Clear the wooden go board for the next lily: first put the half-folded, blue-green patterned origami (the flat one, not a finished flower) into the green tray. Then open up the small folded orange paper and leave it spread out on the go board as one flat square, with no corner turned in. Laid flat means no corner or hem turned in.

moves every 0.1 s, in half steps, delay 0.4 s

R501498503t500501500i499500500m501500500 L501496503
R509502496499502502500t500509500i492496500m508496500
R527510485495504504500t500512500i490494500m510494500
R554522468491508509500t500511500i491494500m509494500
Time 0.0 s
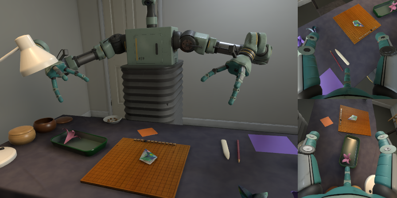C516 R414544470567564463440518422142t500418647i571541647m429541647e370534557 L566546439438566459424461552142t500582647i571459647m429459647e638524522

R579536452489512512500t500508499i491495499m509495499
R595544440485514515500t500506500i491495500m509495500
R602546435484514516500t500505500i491495500m509495500e555558441
R604546436484514516500t500506500i490494500m510494500e564560437
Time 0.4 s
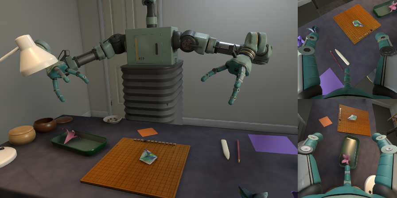C516 R416545469566565462439516422128t500428647i562536647m438536647e370534556 L566546439438566459424461552142t500582647i571459647m429459647e639523522

R604546436484516516500t500507500i490494500m510494500
R603546438484516516500t500508500i490494500m510494500
R601546437483516518500t500508500i490494500m510494500
R601546437484516516500t500508500i490494500m510494500
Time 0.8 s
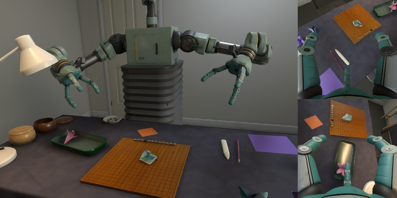C516 R432553458557566452433504426107t500436647i552530647m448530647e377542549 L566546439438566459424461552142t500582647i571459647m429459647e639523522

R602546435482516515500t500508500i490494500m510494500e605558442
R602548435482516515500t500508500i489494500m511494500
R602548435483516518500t500511500i489494500m511494500
R602548435483516518500t500512500i495497500m505497500
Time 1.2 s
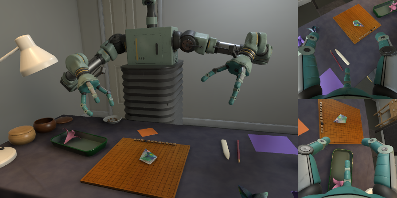C516 R450561447546567441426491433083t500445647i541523647m459523647e389551538 L566546439438566459424461552142t500582647i571459647m429459647e639523522

R601548437483516518500t500512500i496497500m504497500
R601550437484516516500t500512500
R601548437484516516500t500506498i489493496m511494496
R591544443487516516500t500503500i499500500m501500500e614506467
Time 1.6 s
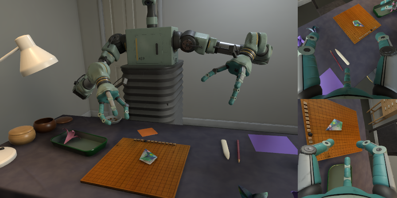C516 R467570435534564431422478441057t500456647i528517647m472517647e407560529 L566546439438566459424460552142t500582647i571459647m429459647e639523522

R574536454488512514500t500506499i493496498m507496498
R546522471491508509500t500502501i504503502m496502502
R521510487494504506500i503502501m497502501
hold
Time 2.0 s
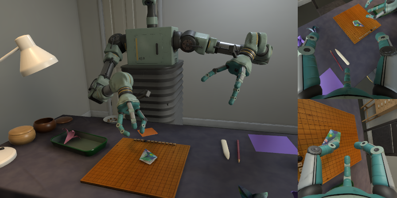C516 R485578423521560423420466451039t500469646i522512645m478513645e429565522 L566546439438566459424460552142t500582647i571459647m429459647e639523522

hold
R499498502
hold
R499506502
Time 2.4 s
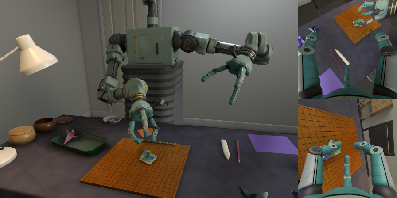C516 R493582418514557419420459457040t500471647i524514647m476514647e441565519 L566546439438566459424460552142t500582647i571459647m429459647e639523522

R497520501
R496540503501502498500
R495554502
R498554503
R498542503
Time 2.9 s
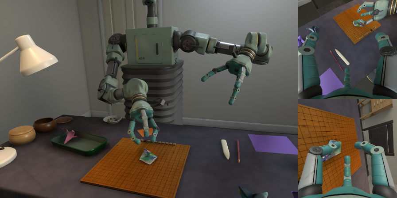C516 R493583418514557419420459457042t500471647i525514647m475515647e442565519 L566546439438566459424460552142t500582647i571459647m429459647e639523522

R498522503
hold
hold
R499498502
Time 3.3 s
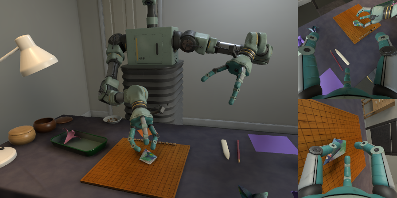C516 R492591418514558420419459457042t500471647i525514647m475515647e442568521 L566546439438566459424460552142t500582647i571459647m429459647e639523522

hold
hold
hold
R499500502
R499504502
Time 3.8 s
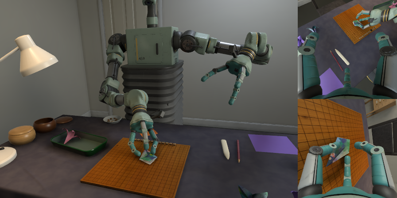C516 R492594418514558419419459457042t500471647i525514647m475515647e443569522 L566546439438566459424460552142t500582647i571459647m429459647e639523522

R498508503
R498508503
R498510503e497498498
R498510503
R499496502
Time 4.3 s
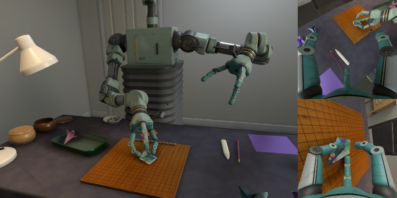C516 R492595418514558419419459457042t500471647i525514647m475515647e443569522 L566546439438566459424460552142t500582647i571459647m429459647e639523522

hold
Rt500497501
hold
hold
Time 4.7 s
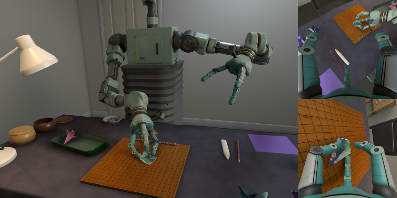C516 R493596418514557419419460457041t500472646i525514647m475516647e442569522 L566546439438566459424461552142t500582647i571459647m429459647e639523522

hold
R498498503t500497501
Rt500501500i498499500m502498500
R498498503497500501500t500505500i495497500m504497500
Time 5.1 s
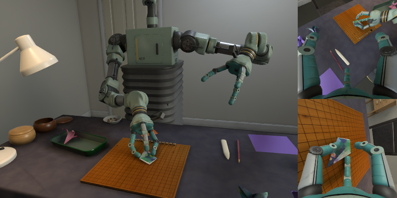C516 R492596418514558419419460457042t500471646i525514647m475515647e442569522 L566546439438566459424460552142t500582647i571459647m429459647e639523522

Rm504497500
R498498503t500505500i495497500m505497500
R499498506t500505500i495497500m505496500
R499500506t500505500i495497500m505496500
Rt500506500i495497500m505496499
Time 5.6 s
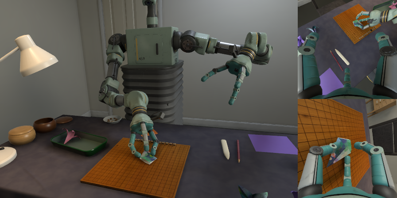C516 R492596418514557419419459457039t500472647i524514647m476514647e442569522 L566546439438566459424460552142t500582647i571459647m429459647e639523522

R498500503t500506500i495497500m506496499
R498500503t500506500i495497500m506497500
R498502503t500506500i495497500m505497500
R500500504t500506500i495497500m505497500
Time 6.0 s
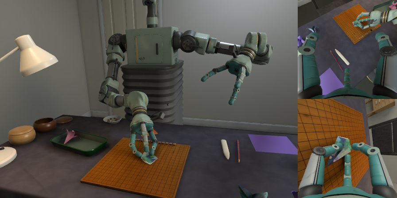C516 R492596419514557419419459458027t500478647i518510647m480512647e442569523 L566546439438566459424460552142t500582647i571459647m429459647e639523522

R499500506t500506500i495497500m505497500
R499500506t500506500i495497500m505497500
Rt500506500i495497500m505497500
R498500503t500506499i494497499m506496499
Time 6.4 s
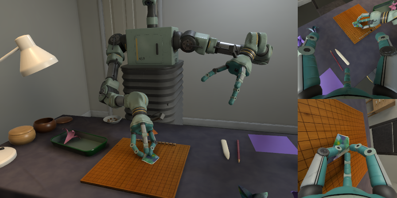C516 R492597419514557419419459458014t500485647i512507647m486508647e442570523 L566546439438566459424460552142t500582647i571459647m429459647e639523522

Rt500507499i493496499m507496499
Rt500503498i496498498m508495498
Rt500509496i490494494m510494494
Rt500516492i481489488m518489488
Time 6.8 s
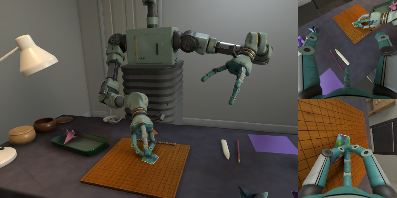C516 R492597419514557419419459458003t500491648i508505648m490506648e442570524 L566546439438566459424460552142t500582647i571459647m429459647e639523522

Rt500522488i475485482m524485482
Ri475485482m524484482
hold
hold
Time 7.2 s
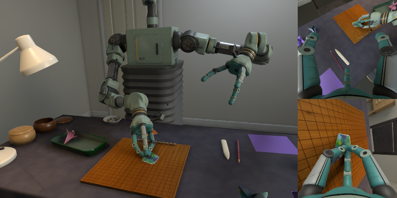C516 R492597419514557419419459458001t500492648i507504648m492506649e442570524 L566546439438566459424460552142t500582647i571459647m429459647e639523522

hold
hold
R497494505
hold
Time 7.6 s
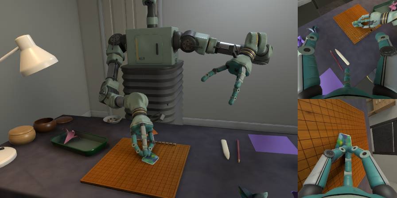C516 R492597419514557419419459458000t500493648i504506648m494507648e442570524 L566546439438566459424460552142t500582647i571459647m429459647e639523522

hold
hold
hold
R499490502
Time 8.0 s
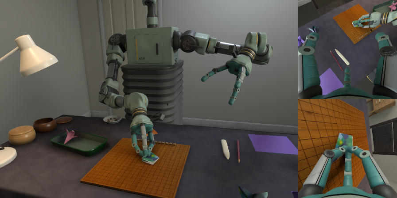C516 R492597420514557419419459458000t500493648i504505648m494507648e442570524 L566546439438566459424460552142t500582647i571459647m429459647e639523522

R501482503
R499470502
R496462503
R484446507
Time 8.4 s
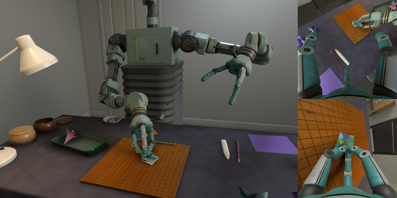C516 R492597420514557419419459458000t500493648i504505648m494507648e442570524 L566546439438566459424460552142t500582647i571459647m429459647e639523522

R474432511
R467430514502500501500
R470438513
R479462509
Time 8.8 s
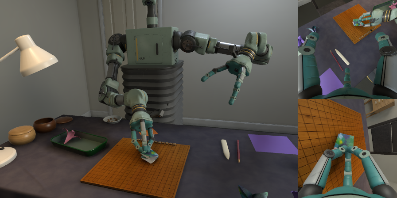C516 R492593420514557419419459458000t500493648i504505648m494506648e441570523 L566546439438566459424460552142t500582647i571459647m429459647e639523522

R490480506
hold
hold
hold
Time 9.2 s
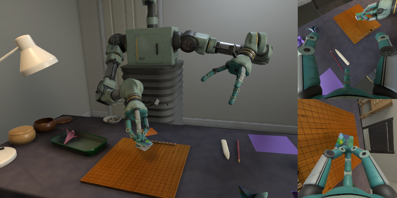C516 R487582422514557419420459457000t500493648i504504648m494506648e438569523 L566546439438566459424461552142t500582647i571459647m429459647e639523522

R478498511503498499500
R454498520504496500500e454496509
R418498532508494502500e423494519
R397498541511490501500e403488526
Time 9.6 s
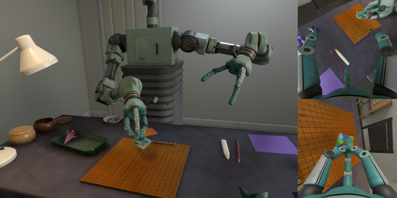C516 R486581422513558419420459457000t500493648i504504648m494506648e437568522 L566546439438566459424460552142t500582647i571459647m429459647e639523522

R383496545512490502500e395484533
R380496548512490502500e393478537
R378496547514490503500
R377498548514490503500
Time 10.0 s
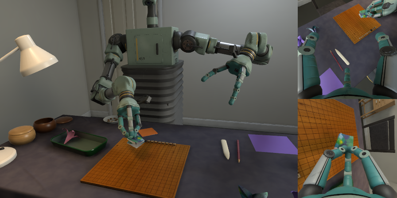C516 R478581425515560421421459454000t500493648i504504647m494506648e431568524 L566546439438566459424460552142t500582647i571459647m429459647e639523522

R377498548514488503500
R380500548514488503500
R386506544512490502500
R398516540512492502500
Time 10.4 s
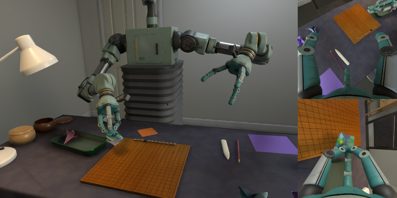C516 R457581433518566427425462446000t500493648i504504647m493506648e412565531 L566546439438566459424460552142t500582647i571459647m429459647e639523522

R426530530509494500500
R455540519
R478548511
R489550508
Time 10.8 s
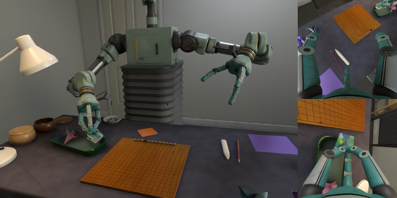C516 R437582440521572434429465439000t500493648i503503647m493506648e396559539 L566546439438566459424460552142t500582647i571459647m429459647e639523522

R493544505
R495532504
R496518503
hold
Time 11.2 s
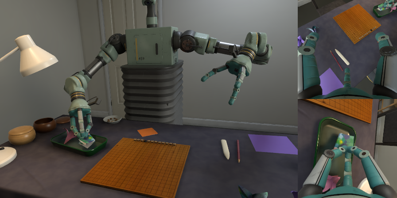C516 R429589443523574437430467436000t500493648i503503647m493506648e391559545 L566546439438566459424460552142t500582647i571459647m429459647e639523522

hold
hold
R501496503i479487484
R500494504499500502500t500513491i486491488m516488487
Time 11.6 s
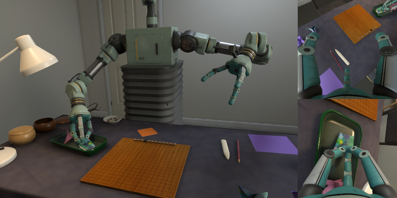C516 R428595444523574437430467436000t500493648i504503647m493506648e392561547 L566546439438566459424460552142t500582647i571459647m429459647e639523522

R500486504t500500496i501499496m502496495
R500480504t500490499i511505499m492502498
R500468504t500489499i513507501m490503499
R502458505t500489500i512507502m490504500
R504450509t500496500i506503501m495503501
R506448515498502499500i501501500
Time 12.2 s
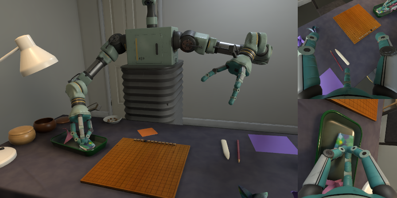C516 R429595444522574437431466436000t500492647i504503646m493506648e392561547 L566546439438566459424460552142t500582647i571459647m429459647e639523522

R513438530490508497500
R520428543481514494500t500501500m501500500
R529422555474516493500
R530424558472516493500
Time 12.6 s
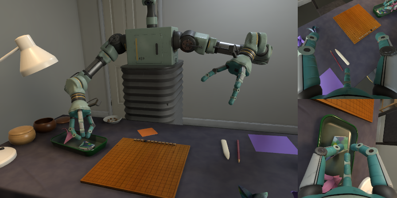C516 R429589444522574436431466436021t500481646i516509647m484509646e390559546 L566546439438566459424460552142t500582647i571459647m429459647e639523522

R526434551476514494500
R520450538482512495500
R511468522489508496500
R505484512494504499500
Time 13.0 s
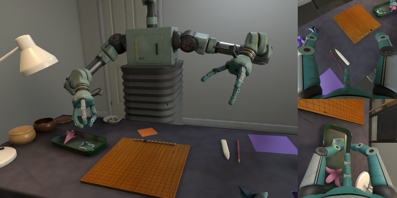C516 R432578450520568429426463444020t500482646i516509646m484509647e388559551 L566546439438566459424460552142t500582647i571459647m429459647e639523522

hold
hold
R499498502
hold
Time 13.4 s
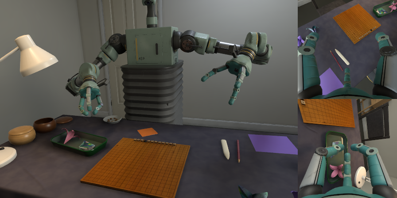C516 R436568457516558420421459454020t500482646i516509646m484509647e388562556 L566546439438566459424460552142t500582647i571459647m429459647e639523522

hold
R499500502
hold
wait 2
L492496507t500496500i496502500m504502500
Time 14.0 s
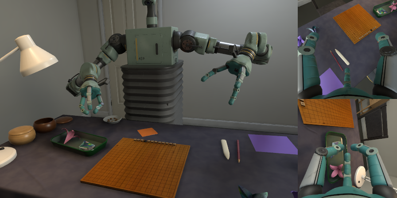C516 R436567457516557420421459455020t500482646i516509646m484509647e388563556 L566546439438566459424460552142t500582647i571459647m429459647e639523522

L486496508t500488500i489506500m511506500
L486496508t500488500i490506500
Lt500490500i491506500m509506500
Lt500493500i491506500m509506500
Lt500495500i490506500m510506500
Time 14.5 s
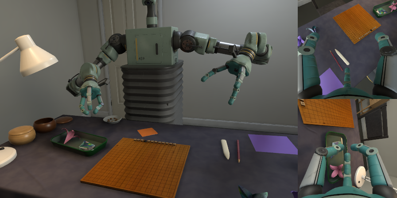C516 R436568457516557420421459455020t500482646i516509646m484509647e388563556 L566546440438566459424460552142t500580647i569460647m431460647e639523522

Lt500495500i490505500m510505500
Lt500494500i490505500m510505500
Lt500493500i490505500m510506500
L499496506t500492500i490506500m510506500
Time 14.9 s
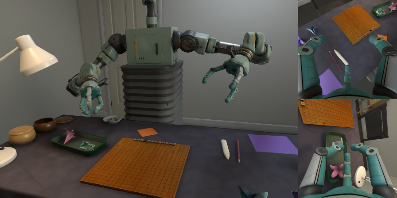C516 R436568457516557420421459455020t500482646i516509646m484509647e388563556 L564546440438566459424460552114t500566647i556468647m444468647e638523522

L499494506t500492500i490506500m510506500
Lt500491500i490506500m510506500
Lt500491500i490506500m510506500
Lt500492500i489506500m511506500
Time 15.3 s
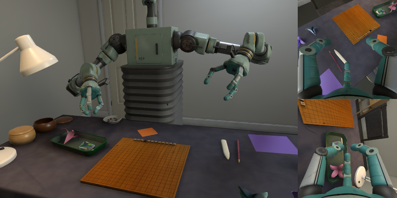C516 R436568457516557420421459455020t500482646i516509646m484509647e388563556 L564546440438566459424460552091t500559647i544474647m456474647e638523522

Lt500489500i489506500m511506500
Lt500488500i489507500m511506500
Lt500488500i495503500m505503500
Lt500487500i495503500m505503500
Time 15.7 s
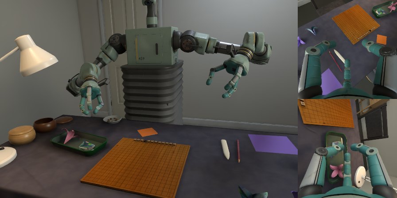C516 R436568457516557420421459455020t500482646i516509646m484509647e388563556 L564546440438566459424460552067t500548647i533481647m467481647e638523522

L496496503t500487500
L493496505498500503500t500495498i491505497m509505497
L486496504498502508500t500499500i499501500m501501500
L479496504498502512500t500498500
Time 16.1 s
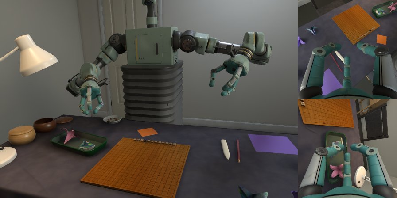C516 R436568457516557420421459455020t500482646i516509646m484509647e388563556 L564546440438566459424460552042t500535647i523487647m477487647e639523522

L472494505496502516500i503498501m497498501e497510501
L465492506496502520500e498514503
L460490505493502526500e495520504
L454486504494502531500e494528503
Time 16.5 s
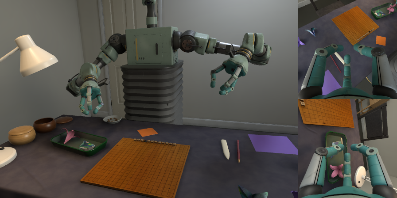C516 R436568457516557420421459455020t500482646i516509646m484509647e388563556 L563546441436565459425459552029t500527646i518490646m482490646e638524522

L451484505492502535500e491534504
L447480505492500539500e489538503
L445476504492498544500e488542505
L445470504494496547500e485546503
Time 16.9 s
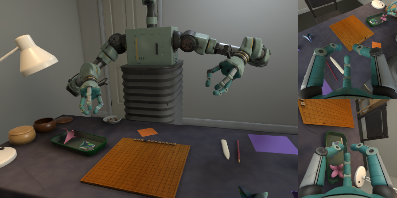C516 R436568457516557420421459455020t500482646i516509646m484509647e388563556 L557545441428555458432452554031t500524647i520488647m480488647e638527523

L447466500494492552500e480550503
L451462498497490555500e478552502
L455462495498486556500e474556502
L461462492502482558500e470560500
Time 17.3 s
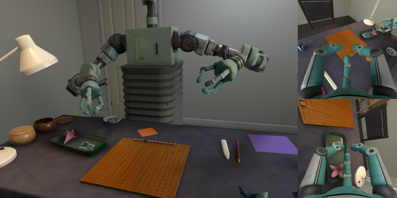C516 R436568457516557420421459455020t500482646i516509646m484509647e388563556 L548541441417535456444439557031t500524647i520488647m480488647e636533524

L468464487504480559500e466562499
L475470484507476561500e463562498
L481478480513474560500
L486490476518470558500
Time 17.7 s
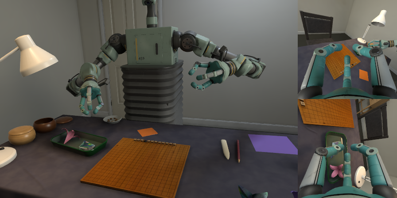C516 R436568457516557420421459455020t500482646i516509646m484509647e388563556 L539534440414506450462425555031t500524647i520488647m480488647e633541524

L489502475522468556500
L489516475528468552500e449560490
L488532477533468548500
L484548480538468542500
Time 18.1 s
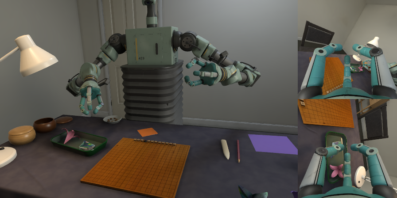C516 R436568457516557420421459455020t500482646i516509646m484509647e388563556 L535529436424480438484413547031t500524647i520488647m480488647e627551524

L476562485542470535500
L469574494546472528500e441548483
L460584503549476523500e436546483
L451590514550478516500e435542482
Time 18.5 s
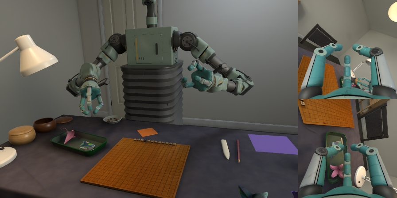C516 R436568457516557420421459455020t500482646i516509646m484509647e388563556 L534532431445471421506405531031t500524647i520488647m480488647e619561523

L443594525551482510500e433540481
L436592538551488503500e434536479
L433590547549492498500e435532480
L430584557548498492500e435528480
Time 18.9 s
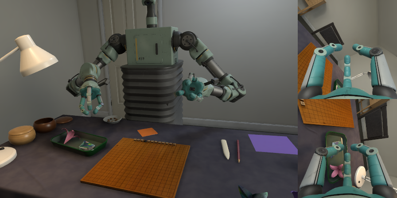C516 R436568457516557420421459455020t500482646i516509646m484509647e388563556 L529546429463487408520402506031t500524647i520488647m480488647e609570521

R502496501 L430578564544500486500e435526480
L432570570542506482500e435522480
L434560573537508479500e437520481
L439550573532512479500e441516483
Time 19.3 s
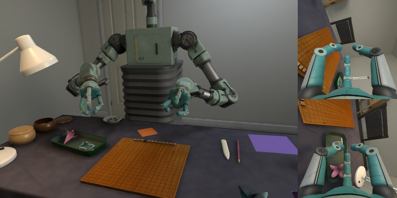C516 R436568457516557420421459455020t500482646i516509646m484509647e388563556 L518563435470514406523405479031t500524647i520488647m480488647e598577518

L443542574527514476500e443514482
L449534572523516476500e447510484
L453526568518516476500e449508485
L461518563515516476500e452506487
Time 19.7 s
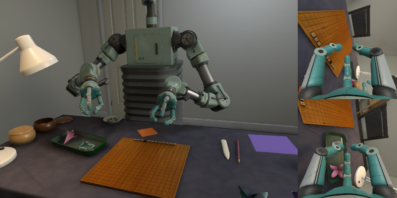C516 R436568457516557420421459455020t500482646i516509646m484509647e388563556 L506576446470539413513411456031t500524647i520488647m480488647e587581515

L467514555512516479500e457506487
L473510549509516480500e463504489
L477506542507514483500e467504489
L480502537506514485500e471500491
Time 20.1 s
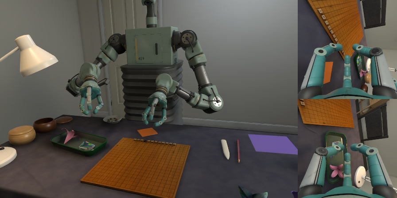C516 R436568457516557419421459455020t500482646i516509646m484509647e388563556 L497583459469554422496417444031t500524647i520488647m480488647e578583513

L485500531504510489500e477500492
L489500524503508490500
L493498517501506494500
hold
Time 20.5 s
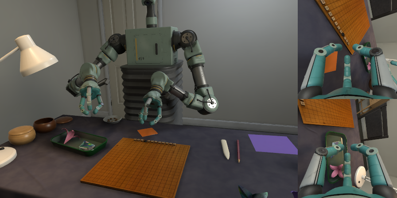C516 R436568457516557420421459455020t500482646i516509646m484509647e388563556 L492585467469561427482421441031t500524647i520488647m480488647e571584511

hold
hold
hold
hold
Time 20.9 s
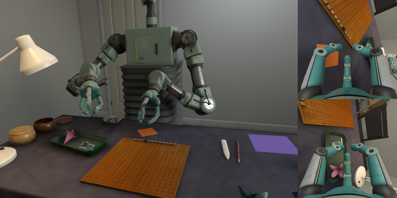C516 R436568457516557419421459455020t500482646i516509646m484509647e388563556 L490585471469564430475423441031t500524647i520488647m480488647e568585511

L502498501
L503500499
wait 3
L502510501
L502526501498502499500
L503544499
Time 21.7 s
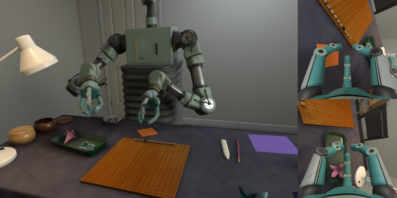C516 R436568457516557420421459455020t500482646i516509646m484509647e388563556 L490586471469564430474424441031t500524647i520488647m480488647e568584511

L505554498
L504548500
L502534501
L502516501
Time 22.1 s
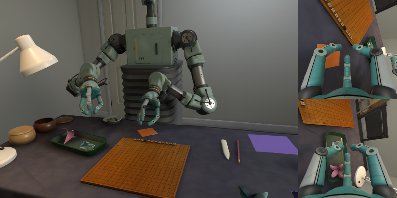C516 R436568457516557419421459455020t500482646i516509646m484509647e388563556 L490588470469564430474423441031t500524647i520488647m480488647e569584510

hold
hold
hold
L501498503
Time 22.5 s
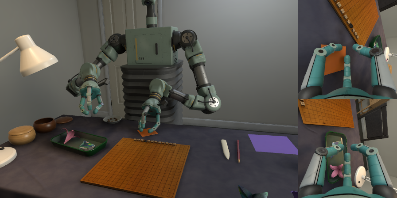C516 R436568457516557420421459455020t500482646i516509646m484509647e388563556 L490596470469564430473423442031t500524647i520488647m480488647e574583510

L501502503
L499504502
L499508502
L500508500
L502508501
L502508501
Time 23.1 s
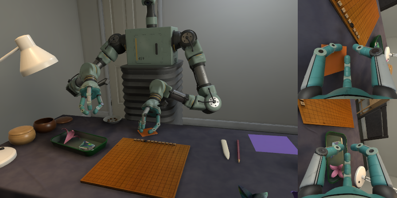C516 R436568457516557420421459455020t500482646i516509646m484509647e388563556 L490597470468564430473423442031t500524647i520488647m480488647e575582510

L501510503502500501500
L502496501500500500500
hold
Li500497501m499497501
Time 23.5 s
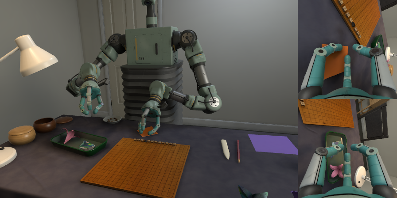C516 R436568457516557419421459455020t500482646i516509646m484509647e388563556 L490599470468564430473423442030t500524647i520489647m480489646e575582510

hold
Lm500498500
hold
hold
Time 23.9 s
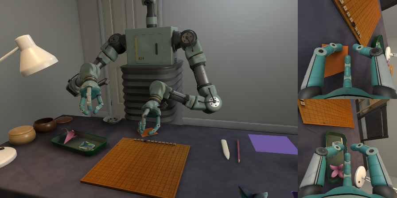C516 R436568457516557420421459455020t500482646i516509646m484509647e388563556 L490599470468564430473423442030t500524647i520489646m480489646e576582510

L501502503502500501500i500499500
L501504503
hold
Lm499498501
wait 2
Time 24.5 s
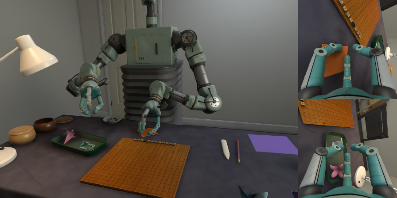C516 R436568457516557419421459455020t500482646i516509646m484509647e388563556 L490599470468564430474423442031t500524647i520489647m480488646e575582510

L502506501t500495500i496501500m504501501
L502508501
L502508501501500498500t500495500i495501500m504501500
L502508501t500495500i495500500m506501500
Lt500495500i495500500m506500500
L503506502t500495500i495500500
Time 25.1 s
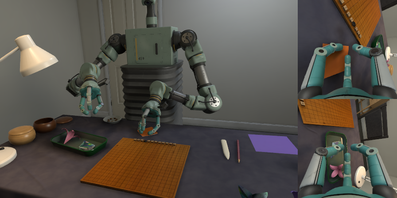C516 R436568457516557419421459455020t500482646i516509646m484509647e388563556 L490599470468564430474423441027t500522647i520491646m481491647e576582510

L503506502t500495500i494499500m506500500
L503508502t500495500i494499500m506500500
L503508502t500495500i494499500m507499500
L503508502t500495500i493499500m507499500
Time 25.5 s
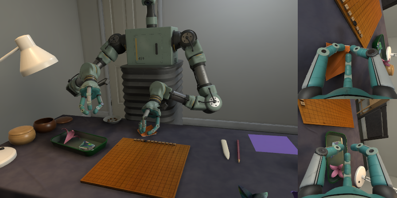C516 R436568457516557419421459455020t500482646i516509646m484509647e388563556 L490600471468565431473424441016t500515647i516495646m485495647e576582510

Lt500495500i493498500m504497500
Lt500495500i492498500
Lt500494500i492499500
Lt500498499i491499499
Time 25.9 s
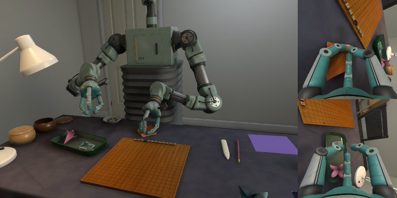C516 R436568457516557419421459455020t500482646i516509646m484509647e388563556 L490600471468565431473424441009t500509647i514498647m486498647e576582510

Lt500495497i492499497m509499497
Lt500491495i488502494m514502495
Lt500488495i485504492m517504493
Lt500489495
hold
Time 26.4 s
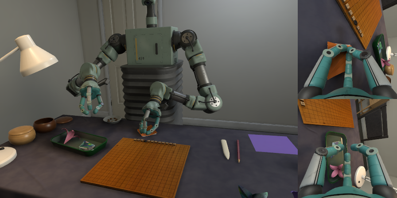C516 R436568457516557419421459455020t500482646i516509646m484509647e388563556 L491600471468564430473423441005t500507648i511499648m486498648e576582511

Lt500503500i494498498m507499498
Li493499497
hold
Lt500503499i493499497m507499497
Li493499497
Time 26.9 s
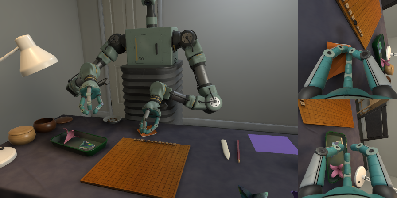C516 R436568457516557419421459455020t500482646i516509646m484509647e388563556 L490600471468564430474423441002t500506648i509500647m488498648e576582510

Lt500503499m507499497
Lt500503499i493499497
Lm507499497
Lt500503499i493499497
Lt500503499i493499497
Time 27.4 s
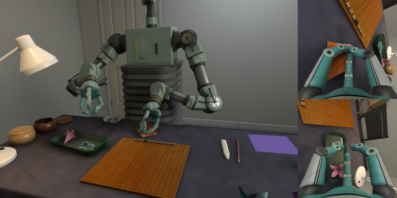C516 R436568457516557419421459455020t500482646i516509646m484509647e388563556 L490601472468565431473424441006t500511647i509502645m487500647e576582511

Lt500503499i493499497
Lt500504500i493499497
Lt500505500
Lt500506501i493499497m507499497
L503500499
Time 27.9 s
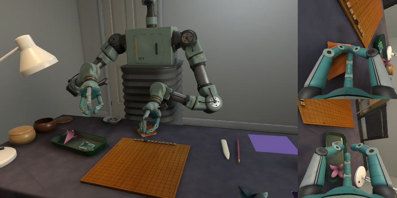C516 R436568457516557419421459455020t500482646i516509646m484509647e388563556 L491601471468565431473424441009t500516646i508503644m487500646e576582511

L503498499
L503492499i493499497
L503486499i493499497
L503480499497498501500i493499497
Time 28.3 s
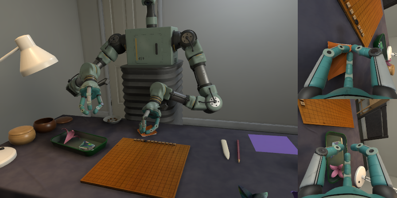C516 R436568457516557419421459455020t500482646i516509646m484509647e388563556 L491601471468565431473424441012t500521646i508503644m487500646e577582510

L503476499i493499497m507499497
L501474503i494500497m507499497
L501466503m507500497
L501460503
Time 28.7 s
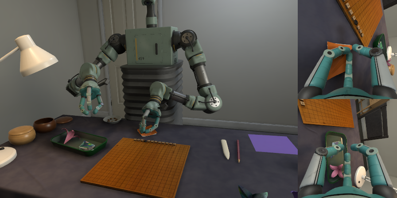C516 R436568457516557420421459455020t500482646i516509646m484509647e388563556 L491600471469565431473424441008t500523646i503502642m489499645e576583511

L501458503m506501497
L502466501i494501496
L502476501
hold
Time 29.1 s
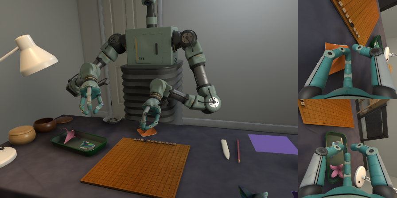C516 R436568457516557419421459455020t500482646i516509646m484509647e388563556 L491595471469564430474423441007t500523646i502502641m491497645e575583511

hold
hold
hold
L501500503t500503500i522484507m487490502
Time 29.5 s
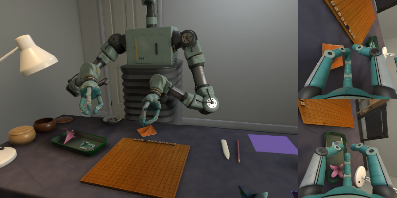C516 R436568457516557419421459455020t500482646i516509646m484509647e388563556 L491590471469564430474423441007t500523646i501502640m491497645e572584511

Li522484507
Lm487492502
L503500504
L503502504
L502502505
L502500505
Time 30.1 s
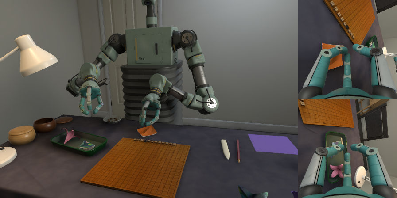C516 R436568457516557420421459455020t500482646i516509646m484509647e388563556 L491590471469564430474423441022t500525647i513493645m484491646e572584511

L502500505
hold
hold
hold
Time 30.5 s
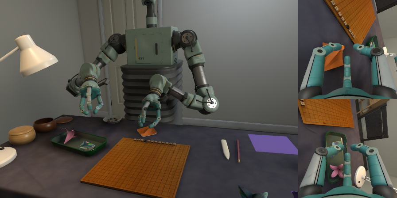C516 R436568457516557420421459455020t500482646i516509646m484509647e388563556 L491591472469564430474423442035t500526646i522487647m478487647e572584511

L502496501495510488500i498501499m501501499
L502494501489520478500t500496499i494503498m506503498
L502492501485528469500t500499500i499500500m501500500
L502492501483530468500t500497499i496502499m504502499
L502492501483530468500t500501501i502499501m498499501
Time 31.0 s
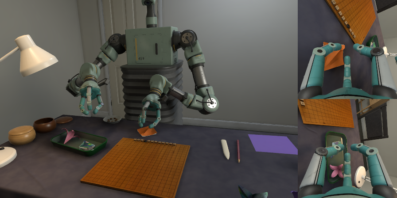C516 R436568457516557420421459455020t500482646i516509646m484509647e388563556 L491591472469564430474423441036t500526646i523487647m478487647e572584512

L503492502483528468500
L502492501485528469500
L502494501486528467500
L502494501486528467500
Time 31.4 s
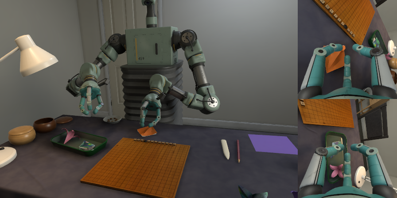C516 R436568457516557420421459455020t500482646i516509646m484509647e388563556 L491590472469564430455425452030t500524646i520489646m480488646e573582507

L502494501484528466500
L502494501484530466500
L502496501483530468500
L502496501485528469500
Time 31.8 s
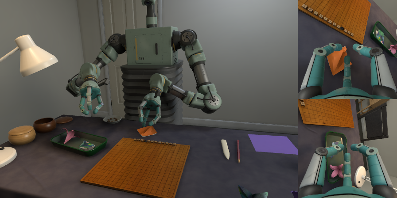C516 R436568457516557419421459455020t500482646i516509646m484509647e388563556 L491589472469563429434432468032t500525647i521488647m479488647e573578502

L502496501485528469500
L502496501486528467500
L502496501484528466500
L502498501484528466500
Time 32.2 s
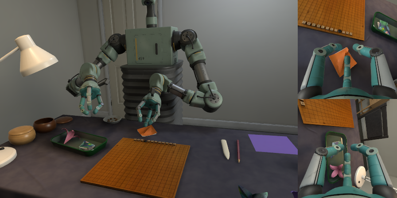C516 R436568457516557419421459455020t500482646i516509646m484509647e388563556 L491589472469563429418445486032t500525647i521488647m479488647e573575497

L503498502484528466500
L503500502486528467500
L502500501486528467500
L502500501486528467500
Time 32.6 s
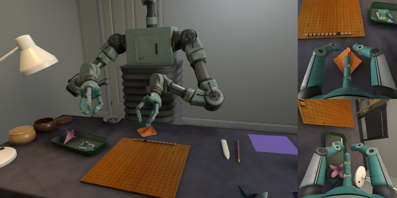C516 R436568457516557419421459455020t500482646i516509646m484509647e388563556 L491589472470563428408461505032t500525647i521488647m479488647e573571492

L501500503486528467500
L501500503484528466500
L501500503484528466500
L502502501484528466500
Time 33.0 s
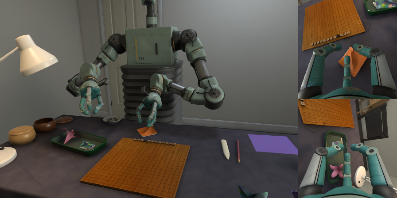C516 R436568457516557419421459455020t500482646i516509646m484509647e388563556 L492589472470562428405482524032t500525647i521488647m479488647e572568488

L502502501486528467500
L502502501486528467500
L502502501486528467500
L502502501486528467500
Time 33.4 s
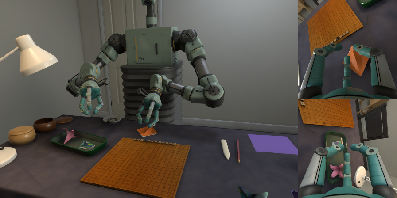C516 R436568457516557420421459455020t500482646i516509646m484509647e388563556 L492589472471562427408504540032t500525647i521488647m479488647e571564484

L501502503485526469500
L501500503489518478500
L501498503495510488500
L502498501
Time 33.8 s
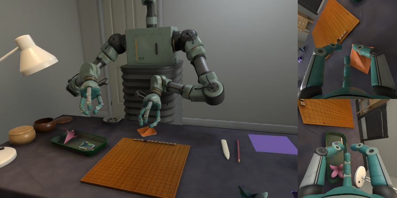C516 R436568457516557420421459455020t500482646i516509646m484509647e388563556 L492590472471562427419525553032t500525647i521488647m479488647e569560480

hold
hold
L501504503
L499510502
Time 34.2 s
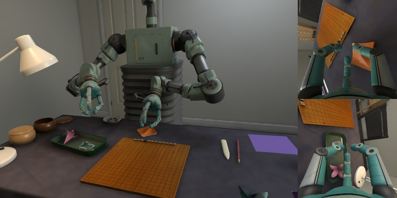C516 R436568457516557420421459455020t500482646i516509646m484509647e388563556 L492591472471561426431540561032t500525647i521488647m479488647e568557478

L498520503
L496526503499498502500
L497528505
L498522503
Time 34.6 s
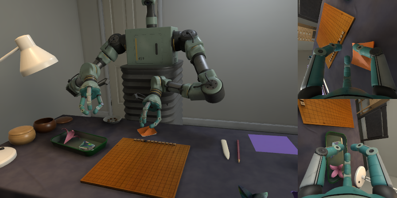C516 R436568457516557420421459455020t500482646i516509646m484509647e388563556 L492591472471562427431540561032t500525647i521488647m479488647e568556477

hold
L501504503
hold
hold
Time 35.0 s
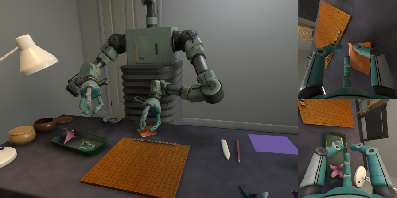C516 R436568457516557420421459455020t500482646i516509646m484509647e388563556 L491596472471561426431540560032t500525647i521488647m479488647e567557478

hold
L502502501
L500506500
L502508501
L502498501m498501500
hold
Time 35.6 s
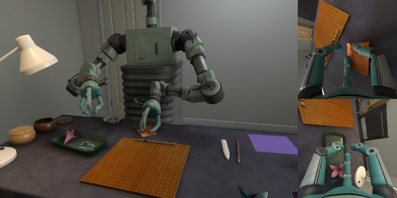C516 R436568457516557419421459455020t500482646i516509646m484509647e388563556 L491597472471561426431540560032t500525647i521488647m479488647e567558478

Lm496502501
L501496503m496501501
hold
L501498503
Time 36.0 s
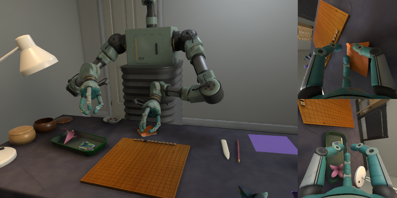C516 R436568457516557419421459455020t500482646i516509646m484509647e388563556 L491598472471561426431540560031t500525647i521488647m481487646e567558478

Lt500497500i498501500m499502501
L501500503502502501500t500494500i495503500m504503500
L501502503
L501502503t500494500i495503500m505503500
Lt500494500i495503500m505503500
L503500504t500494500i495503500m505503500
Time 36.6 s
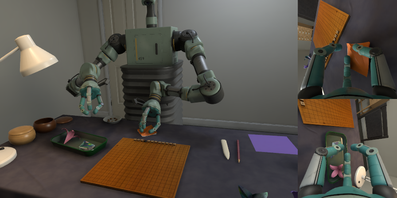C516 R436568457516557419421459455020t500482646i516509646m484509647e388563556 L491597472471561426431540560031t500523647i520488647m480488647e567558478

L503500504t500494500i495503500m505503500
L503502504t500494500i495503500m505503500
L503502504t500494500i495503500m505503500
Lt500494500i495503500m505503500
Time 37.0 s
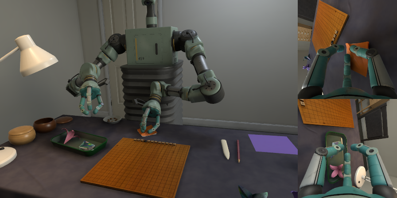C516 R436568457516557420421459455020t500482646i516509646m484509647e388563556 L491598472470562427431539561017t500516647i514492647m485491647e567557478

L502500505t500494499i495503499m505503499
L503502504t500493499i495503499m505504499
L504502505t500492499i494503499m506504499
hold
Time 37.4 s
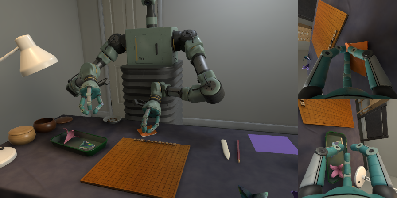C516 R436568457516557419421459455020t500482646i516509646m484509647e388563556 L491599473470562427431539561004t500509647i509495647m491494647e567557478

L505504503t500497498i493504499m506505499
Lt500490494i490506494m509507494
Lt500484491i482511488m516512488
L503504502t500478488i476514482m522515482
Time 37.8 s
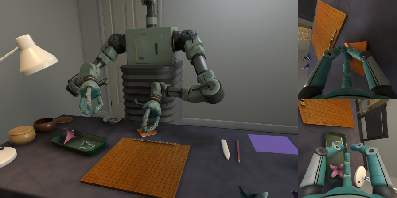C516 R435568457516557419421459455020t500482646i516509646m484509647e388563556 L491599473470562427431539561000t500506649i507495649m494495648e567558478

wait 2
L506500501
L506496501
L506490501
L504484500
L503478502
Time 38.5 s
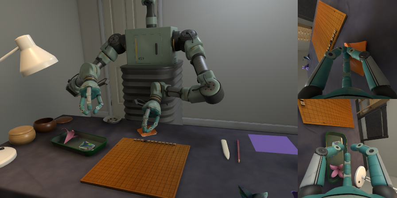C516 R435568457516557419421459455020t500482646i516509646m484509647e388563556 L491599473470561427431539561000t500505648i506496649m496495648e567558479

L502476501501500498500
L499476502
L499478502
L499480502t500499498i497502498m501503499
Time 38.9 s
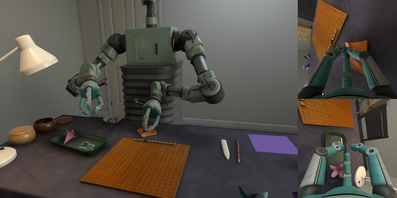C516 R436568457516557420421459455020t500482646i516509646m484509647e388563556 L492598473470562427431539561000t500505649i506496649m496495648e568558479

L501484503
hold
L502494501t500496498i495502497m503503498
Lt500495498m504503497
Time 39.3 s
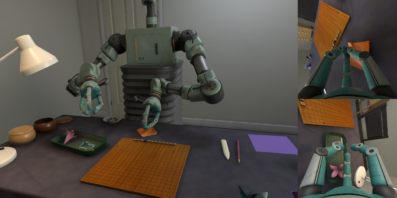C516 R436568457516557419421459455020t500482646i516509646m484509647e388563556 L491594473471562428432539561000t500505649i506496649m495495648e567558478

Li494503497
hold
Lm505504498
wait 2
Li495502498m504503498
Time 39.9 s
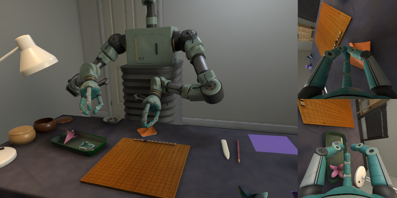C516 R436568457516557420421459455020t500482646i516509646m484509647e388563556 L491593473471562428431539561000t500507648i507496649m494496648e567558478

Lt500496498
hold
Lm503503498
Li495502497
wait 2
Li495503497m504503497
Li494503497
Lt500495497m504504497
L501496503498498499500t500497498i496502498m502503498
L501496503497498501500t500506499i504497499m495498499
L501496503t500514499i513492498m486493499
Lt500519500i515491499m484491499
L501498498t500514500
L501500498
L501502498t500502499i503498500
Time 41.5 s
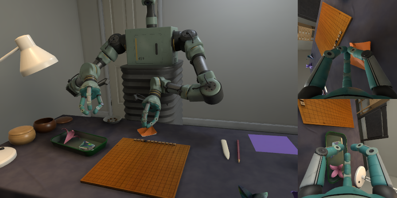C516 R436568457516557420421459455020t500482646i516509646m484509647e388563556 L491593473471562427431540561002t500510647i508496648m492495647e567558479

L500504500
L500506500
L500506500
L500506500
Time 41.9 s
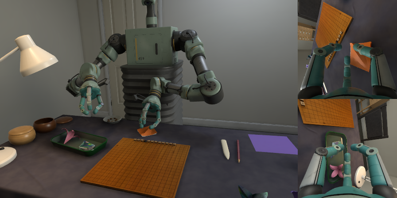C516 R436568457516557420421459455020t500482646i516509646m484509647e388563556 L491593473471561427431540560035t500526647i522488647m478487646e567558479

L500508500
L500508500
L500510500
L500508500
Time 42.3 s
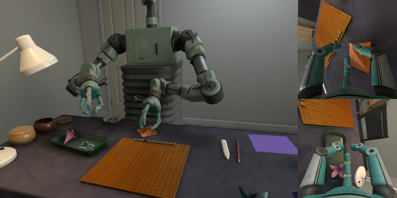C516 R436568457516557420421459455020t500482646i516509646m484509647e388563556 L491594473471561427431540560036t500526646i523487647m477487647e567558478

L500508500
L500508500
L502508501
L502506501
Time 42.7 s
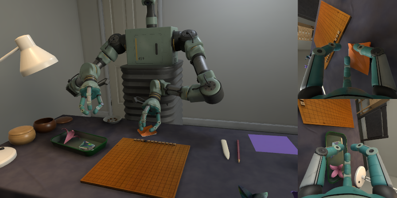C516 R436568457516557420421459455020t500482646i516509646m484509647e388563556 L491596472471561427431540560036t500526646i523487647m477487647e567558478

L502506501
L502506501m497501501
L502506501
Lm495502501
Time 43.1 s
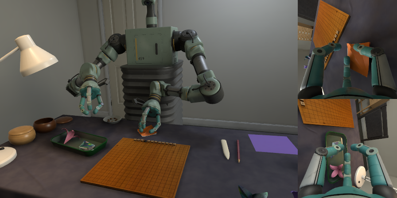C516 R436568457516557419421459455020t500482646i516509646m484509647e388563556 L491597472471561426431540560036t500526646i523487647m479486646e567557478

Lm494502501
Lm493503501
Lm492503501
hold
Lm491503502
L501508503t500496500i495503500m500505501
L503512504m501504501
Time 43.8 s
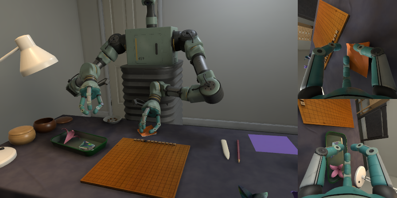C516 R436568457516557419421459455020t500482646i516509646m484509647e388563556 L491598472472562426431540560035t500526646i523487647m480486646e567558478

L502516505502502505500t500496500m503505500
Lt500496501i495503500m503505500
L504514505t500497501
Lt500497501
L508512502501498498500t500494498i490506495m508509496
L508512502t500488494i482511489m516513490
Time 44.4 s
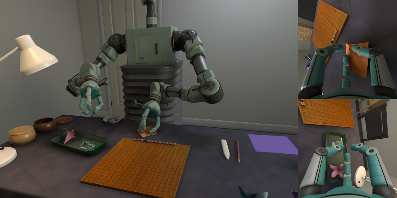C516 R436568457516557419421459455020t500482646i516509646m484509647e388563556 L491599472470561427431539561025t500520646i518490647m485487646e567558478

Lt500488494i483510490
Lt500492497i493504497m507507496
Lt500499500i500498502m501505499
Lt500500501i503496503m499504500
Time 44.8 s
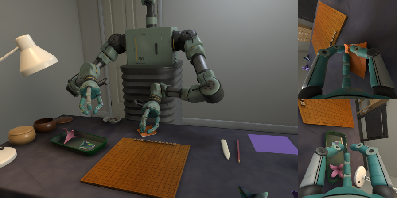C516 R435568457516557419420459455020t500482646i516509646m484509647e388563556 L490599473469561427431538561012t500516646i511494645m490491645e567557478

Lt500501501i503496503m498503501
Lt500501501i504496503m497503501
L507506499t500502501i503496502m497502501
L507502499t500506502i507495502m492499502
L506496501500500496500t500510502i511493502m487496502
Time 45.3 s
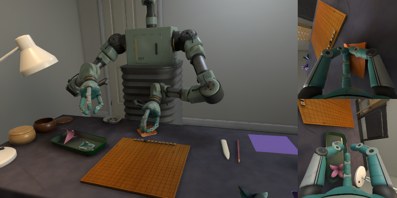C516 R435568457516557419421459455020t500482646i516509646m484509647e388563556 L490600473470561427430538561002t500513644i505499642m494493644e567558478

L506488501t500511502i512493502m485495503
L505476503500500496500t500511502m486494502
L508462507t500510501m487495502
L510454508t500503500m489496501
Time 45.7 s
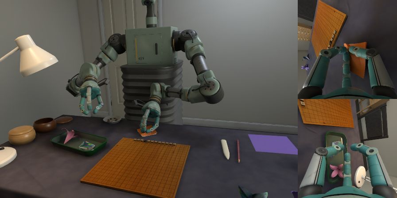C516 R436568457516557419421459455020t500482646i516509646m484509647e388563556 L491600473470561427430538561007t500514645i510494645m493493644e567558478

L509456505m497499500
L505466503t500498500m502501500
L503480502
Lm503501500
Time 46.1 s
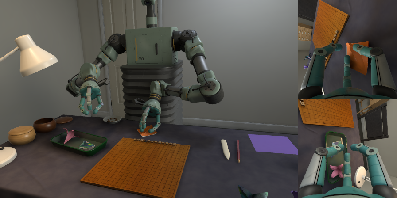C516 R436568457516557420421459455020t500482646i516509646m484509647e388563556 L491596473471562427431540561034t500526647i521488647m479488647e567558478

hold
hold
L501496507500506500500t500504500i504498500m497498500
L499496513499510502500t500512500i511494500m489494500
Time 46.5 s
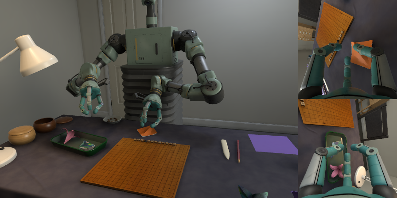C516 R436568457516557419421459455020t500482646i516509646m484509647e388563556 L492591473471562427431540561036t500526646i522488647m476487647e568558479

Lt500519500i517490500m484490500
Lm486492500
L501498503
L500500500
hold
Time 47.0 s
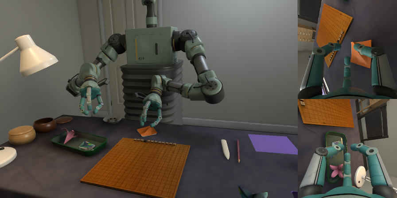C516 R436568457516557420421459455020t500482646i516509646m484509647e388563556 L492590474469562428433540562042t500529647i525486647m475486647e568557478

L501502498
L500504500
L500506500e493484487
L498506499e491480483
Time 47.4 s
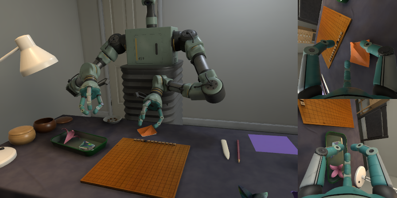C516 R436568457516557420421459455020t500482646i516509646m484509647e388563556 L492590475468561428434540564073t500545647i539478647m462478647e569557478

L499506497e489476483
L500508500e493484487
L500508500e495490493
L500510500
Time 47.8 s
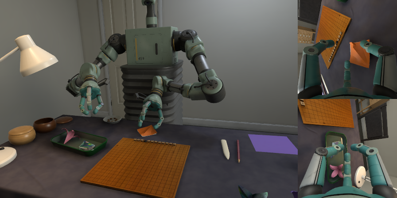C516 R436568457516557420421459455020t500482646i516509646m484509647e388563556 L492591474468562428434540564073t500545647i539478647m461478647e568556477

L500510500
L502510501
L502508501
L502508501
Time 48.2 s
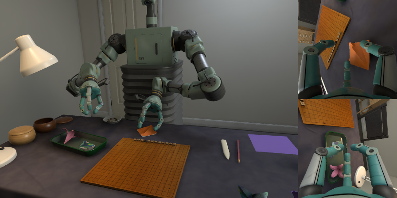C516 R436568457516557419421459455020t500482646i516509646m484509647e388563556 L492593474468561428434540564073t500545647i539478647m461478647e567553475

L502508501
L503510502
L503510502
L503510502t500503501m498501500
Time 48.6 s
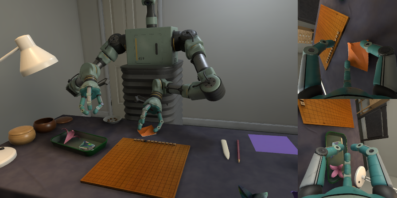C516 R436568457516557420421459455020t500482646i516509646m484509647e388563556 L492595474468561428434540564073t500544646i539478647m461478647e567553475

hold
Lt500504501
Lm497502500
Lt500505501
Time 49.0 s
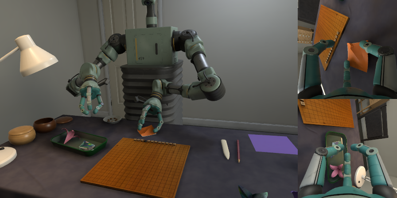C516 R436568457516557419421459455020t500482646i516509646m484509647e388563556 L491595474467561428433539564072t500543646i539478647m463476647e567553475

L503510502t500498501i496502500m502504500
L505516503500500496500t500496500m503504500
L508522502t500495500i495503499
L510522503t500495500i495503499m503504500
L511522504501500494500t500496500i495503499m503504500
Li496502500
L512522502m502506500
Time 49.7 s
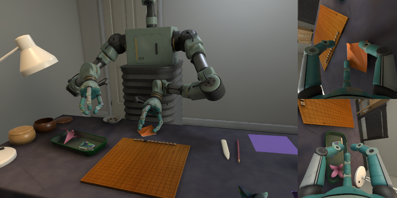C516 R436568457516557419421459455020t500482646i516509646m484509647e388563556 L491596474467561428433539564066t500540646i536479647m465478646e567553475

Lt500496499i496503499m503506499
L512522502t500488497i486508495m513513495
Lt500482494i477513490m521517491
Lt500484496i482510493m517515493
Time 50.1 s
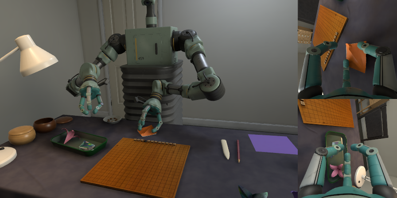C516 R435568457516557419420459455020t500482646i516509646m484509647e388563556 L491596474466561428433538564059t500537646i531482646m468477646e567553475

L510514503498500495500t500489498i493504499m508510498
Lt500499502i502499503m498506502
Lt500502503i505497505m494503504
R499498502 L499504502t500503503i505497504m493503504
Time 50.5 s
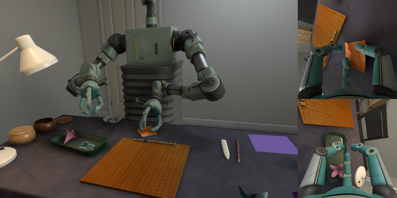C516 R436568457516557419421459455020t500482646i516509646m484509647e388563556 L492598474468562429434539564028t500525643i515491640m483483642e567554475

L499504502i504498503m494503503
Lm494503503
L498496499t500505502i504498501m493502502
R502498501 L497484498501500503500t500510503i508495502m489500503
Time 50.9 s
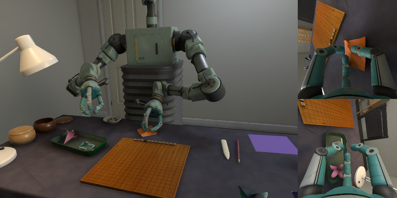C516 R436568457516557419421459455020t500482646i516509646m484509647e388563556 L493598474469562428434541563021t500519643i514492643m487486642e567555476

L494466494t500512502i511494502m487499502
L491452491500500504500t500509501m488498502
R501496503 L494450490m494498501
L495458493
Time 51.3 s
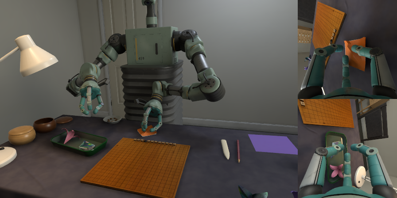C516 R436568457516557419421459455020t500482646i516509646m484509647e388563556 L492598474469562428434541563027t500522645i518489645m484485644e567554476

L497474496501500503500i501499500
hold
hold
hold
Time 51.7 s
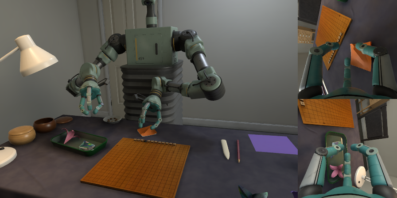C516 R436568457516557419421459455020t500482646i516509646m484509647e388563556 L491591473468562428434540564049t500533647i528484647m472484647e567552474

Lt500512500i509495500m491495500
Lt500519502i513492502m487492502
Lt500519501i513492502m487492502
Lt500515501i513492501m487492501
Lt500511500i513493499m486492499
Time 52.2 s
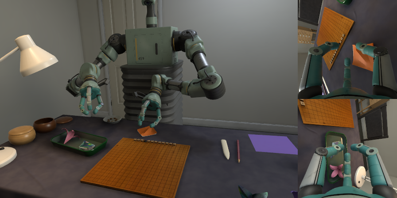C516 R436568457516557420421459455020t500482646i516509646m484509647e388563556 L491589472467562428433539564050t500533647i529483647m471484647e567551474

Lt500509501i511494499m486492499
Lt500507500i509495498m489494499
Lt500507501m492496500
Lt500507500m494497500
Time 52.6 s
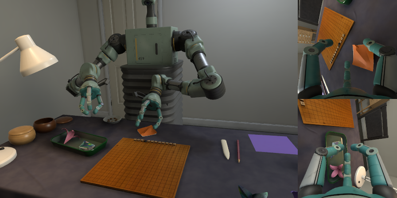C516 R436568457516557420421459455020t500482646i516509646m484509647e388563556 L491589472467562428433539564088t500555648i544474648m456475649e567551474

Lt500506500m495497500
Lt500507499m495497500
Lt500506499m495497499
Lt500506499m495497499
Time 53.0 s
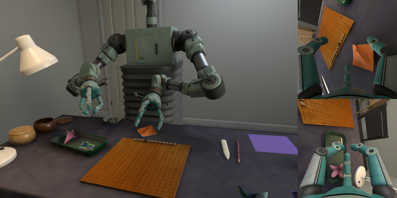C516 R436568457516557420421459455020t500482646i516509646m484509647e388563556 L491589472467562428433539564112t500565649i554469647m443467648e567551474

Lt500501498i508495500m499499498
L503498502498500499500t500503499i511494500m498498499
L505498503t500502499
L505498503499500497500m498499500
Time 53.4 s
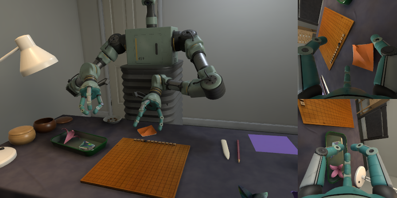C516 R436568457516557420421459455020t500482646i516509646m484509647e388563556 L491589472467562428433539564123t500573648i555468646m437464648e567551474

L503500502i502499500
L500502500
L500506500
L500508500
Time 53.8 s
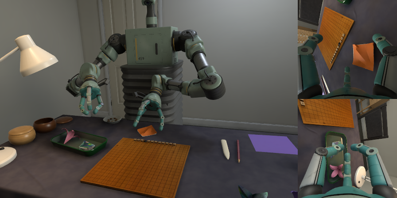C516 R436568457516557420421459455020t500482646i516509646m484509647e388563556 L491589472468561428434539564135t500576647i565463647m435462646e567551474

L501510503
L501510503
L501510503
L502508501
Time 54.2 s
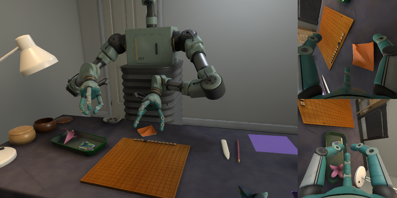C516 R436568457516557420421459455020t500482646i516509646m484509647e388563556 L491590472468562428434540564136t500576647i566462647m434462647e567551474

hold
L502502501
hold
hold
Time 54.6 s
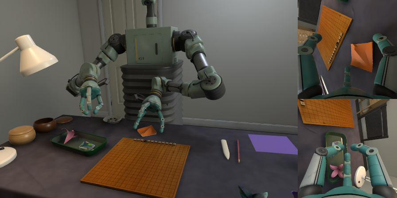C516 R436568457516557420421459455020t500482646i516509646m484509647e388563556 L491592472468562428434540564136t500576647i566462647m434462647e567552474

Lt500498500m505503500
Lt500497500
Lm505503500
Lm505503500
Lm504502500
hold
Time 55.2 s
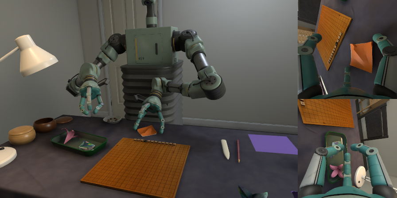C516 R436568457516557419421459455020t500482646i516509646m484509647e388563556 L491593472468562428434539564135t500576647i566462647m435462647e567551474

Lm502501500
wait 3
Lt500495500m505503500
hold
Lt500495500
Lt500495500
Lt500495500
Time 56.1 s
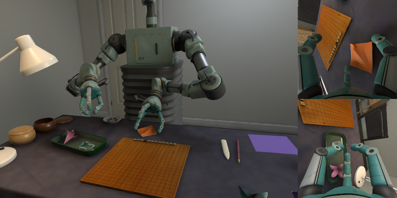C516 R436568457516557420421459455020t500482646i516509646m484509647e388563556 L491593472468562428434540564127t500573647i566462647m443467647e567552474

hold
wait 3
L503496504t500510500i498501500m488493500
L503496506497500501500t500511500
L502496505t500511500
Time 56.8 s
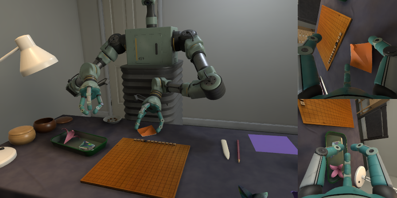C516 R435568457516557419421459455020t500482646i516509646m484509647e388563556 L491593472468562428434539564118t500565646i566462647m448470647e567552474

L501496503t500502500
L500494500t500498500
hold
L500498500
L500500500
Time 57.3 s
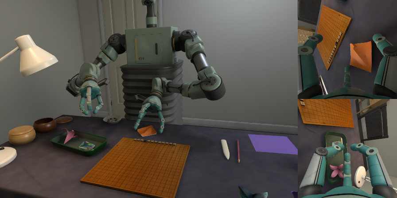C516 R436568457516557420421459455020t500482646i516509646m484509647e388563556 L491593472468561428434540563133t500577647i564463647m437463647e567552475

L500502500
hold
hold
L501500503
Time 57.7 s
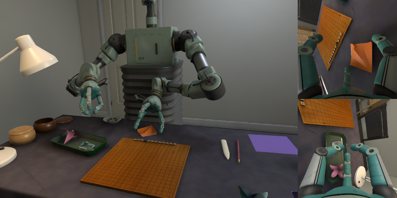C516 R436568457516557419421459455020t500482646i516509646m484509647e388563556 L491593472468561428434540563131t500574647i564463647m436463647e567552474

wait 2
L501500503502498501500t500496500i496502500m503502500
L501500503503498499500t500489500i490506500m510506500
L501502503t500489500i490506500m510506500
L503500504t500497500i498501500m502501500
L503500504t500496501i494504501m507504501
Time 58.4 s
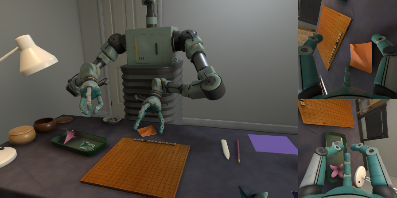C516 R436568457516557419421459455020t500482646i516509646m484509647e388563556 L491593472468561428434540563131t500573647i564463647m436463647e567552474

L503500504t500490501i488507501m513509501
L503502504t500488501i485509501m516510501
Lt500486501i487507500m516511501
L503504502t500484500i490506499m514512500
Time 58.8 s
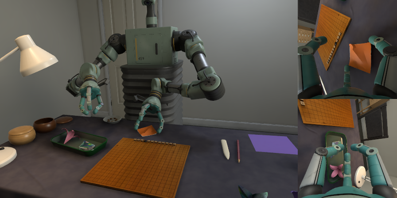C516 R435568457516557420421459455020t500482646i516509646m484509647e388563556 L491594472468562428433539563114t500567646i555468647m443466646e566552475

Lt500498499i510494499m491496499
Lt500499499
hold
Lm491495499
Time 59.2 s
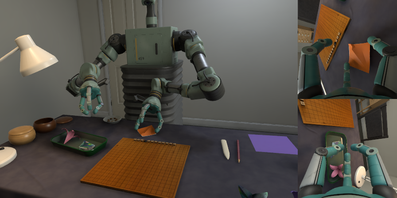C516 R435568457516557419421459455020t500482646i516509646m484509647e388563556 L491594473468562428433539563093t500563647i542476648m456473648e566553475

Lm490495499
L502498501500500500500t500497501m489495499
Lt500496501m488494499
Lm487494498
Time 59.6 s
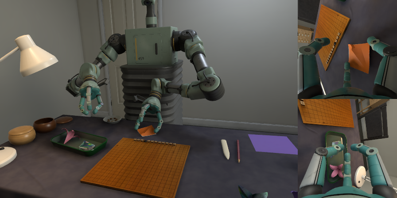C516 R435568457516557419420459455020t500482646i516509646m484509647e388563556 L491594473468562428433538563100t500563646i551471647m455473647e566553475

Lm486494498
Lt500497500m486493498
R503498502 L506498501500500500500t500492500i495503500m500501500
R508498507 L507488499501498503500t500487500i490506500m508506500
R515498515 L508476498503496506500i490506500m509506500
R523498524500502500500 L507458495505494512500t500492500i490506500m510506500
R526500531 L508448493507494516500t500496500i490506500m510506500
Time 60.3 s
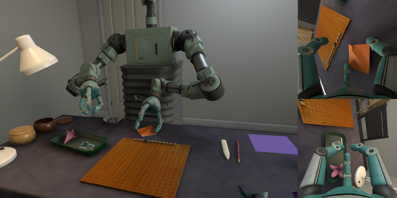C516 R435568457516557419421459455020t500482646i516509646m484509647e388563556 L490594473468562428433538563102t500560647i552470647m452471647e566553475

R529500534502504501500 L511446488510492519500t500492500i490506500m510506500
R530500537502504501500 L517452482512490523500t500489500i489506500m511506500
R531500535 L523464476516490525500t500488500i489506500m511506500
R531502535500504500500 L529472473518490529500t500487500i489506500m511506500
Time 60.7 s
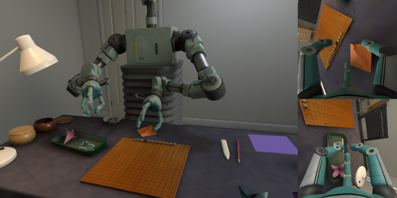C516 R437568459516557419420459455020t500482646i516509646m484509647e389563556 L491591472467562429430535563079t500548647i542476647m459477647e568552474

R529500534 L531478469520490530500t500487500i489506500m511507500
R531500535500504500500 L532480467521490532500t500487500i489506500m505503500
R529500534 L533482466521490532500t500494500i495503500m506503500
R529502534502504501500 L533484466521490532500t500494500i495503500
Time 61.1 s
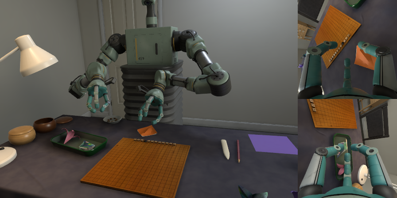C516 R442568465514558420420459457020t500482646i516509646m484509647e391566557 L493583469463562431424522561054t500537647i530483647m471483647e574546473

R530502533 L535484467522490530500t500496499i495503498m507504498
R532502534 L533484466520492530500t500498499i499501499m502501499
R533504532500502500500 L533484466520492530500t500499500i499500500
R538506530500504500500 L532486467520490530500
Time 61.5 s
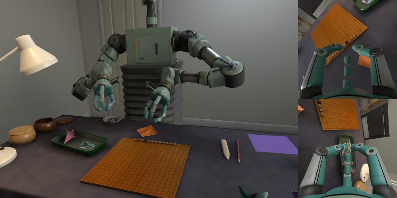C516 R447569471512558419419459458020t500482646i516509646m484509647e395570559 L499580464456563436418500557029t500523647i519489647m480489647e588538473

R537508525 L534486468521490532500
R525506516e525514496 L532488472518490529500
R511502509 L521492482513494518500
L508494493507498508500
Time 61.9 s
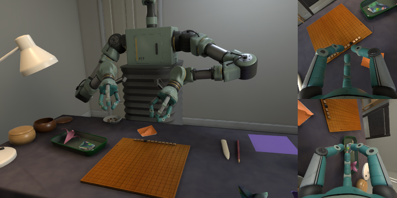C516 R452570476511558420418459459020t500482646i516509646m484509647e399574559 L504578458448562441417478551021t500520646i516491646m485491646e603530478

hold
hold
hold
L501498503
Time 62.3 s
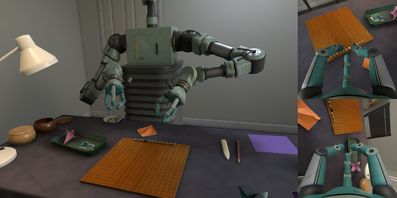C516 R457571479510558419418459461020t500482646i516509646m484509647e404577559 L510576453441559445419459543022t500519647i516490647m484490646e613526484

hold
Re481482489
Re460464478
Re445446467
R499498502e441438465
R499498502501500498500e445432463
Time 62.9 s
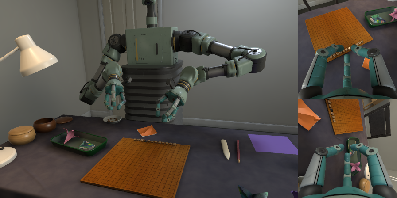C516 R457571479510558419418459461020t500482646i516509646m484509647e404577559 L510576452440559445420458542022t500519647i516490647m484490646e613526485

Re448430462
Re452430462
R503498504e462434461
R519506499502502501500e490458456 L503498499505500503500
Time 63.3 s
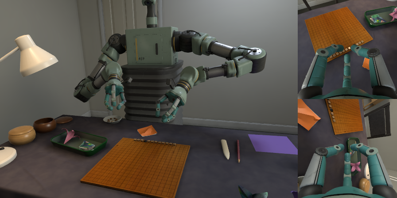C516 R457571479509558419418459461020t500482646i516509646m484509647e397570555 L510576452440559445420458542022t500519647i516490647m484490646e613526485

R540518495502504501500e528496454 L509498496511500509500
R573534488503506499500e575538448 L517500489522500514500
R596546487503508499500e607566452 L522500485529502518500
R607548497504508500500e622576462 L525500484533502518500
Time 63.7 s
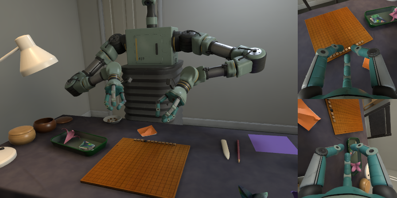C516 R457571479510559420417460461020t500482646i516509646m484509647e389559548 L510576452440559445420458542022t500519647i516490647m484490646e613526485

R604544514e618572481 L526498482535502519500
R591538534502504501500e605564501 L525498484535502519500e516450504
R581532547e591558514 L523498483536502522500e506440494
R569526552501502498500e580550521 L518496485532502520500e492426482
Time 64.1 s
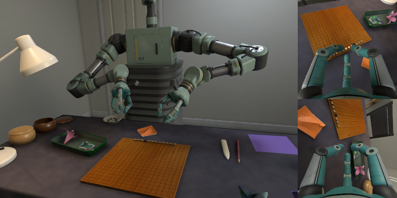C516 R467576477507560420416460463020t500482646i516509646m484509647e398562540 L512577451436560452423449538022t500519647i516490647m484490646e617523487

R565522552503500499500e572542524 L518498485531502519500e480416470
R554520543e559534521 L517498486527502517500
R542520535e541524516 L518498487524500514500
R531522526e527516513 L517498486521500512500e469444474
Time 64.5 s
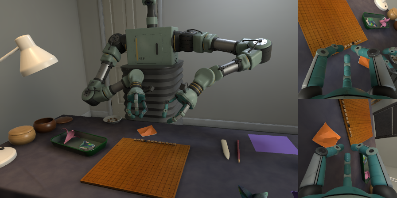C516 R483584481504561421415460465020t500482646i516509646m484509647e417574539 L516577448428561465430433526022t500519647i516490647m484490646e620515489

R526522523e520510509 L516498488519500511500e481472485
R522526519 L517502491524502514500e484490487
R514526512 L521502491530502516500e486500488
R508520507e498500499 L519502490528502516500e488504489
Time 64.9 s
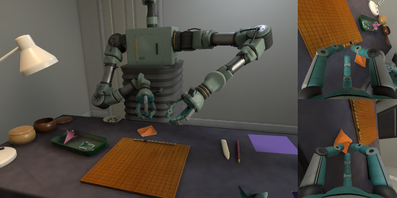C516 R493588489504562422415461464020t500482646i516509646m484509647e428581543 L519577446421557476439422515022t500519647i516490647m484490646e616501484

L517502491523502513500e492506493
L509500496514502508500e492506493
Le494506494
L500494500502500501500
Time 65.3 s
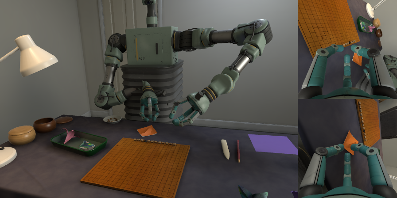C516 R498593492504562422415461464020t500482646i516509646m484509647e430582545 L522577443417553484446416504022t500519647i516490647m484490646e614497482

hold
hold
R497504496e497502496
R497510489e495502497
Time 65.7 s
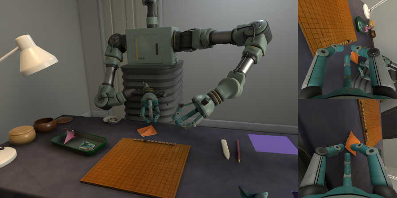C516 R498594492504562422415461464020t500482646i516509646m484509647e430583545 L524577442414550490451413495022t500519647i516490647m484490646e613498481

R495516484e494502499
R495516484e493500501 L498496503
R497514485e495500502
R498510487e496500503
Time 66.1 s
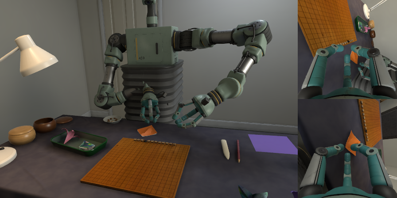C516 R498595492504562422415461464020t500482646i516509646m484509647e430582545 L524577442414550490451413495022t500519647i516490647m484490646e613498481

R499508490
R498504495
R498502495498500499500
hold
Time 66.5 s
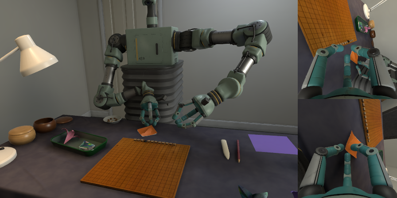C516 R497598489504562422415461464020t500482646i516509646m484509647e429583545 L524577442414550490451413495022t500519647i516490647m484490646e613499481

Rm499500501
hold
Rm499501502
Rt500504500i497498500m498502501
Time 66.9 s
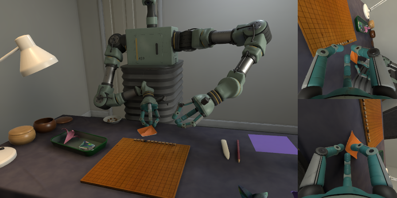C516 R497598488504562422415461465019t500482646i516509646m485509646e429583546 L524577442414550490451413495022t500519647i516490647m484490646e613499481

R502502497t500505500i496497500
R503504495m499502501
R502504497t500505500i496497500m499502501
R501504498t500505500i496498500m499502501
Rt500505500i496498500
R498504499t500505500i496498500m498501501
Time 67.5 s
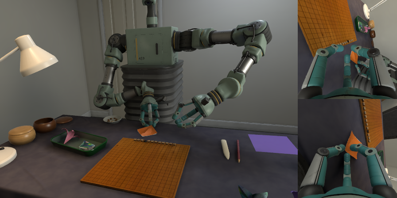C516 R497599488504562421415461465015t500486646i513508647m484508645e429583546 L524577442414550490451413495022t500519647i516490647m484490646e613499481

Rt500506499i496497500
R498504499t500507499i496497500e490488485
Rt500502499i495497500e491488483
R497502498i494497499
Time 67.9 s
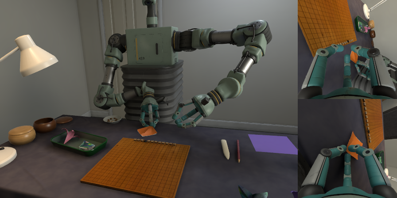C516 R498599488504562421415461465010t500490647i509505647m484510645e429583546 L524577442414550490451413495022t500519647i516490647m484490646e613499481

Rt500507496i494496496m502496499
Rt500514493i486492490m510493495
Rt500520489i480488484m517489490
Rt500520489i478486484m517490490
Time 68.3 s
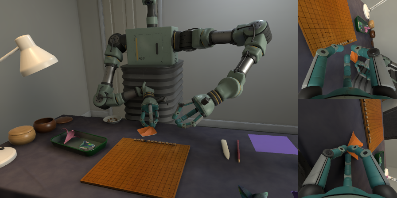C516 R498599488505561421415461465008t500491648i507504648m484511646e428582545 L524577442414550490451413495022t500519647i516490647m484490646e613498481

Ri479485484m515492492
R492500498499500502500
R490498497t500517490m511497494
R490494497501500503500e502506508
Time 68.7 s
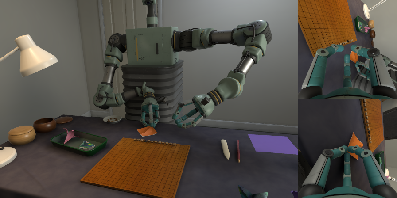C516 R498600488505561421415461464004t500493647i506506647m487506643e428582544 L524577442414550490451413495022t500519647i516490647m484490646e613499481

R489490496m510498495
R486488497
R486484497502502501500i479484484
R486482497
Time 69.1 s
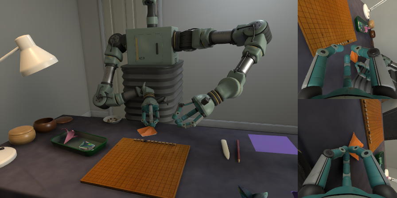C516 R499600488505561421415461464000t500494646i506507647m491502641e428581544 L524577442414550490451413495022t500519647i516490647m484490646e613499481

R486480497
R484478496
hold
Ri479485484
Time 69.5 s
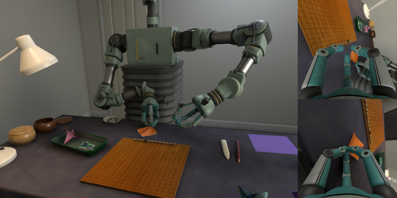C516 R499599488505562422416461463000t500494647i506506647m491501642e429582546 L524577442414550490451413495022t500519647i516490647m484490646e613499481

hold
hold
hold
R489482496492504502500t500524486i477485481m515498492
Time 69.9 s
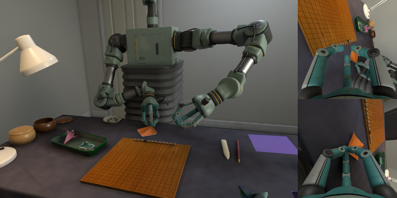C516 R498599488506563423416462462000t500492647i505505647m490500642e429583546 L524577442414550490451413495022t500519647i516490647m484490646e613498481

R489480496489506503500t500531480i470482472m522494485
R491478495t500532479i470481471m522494484
R490476494t500533478i469481470m522494484
R491474495i469481469m522494484
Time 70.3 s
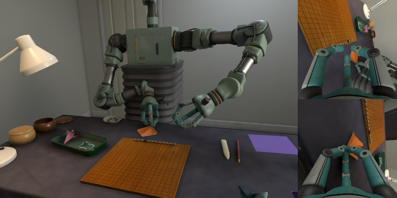C516 R498599488506564423416462462000t500490648i504503646m491499641e429583546 L524577442414550490451413495022t500519647i516490647m484490646e613498481

R490472494
Rt500534477
hold
hold
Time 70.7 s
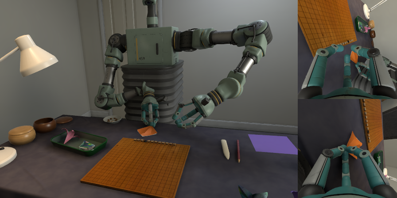C516 R498598488504562422416460464000t500490649i503503646m492497640e430583547 L524577442414550490451413495022t500519647i516490647m484490646e613498481

hold
Ri469482470
hold
Rt500535476
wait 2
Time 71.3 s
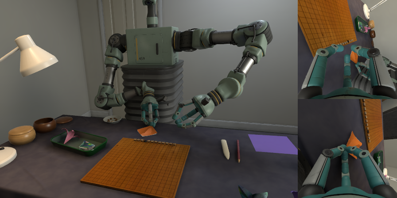C516 R498598488504562422416460464000t500489649i503502646m493496640e430583547 L524577442414550490451413495022t500519647i516490647m484490646e613498481

hold
Rt500536476
Ri477484475
Rt500527481m524496485
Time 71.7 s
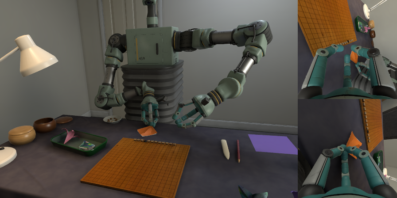C516 R497598488504562422416460464000t500489650i502502646m492495640e430583547 L524577442414550490451413495022t500519647i516490647m484490646e613498481

Rt500519485i488479481
Rt500515489i491477484m520503490
Rt500513488i491478484
Rt500509492i495480489m518504492
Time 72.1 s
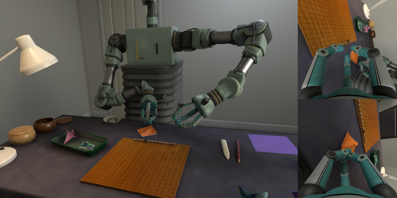C516 R496595487503560420415459466009t500507641i484507637m492490637e430583546 L524577442414550490451413495022t500519647i516490647m484490646e613498481

Rt500497500i508487501m507511500
Rt500492504i514490506m502515504
Rt500490505i517492508m498516504
Rt500490505i518494509m497517505
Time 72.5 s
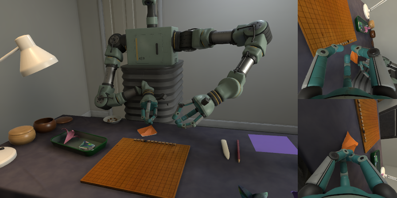C516 R497595487503560420415459466012t500509640i482508637m492489639e430583546 L524577442414550490451413495022t500519647i516490647m484490646e613499481

Rt500491504i519496508m498517504
Rt500496502i515495506m501513503
Rt500500499i509494502m503508500
Rt500503498i504494500m504503499
Rt500504497i502494499
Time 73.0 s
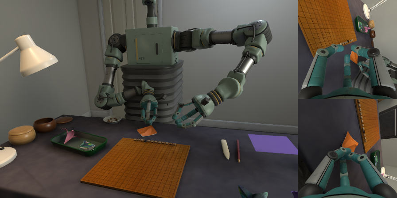C516 R497595487503560420415459466004t500501644i488506640m487493643e430583547 L524577442414550490451413495022t500519647i516490647m484490646e613499481

hold
hold
Ri502495500
Rt500503498
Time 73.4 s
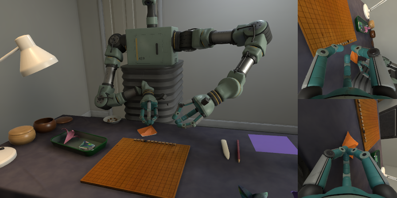C516 R497595487503560420415459466001t500494647i499506645m486504645e430583547 L524577442414550490451413495022t500519647i516490647m484490646e613499481

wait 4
Ri502496499
Rt500503498
hold
Ri502496500
hold
Rt500502499m503500499
Rt500499500i506499502m502501501
hold
Ri505499502m503501501
Rm504499500
Rt500501500i501499501
Rt500499500i503499500m504498500
Rt500498500i503500500m504498500
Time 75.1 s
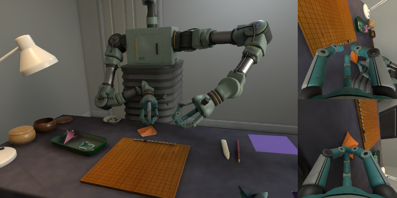C516 R497595487503560420415459466002t500492647i504506646m488505646e430583547 L524577442414550490451413495022t500519647i516490647m484490646e613499481

Ri502500500m504498500
Ri502500500m505498500
Rt500505497i494496496m507497496
Rt500516491i481488486m519490486
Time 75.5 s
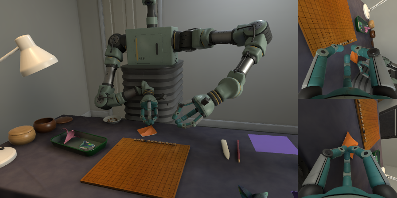C516 R497595487503560420415459466001t500492647i506506647m491504647e430583547 L524577442414550490451413495022t500519647i516490647m484490646e613499481

Rt500524484i471483475m528484474
Rt500518488i478487482m522488481
Rt500511493i486492490m515493489
Rt500504497i495496496m507498495
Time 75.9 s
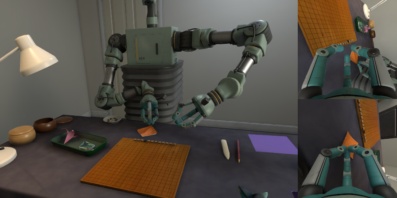C516 R497595487503560420415459466000t500491646i507505646m494502647e430583547 L524577442414550490451413495022t500519647i516490647m484490646e613498481

Rt500499500i501499500m501501499
hold
hold
Ri499499499
hold
Ri498499499
Rm503499499
hold
Rt500502500
hold
Ri497499499
Rt500502499m504499498
hold
Rt500502499
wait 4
Rt500503500i497498499
hold
Rt500503499
hold
Ri496498498
hold
hold
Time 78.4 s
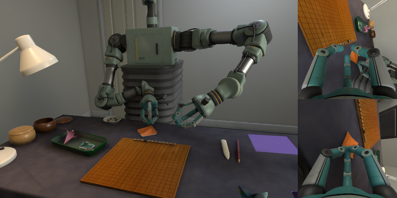C516 R497595487503560420415459466000t500493646i506505646m493504646e430583547 L524577442414550490451413495022t500519647i516490647m484490646e613498481

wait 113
R501496507501500498500t500501499i497499499m503499499
R503496511504498497500t500497500i502501500m498502500
R505496512t500492500i507504500m494504500e499496493
R505496507t500491501i508505501m493505501e497492485
R504498505i507504501m494504501e497492485
R503502504
R503506504t500499500
R501508503m499500500
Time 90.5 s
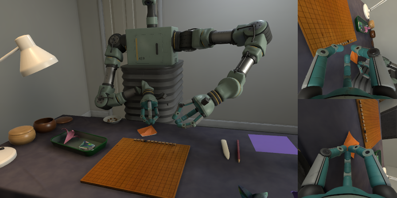C516 R497595489504561421415460465007t500488646i509507646m490506646e430584547 L524577442414550490451413495022t500519647i516490647m484490646e613498481

R501510503i500499500m499499500e492492489
R500512500e490490485
R499510497e491492488
R497508496e494498499
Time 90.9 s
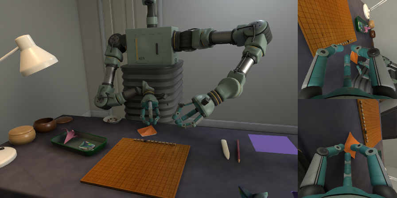C516 R498596489504561421415460465018t500483647i515510647m486509647e430583545 L524577442414550490451413495022t500519647i516490647m484490646e613498481

R497506496e496500503
hold
hold
Rm497499502
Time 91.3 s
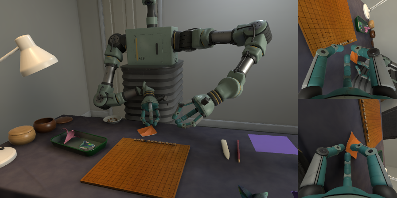C516 R498598489504561421415460465017t500483647i515509647m486509646e429582544 L524577442414550490451413495022t500519647i516490647m484490646e613498481

Rm496499502
Rt500505500i496497500m499498502
R500504496i495497500m501498502
R500508496t500506500
Rt500506499i495497499m497500501
R501508494t500506500i495497500
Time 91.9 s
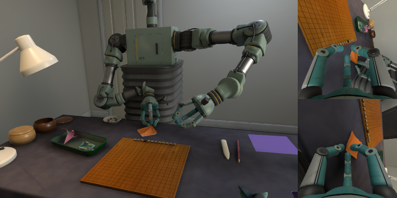C516 R498598489504561421415460465016t500483647i515509647m488509645e429582545 L524577442414550490451413495022t500519647i516490647m484490646e613499481

R501508494501498498500t500506500i495497500
Rt500501500i495497500
R497506496t500500499i495497499m494498502
Ri494496499
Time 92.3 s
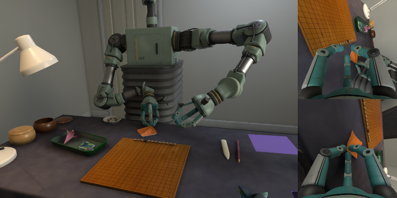C516 R497599489504561421415460465008t500489647i510506647m490509645e429582545 L524577442414550490451413495022t500519647i516490647m484490646e613499481

Rt500505498i495497497m497497501
R499508497t500511496i489494493m503494499
Rt500515493i484491488m509491495
Rt500516492i482489487m511489494
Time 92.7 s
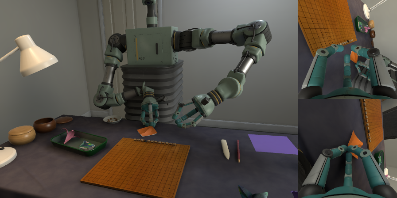C516 R498599489504561421415461465005t500490648i506504648m490511644e429582545 L524577442414550490451413495022t500519647i516490647m484490646e613499481

Rm510489494
hold
R496506495
R495506493
R495504493
R495502493
R495500493
R495498493t500515491e500502500
Re502502501
R495498493499500502500
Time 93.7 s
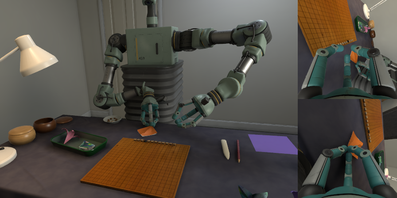C516 R498599489505561421415461464004t500492647i506504648m490511644e429582545 L524577442414550490451413495022t500519647i516490647m484490646e613499481

hold
hold
hold
hold
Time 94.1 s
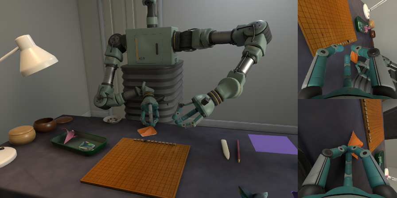C516 R498599489505562422415461464004t500491647i506504647m490510644e429583546 L524577442414550490451413495022t500519647i516490647m484490646e613499481

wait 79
Rt500513494i486491491m506493497
R496498495t500511495i488493493m503495498e492490486
R497498496498500499500t500509496i490494494m501496499e493488484
Rt500508496i492495495m500496500
Rt500507497i493496496m499497500
Ri494496496
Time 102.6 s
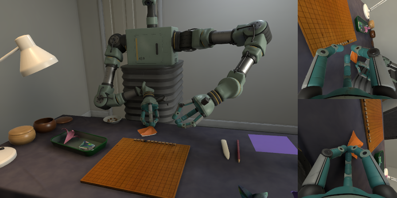C516 R498599489504562422415461464003t500491647i505503647m490509644e429583546 L524577442414550490451413495022t500519647i516490647m484490646e613499481

Rt500506498m498498501
Ri495497497
Rm498498501
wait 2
Rt500505497
hold
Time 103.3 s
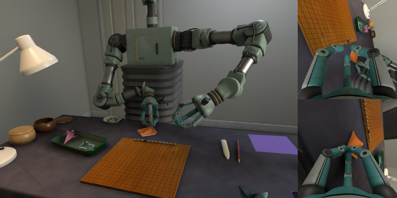C516 R498599489505562421415461464004t500491648i505504647m489509644e429582545 L524577442414550490451413495022t500519647i516490647m484490646e613499481

R497498498i496497498m498498501
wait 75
Rt500505498m498499501
R497496501t500502498i500499498
R499494502498502499500t500497499i506502499m497499502e501498494
R499492502t500493499i510505500m497500502e501494489
R500490504e501496489
R499488506500500500500t500495500e503498495
R500486509e504502500
R500484509
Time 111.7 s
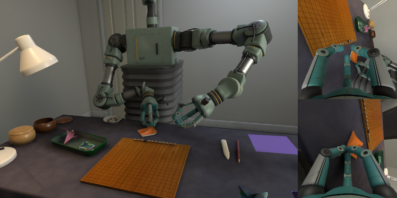C516 R498598488504561421415461465006t500489647i507504646m487508645e428582545 L524577442414550490451413495022t500519647i516490647m484490646e613499481

R500484509
R499486506
R500488504
hold
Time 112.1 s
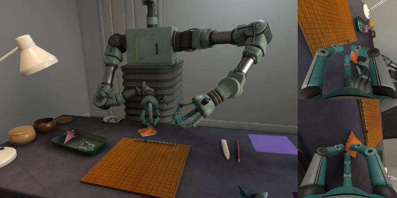C516 R498597489504561421415461465017t500483647i514508647m486509646e429582544 L524577442414550490451413495022t500519647i516490647m484490646e613499481

hold
hold
hold
hold
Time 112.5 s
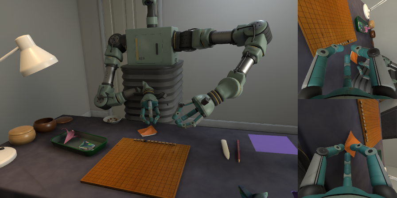C516 R498595490504561421415461465018t500483647i515509647m486509646e430583545 L524577442414550490451413495022t500519647i516490647m484490646e613499481

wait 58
R497502501
R496504500500498500500e495498502
R495508497
R495506497
R495508497
R495506497
hold
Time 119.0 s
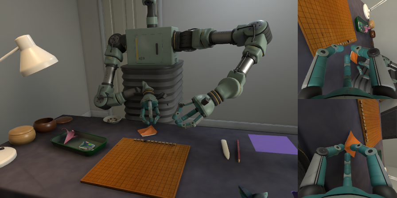C516 R497595490504561421415461465018t500483647i515509647m486509646e430583545 L524577442414550490451413495022t500519647i516490647m484490646e613499481

R497500501
hold
hold
hold
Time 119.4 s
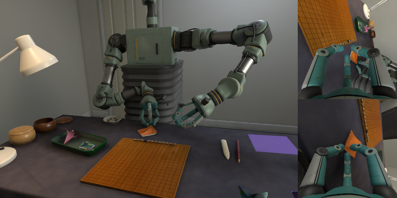C516 R497597489505561421415461464018t500483647i515509647m486509646e428582545 L524577442414550490451413495022t500519647i516490647m484490646e613499481

R498498503502502501500
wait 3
R499498502498500499500
R499498502498498499500
hold
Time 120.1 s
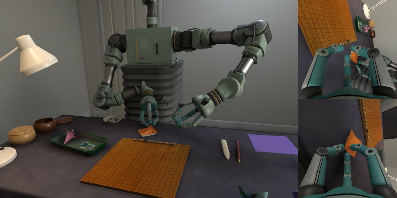C516 R496597489504562422415461464018t500483647i515509647m486509646e428582546 L524577442414550490451413495022t500519647i516490647m484490646e613499481

R496496503
hold
hold
hold
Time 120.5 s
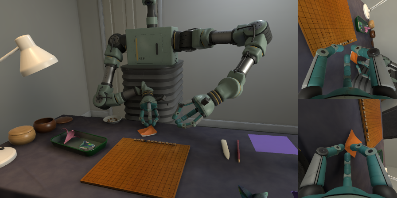C516 R496597489504562421415461464018t500483647i515509647m486509646e428582546 L524577442414550490451413495022t500519647i516490647m484490646e613499481

hold
hold
R498498503
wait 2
R499498502
hold
R497498501500502500500
R495496502e502504508
Re501506510
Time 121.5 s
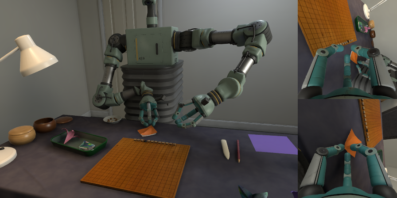C516 R496597489505562421415461464018t500483647i515509647m486509646e427582546 L524577442414550490451413495022t500519647i516490647m484490646e613499481

hold
hold
hold
Rt500502499
R498498503
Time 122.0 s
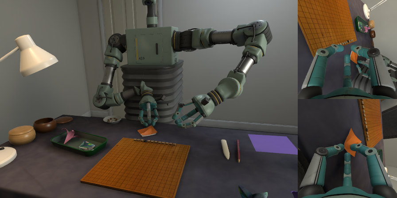C516 R496597489504562421415461465018t500482647i515509647m486509646e428583547 L524577442414550490451413495022t500519647i516490647m484490646e613498481

R498498503498500499500
hold
hold
R499498502t500501500
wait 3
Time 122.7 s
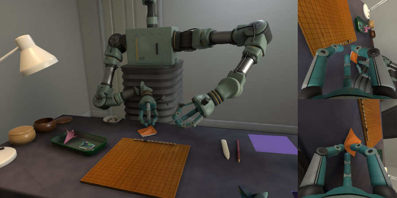C516 R495597489504561421415461465017t500483646i515509647m486509646e427583547 L524577442414550490451413495022t500519647i516490647m484490646e613499481

Rt500499500
hold
hold
hold
hold
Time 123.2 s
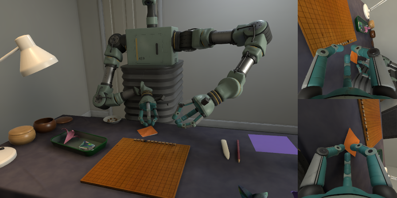C516 R495597489504561421415461465017t500484646i515509647m486509646e427583547 L524577442414550490451413495022t500519647i516490647m484490646e613499481

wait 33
R499490502t500496500i504502499m496502500
R500480500t500493500i507504499m493504500
R501468494
R501460487502502501500i504502500
R495466468502508501500
R487476449502514501500e536504488
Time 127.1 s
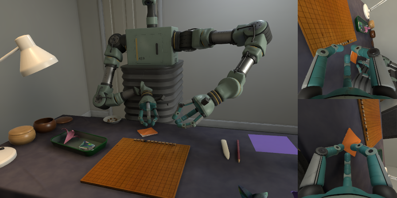C516 R495597489504561421415461465021t500481646i516509647m484509646e427583547 L524577442414550490451413495022t500519647i516490647m484490646e613499481

R481488435500520500500e532498483
R478492433500522500500e534500484
R482494442498520499500e528496483
R485496457498514499500
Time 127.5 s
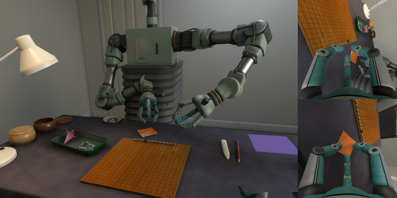C516 R495591486502562422414461467032t500476646i521512646m479512646e431584547 L524577442414550490451413495022t500519647i516490647m484490646e613499481

R493496476
R496496491499504502500
R498496499
hold
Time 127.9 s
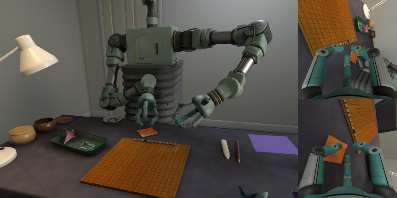C516 R492590474493562422411461477032t500476646i521512646m479513646e437584544 L524577442414550490451413495022t500519647i516490647m484490646e613499481

hold
Re491492488
Re481482473
Re471472461
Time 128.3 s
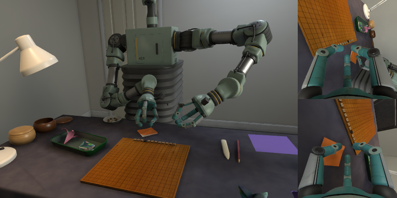C516 R491590472491562422411460479032t500476646i521512646m479513646e438583543 L524577442414550490451413495022t500519647i516490647m484490646e613498481

Re470468458
hold
hold
hold
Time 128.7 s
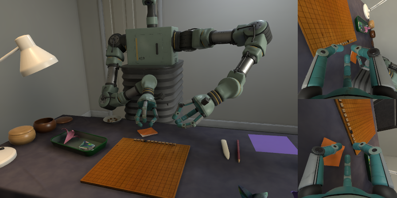C516 R491590472491562422411460479032t500476646i521512646m479513646e437582542 L524577442414550490451413495022t500519647i516490647m484490646e613498481

hold
R499502502501502498500
R501510503501504498500e508508507
R501520503500506500500e515514515
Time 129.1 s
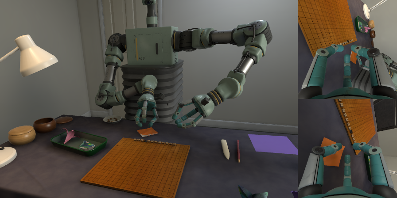C516 R491590472490562422411460480032t500476646i521512646m479513646e434578537 L524577442414550490451413495022t500519647i516490647m484490646e613498481

R500524504498508499500e518518521
R500526504498508499500e518516521
R498522503498508499500e516514520
R499518502500506500500e514512517
R499512502e509508512
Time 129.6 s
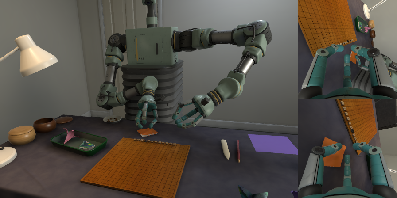C516 R491593472489562422410461481032t500476646i521512646m479513646e435580538 L524577442414550490451413495022t500519647i516490647m484490646e613499481

R501508503e505504507
R501504503e501502503
R499502502
hold
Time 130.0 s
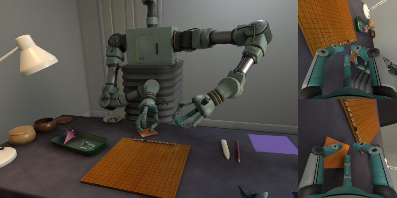C516 R491597472486562423409461486032t500476646i521512646m479513646e438583542 L524577442414550490451413495022t500519647i516490647m484490646e613498481

hold
hold
R499500502
R499502502
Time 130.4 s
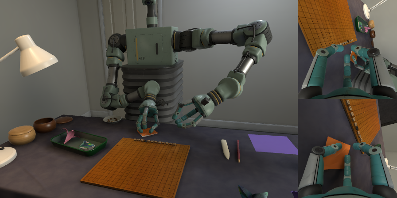C516 R491598472485562423409461486032t500476646i521512646m479513646e438583543 L524577442414550490451413495022t500519647i516490647m484490646e613498481

hold
R498500503
hold
hold
R498500503t500504500i496498500m504498500
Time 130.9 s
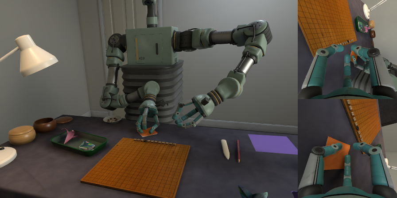C516 R491598472486562423409461486032t500476646i521512646m479513646e438583543 L524577442414550490451413495022t500519647i516490647m484490646e613498481

R498502503499500502500e492492489
R498504503m504497500
R498502503t500504500i496498500m504497500
R500504504m504497500
Rt500503501i496498500m504497500
R500504504t500503501i496498500m504497500
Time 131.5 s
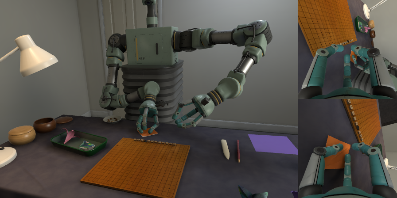C516 R491599472485562423409461486025t500480646i518510646m482511646e438583543 L524577442414550490451413495022t500519647i516490647m484490646e613498481

Rt500503501i496498500m504497500
R497504505t500504500i496498500m504496500
R497504505t500504500i496497500m504496500
R497504505t500504500i496497500m504496499
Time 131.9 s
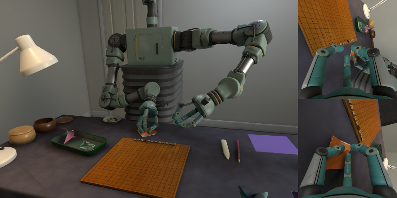C516 R491599473485561422409460486017t500484646i514509646m486509647e437583543 L524577442414550490451413495022t500519647i516490647m484490646e613498481

R500504504t500504500i496497500m504495499
R500504504t500504500i496498500m504495499
R498504503t500504501i496498500m504495500
R498504503t500504500i495497499m504494499
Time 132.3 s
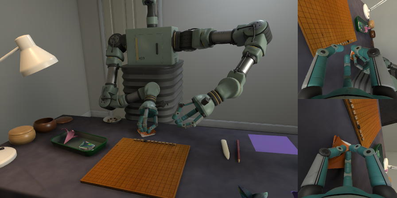C516 R491600473485561422409460486007t500489646i510506647m491508647e437583543 L524577442414550490451413495022t500519647i516490647m484490646e613498481

Ri494497499m505494499
Rt500500499i494497499m502495498
Ri493496499
Rt500507497i491495495m509492494
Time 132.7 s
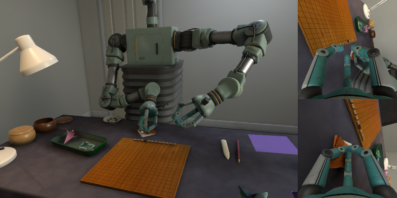C516 R492600474485561422409460486001t500493647i507504647m493507648e437583543 L524577442414550490451413495022t500519647i516490647m484490646e613498481

Rt500513494i486492490m515488490
Rt500516492i481490486m520486486
hold
Rt500515492
Ri483490487
R497502501
R497498501
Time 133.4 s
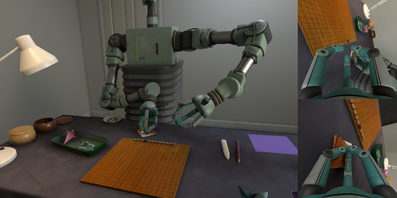C516 R492600474485561422409460486000t500493647i505503647m495507648e437583544 L524577442414550490451413495022t500519647i516490647m484490646e613498481

R497492501
R496486500
R497478498
R498474499501500498500t500511494i487493491m514488490
R500470500501498498500t500508496i491495495m510491494
R498466499500494500500
R497460496500490500500
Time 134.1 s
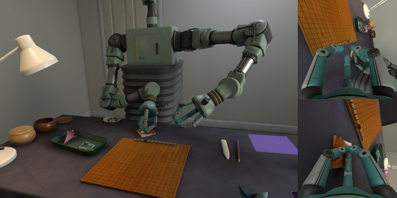C516 R491599473485561423409460486000t500493647i505503647m495507648e437583544 L524577442414550490451413495022t500519647i516490647m484490646e613498481

R496456495500486500500e499500497
R496458495500488500500e505504503
R497466498500488500500e508506507
R498474499e505502503
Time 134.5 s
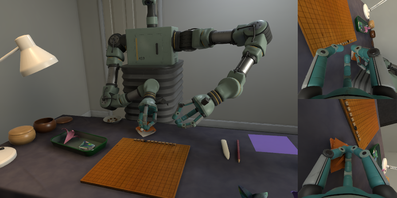C516 R491595473486562423409461485000t500493647i505503647m494507648e438583543 L524577442414550490451413495022t500519647i516490647m484490646e613498481

Re502500501
hold
hold
hold
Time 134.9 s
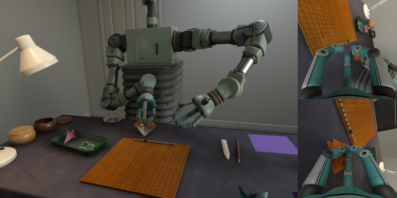C516 R491589472492562422411461478000t500493647i505503647m494507648e439584544 L524577442414550490451413495022t500519647i516490647m484490646e613499481

R493490496497494501500 L493490505501504503500t500497499i497502499m502501499
R487478490494486499500e463490493 L487480507501508507500t500494497i493505496m506504497
R476462482489474499500e433480488 L476468510501514514500t500498499i498502499m502501499e496512495
R469452478486468497500 L470460513501516519500t500496498i495504497m505503497e497520496
R463444475483462497500 L464456515502520522500t500494497i492504496m508505496e497526496
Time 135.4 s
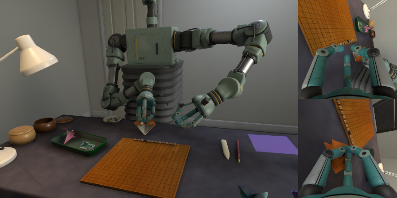C516 R491587472493562422411461477000t500493647i505503647m494507648e439584544 L524577442414550490451413495022t500519647i516490647m484490646e613498481

R463442475483460497500 L464452515501520523500t500493497i491505495m509505496e493524492
R463442475483460497500 L464452515501522523500i494503497m506504497
R465440476483460497500 L464452515503520524500t500507504i508495505m493496505
R465442481481462494500t500510495i490494493m512490492e385418500 L464452515503522524500t500507504m492495505e483532489
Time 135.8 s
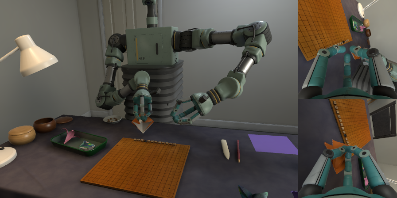C516 R488582469503558419414460468000t500493647i505503647m494507648e430581542 L521573443410544496456410497013t500515645i512493645m487492644e613500481

R465442485480462491500t500508496i491495494m510491493 L464454515501520523500e483538489
R466444488479464488500t500509496m511490493 L463456514502520522500e480542487
R468444491480464487500t500510495i489494493m512489491 L460462514502520522500
R470442492480464487500t500512494i487493492m514488490 L455472516
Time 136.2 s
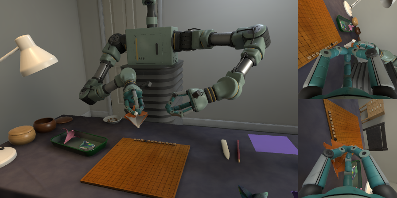C516 R483573464523550416423457453000t500493647i505503647m494507648e409570539 L515565446405531508469405501002t500511643i507496642m492496642e611503479

R470440492480464487500t500513493i486492490m516487488 L449482518501508510500
R470440492478464486500t500514492i484491489m517487487 L446492518
R471444495480464487500t500515492i483490488m519486486 L445498517
R475450495482468488500 L453502515
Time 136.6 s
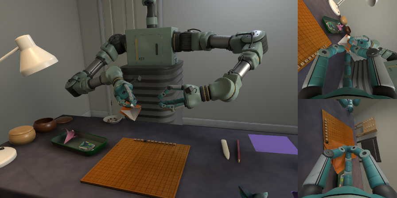C516 R478563461543538418432455443000t500493647i504503647m494507649e392558541 L509558448404518520482402503017t500517647i514492647m486492647e608509477

R479460497487476490500t500513493i485491490m516487488 L464502512
R488474498492486493500t500512494i487492492m515488490 L480500507
Rt500508496i492495495m510491493
R501494503498498499500 L498498503
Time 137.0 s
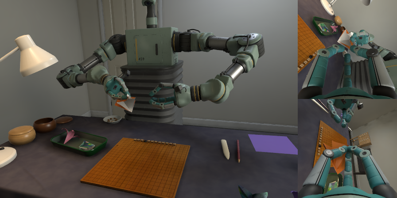C516 R473553460562525426441453434000t500493647i504503647m495507648e380546545 L500556450404514524486401503017t500517647i514492647m485492647e604511474

hold
hold
hold
hold
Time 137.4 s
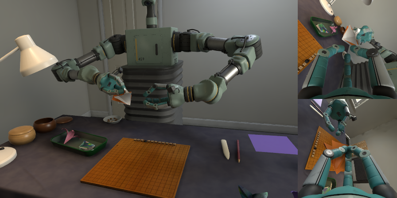C516 R470548459571518432446451431000t500493647i504503647m494507648e376537546 L495557452404514524486401503017t500517647i514492647m485492647e601512473

L498498503
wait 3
L491500504505502503500t500503500i503499500m498499500
L480502507513504505500
L466506511522506510500i502499500e458524481
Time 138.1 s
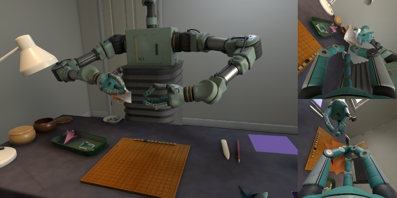C516 R471548459571517432446451431000t500493647i505503647m494507649e376537546 L495557452404514524486401503017t500517647i514492647m485492647e601512473

L456508512528506511500
L453510515532506513500
L453510515529506514500
L460506514520504509500
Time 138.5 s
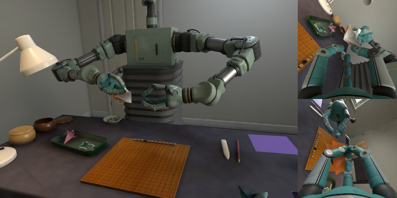C516 R471548459571517432446451431000t500493647i505503647m494507649e376537546 L493557452404511525488401499021t500519647i516491647m484491647e600513472

L465500513
L471496511
L473496512
L476496510
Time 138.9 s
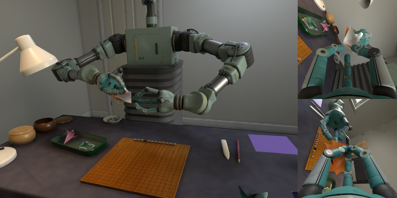C516 R471548459571517432446451431000t500493647i505503647m494507649e376537546 L485559454405499530495402482022t500520647i517491647m484491647e592519469

L482496508
R501498503
L495498504
hold
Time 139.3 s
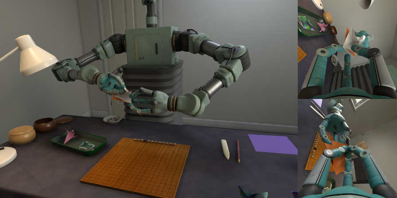C516 R471548459571517432446451431000t500493647i505503647m494507649e376537546 L480559456405497531496402479022t500520647i517491647m484491647e588522468

hold
Lt500499500i499500500m501500500
L501496503t500495500i495502500m504502500
L501494503500498500500
Lt500495500i495503500m504503500
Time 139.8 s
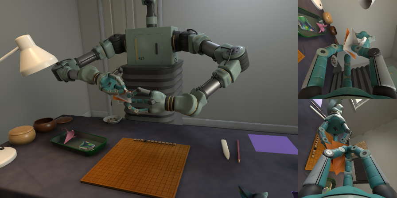C516 R471548459571517432446451431000t500493647i505503647m494507649e376537546 L478559457405497530496402479022t500520647i517491647m484491647e586523468

L502494501t500495500i495503500m505503500
L502494501t500495500i495503500
Lt500495500i495503500m505503500
L500494500t500495500i495503500m505503500
L500494500t500495500i495503500m505503500
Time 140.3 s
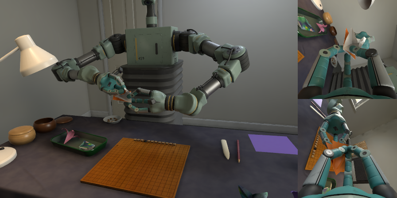C516 R471548459571517432446451431000t500493647i505503647m494507649e376537546 L478558457405497530496402479012t500514647i512493647m487493647e587523468

Lt500494499i494504499m506503499
Lt500493499i493505499m507504499
Lt500497498i493505498m508505498
Lt500491496i490507494m510506494
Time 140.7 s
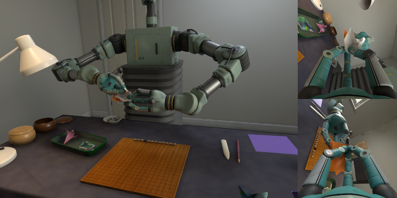C516 R471548459571517432446451431000t500493647i505503647m494507649e376537546 L478558456404497530496402479002t500509647i507495648m492495648e587522468

Lt500485492i483511488m517510489
Lt500480490i478513484m521513485
Lm521513485
Li479514485
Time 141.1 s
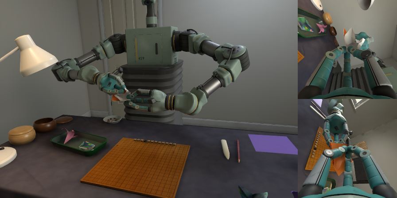C516 R471548459571517432446451431000t500493647i505503647m494507649e376537546 L478558456405497530496402479000t500510649i506496650m494496649e587522468

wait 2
R501492503497500496500 L502496501499500502500e493496496
R502486501495500493500 L502494501501500503500
R502478501491500488500 L503492499
R503472499486500483500 L504488497503500504500
R503466499484500480500 L506488497504500505500
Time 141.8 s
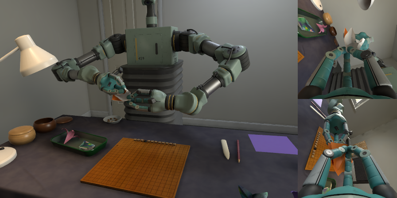C516 R471548459571517432446451431000t500493647i505503647m494507649e376537546 L478558456405497530496402479000t500508648i505495649m494495649e587522468

R503464499483500477500 L506488497503500506500
R503462499481500476500 L506488497503500506500
R502462501481500476500 L506486497503500506500
R499462502481500476500 L506486497504500505500
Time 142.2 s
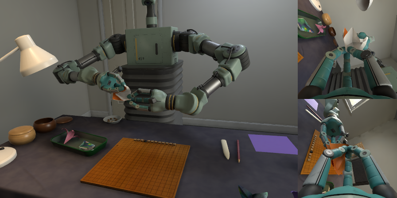C516 R471544459572508431443451434000t500493647i505503647m494507649e377540547 L479557456405495529498402478000t500508648i505495649m494495649e587521467

R497464501481500476500 L506486497504500505500
R497466501483500477500 L505488496504500505500
R499470502482500479500 L505488496504500505500
R501472503485500482500 L504490497
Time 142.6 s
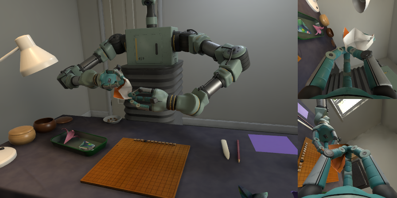C516 R471538458572491431436453439000t500493647i505503647m494507648e380549550 L480555455405491529502403476000t500508648i505495649m494495649e587522468

R499478502488502484500 L503490499503500504500
R499482502492502489500
hold
hold
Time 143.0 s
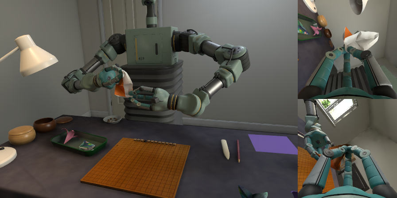C516 R471532458570475433430456443000t500493647i505503647m494507648e385556551 L480553454405488529504404473000t500508648i505495649m494495649e588523468

hold
Lt500482490m520513485
Lt500489493i486510489m514509490
Lt500501496i500502495m501502495
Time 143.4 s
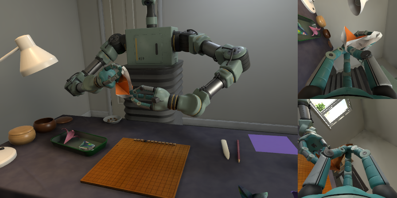C516 R471530458568468434427458446000t500493648i505503647m494506648e388560552 L481552453405486529506404472000t500508648i505495649m494495649e588523468

Lt500509498i509497497m491497497
Lt500510499i511496498m490495498
Lt500509500i511495500m490495500
Lt500504500i506497501m495497501
Lt500501500i502499501
hold
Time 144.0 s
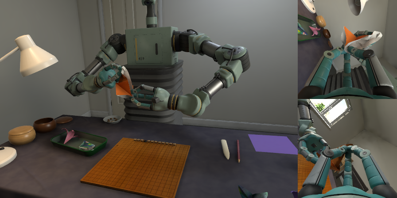C516 R471530458568468434427458446000t500493648i505503647m494506648e388561552 L481552453405486529506404472002t500511646i506496646m493496646e588523468

Lt500496499i495503498m505503498
L502496501t500492497i490505495m509505495
L507498499t500492497i489506495m510506495
L514500499t500495498i494503497m506503497
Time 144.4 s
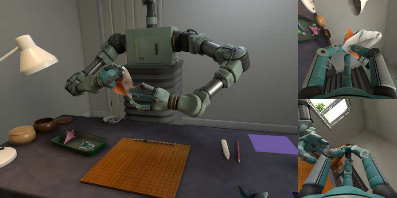C516 R471530458568468434427458446000t500493648i505503647m494506648e388561552 L481552453405486529506404472021t500519646i516491647m484491646e588523468

L524502495t500499500i499500500m500500501
L532504492t500502501i503498502m498498502
L535504487497502501500t500502502i504498503m497498503
L534504484493506501500m497498502
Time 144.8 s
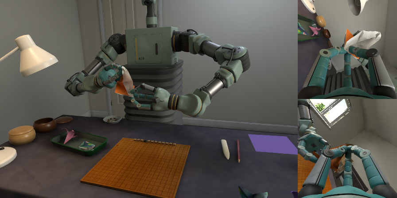C516 R471530458568468434427458446000t500493648i505503647m494506648e388561552 L481552453405486529506404473003t500512644i507496643m492496642e588523468

L529502477484516500500t500505502i507496503m494497503
L525502471477526501500e446494477
L521500466470532501500
L517500466467532502500
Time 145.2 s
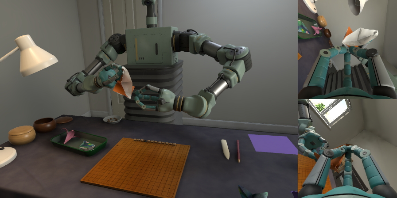C516 R471530458568468434427458446000t500493648i505503647m494506648e388561552 L487553451405486530506404473008t500513645i509494645m490494644e590523469

L514498471471528502500m499499500
L512498479478522502500
hold
L504496497
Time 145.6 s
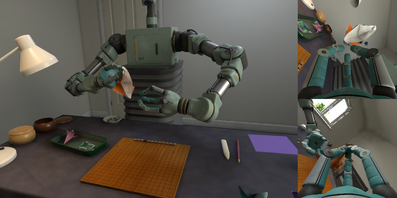C516 R471530458568468434427458446000t500493648i505503647m494506648e388561552 L491555446411491544503401486019t500518647i515491647m485492647e584522467

L501496503498502499500
hold
hold
hold
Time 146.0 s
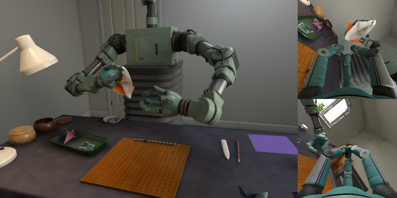C516 R470530458568468434427458446000t500493648i505503647m494506648e388561552 L493555443417496555503400498020t500518647i516491647m485491647e575523464

Le496516503
Le501526507
Le505536512
Le503540511
Le500540512
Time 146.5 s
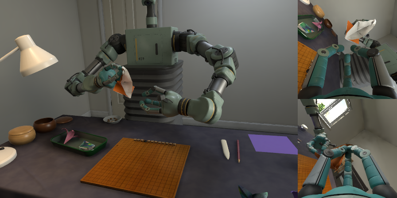C516 R471530458568468434427458446000t500493648i505503647m494506648e388561552 L494555443417497556503400498020t500518647i516491647m485491647e574523464

Le497540510
Le496538511
Le493540512
Le491540511
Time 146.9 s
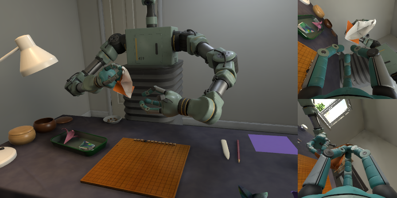C516 R471529458568468434427458446000t500493648i505503647m494506648e388560552 L494555443417497556503400498020t500518647i516491647m485491647e576527465

Le489538512
Le487538511
Le484536512
Le483536511
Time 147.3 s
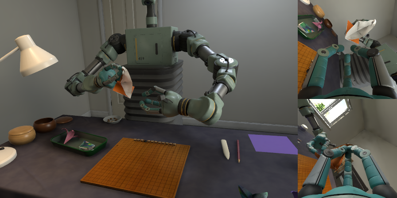C516 R471530458568468434427458446000t500493648i505503647m494506648e388560552 L494555442417497556503400498020t500518647i516491647m485491647e577534468

Le480534512
Le478534511
Le475534511
L495496504503502504500t500495500i495503500m504503500
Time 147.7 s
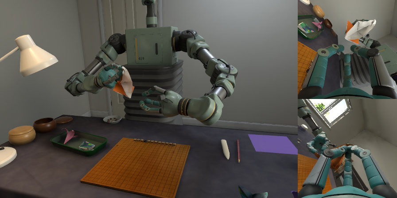C516 R471530458568468434427458446000t500493648i505503647m494506648e388560552 L494555443417497556503400498020t500518647i516491647m485491647e576540470

L488490505505506507500
L478484506511510513500t500495500m504503500
L468476508514516519500t500497499i496503498m504502498
L461472508519518524500t500494497i492505495m508505496
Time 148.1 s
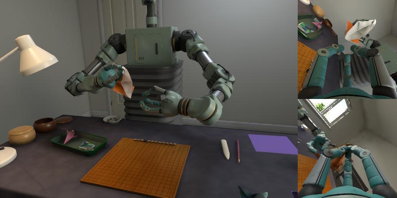C516 R471530458568468434427458446000t500493648i505503647m494506648e388560552 L494555442417497556503400498020t500518647i516491647m485491647e574546472

L456470510522520526500t500499500i499500500m501500500
L462470511519520524500t500501501i502499501
L470472513514516519500i503498502e379476492
L478476511511510513500i502499501e406482500
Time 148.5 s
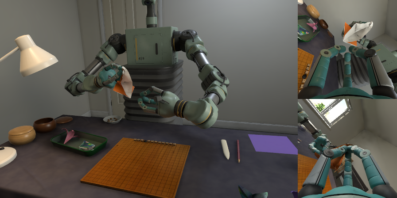C516 R471530458568468434427458446000t500493648i505503647m494506648e388561552 L491553443421488560509401493009t500513647i511494647m489494646e566547471

L488484509510504508500e444494506
R503498504 Le471496502
hold
hold
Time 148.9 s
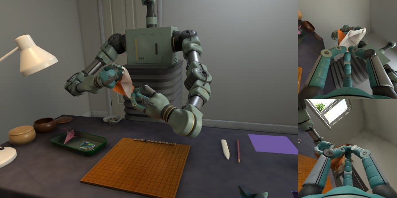C516 R470530458568468434427458446000t500493648i505503647m494506648e388561552 L484548444431471566521404480006t500512646i510494646m490494646e547543468

hold
hold
hold
L500492512
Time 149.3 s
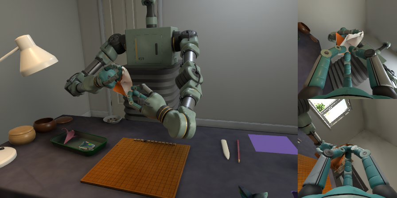C516 R470530458568468434427458446000t500493648i505503647m494506648e388561552 L483547444433466566524406476007t500512647i510494646m490494646e540542469

L497490514
L491484520499502502500
L489480524e527536517
L487478527e525538521
L485478526500498500500e522538519
L484482525
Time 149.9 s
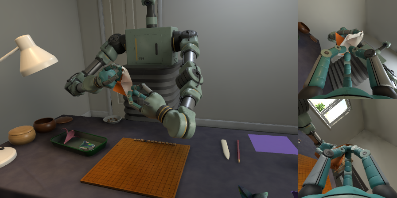C516 R470530458568468434427458446000t500493648i505503647m494506648e388561552 L482547444433466567524406476007t500512647i510494646m490494646e540543469

L485486524
L487490520
L489492517
L493494512
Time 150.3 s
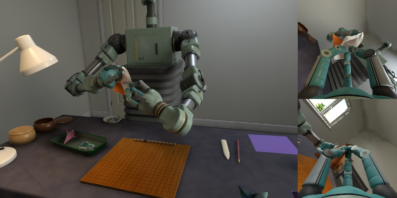C516 R470530458568468434427458446000t500493648i505503647m494506648e388561552 L480544447434466567524406476007t500512647i510494646m490494646e545550472

hold
hold
hold
hold
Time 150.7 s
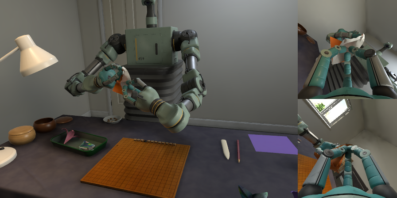C516 R470530458568468434427458446000t500493648i505503647m494506648e388561552 L477543450434466567524406476007t500512647i510494646m490494646e546554475

hold
L502496505
L503496506
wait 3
L501496503502500501500t500504500i504498500m496498500
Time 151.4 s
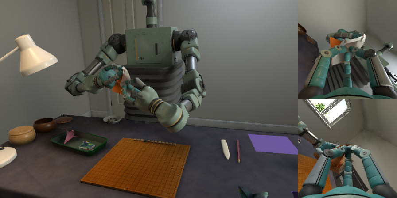C516 R470530458568468434427458446000t500493648i505503647m494506648e388561552 L477542451434466567524406476007t500512647i510494646m490494646e546555475

L500498500t500513500i511494500m489494500
L500496500t500520500i518490500m482490500
L500494500
L501492503
L502490505
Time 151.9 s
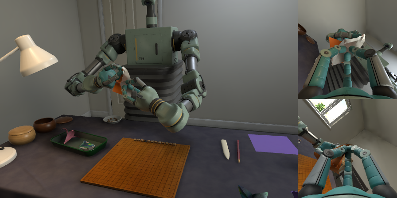C516 R470530458568468434427458446000t500493648i505503647m494506648e388561552 L477542451434466566525406476011t500514647i512493646m489493646e546555476

L502490505
L502490505
L502490505
hold
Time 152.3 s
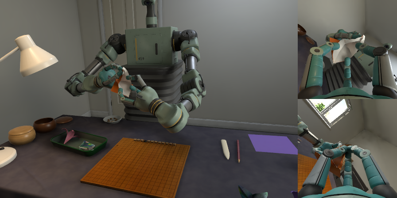C516 R470530458568468434427458446000t500493648i505503647m494506648e388561552 L477542450434465566525406476047t500532647i528484646m473484646e545554475

L502492505
L500492504
L500490504
L499490506
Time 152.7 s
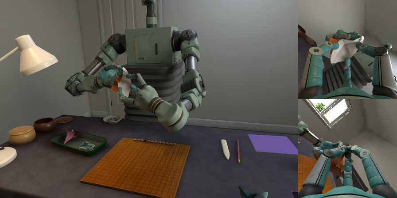C516 R470530458568468434427458446000t500493648i505503647m494506648e388561552 L477541451434465566525406476049t500533647i528484647m472484646e546555475

hold
L501492507
hold
hold
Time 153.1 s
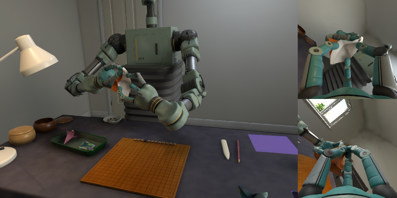C516 R470530458568468434427458446000t500493648i505503647m494506648e388561552 L476540451434465566525406476049t500533647i528484647m472484646e546555475

hold
hold
Lt500495500i496502500m504502500
Lt500488500i490506500m510506500
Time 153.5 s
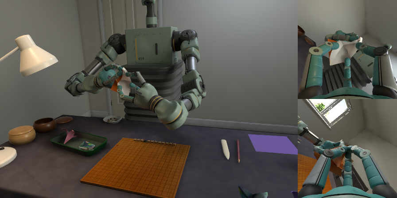C516 R470530458568468434427458446000t500493648i505503647m494506648e388561552 L476539451434465566525406475049t500533647i528484647m472484646e546555476

L500496504t500488500i490506500
Lt500488500i489506500m510506500
L499494506500502500500t500495500i495502500
L499494506t500495500i495502500
L498494508500504500500t500499500i499501500m501500500
L497494510500504500500t500495498i494504498m505503498
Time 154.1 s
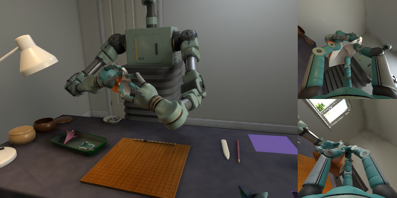C516 R470530458568468434427458446000t500493648i505503647m494506648e388561552 L476539451434465566525406476032t500523647i522488647m479488647e546555476

L496492511498506499500t500499500i498502500m503501500
L493492512499506497500t500496499i495503498m504503498
L493492512499508497500t500493497i492505495m508505496
L493492512t500501501i500499501m500500501
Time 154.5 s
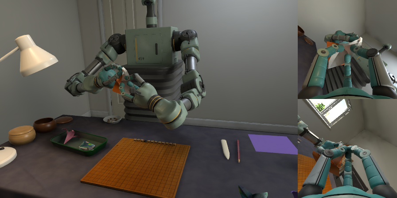C516 R470530458568468434427458446000t500493648i505503647m494506648e388561552 L476539451434465567524406475019t500516647i515491647m484491646e545555476

L496492511500506500500t500503501
L496492511i505497503
L497494510500504500500
hold
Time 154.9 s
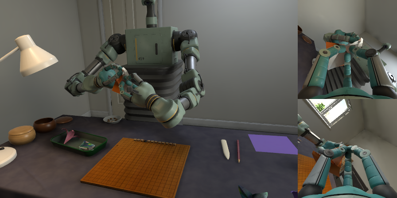C516 R470530458568468434427458446000t500493648i505503647m494506648e388561552 L475539453436466569522406475008t500512645i510494645m489494645e544554475

hold
L503496504
hold
Li504498499m496498499
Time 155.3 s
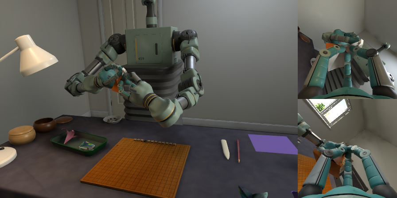C516 R470530458568468434427458446000t500493648i505503647m494506648e388561552 L474538454438466571522406474013t500515646i513493646m488493647e543553475

hold
hold
Li504497500m496498499
Li505497500m496497500
Li505497500m495497500
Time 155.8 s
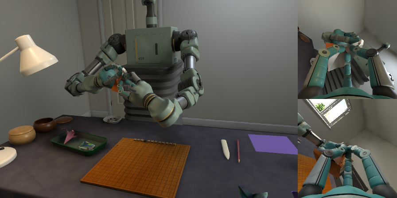C516 R470530458568468434427458446000t500493648i505503647m494506648e388561552 L474538454439466572521406474015t500515646i514492646m486492646e543553474

Li506497501m494497501
Li506496501m494497501
Li506496501m494497501
Li506496501m494496501
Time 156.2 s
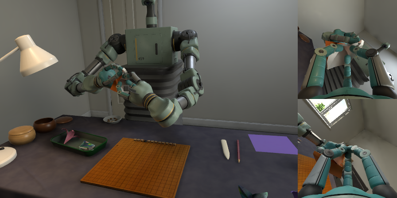C516 R470530458568468434427458446000t500493648i505503647m494506648e388561552 L474538454439466572521406474022t500515646i519489645m482490645e543553474

Li506497500m494496500
Li506497500m494496500
Li506497500m494497500
Li507496500m494496500
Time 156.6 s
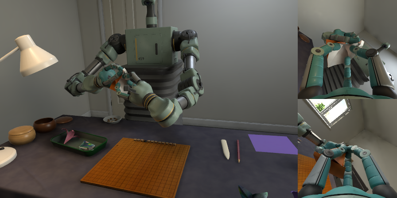C516 R470530458568468434427458446000t500493648i505503647m494506648e388561552 L474538454439466572521406474032t500515646i525485646m476486646e543553474

Li507496500m493496500
Li507496500m493496500
hold
hold
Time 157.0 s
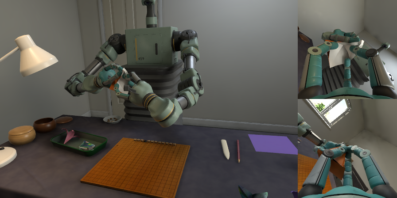C516 R470530458568468434427458446000t500493648i505503647m494506648e388561552 L474538454439466572521406474041t500515646i531482646m469482646e543553474

hold
Lm498499500
hold
Lt500494500i508495501m491495501
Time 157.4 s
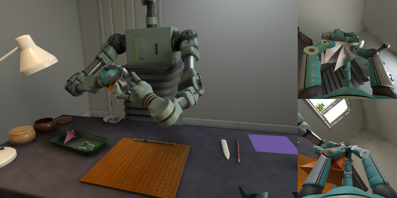C516 R470530458568468434427458446000t500493648i505503647m494506648e388561552 L474538454439466571521406474051t500515646i537479646m463479646e543553474

hold
Lt500493499i508495500m491495500
Lt500493498i509495500m492495500
Rt500510495i489494493m512491492 Lm494496499
Rt500511494i487493492m513490491 Li505497500
Rt500512494i486492491m515490490
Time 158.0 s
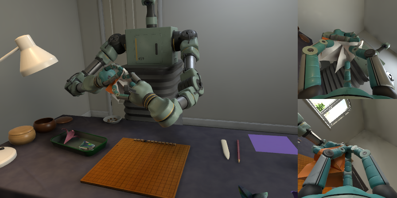C516 R470530458568468434427458446000t500493647i505503647m494506648e388561552 L474538454439466572521406474057t500511647i542476647m457475647e543553474

Rt500508496i491495495m510493494 Lm499500500
hold
hold
hold
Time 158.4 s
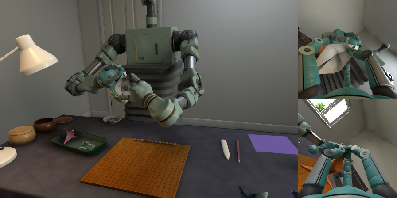C516 R470530458568468434427458446000t500493647i505503647m494505648e388561552 L474538454439466572521406474065t500504645i550471647m449470647e543553474

L499496506
L498496508
L496496511
L496496511
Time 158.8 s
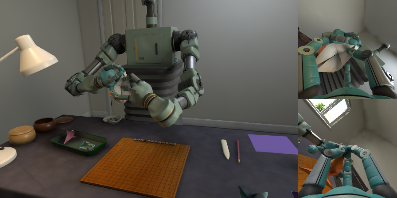C516 R470530458568468434427458446000t500493647i506503647m494505648e388561552 L474538454439466572521406474066t500504645i551471647m448470647e543553474

L496496511
L496496511
L497496510
L497496510
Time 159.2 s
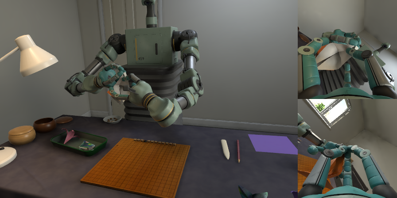C516 R470530458568468434427458446000t500493647i506503647m494505648e388561552 L473538454439466572521406474066t500504645i551471647m448470647e542553475

hold
hold
hold
hold
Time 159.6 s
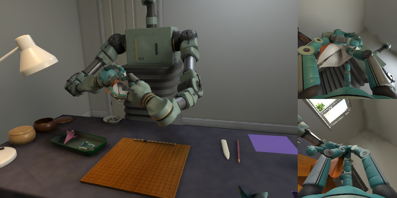C516 R470530458568468434427458446000t500493647i506503647m494505648e388561552 L472538456439466572521406474066t500504645i551471647m448470647e542554476

hold
Lm509505500
hold
Lm509505500
Lm508504500
Lm506504500
hold
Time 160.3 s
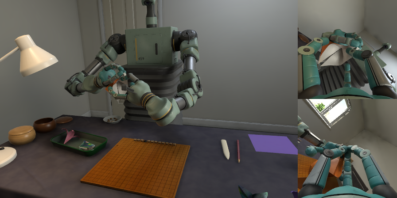C516 R470530458568468434427458446000t500493647i506503647m494505648e388561552 L472538456439466572521406474065t500504645i551471647m450471647e542555476

hold
hold
hold
L503496504501496503500
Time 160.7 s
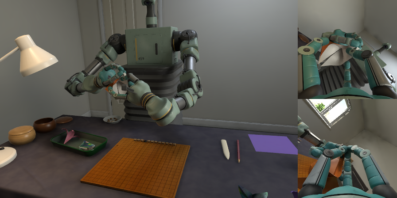C516 R470530458568468434427458446000t500493647i506503647m494505648e388561552 L472538456439466572521406474057t500504645i551471647m460477647e542555476

L503496506501492503500
L503496506503486504500
L503496506503480504500
L503496506504474505500
L503496506504470505500
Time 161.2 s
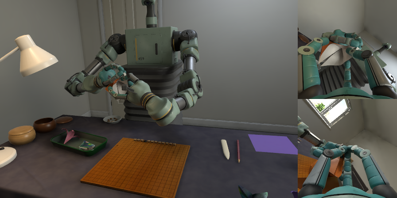C516 R470530458568468434427458446000t500493647i506503647m494505648e388561552 L472538456438466571522406474055t500504645i551471647m462478647e542555476

L503496506503470506500e506554551
L504496505503472506500
L503498504504478505500
L503498504503486504500
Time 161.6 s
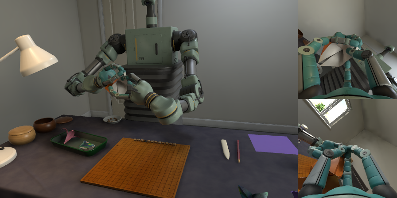C516 R470530458568468434427458446000t500493647i506503647m494505648e388561552 L472537457431463562527407476055t500504645i551471647m462478647e545562481

L502498501503492504500
hold
L502496501
L503496504500500500500
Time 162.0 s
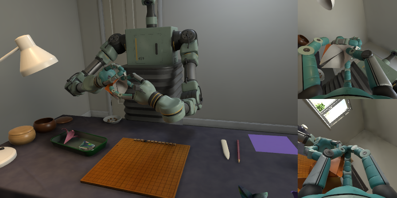C516 R470530458568468434427458446000t500493647i506503647m494505648e388560552 L472537457423460550534408478055t500504645i551471647m462478647e546571490

hold
hold
hold
hold
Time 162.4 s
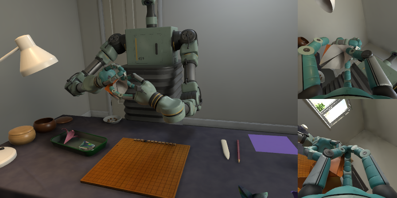C516 R470530458568468434427458446000t500493647i506503647m494505648e388561552 L472537456423459548535409478055t500504645i551471647m462478647e546573492

Lm506503500
Lm504502501
Lm504502501
Lm504502501
Lm505503501
Lm505503500
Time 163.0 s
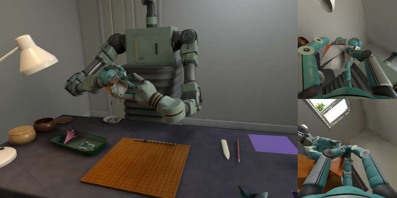C516 R470530458568468434427458446000t500493647i506503647m494505648e388561552 L472537457423459548535409478053t500504645i551471647m464480647e546573492

Lm506503500
Lm506504499
Lm506503499
Lm506503499
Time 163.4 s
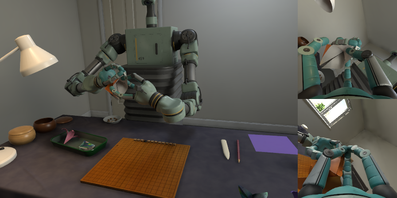C516 R470530458568468434427458446000t500493647i506503647m494505648e388561552 L472537457423459548535409478050t500504645i551471647m469482648e546573492

Lm506503499
hold
hold
hold
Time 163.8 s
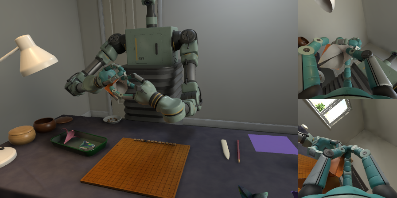C516 R470530458568468434427458446000t500493647i506503647m494505648e388561552 L472537457423459548535409478045t500504645i551471647m475486647e546573492

hold
L500498500
hold
hold
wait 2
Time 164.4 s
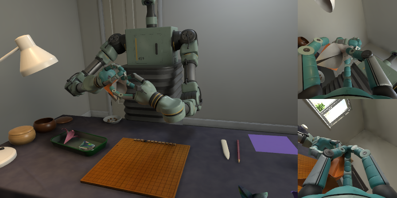C516 R470530458568468434427458446000t500493647i506503647m494505648e388561552 L472537457423459548535409478041t500504645i551471647m480488646e546573492

Lm503502501
Lm508505497
hold
Lm508505496
Lm508504496
Lm508504496
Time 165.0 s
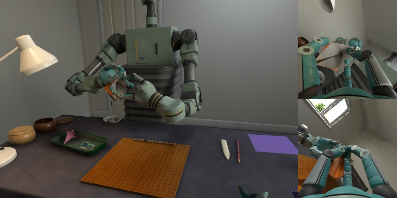C516 R470530458568468434427458446000t500493647i506503647m494505648e388561552 L472537456423459548535409478040t500504645i551471647m481489647e546573492

Lm507504496
Lm507504496
hold
Lm507504496
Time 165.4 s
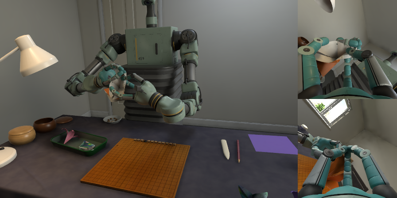C516 R470530458568468434427458446000t500493647i506503647m494504648e388561552 L472537456423459548535409478035t500504645i551471647m489493644e546573492

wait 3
Li491505500
Li494503501
Li491505500
Li492505500
Li492505500
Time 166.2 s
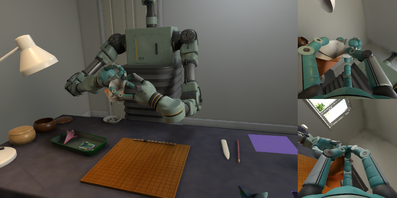C516 R470530458568468434427458446000t500493647i506503647m494504648e388561552 L472537456423459548535409478034t500504645i551471647m490494643e546573492

Li492505499
Li492505499
Li492505499
Li492505498
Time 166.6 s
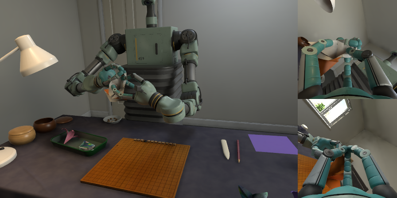C516 R470530458568468434427458446000t500493647i506503647m494504648e388561552 L472537456423459548535409478026t500504645i541476647m490494643e546573492

Li492505498
Li492504498
Li492504498
Li492504497
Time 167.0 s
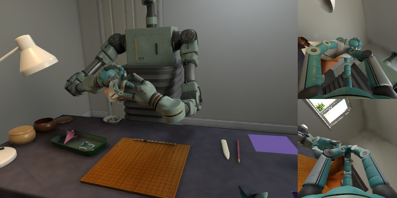C516 R470530458568468434427458446000t500493647i506503647m494504648e388561552 L472537456423459548535409478019t500504645i532482646m490494643e546573492

Li496502501
Li497502501
Li493504497
Li492504497
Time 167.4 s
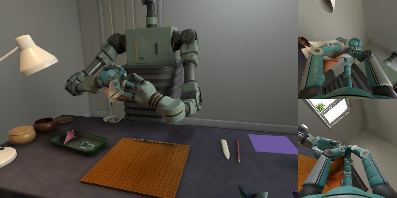C516 R470530458568468434427458446000t500493647i506503647m494504648e388561552 L472537456423459548535409478012t500504645i523487644m490494643e546573492

Li492504496m507504495
Li493504496
Li493504496
Li493504496
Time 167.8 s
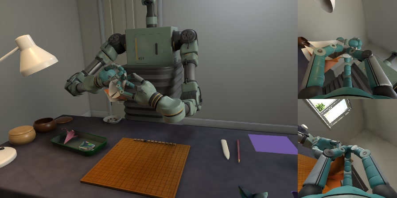C516 R470530458568468434427458446000t500493647i506503647m494504648e388561552 L472537456423459548535409478008t500504645i517490643m490494643e546573492

Li493504495m507504495
Li493504495
Li493504495
Lm507504495
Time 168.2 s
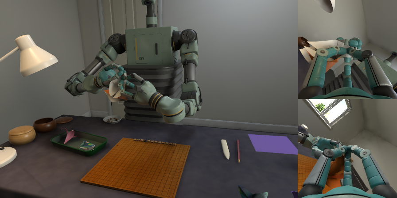C516 R470530458568468434427458446000t500493647i506503647m494504648e388561552 L472537456423459548535409478002t500505645i509494639m490494643e546573492

Li493504495
Lm507504495
hold
Lm507504495
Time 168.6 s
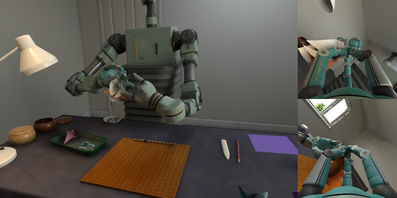C516 R470530458568468434427458446000t500493647i506503647m494504648e388561552 L472537456423459548535409478000t500505645i507496637m491495642e546573492

hold
Lm507504495
Lm507504495
hold
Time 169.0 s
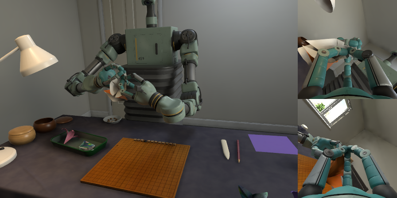C516 R470530458568468434427458446000t500493647i506503647m494504648e388561552 L472537456423459548535409478000t500506645i506496637m491495641e546573492

Lm507504495
hold
R501496503499498502500
R499490502502494508500t500502498i497498497m504497496
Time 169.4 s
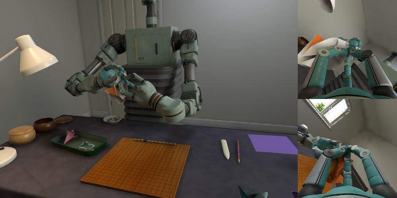C516 R470530458568468434427458446000t500493647i506503647m494504648e388561552 L472537456423459548535409478000t500506645i506496637m492496640e546573492

R495484502506490515500t500492499i506504499m494503498 L503496504498500499500i493504495
R488478500511486522500t500487499i512507499m488506499 L510498503497500498500
R486478501512482527500m489506500 L519498503495500497500m507504495
R485482498514478533500t500492500i509505501 L531500506491502495500
R488492493515478536500t500497500 L542500507488502493500
R490502490516478537500 L548500508486502492500
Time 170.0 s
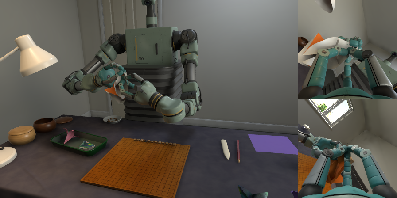C516 R470529458571471436430456443000t500491647i507503647m493504647e385556551 L472537456423459548535409478000t500506646i506497637m492496640e546573492

R493510487516478537500 L551500508486502492500
R493512487516478537500 L548500508485504494500
R493514487515476536500e522368453 L548500508485504494500
R495514488515476536500e534380450 L548500508485504494500e538486489
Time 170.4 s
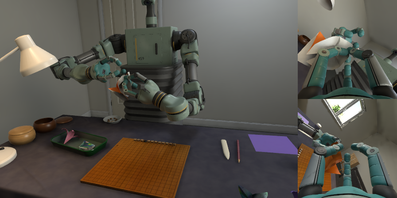C516 R468527458581489443446450433024t500479646i518510647m483510647e374529544 L476538457422463550532407482000t500507646i506497637m492496640e550572491

R497518489516476537500 L548498508486502492500
R501526489516478537500 L548502508486502492500
R503530490516478537500 L546498507488504493500
R507536492515478536500 L540498506490504494500
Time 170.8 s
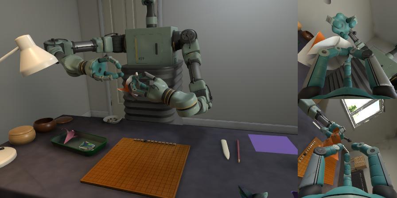C516 R467530456588511454466447422025t500479646i518510647m482510647e374503537 L484539458421471554528405490000t500507646i506497637m492496640e558571489

R509538496515478536500 L529498505491502495500
R509534496511482529500 L518498505
R507526499510486524500
Re526494478
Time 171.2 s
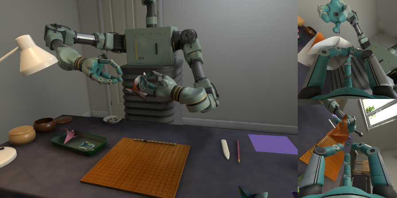C516 R466535454589533468488450414025t500479646i518510647m482510647e382486529 L492539459421479557524403498000t500507646i506497637m492496640e566569488

hold
hold
L498496503
hold
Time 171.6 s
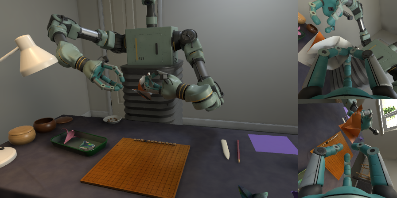C516 R468542453584551481507456411025t500479646i518510647m482510647e392478521 L496540460421483559522402501000t500507646i506497637m492496640e570568488

hold
R503498502499500502500
R512498500497496505500
R522496498493492512500
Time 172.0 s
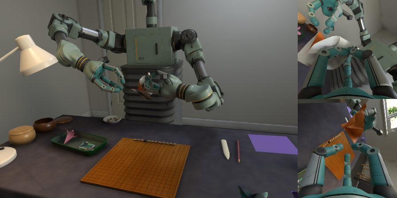C516 R468543453583553483509457410025t500479646i518510647m482510647e393478520 L496540460421483559522402501000t500507646i506497637m492496640e570568488

R538496494488488521500
R548496492484486525500
R548502492487488523500
R540508495
R530514496
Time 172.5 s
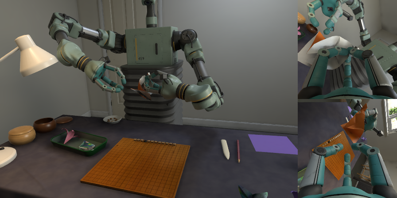C516 R469543453582555484512456411025t500479646i518510647m482510647e394476519 L496539460421483559522402501000t500507646i506497637m492496640e570568488

R524516497
R519514499
R513512501
R508506502
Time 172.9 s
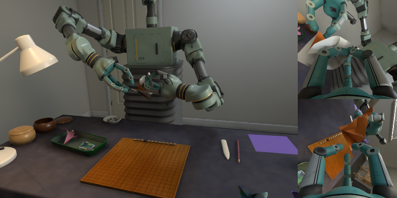C516 R477544451575564485524452416025t500479646i518510647m482510647e403471515 L496539460421483559522402501000t500507646i506497637m492496640e570568488

hold
R501498503
hold
hold
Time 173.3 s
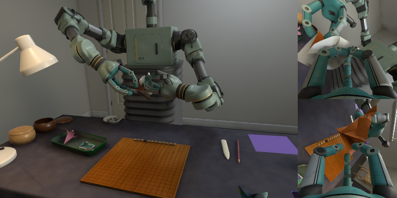C516 R480546451575564485525452416025t500479646i518510647m482510647e405473513 L496540460421483559522402501000t500507646i506497637m492496640e570568488

R501498503t500505500i495498500m505497500
R504498505
R507498504t500505500i495497500m505497500
Rt500505500i495497499m506497499
R505496503t500505500i495497499m505497499
R503494504t500505500i495497500m505497500
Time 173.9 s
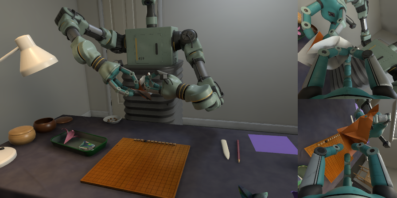C516 R481547451575564485524452416021t500481647i517509647m484509647e406473512 L496540460421483559522402501000t500507646i506497637m492496640e570568488

Rt500505500i496498500m504498500
Rt500505500i496498500m504498500
Rt500505500i495497500m505497500
Rt500505500m505497500
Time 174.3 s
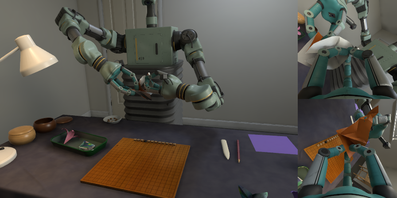C516 R482547451575564485524452416008t500487647i511506646m490506646e406473512 L496540460421483559522402501000t500507646i506497637m492496640e570568488

Rt500506499i494496499m506497499
Rt500507499i493496498m507496498
Rt500504498i495497497m505497497
Rt500510494i487492492m513493492
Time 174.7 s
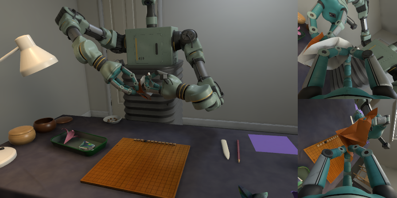C516 R482547451575564485524452416001t500492647i508505648m493504648e406473512 L496540460421483559522402501000t500507646i506497637m492496640e570568488

Rt500516490i479488486m521489486
Rt500520489i475486483m525487483
Ri475486483m524487483
hold
hold
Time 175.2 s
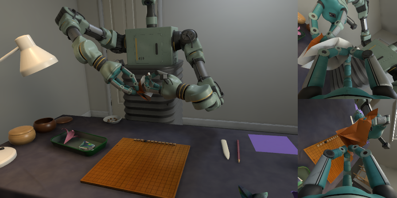C516 R482547451575564485524452416000t500493648i508505649m494502648e406473512 L496540460421483559522402501000t500507646i506497637m492496640e570568488

hold
Lt500497501i510493510m490493507
hold
Lt500496500i508494508m490494506
Lt500495500i501499503
Li497502501
hold
Li496503500
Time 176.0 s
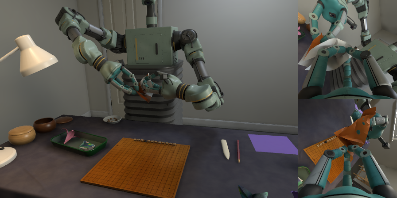C516 R482547451575564485524452416000t500493648i508505649m494502648e406473512 L496540460421483559522402501009t500504647i514492645m485491645e570568488

Li495503500
Li495503499
Li494503499
Li493504499
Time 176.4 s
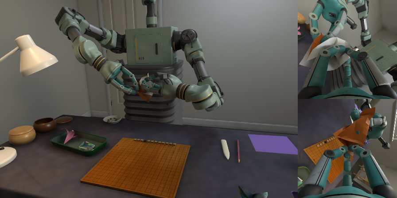C516 R482547451575564485524452416000t500493648i508505649m494502648e406473512 L496540460421483559522402501008t500500647i513493647m482490646e570568488

hold
Li492504498
Li491505498
Li491505497
Lt500494497i490505494m505502498
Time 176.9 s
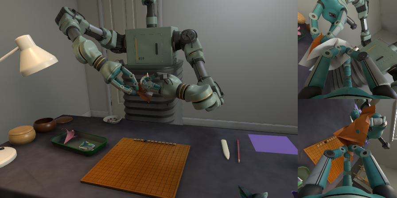C516 R482547451575564485524452416000t500493648i508505649m494502648e406473512 L496540460421483559522402501006t500501647i510494648m482490646e570568488

L500496504498500499500t500488493i483509488m512507494
R497498501501504498500 L500496504497498498500t500483489i476513483m518510490
R495500502503510495500 L500494504493494496500t500483489i476514482m516509491
R490504501506516494500 L499494506490490494500i476515483m513508492
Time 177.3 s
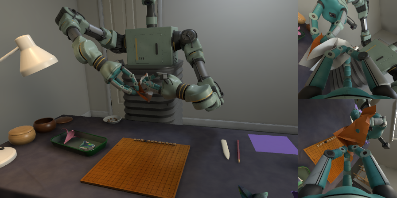C516 R482547451575564485524452416000t500493648i508505649m494502648e406473512 L496540460421483559522402501006t500503648i509496650m482490646e570568488

R488506500509522491500 L500492509486486492500
R486508501512526491500 L500492512480484491500
R484510500514532487500 L499490513476480489500
R481512501515534485500 L498490515473478487500
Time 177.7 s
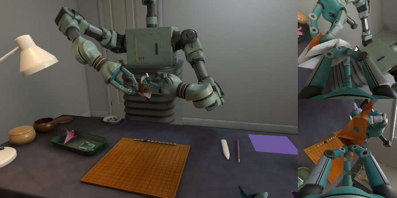C516 R482547450576563483521452415000t500493648i508505649m494502648e406473512 L496539460420486558520402504000t500500646i508494649m489492644e570568488

R481514501516538484500 L496492516471476486500
R482514504519538483500 L496494516468476487500
R484516505520540481500 L496494516466476488500
R484516505521540482500 L496496516465478490500e517506511
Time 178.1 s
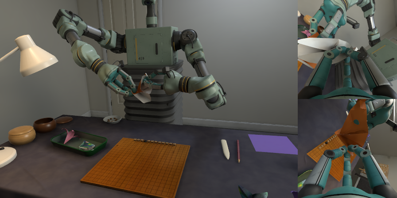C516 R479549450576560476504458409000t500494648i508504649m494503648e402475514 L496539461414497550514402517000t500500646i508494649m489492644e573569490

R485518506522538480500 L496498516465478490500
R488516505522536480500 L494500515465480490500
R490516506520534481500 L494500515466482491500
R492514507519532483500 L495500513468484491500
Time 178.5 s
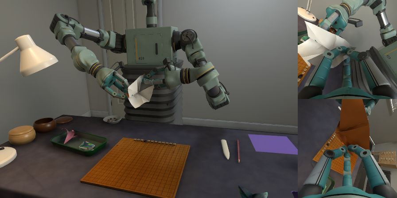C516 R477552450575556465479469407000t500493648i508504649m494503648e397479517 L495539463408512536502407536000t500500646i508494649m489492644e578570492

R492514507519530483500 L495502513470484492500
R494512506518528485500 L496504511473486494500
R495510504515524485500 L496504511475488495500
R498508503511518488500 L497502510481492497500
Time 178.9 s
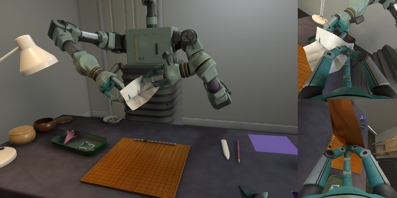C516 R475555450573553456457485411000t500493648i508504649m494502648e391484519 L494539464405524521491416554000t500500646i508494649m489492644e581571495

R498506503507512492500 L498500508486496497500
R497502501505506496500
R497500501
L503498504500500500500
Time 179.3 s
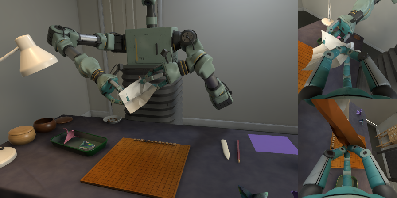C516 R474557451570551450443498418000t500493648i508504649m494502648e388491521 L493541465405530509483426566000t500500646i508494649m489492644e584571497

hold
hold
L498498503t500488492i480513485m511508494
L497500501t500500497i491507492m504504498
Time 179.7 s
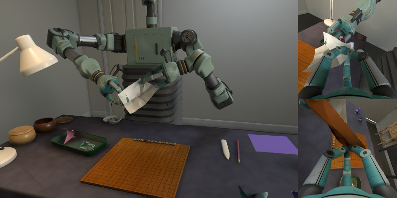C516 R474557451570550449440503420000t500493648i508504649m494502648e386493522 L492541466405531506481430569000t500500646i508494649m489492644e584571497

L496500500t500517502i505499497m497500502
Lt500515501i509496499m494498503
Lt500518501i508495500m494496503
Lt500509499m495498502
L505494507i503498500m498499500
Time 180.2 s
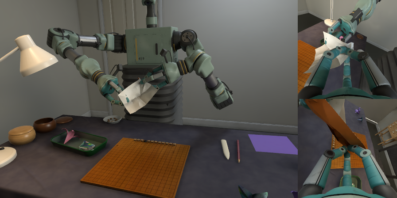C516 R474558451570550449440503420000t500493648i508504649m494502648e386493522 L492541466405531506481430569000t500501646i508494648m489492644e584571498

L512490516t500501500
L523484524e511500509
L532478529e517498510
L541474521505502498500e524488502
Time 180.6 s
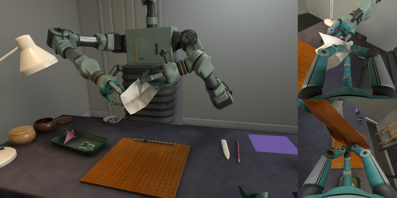C516 R473558451570550449440502420000t500493648i508504649m494502648e386493522 L492541465405531506481430569022t500519647i516491647m483490647e584571497

L550474505514506496500e531476490
L560476474524510493500e532458472
L566480447533512491500e533444457
L567482429538514489500e529434448
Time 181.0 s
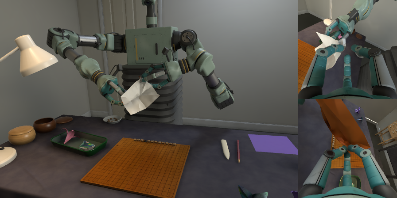C516 R474558451570550449440502420000t500493648i508504649m494502648e386493522 L495539468405531506481430568024t500520647i517490647m483490646e586571499

L563488423539516487500e524428445
L554496420539516487500e510430444
L541510418539514487500
L528524417539514487500
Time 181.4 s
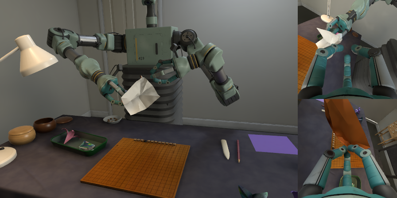C516 R474558451570550449440502420000t500493648i508504649m494502648e386493522 L505536466407533514482423561024t500520647i517490647m483490646e592566496

L521530418539514487500
L516526429534512489500
L513520443525508491500
L507510467
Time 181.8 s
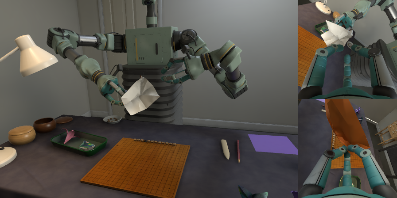C516 R474558451570551449440502420000t500493648i508504649m494502648e386493522 L515536452411534531481411542024t500520647i517490647m483490646e595554486

L502504488
L500498500501500498500
hold
hold
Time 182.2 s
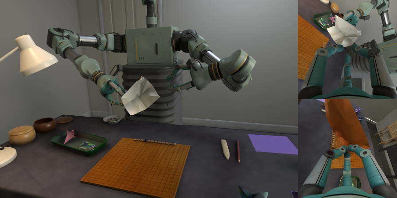C516 R474558451570551449440502420000t500493648i508504649m494502648e386493522 L519540440416531545478405524024t500520647i517490647m483490646e591543477

L495502504495502504500
L494506506490504510500
L490510510480508519500
L490512510473508524500
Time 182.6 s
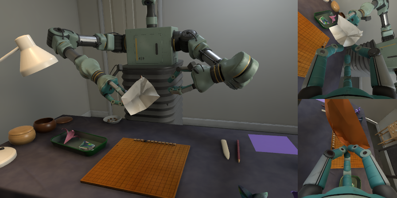C516 R474558451570550449440502420000t500493648i508504649m494502648e386493522 L519541438417531546477405522024t500520647i517490647m483490646e590541476

L487516511469510526500
L487518511470510529500
L487518511470512529500
L487518511470512529500
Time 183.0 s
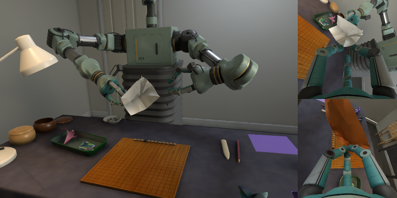C516 R474558451570551449440502420000t500493648i508504649m494502648e386493522 L518542438416529546482405527024t500520647i517490647m483490646e589542476

L487516511468512528500
L487516511470510529500
L489514512475508525500
L492512510480506519500
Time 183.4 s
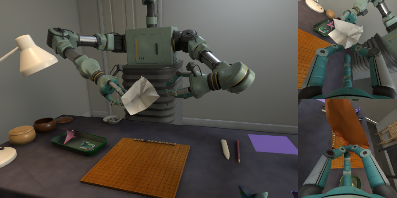C516 R474558451570551449440502420000t500493648i508504649m494502648e386493522 L516546439415523547500410544024t500520647i517490647m483490646e589546478

L494504506488504509500
hold
hold
hold
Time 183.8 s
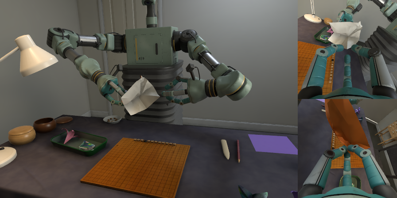C516 R474558451570551449440502420000t500493648i508504649m494502648e386493522 L514549441414517549518421559024t500520647i517490647m483490646e587549479

hold
hold
hold
L498496503
hold
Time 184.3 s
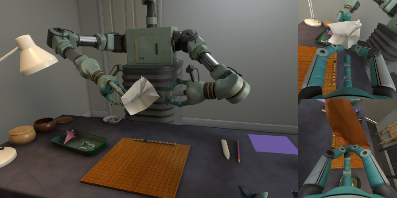C516 R474558451570551449440502420000t500493648i508504649m494502648e386493522 L514550441415516549522425563024t500520647i517490647m483490646e587549479

hold
L493498508
L490500510e486510501
L482502515
L477502517
L473502519
L474502518
L480502516
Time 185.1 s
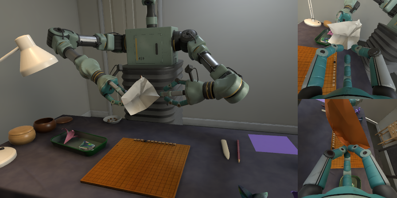C516 R474558451570551449440502420000t500493648i508504649m494502648e386493522 L513550442414516549522425563024t500520647i517490647m483490646e586550479

L483502514
hold
L494498506
hold
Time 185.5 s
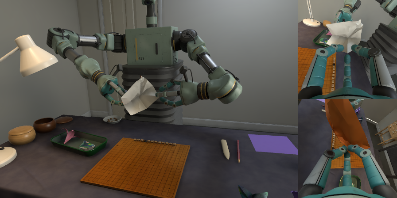C516 R474558451570550449440502420000t500493648i508504649m494502648e386493522 L508551444415516549522425563024t500520647i517490647m483490646e584553480

hold
Lt500495500i496502500m503502500
L501498503
Lt500495500i496502500m504502501
Lt500495500i495503500m504502500
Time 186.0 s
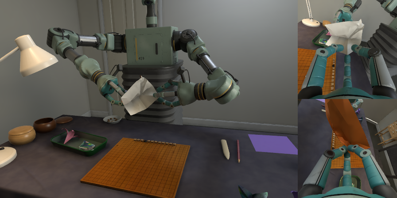C516 R474558451570551449440502420000t500493648i508504649m494502648e386493522 L507551445415516549522425563024t500520647i517490647m483490646e583554481

L499498502t500495500m504502500
Lt500495500i495503500m505503500
Lt500495500i495503500m504502500
Lt500495500i495503500m504502500
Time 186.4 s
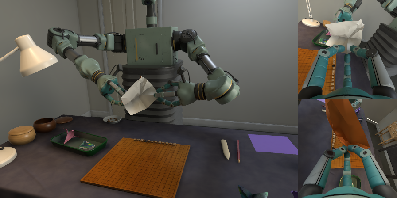C516 R474558451570550449440502420000t500493648i508504649m494502648e386493522 L507551445414516549522425563015t500515647i513492647m485492647e583554481

Lt500495500i495503500m505503500
Lt500494500i495503500
Lt500494499i494504499m505503499
Lt500493499i493504499m507504499
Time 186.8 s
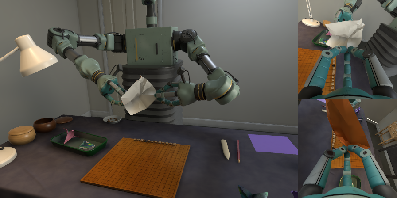C516 R474558451570551449440502420000t500493648i508504649m494502648e386493522 L507551445415516549522425562004t500509647i508495647m490494647e583554481

Lt500497498i496503498
Lt500495498i495504497m505503498
Lt500488494i486509491m513507492
Lt500482491i479512486m520511486
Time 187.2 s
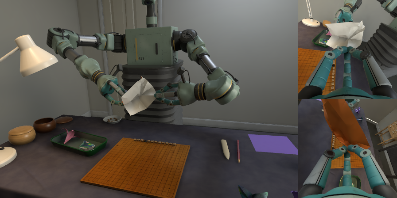C516 R474558451570551449440502420000t500493648i508504649m494502648e386493522 L507551445415516549522425563000t500506648i506496649m492495648e583554481

Lt500479488i474515481m524514482
hold
L503496504m523514483
L505496503i474514482
L508494502
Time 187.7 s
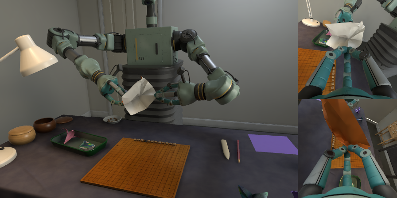C516 R474558451570551449440502420000t500493648i508504649m494502648e386493522 L507551445414516549522425563000t500505648i506496649m493495649e583554481

L508496502
L506496501
L506496501
L503496502
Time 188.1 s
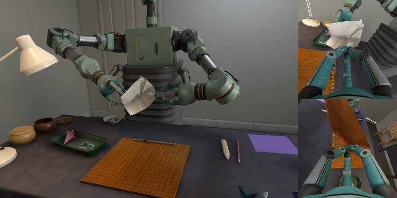C516 R474558451570551449440502420000t500493648i508504649m494502648e386493522 L507551445414516549522425563000t500506649i506498649m494496648e583554481

hold
hold
hold
hold
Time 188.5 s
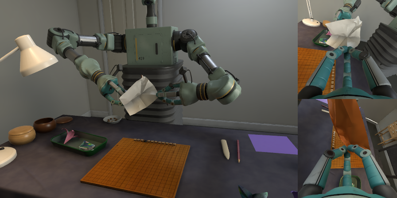C516 R474558451570550449440502420000t500493648i508504649m494502648e386493522 L509551445414516549522425562000t500506649i507498649m494496648e584554481

hold
hold
L498496503499500502500i474513481
hold
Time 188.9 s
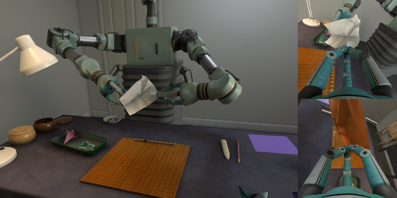C516 R474558451570551449440502420000t500493648i508504649m494502648e386493522 L509551445414516549522425563000t500506649i507498649m494496648e584554481

hold
hold
Rt500518489i476487483m523488483
Rt500509493i486492490m513493490
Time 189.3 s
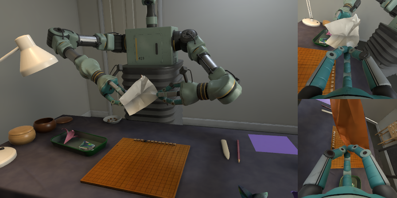C516 R474558451570551449440502420000t500493648i508504649m494502648e386493522 L509551445415516549522425563000t500506649i507498649m494495648e584553481

Rt500495497i500501496m498502496
Rt500486499i509506498m489507498
Ri510507499m487509500
Rm488508501
Rt500497500i504503501m495504501
Ri501501500m499501500
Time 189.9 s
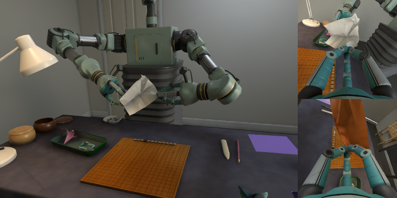C516 R474558451570551449440502420000t500492647i509504648m494502647e386493522 L509551445414516549522425563000t500506649i507498649m494495648e584554481

hold
hold
R498496503
R496494507
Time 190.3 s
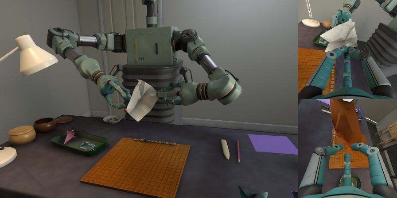C516 R474558451570550449440502420025t500479647i518510646m482510646e386493522 L509551445414516549522425563000t500506649i507498649m494495648e584554481

R490490510 L501496503498500499500
R485486515 L509496505497502496500
R480482519 L517496507495504493500
R482480520500498500500 L529496509491508488500
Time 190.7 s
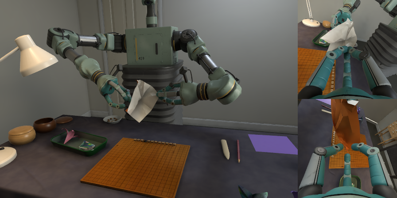C516 R474558451570550449440502420024t500480647i518510646m482510646e386493522 L509551445414516549522425563000t500506649i507498649m494495648e584554481

R488482518503494499500 L535496510488510484500
R500486516507486499500 L542494512487512482500
R510492510512478500500e546434471 L543494510487512482500
R518494508514474499500e564430458 L543494510487512482500
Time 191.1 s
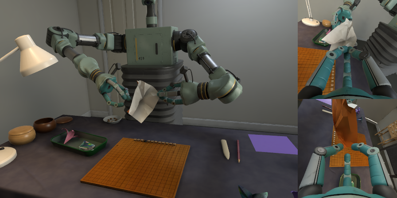C516 R471556452570550449440502420024t500480647i518510646m482510646e385491524 L510551445415518550522426563000t500506649i507498649m494495648e585553481

R521494503514474499500e571438455 L543496510487512482500
R523494504514474499500e570452456 L542496512487514482500
R522494505513472501500e563468460 L541496513487514482500
R521496507516472500500e563480460 L541494513487514482500
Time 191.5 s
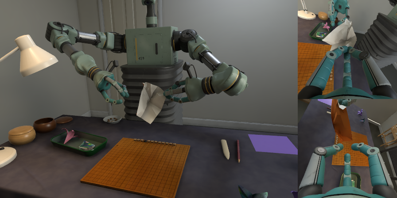C516 R471554455573552456445505416024t500480647i518510646m482510646e386485524 L517551447421529553519428567000t500506649i507498649m494495648e591547479

R521498507514474499500e557490463 L539494512487512482500
R519498506512478500500e550496468 L531494510488510484500
R515496506509484500500 L523494508491506488500e516466495
L511496509e509478496
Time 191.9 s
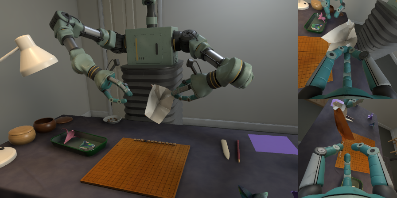C516 R475554456579555472459513410024t500480647i518510646m482510646e398475517 L524551448429542557516431571000t500506649i507498649m494496648e595540478

R501498503503496499500 Le505484496
L500498504500502500500
hold
hold
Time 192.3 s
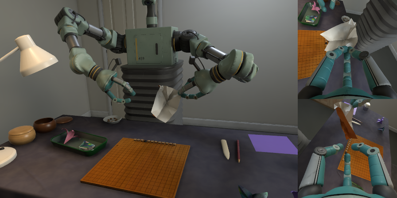C516 R478554457582556488472520406024t500480647i518510646m482510646e406473512 L530551449437552558514435574000t500506649i507498649m494496648e599534478

L498496503
R500496504
R500496504
hold
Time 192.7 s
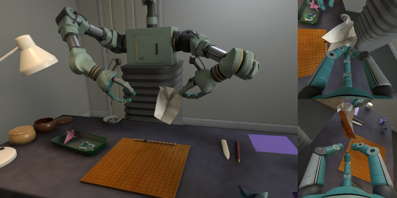C516 R478554457582556490474521406024t500480647i518510646m482510646e407473511 L531551450438553558514435575000t500506649i507498649m494496648e600532477

hold
hold
hold
hold
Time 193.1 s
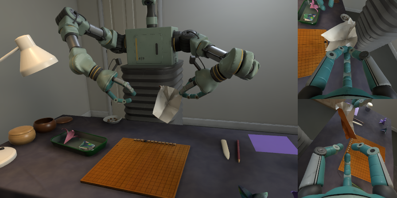C516 R479554457582556490474521406024t500480647i518510646m482510646e407473512 L531551450438553558515435575000t500506649i507498649m494496648e600532477

hold
hold
hold
hold
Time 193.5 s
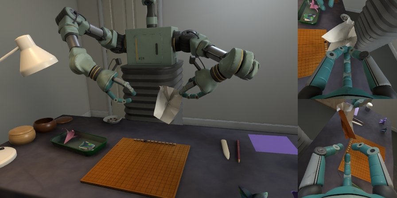C516 R479553457582556490474521406024t500480647i518510646m482510646e407473512 L531551450438553558515435575000t500506649i507498649m494496648e600532477

hold
R497496505496500500500 L496496503505494496500
R493492508491502500500 L495496502510486490500
R486486513482504499500 L490494501522470480500
R480482519475504500500 L486494501532456472500
R474480522467506502500 L482492499544442465500
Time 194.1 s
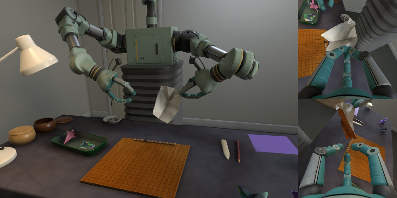C516 R479553457582556490474521406024t500480647i518510646m482510646e407473512 L531551450438553558515435575000t500506649i507498649m494496648e600532477

R475478525461506504500 L480490498554434461500
R473478524459508507500 L479490497559430460500e494538515
R475478525458508509500 L477490496563428460500
R476478523457510511500 L477490496564426462500
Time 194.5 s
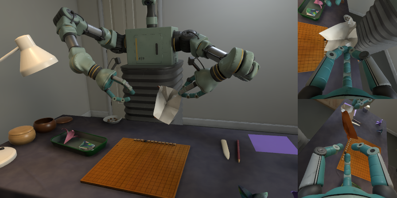C516 R477552458582555484472513405024t500480647i518510646m482510646e402473515 L530551449435553554498427568000t500506649i507498649m494495648e601534478

R478480522458510513500 L477490496567426466500
R482480520459510516500 L478490499568428469500
R485482519461510517500 L476490498568428472500
R487484516460512519500 L477492496569428474500e483540514
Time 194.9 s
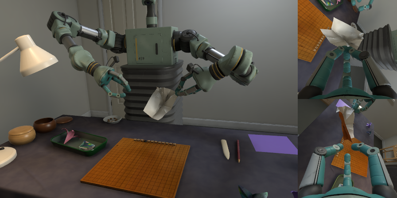C516 R473549461579552468468490406024t500480647i518510646m482510646e389476524 L526550448427552544459415532000t500506649i507498649m495495647e601540481

R488484514461512522500 L478492495572426478500e479542513
R490486513461512524500 L477492496572426481500e474544513
R493484512463512525500 L477490496574428482500e473538512
R496486511464514528500 L477490496574428486500e469538510
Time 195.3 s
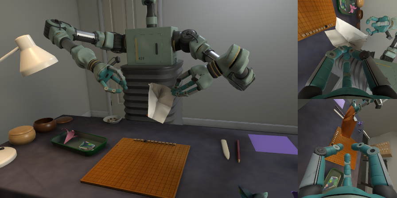C516 R469546464573548451465465413024t500480647i518510646m482510646e379484533 L522548447421552532441423477000t500506649i507499649m496495647e600546484

R497488510466514529500 L477490496575428489500e467536509
R499490506466514532500 L479492497576428492500m519515485e465538510
R502492505470514534500 L477490496576428494500e461536508
R504492505473514533500 L477490496576428499500e457536508
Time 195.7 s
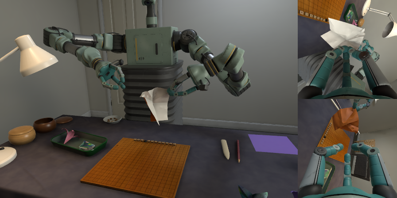C516 R467543466562544436466441426024t500480647i518510646m482510646e374492538 L518547445416551518454451425000t500506649i507499649m496494647e597553487

R504494505476514530500 L477490496575428501500e453536506
R503496504483510523500 L477490496575430505500e448536508
R503496504489506517500 L477490496574430507500e444532506
R501496503 L475490495575430509500
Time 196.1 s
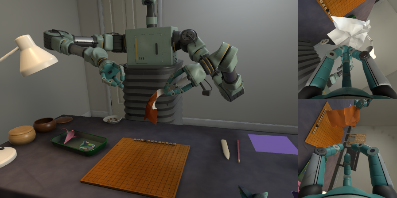C516 R466542466549540423473423443024t500480647i518510646m482510646e375495535 L514546444414551504491493401000t500506649i508499649m497494647e592560489

R501496503498502503500 L477490496573430513500
R499498502 L479492497567434515500e463518505
L480492498560442515500m515516487e485508503
L487494499546456512500e498502499
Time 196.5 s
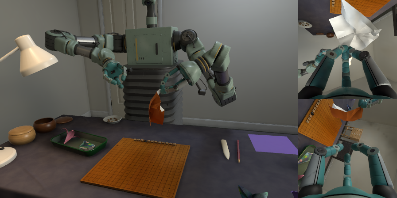C516 R467541466538537415482413454024t500480647i518510646m482510646e379495530 L511545442414550490531536412000t500506649i508500649m500493645e583566491

L491494500531470510500e503498499
hold
hold
hold
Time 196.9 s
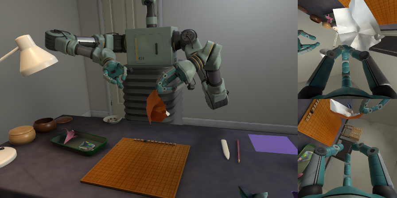C516 R467541466537537415483413454024t500480647i518510646m482510646e380495529 L507544440417550477554568451000t500506649i509500649m501493645e577570492

L501498503500500500500
hold
hold
hold
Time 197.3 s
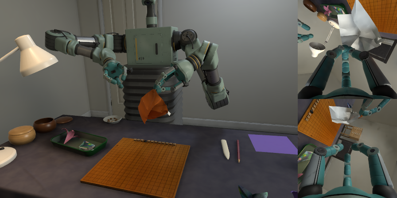C516 R467541466537537415483413454024t500480647i518510646m482510646e380495529 L506543440418550473556576469000t500506649i509500649m501493645e577569492

hold
hold
hold
hold
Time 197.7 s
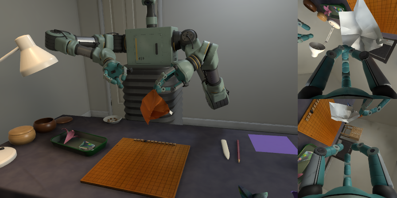C516 R467541466537537415483413454024t500480647i518510646m482510646e380495529 L506543440418550473556576469000t500506649i509500649m501493645e577570492

hold
hold
hold
hold
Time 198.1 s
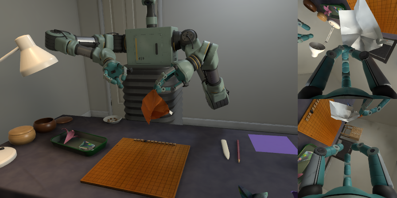C516 R467541466537537415483413454024t500480647i518510646m482510646e380495529 L506543440418550473556576469000t500506649i509500649m501493645e577570492

hold
L499496502
R503502502501502494500 L496492503503496499500
R508506502502504485500 L493488501507490499500e501490489
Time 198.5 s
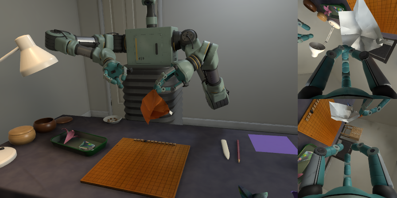C516 R467541466537537415483413454024t500480647i518510646m482510646e380495529 L506543440418550473556576469000t500506649i509500649m501493645e577569492

R513514501503504474500 L489482499512482500500e507482483
R516520500505506466500 L488478498514478499500e513474477
R519522499505506462500 L486474497516474500500e511468472
R519524499506508460500 L486474497516474500500e510464469
R521524500504508459500 L486472497516474500500e509460466
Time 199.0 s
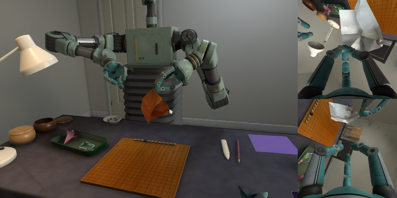C516 R467542466537536415478414454024t500480647i518510646m482510646e380497529 L505542440419551471558577473000t500506649i509500649m501493645e577569491

R522524498504508459500e502600517 L485474498517474498500e508456465
R521524500504506459500e504610525 L485472498517474498500e504452463
R519522499504506459500e508614532 L485474498516474500500e504450463
R519524499504508459500e514612533 L486472497516474500500e501450462
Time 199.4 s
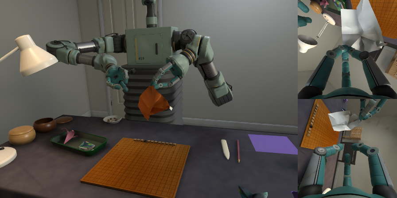C516 R471546466541531414458423452024t500480647i518510646m482510646e380508529 L503539439424554464561579489000t500506649i509500649m501493645e579564487

R521522500504508459500e520610534 L484474496516474500500e491452463
R522524498504508459500e527608538 L484472496516474500500
R521522500504506459500e531606543 L486474497516474500500
R521524500504506459500e537604545 L488476498514478499500
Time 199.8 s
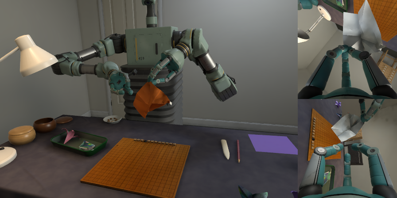C516 R474550465544523413439437452024t500480647i518510646m482510646e380526532 L500535438430558459562578506000t500506649i509500649m501493645e581556481

R521524500505506462500e541600546 L491482500510484499500e488464477
R518518501505506466500e541584541 L494488499505490498500e496474486
R513514501503506474500e534564533
R508506502502504485500e521538521
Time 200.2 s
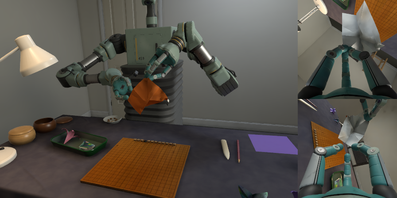C516 R478554464545515412423456453024t500480647i518510646m482510646e384544539 L498531436437563454559577523000t500506649i509500649m501493645e579548475

Re511518509
R500498500499500497500
hold
R501498503 L500498504
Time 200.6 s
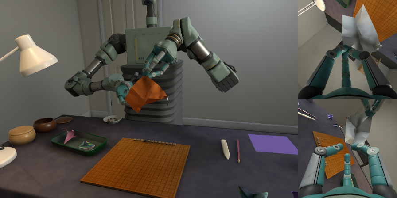C516 R481558464544510411415473455024t500480647i518510646m482510646e391559546 L497529436440565453558576530000t500506649i509500649m501493645e578543472

hold
hold
hold
hold
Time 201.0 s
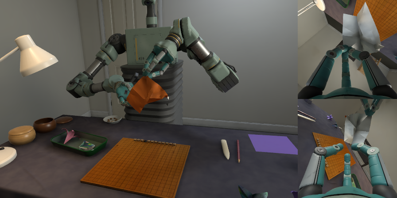C516 R481558464544509411414475455024t500480647i518510646m482510646e392562547 L497529436440565453558576530000t500506649i509500649m501493645e578543472

hold
hold
hold
hold
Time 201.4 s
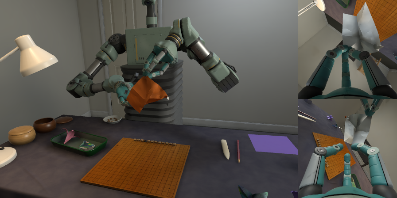C516 R481558464544509411414475455024t500480647i518510646m482510646e392562547 L497529436440565453558576530000t500506649i509500649m501493645e578543472

hold
hold
R503500495495502504500t500496500i504502500m496502500
R508506486488504509500
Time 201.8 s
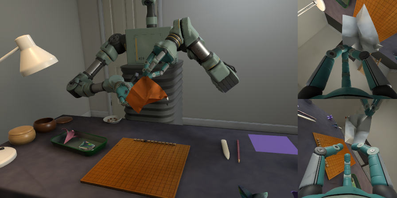C516 R481558464544509411414475455024t500480647i518510646m482510646e392562547 L497529436440565453558576530000t500506649i509500649m501493645e578543472

R514512476478506515500e541540504
R520518468472508521500e558556511
R520520463468510525500e567562515
R521520462468510525500
R517518469470510522500
R514512476477508517500
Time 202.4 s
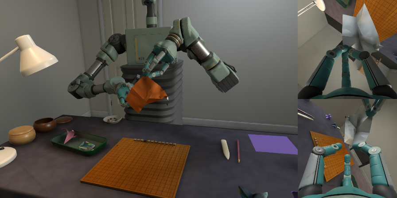C516 R482559462542505410415468458032t500476647i521512646m479512646e395565547 L497529436440565453558576530000t500506649i509500649m501493645e578543472

R509508489485504510500
hold
hold
R499496502
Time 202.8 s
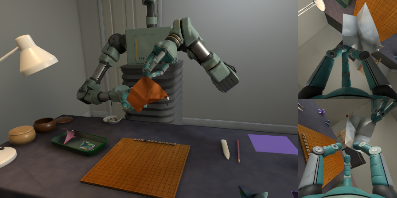C516 R485562455537494407419450471033t500476647i521512646m479512646e406574549 L497529436440565453558576530000t500506649i509500649m501493645e578543472

hold
hold
hold
R499496502
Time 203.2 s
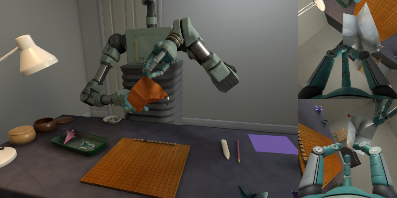C516 R486564453536489407421444476033t500476647i521512646m479512646e409576550 L497529436440565453558576530000t500506649i509500649m501493645e578543472

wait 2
R499496497502500497500
R502494492503500490500
R507494483507498483500
R512494479507498479500e533516498
R513494477509496475500e538518498
R513494477509498475500e541520500
R509494480507498479500e535516499
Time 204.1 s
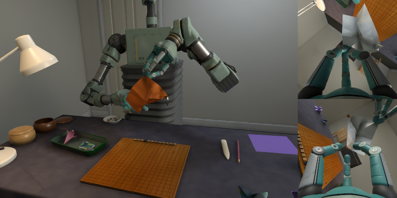C516 R486563452536490407420446475033t500476647i521512646m479512646e409576549 L497529436440565453558576530000t500506649i509500649m501493645e578543472

R506494485507498483500e530514499
R504496493e519508499
R501496498
hold
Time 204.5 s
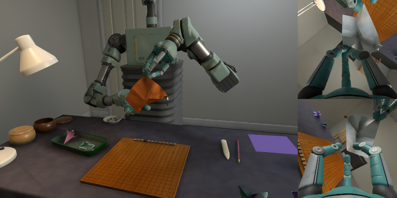C516 R488563448536490407414459471033t500476647i521512646m479512646e415579549 L497529436440565453558576530000t500506649i509500649m501493645e578543472

hold
hold
R501498503498500499500t500504500i497498500m503498500
Rt500505500i496498500m504498500
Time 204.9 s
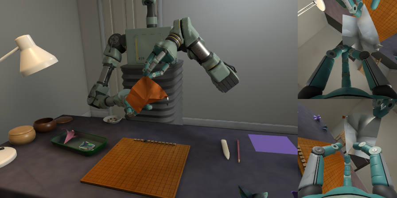C516 R489562446536490407411466469033t500476647i521512646m479512646e419581549 L497529436440565453558576530000t500506649i509500649m501493645e578543472

R501498503t500505500m504498500
Rt500505500i496498500m504498500
R499494502t500505500i496498500m504498500
Rt500505500i496498500m504498500
Rt500505500i496498500m504498500
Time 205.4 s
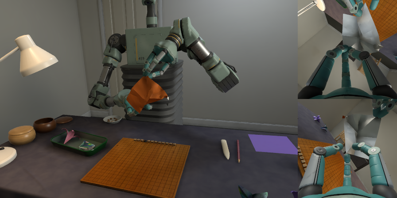C516 R490562446536489407411466469027t500479647i519511646m481511646e419581549 L497529436440565453558576530000t500506649i509500649m501493645e578543472

R498494503t500505500i496497500m504497500
Rt500505500i496497500m504497500
R498494503t500505500i496497500m504497500
R499494502t500505500i496498500m505498500
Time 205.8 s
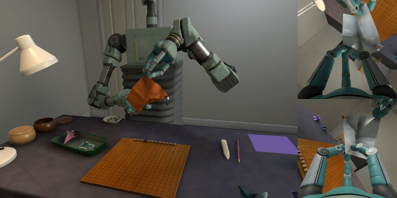C516 R490562446536489407411466469016t500485647i515509646m485509647e419581549 L497529436440565453558576530000t500506649i509500649m501493645e578543472

R499494502t500505500i495498500m505498500
Rt500505500i495498500m505498500
Rt500505500i495497500m505497500
Rt500506499i494496499m505496499
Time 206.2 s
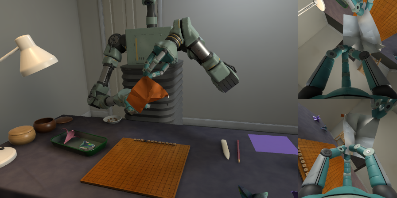C516 R490562446536489407411466469006t500491647i511506647m489506647e419581549 L497529436440565453558576530000t500506649i509500649m501493645e578543472

Ri493495499m506496499
Rt500506497i493495496m506497497
Rt500513493i485490490m514492491
Rt500519489i478487484m521488485
Rt500521488i476485482m523487483
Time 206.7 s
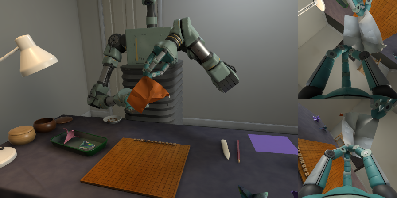C516 R490561446536489407411466469000t500494648i508506649m493504648e419581549 L497529436440565453558576530000t500506649i509500649m501493645e578543472

hold
hold
Ri476485483
R498496503499500502500
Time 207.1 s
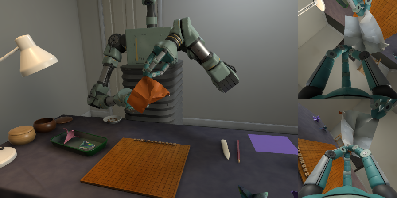C516 R489561446536489407411466469000t500495648i508506649m494504648e419581549 L497529436440565453558576530000t500506649i509500649m501493645e578543472

R498496503497500505500 L501496503500502500500
R497496505497498510500 L503496502499504502500
R494496506493496521500 L508498502498510503500
R492494507490494531500 L512500502498514508500
R488494509485490544500 L518500501497518510500
R488492509482488549500e431444471 L521502503496522511500
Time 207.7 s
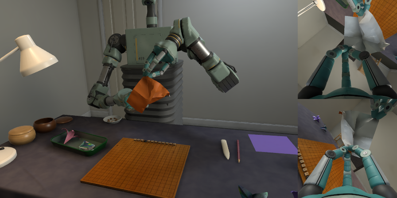C516 R489561446536489407412464470000t500495648i508506649m494504648e418580549 L497529436440565453559576529000t500506649i509500649m501493645e578543472

R485492510479488555500e430438470 L524502502493524512500
R485490510476488555500e434436470 L524502502495526513500
R485490510474486554500e439438473 L524504502495526513500
R485488510473486553500e445436476 L524504502498524512500
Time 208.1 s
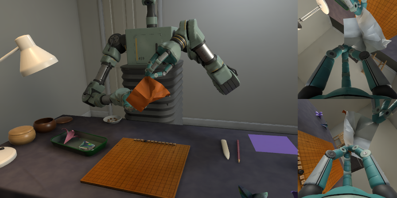C516 R488561447542491410422446469000t500495648i507506649m494503648e413577547 L499530436434561458557578524000t500506649i509501649m501493645e580546475

R488488509474484552500 L522506501498524512500
R488486509471486552500 L521506503498524512500
R486486508469484552500 L521508503498526512500
R488488509467484551500 L521508503498526512500
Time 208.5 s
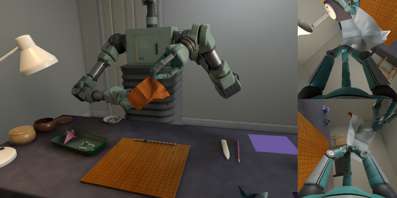C516 R486560449551493414445420474000t500495649i507506649m494503648e401566542 L503530436423555467554583513000t500506649i509501649m501493645e584552480

R486484508466484550500 L521508503499526513500
R489484508466484550500 L521510503499526513500
R489482508464484549500e474454490 L520512504501524514500
R491482509463484546500e479462493 L520512504501524514500
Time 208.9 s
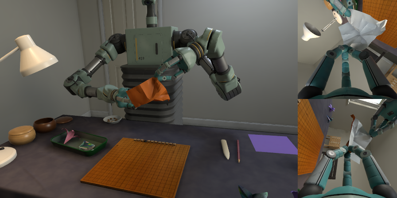C516 R484558450560495420475404486000t500495649i507506649m494503648e393556539 L507532437415549478549587504000t500506649i509501649m501493645e587556484

R489482508461482545500e482474499 L520512504502524513500
R492480507460482544500e490490506 L519512503502526513500
R492480507460482544500 L518512505502526513500
R494480506458482543500 L516514504502526513500
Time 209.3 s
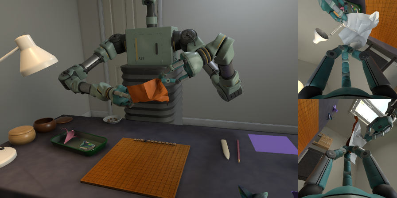C516 R483556451568498427504400506000t500495649i506507649m494503648e388547537 L511534437409541491542591497000t500506649i509501649m501493645e589558486

R493480508457482540500 L518514505502526513500
R493480508455482539500 L516514504503526511500
R492476507454482538500 L515514506505526512500
R495476504454480538500 L514516508505526512500
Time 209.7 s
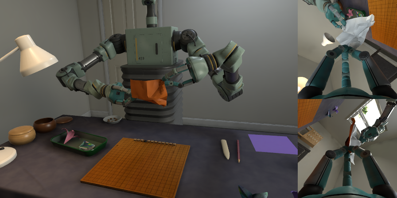C516 R481553452576500435527409531000t500495649i506507649m494503648e385544537 L514536438406534506534594492000t500506649i509501649m501493645e590558487

R497478505456480535500 L512516507506524510500
R498480503460482531500 L510514506504522509500
R500484504468486521500 L506510506503516506500
R500486504479492513500 L503506506503510504500
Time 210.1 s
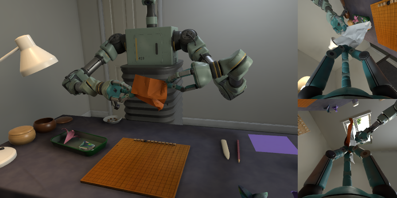C516 R480550453582503443542429557000t500495648i506507649m494503648e389555543 L517539439406527521525596490000t500506649i509501649m501493645e591556486

R500492504487496507500 L502500505501506503500
hold
hold
hold
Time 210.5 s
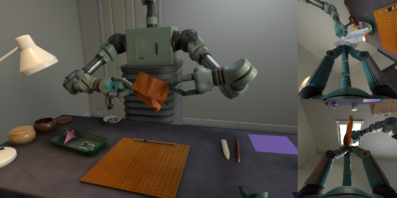C516 R480548453587505451545451575000t500495649i506507649m494503648e391555541 L518542440408521533519598490000t500506649i509501649m501493645e590554484

hold
hold
hold
hold
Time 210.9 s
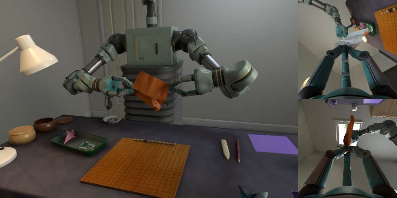C516 R480547453587505451545455577000t500495649i506507649m494503648e391555541 L519542440409520535518598490000t500506649i509501649m501493645e590554484

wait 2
R499498502496498503500 L501498503497500501500
R499498502492498507500 L501500503491502504500
R499498502483496511500 L501502503483504509500
R498498503472496517500 L501506503474508513500
R498498503463494521500 L501508503468510517500
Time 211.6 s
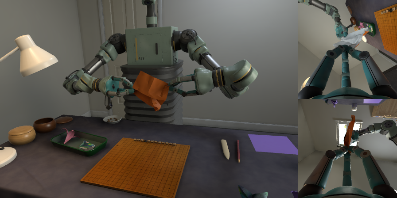C516 R480547453587505451545455577000t500495649i506507649m494503648e391555541 L519542440409520535518598490000t500506649i509501649m501493645e590554484

R498500503459494525500 L501508503462512520500
R498500503456494526500 L499508502459512521500
R498500503455492528500 L499508502456510521500
R496498503453492527500 L501510503456510521500e492504498
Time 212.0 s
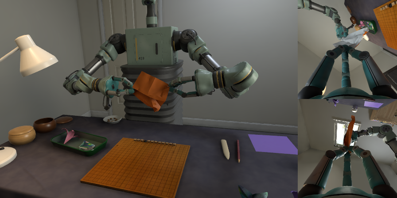C516 R480547453588506453546467582000t500495649i506507649m494503648e391555540 L519543440408519535512597479000t500506649i509501649m501493645e591554484

R497498501453492527500 L501510503457510524500
R499498502451492526500 L501510503457510524500
R499500502454492525500 L502510501458510522500
R498498503458492522500 L501508503461510522500
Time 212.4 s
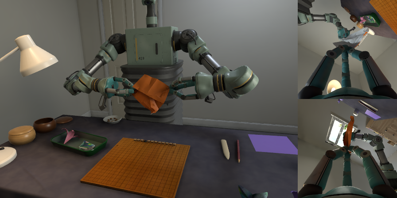C516 R479548453589507455545497589000t500495649i506507649m494503648e392556540 L519545440409517537499589455000t500506649i509501649m501493645e591553484

R498500503462494520500 L501506503467508518500
R498498503471494516500 L501504503473506515500
R499498502481496510500 L501502503483504509500
R499496502490498506500 L501500503490502506500
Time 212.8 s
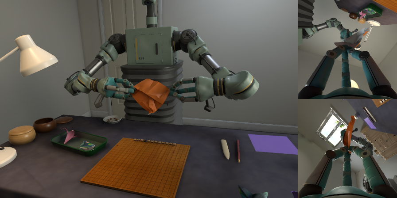C516 R479548453590508457539528588000t500495648i506507649m494503648e393557540 L520547440409514539484574435000t500506649i509501649m502493645e590554484

hold
hold
hold
hold
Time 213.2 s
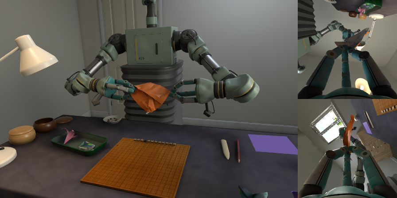C516 R479548453591509459533546583000t500495649i506507649m494503648e393557539 L520548440409512540476562426000t500506649i509501649m502493645e590554484

hold
hold
hold
hold
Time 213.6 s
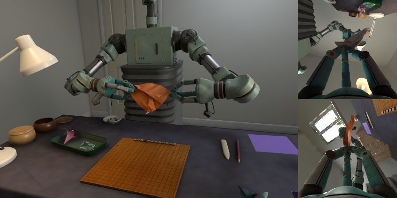C516 R479548453591509459533547582000t500495649i506507649m494503648e393557539 L520548440409512540475561425000t500506649i509501649m502493645e590554484

hold
hold
hold
hold
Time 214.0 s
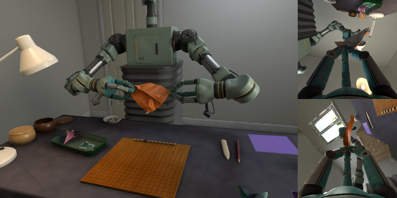C516 R479548453591509459533547582000t500495649i506507649m494503648e393557539 L520549440409512540475561425000t500506649i509501649m502493645e590554484

hold
hold
hold
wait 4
R498498503
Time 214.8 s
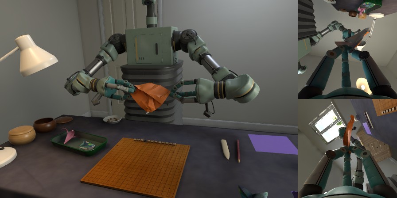C516 R479548453591509459533547582000t500495648i506507649m494503648e393557539 L520549440409512540475561425000t500506649i509501649m502493645e590554484

R495498504 L501498503
L502498501
R495496504 L503496502
R495496504 L503496502
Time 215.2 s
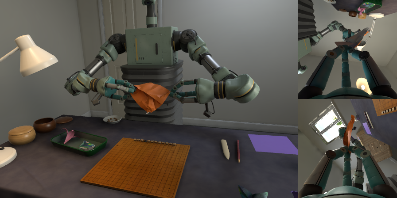C516 R479548453591509459533547582000t500495648i506507649m494503648e393557539 L520549440409512540475561425000t500506649i509501649m502493645e590554484

R495496504 L503496502
hold
R498498503
hold
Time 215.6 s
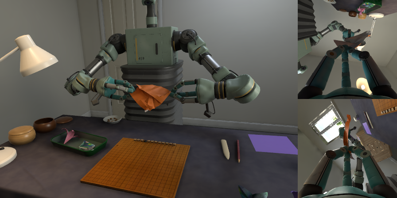C516 R479548454591509459533547582000t500495649i506507649m493503648e393557539 L520549439409512540475561425000t500506649i509501649m502493645e590554484

hold
hold
R498496503 L501496503
hold
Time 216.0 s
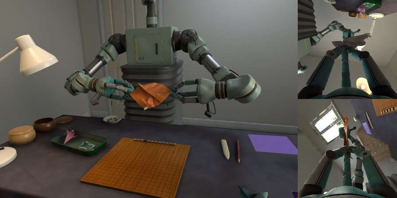C516 R478548454591509459533547582000t500495649i505508649m493503648e393557540 L521549439409512540475561425000t500506649i509501649m502493645e590553484

R495496504 L503496502
R495498504
hold
hold
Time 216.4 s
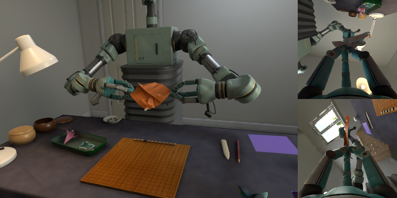C516 R478548454591509459533547582000t500495649i505507649m493502648e393557540 L521549439409512540475561425000t500506649i509501649m502493645e590553484

hold
hold
hold
hold
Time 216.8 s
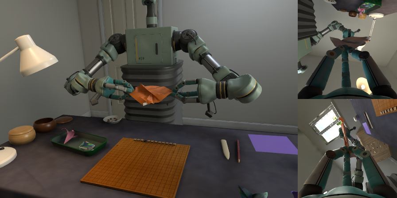C516 R477549454591509459533547582000t500495648i505507649m493502648e393557540 L521548439409512540475561425000t500506649i509501649m502493645e591553484

hold
hold
R498496503 L501498503
hold
R495496504 L503498502
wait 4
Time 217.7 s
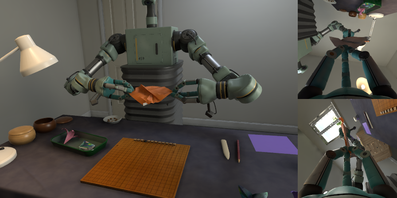C516 R477548454591509459533547582000t500495648i505507649m493502648e393557540 L522549439409512540475561425000t500506649i509501649m502493645e591553484

R498498503 L501496503
R496498503
R495498504 L503496502
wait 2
R498496503
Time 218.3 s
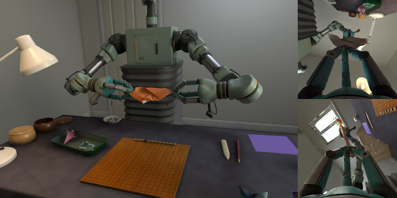C516 R477548454591509459533547582000t500495648i505507649m493502648e392557540 L522549439409512540475561425000t500506649i509501649m502493645e591553483

hold
hold
hold
hold
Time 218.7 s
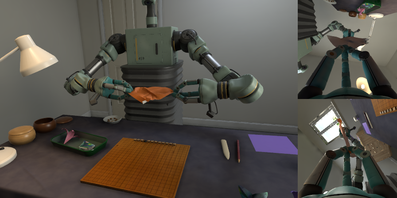C516 R477549454591509459533547582000t500495648i505507649m493502648e392557541 L522549439409512540475561425000t500506649i509501649m502493645e591553483

hold
L501496503
R496498503
R495498504 L502496501
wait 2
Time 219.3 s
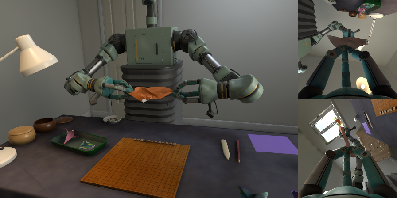C516 R477548454591509459533547582000t500495648i505507649m493502648e392557541 L522549439409512540475561425000t500506649i509501649m502493645e591553483

L501498503
hold
hold
L501496503
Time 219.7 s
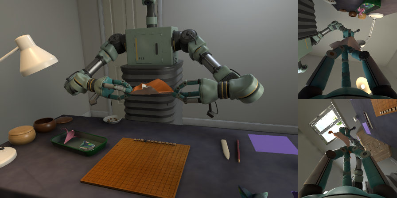C516 R476549454591509459533547582000t500495648i505507649m493502648e392557541 L523549439409512540475561425000t500506649i509501649m502493645e591552483

hold
hold
R496496503
L503496504
R495496504
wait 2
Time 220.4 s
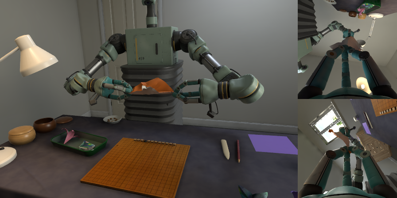C516 R476549455591509459533547582000t500495648i505507649m493502648e392557541 L523549439409512540475561425000t500506649i509501649m502493645e591552483

hold
hold
hold
hold
hold
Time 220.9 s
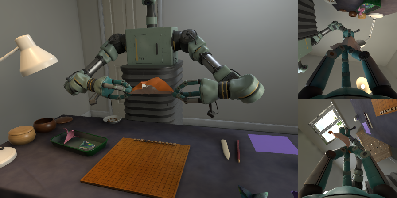C516 R476548455591509459533547582000t500495649i505507649m493502648e392557541 L523549439409512540475561425000t500506649i509501649m502493645e592552483

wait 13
Re490488497
Re479468493
Re469452490 L502496501
Re467444489
Re470446488
Re473446487
Re477450487
Re480450487
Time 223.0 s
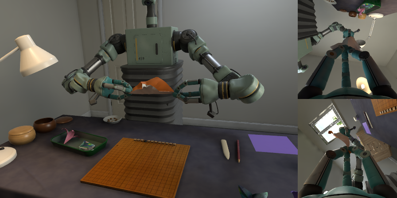C516 R476548455591509459533547582000t500495649i505507649m493502648e389553540 L523549439409512540475561425000t500506649i509501649m502493645e592552483

Re484454487
Re489462487 Lt500482489i475510483m512514489
R497498501 L497496505t500494494i487503491m501507496
R499498502 Lt500509497i503494496m487499501
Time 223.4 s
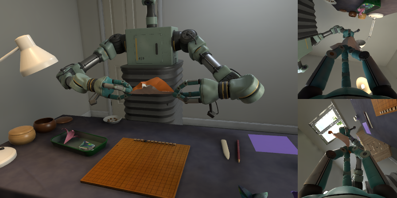C516 R476548455591509459533547582000t500495649i505507649m493502648e384544538 L523549438409512540475561425000t500506649i509501649m502493645e592552483

R500498500 L494498506t500514499i510490497m481496502
R501498503 L495498504t500515499i511489498m479495503
Lt500510500i509491501m487496502
L501496503t500503500i504496501m495498501
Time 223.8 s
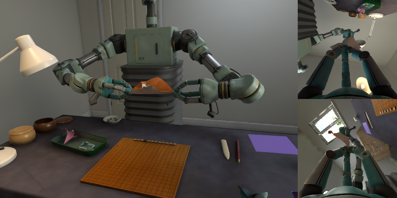C516 R476548455591509459533547582000t500495649i505507649m493502648e382537536 L523548438409512540475561425000t500506649i509501649m502493645e592552483

L510494499
R501498503500502500500 L522492494t500499500
R500500504500508500500 L534490492
R498502508500516500500 L539484499498494495500
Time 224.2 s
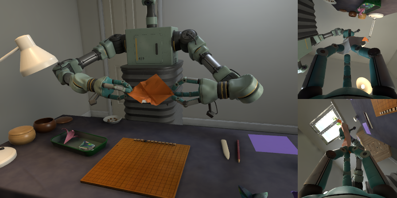C516 R476548454591509459533547582000t500495648i505507649m493502648e382537536 L522549439409512540475561425025t500521647i518491646m482490647e591553483

R498506512500526500500 L534478517494482490500
R497508514500532500500 L524472536491470483500e549534557
R496510516500534500500 L516468550488464480500
R497508514498534499500 L510464556488462480500
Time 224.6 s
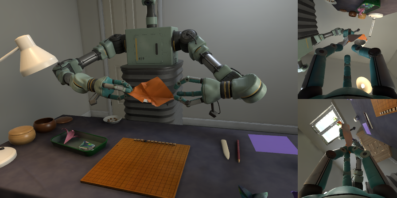C516 R476549454590509457534547582000t500495648i505507649m493502648e382537536 L525548438409512540475561425027t500521647i519489647m481489647e593551483

R495510513498534499500 L506466556488462480500
R496510511498536499500 L496472553488462480500
R495510513500536500500 L485478547491460479500
R498508512500536500500 L471488541493460480500
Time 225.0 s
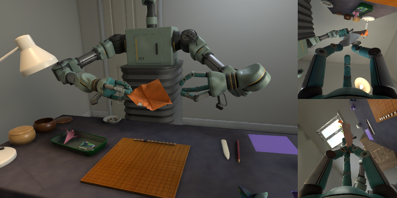C516 R476550456582510443547547575000t500495648i505507649m493502648e379536540 L530545441406521526491559420026t500521647i519489647m481489647e601554491

R498510512500536500500 L455496532495460481500e489524519
R498510512500536500500 L443502528496460482500
R495512513500536500500 L439504523496460482500
R496510511500532500500 L442504523498462483500
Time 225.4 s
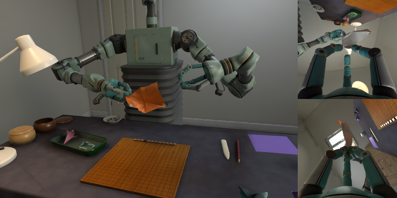C516 R475553457568509427562547564000t500495648i505508649m493502648e378535541 L530540449406535502517553417026t500521646i519489647m481489647e608559502

R499508511500526500500 L453504519499468486500
R498504508500520500500 L467502514499478490500
L483500509
hold
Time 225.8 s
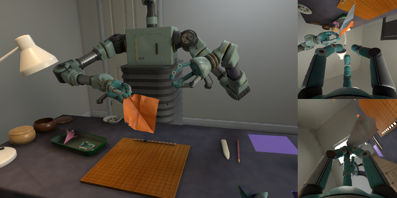C516 R474555458552509415573546549000t500495649i505507649m493502648e381539540 L522541453413545479543547423026t500521647i519489647m481489647e606563504

hold
L499496502
hold
hold
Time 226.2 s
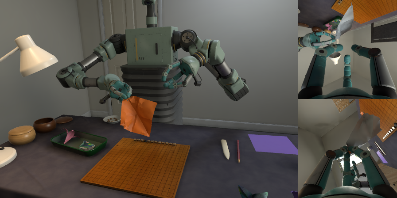C516 R473556460540509409579546540000t500495648i505507649m493502648e384545539 L516542455421550466557543430026t500521647i519489647m481489647e603563502

R501494503 L500496500496506500500
R501490503 L502496497492512498500
R501484503 L505494491486522497500
R499482502 L507494488482530495500
R499480502 L508492486481534494500
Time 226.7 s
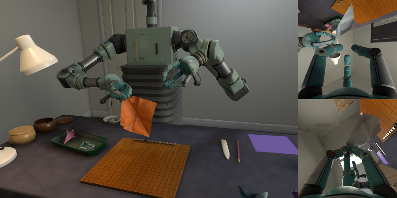C516 R473556459540509409579546539000t500495648i505507649m493502648e384545539 L515542455421550466557543430026t500521647i519489647m481489647e603562501

R499480502 L508492486479536493500
R501478503 L505494487479536493500
R499478502 L503496486479536493500
R499478502 L501498487480536496500
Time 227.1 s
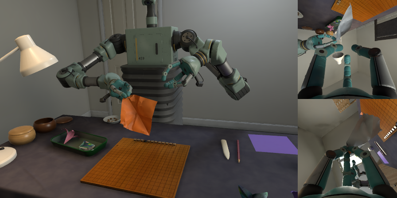C516 R473554460540509409579546539000t500495648i505507649m493502648e384544539 L516541454418550471550537422026t500521647i519489647m481489647e604561501

R499478502 L500498488480536496500
R500478504 L499500490479536497500
R500478504 L496500491479536497500
R498478503 L494502490479536497500
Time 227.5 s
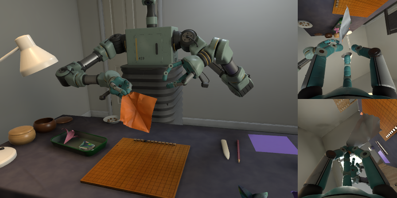C516 R473551459540509409579546539000t500495648i505507649m493502648e384543538 L517541451415551483533525409026t500521647i519489647m481489647e607556498

R499480502 L494500490479534497500
R499482502 L495502493480530498500
R501486503 L496500495485522498500
L497500498491514500500
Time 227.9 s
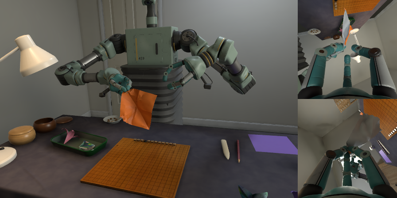C516 R473548460540509409579546539000t500495648i505507649m493502648e384541537 L517541449414551496513513402026t500521647i519489647m481489647e607552494

hold
hold
hold
hold
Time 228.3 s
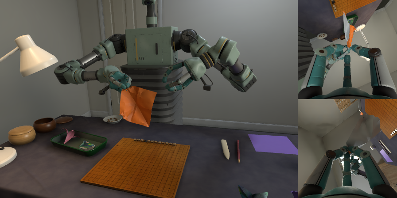C516 R473545459540509409579546539000t500495648i505507649m493502648e383539536 L516542448415552506494501400026t500521647i519489647m481489647e605548490

hold
hold
L499498502
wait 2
L498500503493502501500
L494502506483504502500
L492504507473506503500
L491506509465508506500
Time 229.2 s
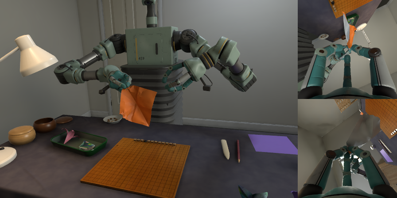C516 R473545459540509409579546539000t500495648i505507649m493502648e383539536 L516542447415553507492500400026t500521647i519489647m481489647e605548489

L489506508459510507500
R499496502 L489508508457512508500e499526518
L489508508455512507500e497526519
L489510508455512507500
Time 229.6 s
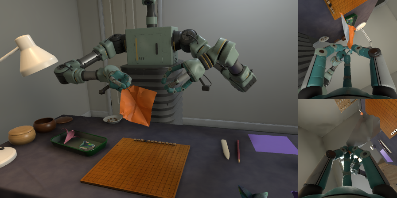C516 R473545459540509409579546539000t500495648i505507649m493502648e383539536 L515543448415552504489490401026t500521647i519489647m481489647e605548490

L488508509455512507500
L486510508458510506500
L484510507462510506500
L484510505469508506500
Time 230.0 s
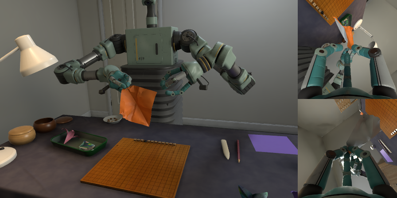C516 R473545459540509409579546539000t500495648i505507649m493502648e383539536 L513545448413549497484465408026t500521647i519489647m481489647e606552493

L477510504480506503500
L472512501490502501500
L466514499
L467512498
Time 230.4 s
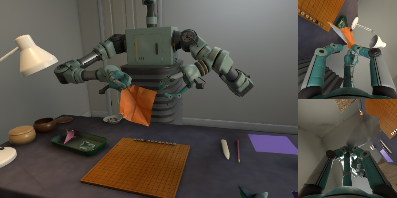C516 R473545459540509409579546539000t500495648i505507649m493502648e383539536 L511547449411544491480443421026t500521647i519489647m481489647e606556497

L472510501
L478506502
L487504502
hold
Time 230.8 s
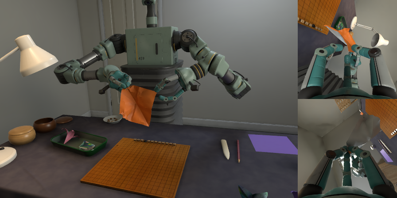C516 R473545459540509409579546539000t500495648i505507649m493502648e383539536 L506549449410543490479437425026t500521647i519489647m481489647e603559498

hold
hold
Lt500496500i496502500m504503500
Lt500495500m505503500
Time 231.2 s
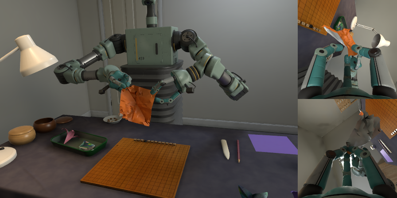C516 R473545459540509409579546539000t500495648i505507649m493502648e383539536 L503551448410543490479438425026t500521647i519489647m481489647e600560496

Li496502500m505503500
Lt500495500i495503500m505503500
Lt500495500m505503500
Lt500495500i495503500m505503500
Lt500495500i495503500m506503499
Lt500495500i495503500m506503499
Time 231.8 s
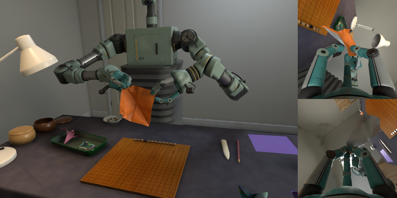C516 R473545459540509409579546539000t500495648i505507649m493502648e383539536 L503551448410543490479438425018t500516647i515491647m485492647e600560496

Lt500495500i495503500m505503500
Lt500495500i495503500m505503500
Lt500494499i494503499m506504499
Lt500493499i493504499m507504499
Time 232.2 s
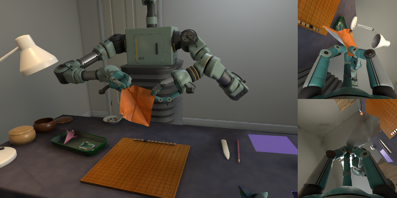C516 R473545459540509409579546539000t500495648i505507649m493502648e383539536 L503551448410542490479438425006t500511647i511494647m491495647e600560496

Lt500496498i495503498m505503498
Lt500489494i488508492m513508492
Lt500482490i480512486m520513486
Lt500478488i476514482m524515482
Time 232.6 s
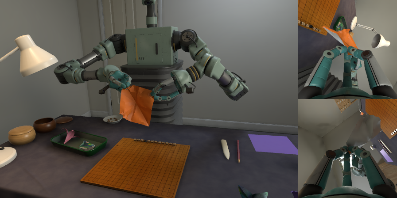C516 R473545459540509409579546539000t500495648i505507649m493502648e383539536 L503551448410543490479438425001t500509648i508495649m493496649e600560496

Li477514483
L499496502
hold
hold
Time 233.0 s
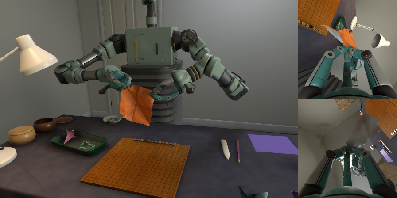C516 R473545459540509409579546539000t500495648i505507649m493502648e383539536 L503551448410543490479438425000t500508648i506496648m495496649e600560496

L500496500
L500494500
L498494499
hold
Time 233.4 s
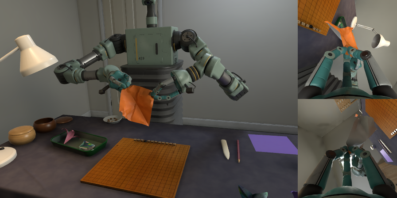C516 R473545459540509409579546539000t500495648i505508649m493502648e383539536 L503551448410542490479438425000t500507648i506495648m495495649e600560496

hold
L499496502
hold
hold
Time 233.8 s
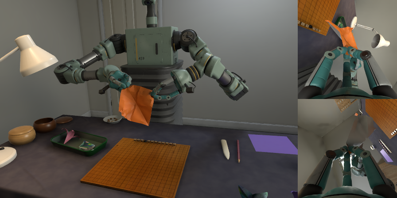C516 R473545459540509409579546539000t500495648i506508649m493503648e383539536 L503551448410542490479438425000t500507648i505495648m495495649e600560496

hold
hold
hold
hold
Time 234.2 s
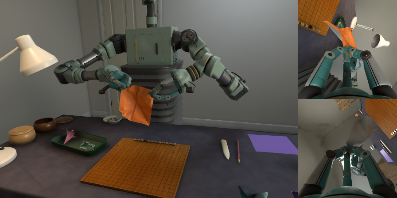C516 R473545459540509409579546539000t500495648i506508649m493503648e383539536 L502550448410542490479438425000t500507649i505495648m495495649e600560496

hold
hold
hold
hold
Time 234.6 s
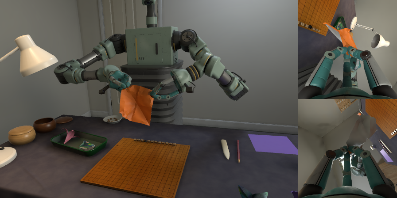C516 R473545459540509409579546539000t500495648i506508649m493503648e383539536 L502550448410543490479438425000t500508649i505495648m495495649e600560496

hold
Rt500519488i479483483m523488484
Rt500510492i487488488m514493489
Rt500493498i502497495m500502496
Rt500488499i511502498m490507499
Rt500485499i513503499m489509500
Ri512505501m489508501
Rt500495500i505503501m495503501
Rm499501500
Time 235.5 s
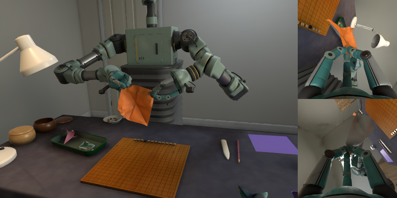C516 R473545459540509409579546539000t500494647i506507647m493502647e383539536 L502550448410543490479438425000t500508649i505495648m495495649e600560496

Ri499500500
hold
hold
hold
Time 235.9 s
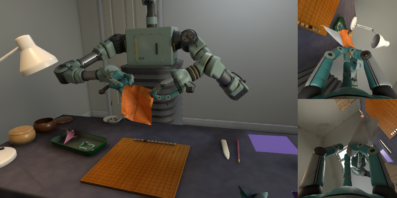C516 R473545459540509409579546539025t500479646i518510646m482510647e383539536 L502550448410543490479438425000t500508649i505495648m495495649e600560496

R499498506
R496496511
R491496520 L502498501
R488494530 L505500498494504503500
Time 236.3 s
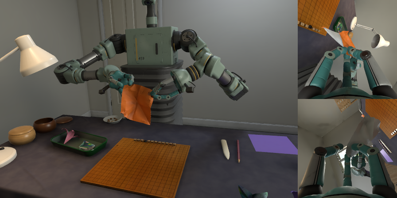C516 R473545459540509409579546539024t500480647i517510646m482510647e383539536 L502550448410543490479438425000t500508649i505495648m495495649e600560496

R485496535503500499500 L511502497487510507500
R487498527512496495500 L518504492481518510500
R490502515523492488500 L525504489474522513500
R496502500532488483500 L528506486472524514500
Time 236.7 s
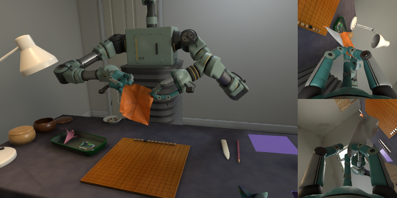C516 R472545461540509409579546539024t500480647i517510646m482510647e383539537 L503550447410542490479437425000t500508649i505495648m495495649e600560496

R498504495536486481500 L528510486469524515500
R500504491536486481500e480434491 L529508484469526515500
R500506491537486482500 L530508487468526517500
R500506488537486482500 L530506487469528515500
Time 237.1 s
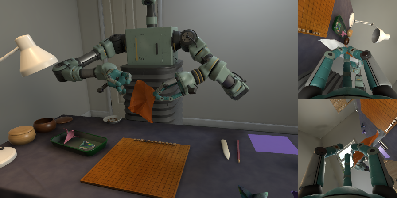C516 R470545465543515411580540545024t500480647i517510646m482510647e379537540 L506551446407536495476428435000t500508649i505496648m495495649e601560497

R500506488537486482500 L528506486467526514500
R500506488537486482500 L527506485467526514500
R498506487537486482500 L527508485467526514500
R500506488536486481500 L527508488469526515500
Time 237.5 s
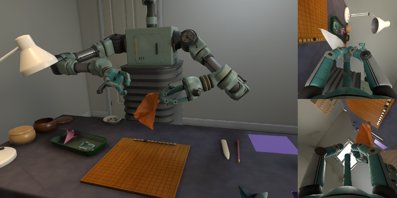C516 R471547464552528419579520558024t500480647i517510646m482510647e376527539 L511553443404527503475415453000t500508649i505496648m495495649e602561498

R500506488536486481500 L527508488469526515500
R501508489537486482500 L528506486469526515500
R500506488537486482500 L528506486469526515500
R501506487537486482500 L528504486469526515500
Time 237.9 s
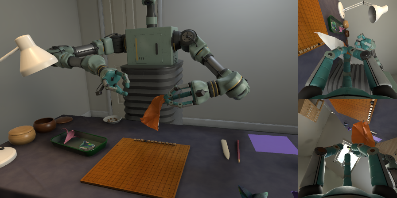C516 R471549461562539432575497566024t500480647i517510646m482510647e375516537 L516555441403521514476406474000t500508649i505496648m495495649e601559496

R499506486535488483500 L527506488469526515500
R498504487528490486500 L522504489473522512500
R497502494522492489500 L517502494479516509500
L508500498488510505500
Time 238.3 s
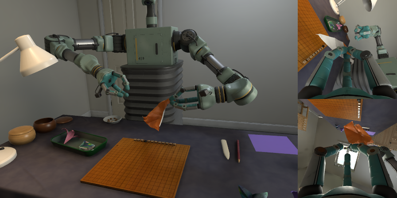C516 R471551460572545447567474569024t500480647i517510646m482510647e377501533 L521556438405516525482402495000t500508649i505496648m495495649e599555491

hold
R500498504503500499500
hold
hold
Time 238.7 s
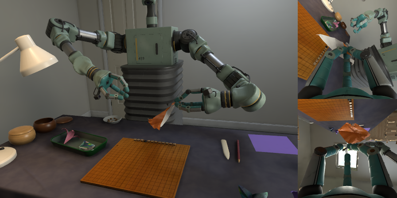C516 R471552457578547459561458567024t500480647i517510646m482510647e387483524 L525557437407514535490401511000t500508649i506496648m495495649e597551485

hold
hold
hold
hold
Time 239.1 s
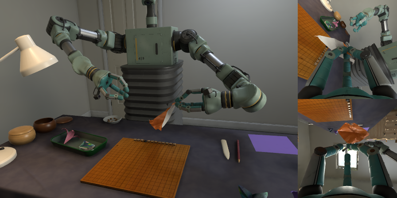C516 R471552458579547460560456567024t500480647i517510646m482510647e388480523 L525557437408514536490401513000t500508649i506496648m495495649e596550484

hold
hold
hold
R501498503t500499500i501500500m499500500
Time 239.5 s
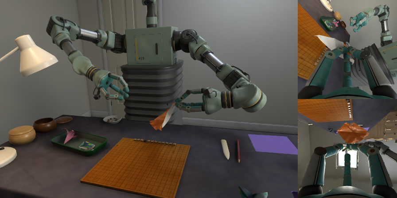C516 R471552457579547460560456567024t500480647i517510646m482510647e389480523 L525557436408514536490401513000t500508649i506496648m495495649e596550484

R506502501501498503500t500495500i504502500m496502500 L498490503
R513506498503498506500 L498486503
R524512495505498512500 L500478504
R530516491507498516500t500499500 L501472503
R536520493508496518500 L501468503
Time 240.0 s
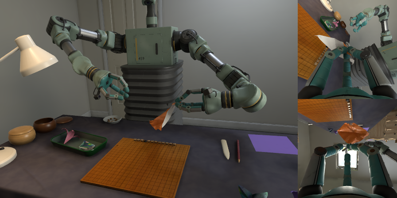C516 R471552457579547460560456567025t500479647i518510646m482510647e389480523 L525557436408514536490401513000t500508649i506496648m495495649e596550484

R537520491510494519500 L499468502
R537522491509494521500 L498472503
R537520491507496520500 L498478503
R537520491508496518500
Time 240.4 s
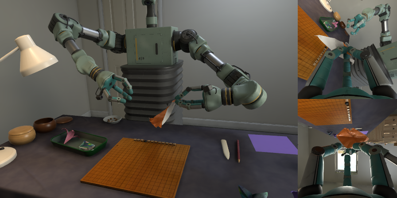C516 R475555456576554463562458566033t500475647i521512646m479512647e394478519 L525554436408514536490401513000t500508649i506496648m495495649e597549484

R536520493508496518500
R532516492507496516500e578482470
R525514496507498513500e556494478
Re530500487
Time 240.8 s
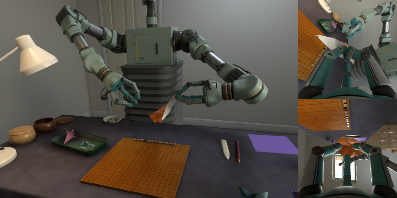C516 R482560454570564468565462566033t500475647i521512646m479512647e407471512 L525550436408514536490401513000t500508649i506496648m495495649e597548484

L497496505
hold
hold
hold
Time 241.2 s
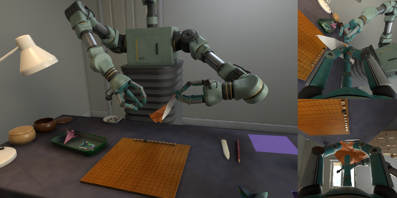C516 R487563453564571473567465566033t500475647i521512646m479512647e420468507 L525550436408514536490401513000t500508649i506496648m495495649e597548484

hold
hold
R500498504
L498496503
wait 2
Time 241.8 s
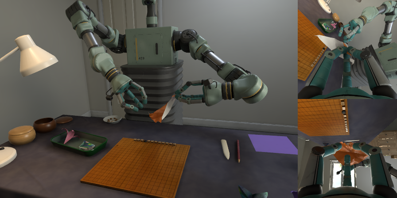C516 R487563453564572473567465566033t500475647i521512646m479512647e421468507 L525550436408514536490401513000t500508649i506496648m495495649e598548484

R501500503496492500500
R502502501493486501500
R501504498487476499500
R502504497485470498500e491534491
R503506495483464497500
R505506496482462499500e485546490
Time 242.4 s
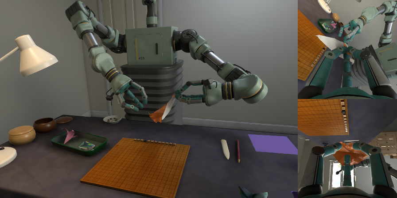C516 R488563453565572474565466567033t500475647i521512646m479512647e421468507 L525550436408514536490401513000t500508649i506496648m495495649e597548484

R505506496480462498500
R505506496480462498500e483552490
R505506496481464497500
R506508497483468497500e492552489
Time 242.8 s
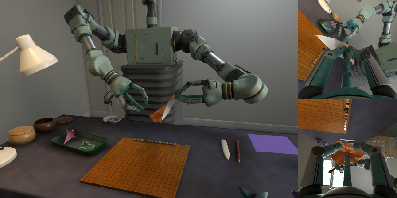C516 R488565452569569480552472581033t500475647i521512646m479512647e419472506 L525550436408514536490401513000t500508649i506496648m495495649e597548484

R511510497489478499500e500546488
R517514498e504542489
R522516498497496501500
R523518499
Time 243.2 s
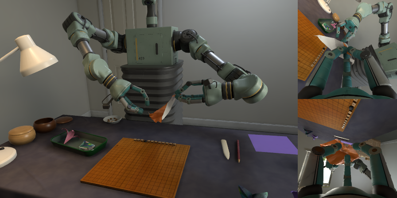C516 R490566451574566488532481593033t500475647i521512646m479512647e417480504 L525550436408514536490401513000t500508649i506496648m495495649e598548484

R521514500
R513510501
R506504501
hold
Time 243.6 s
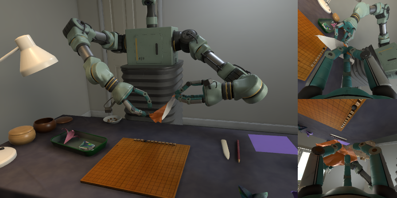C516 R493569450575566491525484596033t500475647i521512646m479512647e417486503 L525550436408514536490401513000t500508649i506496648m495495649e598548484

hold
hold
R503498504t500505500i496498500m504497500
R503500504
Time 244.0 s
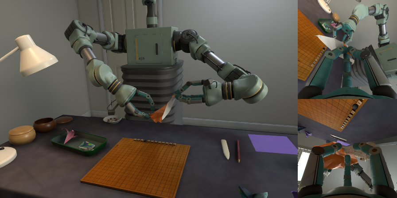C516 R495571450575566491525485596033t500475647i521512646m479512647e418489502 L525550436408514536490401513000t500508649i506496648m495495649e598548484

R503500502t500505500i496498500m504497500
R503502502t500505500i496497500m505498500
Rt500505500i496497500m505498500
Rt500505500i496497500m505498500
R500496504t500505500i496498500m505497500
R500494504t500505500i495498500m505497500
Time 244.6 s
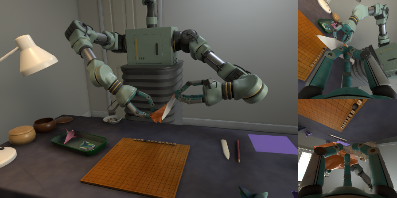C516 R495572450575566491525485596025t500480647i518511647m482510647e419489501 L525550436408514536490401513000t500508649i506496648m495495649e598548484

Rt500505500i495498500m505497500
R501494503t500505500i495497500m505497500
Rt500505500i495497500m505497500
Rt500505500i495497500m505497500
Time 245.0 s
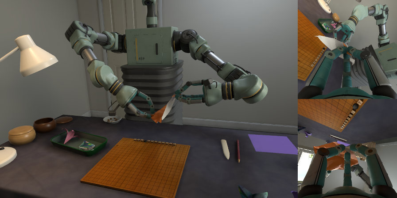C516 R496572450575566491525485596014t500485647i514508647m487508647e419489501 L525550436408514536490401513000t500508649i506496648m495495649e598548484

Rt500506500i495497500m506497500
R500496504t500506499i494497499m507496498
Rt500507499i493496499m507496498
Rt500505497i493496496m508495495
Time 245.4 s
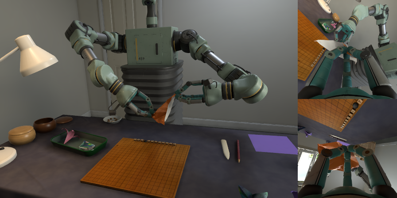C516 R496571450575566491525485596002t500491647i509505647m492505647e419489501 L525550436408514536490401513000t500508649i506496648m495495649e598548484

Rt500511494i485492491m516491490
Rt500517490i478487484m524486484
Rt500519489i476486482m525485482
hold
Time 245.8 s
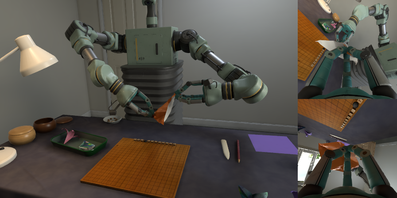C516 R496571450575566491525485596000t500495648i507504649m493504649e419489501 L525550436408514536490401513000t500508649i506496648m495495649e598548484

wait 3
R496496503500502496500
R494494503502504492500 L500498504
R487492507503510486500 L501500503
R482488508504514480500 L501502503501500503500
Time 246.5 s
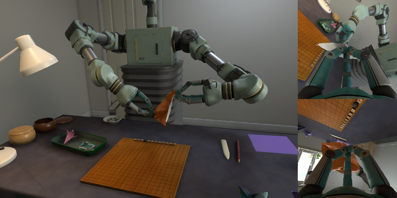C516 R496571450575566491525485596000t500496647i506504649m494504649e419489501 L525550436408514536490401513000t500508649i506496648m495495649e598548484

R476486510505518471500 L503506504
R475484509505520466500 L502508505503498504500
R473482508504520463500 L502510505503498502500
R473482508504520463500 L503510504
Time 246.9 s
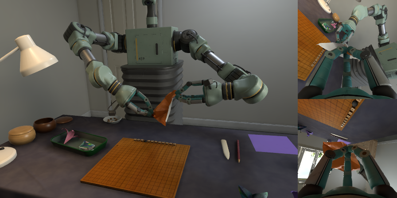C516 R495571450577562489527482595000t500496647i506504649m494504649e417490502 L525550436408514536490401513000t500508649i506496648m495495649e598548484

R475480509505520462500i476486483 L503508504503500502500
R475480509505520462500 L500510504503500502500
R475478509505518462500 L499512506503500502500
R475480509502518463500 L499514506503500502500
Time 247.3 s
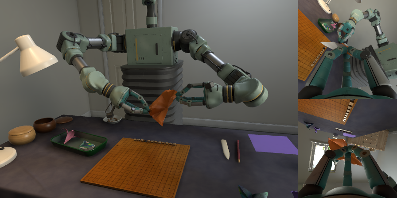C516 R491568451586547482533473590000t500496647i507504649m494505649e405499507 L526552437407512535492401511000t500508649i506496648m495495649e598549485

R476478507502516463500 L499514506
R477478508502516463500 L499514506503500504500
R478478506502514464500 L496512507
R483480506501512469500 L496512507503500502500
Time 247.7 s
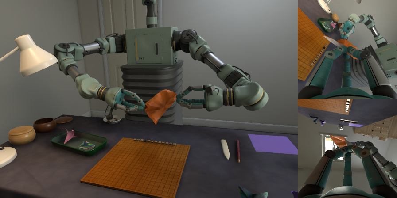C516 R487564452592528473536462585000t500496647i507504649m495505649e394512515 L526554437407510535493401509000t500508649i506496648m495495649e597550485

R486484504500510475500 L497506505
R491488504500506484500 L498504503
hold
R498496503500502496500
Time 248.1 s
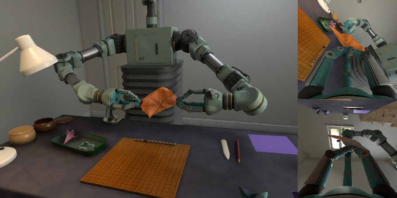C516 R484560452593509465535453581000t500496647i507504649m495505649e388524522 L526557437407508535495400507000t500508649i506496648m495495649e597551486

hold
L500496504
hold
hold
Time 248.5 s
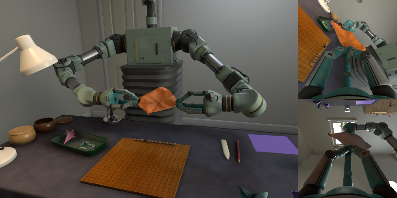C516 R482559452592500461534450580000t500496647i507504649m495505649e387531526 L526558437407507536495400506000t500508649i506496648m495495649e596552486

hold
hold
hold
hold
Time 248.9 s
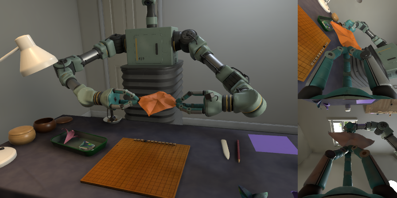C516 R482559452592500461534449579000t500496647i507504649m495505649e387531527 L526558438407507536495400506000t500508649i506496648m495495649e596552486

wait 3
R498496503
R496496503 L501496503
R495496504 L503496502
R494498503
L503496502
R494498503 L503496502
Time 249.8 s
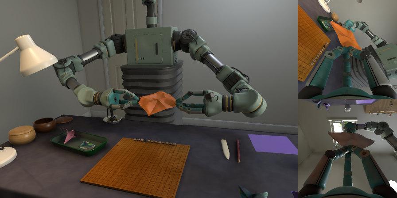C516 R482559452592500461534449579000t500496647i507504649m495505649e387531527 L526558438407507536495400506000t500508649i505496648m495495649e596552486

R495496504
hold
hold
hold
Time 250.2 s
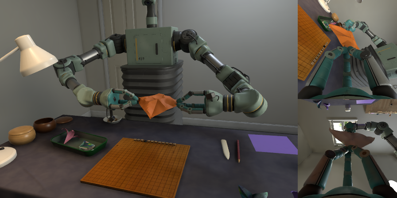C516 R482559452592500461534449579000t500496647i507504649m495505649e387531527 L527558437407507536495400506000t500508649i505496648m495495649e596552486

hold
R498498503
R495498504 L501496503
hold
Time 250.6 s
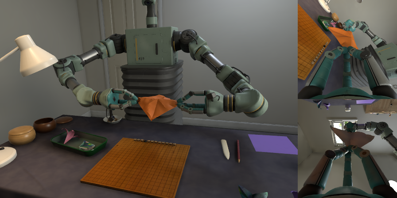C516 R481558453592500461534449579000t500496647i507504649m495505649e387531527 L527558437407507536495400506000t500508649i505496648m495495649e597551486

R495498504 L503498502
hold
hold
R498496503
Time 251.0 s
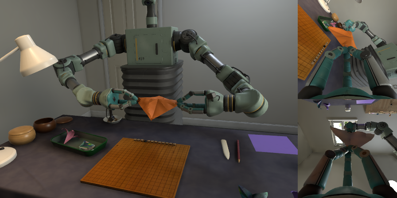C516 R481559453592500461534449579000t500496647i507504649m495505649e387531527 L527558437407507536495400506000t500508649i505497648m495496649e597551486

hold
hold
hold
Rm524483481
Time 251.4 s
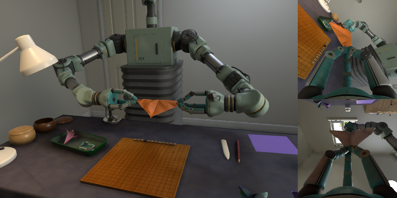C516 R481559453592500461534449579000t500497647i507504649m494505649e386531527 L527559437407507536495400506000t500508649i505497647m495496649e597551485

hold
hold
hold
hold
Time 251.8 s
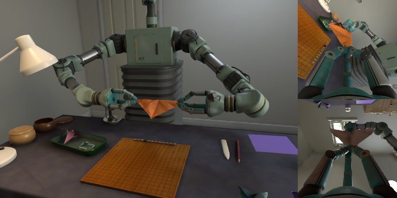C516 R481559453592500461534449579000t500497647i507504649m495506649e386531528 L527559437407507536495400506000t500508649i505497647m495496649e597551485

hold
hold
hold
hold
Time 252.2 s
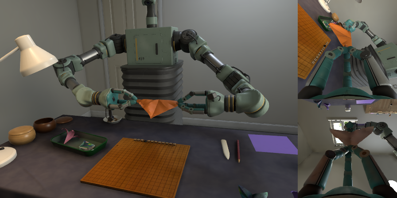C516 R481559453592500461534449579000t500497647i507504649m495506649e386531528 L527558437407507536495400506000t500508649i505497647m495496649e597551485

hold
hold
hold
hold
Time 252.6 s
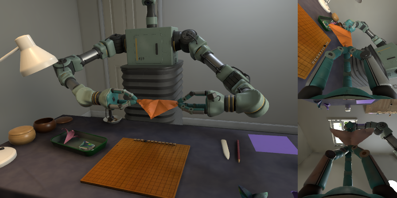C516 R481559453592500461534449579000t500497647i507504649m495506649e386531528 L527559437407507536495400506000t500508649i505497647m495496649e597551485

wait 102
Rt500515491i478488484m521484483
Rt500502496i490495491m508492491
Rt500486500i506504496m492501496
Rt500484500i512508498m485505498
Rt500484501i514509499m484507499
Rt500490500i510506501m489506501
hold
hold
hold
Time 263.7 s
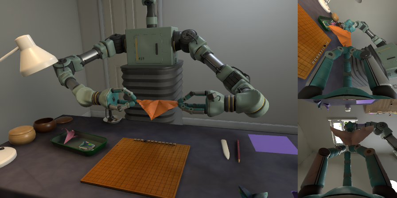C516 R481559453592500461534449579014t500484647i513508646m487507646e386531528 L527559437407507536495400506000t500508649i505497647m495496649e597551485

hold
R498496503 L498494503
R492496507 L499492502
R481494510 L497486501
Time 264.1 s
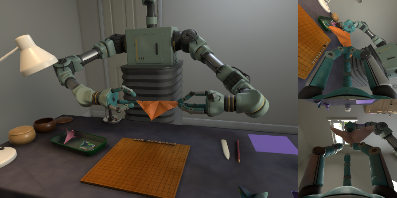C516 R481559453592500461534449579030t500477646i520512646m480512646e386531528 L527559437407507536495400506000t500508649i505497647m495496649e597551485

R468492517 L497478498
R453490522 L494470494
R443490528 L493462492
R438490530 L494460490
R441490529 L495462493
R451490523 L497470494
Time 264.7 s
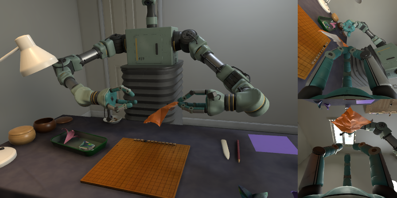C516 R478558454592500461534449579030t500477646i520512646m480512646e385530529 L527557437407507536495400506000t500508649i505497647m495496649e597551485

R465492517 L497476496e484498491
R480494512 L498484499e488500493
hold
R497496505 L499496502
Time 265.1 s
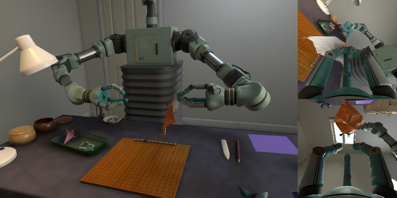C516 R468557458592500461534449579030t500477646i520512646m480512646e379527535 L527551434407507536495400506000t500508649i505497647m495496649e596548483

hold
hold
R499498502
hold
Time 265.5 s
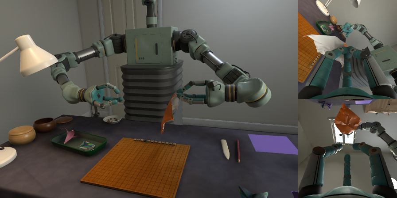C516 R463556460592500461534449579030t500477646i520512646m480512646e376526538 L526548434407507536495400506000t500508649i505497647m495496649e595548482

R499498502
hold
hold
hold
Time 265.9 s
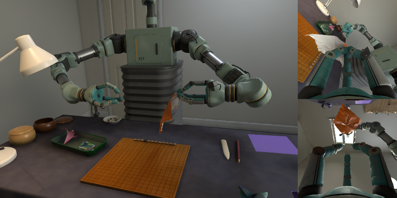C516 R463556460592500461534449579030t500477646i520512646m480512646e376526538 L526548433407507536495400506000t500508649i505497647m495496649e595548482

hold
R500498504503500499500t500504500i496498500m504498500 L491498500500494500500
R498498503507502499500 L482498495500490500500
R497498505515504497500t500504500m504498500 L468500487500480500500
R496500507524508495500t500504500i496498500m504497500e495482502 L455500478502472501500
R497502510533512493500t500504500i496498500m504498500e493482505 L441504470502464501500
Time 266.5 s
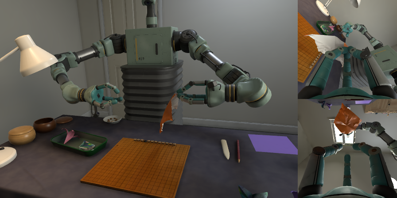C516 R463556460592500461534449579030t500477646i520512646m480512646e376526538 L526548433407507536495400506000t500508649i505497647m495496649e595548482

R496502511539514492500t500504500i496498500m504498500e491482509 L433504465502458501500
R496502511540514490500t500504500i496497500m504498500e490484510 L425508463502454501500
R495504509540516490500t500504500i496497500m504497500 L422510459502450501500
R495504509540516490500t500504500i496497500m504497500 L419514460502450501500
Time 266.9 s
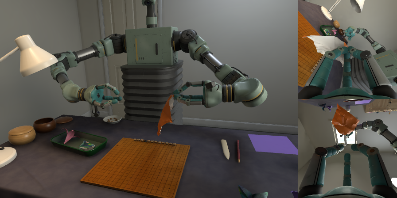C516 R463556461591501459534443575021t500482646i516510646m484509647e375524539 L522549431404507527494400505000t500508649i505497647m495496649e594551484

R498504508541516488500t500504500i496498500m505497500 L423516462502452501500
R498504508539516487500t500504500i496498500m505497500 L429518467502456501500
R498506508540518486500t500504500i496498500m505497500 L435522473503462499500
R499506506539520487500t500504500i496497500m505498500 L444526478503466499500
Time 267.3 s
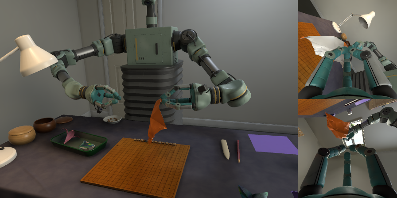C516 R462557462588507452537426556011t500487646i512507647m488507647e373521541 L509551423400507502493400503000t500508649i505497647m495496649e589561488

R501506507540520486500i497498500m502499499 L452530483502470497500
R500506504538520485500t500504498i494497497m507496496 L466532491502476497500e462528520
R500508504537520484500t500505498i494496497m507496496 L478532495503480495500
R500510504537520484500i494496496 L493534501504484493500
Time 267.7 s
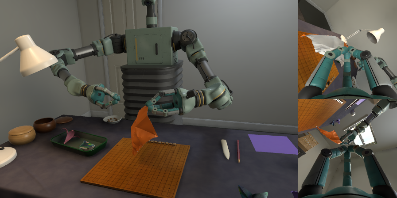C516 R461559462583513446535413533001t500491647i508505647m493504647e372520543 L497554416403507476493400499000t500508649i505497647m495496649e581569493

R500510504537522482500i494497497 L503536506505488491500
R501510503537522482500 L517538511506492490500
R503510504536524481500 L524538514505496487500
R503510504536524481500 L531542517506498485500
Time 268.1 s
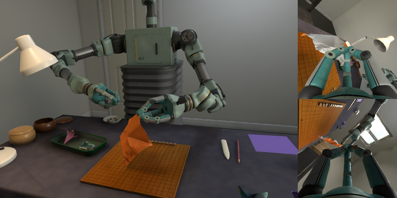C516 R461561463578520440530405508000t500492647i507504647m494504647e371523547 L490560413408509461492400497000t500508649i505497647m495496649e575574496

R501512503536524481500 L533544518507500483500
R500512500534526480500 L534546517508500482500
R503512499534526480500 L532546516511500481500
R503514499533528477500 L531546515512500479500
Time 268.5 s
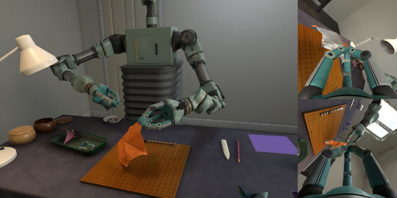C516 R461563463572526436519403483000t500493647i507504647m494504648e371532551 L492567414411516456486401493000t500508649i505497647m495496649e577576499

R501514498533528477500 L528548516512500479500
R503516499531528476500 L526546515510500478500
R503514499530528478500 L524544514510500478500
R504516497531528476500i495497497 L524542514510500478500
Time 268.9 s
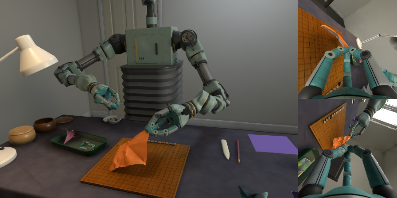C516 R461566463566532432504408461000t500493647i507504647m494504648e375544556 L498575416414527457476404488000t500508649i505497647m495496649e583575501

R504516497531530476500t500504498 L523538513509500480500
R505518496530530475500 L521534512508500482500
R503518495530530475500 L517530510507500483500e503494495
R503518495530530475500 L515526510509500484500
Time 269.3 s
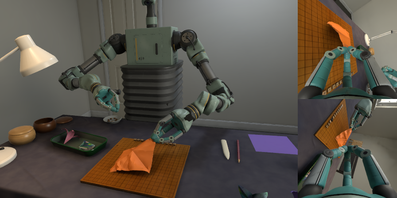C516 R461569462559537428484418445000t500493647i507504647m494504648e380553557 L502584419418540459464408482000t500508649i505497647m495496649e587573502

R503518495527532476500 L511524509508500486500
R503518495524530477500t500503498 L510518508507500488500
R505516496521528479500 L507514504503500490500
R502510497516520484500 L505508503502500492500
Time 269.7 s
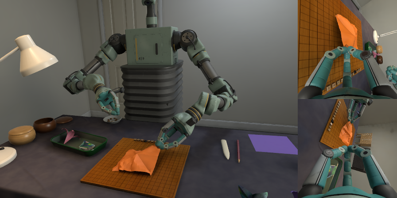C516 R461572461552543426463433435000t500493647i507504647m494504648e385560557 L506591420423551462454414477000t500508649i505497647m495496649e590571501

R503508499512514491500i495497497m506497497 L501506503
hold
hold
hold
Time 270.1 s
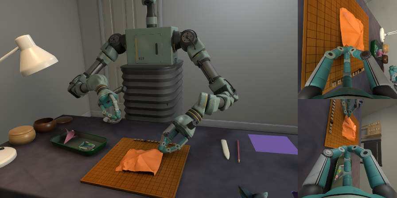C516 R461576460545548424443450435000t500492647i507504647m494503648e391565556 L508595421427558464448419474000t500508649i505497647m495496649e591570500

hold
Lt500481489i481511486m521513484
Lt500493494i492505493m509506492
Lt500505497i506497498m495498497
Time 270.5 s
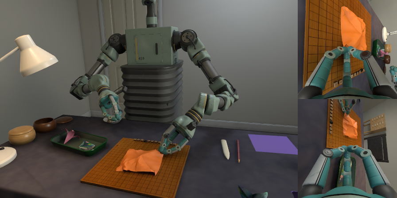C516 R461577459542550424437456436000t500492647i507504647m494503648e393567556 L508597422428560464446420473000t500508649i505497647m495496649e591570500

Lt500509498i510494499m490495498
Lt500510498i512493500m488494499
Lt500507500i508495501m492496500
Lt500502500m496498501
Li500500501
hold
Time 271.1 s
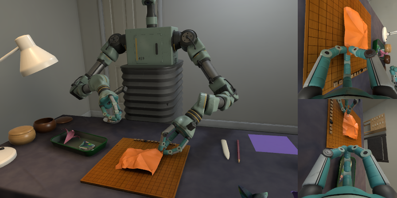C516 R461577459542550424437456436000t500492647i507504647m494503648e393567556 L508597422428560464446420473009t500514646i511494645m490494646e591570500

hold
L504496505
Rt500503498 L510496508
L519494511
L524490514
L530486516
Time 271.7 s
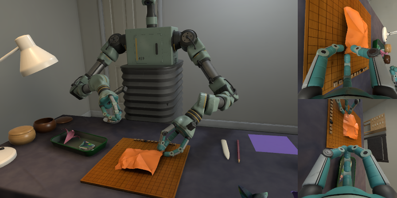C516 R461577459542550424437456436000t500492647i507504647m494503648e393567556 L508597422428560464446420473020t500518646i516491647m484491647e591570500

L531482517
L530474516
L527466513
Ri496497497 L520462513
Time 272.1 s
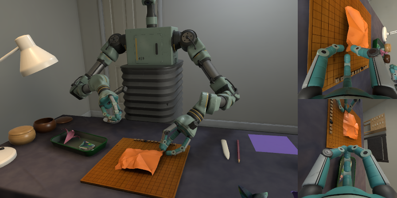C516 R461577459542550424437456436000t500492647i507503647m494503648e393567556 L511596423428560464446420473020t500518646i516491647m484491647e593569501

L515460510
L508464507
L505470503
L503480502
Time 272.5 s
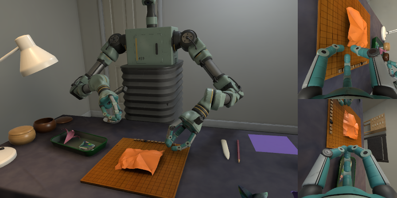C516 R461577459542550424437456436000t500492647i507503647m494503648e393567556 L516593425428560464446420474020t500518646i516491647m484491647e599567503

hold
hold
hold
L496494500501500498500t500504500i504498500m497498500
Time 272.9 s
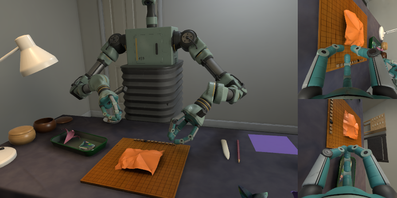C516 R461577459542550424437456436000t500492647i507503647m494503647e393567556 L518587426428560464446420473020t500518646i516491647m484491647e602565503

L492492498503502495500t500513500i511493500m489494500
Rm505498497 L485488494505504491500t500521500i518489500m483490500
L481482489508504486500t500525500i523487500m478487500
L474478485508504482500t500527500i524486500m476486500
L470476484510506478500t500527500i525486500m475486500
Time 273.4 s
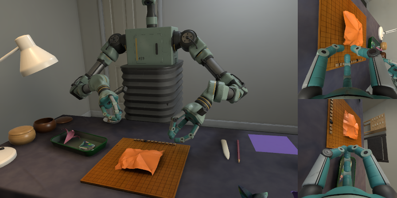C516 R461577459542550424437456436000t500492647i507503647m494503647e393567556 L518586426428560464446420473021t500519646i516491647m484490647e602564502

L467478482511506476500t500521500i519489499m480489499
L467480482511506476500t500512500i512493499
L465482481509506475500
L467484482509508475500
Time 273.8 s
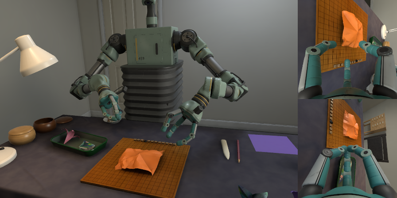C516 R461577459542550424437456436000t500492647i507503647m494503647e393567556 L515584424432566468440425472072t500546647i538478647m462478647e600560496

L467486482509508475500
L467488482509506475500
L467492482509506475500
L465494481509506475500
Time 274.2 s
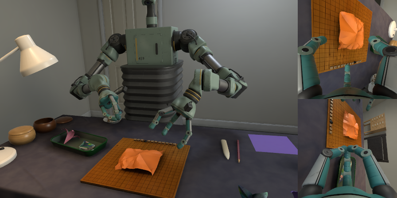C516 R461577459542550424437456436000t500492647i507503647m494503647e393567556 L510581421441577475430436469114t500566647i556468647m443467647e593553485

L467498482509506475500
L467498482506506476500
L467502482506506476500
L467504482506508476500
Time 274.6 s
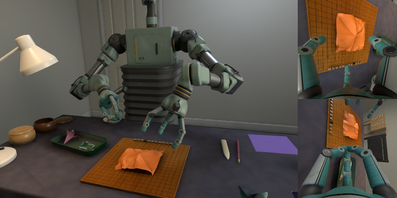C516 R461577459542550424437456436000t500492647i507503647m494503647e393567556 L504580418452586482420449469116t500566647i557467647m443467646e583546475

L465508481507506474500
Rt500503498 L465508481507506474500
L465512481507506474500
L467514482506506476500
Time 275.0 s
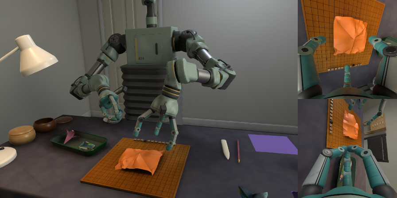C516 R461577459542550424437456436000t500492647i507503647m494503647e393567556 L499581414464593488412462470116t500566647i557467647m443467646e572538468

L467516482505506475500
L467518482505506475500
L469518483504506477500
L474516485503506481500
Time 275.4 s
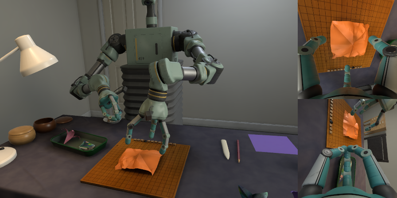C516 R461577459542550424437456436000t500492646i507503647m494503647e393567556 L493583410478597494407477472116t500566647i557467647m443467646e557531464

L485510494502504485500
L495504502e387462535
L502500508e432478524
Le467492514
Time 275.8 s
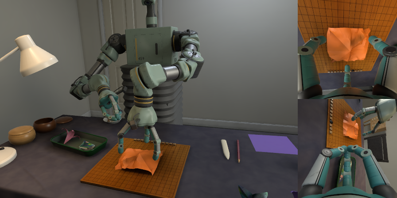C516 R461577459542550424437456436000t500492646i507503647m494503647e393567556 L488587407492600499403492475116t500566647i557467647m443467646e536524463

hold
hold
hold
hold
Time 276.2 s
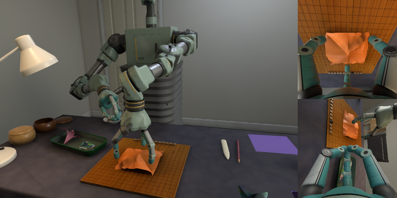C516 R461577459542550424437456436000t500492646i507503647m494503647e393567556 L485589405498600500403498477116t500566647i557467647m443467646e516518469

hold
hold
L506500510t500497500i498501501m502501501e512510495
L505506512499500497500t500493500i493504501m507504501e517514494
Lt500497500i498501500m502501500e513512498
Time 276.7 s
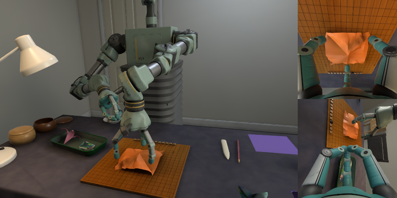C516 R461577459542550424437456436000t500492646i507503647m494503647e393567556 L485589405499600500403499477116t500566647i557467647m443467646e514517469

L505504512t500496500i494503500m506503500
Lt500502500i502499500m499499500e491502504
Li502499500
hold
hold
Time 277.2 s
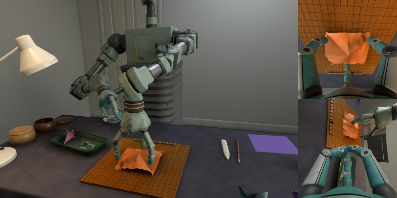C516 R461577459542550424437456436000t500492646i507503647m494503647e393567556 L486590405500600500403500477106t500561647i553470647m447469647e516519469

hold
L505496507
hold
R502500501 L505500507
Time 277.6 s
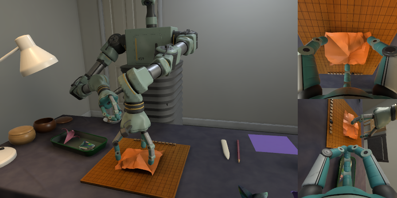C516 R461577459542550424437456436000t500492646i507503647m494503647e393567556 L486590406500600500403500477109t500563647i554469647m446469647e515519469

R502510501e501510498 L504508509e500514500
R501518503e501520498 L504516509e500522500
R501518503e499520497 L504516509
hold
R502498501
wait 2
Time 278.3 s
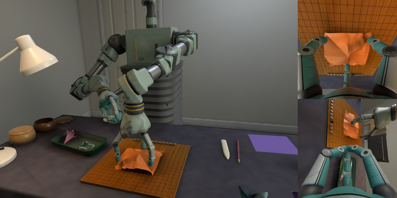C516 R461579459542550424437456436000t500492646i507503647m494503647e393569556 L486592406500600500403500477109t500563647i554469647m446469647e515520469

hold
hold
L502500513e518514492
L498504520e539522483
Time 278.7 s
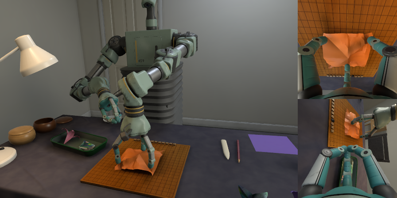C516 R461580459542550424437456436000t500492646i507503647m494503647e393570556 L485593406500600500403500477109t500563647i554469647m446469647e515522469

L495508525
L497510526
L497512526
L496510523
L496510520
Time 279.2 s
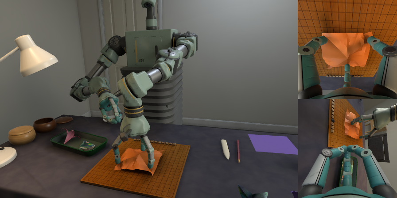C516 R461580459542550424437456436000t500492646i507503647m494503647e393570556 L485594406500600500403500477109t500563647i554469647m446469647e518523468

L497508519
L497504514
L499502511
L500498509
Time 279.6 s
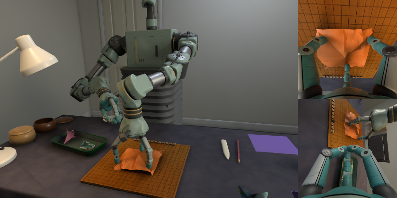C516 R461580459542550424437456436000t500492646i507503647m494503647e393570556 L484596410500600500403500477109t500563647i555469647m446469647e526527466

L501498507
Lm499500499
hold
hold
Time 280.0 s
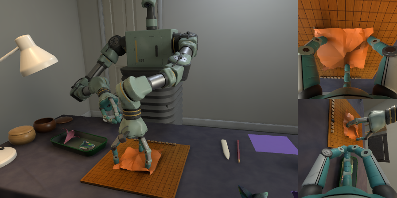C516 R461580459542550424437456436000t500492646i507503647m494503647e393570556 L483598412500600500403500477109t500563647i555469647m446469647e528529466

hold
L504496505
L506496506
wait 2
L504496505
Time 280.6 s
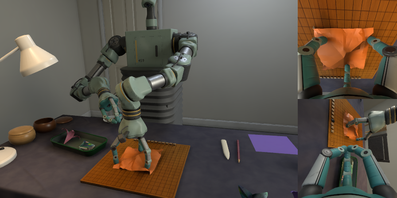C516 R461580459542550424437456436000t500492646i507503647m494503647e393570556 L482598412500600500403500477110t500563647i555469647m446468646e528529466

Rm504498497
hold
hold
L503490504
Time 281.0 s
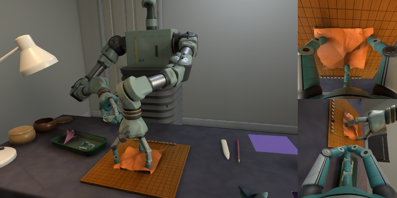C516 R461580459542550424437456436000t500492646i507503647m494503647e393570556 L483598412500600500403500477110t500563647i555469647m445468646e529529466

L504482500
L507478495
L513480489
L514488487
L512496486500502500500
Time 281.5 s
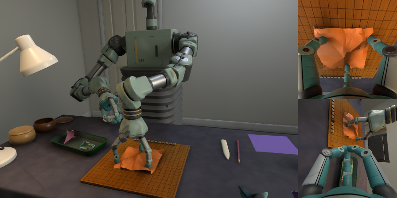C516 R461580459542550424437456436000t500492646i507503647m494503647e393570556 L483598412500600500403500477110t500563647i555469647m445468646e529529466

Rm505498498 L508504493
L506510501
L502512508500500500500
L501512510
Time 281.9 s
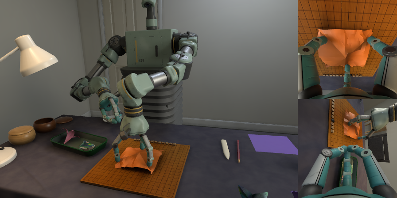C516 R461580459542550424437456436000t500492646i507503647m494503647e393570556 L484595410500600500403500477110t500563647i555469647m445468646e529527465

L501508510
L502506508
hold
hold
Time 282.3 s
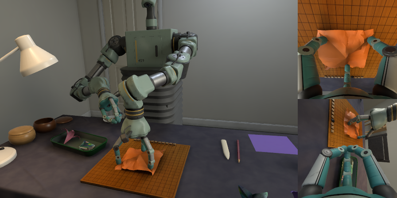C516 R461580459542550424437456436000t500492646i507503647m494503647e393570556 L485597409500600500403500478110t500563647i555469647m445468646e526527466

Rt500504498 Lm500500501
hold
hold
Li500500499
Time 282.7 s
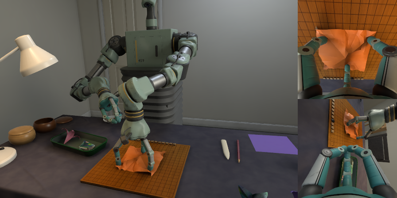C516 R461580460542550424437456436000t500492646i507503647m494503647e393570556 L485598410500600500403500478110t500563647i555468647m445468646e526528466

hold
hold
L504500505
L504502505
Li500500501
L504504505
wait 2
L504504505i499500500
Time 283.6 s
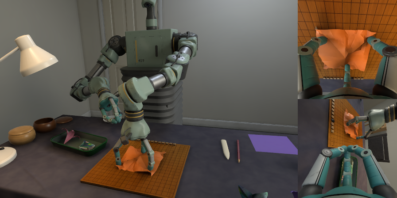C516 R461580459542550424437456436000t500492646i507503647m494503647e393570556 L485598410500600501403500478110t500563647i555468646m445469647e526528466

Lm500500499
hold
hold
Ri495497497
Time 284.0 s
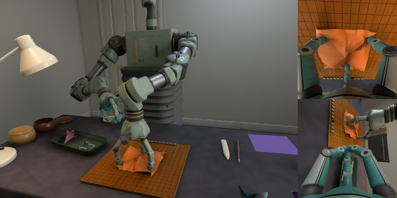C516 R461580460542550424437456436000t500492646i507503647m494503647e393570556 L485598410500600500403500478110t500563647i555468647m446469647e525528466

Rm505497497 Lt500506499i504498500m495497500
L504504505t500507500i505498501
Rt500504499i495497498 Li506497501m494496501
Lt500502500
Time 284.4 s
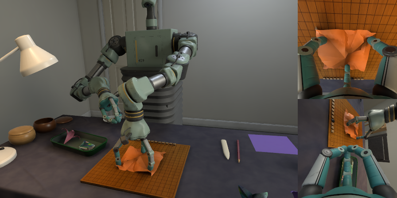C516 R461580460542550424437456436000t500492646i507503647m494503647e393570556 L485598410500600500403500478110t500563647i555468646m445468646e526528466

Lt500499500i504499500m496498500
Rt500504498 Li504499499
Lt500499500
hold
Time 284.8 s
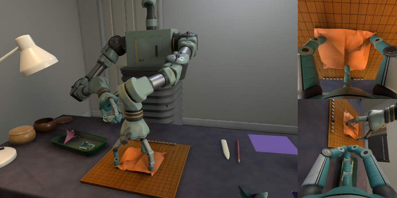C516 R461580460542550424437456436000t500492646i507503647m494503647e393570556 L484598410501600500403500478120t500570647i558466647m442466647e525528467

Rm505498497 Li504499499
L507502504m496499499
Ri495497497
Li503500499
hold
Lm499500500
hold
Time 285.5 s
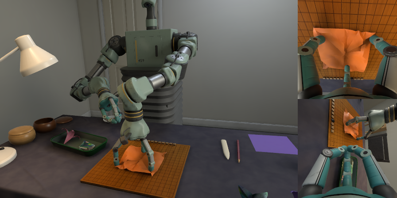C516 R461580459542550424437456436000t500492647i507503647m494504647e393570556 L485598410501600500403501478121t500568647i559465647m441465647e525528467

Li501501500
L504498505t500499500m500501500
L504492505m501501500
L504484505i500501501
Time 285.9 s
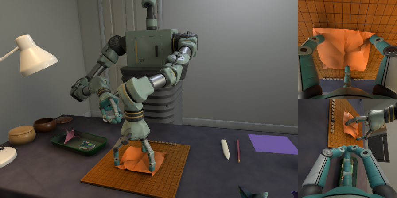C516 R461580459542550424437456436000t500492646i507503647m494504647e393570556 L485598410500600500403500478123t500569647i561465646m439465646e526528466

L504476505i499500501m502501501
L504468505i498500500
L504466505i498500500m501500500
L504468505m501500500
L503474506
L502480505
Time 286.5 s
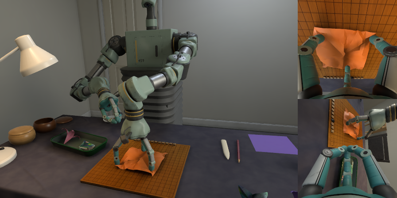C516 R461580459542550424437456436000t500492646i507503647m494504647e393570556 L485597410500600500403500478122t500568647i561466647m440466646e527527466

hold
hold
hold
hold
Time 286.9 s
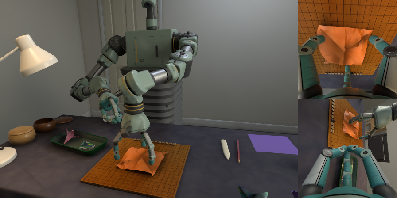C516 R461580459542550424437456436000t500492646i507503647m494504647e393570556 L485592410500600500403500477120t500568647i559466646m441466647e530525465

L503494504t500496500i495502500m504502500
L501494503500498500500
Lt500496500i495502500m504502500
Li495503500m504502500
L503496504t500498500m504502500
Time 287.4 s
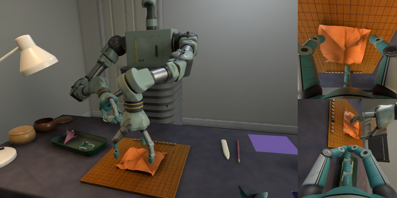C516 R461580459542550424437456436000t500492646i507503647m494504647e393570556 L485591410500600500403500478120t500568647i559466646m441466647e530525464

Rt500503498 Lt500498500m504502500
Lt500497500
Lt500501500i499501500m501501500
Ri496498497 Lt500496500i493504500m506504500
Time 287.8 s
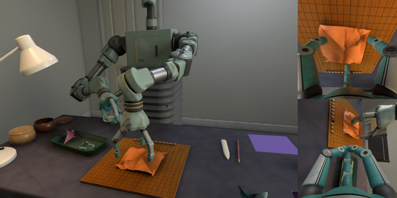C516 R461580459542550424437456436000t500492646i507503647m494504647e393570556 L485590410500600500403500477109t500563647i553469646m446469647e529524464

Lt500501500i503499500m497499500
L507496499499506502500i504498500
L510496494499512502500m495497500
L514496487499516502500
L515496485500516500500
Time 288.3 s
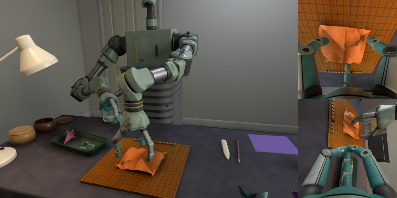C516 R461580459542550424437456436000t500492646i507503647m494503647e393570556 L485590410500600500403500477102t500562647i550471646m449471647e529524464

L513496489500514500500
L511496492500512500500
hold
hold
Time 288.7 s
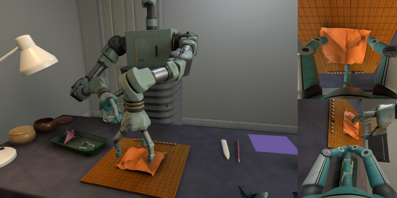C516 R461580459542550424437456436000t500492646i507504646m494504647e393570556 L486590408499600500402499482108t500562647i554469646m446469647e529524464

hold
hold
hold
hold
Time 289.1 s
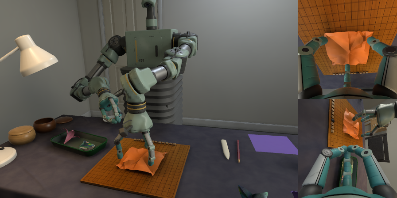C516 R461580459542550424437456436000t500492646i507504646m494504647e393570556 L487590406500600500401500489108t500562647i554469646m446469647e524522466

L504496509
L506496510
hold
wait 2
Ri495497498
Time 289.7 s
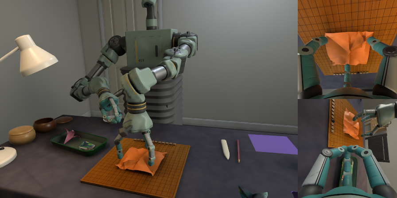C516 R461580459542550424437456436000t500492646i507504646m494504647e393570556 L487590405500600500401500490108t500562647i554469646m446469647e524522466

hold
R502506501e501510498 L503506506e492512502
R502520501e501522498 L503520506e492524502
R502532501e499534497 L503532506e492536502
R502530501t500504499e499532497 L502528505e492532502
hold
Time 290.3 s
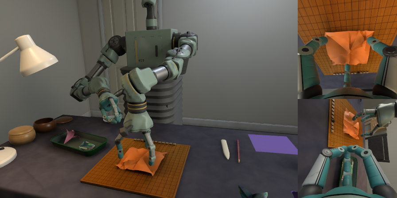C516 R461580459542550424437456436000t500492646i507503647m494504647e393570556 L488590406500600500401500489108t500562647i554469646m446469647e526522465

hold
hold
hold
hold
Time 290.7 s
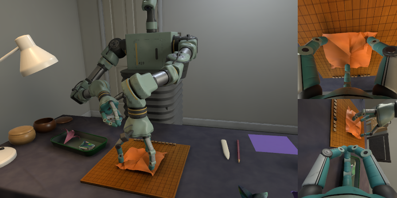C516 R461585459542550425437456436000t500492646i507503647m494504647e393575556 L488595406500600500401500489108t500562647i554469646m446469647e526527465

L504498505
L503498506
L503502506498500499500
L502504508
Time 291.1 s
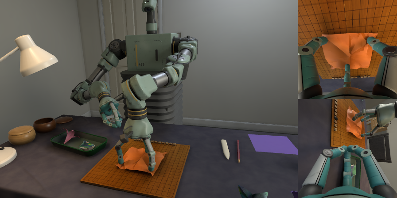C516 R461586459542550424437456436000t500492647i507504647m494504647e393576556 L487595406499600500401500489108t500562647i554469646m446469647e526528465

L502508508
L501506510
L501506510
L502506508
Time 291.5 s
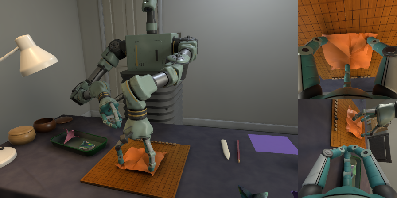C516 R461586459542550424437456436000t500492647i507504647m494504647e393576556 L487596406500600500401500489108t500562647i554469646m446469647e526528465

hold
L503502506
hold
hold
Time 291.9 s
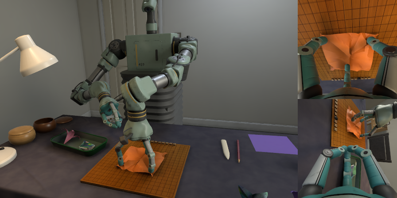C516 R461586459542550424437456436000t500492647i507504647m494504647e393576556 L487597406500600499401500489108t500562647i554469646m446469647e527529465

hold
L503502506
hold
L503504506i500499501m499499500
Lt500501500
Lm498499500
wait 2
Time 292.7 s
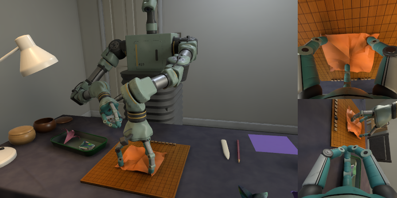C516 R461586459542550424437456436000t500492647i507504647m494504647e393576556 L487598407500600499401500489108t500562646i554469646m447469647e526529465

L503504506t500506500i505497500m492497500
L502506508t500508500i507496500m490496500
L500506512t500509499i507495499m490495499
L499506513t500505500i507496499m490496499
L498506515t500499500m490496498
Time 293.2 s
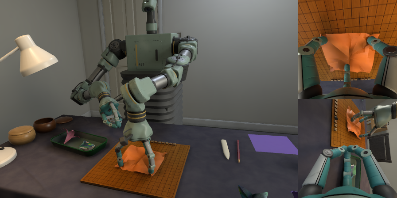C516 R461586459542550424437456436000t500492647i507504647m494504647e393576556 L487598407500600500401500490109t500563647i554469647m447469647e526529465

L498506515i507498499m489497499
L498506515i507499498m489498498
L497506514i508499498m488499498
L498506512i508500498m488500498
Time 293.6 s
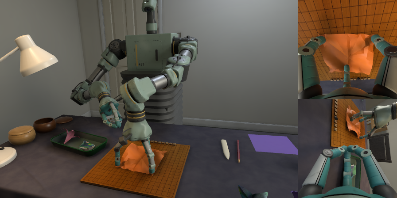C516 R461586459542550424437456436000t500492647i507504647m494504647e393576556 L486598408501600500401501490121t500572646i557465647m444465647e527530465

Li504500499
Li498501501m498500500
Lt500495501i492503502m508503502
Lt500491501i487507503m515506503
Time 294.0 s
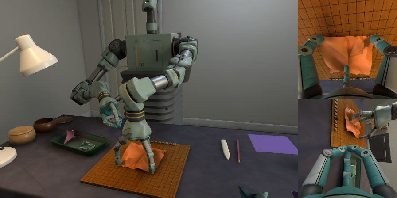C516 R461586459542550424437456436000t500492647i507504647m494504647e393576556 L486598409501600500401501490127t500569646i562464646m437463646e529530465

Lt500486502i480511503m522510504
L503504506t500482501i476513502m526513503
Lt500488500i482510501m520510502
Li489506500
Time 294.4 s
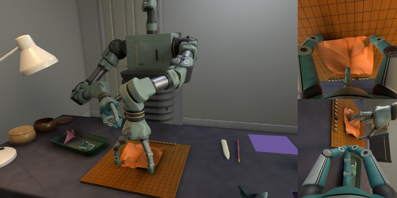C516 R461586459542550424437456436000t500492647i507504647m494504647e393576556 L485598409499600499401499489128t500568646i563464646m433464646e530531465

Lt500499499i497502499m507504499
Li499500499m504502499
Lt500499499
Lt500496499i497501499m505503499
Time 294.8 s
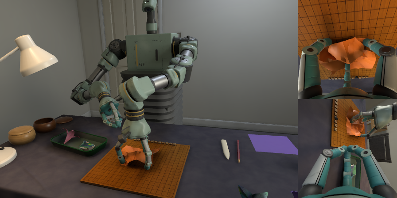C516 R461586460542550424437456436000t500492647i507504647m494504647e393576556 L485598410500600500401500489089t500551648i544475648m451472648e530531465

Lm505503500
Lt500498500i498501500m504502500
L501504503t500498500i498501500
L501500503
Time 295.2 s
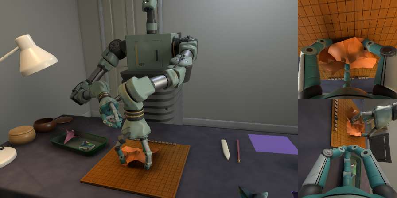C516 R461586459542550424437456436000t500492647i507504647m494504647e393576556 L485598410501600500401501489088t500550647i544475647m453473647e529531465

L501496503t500499500i499501500
L503490504
L503482504
L503468504
L503456506m501501500
L504446509
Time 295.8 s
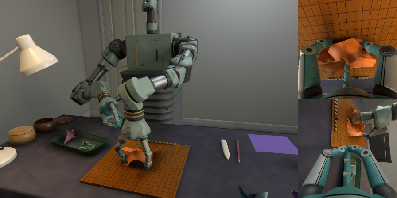C516 R461586459542550424437456436000t500492647i507504647m494504647e393576556 L485598410501600500401501489083t500546646i543475647m454473647e530531465

L506440515
L508438518
L509444521t500504501i501499500
L509456521t500513501i509495500m492496500
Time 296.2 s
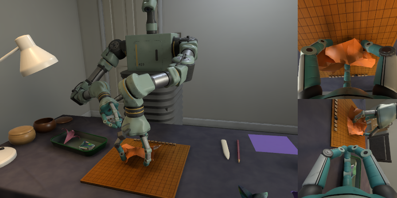C516 R461586459542550424437456436000t500492647i507504647m494504647e393576556 L485594410500600499401500489081t500546646i543476647m456474647e532529464

L508470518t500519500i516491500m485491500
L505484512t500520500i516491500m485491500
hold
hold
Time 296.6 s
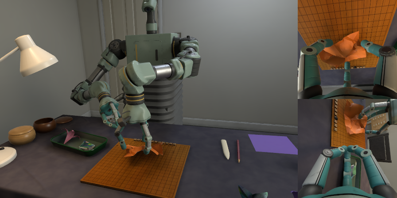C516 R461586459542550424437456436000t500492647i507504647m494504647e393576556 L486584412500600499401500489081t500547646i543476647m456475647e538524461

hold
hold
Lt500499500
Lt500494500i497501500m502501500
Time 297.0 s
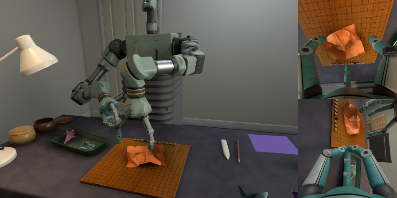C516 R461586459542550424437456436000t500492647i507504647m494504647e393576556 L487581414500600499401500489119t500569647i558467647m442466647e541522461

L505498503t500487500i490505500m509506500
L507502504i490506500m509506500
L515506506t500492500i490506500m509506500
L521510507500502500500t500496500i496502500m504502500
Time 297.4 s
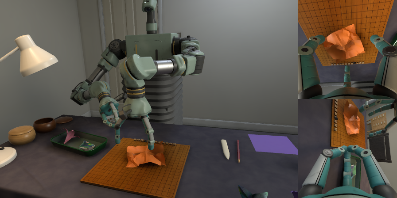C516 R461586459542550424437456436000t500492647i507504647m494504647e393576556 L487581414500600500401500489122t500570647i560466647m441466647e541522461

L527514508500504500500t500497500i496502500m504502500
Rt500503498 L531518510t500495500i497502500m504502500
L533522511502504501500t500502500i494504500m506503500
L534520512502504501500t500501500i498501500m502501500
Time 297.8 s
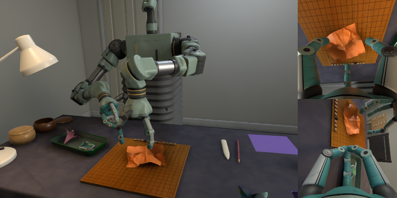C516 R461586459542550424437456436000t500492647i507504647m494504647e393576556 L488582415500600499401500489098t500557647i549472647m450472647e542523461

L531518510500504500500t500501500i498501500m502501500
L526516510500504500500t500491499i491505499m509505499
L521512507t500500499i501500500m500500499
L515508506500502500500t500498500i502499500m498499500
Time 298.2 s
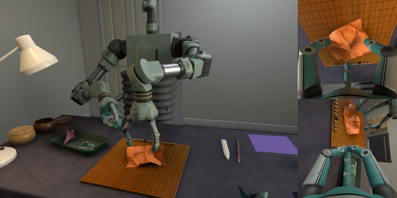C516 R461586459542550424437456436000t500492646i507504647m494504647e393576556 L493585416500600500400500492090t500555647i545474647m455474647e547525460

hold
Lt500499500i503498500
hold
hold
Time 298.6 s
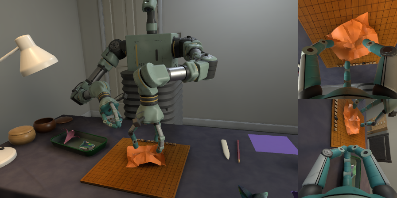C516 R461586459542550424437456436000t500492646i507504647m494504647e393576556 L497588417500600500400500494082t500552646i541476647m459476646e553527461

hold
hold
L500498500
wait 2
L500496500
hold
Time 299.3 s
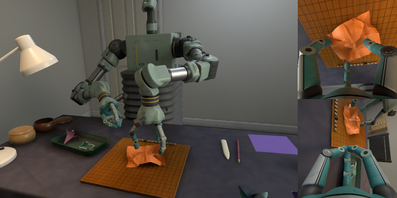C516 R461586459542550424437456436000t500492646i507504647m494504647e393576556 L498589417500600500400500494088t500552647i545474647m455474647e554528461

hold
L500500504t500498500i499501500m501501500
Rt500504498 L498504508i497502500m503502500
L498512508t500492499i490506499m510505499
L500516504t500498500i498501500m502501500
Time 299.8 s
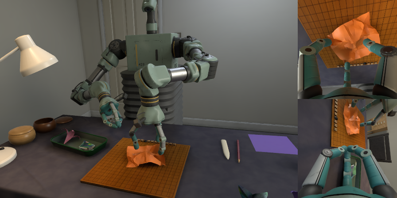C516 R461586459542550424437456436000t500492646i507504647m494504647e393576556 L498589417500600500400500494088t500552647i545474647m455474647e553528461

L501520503t500491499i491505499m509505499
L501522503t500502500i503498500m497498500
L501522503
L503522504t500504501
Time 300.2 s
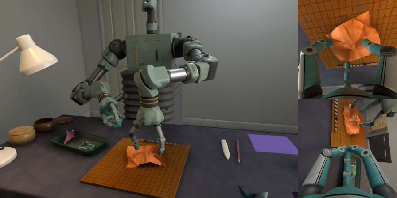C516 R461586459542550424437456436000t500492646i507504647m494504647e393576556 L497590417500600500400500494077t500548646i540477646m460477646e553528461

L501520503
L501518503
L501512503
L502508501
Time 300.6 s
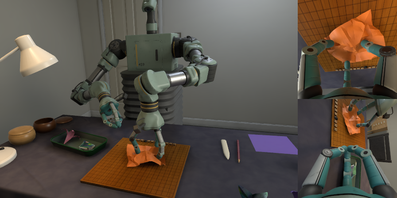C516 R461586459542550424437456436000t500492646i507504647m494504647e393576556 L497594418500600500400500494078t500548646i541477646m460476646e553531461

hold
hold
L501500503m500501501
hold
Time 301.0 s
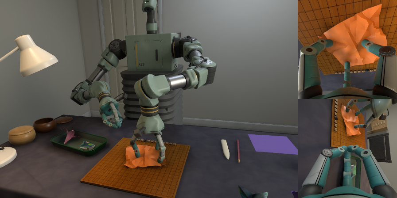C516 R461586459542550424437456436000t500492646i507504647m494504647e393576556 L497598418500600500400500494080t500548647i542476646m458475646e552533462

hold
hold
L501500503t500504499i503498500m496498500
Lt500504499m495498500
L501502503500500500500t500504500
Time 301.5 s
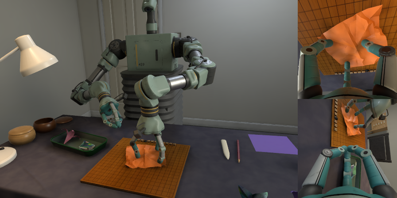C516 R461586459542550424437456436000t500492646i507504647m494504647e393576556 L497598418500600500400500494080t500548647i542476646m458476647e552533462

Lm495498500
L501504503i502499500m495498500
hold
Li502499501m496498500
Li503499501
Lm496498501
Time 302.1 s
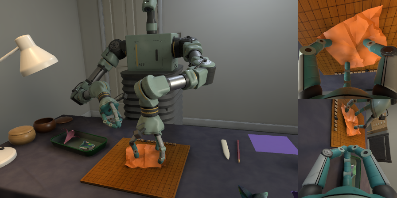C516 R461586459542550424437456436000t500492646i507504647m494504647e393576556 L497598418500600500400500494086t500552646i544474646m456475647e552533462

hold
Li504499501
hold
hold
Lt500506500
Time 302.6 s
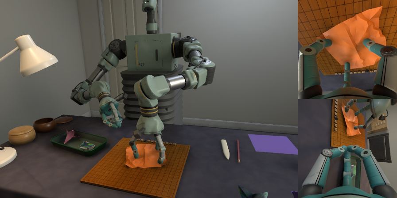C516 R461586459542550424437456436000t500492646i507504647m494504647e393576556 L497598417500600500400500494088t500552647i544474647m454474647e552533462

hold
hold
hold
hold
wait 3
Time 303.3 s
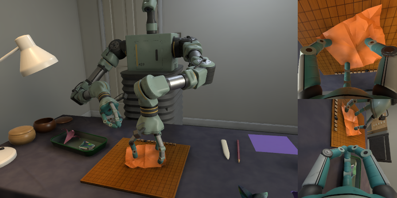C516 R461586459542550424437456436000t500492646i507504647m494504647e393576556 L497598417501600500400501494091t500557647i544474647m454474647e552533462

hold
L503504502501500498500
hold
hold
Ri494497497 Lm497498500
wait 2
Lt500507500
hold
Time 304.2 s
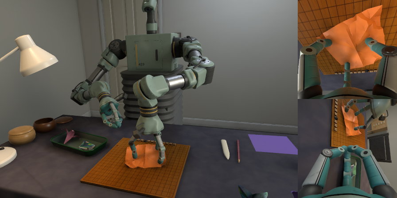C516 R461586459542550424437456436000t500492646i506504647m494504647e393576556 L497598417502600500400502494092t500558647i544474647m454474647e551533462

hold
Ri495497497
hold
hold
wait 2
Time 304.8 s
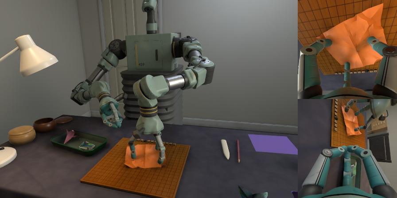C516 R461586459542550424437456436000t500492646i506504647m494504647e393576556 L497598417502600500400502494096t500564647i544474647m454474647e551533462

hold
L503504504501500498500
L503504504500500496500
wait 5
L503506502
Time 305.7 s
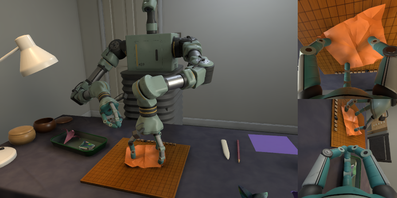C516 R461586459542550424437456436000t500492646i506504647m494504647e393576556 L497598417503600500400503494099t500564647i547473647m452472647e550532462

hold
hold
L503506504501500498500
hold
hold
Lt500504500
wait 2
Lt500504500
Lt500505500
hold
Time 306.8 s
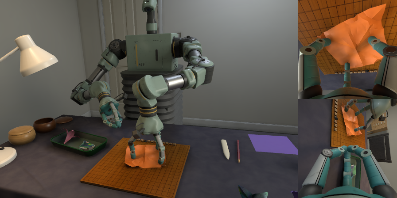C516 R461586459542550424437456436000t500492646i506504647m494504647e393576556 L497598417503600500400503495100t500565647i547473647m452472647e550532462

Ri496497497 Lt500506499
Lt500507499
Lt500508499
Rt500504499 Lt500507499
Lt500507499
Lt500507499
Rt500504498
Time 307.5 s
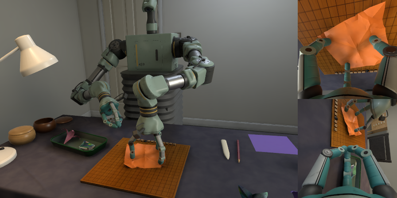C516 R461586459542550424437456436000t500492646i507504647m494504647e393576556 L497598417502600500400502494102t500569647i547474647m452473647e551532462

hold
Lt500499500
Lt500495500
L503504504t500490500
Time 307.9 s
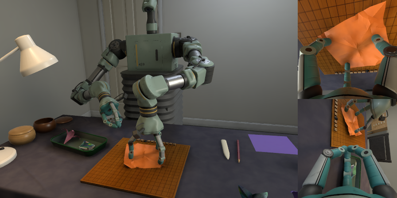C516 R461586459542550424437456436000t500493647i507504647m494504647e393576556 L497598417503600500400503495106t500574646i547474647m452473647e550532462

Lt500488501
L503502502t500487501
Lt500490502
L505500503t500496502
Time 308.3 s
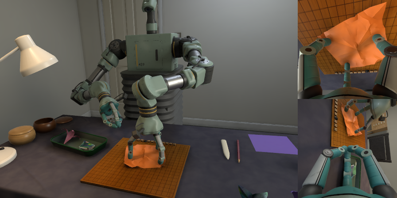C516 R461586459542550424437456436000t500493647i507504647m494504647e393576556 L497598417503600500400503495106t500574646i547473647m452472647e550532462

Lt500502501
L505498503t500504500
L503492504t500507499
L501484503t500510498
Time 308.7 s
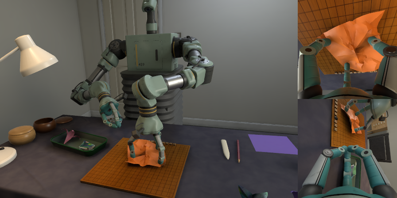C516 R461586459542550424437456436000t500493647i507504647m494504647e393576556 L497598417503600500400503495099t500564647i546473647m452472647e550532462

L501474503
Rt500503498 L501466503500500500500t500501500
L503458504t500496501
L501462503t500495501
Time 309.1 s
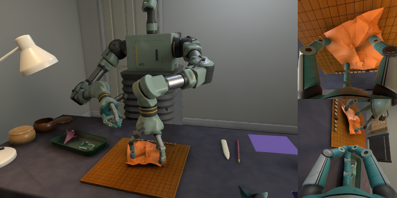C516 R461586459542550425437456436000t500493647i507504647m494504647e393576556 L497597417503600500400503495104t500569647i547473647m452472647e551532462

Rm504498498 L501474503t500496501
Lt500497500
hold
hold
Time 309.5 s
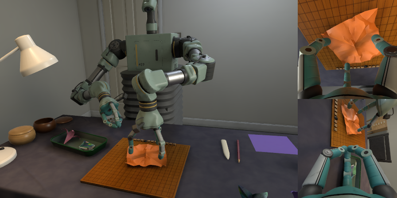C516 R461586459542550424437456436000t500493646i507504646m494504647e393576556 L497592418503600500400503494105t500572646i548473647m452472647e551529461

L499498502500506500500t500490500i502498499m499499500
L496498503500514500500t500491500i498500499m502502499
L491498504500530500500t500488500i493504499m508505499
L486498504500544500500t500498500i500500499m500501500
Ri495496498 L484498505499558502500t500499500i504498500m497498500
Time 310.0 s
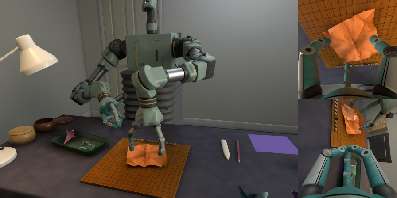C516 R461586459542550424437456436000t500493646i507504646m494504647e393576556 L497590418503600500400503495103t500568647i548473647m452472647e551527461

L480498503499566502500
L479498504499570502500
L477500504500572500500
L477500504500572500500
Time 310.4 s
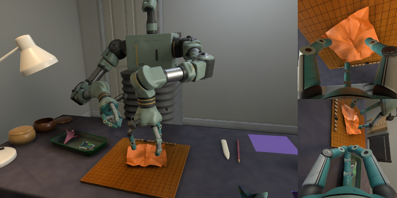C516 R461586459542550424437456436000t500493646i507504646m494504647e393576556 L496590418503600500400503509089t500557647i544475646m456475646e550527461

L479500504500572500500
L482498504500566500500
L484498505500560500500
L486498504500544500500
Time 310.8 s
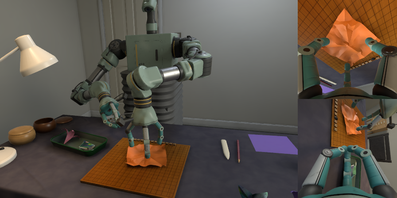C516 R461586459542550424437456436000t500492646i507503647m494504647e393576556 L492590418502600499412503547098t500558647i550471647m451472646e548525460

L492498502501530503500
L496498503501516503500
hold
hold
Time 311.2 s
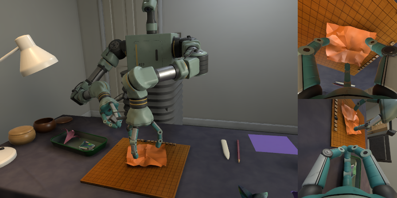C516 R461586459542550424437456436000t500492646i507503647m494504647e393576556 L488591418502600498438503578098t500558647i550471647m451472646e544523460

Ri495497497
hold
hold
L504506505
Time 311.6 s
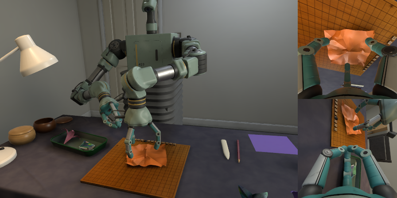C516 R461586459542550424437456436000t500492646i507503647m494504647e393576556 L487591418501600498449502586098t500558647i550471647m451472646e544523461

L506514506499498497500
L506522506
L503522504e492524507
L503520504
L501518503
L501514503
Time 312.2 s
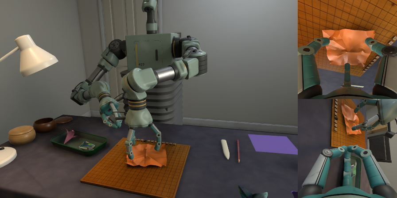C516 R461586459542550424437456436000t500492646i507503647m494504647e393576556 L488593419501600498449502586098t500558647i550471647m451472646e544524461

L501510503
L501506503
L501504503
hold
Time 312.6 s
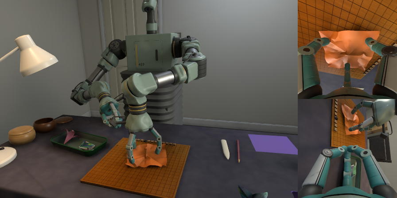C516 R461586459542550424437456436000t500492646i507503647m494504647e393576556 L488597419502600498449503586098t500558647i550471647m451472646e544527461

hold
L501502503500500500500
L502504501502500501500
hold
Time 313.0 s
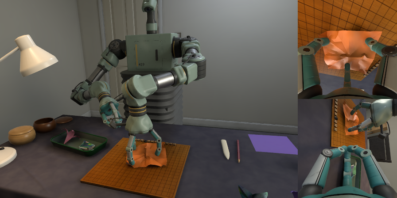C516 R461586459542550424437456436000t500492646i507503647m494504647e393576556 L488598419502600498449503586098t500558647i550471647m451472646e543528461

L503506504
L503506504m499500500
hold
hold
hold
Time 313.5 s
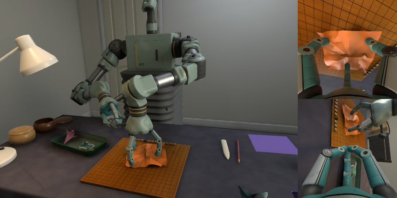C516 R461586459542550424437456436000t500492646i507503647m494504647e393576556 L488598419501600499449501586099t500558647i550471646m451472646e543528461

Ri496497497
Rm505498497 L503506504500500500500
Li500500501
Lm499499501
hold
L503508504
L503508502503500499500
hold
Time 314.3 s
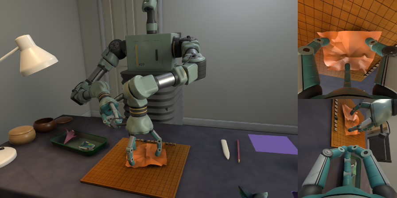C516 R461586459542550424437456436000t500492646i507503647m494504647e393576556 L488598419500600499449501586099t500558647i550471646m450471646e543528461

hold
hold
Li501500500m500499500
L503508504
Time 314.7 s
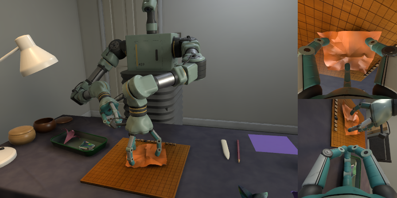C516 R461586459542550424437456436000t500492646i507504647m494504646e393576556 L488598419501600499449501586099t500557647i549471647m450471647e543528461

L503508504500500500500
L503506504
Lm500499500
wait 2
Li501500500
hold
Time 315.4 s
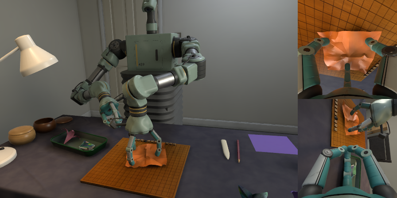C516 R461586459542550424437456436000t500492646i507504647m494504646e393576555 L488598419501600499449501586099t500557647i550471647m450471647e543528461

hold
Lt500504500i505498500m496497500
Lt500505500
L503508504t500505500i505497500m495496500
Lt500505500i504498500
L503506504i504497500m495496500
Lt500505500
Li504497499
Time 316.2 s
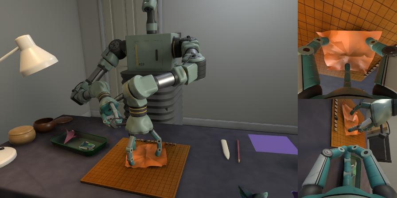C516 R461586459542550424437456436000t500492646i507504647m494504646e393576556 L488598419500600499449501586102t500559647i552471647m449471647e543528461

Lt500504499m495497499
hold
Li501500500
Lt500502500
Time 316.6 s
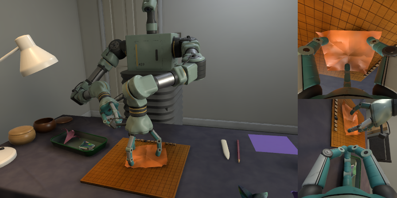C516 R461586459542550424437456436000t500492646i507504647m494504646e393576556 L487598419501600499449501586105t500561647i552470647m448470647e543528461

L503506504i500500501
Li499500501
hold
Lt500497501i496502501m504502501
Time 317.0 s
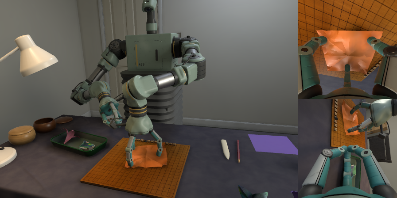C516 R461586459542550424437456436000t500492646i507504647m494504646e393576556 L488598419501600499449501586109t500562646i555469646m446469646e543528461

Lt500493501i491505501m509506501
Lt500490501i487508501m514508501
Li488507500
Lt500493500i492505500m508505500
Li496502500
Lm502502500
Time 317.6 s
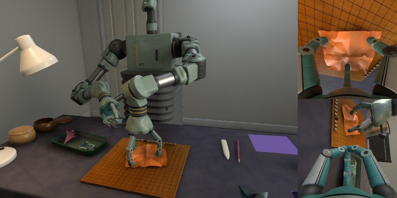C516 R461586459542550424437456436000t500492646i507504647m494504646e393576556 L487598419500600499449501586103t500560647i552470647m449470647e543528461

L504506505t500496500i499500500
Rm505497498
hold
L503506504501500498500
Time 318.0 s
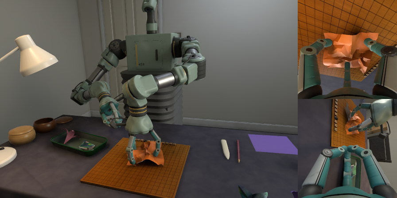C516 R461586459542550424437456436000t500492646i507504647m494504646e393576556 L487598418500600499449501586088t500554647i544475647m456475647e543528461

Lm501501500
hold
hold
Lm495497500
hold
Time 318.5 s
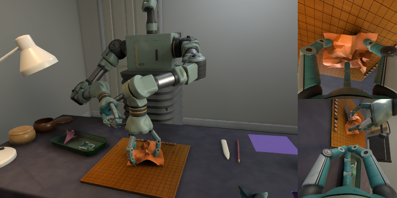C516 R461586459542550424437456436000t500492646i507503647m494504647e393576556 L487598419500600499449501586087t500553647i544474647m456474647e543528461

hold
Lm498499500
Ri495497497 L505506503i500501500
hold
hold
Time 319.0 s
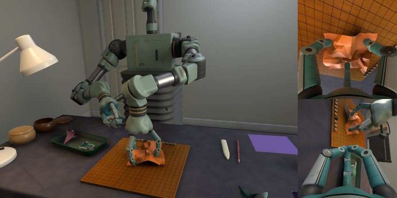C516 R461586459542550424437456436000t500492646i507503647m494504647e393576556 L487598419501600499449501586089t500552647i544474647m453472647e543528461

Lm499500500
hold
hold
Lt500507500i507496500m495497500
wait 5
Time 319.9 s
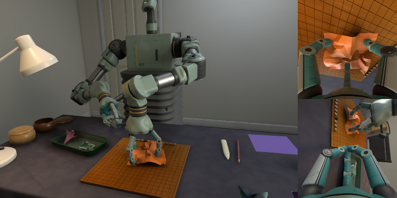C516 R461586459542550424437456436000t500492646i507503647m494504647e393576556 L488598419500600499449501586094t500554647i546473647m450471647e543528461

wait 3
L502504501
L501504498
L498504495
L498504492
L497504489
L497504489
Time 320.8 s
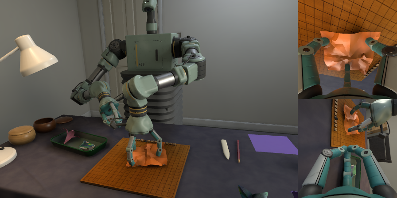C516 R461586459542550424437456436000t500492646i507503647m494504647e393576556 L488598418501600499449501586102t500558647i550471646m448470647e543528461

L498504487
L499504490
L499504493
L500504496
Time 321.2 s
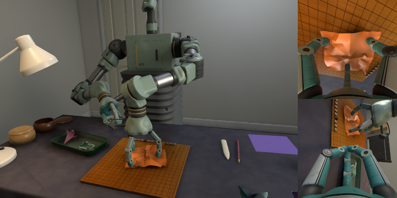C516 R461586459542550424437456436000t500492646i507503647m494504647e393576556 L487598417501600499449501586103t500560647i550471646m447470647e541528462

hold
hold
hold
hold
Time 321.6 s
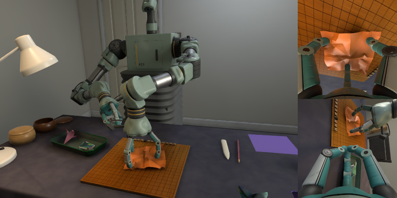C516 R461586459542550424437456436000t500492646i507503647m494504647e393576556 L486598415501600499449501586103t500560647i550471646m447470647e538528462

L503506502500500500500
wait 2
Lt500506500i505497500m495497500
Lm494496499
Lm493496499
Li503498500m495497500
Lm498499500
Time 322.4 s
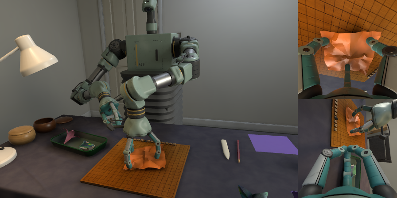C516 R461586459542550424437456436000t500492646i507503647m494504647e393576556 L486598414500600499449501586103t500560647i551471646m447470647e537528462

Lm501500501
hold
hold
hold
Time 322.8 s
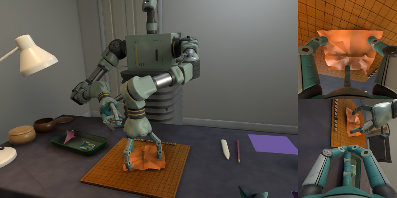C516 R461586459542550424437456436000t500492646i507503647m494504647e393576556 L486598414500600499449501586113t500564647i554469646m441466646e537528462

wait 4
Lm496498500
Rm505498497
hold
hold
Lm499499500
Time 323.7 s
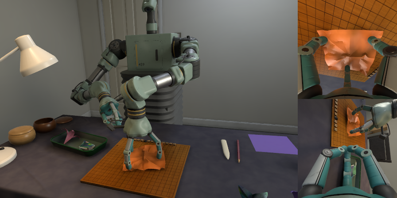C516 R461586459542550424437456436000t500492646i507503647m494504647e393576556 L486598414500600499449501586113t500564647i554469646m441466647e537528462

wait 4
L502508505500500500500
L503508504499500502500
hold
hold
hold
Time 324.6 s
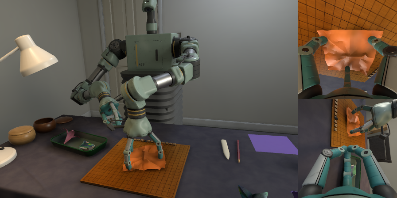C516 R461586459542550424437456436000t500492646i507503647m494504647e393576556 L486598414500600499449500586117t500564647i554469646m437464647e538528462

Lm501501500
Lt500503500m499499501
Lt500504500
Lt500502500
Lt500501500m498499500
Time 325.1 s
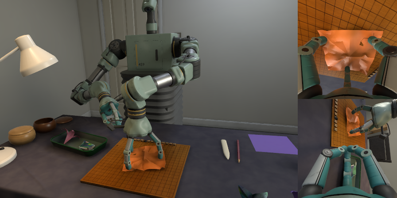C516 R461586459542550424437456436000t500492646i507503647m494504647e393576556 L486598414499600499449500586118t500564647i555468647m437463647e538528462

L503508504m497498500
Lm496497499
Lm495497499
Lt500501500m494496498
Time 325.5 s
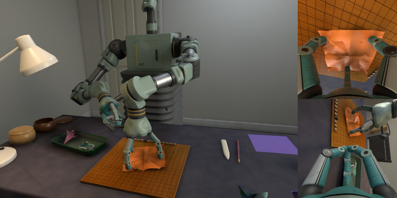C516 R461586459542550424437456436000t500492646i507503647m494504647e393576556 L486598414500600499449501586119t500565647i556468647m436463647e538528462

Lm492495497
hold
Lm501500500
Lm503502501
hold
L503506504
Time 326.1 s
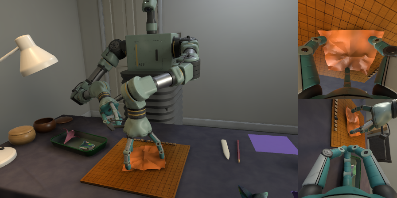C516 R461586459542550424437456436000t500492646i507503647m494504647e393576556 L486598414499600499449500586125t500565647i556468646m430459646e538528462

Lt500499500m502502501
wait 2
L503504504m504503502
Lm506504503
L503502504m507504503
Lm507504503
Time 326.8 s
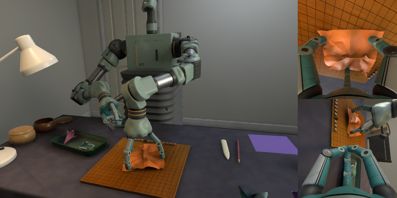C516 R461586459542550424437456436000t500492646i507503647m494504647e393576556 L486598414498600499449500586124t500565646i556468646m430460646e538528462

L503500504m507505503
L503494504m507505502
L503488504m506504502
L501480503m504503501
L502470501t500501500m498499499
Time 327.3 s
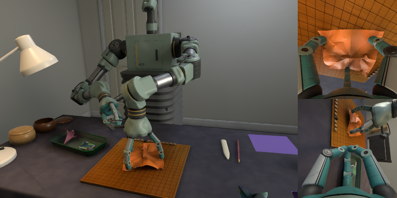C516 R461586459542550424437456436000t500492646i507503647m494504647e393576556 L486598414499600499449500586122t500565646i556468646m433461647e538528462

L501460503m495497498
L503462504
L503474504m496497499
hold
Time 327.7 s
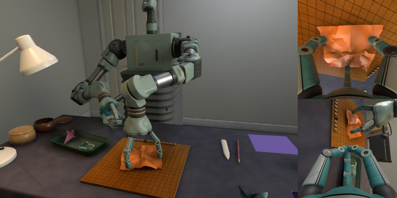C516 R461586459542550424437456436000t500492646i507503647m494504647e393576556 L486597414499600499449500586118t500565646i556468646m438465649e539527462

hold
hold
L504494505501496503500t500497500i495503500m504502500
L506490506502490505500
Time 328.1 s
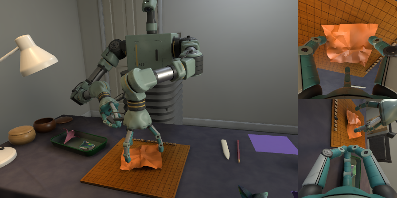C516 R461586459542550424437456436000t500492646i507503647m494504647e393576556 L486591415499600499449500586123t500566646i556468646m433461647e540524461

L511482509502480513500m504502500
L517476511504470518500i495503500m503502499
L522470514505460524500i495503500m503502500
L524470515506452526500i495503500m504502500
L525470516508448527500t500499500i495503500m504503500
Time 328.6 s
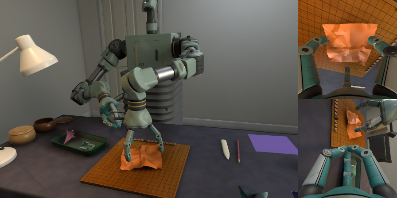C516 R461586459542550424437456436000t500492646i507503647m494504647e393576556 L487591415498600499447500585117t500564646i553470646m435462647e541524461

L524472518507448529500t500498500i495503500m504503500
L524474518507448529500t500497500i495502500m504502500
L524478518507450529500t500497500i495502500m504502500
R501496498 L524480518507450529500t500497500i495502500m504502500
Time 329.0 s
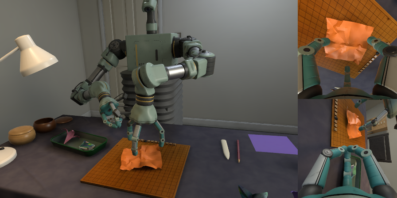C516 R461586459542550424437456436000t500492646i507503647m494504647e393576556 L489587416486599500431490572110t500563646i548473646m439464647e553525460

R499494493502502501500 L524484518507448529500t500497500i496503500m504503500
R498490483 L524486518507448529500t500496500i496503500m504503500e566552530
R495488472503504502500 L523490517509448530500t500496500i496503500m504503500e562552532
R495486463503504502500 L522494519509448530500t500496500i496502500m505502500e559552535
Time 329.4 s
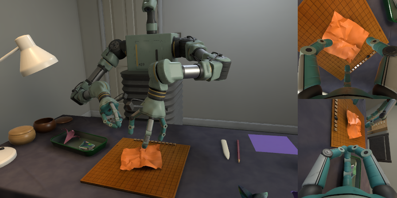C516 R461586459542550424437456436000t500492646i507503647m494504647e393576556 L493583419470595497415475547100t500560646i543475646m443467647e568530462

R495486459506506501500 L522496519507448529500t500496500i496502500m505502500e555550537
R497486455508506502500 L522498519507450529500i496502500m505502500
R497486455508506502500 L522500519507450529500t500496500i496502500m504503500
R500488454507506504500 L522506519507448529500t500495500i496502500m504503500
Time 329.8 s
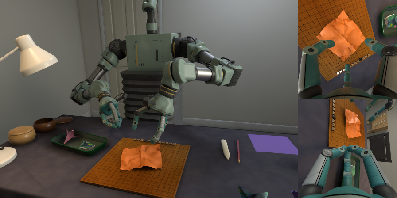C516 R461585457541551425437456436000t500492646i507503647m494504647e394575553 L496580422456589489411458518090t500556646i538478646m448470647e580537467

R500490454505506503500 L521508521507448529500t500495500i496502500m504503500
R503490454505506503500 L519508520506452526500t500495500i496503500m505502500
R503494454505506503500 L516508516505458524500t500495500i496503500m505502500
R505494455505506503500 L511506513504470518500t500495500i496503500m504502500
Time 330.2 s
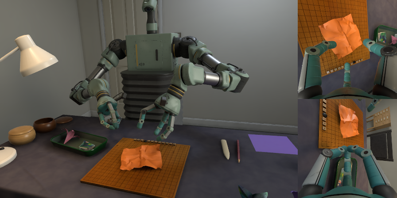C516 R460583449538555426435458436000t500492646i507503647m494504647e396572545 L500580424446581477418443490080t500552646i534480646m453473646e590546474

R506496456508506502500 L507506508502480513500t500495500i496502500m504503500
R506498456508506502500 L503502506501490507500t500495500i496502500m504503500
R509498455506506501500 L500502504501494503500t500495500i496502500m504503500
R511502456505506503500 L499502502t500495500i496502500m504502500
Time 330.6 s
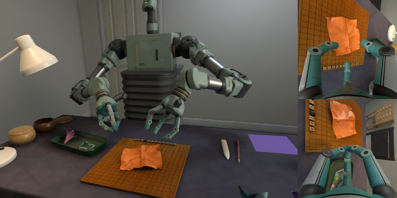C516 R461582441534558426434459437000t500492646i507503647m494504647e400569537 L503582426443573464435432466069t500545646i529483646m458476647e597554482

R514500455505506503500 L496504503t500495500i496502500m504502500
R515502456507506504500 L496506503t500495500i496502500m504502500
R516504454505508503500 L495508502t500495500i496502500m504502500
R518506455505508503500 L496508500t500495500i496502500m504502500
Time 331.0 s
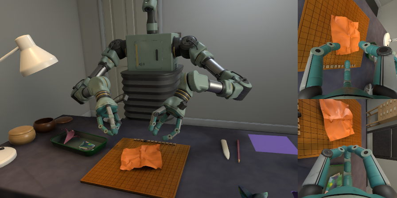C516 R462582432531562428432461438000t500492646i507503647m494504647e404567530 L504583427442570459442429459058t500539646i525486646m463479647e598557485

R518508455506506501500 L496510500t500495500i496502500m504502500
R520508456506506501500 L497508501t500495500i496503500m504503500
R522510457508506502500 L496510503t500495500i496503500m504503500
R524512456505506503500 L496508503t500496500i496503500m504503500
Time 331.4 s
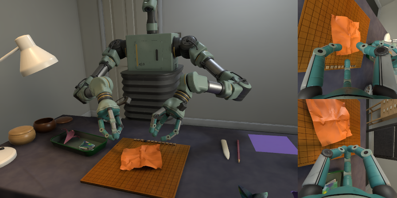C516 R464583424528565429431462439000t500492646i507503647m494504647e411564523 L504584427442570459443429459047t500533646i520488646m467481647e598558485

R526512457505506503500 L497508501t500496500i496502500m504502500
R527516455505506503500 L496508500t500496500i496502500m504502500
R528514458505506503500 L496508500t500496500i496502500m504502500
R527516460505506503500 L495508502t500496500i496502500m504502500
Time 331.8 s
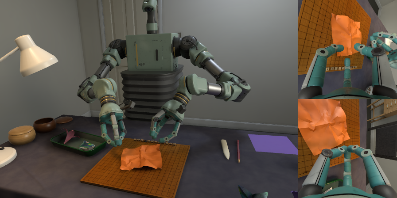C516 R468586416524568431429464440000t500492646i507503647m494504647e419561516 L503586427442570459443429459036t500527646i516491647m471484647e597559485

R524514465505506503500 L496506503t500496500i495503500m504502500
R518510476 L496504503t500496500i495503500m504502500
R513506484 Lt500496500i495503500m504502500
Lt500496500i495503500m504502500
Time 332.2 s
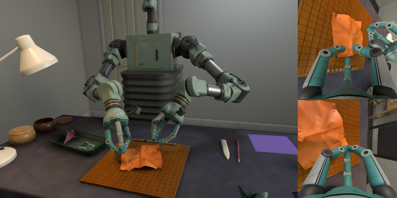C516 R473589408521571433427465441000t500492646i507503647m494504647e428558510 L502588426442570459443429459026t500522646i512493647m476486647e596560485

Lt500495500m504502500
R501496503500500500500 Lt500495500m504503500
Lt500495500m504503500
Lt500495500m504503500
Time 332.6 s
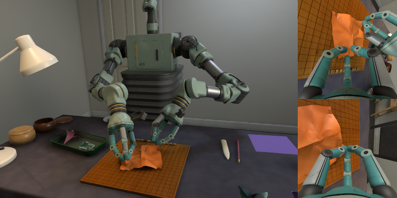C516 R476591403518573434426465442000t500492646i507503647m494504647e436554506 L502589426442570459443429459016t500518646i507496647m480489647e596560486

R498496503 Lt500495500m505502500
R498498503 L499500502t500495500m505502500
R498502503 L499506502t500494500m505502500
R498508503501502498500 L499514502501502498500m505503500
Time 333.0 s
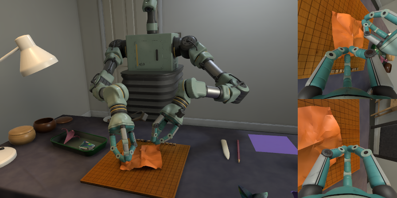C516 R477592402518573434426466442000t500492646i507503647m494504647e437553506 L502589426442570459443429459006t500512647i503498647m484491647e596560486

R498514503 L498520503i500502499m505503500
R498518503 L498524503m506504499
R498518503500500500500 L498524503t500496498i497504498m503502498
R497516505 L499522502t500494497i495505497m504502497
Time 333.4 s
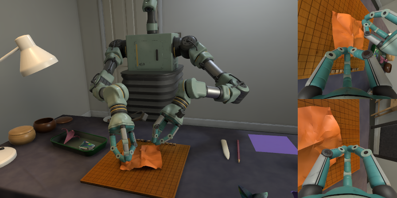C516 R477592402518573434426466442000t500492646i507503647m494504647e437553506 L502590426442570459443429459001t500509648i504496648m489493647e596561486

R497510505 L499518502t500490495i489508494m508505494
R498506503 L499512502t500485492i483512488m515509490
R498504503 L499508502t500481489i478515483m520511486
Rt500504499m505497498
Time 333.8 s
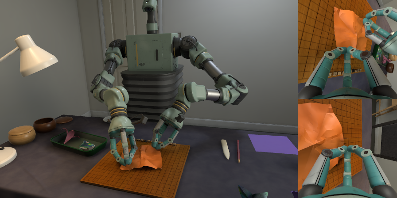C516 R477595402518573434426466442000t500492646i507503647m494504647e438555506 L502594426442571460442430459000t500507648i505495648m492496648e595562487

Rt500509496i488493493m512493493
Rt500515492i482489488m519489487
Rt500516491i480488486m520488485
hold
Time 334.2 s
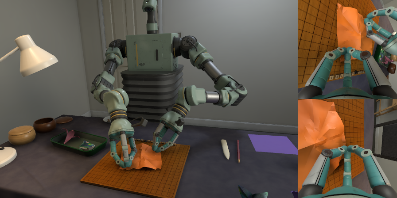C516 R476597402518573434426466442000t500492646i507503647m494504647e438555506 L502597426442571460442430459000t500505647i503495648m493497646e595564488

Rm520488486
Ri480489486
hold
hold
hold
Rm521488485
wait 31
R500498504
R500500504 L498502503
hold
hold
R499498502
hold
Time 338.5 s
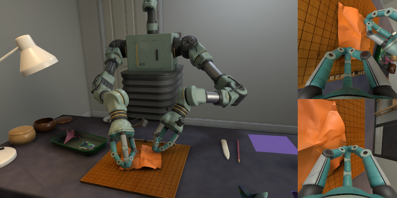C516 R476598402518573434426466442000t500494646i506503646m495503647e438555506 L502597426442571460442429459000t500505647i503495648m492497646e595564488

Rt500513493i483491489m518489488
Rt500509496i488494494m512492493
Rt500507497i490495495m510493494
hold
Rt500508496i489494493m512493493 L499500502500500500500
Rt500510495i487493492m514491491
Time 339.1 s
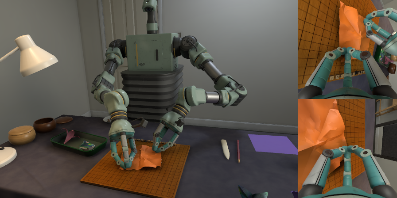C516 R476598402518573434426466442000t500494646i506503647m495503647e439555506 L502597426442571460442429459000t500505648i503495648m492497646e595564488

Rt500511494i485491490m516490490
Rt500513493i483490489m518489488
Rt500514492i481490487m519488486 Li480515484
Rt500516490i480489485m521487484
hold
Rt500511494i485492490m516490489
Rt500507496i490495494m511493493
hold
Rt500509496i488493493m513492492
Rt500510494i486492491m515491490
Rt500512494i484491490m517490489
Rm516490489
Rt500507496i490494494m511493493
Rt500508496i489494493
Rt500507496i489494494
Rt500509496i488493493m513492492
Rt500510494i486492491m515491490
Rt500512493i484491489m517490488
Rt500511494i484491490m516490489
Rt500507496i490494494m511493493
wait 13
R498500503
hold
hold
Rt500509496i487493493m513492492
Rt500511494i485492490m516490489
R497500501t500513494i483491489m517489488
Rt500514492i481489487m519488486 L498502503
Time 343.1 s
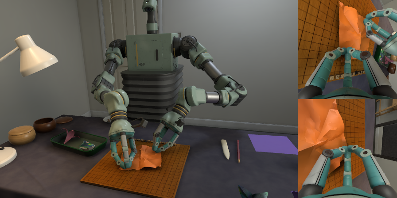C516 R476598402518573434426466442000t500494646i506503647m495504647e439556506 L502597426442571460442429460000t500505647i503495648m492497646e595564488

R496500500t500515491i480488485m521487484 L500502504
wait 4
R495500502
hold
R494500499 L500500504
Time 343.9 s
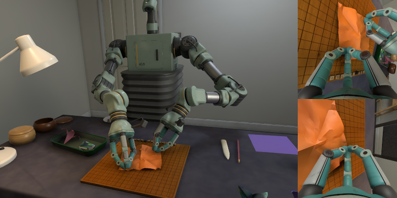C516 R476598402518573434426466442000t500495646i506503647m495504647e439555506 L502597426442570459442429460000t500505648i503496648m492497646e595564488

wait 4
R495500502 L502502505
hold
R494500499
hold
hold
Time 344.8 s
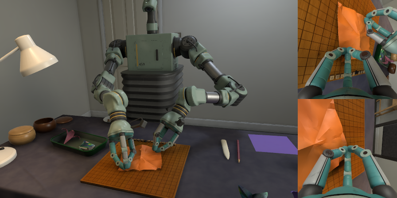C516 R476598402518573434426466442000t500495646i506503647m495504647e439555506 L502597427442571459442429460000t500505648i503496648m492497646e595564488

hold
hold
hold
hold
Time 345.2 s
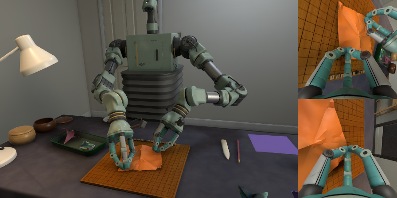C516 R476598401518573434426466442000t500495646i506503647m495504647e439555506 L502597427442570459442429460000t500505648i503496648m492497646e595564488

hold
R496500503
hold
hold
hold
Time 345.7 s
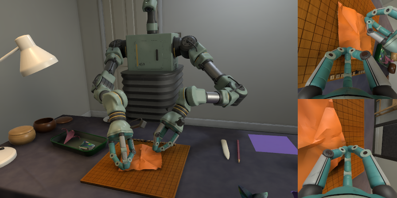C516 R475598401518573434426466442000t500495646i506503647m495504647e439555506 L502597427442570459442429460000t500505648i503496648m492497646e595564488

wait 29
R495502502 L502502505
R494502499
hold
hold
L501502503
hold
hold
hold
R495500502 L503502504
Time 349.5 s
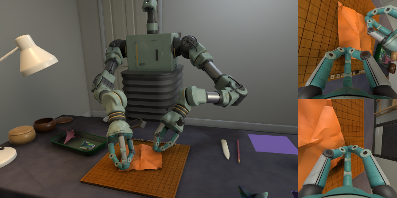C516 R475598401518573434426466442000t500495646i506503647m495504647e439554506 L502597427442570459442429460000t500505648i503496648m492497646e596564488

hold
R493500501 L502502505
L502502505
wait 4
R497502501
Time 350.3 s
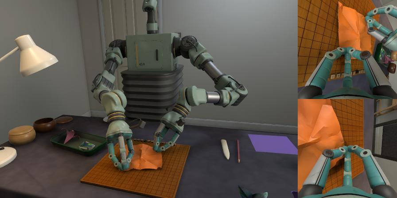C516 R475598400518573434426466442000t500495646i506503647m495504647e439554505 L503597427442570459442429460000t500505648i503496648m492497646e596564489

R496502500 L502502505
hold
hold
hold
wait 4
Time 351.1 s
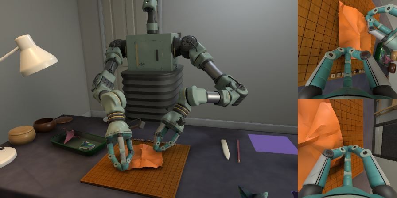C516 R474598400518573434426466442000t500495646i506503647m495504647e439554505 L503597427442570459442429460000t500505648i503496648m492497646e596564489

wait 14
R498498503500500500500 L499498502500500500500
hold
hold
hold
R498496503 L499496502
hold
hold
hold
Ri480489486m520487485 Li480515484
R498498503t500511493i484491489m516490488 L500500504t500487492i485512488m515507490
R498500503t500503498i494497496m506495495 Lt500496496i496506494m507502496
Rt500497500i501501499m498500499 L502502505t500503499i504501499m500498500
R498500503t500496500i502501499m496501499 L501500503501500498500t500504499i505499499m499498500
Rt500496501i502501500 Lm499498501
Rm498500500
Rt500496502 Li503499501m500498501
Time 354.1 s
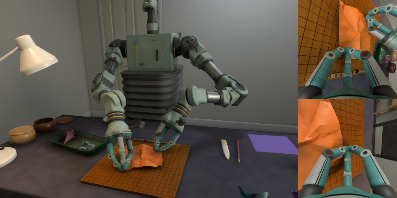C516 R474598400518573434426466442000t500494646i506504647m495504647e439554505 L503597427442570459442429460000t500506647i504496647m492497646e596564489

R500498504 L499496502
R500496504 L499494502
R500492504t500495502m498499500 L499490502
R497486505 L501484503i502499501
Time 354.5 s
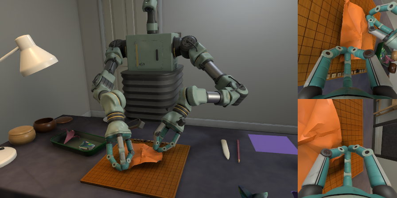C516 R474598400518573434426466442002t500492645i509505647m492505646e439554505 L503598428442571460442430459002t500510646i507495646m492496646e596564489

R495478509t500495502m499500500 L504478505i501500500
R487468516t500498501 L510470506i499500500m499500500
R477462524t500501500m501501500 L519464506
R468460533t500503499 L527460508
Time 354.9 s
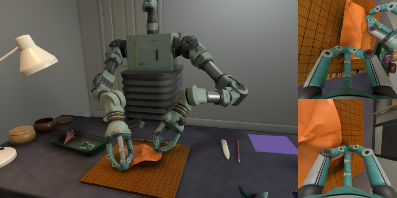C516 R474598400518573434426466442003t500491646i509505647m492505647e439554505 L503597427442571460442430459003t500510646i509495646m492495647e596564489

R464462537 L534460509
R464466535 L531466510
R469472531 L528472507
R479480521 L518482505
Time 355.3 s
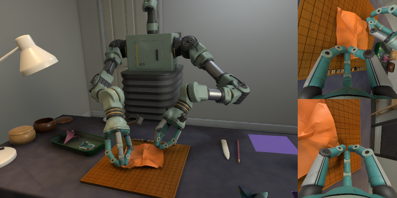C516 R472594402518573434426466442006t500487648i509505647m491505646e435554506 L505593428442571460442430459004t500510646i509495647m491495647e598561488

R489490512 L509490505
hold
hold
hold
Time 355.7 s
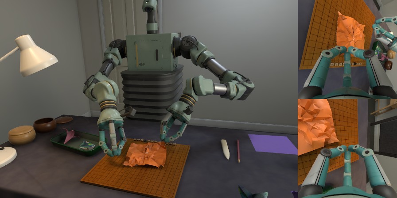C516 R466588407518573434426466442004t500490647i509505647m491505646e427556510 L510588429442571460442429460004t500510646i508495647m491495647e604557489

R499494511 L503494502
R497492519 L508492502499500502500
R491488532496498500500 L516488504498500503500
R489484544494496499500 L522486505495500504500
R484478558492496498500 L528482507495498504500
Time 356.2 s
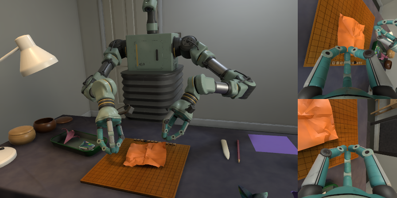C516 R465587408518573434426466442004t500490647i509505647m491505646e425557510 L512587429442571460442430459004t500510646i508495647m491495647e605557489

R483476568490496497500 L535480508494498506500
R481474572490496497500e442524550 L537478507496500507500
R482476574489494499500 L540480506496500507500
R481474572489494499500 L538478505496500507500
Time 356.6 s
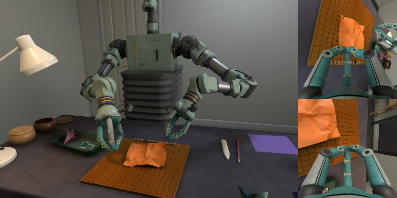C516 R464586412519572433426465442004t500490647i509505647m491505646e422559513 L514586430441570459443428460004t500510646i508495647m491495647e607556491

R481476572490494497500 L540480506494500506500
R481476567490496497500 L536480506494500506500
R485480560492496498500 L531482506494500506500
R488486546494496499500 L522486505
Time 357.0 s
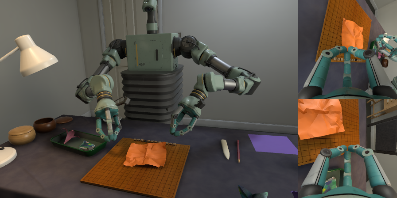C516 R461582424521568430427463442004t500490647i509505647m491505646e412564522 L520582430439566457446425462004t500510646i508495647m491495647e614553495

R492488530 L516490504498500503500
R496492516
R498494508498500499500
hold
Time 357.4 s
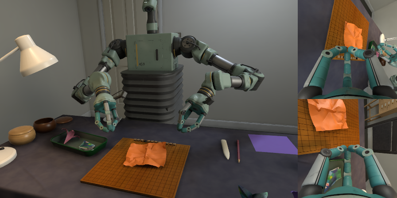C516 R458578435524563427428461443004t500490647i509505647m491505646e404567530 L526579431437563455449422464004t500510646i508495647m491495647e620550500

hold
hold
hold
R504498497500498500500
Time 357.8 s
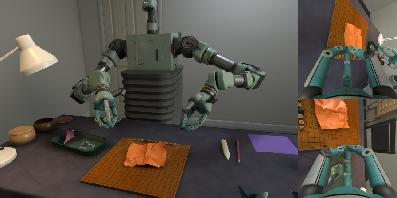C516 R457577439525562426429460442004t500490647i509505647m491505646e402568533 L529579431436561454450421465004t500510646i508495647m491495647e622548502

R512500491502494501500
R525502480503486502500
R535504469503478502500 L499496502
R547510460505472503500
R556516453505468503500
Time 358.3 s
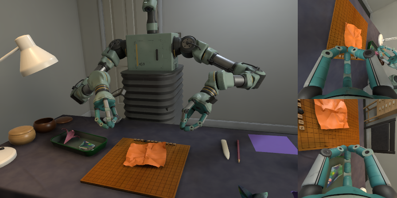C516 R457577438526562426429460442004t500490647i509505647m491505646e402568533 L529579431436561454450421465004t500510646i508495647m491495647e622548502

R560524449507466504500
R561530447507464504500
R561536447507464504500
R560542449507466504500
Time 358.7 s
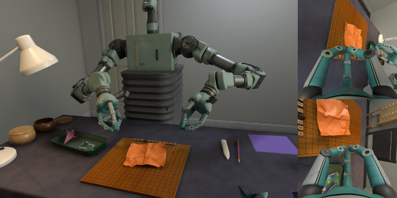C516 R464579433534564431438461433004t500490647i509505647m491505646e405565528 L529578431436561454450421465004t500510646i508495647m491495647e622548502

R557546451505468503500
R550544459505472503500
R537536470503478502500
R524522481502486501500
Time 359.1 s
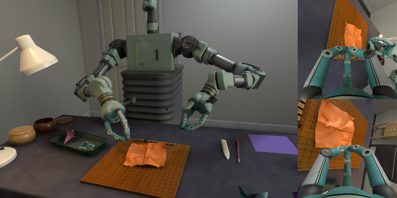C516 R475585424546568443454463419004t500490647i509505647m492505646e413560519 L529578431436561454450421465004t500510646i508495647m491495647e622548502

R512510491
hold
hold
hold
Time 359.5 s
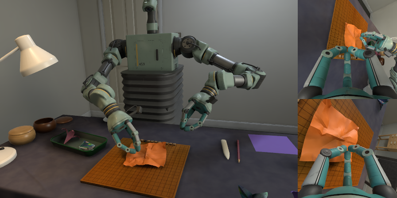C516 R484593417553570453468465412004t500490647i509505647m492505646e425556510 L529579431436561454450421465004t500510646i508495647m491495647e622548502

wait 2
R500506504499500502500
R500514504
R500518504
R498516503
R498510503
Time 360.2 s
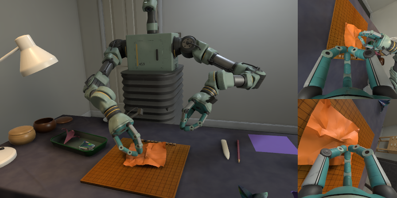C516 R485594416554570454470465411004t500490647i509505647m492505646e428556509 L529578431436561454450421465004t500510646i508495647m491495647e622548502

R498506503
R498502503
hold
Rm499499500
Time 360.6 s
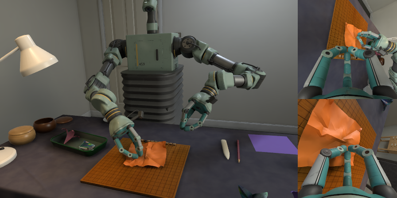C516 R485597416553571454470465411004t500490647i509505647m492505646e429557510 L529579431436561454450421465004t500510646i508495647m491495647e622548502

hold
hold
Rm499499501
Rt500499501 L496496503
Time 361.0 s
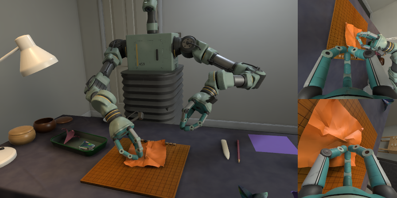C516 R485598416553571454470464411003t500491646i509505647m492506646e429557510 L529578431436561454450421465004t500510646i508495647m491495647e622548502

R497500501 L493498501
R497500498t500498501 L483498497501500498500
R495500493 L472500493502498497500
R492500489 L458500488503498495500
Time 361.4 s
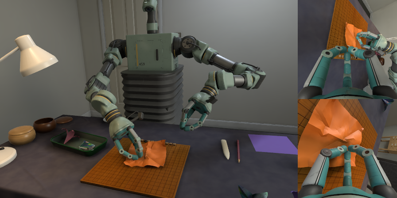C516 R485598416554571454470464411003t500491646i509505647m492505646e429557510 L529578431436561454450421465004t500510646i508495647m491495647e622548501

R490500485 L451504484503498495500
R488500484t500498501m499500500 L446506482503498495500
R488500484 L443510482503498495500
R489500487 L443512482504498493500
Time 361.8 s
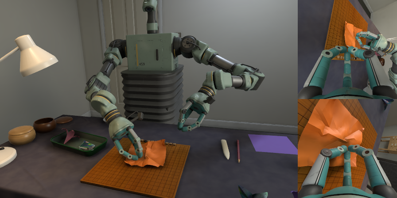C516 R485598415554571454470465411003t500491646i509505647m491504647e430557509 L526579430436562455449422464004t500510646i508495647m491495647e620550500

R491500488 L443514482504498493500
R491500491m500501500 L443516482504498493500
R492500493t500498501 L442520484503498495500
R495500497 L445520483503498495500
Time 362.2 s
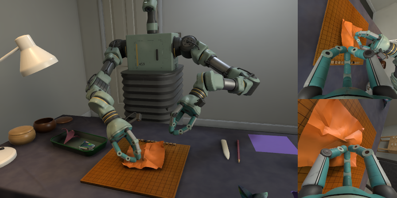C516 R483598412554570454470465411003t500490646i509505647m491504647e432555508 L517581427439565455447424462004t500510646i508495647m491495647e611554493

L451520484503498495500
L459516487
L472512493
L481506497501500498500
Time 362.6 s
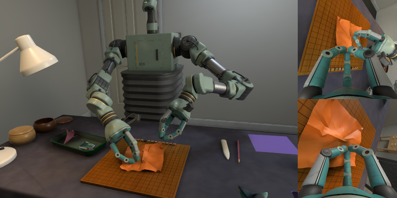C516 R482598410554571454470465411003t500490647i509505647m492505646e434553506 L507584423442569456445427459004t500510646i508495647m491495647e601557487

Rt500497501
hold
hold
L497508501500498500500
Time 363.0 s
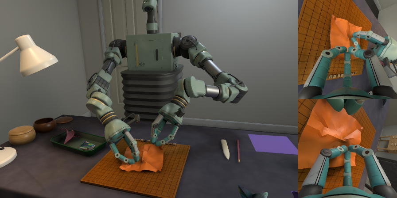C516 R482598410554570454470465411003t500490647i509505647m492505647e434553506 L501587421443570457444429458004t500510646i508495647m491495647e593559483

L494516499
L489528496
L488530493
Rt500498501 L490530494500500500500
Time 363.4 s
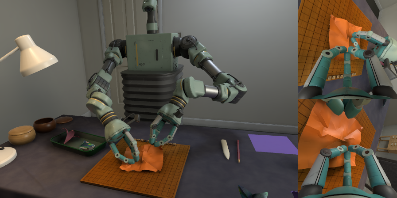C516 R482598410554570454470465411004t500490646i509505647m492505647e434553506 L500588421444571457443429458004t500510646i508495647m491495647e592559483

L494526499
L497520501
L499516502
L499508502
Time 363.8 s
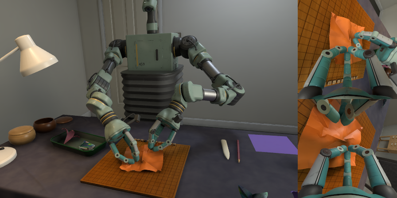C516 R482598410554570454470465411004t500490646i509505647m492505647e434553506 L499593420444571457444429457004t500510646i508495647m491495647e590561483

L499506502
hold
hold
hold
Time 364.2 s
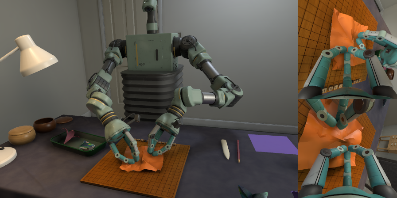C516 R482598410554571454470465411004t500490646i509505647m492505647e434553506 L498597419444571457444429457004t500510646i508495647m491495647e589563484

hold
hold
hold
L496498503
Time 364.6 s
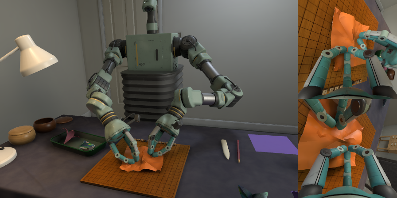C516 R482598410554571454470465411004t500490646i509505647m492505647e434553506 L498597419444571457444429457004t500510646i508495647m491495647e589564484

Rt500498502
hold
L499496502
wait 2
Rt500497501
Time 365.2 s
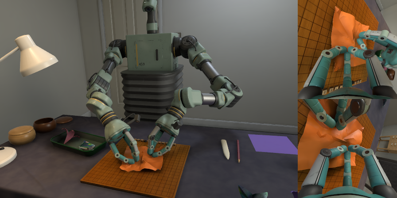C516 R482598410554571454470465411004t500490647i509505647m492505647e434553506 L498597419444571457444429457004t500510646i508495647m491495647e588564484

L503498504
L505498507
Rt500497501 L509498509
L511498513
L516498513
Rt500497501 L518498517
L518498517
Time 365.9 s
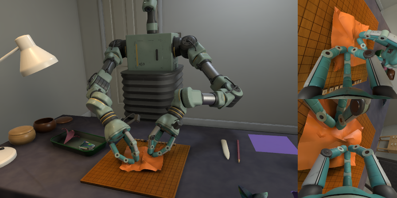C516 R482597410554570454470465411004t500490647i509505647m491505647e434553506 L498597420444571457444429457004t500510646i508495647m491495647e589564485

L518496517
L516496516
L518498517
L516498516
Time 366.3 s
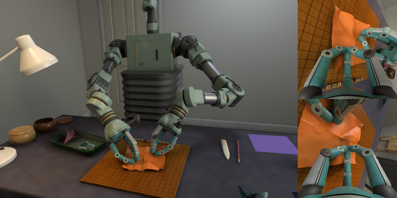C516 R482598410554570454470465411004t500490647i509505647m492505647e434553506 L501597421444571457444429457004t500510646i508495647m491495647e592564486

Rt500498501 L516498516
L516498513
L515498515
L513496514
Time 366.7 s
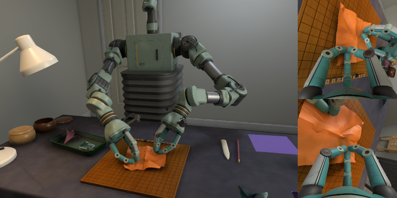C516 R482598410554570454470464411004t500490647i509505647m492505647e434553506 L504597424444571457444429457004t500510646i508495647m491495647e595564488

L513496514
L512496511i501500500
L512498511
L510498510
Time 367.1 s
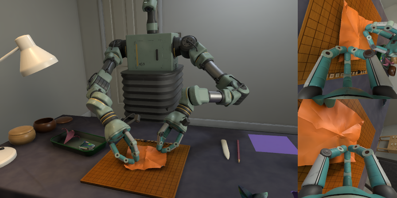C516 R482598410554570454470464411004t500490647i509505647m492505646e434553506 L507597426444571457444429457004t500510646i508495647m491495647e598563490

L510498510
L510498510m500499500
Rt500497501 L510498510
L508498511
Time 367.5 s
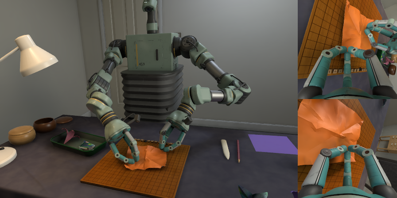C516 R482598410554570454470465411003t500490647i509505647m492505646e434553506 L509597428444571457444429457004t500510646i509495647m491495647e601563491

Rm499500501 L506498510
L505498507
Rm498500501 L504496505
L503496504
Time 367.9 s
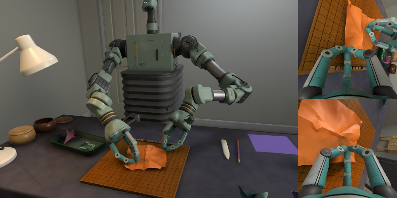C516 R482598410554570454470465411003t500490647i509505647m492505646e434553506 L511597430444571457444429457004t500510646i509495647m491495646e603562493

hold
hold
hold
Rt500498501m498500500
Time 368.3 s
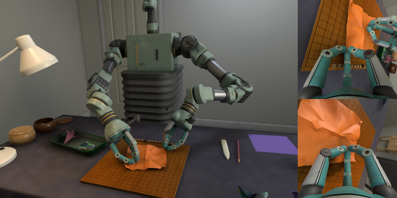C516 R482598410554570453470464412004t500490646i509505647m492505647e434553506 L512598431444571457444429457004t500510646i509495647m491495646e604562494

hold
L499496502
L499494502
R498498503 L499492502
Rm499501501 L501488503
R498496503 L503482502
L506476501
R500492504 L510468499
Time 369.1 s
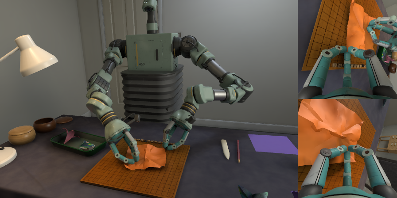C516 R482598410554570453470464412004t500490646i509505647m491505646e434553506 L512597431444571457444429457004t500510646i509495647m491495646e604562494

R500490504 L514462499
R497482505t500499501 L522458498
R496476507t500501500m500499500 L528456499
R488468514 L531458497
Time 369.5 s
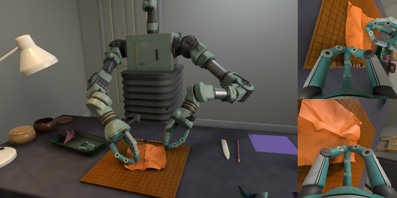C516 R482597410553571454470465411005t500489647i509505647m491505647e434552506 L513595431444571457444429457004t500510646i509495647m491495646e605561493

R476462523t500502499m501499499 L534458496
R456456538 L535464494
R442452550 L534468496
R430454560 L531474497
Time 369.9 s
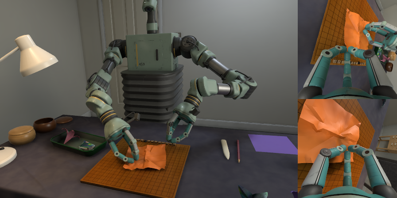C516 R482596410553571454470465411006t500488648i509505647m490506647e433552506 L516589430444571457444429457004t500510646i509495647m491495646e608557493

R427456562 L529478498
R434464557 L522484498
R447470546 L516490500
R467480530
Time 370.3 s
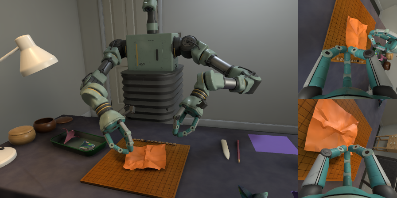C516 R476589415553571453470464412004t500490647i509505647m491504646e423553509 L522583429444571457444429457004t500510646i509495647m491495646e613551493

R484488516
L501496503
hold
hold
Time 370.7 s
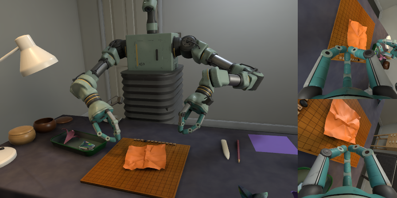C516 R465583424553571453470464412004t500490647i509505647m491504646e409554517 L527580428444571457444429457004t500510646i509495647m491495646e616548495

L499496502
R503498499 L495498497
R507498495500502500500 L489498491500502500500
R517500486500504500500 L477500483500506500500
R526500478500508500500 L469502474499508502500
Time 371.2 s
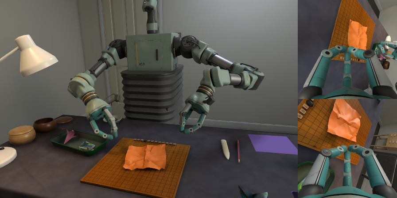C516 R463582426553571454470465411004t500490647i509505647m491504646e407554518 L527580428444571457444429457004t500510646i509495647m491495646e617548495

R535504469500510500500 L459508463499512502500
R540506465499512502500 L454510459499512502500
R544510462499512502500 L450514454500514500500
R544512462500512500500 L449516456500514500500
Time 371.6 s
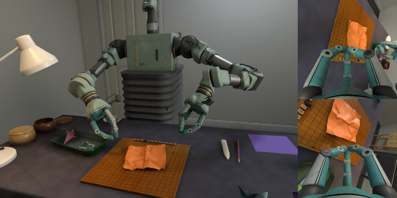C516 R464582424553571453469465412004t500490647i509505647m491504646e408554517 L526580427443571458443429458004t500510646i509495647m491495646e615549494

R545516461500512500500 L447520455500514500500
R543520460500514500500 L447524455497514501500
R545522461498514499500 L448526453497514501500
R544526462498514499500 L450528454497514501500
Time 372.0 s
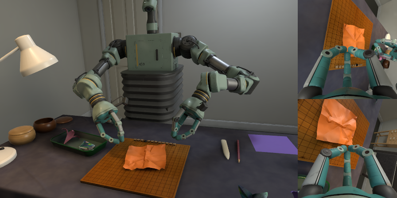C516 R470583418550571450464465414004t500490647i509505647m491504646e415553513 L519582420440570462441429462004t500510646i509495647m491495646e607551488

R539526467498512499500 L454528459499512502500
R534524471499510502500 L458528465500510500500
R525518480499508502500 L469520474500508500500
R518510487 L477514483
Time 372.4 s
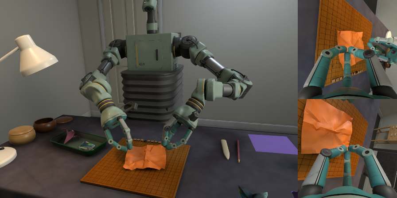C516 R478587411546571447458465416004t500490647i509505647m491504646e426552508 L510587411437570467438429467004t500510646i509495647m491495646e596554481

R507504495
hold
hold
hold
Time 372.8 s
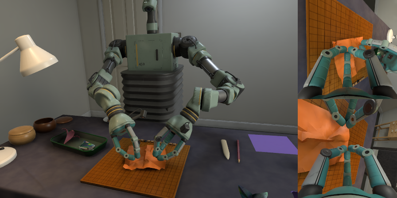C516 R485592405542571444453465419004t500490647i509505647m491504646e436551505 L502592404434570472436428471004t500510646i509495647m491495646e585555476

hold
hold
R500508504501502498500 L499508502497500501500
R500516504 L500516500
R502522505499502497500 L499520502
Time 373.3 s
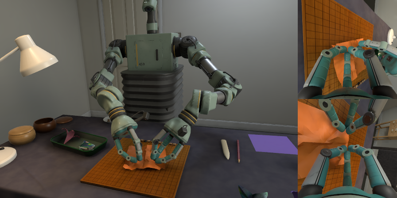C516 R486593404542571443452464420004t500490647i509505647m491504646e438551504 L501593403434570472436428472004t500510646i509495647m491495646e583555476

R500516504 L499514502
R500512504 L499510502
R498506503 L499506502
hold
Li500499500
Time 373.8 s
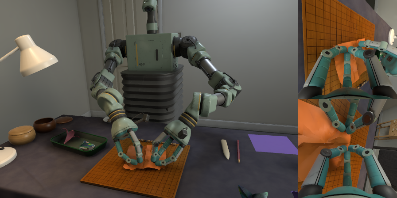C516 R486596404542571443451465420004t500490647i509505647m491504646e438552505 L501596403434569472436428473004t500510646i509495647m491495646e583556476

hold
hold
R500498504
Rt500499501
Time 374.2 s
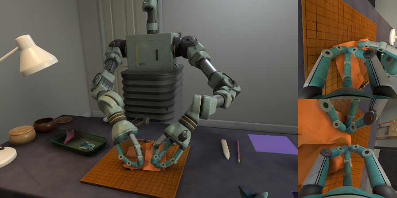C516 R486598404542570443451465421003t500491646i509505647m491504646e439553505 L501597403434569471436428473004t500510646i509496646m491495646e582557477

Li499498501
L500500504
R496500503t500498501
R494500503
R489500503 L499500502
R485500503t500497501
R482500504 Li500497501m500499501
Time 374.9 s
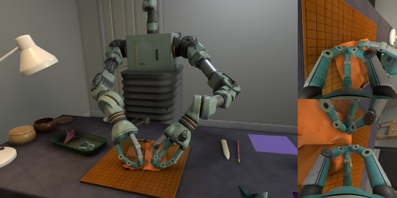C516 R486598404542570443451465420003t500491646i509505647m491504646e439553505 L501598403434569471436428473003t500510646i508495647m491495646e582557477

R480500503 Li501497501
R478500502
R476500503t500498500
R473502503
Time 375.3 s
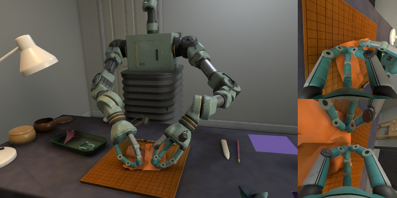C516 R485598404542570443451465421003t500490647i509505647m491504646e439553505 L501598403433569471437428473003t500510646i508496647m491496646e582557477

R476502503t500499500 Li502496500m500498500
R481500501
R480500498t500499501 Li502496501m500497501
R480500496
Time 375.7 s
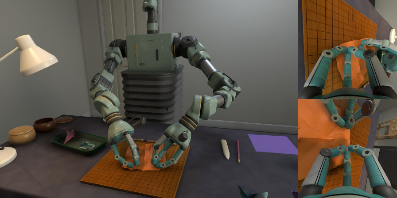C516 R482598403542570443450465421004t500489647i509505647m491504646e437553505 L501598403433569471437428473003t500510646i508496647m491496647e582557477

R481500494
R481498494t500499501
R482498495
R482498495 Lm499497501
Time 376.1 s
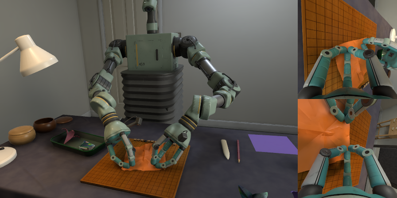C516 R479598403542570443450465420004t500490646i509505647m492504646e436552505 L501598403433569471437428473003t500510646i508495646m492496646e582557477

R482498495
R483498493 Li502497502
R483498493
R483498493 Lm498497500
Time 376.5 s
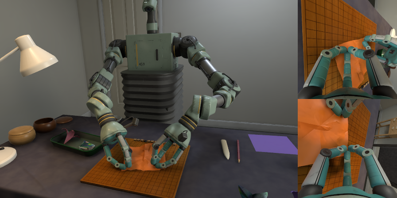C516 R476598401542570443451465420004t500490647i509505647m492504646e437551504 L501598403433569471437428473003t500510646i508495646m492496647e582557477

R485498494
R487498495
R489498496
Lm499497501
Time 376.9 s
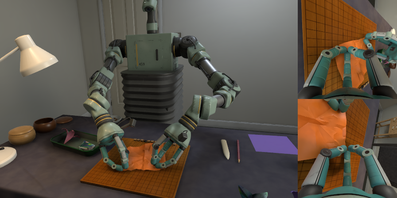C516 R474598400542570443451465420004t500490647i509505647m492504646e438549503 L501598403433569471437428473003t500510646i508495646m492495647e582557477

R495498502
hold
hold
Li503497502m499497502
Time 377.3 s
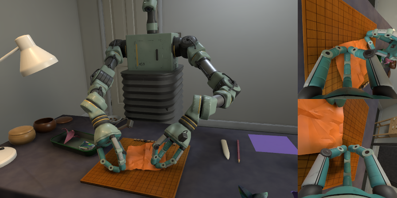C516 R472598398542570443451465420004t500490647i509505647m492504646e440546502 L501598403433569471437428473003t500510646i508495646m491495646e582557477

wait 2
R499496506
L499500502i503497502
R499494506 L499498502
R499492506
R499488506 L499496502
R500484509t500501500 L501494503m498498501
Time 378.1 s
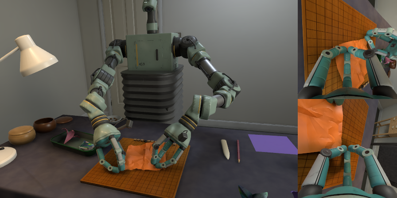C516 R471598397542570443451465420004t500490647i509505647m492504646e441544501 L501598403433569471437428473003t500510646i508495647m492495646e582557477

R499478511 L501490503i503497502
R496470520 L502484505m498499501
R491462534 L503476506
R487458552e421530532 L513466514i500500499m501501499
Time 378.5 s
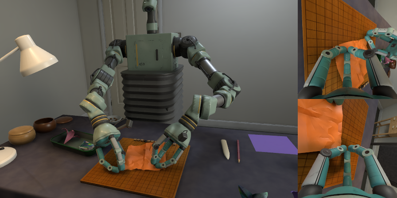C516 R471597397542571443451465420004t500489647i509505647m492504646e440545501 L501597403433569472437428473004t500510646i508495647m492494647e582557477

R482456570e409532541 L527456526i498502498m501502499
R479458587e404532550 L549448543i498503498
R478458598e410532555 L570446559
R475462603 L587448571
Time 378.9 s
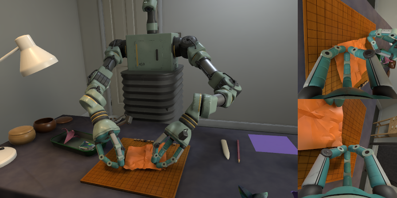C516 R471593399542571443451465421003t500490647i509505647m492504646e434548503 L502596403434569472436428473008t500510646i511492649m490493648e583556477

R474468600 L594454577
R477476588 L587462571
R483484568 L570470559
R487488543 L545480539
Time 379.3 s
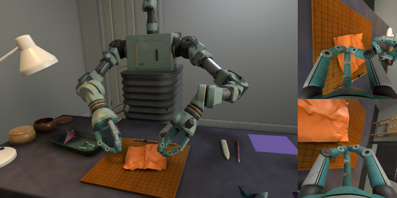C516 R467587412541570442450464421003t500490647i509505647m492504646e417554512 L509588409434569471436428473005t500510646i509494647m491495647e594553480

L522488522
hold
hold
R501496503
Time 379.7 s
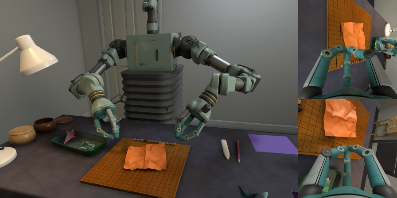C516 R463582427542570442450464421003t500490647i509505647m492504646e405557521 L524582421434569471436428473005t500510646i509495647m491495647e611548489

R500496504500500500500
R500496504
hold
R502498501
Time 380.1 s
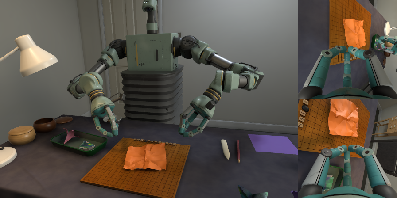C516 R462582430542570443450465421003t500490647i509505647m492504646e403557523 L527580423434569471436428473005t500510646i509495647m491495647e614547491

R506500501
R516504500500502500500
R525508500
R535516499500504500500
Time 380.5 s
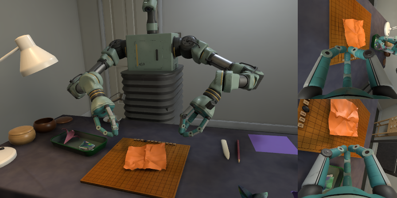C516 R462582430542571443450465421003t500490647i509505647m492504646e403557523 L527580423434569471436428473005t500510646i509495647m491495647e614547491

R542522498
R549528498500504500500
R552532497500504500500
R549534498499504502500
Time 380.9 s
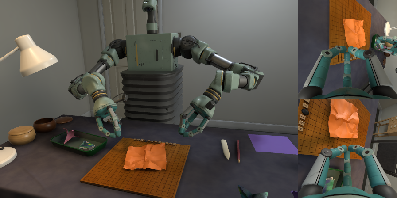C516 R465583430541571443450465421003t500490647i509505647m492504646e405558522 L527580423434569471436428473005t500510646i509495647m491495647e614547491

R545534497499504502500
R537528500
R525520500500502500500
R515512502
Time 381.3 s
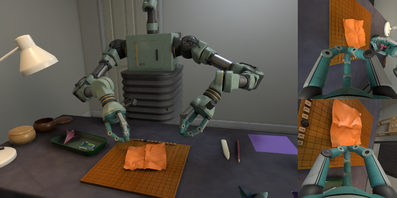C516 R474588429540571442448465422003t500490647i509505647m492504646e411561520 L527580423434569471436428473005t500510646i509495647m491495647e614547491

hold
hold
hold
hold
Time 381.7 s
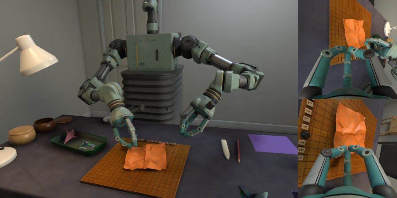C516 R480593428539571441447465423003t500490647i509505647m492504646e417565520 L527580423434569471436428473005t500510646i509495647m491495647e614547491

hold
R499496502
R499494502
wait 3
R499506502
R499516502498500499500
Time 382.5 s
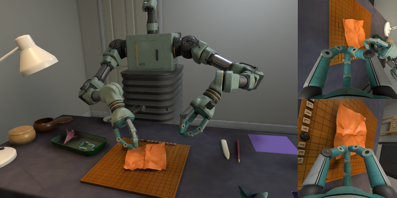C516 R481594428539571441447465423003t500490647i509505647m492504646e418565519 L527580423434569471436428473005t500510646i509495647m491495647e614547491

R499520502
R498516503
R498510503
R498508503
hold
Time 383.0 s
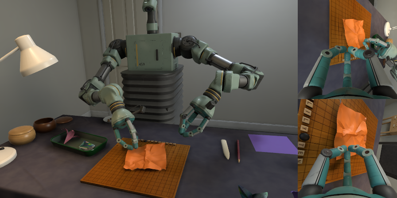C516 R481595428539571441447465423003t500490647i509505647m492504646e418565520 L527580423434569471436428473005t500510646i509495647m491495647e614547491

Rt500499500
L499498502
hold
hold
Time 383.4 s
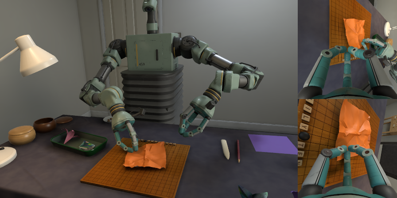C516 R481598428539570441447464423003t500491647i509505647m492504646e418567521 L527580423434569471436428473005t500510646i509495647m491495647e614547491

hold
R497500501t500498501 L495498502
R497500498 L490498501
R494500494 L479500500501498498500
R492500489 L470500497500496496500
R490500485t500497501 L456502496500494496500
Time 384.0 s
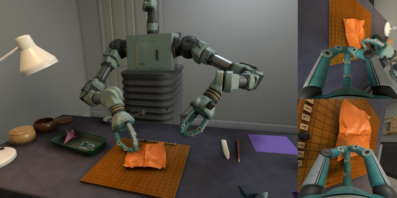C516 R481598428539570441447464423003t500491646i509505647m492504646e418567521 L527581423434569471436428473005t500510646i509495647m491495647e614547491

R489500483 L449504497502494497500
R488500484 L442508498503494495500
R488500484 L439508498503494495500
R490500490 L436512501503494495500
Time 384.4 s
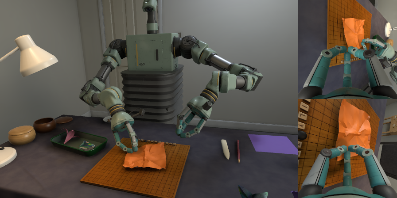C516 R480598427539570441447465423003t500491646i509505647m492504646e419567520 L523581423435570471436429472005t500510646i509495647m491495647e612548490

R492500493 L434512500500494496500
L430516502502494497500
L428514501500494496500
Rt500499501 L429516504503494495500
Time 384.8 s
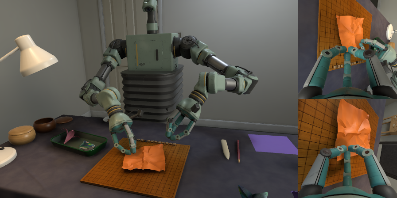C516 R478597424539570441447465423004t500490646i509505647m492504646e419565519 L514583422438572470435431468005t500510646i509495647m491495647e605550485

L436514504
L450510504502496497500
L468506505
R499502502 L482500504
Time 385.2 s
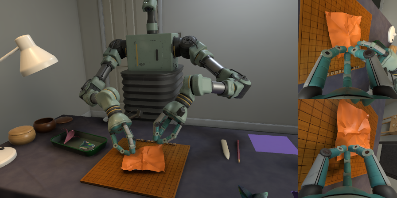C516 R478597423539570441447465423004t500489647i509505647m492504646e419565518 L502586421441574469435433465005t500510646i509495647m491495647e595553480

hold
hold
L499498502
hold
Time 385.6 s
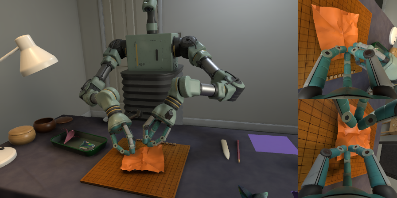C516 R478597423539570441447465423004t500490647i509505647m492504646e419565518 L494588422443576468434435463005t500510646i509495647m491495647e587555477

L499500502
L499506502
L499516502e492516507
L499524502
L499528502
L499528502
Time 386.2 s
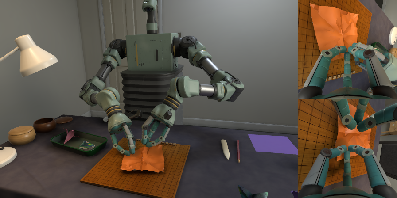C516 R478598423539570441447465423003t500490647i509505647m492504646e419565518 L493589422443576468434434463005t500510646i509495647m491495647e586555477

L499526502
L499520502
L501516503
L499508502
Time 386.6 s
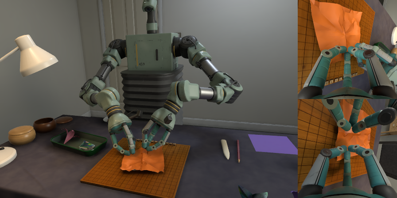C516 R478598423539570441447465423003t500490647i509505647m492504646e419565518 L493593422443576468434434463005t500510646i509495647m491495647e586558478

L499506502
hold
hold
hold
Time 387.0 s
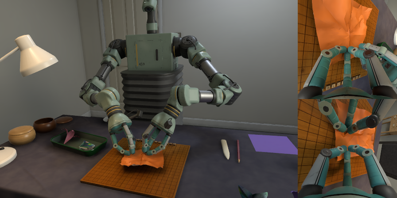C516 R478598423539570441447465423003t500490647i509505647m492504646e419565518 L494597422443576468434434463004t500510646i509495647m491495647e585560480

hold
Rt500497501 Lm501500500
Li499499500
L503498502
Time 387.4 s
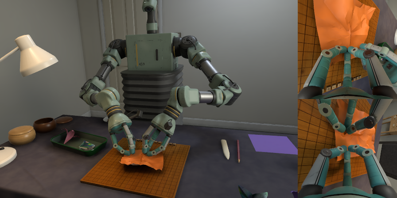C516 R478598423539570441447464423003t500490647i509505647m492504646e419565518 L493597422443575468434434463004t500510646i509495646m491495647e585560480

L508496502
L514496503m500499500
R499502502 L516496504i500499501
L518498505
L519498503i501500500
L519498503
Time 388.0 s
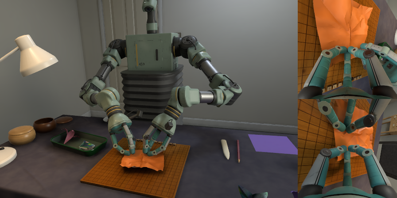C516 R478598423539570441447465423004t500490646i509505647m492504646e419565518 L494597422443576468434434463003t500510646i508495646m492496647e586560480

L520498504
L518498508
L518496508
L517496510
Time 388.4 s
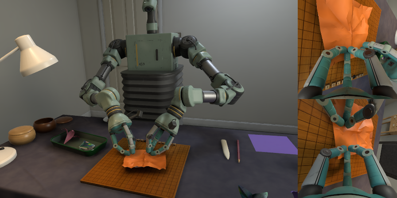C516 R478598423539570441447464423003t500490646i509505647m492504646e420565518 L497597422443575468434434463003t500510646i508495647m492495647e588560481

L518498508
L517498511
L517498511
L518496512
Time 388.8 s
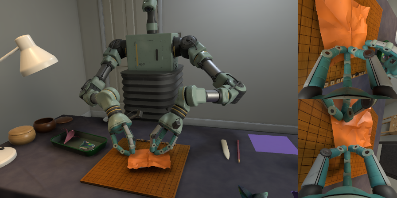C516 R478598423539570441447465423003t500490646i509505647m492504646e420565518 L501597423443575468434434463004t500510646i509495646m492495646e591559482

Rt500497502 L518496512
L515496515
L514498517
L515498515
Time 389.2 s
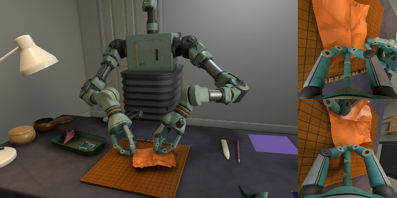C516 R478598423539570441447465423003t500490646i509505647m492504646e420565518 L504597424443575468434434463004t500510646i509495646m492495646e594559484

L513498514
L511496513
L509498512
hold
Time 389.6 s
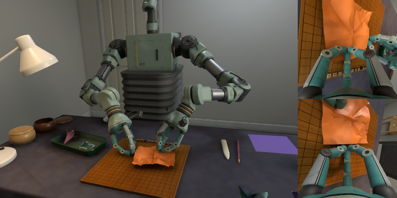C516 R478598423539570441447464423003t500490647i509505647m492504646e420565518 L507597427443576468434434463004t500510646i509495646m492495646e598558486

hold
hold
hold
hold
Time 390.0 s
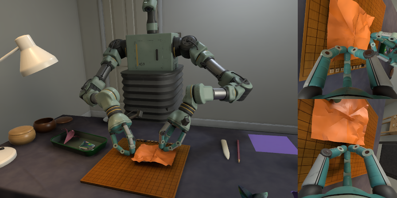C516 R478598423539570441447464423003t500490647i509505647m492504646e420565518 L509597429443575468434434463004t500510646i509495646m492495646e600558487

L499496502
R499500502
L499494502m499500500
R499496502
R499494502 L499494502
R499490502t500497501 L499492502
R498484503 L499490502
R493476508t500499500 L499486502
R488466514t500502499 L501480503
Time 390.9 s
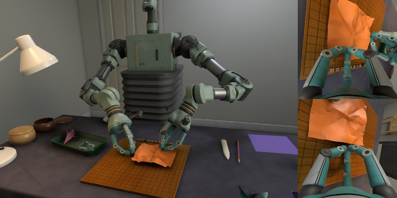C516 R478597423539570441447464423004t500490647i509505647m492504646e419564518 L509597429443576468434434463004t500510646i509495646m491495646e601558487

R480458519 L505472503
R473452528t500502499 L515458502
R464450535 L528446499
R455454544 L546438496
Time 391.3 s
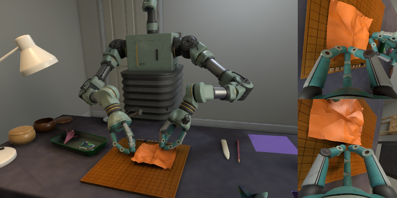C516 R478595423539570441447464423005t500487648i509505647m492504646e419564518 L509596429443576468434434463004t500510646i509495646m491495646e601557487

R451456546 L558438494
R451464548 L568442492
R454470545 L568450492
R464478537 L558462494
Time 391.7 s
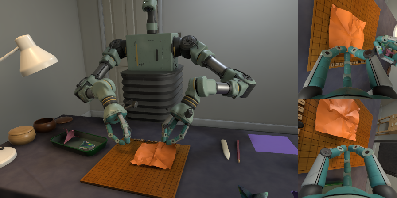C516 R473588428539570441447464423004t500489647i509505647m492504646e413562520 L512589428443575468434434463004t500510646i509495646m491495646e603554487

R474484527 L543472496
R484490516 L524482497
hold
hold
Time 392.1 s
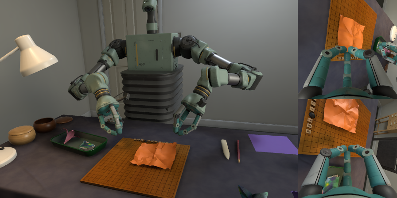C516 R464582435539570440447464423004t500489647i509505647m492504646e403560525 L524580427443575468434434463004t500510646i509495646m491495646e611546489

hold
R496492511498502499500t500496500i504502500m496503501 L507494508499498502500t500505500i504498500m496498500
R491486525498504499500t500488500i511506500m489507501 L516488516495496504500t500513500i511493500m489493500
R480476548495508497500t500483500i515509500m485509500 L536480529493492508500t500517500i515491500m485491500
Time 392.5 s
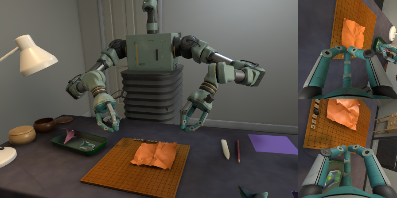C516 R462581438539570441447464423004t500489647i509505647m492504646e399559527 L528577426443576468434434463004t500510646i509495646m491495646e615543490

R470466570493510496500 L553474541490490513500
R464460585491512495500 L565468548491488516500
R463458587492512493500i503502500 L564468549490488517500
R470466570493510496500 L551472540492490514500
R478476547495508497500 L535480528495494509500
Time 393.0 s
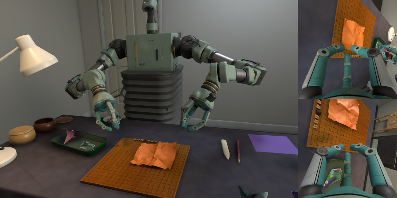C516 R460579441538570439445464425023t500479647i517509647m484509647e397559530 L531576428442574466436432463024t500521646i517490646m483490646e618542493

R488488525 L517488514497496505500
R494494510
hold
hold
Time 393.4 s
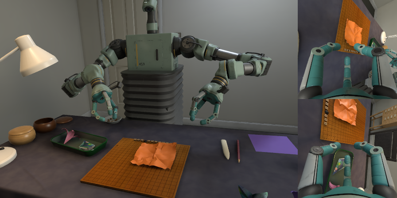C516 R454572454536565433439462431039t500472647i524514647m476514646e388560541 L541571435438566457445425463040t500528646i524486646m476486646e631533506

hold
hold
hold
R507498495500498500500t500505500i495497500m504498500 L495498502501502498500t500496500i496502500m504502500
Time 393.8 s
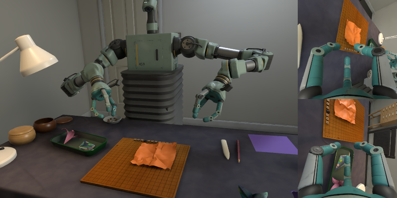C516 R453571457535564432437462432039t500472647i524514647m476514646e386559543 L543570437437564455448423463040t500528646i524486646m475486646e634529509

R517500486 L488502498
R534502471501494498500t500505500 L478506490501506498500t500496500i496502500m504502500
R548506455502492501500t500505500i495497500m504498500 L468512484499508497500t500496500i496503500m504503500
R565510440502488501500t500505500i495497500m504498500 L457516478500512496500t500496500i496502500m504503500
R576516430502486501500t500505500i495497500m504498500 L447518475500512496500t500496500i496502500m504503500
R583522425502486501500t500505500i495497500m504498500 L444520473503514495500t500496500i496502500m504502500
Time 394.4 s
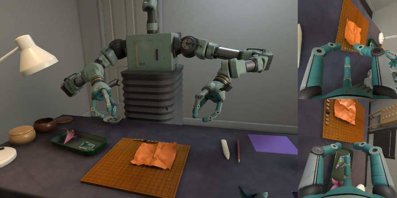C516 R454571456535564432438462432033t500475647i521512647m478513646e387559542 L543570437437564456447424463035t500525646i522487646m478487647e633530509

R584526423502486501500t500505500i495497500m504497500 L444520473503514495500t500496500i496503500m504502500
R583530425502486501500t500505500i495497500m504497500 L444520473503514495500t500496500i496503500m504502500
R583536425502486501500t500505500i495497500m504497500 L444518473502514497500t500496500i496503500m504502500
R583542425502486501500t500504500m504498500 L442518472500514496500t500496500i496502500m504502500
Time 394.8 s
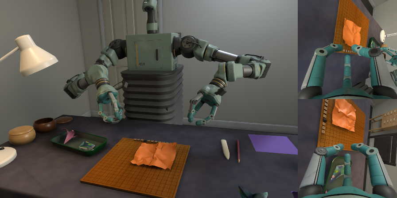C516 R464573447539566435442462427022t500481647i516509647m483510646e395560532 L536573433436566460444425466025t500520646i518489646m482490647e627538503

R583546425501488503500m504498500 L444518473500514496500t500496500i496502500m504502500
R576546430501488503500t500503499i496498498m503498499 L447518475500512496500t500496500i496502500m504502500
R566542438500490500500t500501500i500500499m502499500 L454516479502510497500t500497499i495503498m505503498
R549534456500492500500 L467512486502508497500t500498500i498501500m502501500
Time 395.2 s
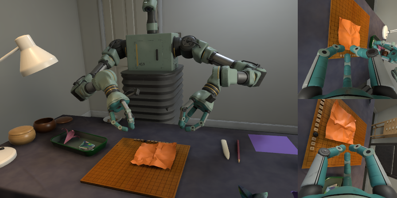C516 R479579433544567440449463422010t500487647i510506647m487507647e410560520 L527577428435568467439427469015t500516646i514492647m486492647e617545494

R533524473 L477506492t500496498i494503497m506503497
R516510488 L488500498t500500501i501500501m499500501
R506502497 Lt500500501
R499498502500500500500
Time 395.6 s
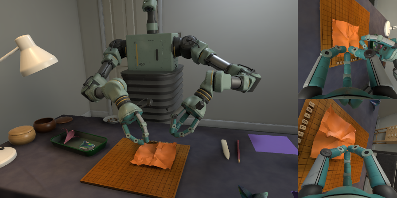C516 R493587421547568444456464418003t500491646i507504646m490505646e426559512 L518581423434570473435429474005t500511646i509495646m491495647e608549487

hold
hold
R497506501
R497514501
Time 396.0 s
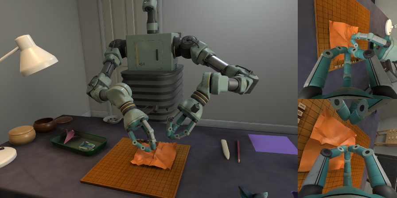C516 R497591417548568445457464417004t500490647i509505646m491505647e432558509 L515582422434571475434430475002t500510646i508496646m492496646e605549485

R497522501
R499522502
R499520502
R501516503
R498510503
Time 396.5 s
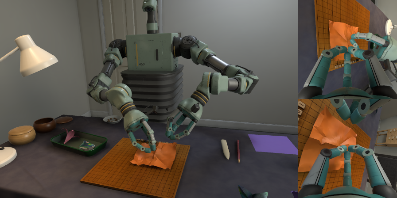C516 R497592417548568445457464417004t500490647i509505646m491505647e432558510 L515582422434571474434430475003t500510647i508496647m491495647e605549485

R498506503
R498504503
hold
Rt500499500
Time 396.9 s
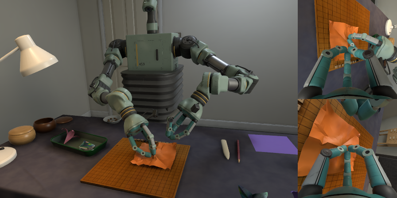C516 R497596416549568445457464417004t500490647i509505646m491505647e434560510 L515582422434571474434430474003t500510647i508496647m491495647e605549485

hold
hold
hold
hold
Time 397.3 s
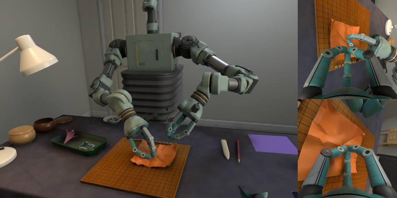C516 R497598416548568445457464417004t500491647i509505646m491505647e434561511 L515582422434571474434430474003t500510647i508496647m491495647e605549485

R498498503499500502500 L496500500
R498500503 L492504498
R496500503 L488510498
R494500499 L481514497
R490500494t500498501 L473518494
R486500488 L468522491
R484500484 L464524491
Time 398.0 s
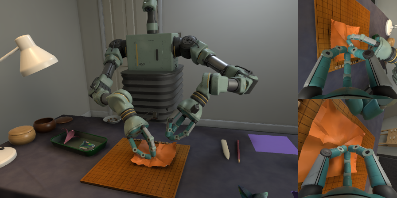C516 R497598417548568445457463417004t500491646i509505646m491505647e434561511 L515583421434571474434429474003t500510647i508496647m491495647e604549485

R484500484 L462526490
R484500487 L466530491
R487500490 L474532493
L483532497
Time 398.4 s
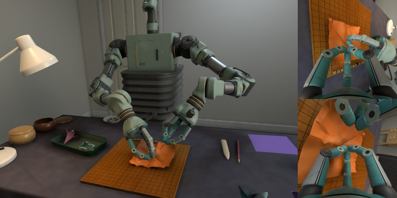C516 R496598415548568445458463417004t500491646i509505646m491505647e434560510 L510586420434571475434429474003t500510647i508496647m491495647e601552483

Rt500498502 L491528500
R497500501 L495522502
Rt500497502 L497518501
hold
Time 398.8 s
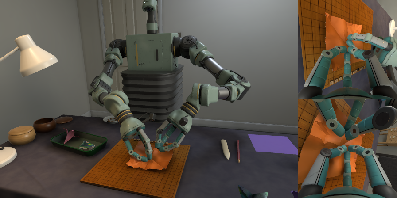C516 R494598413548568445458463417004t500490646i509505646m491505647e435558509 L505592418434571475434430474003t500510647i508496647m491495647e595555482

Rt500497501
L499498502
hold
hold
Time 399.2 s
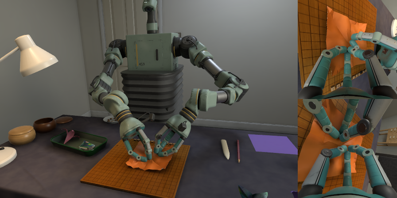C516 R493598412548568445458463417004t500491647i509505646m491505647e435558509 L504597418434571474434430475003t500510647i508496647m491495647e593557482

hold
Rt500497501 L499498502
L503498504
L508498507
L513498510
L515498510
L517498511
L517498511
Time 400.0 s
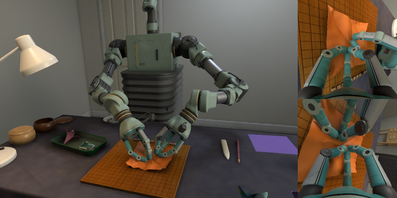C516 R493598412548568445458463417004t500490647i509505646m491505647e435558509 L504597418434571474434430475003t500510647i508496647m491495647e593558482

L518496512
L518496512
L518498512
L518498512
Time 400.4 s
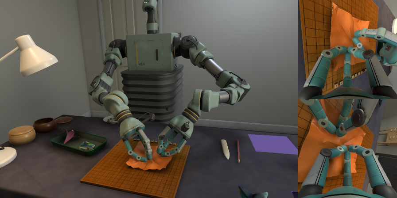C516 R493598412548568445458463417004t500490646i509505646m491505647e435558509 L507597419434571474434429475003t500510647i508496647m491495647e596557484

L518498512
L518496512
L518498512
L518498512
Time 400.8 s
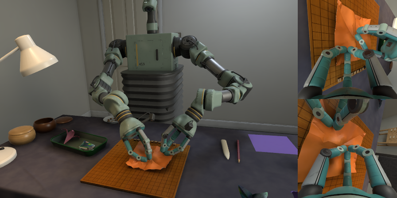C516 R493598412548568445458463417004t500490646i509505646m491505647e435558509 L510597421434571474434429475003t500510647i508496647m491495647e599557485

L518498512
L518498512
L519498511
L519498511
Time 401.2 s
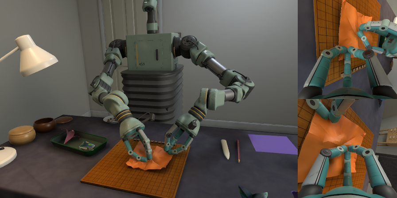C516 R493598412548568445458463417004t500490646i509505646m491505647e435558509 L514597423434571474434430475003t500510647i509496647m491496647e602556487

L518498512m500499500
L518498512
L515496510
L512496507
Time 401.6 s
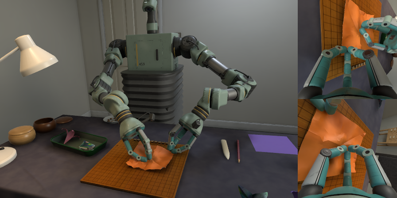C516 R493598412548568445458463417004t500490646i509505646m491505647e435558509 L517597425434571474434429475003t500510647i509496647m491496647e605556489

L506496506
hold
hold
hold
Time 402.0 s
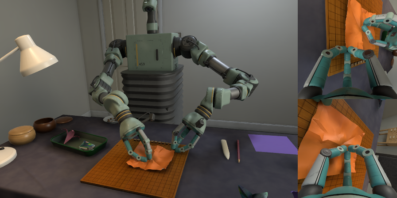C516 R493598412548568445458463417004t500490646i509505646m491505647e435558509 L520597426434571474434430474003t500510647i509496647m491495647e608555491

Rt500497502
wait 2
R499498502 L499498502
hold
R499494502t500497501
R499492502
R499486502
R498482503498500499500
R496474507t500501500 L500494504
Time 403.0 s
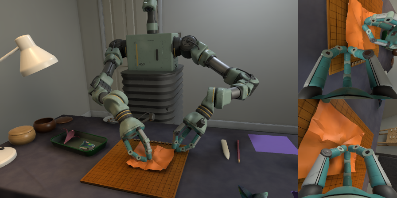C516 R493597412548568445458463417004t500490647i509505646m491505647e435558509 L521597427434571474434430475004t500510647i509496647m491495647e609554492

R493470512t500502499
R487464520 L503490504
R475460532 L504488505
R465458547 L509484505
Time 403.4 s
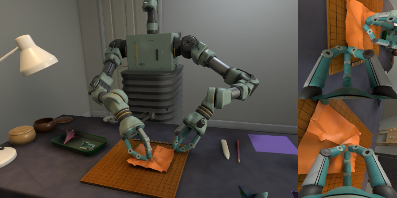C516 R493596412548568445457463417006t500487648i509505646m491505647e434557508 L521597426434571474434429474004t500510647i509496647m491495647e609554492

R452458562 L510480508
R446460573 L516474509
R441462577 L520466513
R445468575 L528456516
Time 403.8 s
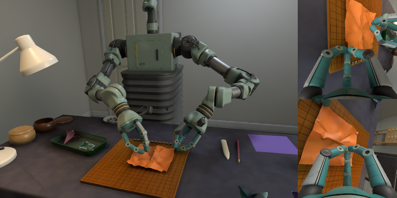C516 R491590415548568445457463418004t500489647i509505646m491505647e430557509 L521596427434571474434429475004t500510647i509496647m491495647e610554492

R448474569 L538448519
R455480560 L546442521
R464486549 L549442523
R475492532 L546448521
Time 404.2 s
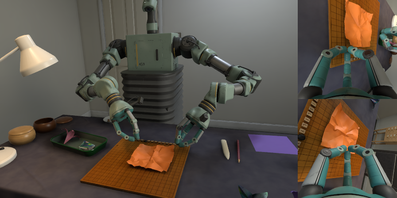C516 R481584427548568444457463418004t500490647i509505646m491505647e416559516 L524592428434571474434430475004t500510647i509496647m491495647e612551493

R488496518 L536458518
L525472512
hold
L504492505
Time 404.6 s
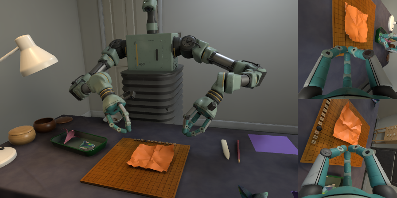C516 R474581436548568444457463418004t500490647i509505646m491505647e405559523 L532583431434571474434429475004t500510647i509496647m491495647e620544496

hold
hold
hold
R505496498500496500500
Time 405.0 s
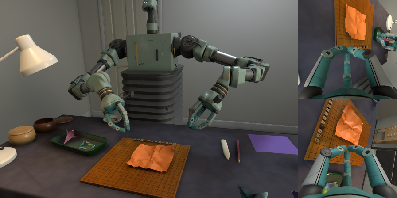C516 R473581438548568445457463417004t500490647i509505646m491505647e403560524 L536579433434571474434429475004t500510647i509496647m491495647e624539499

R513498489500492500500
R529502477500484500500
R543506464500476500500
R557512451500468500500
R564516442500464500500
R569524438500460500500
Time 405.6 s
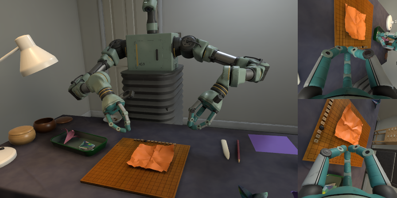C516 R474581436550568446460463416004t500490647i509505646m491505647e404559523 L536578433434571474434430475004t500510647i509496647m491495647e624539499

R571528439500460500500
R565530445499464502500
R556530453499470502500
R540522465497478501500
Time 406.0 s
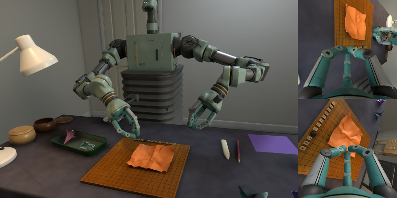C516 R484584428559568457476464410004t500490647i509505646m491505647e413556516 L536579433434571474434430474004t500510647i509496647m491495647e624539499

R529518477498484499500
R517518491498490499500
R507522499
R500524504
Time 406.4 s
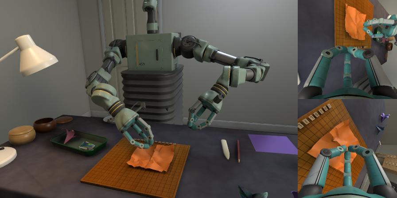C516 R496589418566569470496464407004t500490647i509505646m491505647e433550505 L536579433434571474434430474004t500510647i509496647m491495647e624539499

R500522504
R498516503
R500512504
R499506506
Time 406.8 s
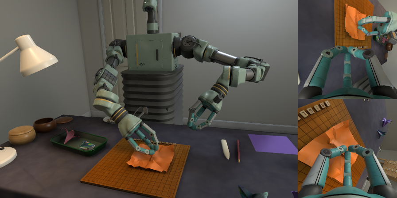C516 R499593416569568474501463407004t500490647i509505646m491505647e444545501 L536579433434571474434430474004t500510647i509496647m491495647e624539499

R499504506
R498502508
R499500506
hold
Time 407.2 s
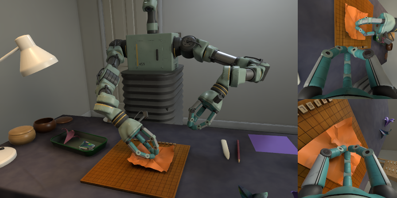C516 R499597416569568474501463407004t500490647i509505646m491505647e447544500 L536579433434571474434430475004t500510647i509496647m491495647e624539499

R497498505
hold
L499498502
hold
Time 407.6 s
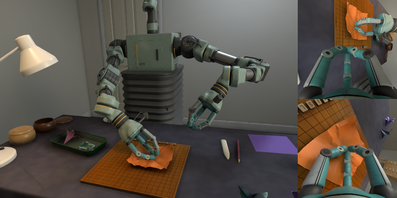C516 R499598416569568474501463407004t500490647i509505646m491505647e448545500 L536579433434571474434430475004t500510647i509496647m491495647e624539499

hold
R500498509501502503500 L500496500
R501500510501506503500 L503496495500502500500
R505500507501512503500 L506494485
R510500503500516500500 L508494477500504500500
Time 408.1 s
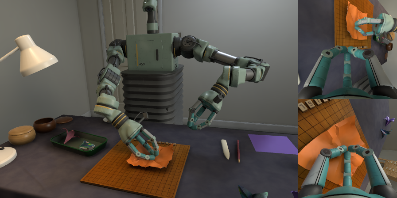C516 R499598416569568474501463407004t500490646i509505646m491505647e449544500 L536579433434571474434429475004t500510647i509496647m491495647e624539499

R516498500498522499500m500499500 L509492468499504502500
R520500497498526499500 L510492462499506502500
R521500496500530500500m500499500 L510494457500506500500
R521500496500532500500t500497501m500499500 L507494458500506500500
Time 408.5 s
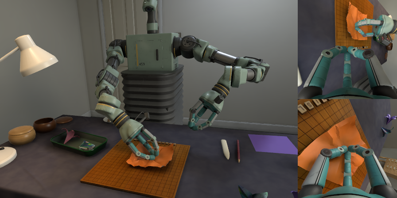C516 R499598416566569471498464407003t500491646i509505646m491506647e446547501 L537578432434571475434430475004t500510647i509496647m491495647e624539499

R522500494500532500500t500497502 L504494459500506500500
R522498494498530499500t500496502 L502496460
R522498494498530499500 L499498461498506499500
R522498494498530499500t500495503 L496500461
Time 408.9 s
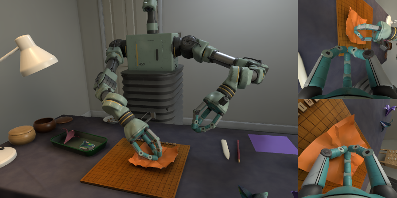C516 R502598415561569462484464408002t500492646i509505646m492505646e443551504 L539578425433571477433429477004t500510647i509496647m491495647e621540495

R523500492498532499500 L494500462498506499500
R523500492501532498500 L493500464500506500500
R523500492500532500500t500495502 L490502465500506500500
R523500492500530500500 L484504466500506500500
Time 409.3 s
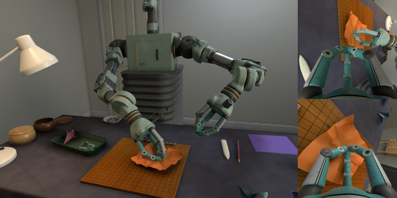C516 R505598413553569451467463413002t500492646i509505646m492505646e442554505 L539578418432570480433429480004t500510647i509496647m491495647e616541491

R523500492498530499500t500494502 L482506467
R523500492498530499500e543498496 L479506468498504499500
R523500492500532500500e548496497 L478506470498504499500
R523500492500532500500e553492495 L475506470500506500500
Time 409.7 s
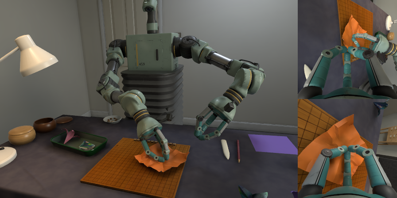C516 R509598411544569442452463420002t500491646i509505646m492505646e446555505 L538578411431570482432429482004t500510647i509496647m491495647e610542486

R520500493500530500500t500494503 L474508472500506500500
R517500494500526500500 L474508477
R515500497500520500500 L479506484498504499500
R510502499500514500500 L484504491
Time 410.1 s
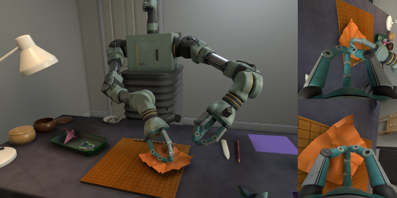C516 R512598409533568435438463430003t500491646i509505646m492505646e452555505 L535580405431570484431429484004t500510647i509496647m491495647e604542480

R506502501500508500500t500493502
Rt500493502 L496498500
R501500503500502500500t500493503
R501500503
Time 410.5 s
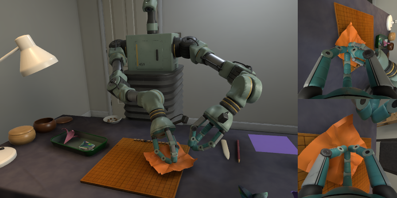C516 R515598407523568431429463440003t500491646i509505646m492505646e459554505 L531582401430570486431429486004t500510647i509496647m491495647e597542476

hold
hold
L490504501
L484512500
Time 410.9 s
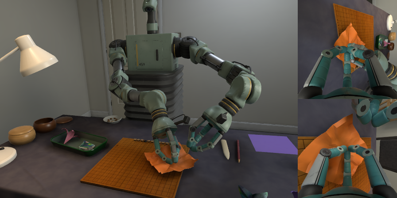C516 R515598407521568430428463442003t500490646i509505646m492505646e461554505 L530582400430570486431429487004t500510647i509496647m491495647e595542475

L479522500501500498500
L482530499
L488534500
L495538502
L498536503
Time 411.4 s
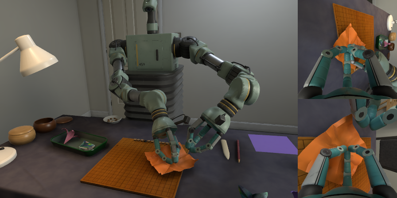C516 R515598407521568430428463442003t500490646i509505646m492505646e461554505 L529583400430570486431429487004t500510647i509496647m491495647e594543475

L498532503
L498528503
L499526502
L501522503
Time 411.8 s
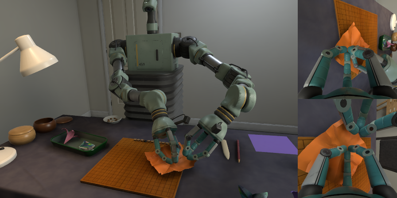C516 R515598407521568430428463442003t500490646i509505646m492505646e461554505 L527590400431571487430430486004t500510647i509496647m491495647e591545474

L499518502
L499514502
L498510503
L500506504
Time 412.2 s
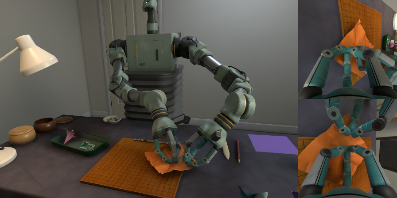C516 R515598407521568430428463442003t500490646i509505646m492505646e461554505 L527595400431571487430429486004t500510647i509496647m491495647e590548475

L500504504
Rt500494503
hold
hold
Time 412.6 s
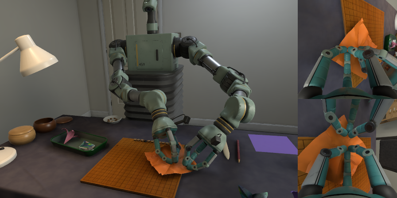C516 R515598407521568430428463442003t500490646i509505646m492505646e461554505 L527598400431571487430429486004t500510647i509496647m491495647e589549475

hold
L499498502
L499500502
R498502503
R497502505
R494502506t500493503
R492502507
R489502508
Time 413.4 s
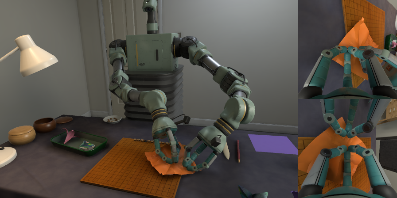C516 R515597407521568430428463442003t500490647i509505646m492505646e461554505 L527599400431571487430429486003t500510647i509496647m491496646e589549475

R486502508 Lm501498500
R485504510t500495502
R486504508
R487504507t500497501
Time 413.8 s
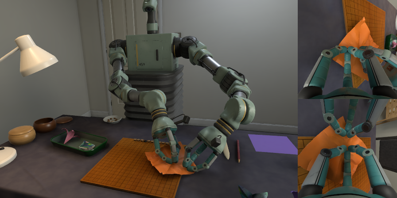C516 R515597407522568430428463442004t500489647i509505646m492505646e461554505 L527599400431571487430429486003t500510647i509496647m491496646e589549475

Lm500499501
Rt500498501
Rt500498501
hold
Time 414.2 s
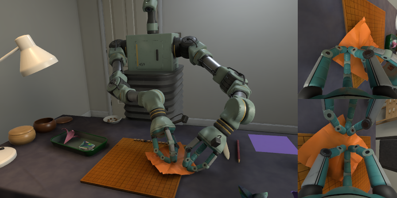C516 R514597407522568430427463442005t500488648i509505646m492505646e459556506 L527599400431571487430429486003t500510647i509496647m492495646e589549475

Rt500499500 Lm499499500
R496504503
L501496503
R499502502 L501494503
R500502500t500499501 L501490503m499500500
L501488503
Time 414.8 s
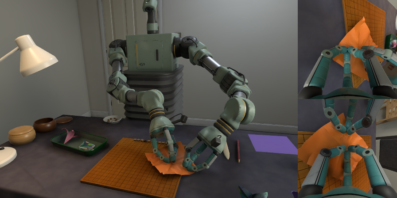C516 R513597408522568430427463442004t500489647i509505646m492505646e458556506 L527599400431571487430429486003t500510647i509496647m492495647e589549475

L501486503
R499500502m499500500 L503484504m500501500
L503478504
L505474503
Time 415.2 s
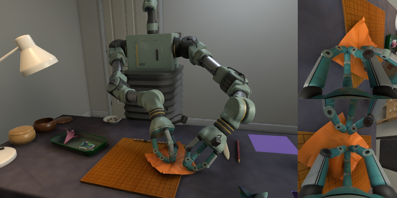C516 R513598408522568430427463442003t500490646i509505646m492505646e458556506 L527599400431571487430429486004t500510647i509496647m491494647e589549475

Rt500497502m499500501 L507468504
L509462505
L509456505
Rt500496501 L510456503
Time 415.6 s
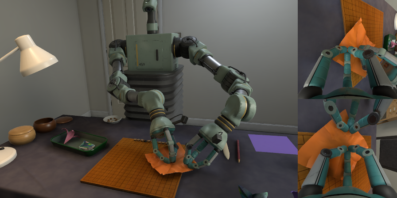C516 R514598407521568430428463442003t500491646i509505646m492505646e459555506 L528596400431571486430430487004t500510647i509496647m491495647e590548475

L508460502
L507468504
Rt500496502 L505474503e498496499
Rm499500500
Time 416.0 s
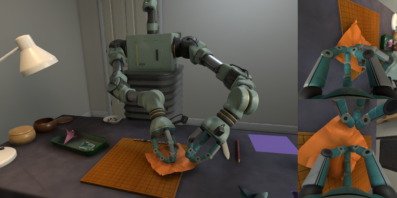C516 R514598407521568430428463442003t500491647i509505646m492505647e459555506 L529590400431571486430430486004t500510647i509496647m491495647e592546475

hold
Rt500496502
L498496503
hold
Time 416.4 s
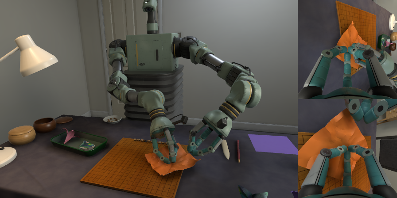C516 R514598407521568430428463442003t500491646i509505646m491505647e459555506 L531585400431571486430430486004t500510647i509496647m491495647e594543475

Rm500501500
R498500503t500495502m500501500 L498496503
R494500506m501500500 L494496503
R489500508m500499500 L488496505
R483500509 L483498506
R476500510 L478498506
R473502512 L476498507
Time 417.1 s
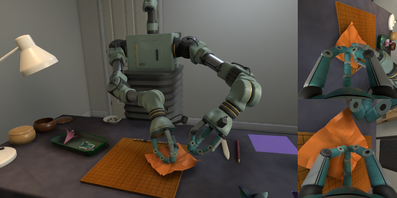C516 R513598407521568430428463442003t500491646i509505646m491506647e459555506 L531585400431571487430429486004t500510647i509496647m491495647e594544475

R471502511 L473496508
R471502511t500498501 L473496508
R473502512 L473496508
R475502511t500499501 L476498507
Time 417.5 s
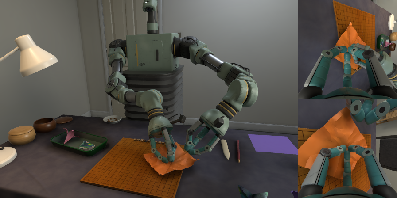C516 R511597408522568430428463442004t500489647i509505646m491505647e457557506 L528585401431571487430430486004t500510647i509496647m491495647e594544475

R482502508 L481496505
R485502506 L488496505
hold
hold
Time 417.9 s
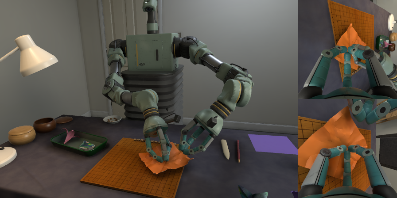C516 R507597410522568430428463442004t500489647i509505646m491505647e452559507 L524585401431571487430430486004t500510647i509496647m491495647e592545475

hold
R494502503t500498501 L498510512
R491502504 L496522520499498502500
R488502505 L496532520
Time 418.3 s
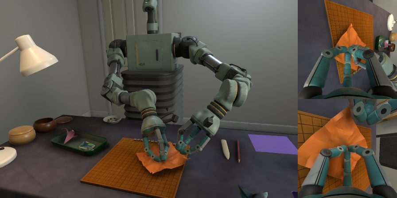C516 R506597410522568430427463442004t500490647i509505646m491505647e450560508 L522585402431571487430430486004t500510647i509496647m491495647e591545474

R488502505 L492534514
L493534508
L495534504
R494502503 L499530502
L502524501
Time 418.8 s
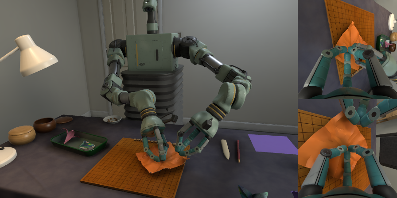C516 R505597410522568430427463442004t500490647i509505646m491505647e449560508 L521588404430570486431429486004t500510647i509496647m491495647e593547476

L504516500
Rt500499500 L507510499
L510504499
L513500498
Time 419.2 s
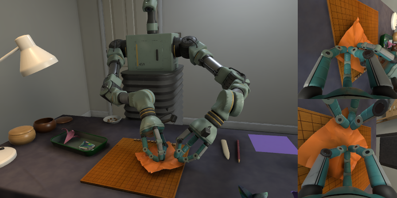C516 R504597411522568430428463442004t500490647i509505646m491505647e449560508 L521594404430570486431429486004t500510647i509496647m491495647e591550477

Rt500498501 L514498499
L515496497
L515498497
L515498497
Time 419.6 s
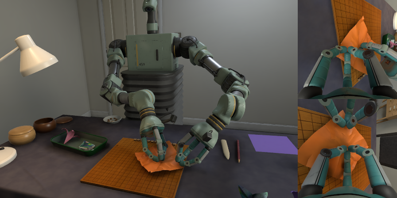C516 R504598411522568430428463442003t500490646i509505646m491505647e449560508 L522597404430570486431429486004t500510647i509496647m491495647e591551477

L513500498
L510502499
L507504499
L506506501
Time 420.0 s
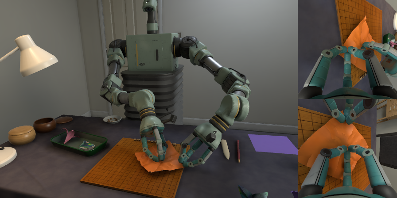C516 R504598411522568430428463442003t500490646i509505646m491505647e449560508 L524597403430570486431429486003t500510647i509496647m491495647e591551477

L506506501
Lm500499500
L504500500
hold
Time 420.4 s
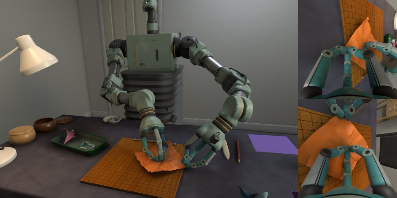C516 R504598411522568430428463442003t500490646i509505646m491505647e449560508 L527598402430570486431429486003t500510647i509496647m491496647e592551477

hold
L501496503
hold
Rt500497502
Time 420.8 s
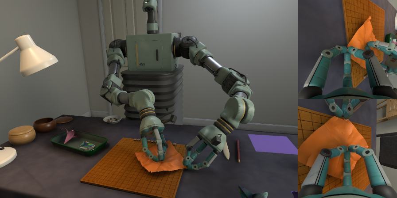C516 R504598411522568430428463442003t500490646i509505646m491505647e449560508 L528599402430570486431429486003t500510647i509496647m491495646e591551477

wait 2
L499494502
L499492502
Rt500497501 L502488501
L503482502
L507472504
L512462507
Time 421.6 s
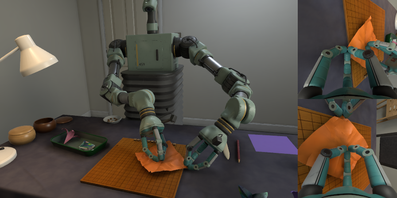C516 R504597411522568430428463442003t500490647i509505646m491505647e449560508 L528599402430570486431429486003t500510647i509496647m491495646e592551477

L520452513
L529446518
L537440525
L541440529
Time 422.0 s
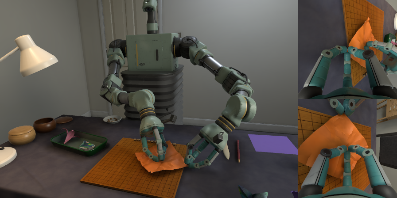C516 R504598411522568430428463442003t500490647i509505646m491505647e449560508 L529597402430570486431429486004t500510647i509496647m491495646e592550477

L542444532
L539452533
L530464528
L520476522
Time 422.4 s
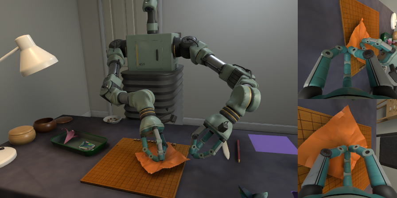C516 R504598411522568430428463442003t500490647i509505646m491505647e449560508 L533589404431570485431429486004t500510647i509496647m491495646e599546479

L508486514
hold
hold
hold
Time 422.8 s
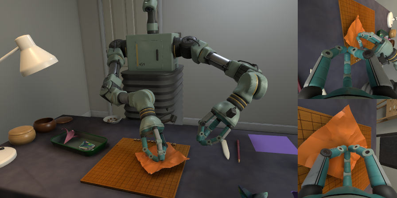C516 R504598411522568430428463442003t500490647i509505646m491505647e448560508 L540581409430570485431429486004t500510647i509496647m491495646e608542483

R494500503
R491500504
R484500505
R476500505
R470500504e479496500
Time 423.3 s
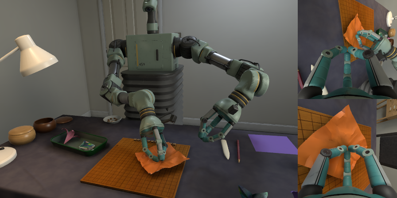C516 R504598411522568430428463442003t500490647i509505646m491505647e448560508 L542579410430570486431429486004t500510647i509496647m491495646e609541484

R468500505e475496500
R465502506
R465502506
R463502505
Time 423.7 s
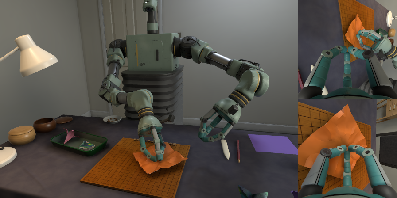C516 R502597411522568430428463442004t500489647i509505646m491505647e447561509 L542579410430570486431429486004t500510647i509496647m491495646e609541484

R463500505t500498501
R465500506
R469500506
R477502504t500499500
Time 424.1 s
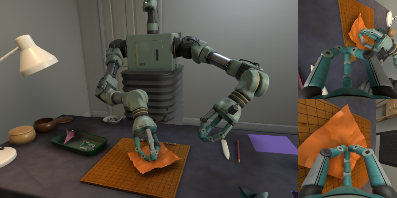C516 R497597411522568430428463442004t500490647i509505646m491505647e442561509 L542579410430570486431429486004t500510647i509496647m491495646e609541484

R485502503
R489500503
hold
hold
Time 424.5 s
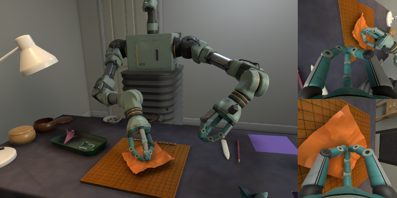C516 R491597412522568430427463442004t500489647i509505646m491505647e438562510 L541579410430570486431429486004t500510647i509496647m491495646e609541484

Rt500499501
hold
hold
L500496504
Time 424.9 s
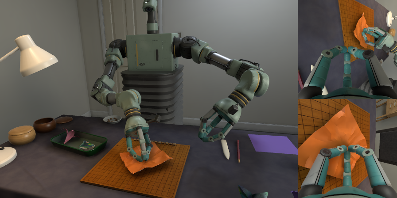C516 R490598412522568430428463442004t500490646i509505646m491505647e436562511 L542579410430570486431429486004t500510647i509496647m491495646e609541484

R499498502 L499494506500498500500
R499496502 L496492511500496500500
L493490517500494500500
R499492502 L492490523499492502500
R499488502 L493488526499492502500
R499482502 L493488528501490503500
R499478502t500501500 L492486527501490503500e514510517
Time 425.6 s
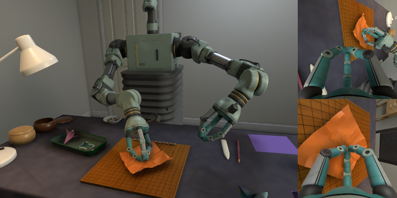C516 R490597412521568430428463442004t500490647i509505646m491505647e436562511 L541579411431570485431429485004t500510647i509496647m491495646e610541485

R496472507 L492488527499490502500
R491466516500498500500 L492488527499490502500
R483456534500496500500 L492488527499490502500
R471450552500492500500e443498516 L489486528499490502500
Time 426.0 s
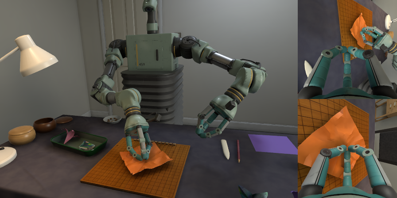C516 R490596412521568430428463442004t500489647i509505646m491505647e436561510 L540577415431570481433428482004t500510647i509496647m491495646e613541488

R458448575500488500500e418502528 L489486528499492502500
R448446594500484500500e401500539 L489486528499492502500
R442450609500482500500 L493488526499492502500
R440454613500482500500 L495488522499492502500
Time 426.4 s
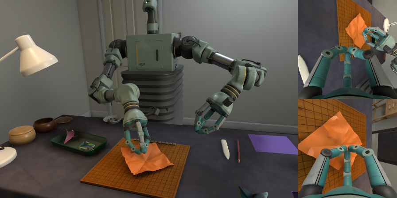C516 R488590415522568431428463441003t500490647i509505646m491505647e433561511 L539576419431569477435427478004t500510647i509496647m491495646e617542492

R447464599500484500500 L495492518501494503500
R459474578503488499500 L495494513
R476486548503492499500
hold
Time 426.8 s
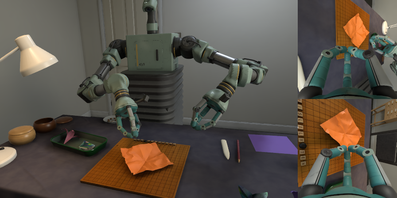C516 R480582430528568432434463435003t500490647i509505646m491504647e418561517 L537574423432568473437427475004t500510647i509496647m491495646e620541495

hold
hold
hold
R501496498 L491496500
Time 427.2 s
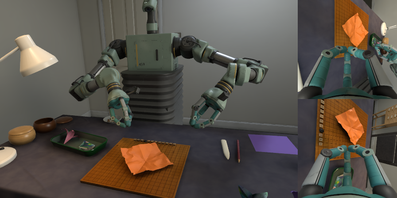C516 R473578443533568435438463430003t500490647i509505646m491504647e404561524 L537573425432567472438426473004t500510647i509496647m491495646e621541496

R505496491 L481498494498500499500
R512494479 L462502481
R517496469502498501500 L443508471499502497500
R524498461 L426514461502504497500
R527504455502498501500 L412518456500504496500
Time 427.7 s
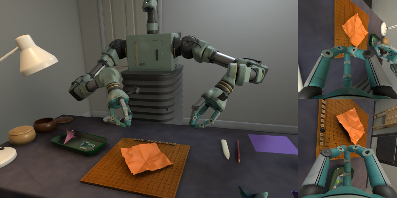C516 R473578443533569435439463430003t500490647i509505646m491504647e404561525 L536573424432567472438426473004t500510647i509496647m491495646e621541496

R529508452502498501500 L407524453500504496500
R530512450502498501500 L407530453500504496500
R530518450502498501500 L407538453500504496500
R530522450502498501500 L407544453500504496500
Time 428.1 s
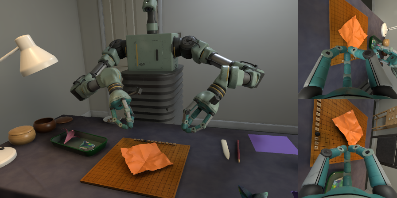C516 R477578437533569436439464429003t500490647i509505646m491504647e408559521 L527575419432568473437427474004t500510647i509496647m491495646e613545490

R526526453502498501500 L412546456500502496500
R525526459502498501500 L424544460500502496500
R518522471502498501500 L444534473
R512514482 L461526483499502497500
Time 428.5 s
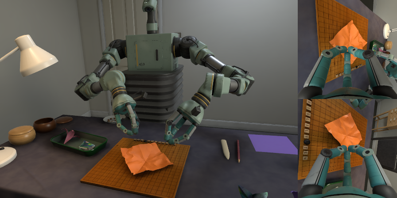C516 R482581428534571438440465428003t500490647i509505646m491504647e415558515 L511582410433570475434429475004t500510647i509496647m491495646e598549479

R504512493 L481522494
R503514499 L492524498498500499500
R501520503 L499526502
R499522502 L499524502
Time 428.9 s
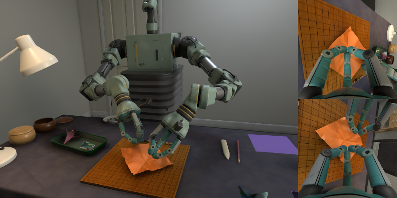C516 R486586421534572439442465426003t500490647i509505646m491504647e423557511 L499589403434572477432430476004t500510647i509496647m491495646e582551473

R498522503 L499518502
R497524505 L499512502
R496524507 L501506503
R496524507 L501502503
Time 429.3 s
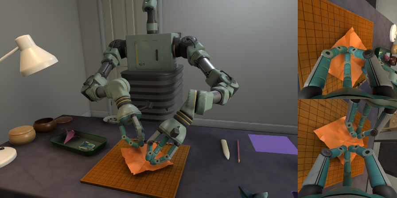C516 R487589420534572439442465426003t500490647i509505646m491504647e425558511 L497594402434572477432430477004t500510647i509496647m491495646e578553473

R496520507 L498500503
R496516507
R497512505 L498498503
R498508503
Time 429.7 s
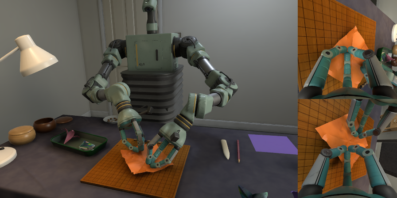C516 R486593420534572439442465426003t500490647i509505646m491504647e425560513 L497597402434572477432430477004t500510647i509496647m491495646e578554473

R500504504
R500502504
hold
hold
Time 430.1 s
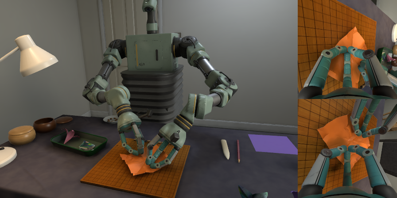C516 R486597421534572439442465427003t500490647i509505646m491504647e425562514 L497597402435572477432430477004t500510647i509496647m491495646e577554473

Rt500499500
R499498502
hold
Rt500498500
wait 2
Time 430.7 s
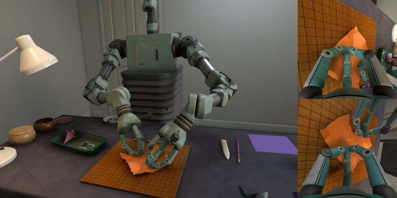C516 R486598421534572439442465427003t500491646i509505646m491504647e426563514 L497597402435572476432430477004t500510647i509496647m491495646e578554473

R499496502 L499494502
R498494503t500498501
R498492503 L499492502
R498490503 L500490504
R501486503t500500501 L500486504
R501482503t500501500 L500482504
R501478503 L501478503
R496472507 L504470505
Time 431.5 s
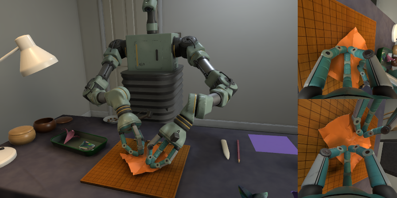C516 R486597421534572439442465426004t500489646i509505646m491504647e425563514 L497597402434572477432430477004t500510647i509496647m491495646e577554473

R492466514 L513462510
R485458526 L528454520
R480452539 L543446530
R469448556e445488517 L566442541
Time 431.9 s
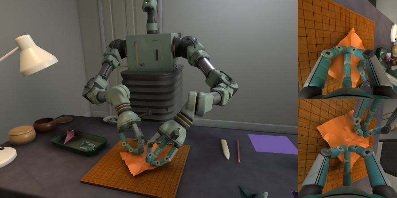C516 R486595421534572439442465426004t500490647i509505646m491504647e425562514 L497595402434572476432430477004t500510647i509496647m491495646e578553473

R460446572 L583440553
R454450582 L598444559
R453454584 L599448561
R459464573 L585460554
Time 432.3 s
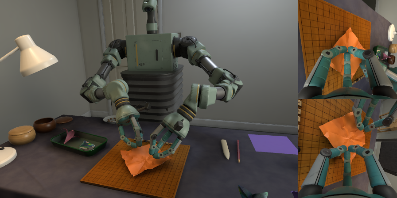C516 R484589424534572439442465427004t500490647i509505646m491504647e421561514 L501588404435572476432430477004t500510647i509496647m491495646e584550474

R468474558 L565470543e558488536
R481486535 L538484526e530496521
hold
R497496505
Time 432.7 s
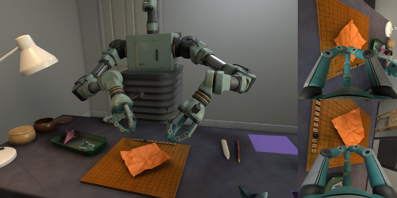C516 R477581437534572439442465427004t500490647i509505646m491504647e409559520 L517579414435572476432430477004t500510647i509496647m491495646e601546480

L499496502
hold
hold
hold
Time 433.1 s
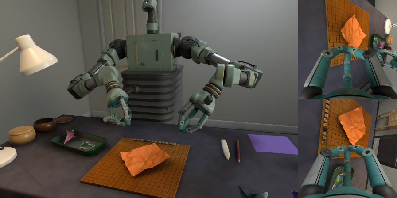C516 R473578444534572439442465427004t500490647i509505646m491504647e403558524 L525575419435572476432430477004t500510647i509496647m491495646e610544486

L496496503501498498500t500508500i507495500m493496500
L491496500503498495500t500517500i514491500m486492500
L482496499505496491500t500524500i521488500m479488500
L473494499508494486500t500527500i524486500m476486500
L465494497510490483500t500522500i521488500m479488500
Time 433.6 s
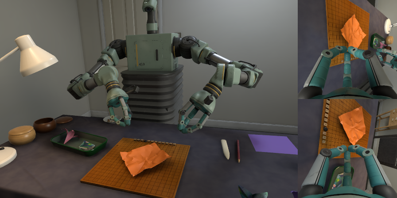C516 R473578444534572439442465426004t500490647i509505646m491504647e403558524 L525575419435572476432430477004t500510647i509496647m491495646e610544486

L459494496512488479500
L457496495513488477500
L457498495513488477500
L457500495513488477500
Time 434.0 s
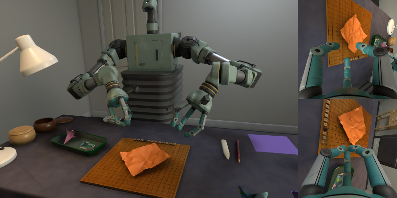C516 R473578444534572439442465427004t500490647i509505646m491504647e403558524 L523575418439576477429435472055t500537647i530483647m469482647e607543483

L457502495513488477500
L457504495513488477500
L457504495511488476500
L457506495511488476500
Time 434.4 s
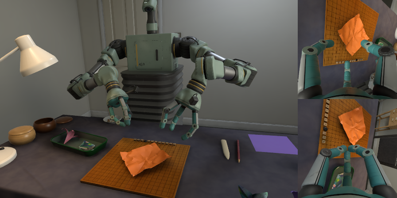C516 R473578444534572439442465427004t500490647i509505646m491504647e403558524 L516575417451585480424447463077t500547647i540477647m460477646e598539476

L457508495511488476500
L457512495513488477500
L457514495513488477500
L456516494513488477500
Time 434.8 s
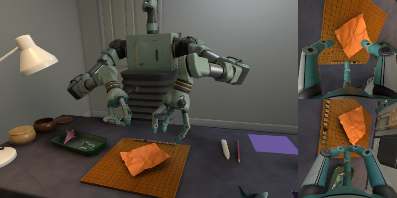C516 R473578444534572439442465427004t500490647i509505646m491504647e403558523 L509577416464592483421461453077t500547647i540477647m460477646e587535469

L456516494513488477500
L457518495513488477500
L457518495513488477500
L462520495512488479500
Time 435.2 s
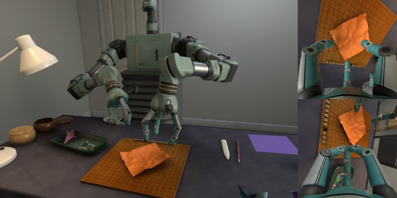C516 R473578444534572439442465427004t500490647i509505646m491504647e403558523 L502580414478597489420476445077t500547647i540477647m460477646e573531464

L465518497508490482500
L476512498505492487500
L484508500503494490500
hold
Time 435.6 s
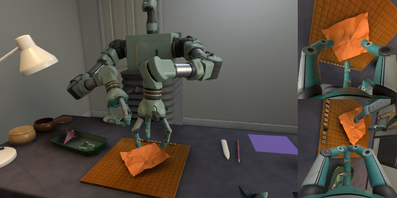C516 R473578444534572439442465427004t500490647i509505646m491504647e403558523 L495583413492600496422491438077t500547647i540477647m460477646e557528461

hold
hold
hold
hold
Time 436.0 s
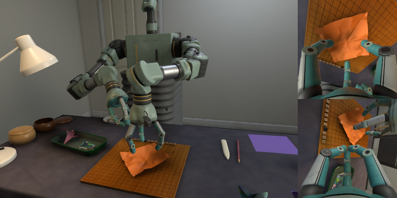C516 R473578444534572439442465427004t500490647i509505646m491504647e403558523 L491586412500600500425500434077t500547647i540477647m460477646e544526461

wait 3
L503508504
L503518504500502500500
L503528504
L501532503
L501532503
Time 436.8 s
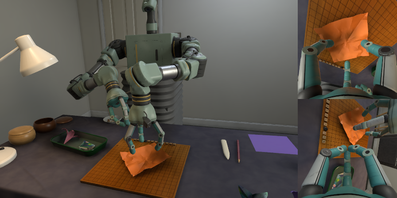C516 R473578444534572439442465427004t500490647i509505646m491504647e403558524 L491586412500600500425500434077t500547647i540477647m460477646e542525461

L501530503
L502524505
L500520504
L501514503
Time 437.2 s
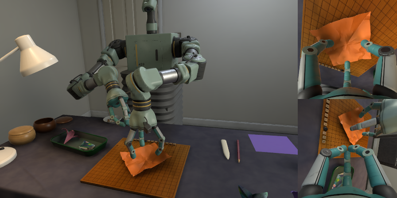C516 R473578444534572439442465427004t500490647i509505646m491504647e403558524 L491591412500600500424500435077t500547647i540477647m460477646e542528461

L501510503
L501506503
L501504503
L501502503
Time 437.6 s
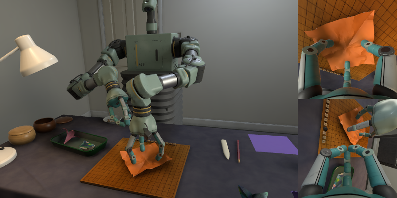C516 R473578444534572439442465427004t500490647i509505646m491504647e403558524 L491596412500600500424500435077t500547647i540477647m460477646e541531462

hold
hold
hold
hold
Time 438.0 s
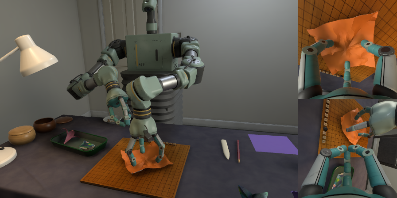C516 R473578444534572439442465427004t500490647i509505646m491504647e403558524 L491598412500600500424500435077t500547647i540477647m460477646e541532462

L501498503501500503500
L501500503
L503502504
hold
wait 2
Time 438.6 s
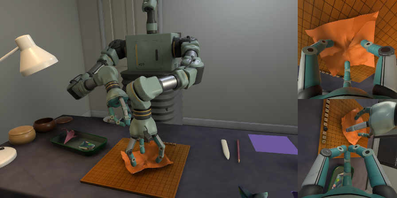C516 R473578444534572439442465427004t500490647i509505646m491504647e403558524 L491598412500600500424500435077t500547647i540477647m460477646e541532463

hold
hold
Li501499501
L500504504498500499500
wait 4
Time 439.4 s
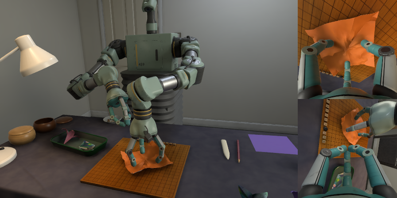C516 R473578444534572439442465427004t500490647i509505646m491504647e403558524 L491598412500600500424500435077t500547647i540477646m459477646e541532463

Lm499500501
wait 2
L503504504m498499501
Lt500497500i497502500m504503500
Lm506505500
Lm507505500
Lm507505500
Li497501500
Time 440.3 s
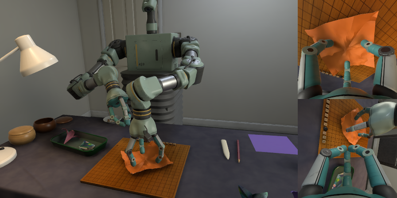C516 R473578444534572439442465427004t500490647i509505646m491504647e403558523 L491598412500600499424500435077t500547647i541476647m460477646e540532463

hold
Lm504502500
Lm503501500
Lm502500500
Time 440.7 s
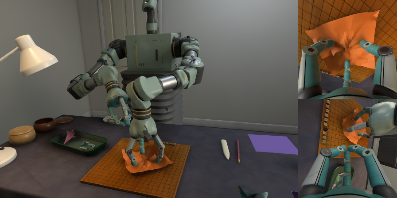C516 R473577444534572439442465427004t500490647i509505646m491504647e403558523 L491598412500600500424500435072t500544647i540478647m463479647e541532463

Lm500499500
Lm499498500
Lm498497500
Lm498497500
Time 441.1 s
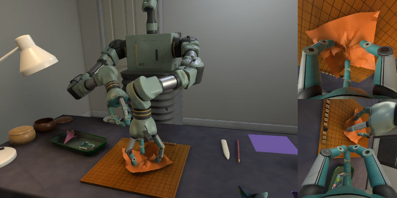C516 R473578444534572439442465427004t500490647i509505646m491504647e403558524 L491598412500600500424500435071t500544647i539478647m464480647e541532463

Lm498496501
Lm498497501
hold
Lm499499502
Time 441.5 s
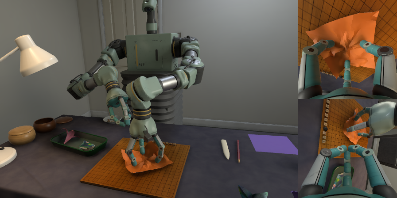C516 R473578444534572439442465427004t500490647i509505646m491504647e403558523 L491598412500600500424500435071t500544647i539478647m463479646e541532463

Lt500503500i503499500m498498501
L503504504t500512499i510495500m491494500
hold
Lt500509500i508495500m491494500
Lm490495500
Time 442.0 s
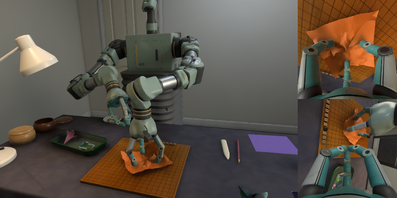C516 R473578444534572439442465427004t500490647i509505646m491504647e403558523 L491598412500600499424500435072t500544647i539478647m462478646e541532463

Lm490496500
Lm489497500
Lm489497499
Lm489497499
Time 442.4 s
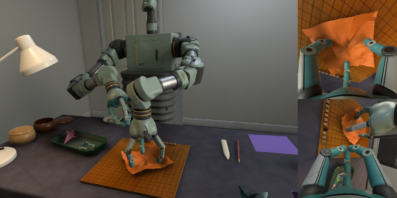C516 R473578444534572439442465427004t500490647i509505646m491504647e403558524 L491598412500600500424500435086t500555646i544475646m459475646e541532463

Lm489498499
Lm499499501
Lm503500501
hold
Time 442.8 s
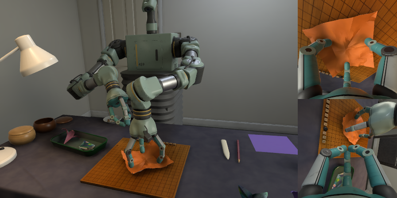C516 R473578444534572439442465427004t500490647i509505646m491504647e403558523 L491598412500600499424500435090t500556647i544474646m455473646e541532463

Lm506501501
Lm504501501
hold
Lm504501501
Lm505501501
Lm506502500
L503502502m507502500
L503500502
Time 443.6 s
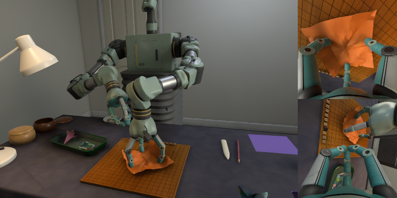C516 R473578444534572439442465427004t500490647i509505646m491504647e403558524 L491598412500600500424500435095t500556647i547473646m451472647e541532463

L503498502
L503496502m503502500
L503492502m501501500
L503488502m498500500
L501480503m496499500
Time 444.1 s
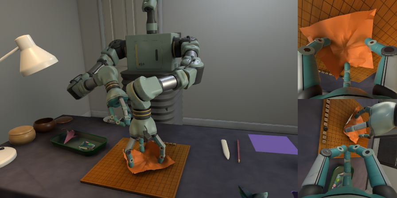C516 R473578444534572439442465427004t500490647i509505646m491504647e403558524 L491598412500600500424500435094t500556647i548472646m454472646e541532463

L501474503
L501464503m497499500
L503458504
L503466504
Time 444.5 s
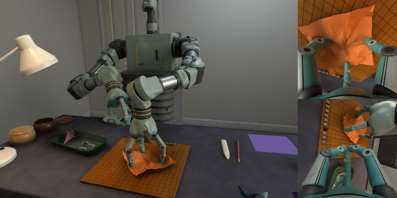C516 R473578444534572439442465426004t500490647i509505646m491504647e403558523 L491597412500600500424500435093t500556647i549472647m456473647e541532462

hold
hold
hold
L507492504498502503500t500494500i495503500m505503500
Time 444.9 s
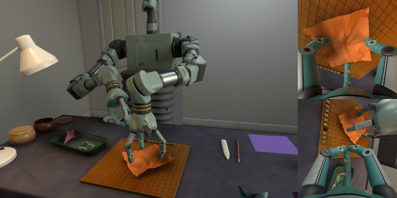C516 R473578444534572439442465427004t500490647i509505646m491504647e403558523 L491592412500600499424499435095t500556647i549472647m452472647e542529462

L513484505496504507500t500488500i489506500m510506500
L530472508492506514500m510506500
L543460510488510521500t500489500i490506500m510506500
L556450510484512528500t500488500i490506500m510506500
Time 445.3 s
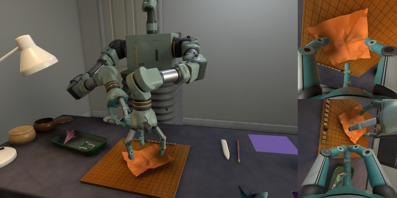C516 R473578444534572439442465427004t500490647i509505646m491504647e403558524 L491591412500600499424500435096t500556647i549472647m452472647e543528461

L564448513483516531500t500488500i490506500m510506500
L568450513482516533500t500487500i489506500m511506500
L568454513481518535500t500494500i495503500m505503500
L569460511482518536500t500495500i495502500m505503500
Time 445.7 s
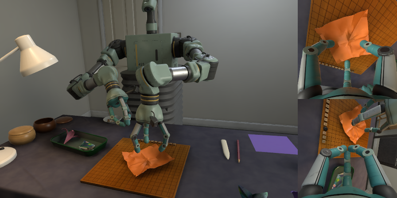C516 R473578444534572439442465426004t500490647i509505646m491504647e403558524 L496586413491599494422490438069t500543647i537478647m463479647e554528461

L569466511482518536500t500497499i497502499m503502499
L568472513482518536500t500493497i492505497m508505497
L567478512481516535500t500499500i498501500m501501500
L567484512481516535500t500501501
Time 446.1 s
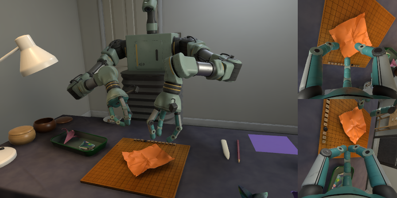C516 R473578444534572439442465426004t500490647i509505646m491504647e403558524 L507578414471594485421467449045t500530647i527484647m473485647e577531464

L567490512481516535500
L562496512482516533500
L554500509484514530500
L540500506488510521500
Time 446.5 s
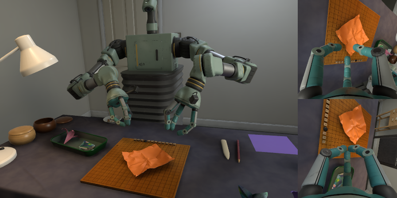C516 R473578444534572439442465426004t500490647i509505646m491504647e403558524 L518573416450584479425446462035t500526646i522487645m478488645e597536474

L528500504492508514500
hold
L505498503498502503500
hold
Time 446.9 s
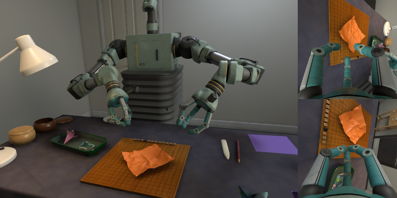C516 R473578444534572439442465426004t500490647i509505646m491504647e403558524 L528573417434571476434429475039t500528647i524486646m476487646e611540485

hold
hold
hold
L498498503
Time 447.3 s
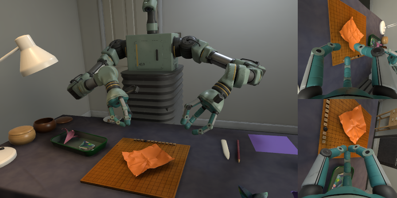C516 R473578444534572439442465426004t500490647i509505646m491504647e403558524 L531573417430567476437426478039t500528647i524486646m476487646e614541488

L495498504
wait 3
R495494509498502499500t500496500i504502500m496503500 L502496508500496500500t500504500i504498500m497498500
R490490515498504499500t500487500i511506500m489507500 L508494514499492502500t500505500i505497500m496497500
R480484528497506498500t500480500i518510500m482511500 L519490527497484501500m496497500
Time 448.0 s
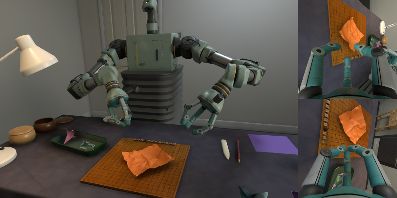C516 R473578444534572439442465426004t500490647i509505646m491504647e403558524 L530573418430567476437426478039t500528647i524486646m476487646e614541488

R473478540493510496500t500481500i517510501m483510500 L527484538496476503500
R464472553490514497500 L536480550495468504500i501500500e556484556
R459468562489516496500t500495500 L540480556496464507500
R455466564490516497500 L544478561496462507500
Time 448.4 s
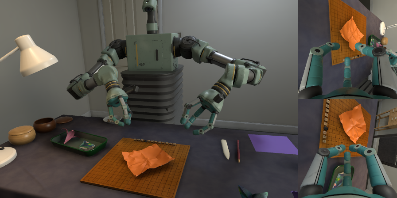C516 R472577445533571438441465428017t500482647i514508646m486508646e402558524 L531573419430567474438425476046t500531647i527484647m473485647e615541489

R455466564489516496500 L544478561496462507500
R458468559491516495500 L540478556497464505500
R464472553491514495500 L534482551497468505500
R473478540495512497500 L524486539498476503500
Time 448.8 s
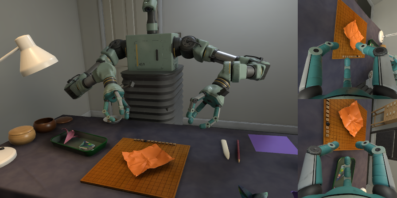C516 R466572453530567432435463434049t500467647i528516647m472516646e396559530 L538570426435564459445423467049t500533647i529484647m471483647e624538498

R481486526496508500500 L515490527498484503500
R490490515 L508492514
hold
R498496503
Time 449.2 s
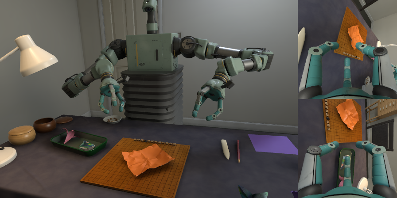C516 R459567463525562426428461443050t500467647i528517647m472516646e390560538 L545567435443561445455421459050t500533647i529484647m471483647e634528509

hold
hold
hold
hold
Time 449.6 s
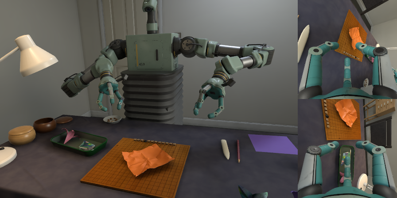C516 R457566465523562425426460445050t500467647i528517647m472516646e388559540 L546566437445560442458420457050t500533647i529484647m471483647e636523512

hold
hold
hold
hold
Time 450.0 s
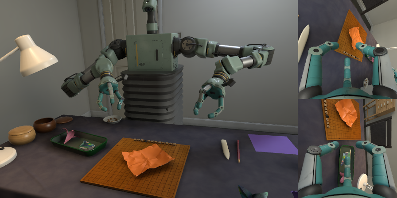C516 R457566465523562425427460445050t500467647i528517647m472516646e388559540 L546566437445560442458420457050t500533647i529484647m471483647e636523512

hold
hold
hold
hold
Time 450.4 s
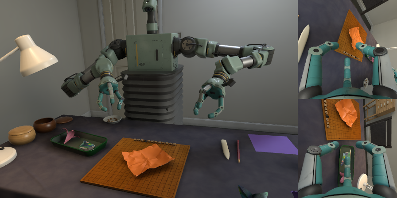C516 R457566465523562425427460445050t500467647i528517647m472516646e388559540 L546566437445560442458420457050t500533647i529484647m471483647e636523512

done
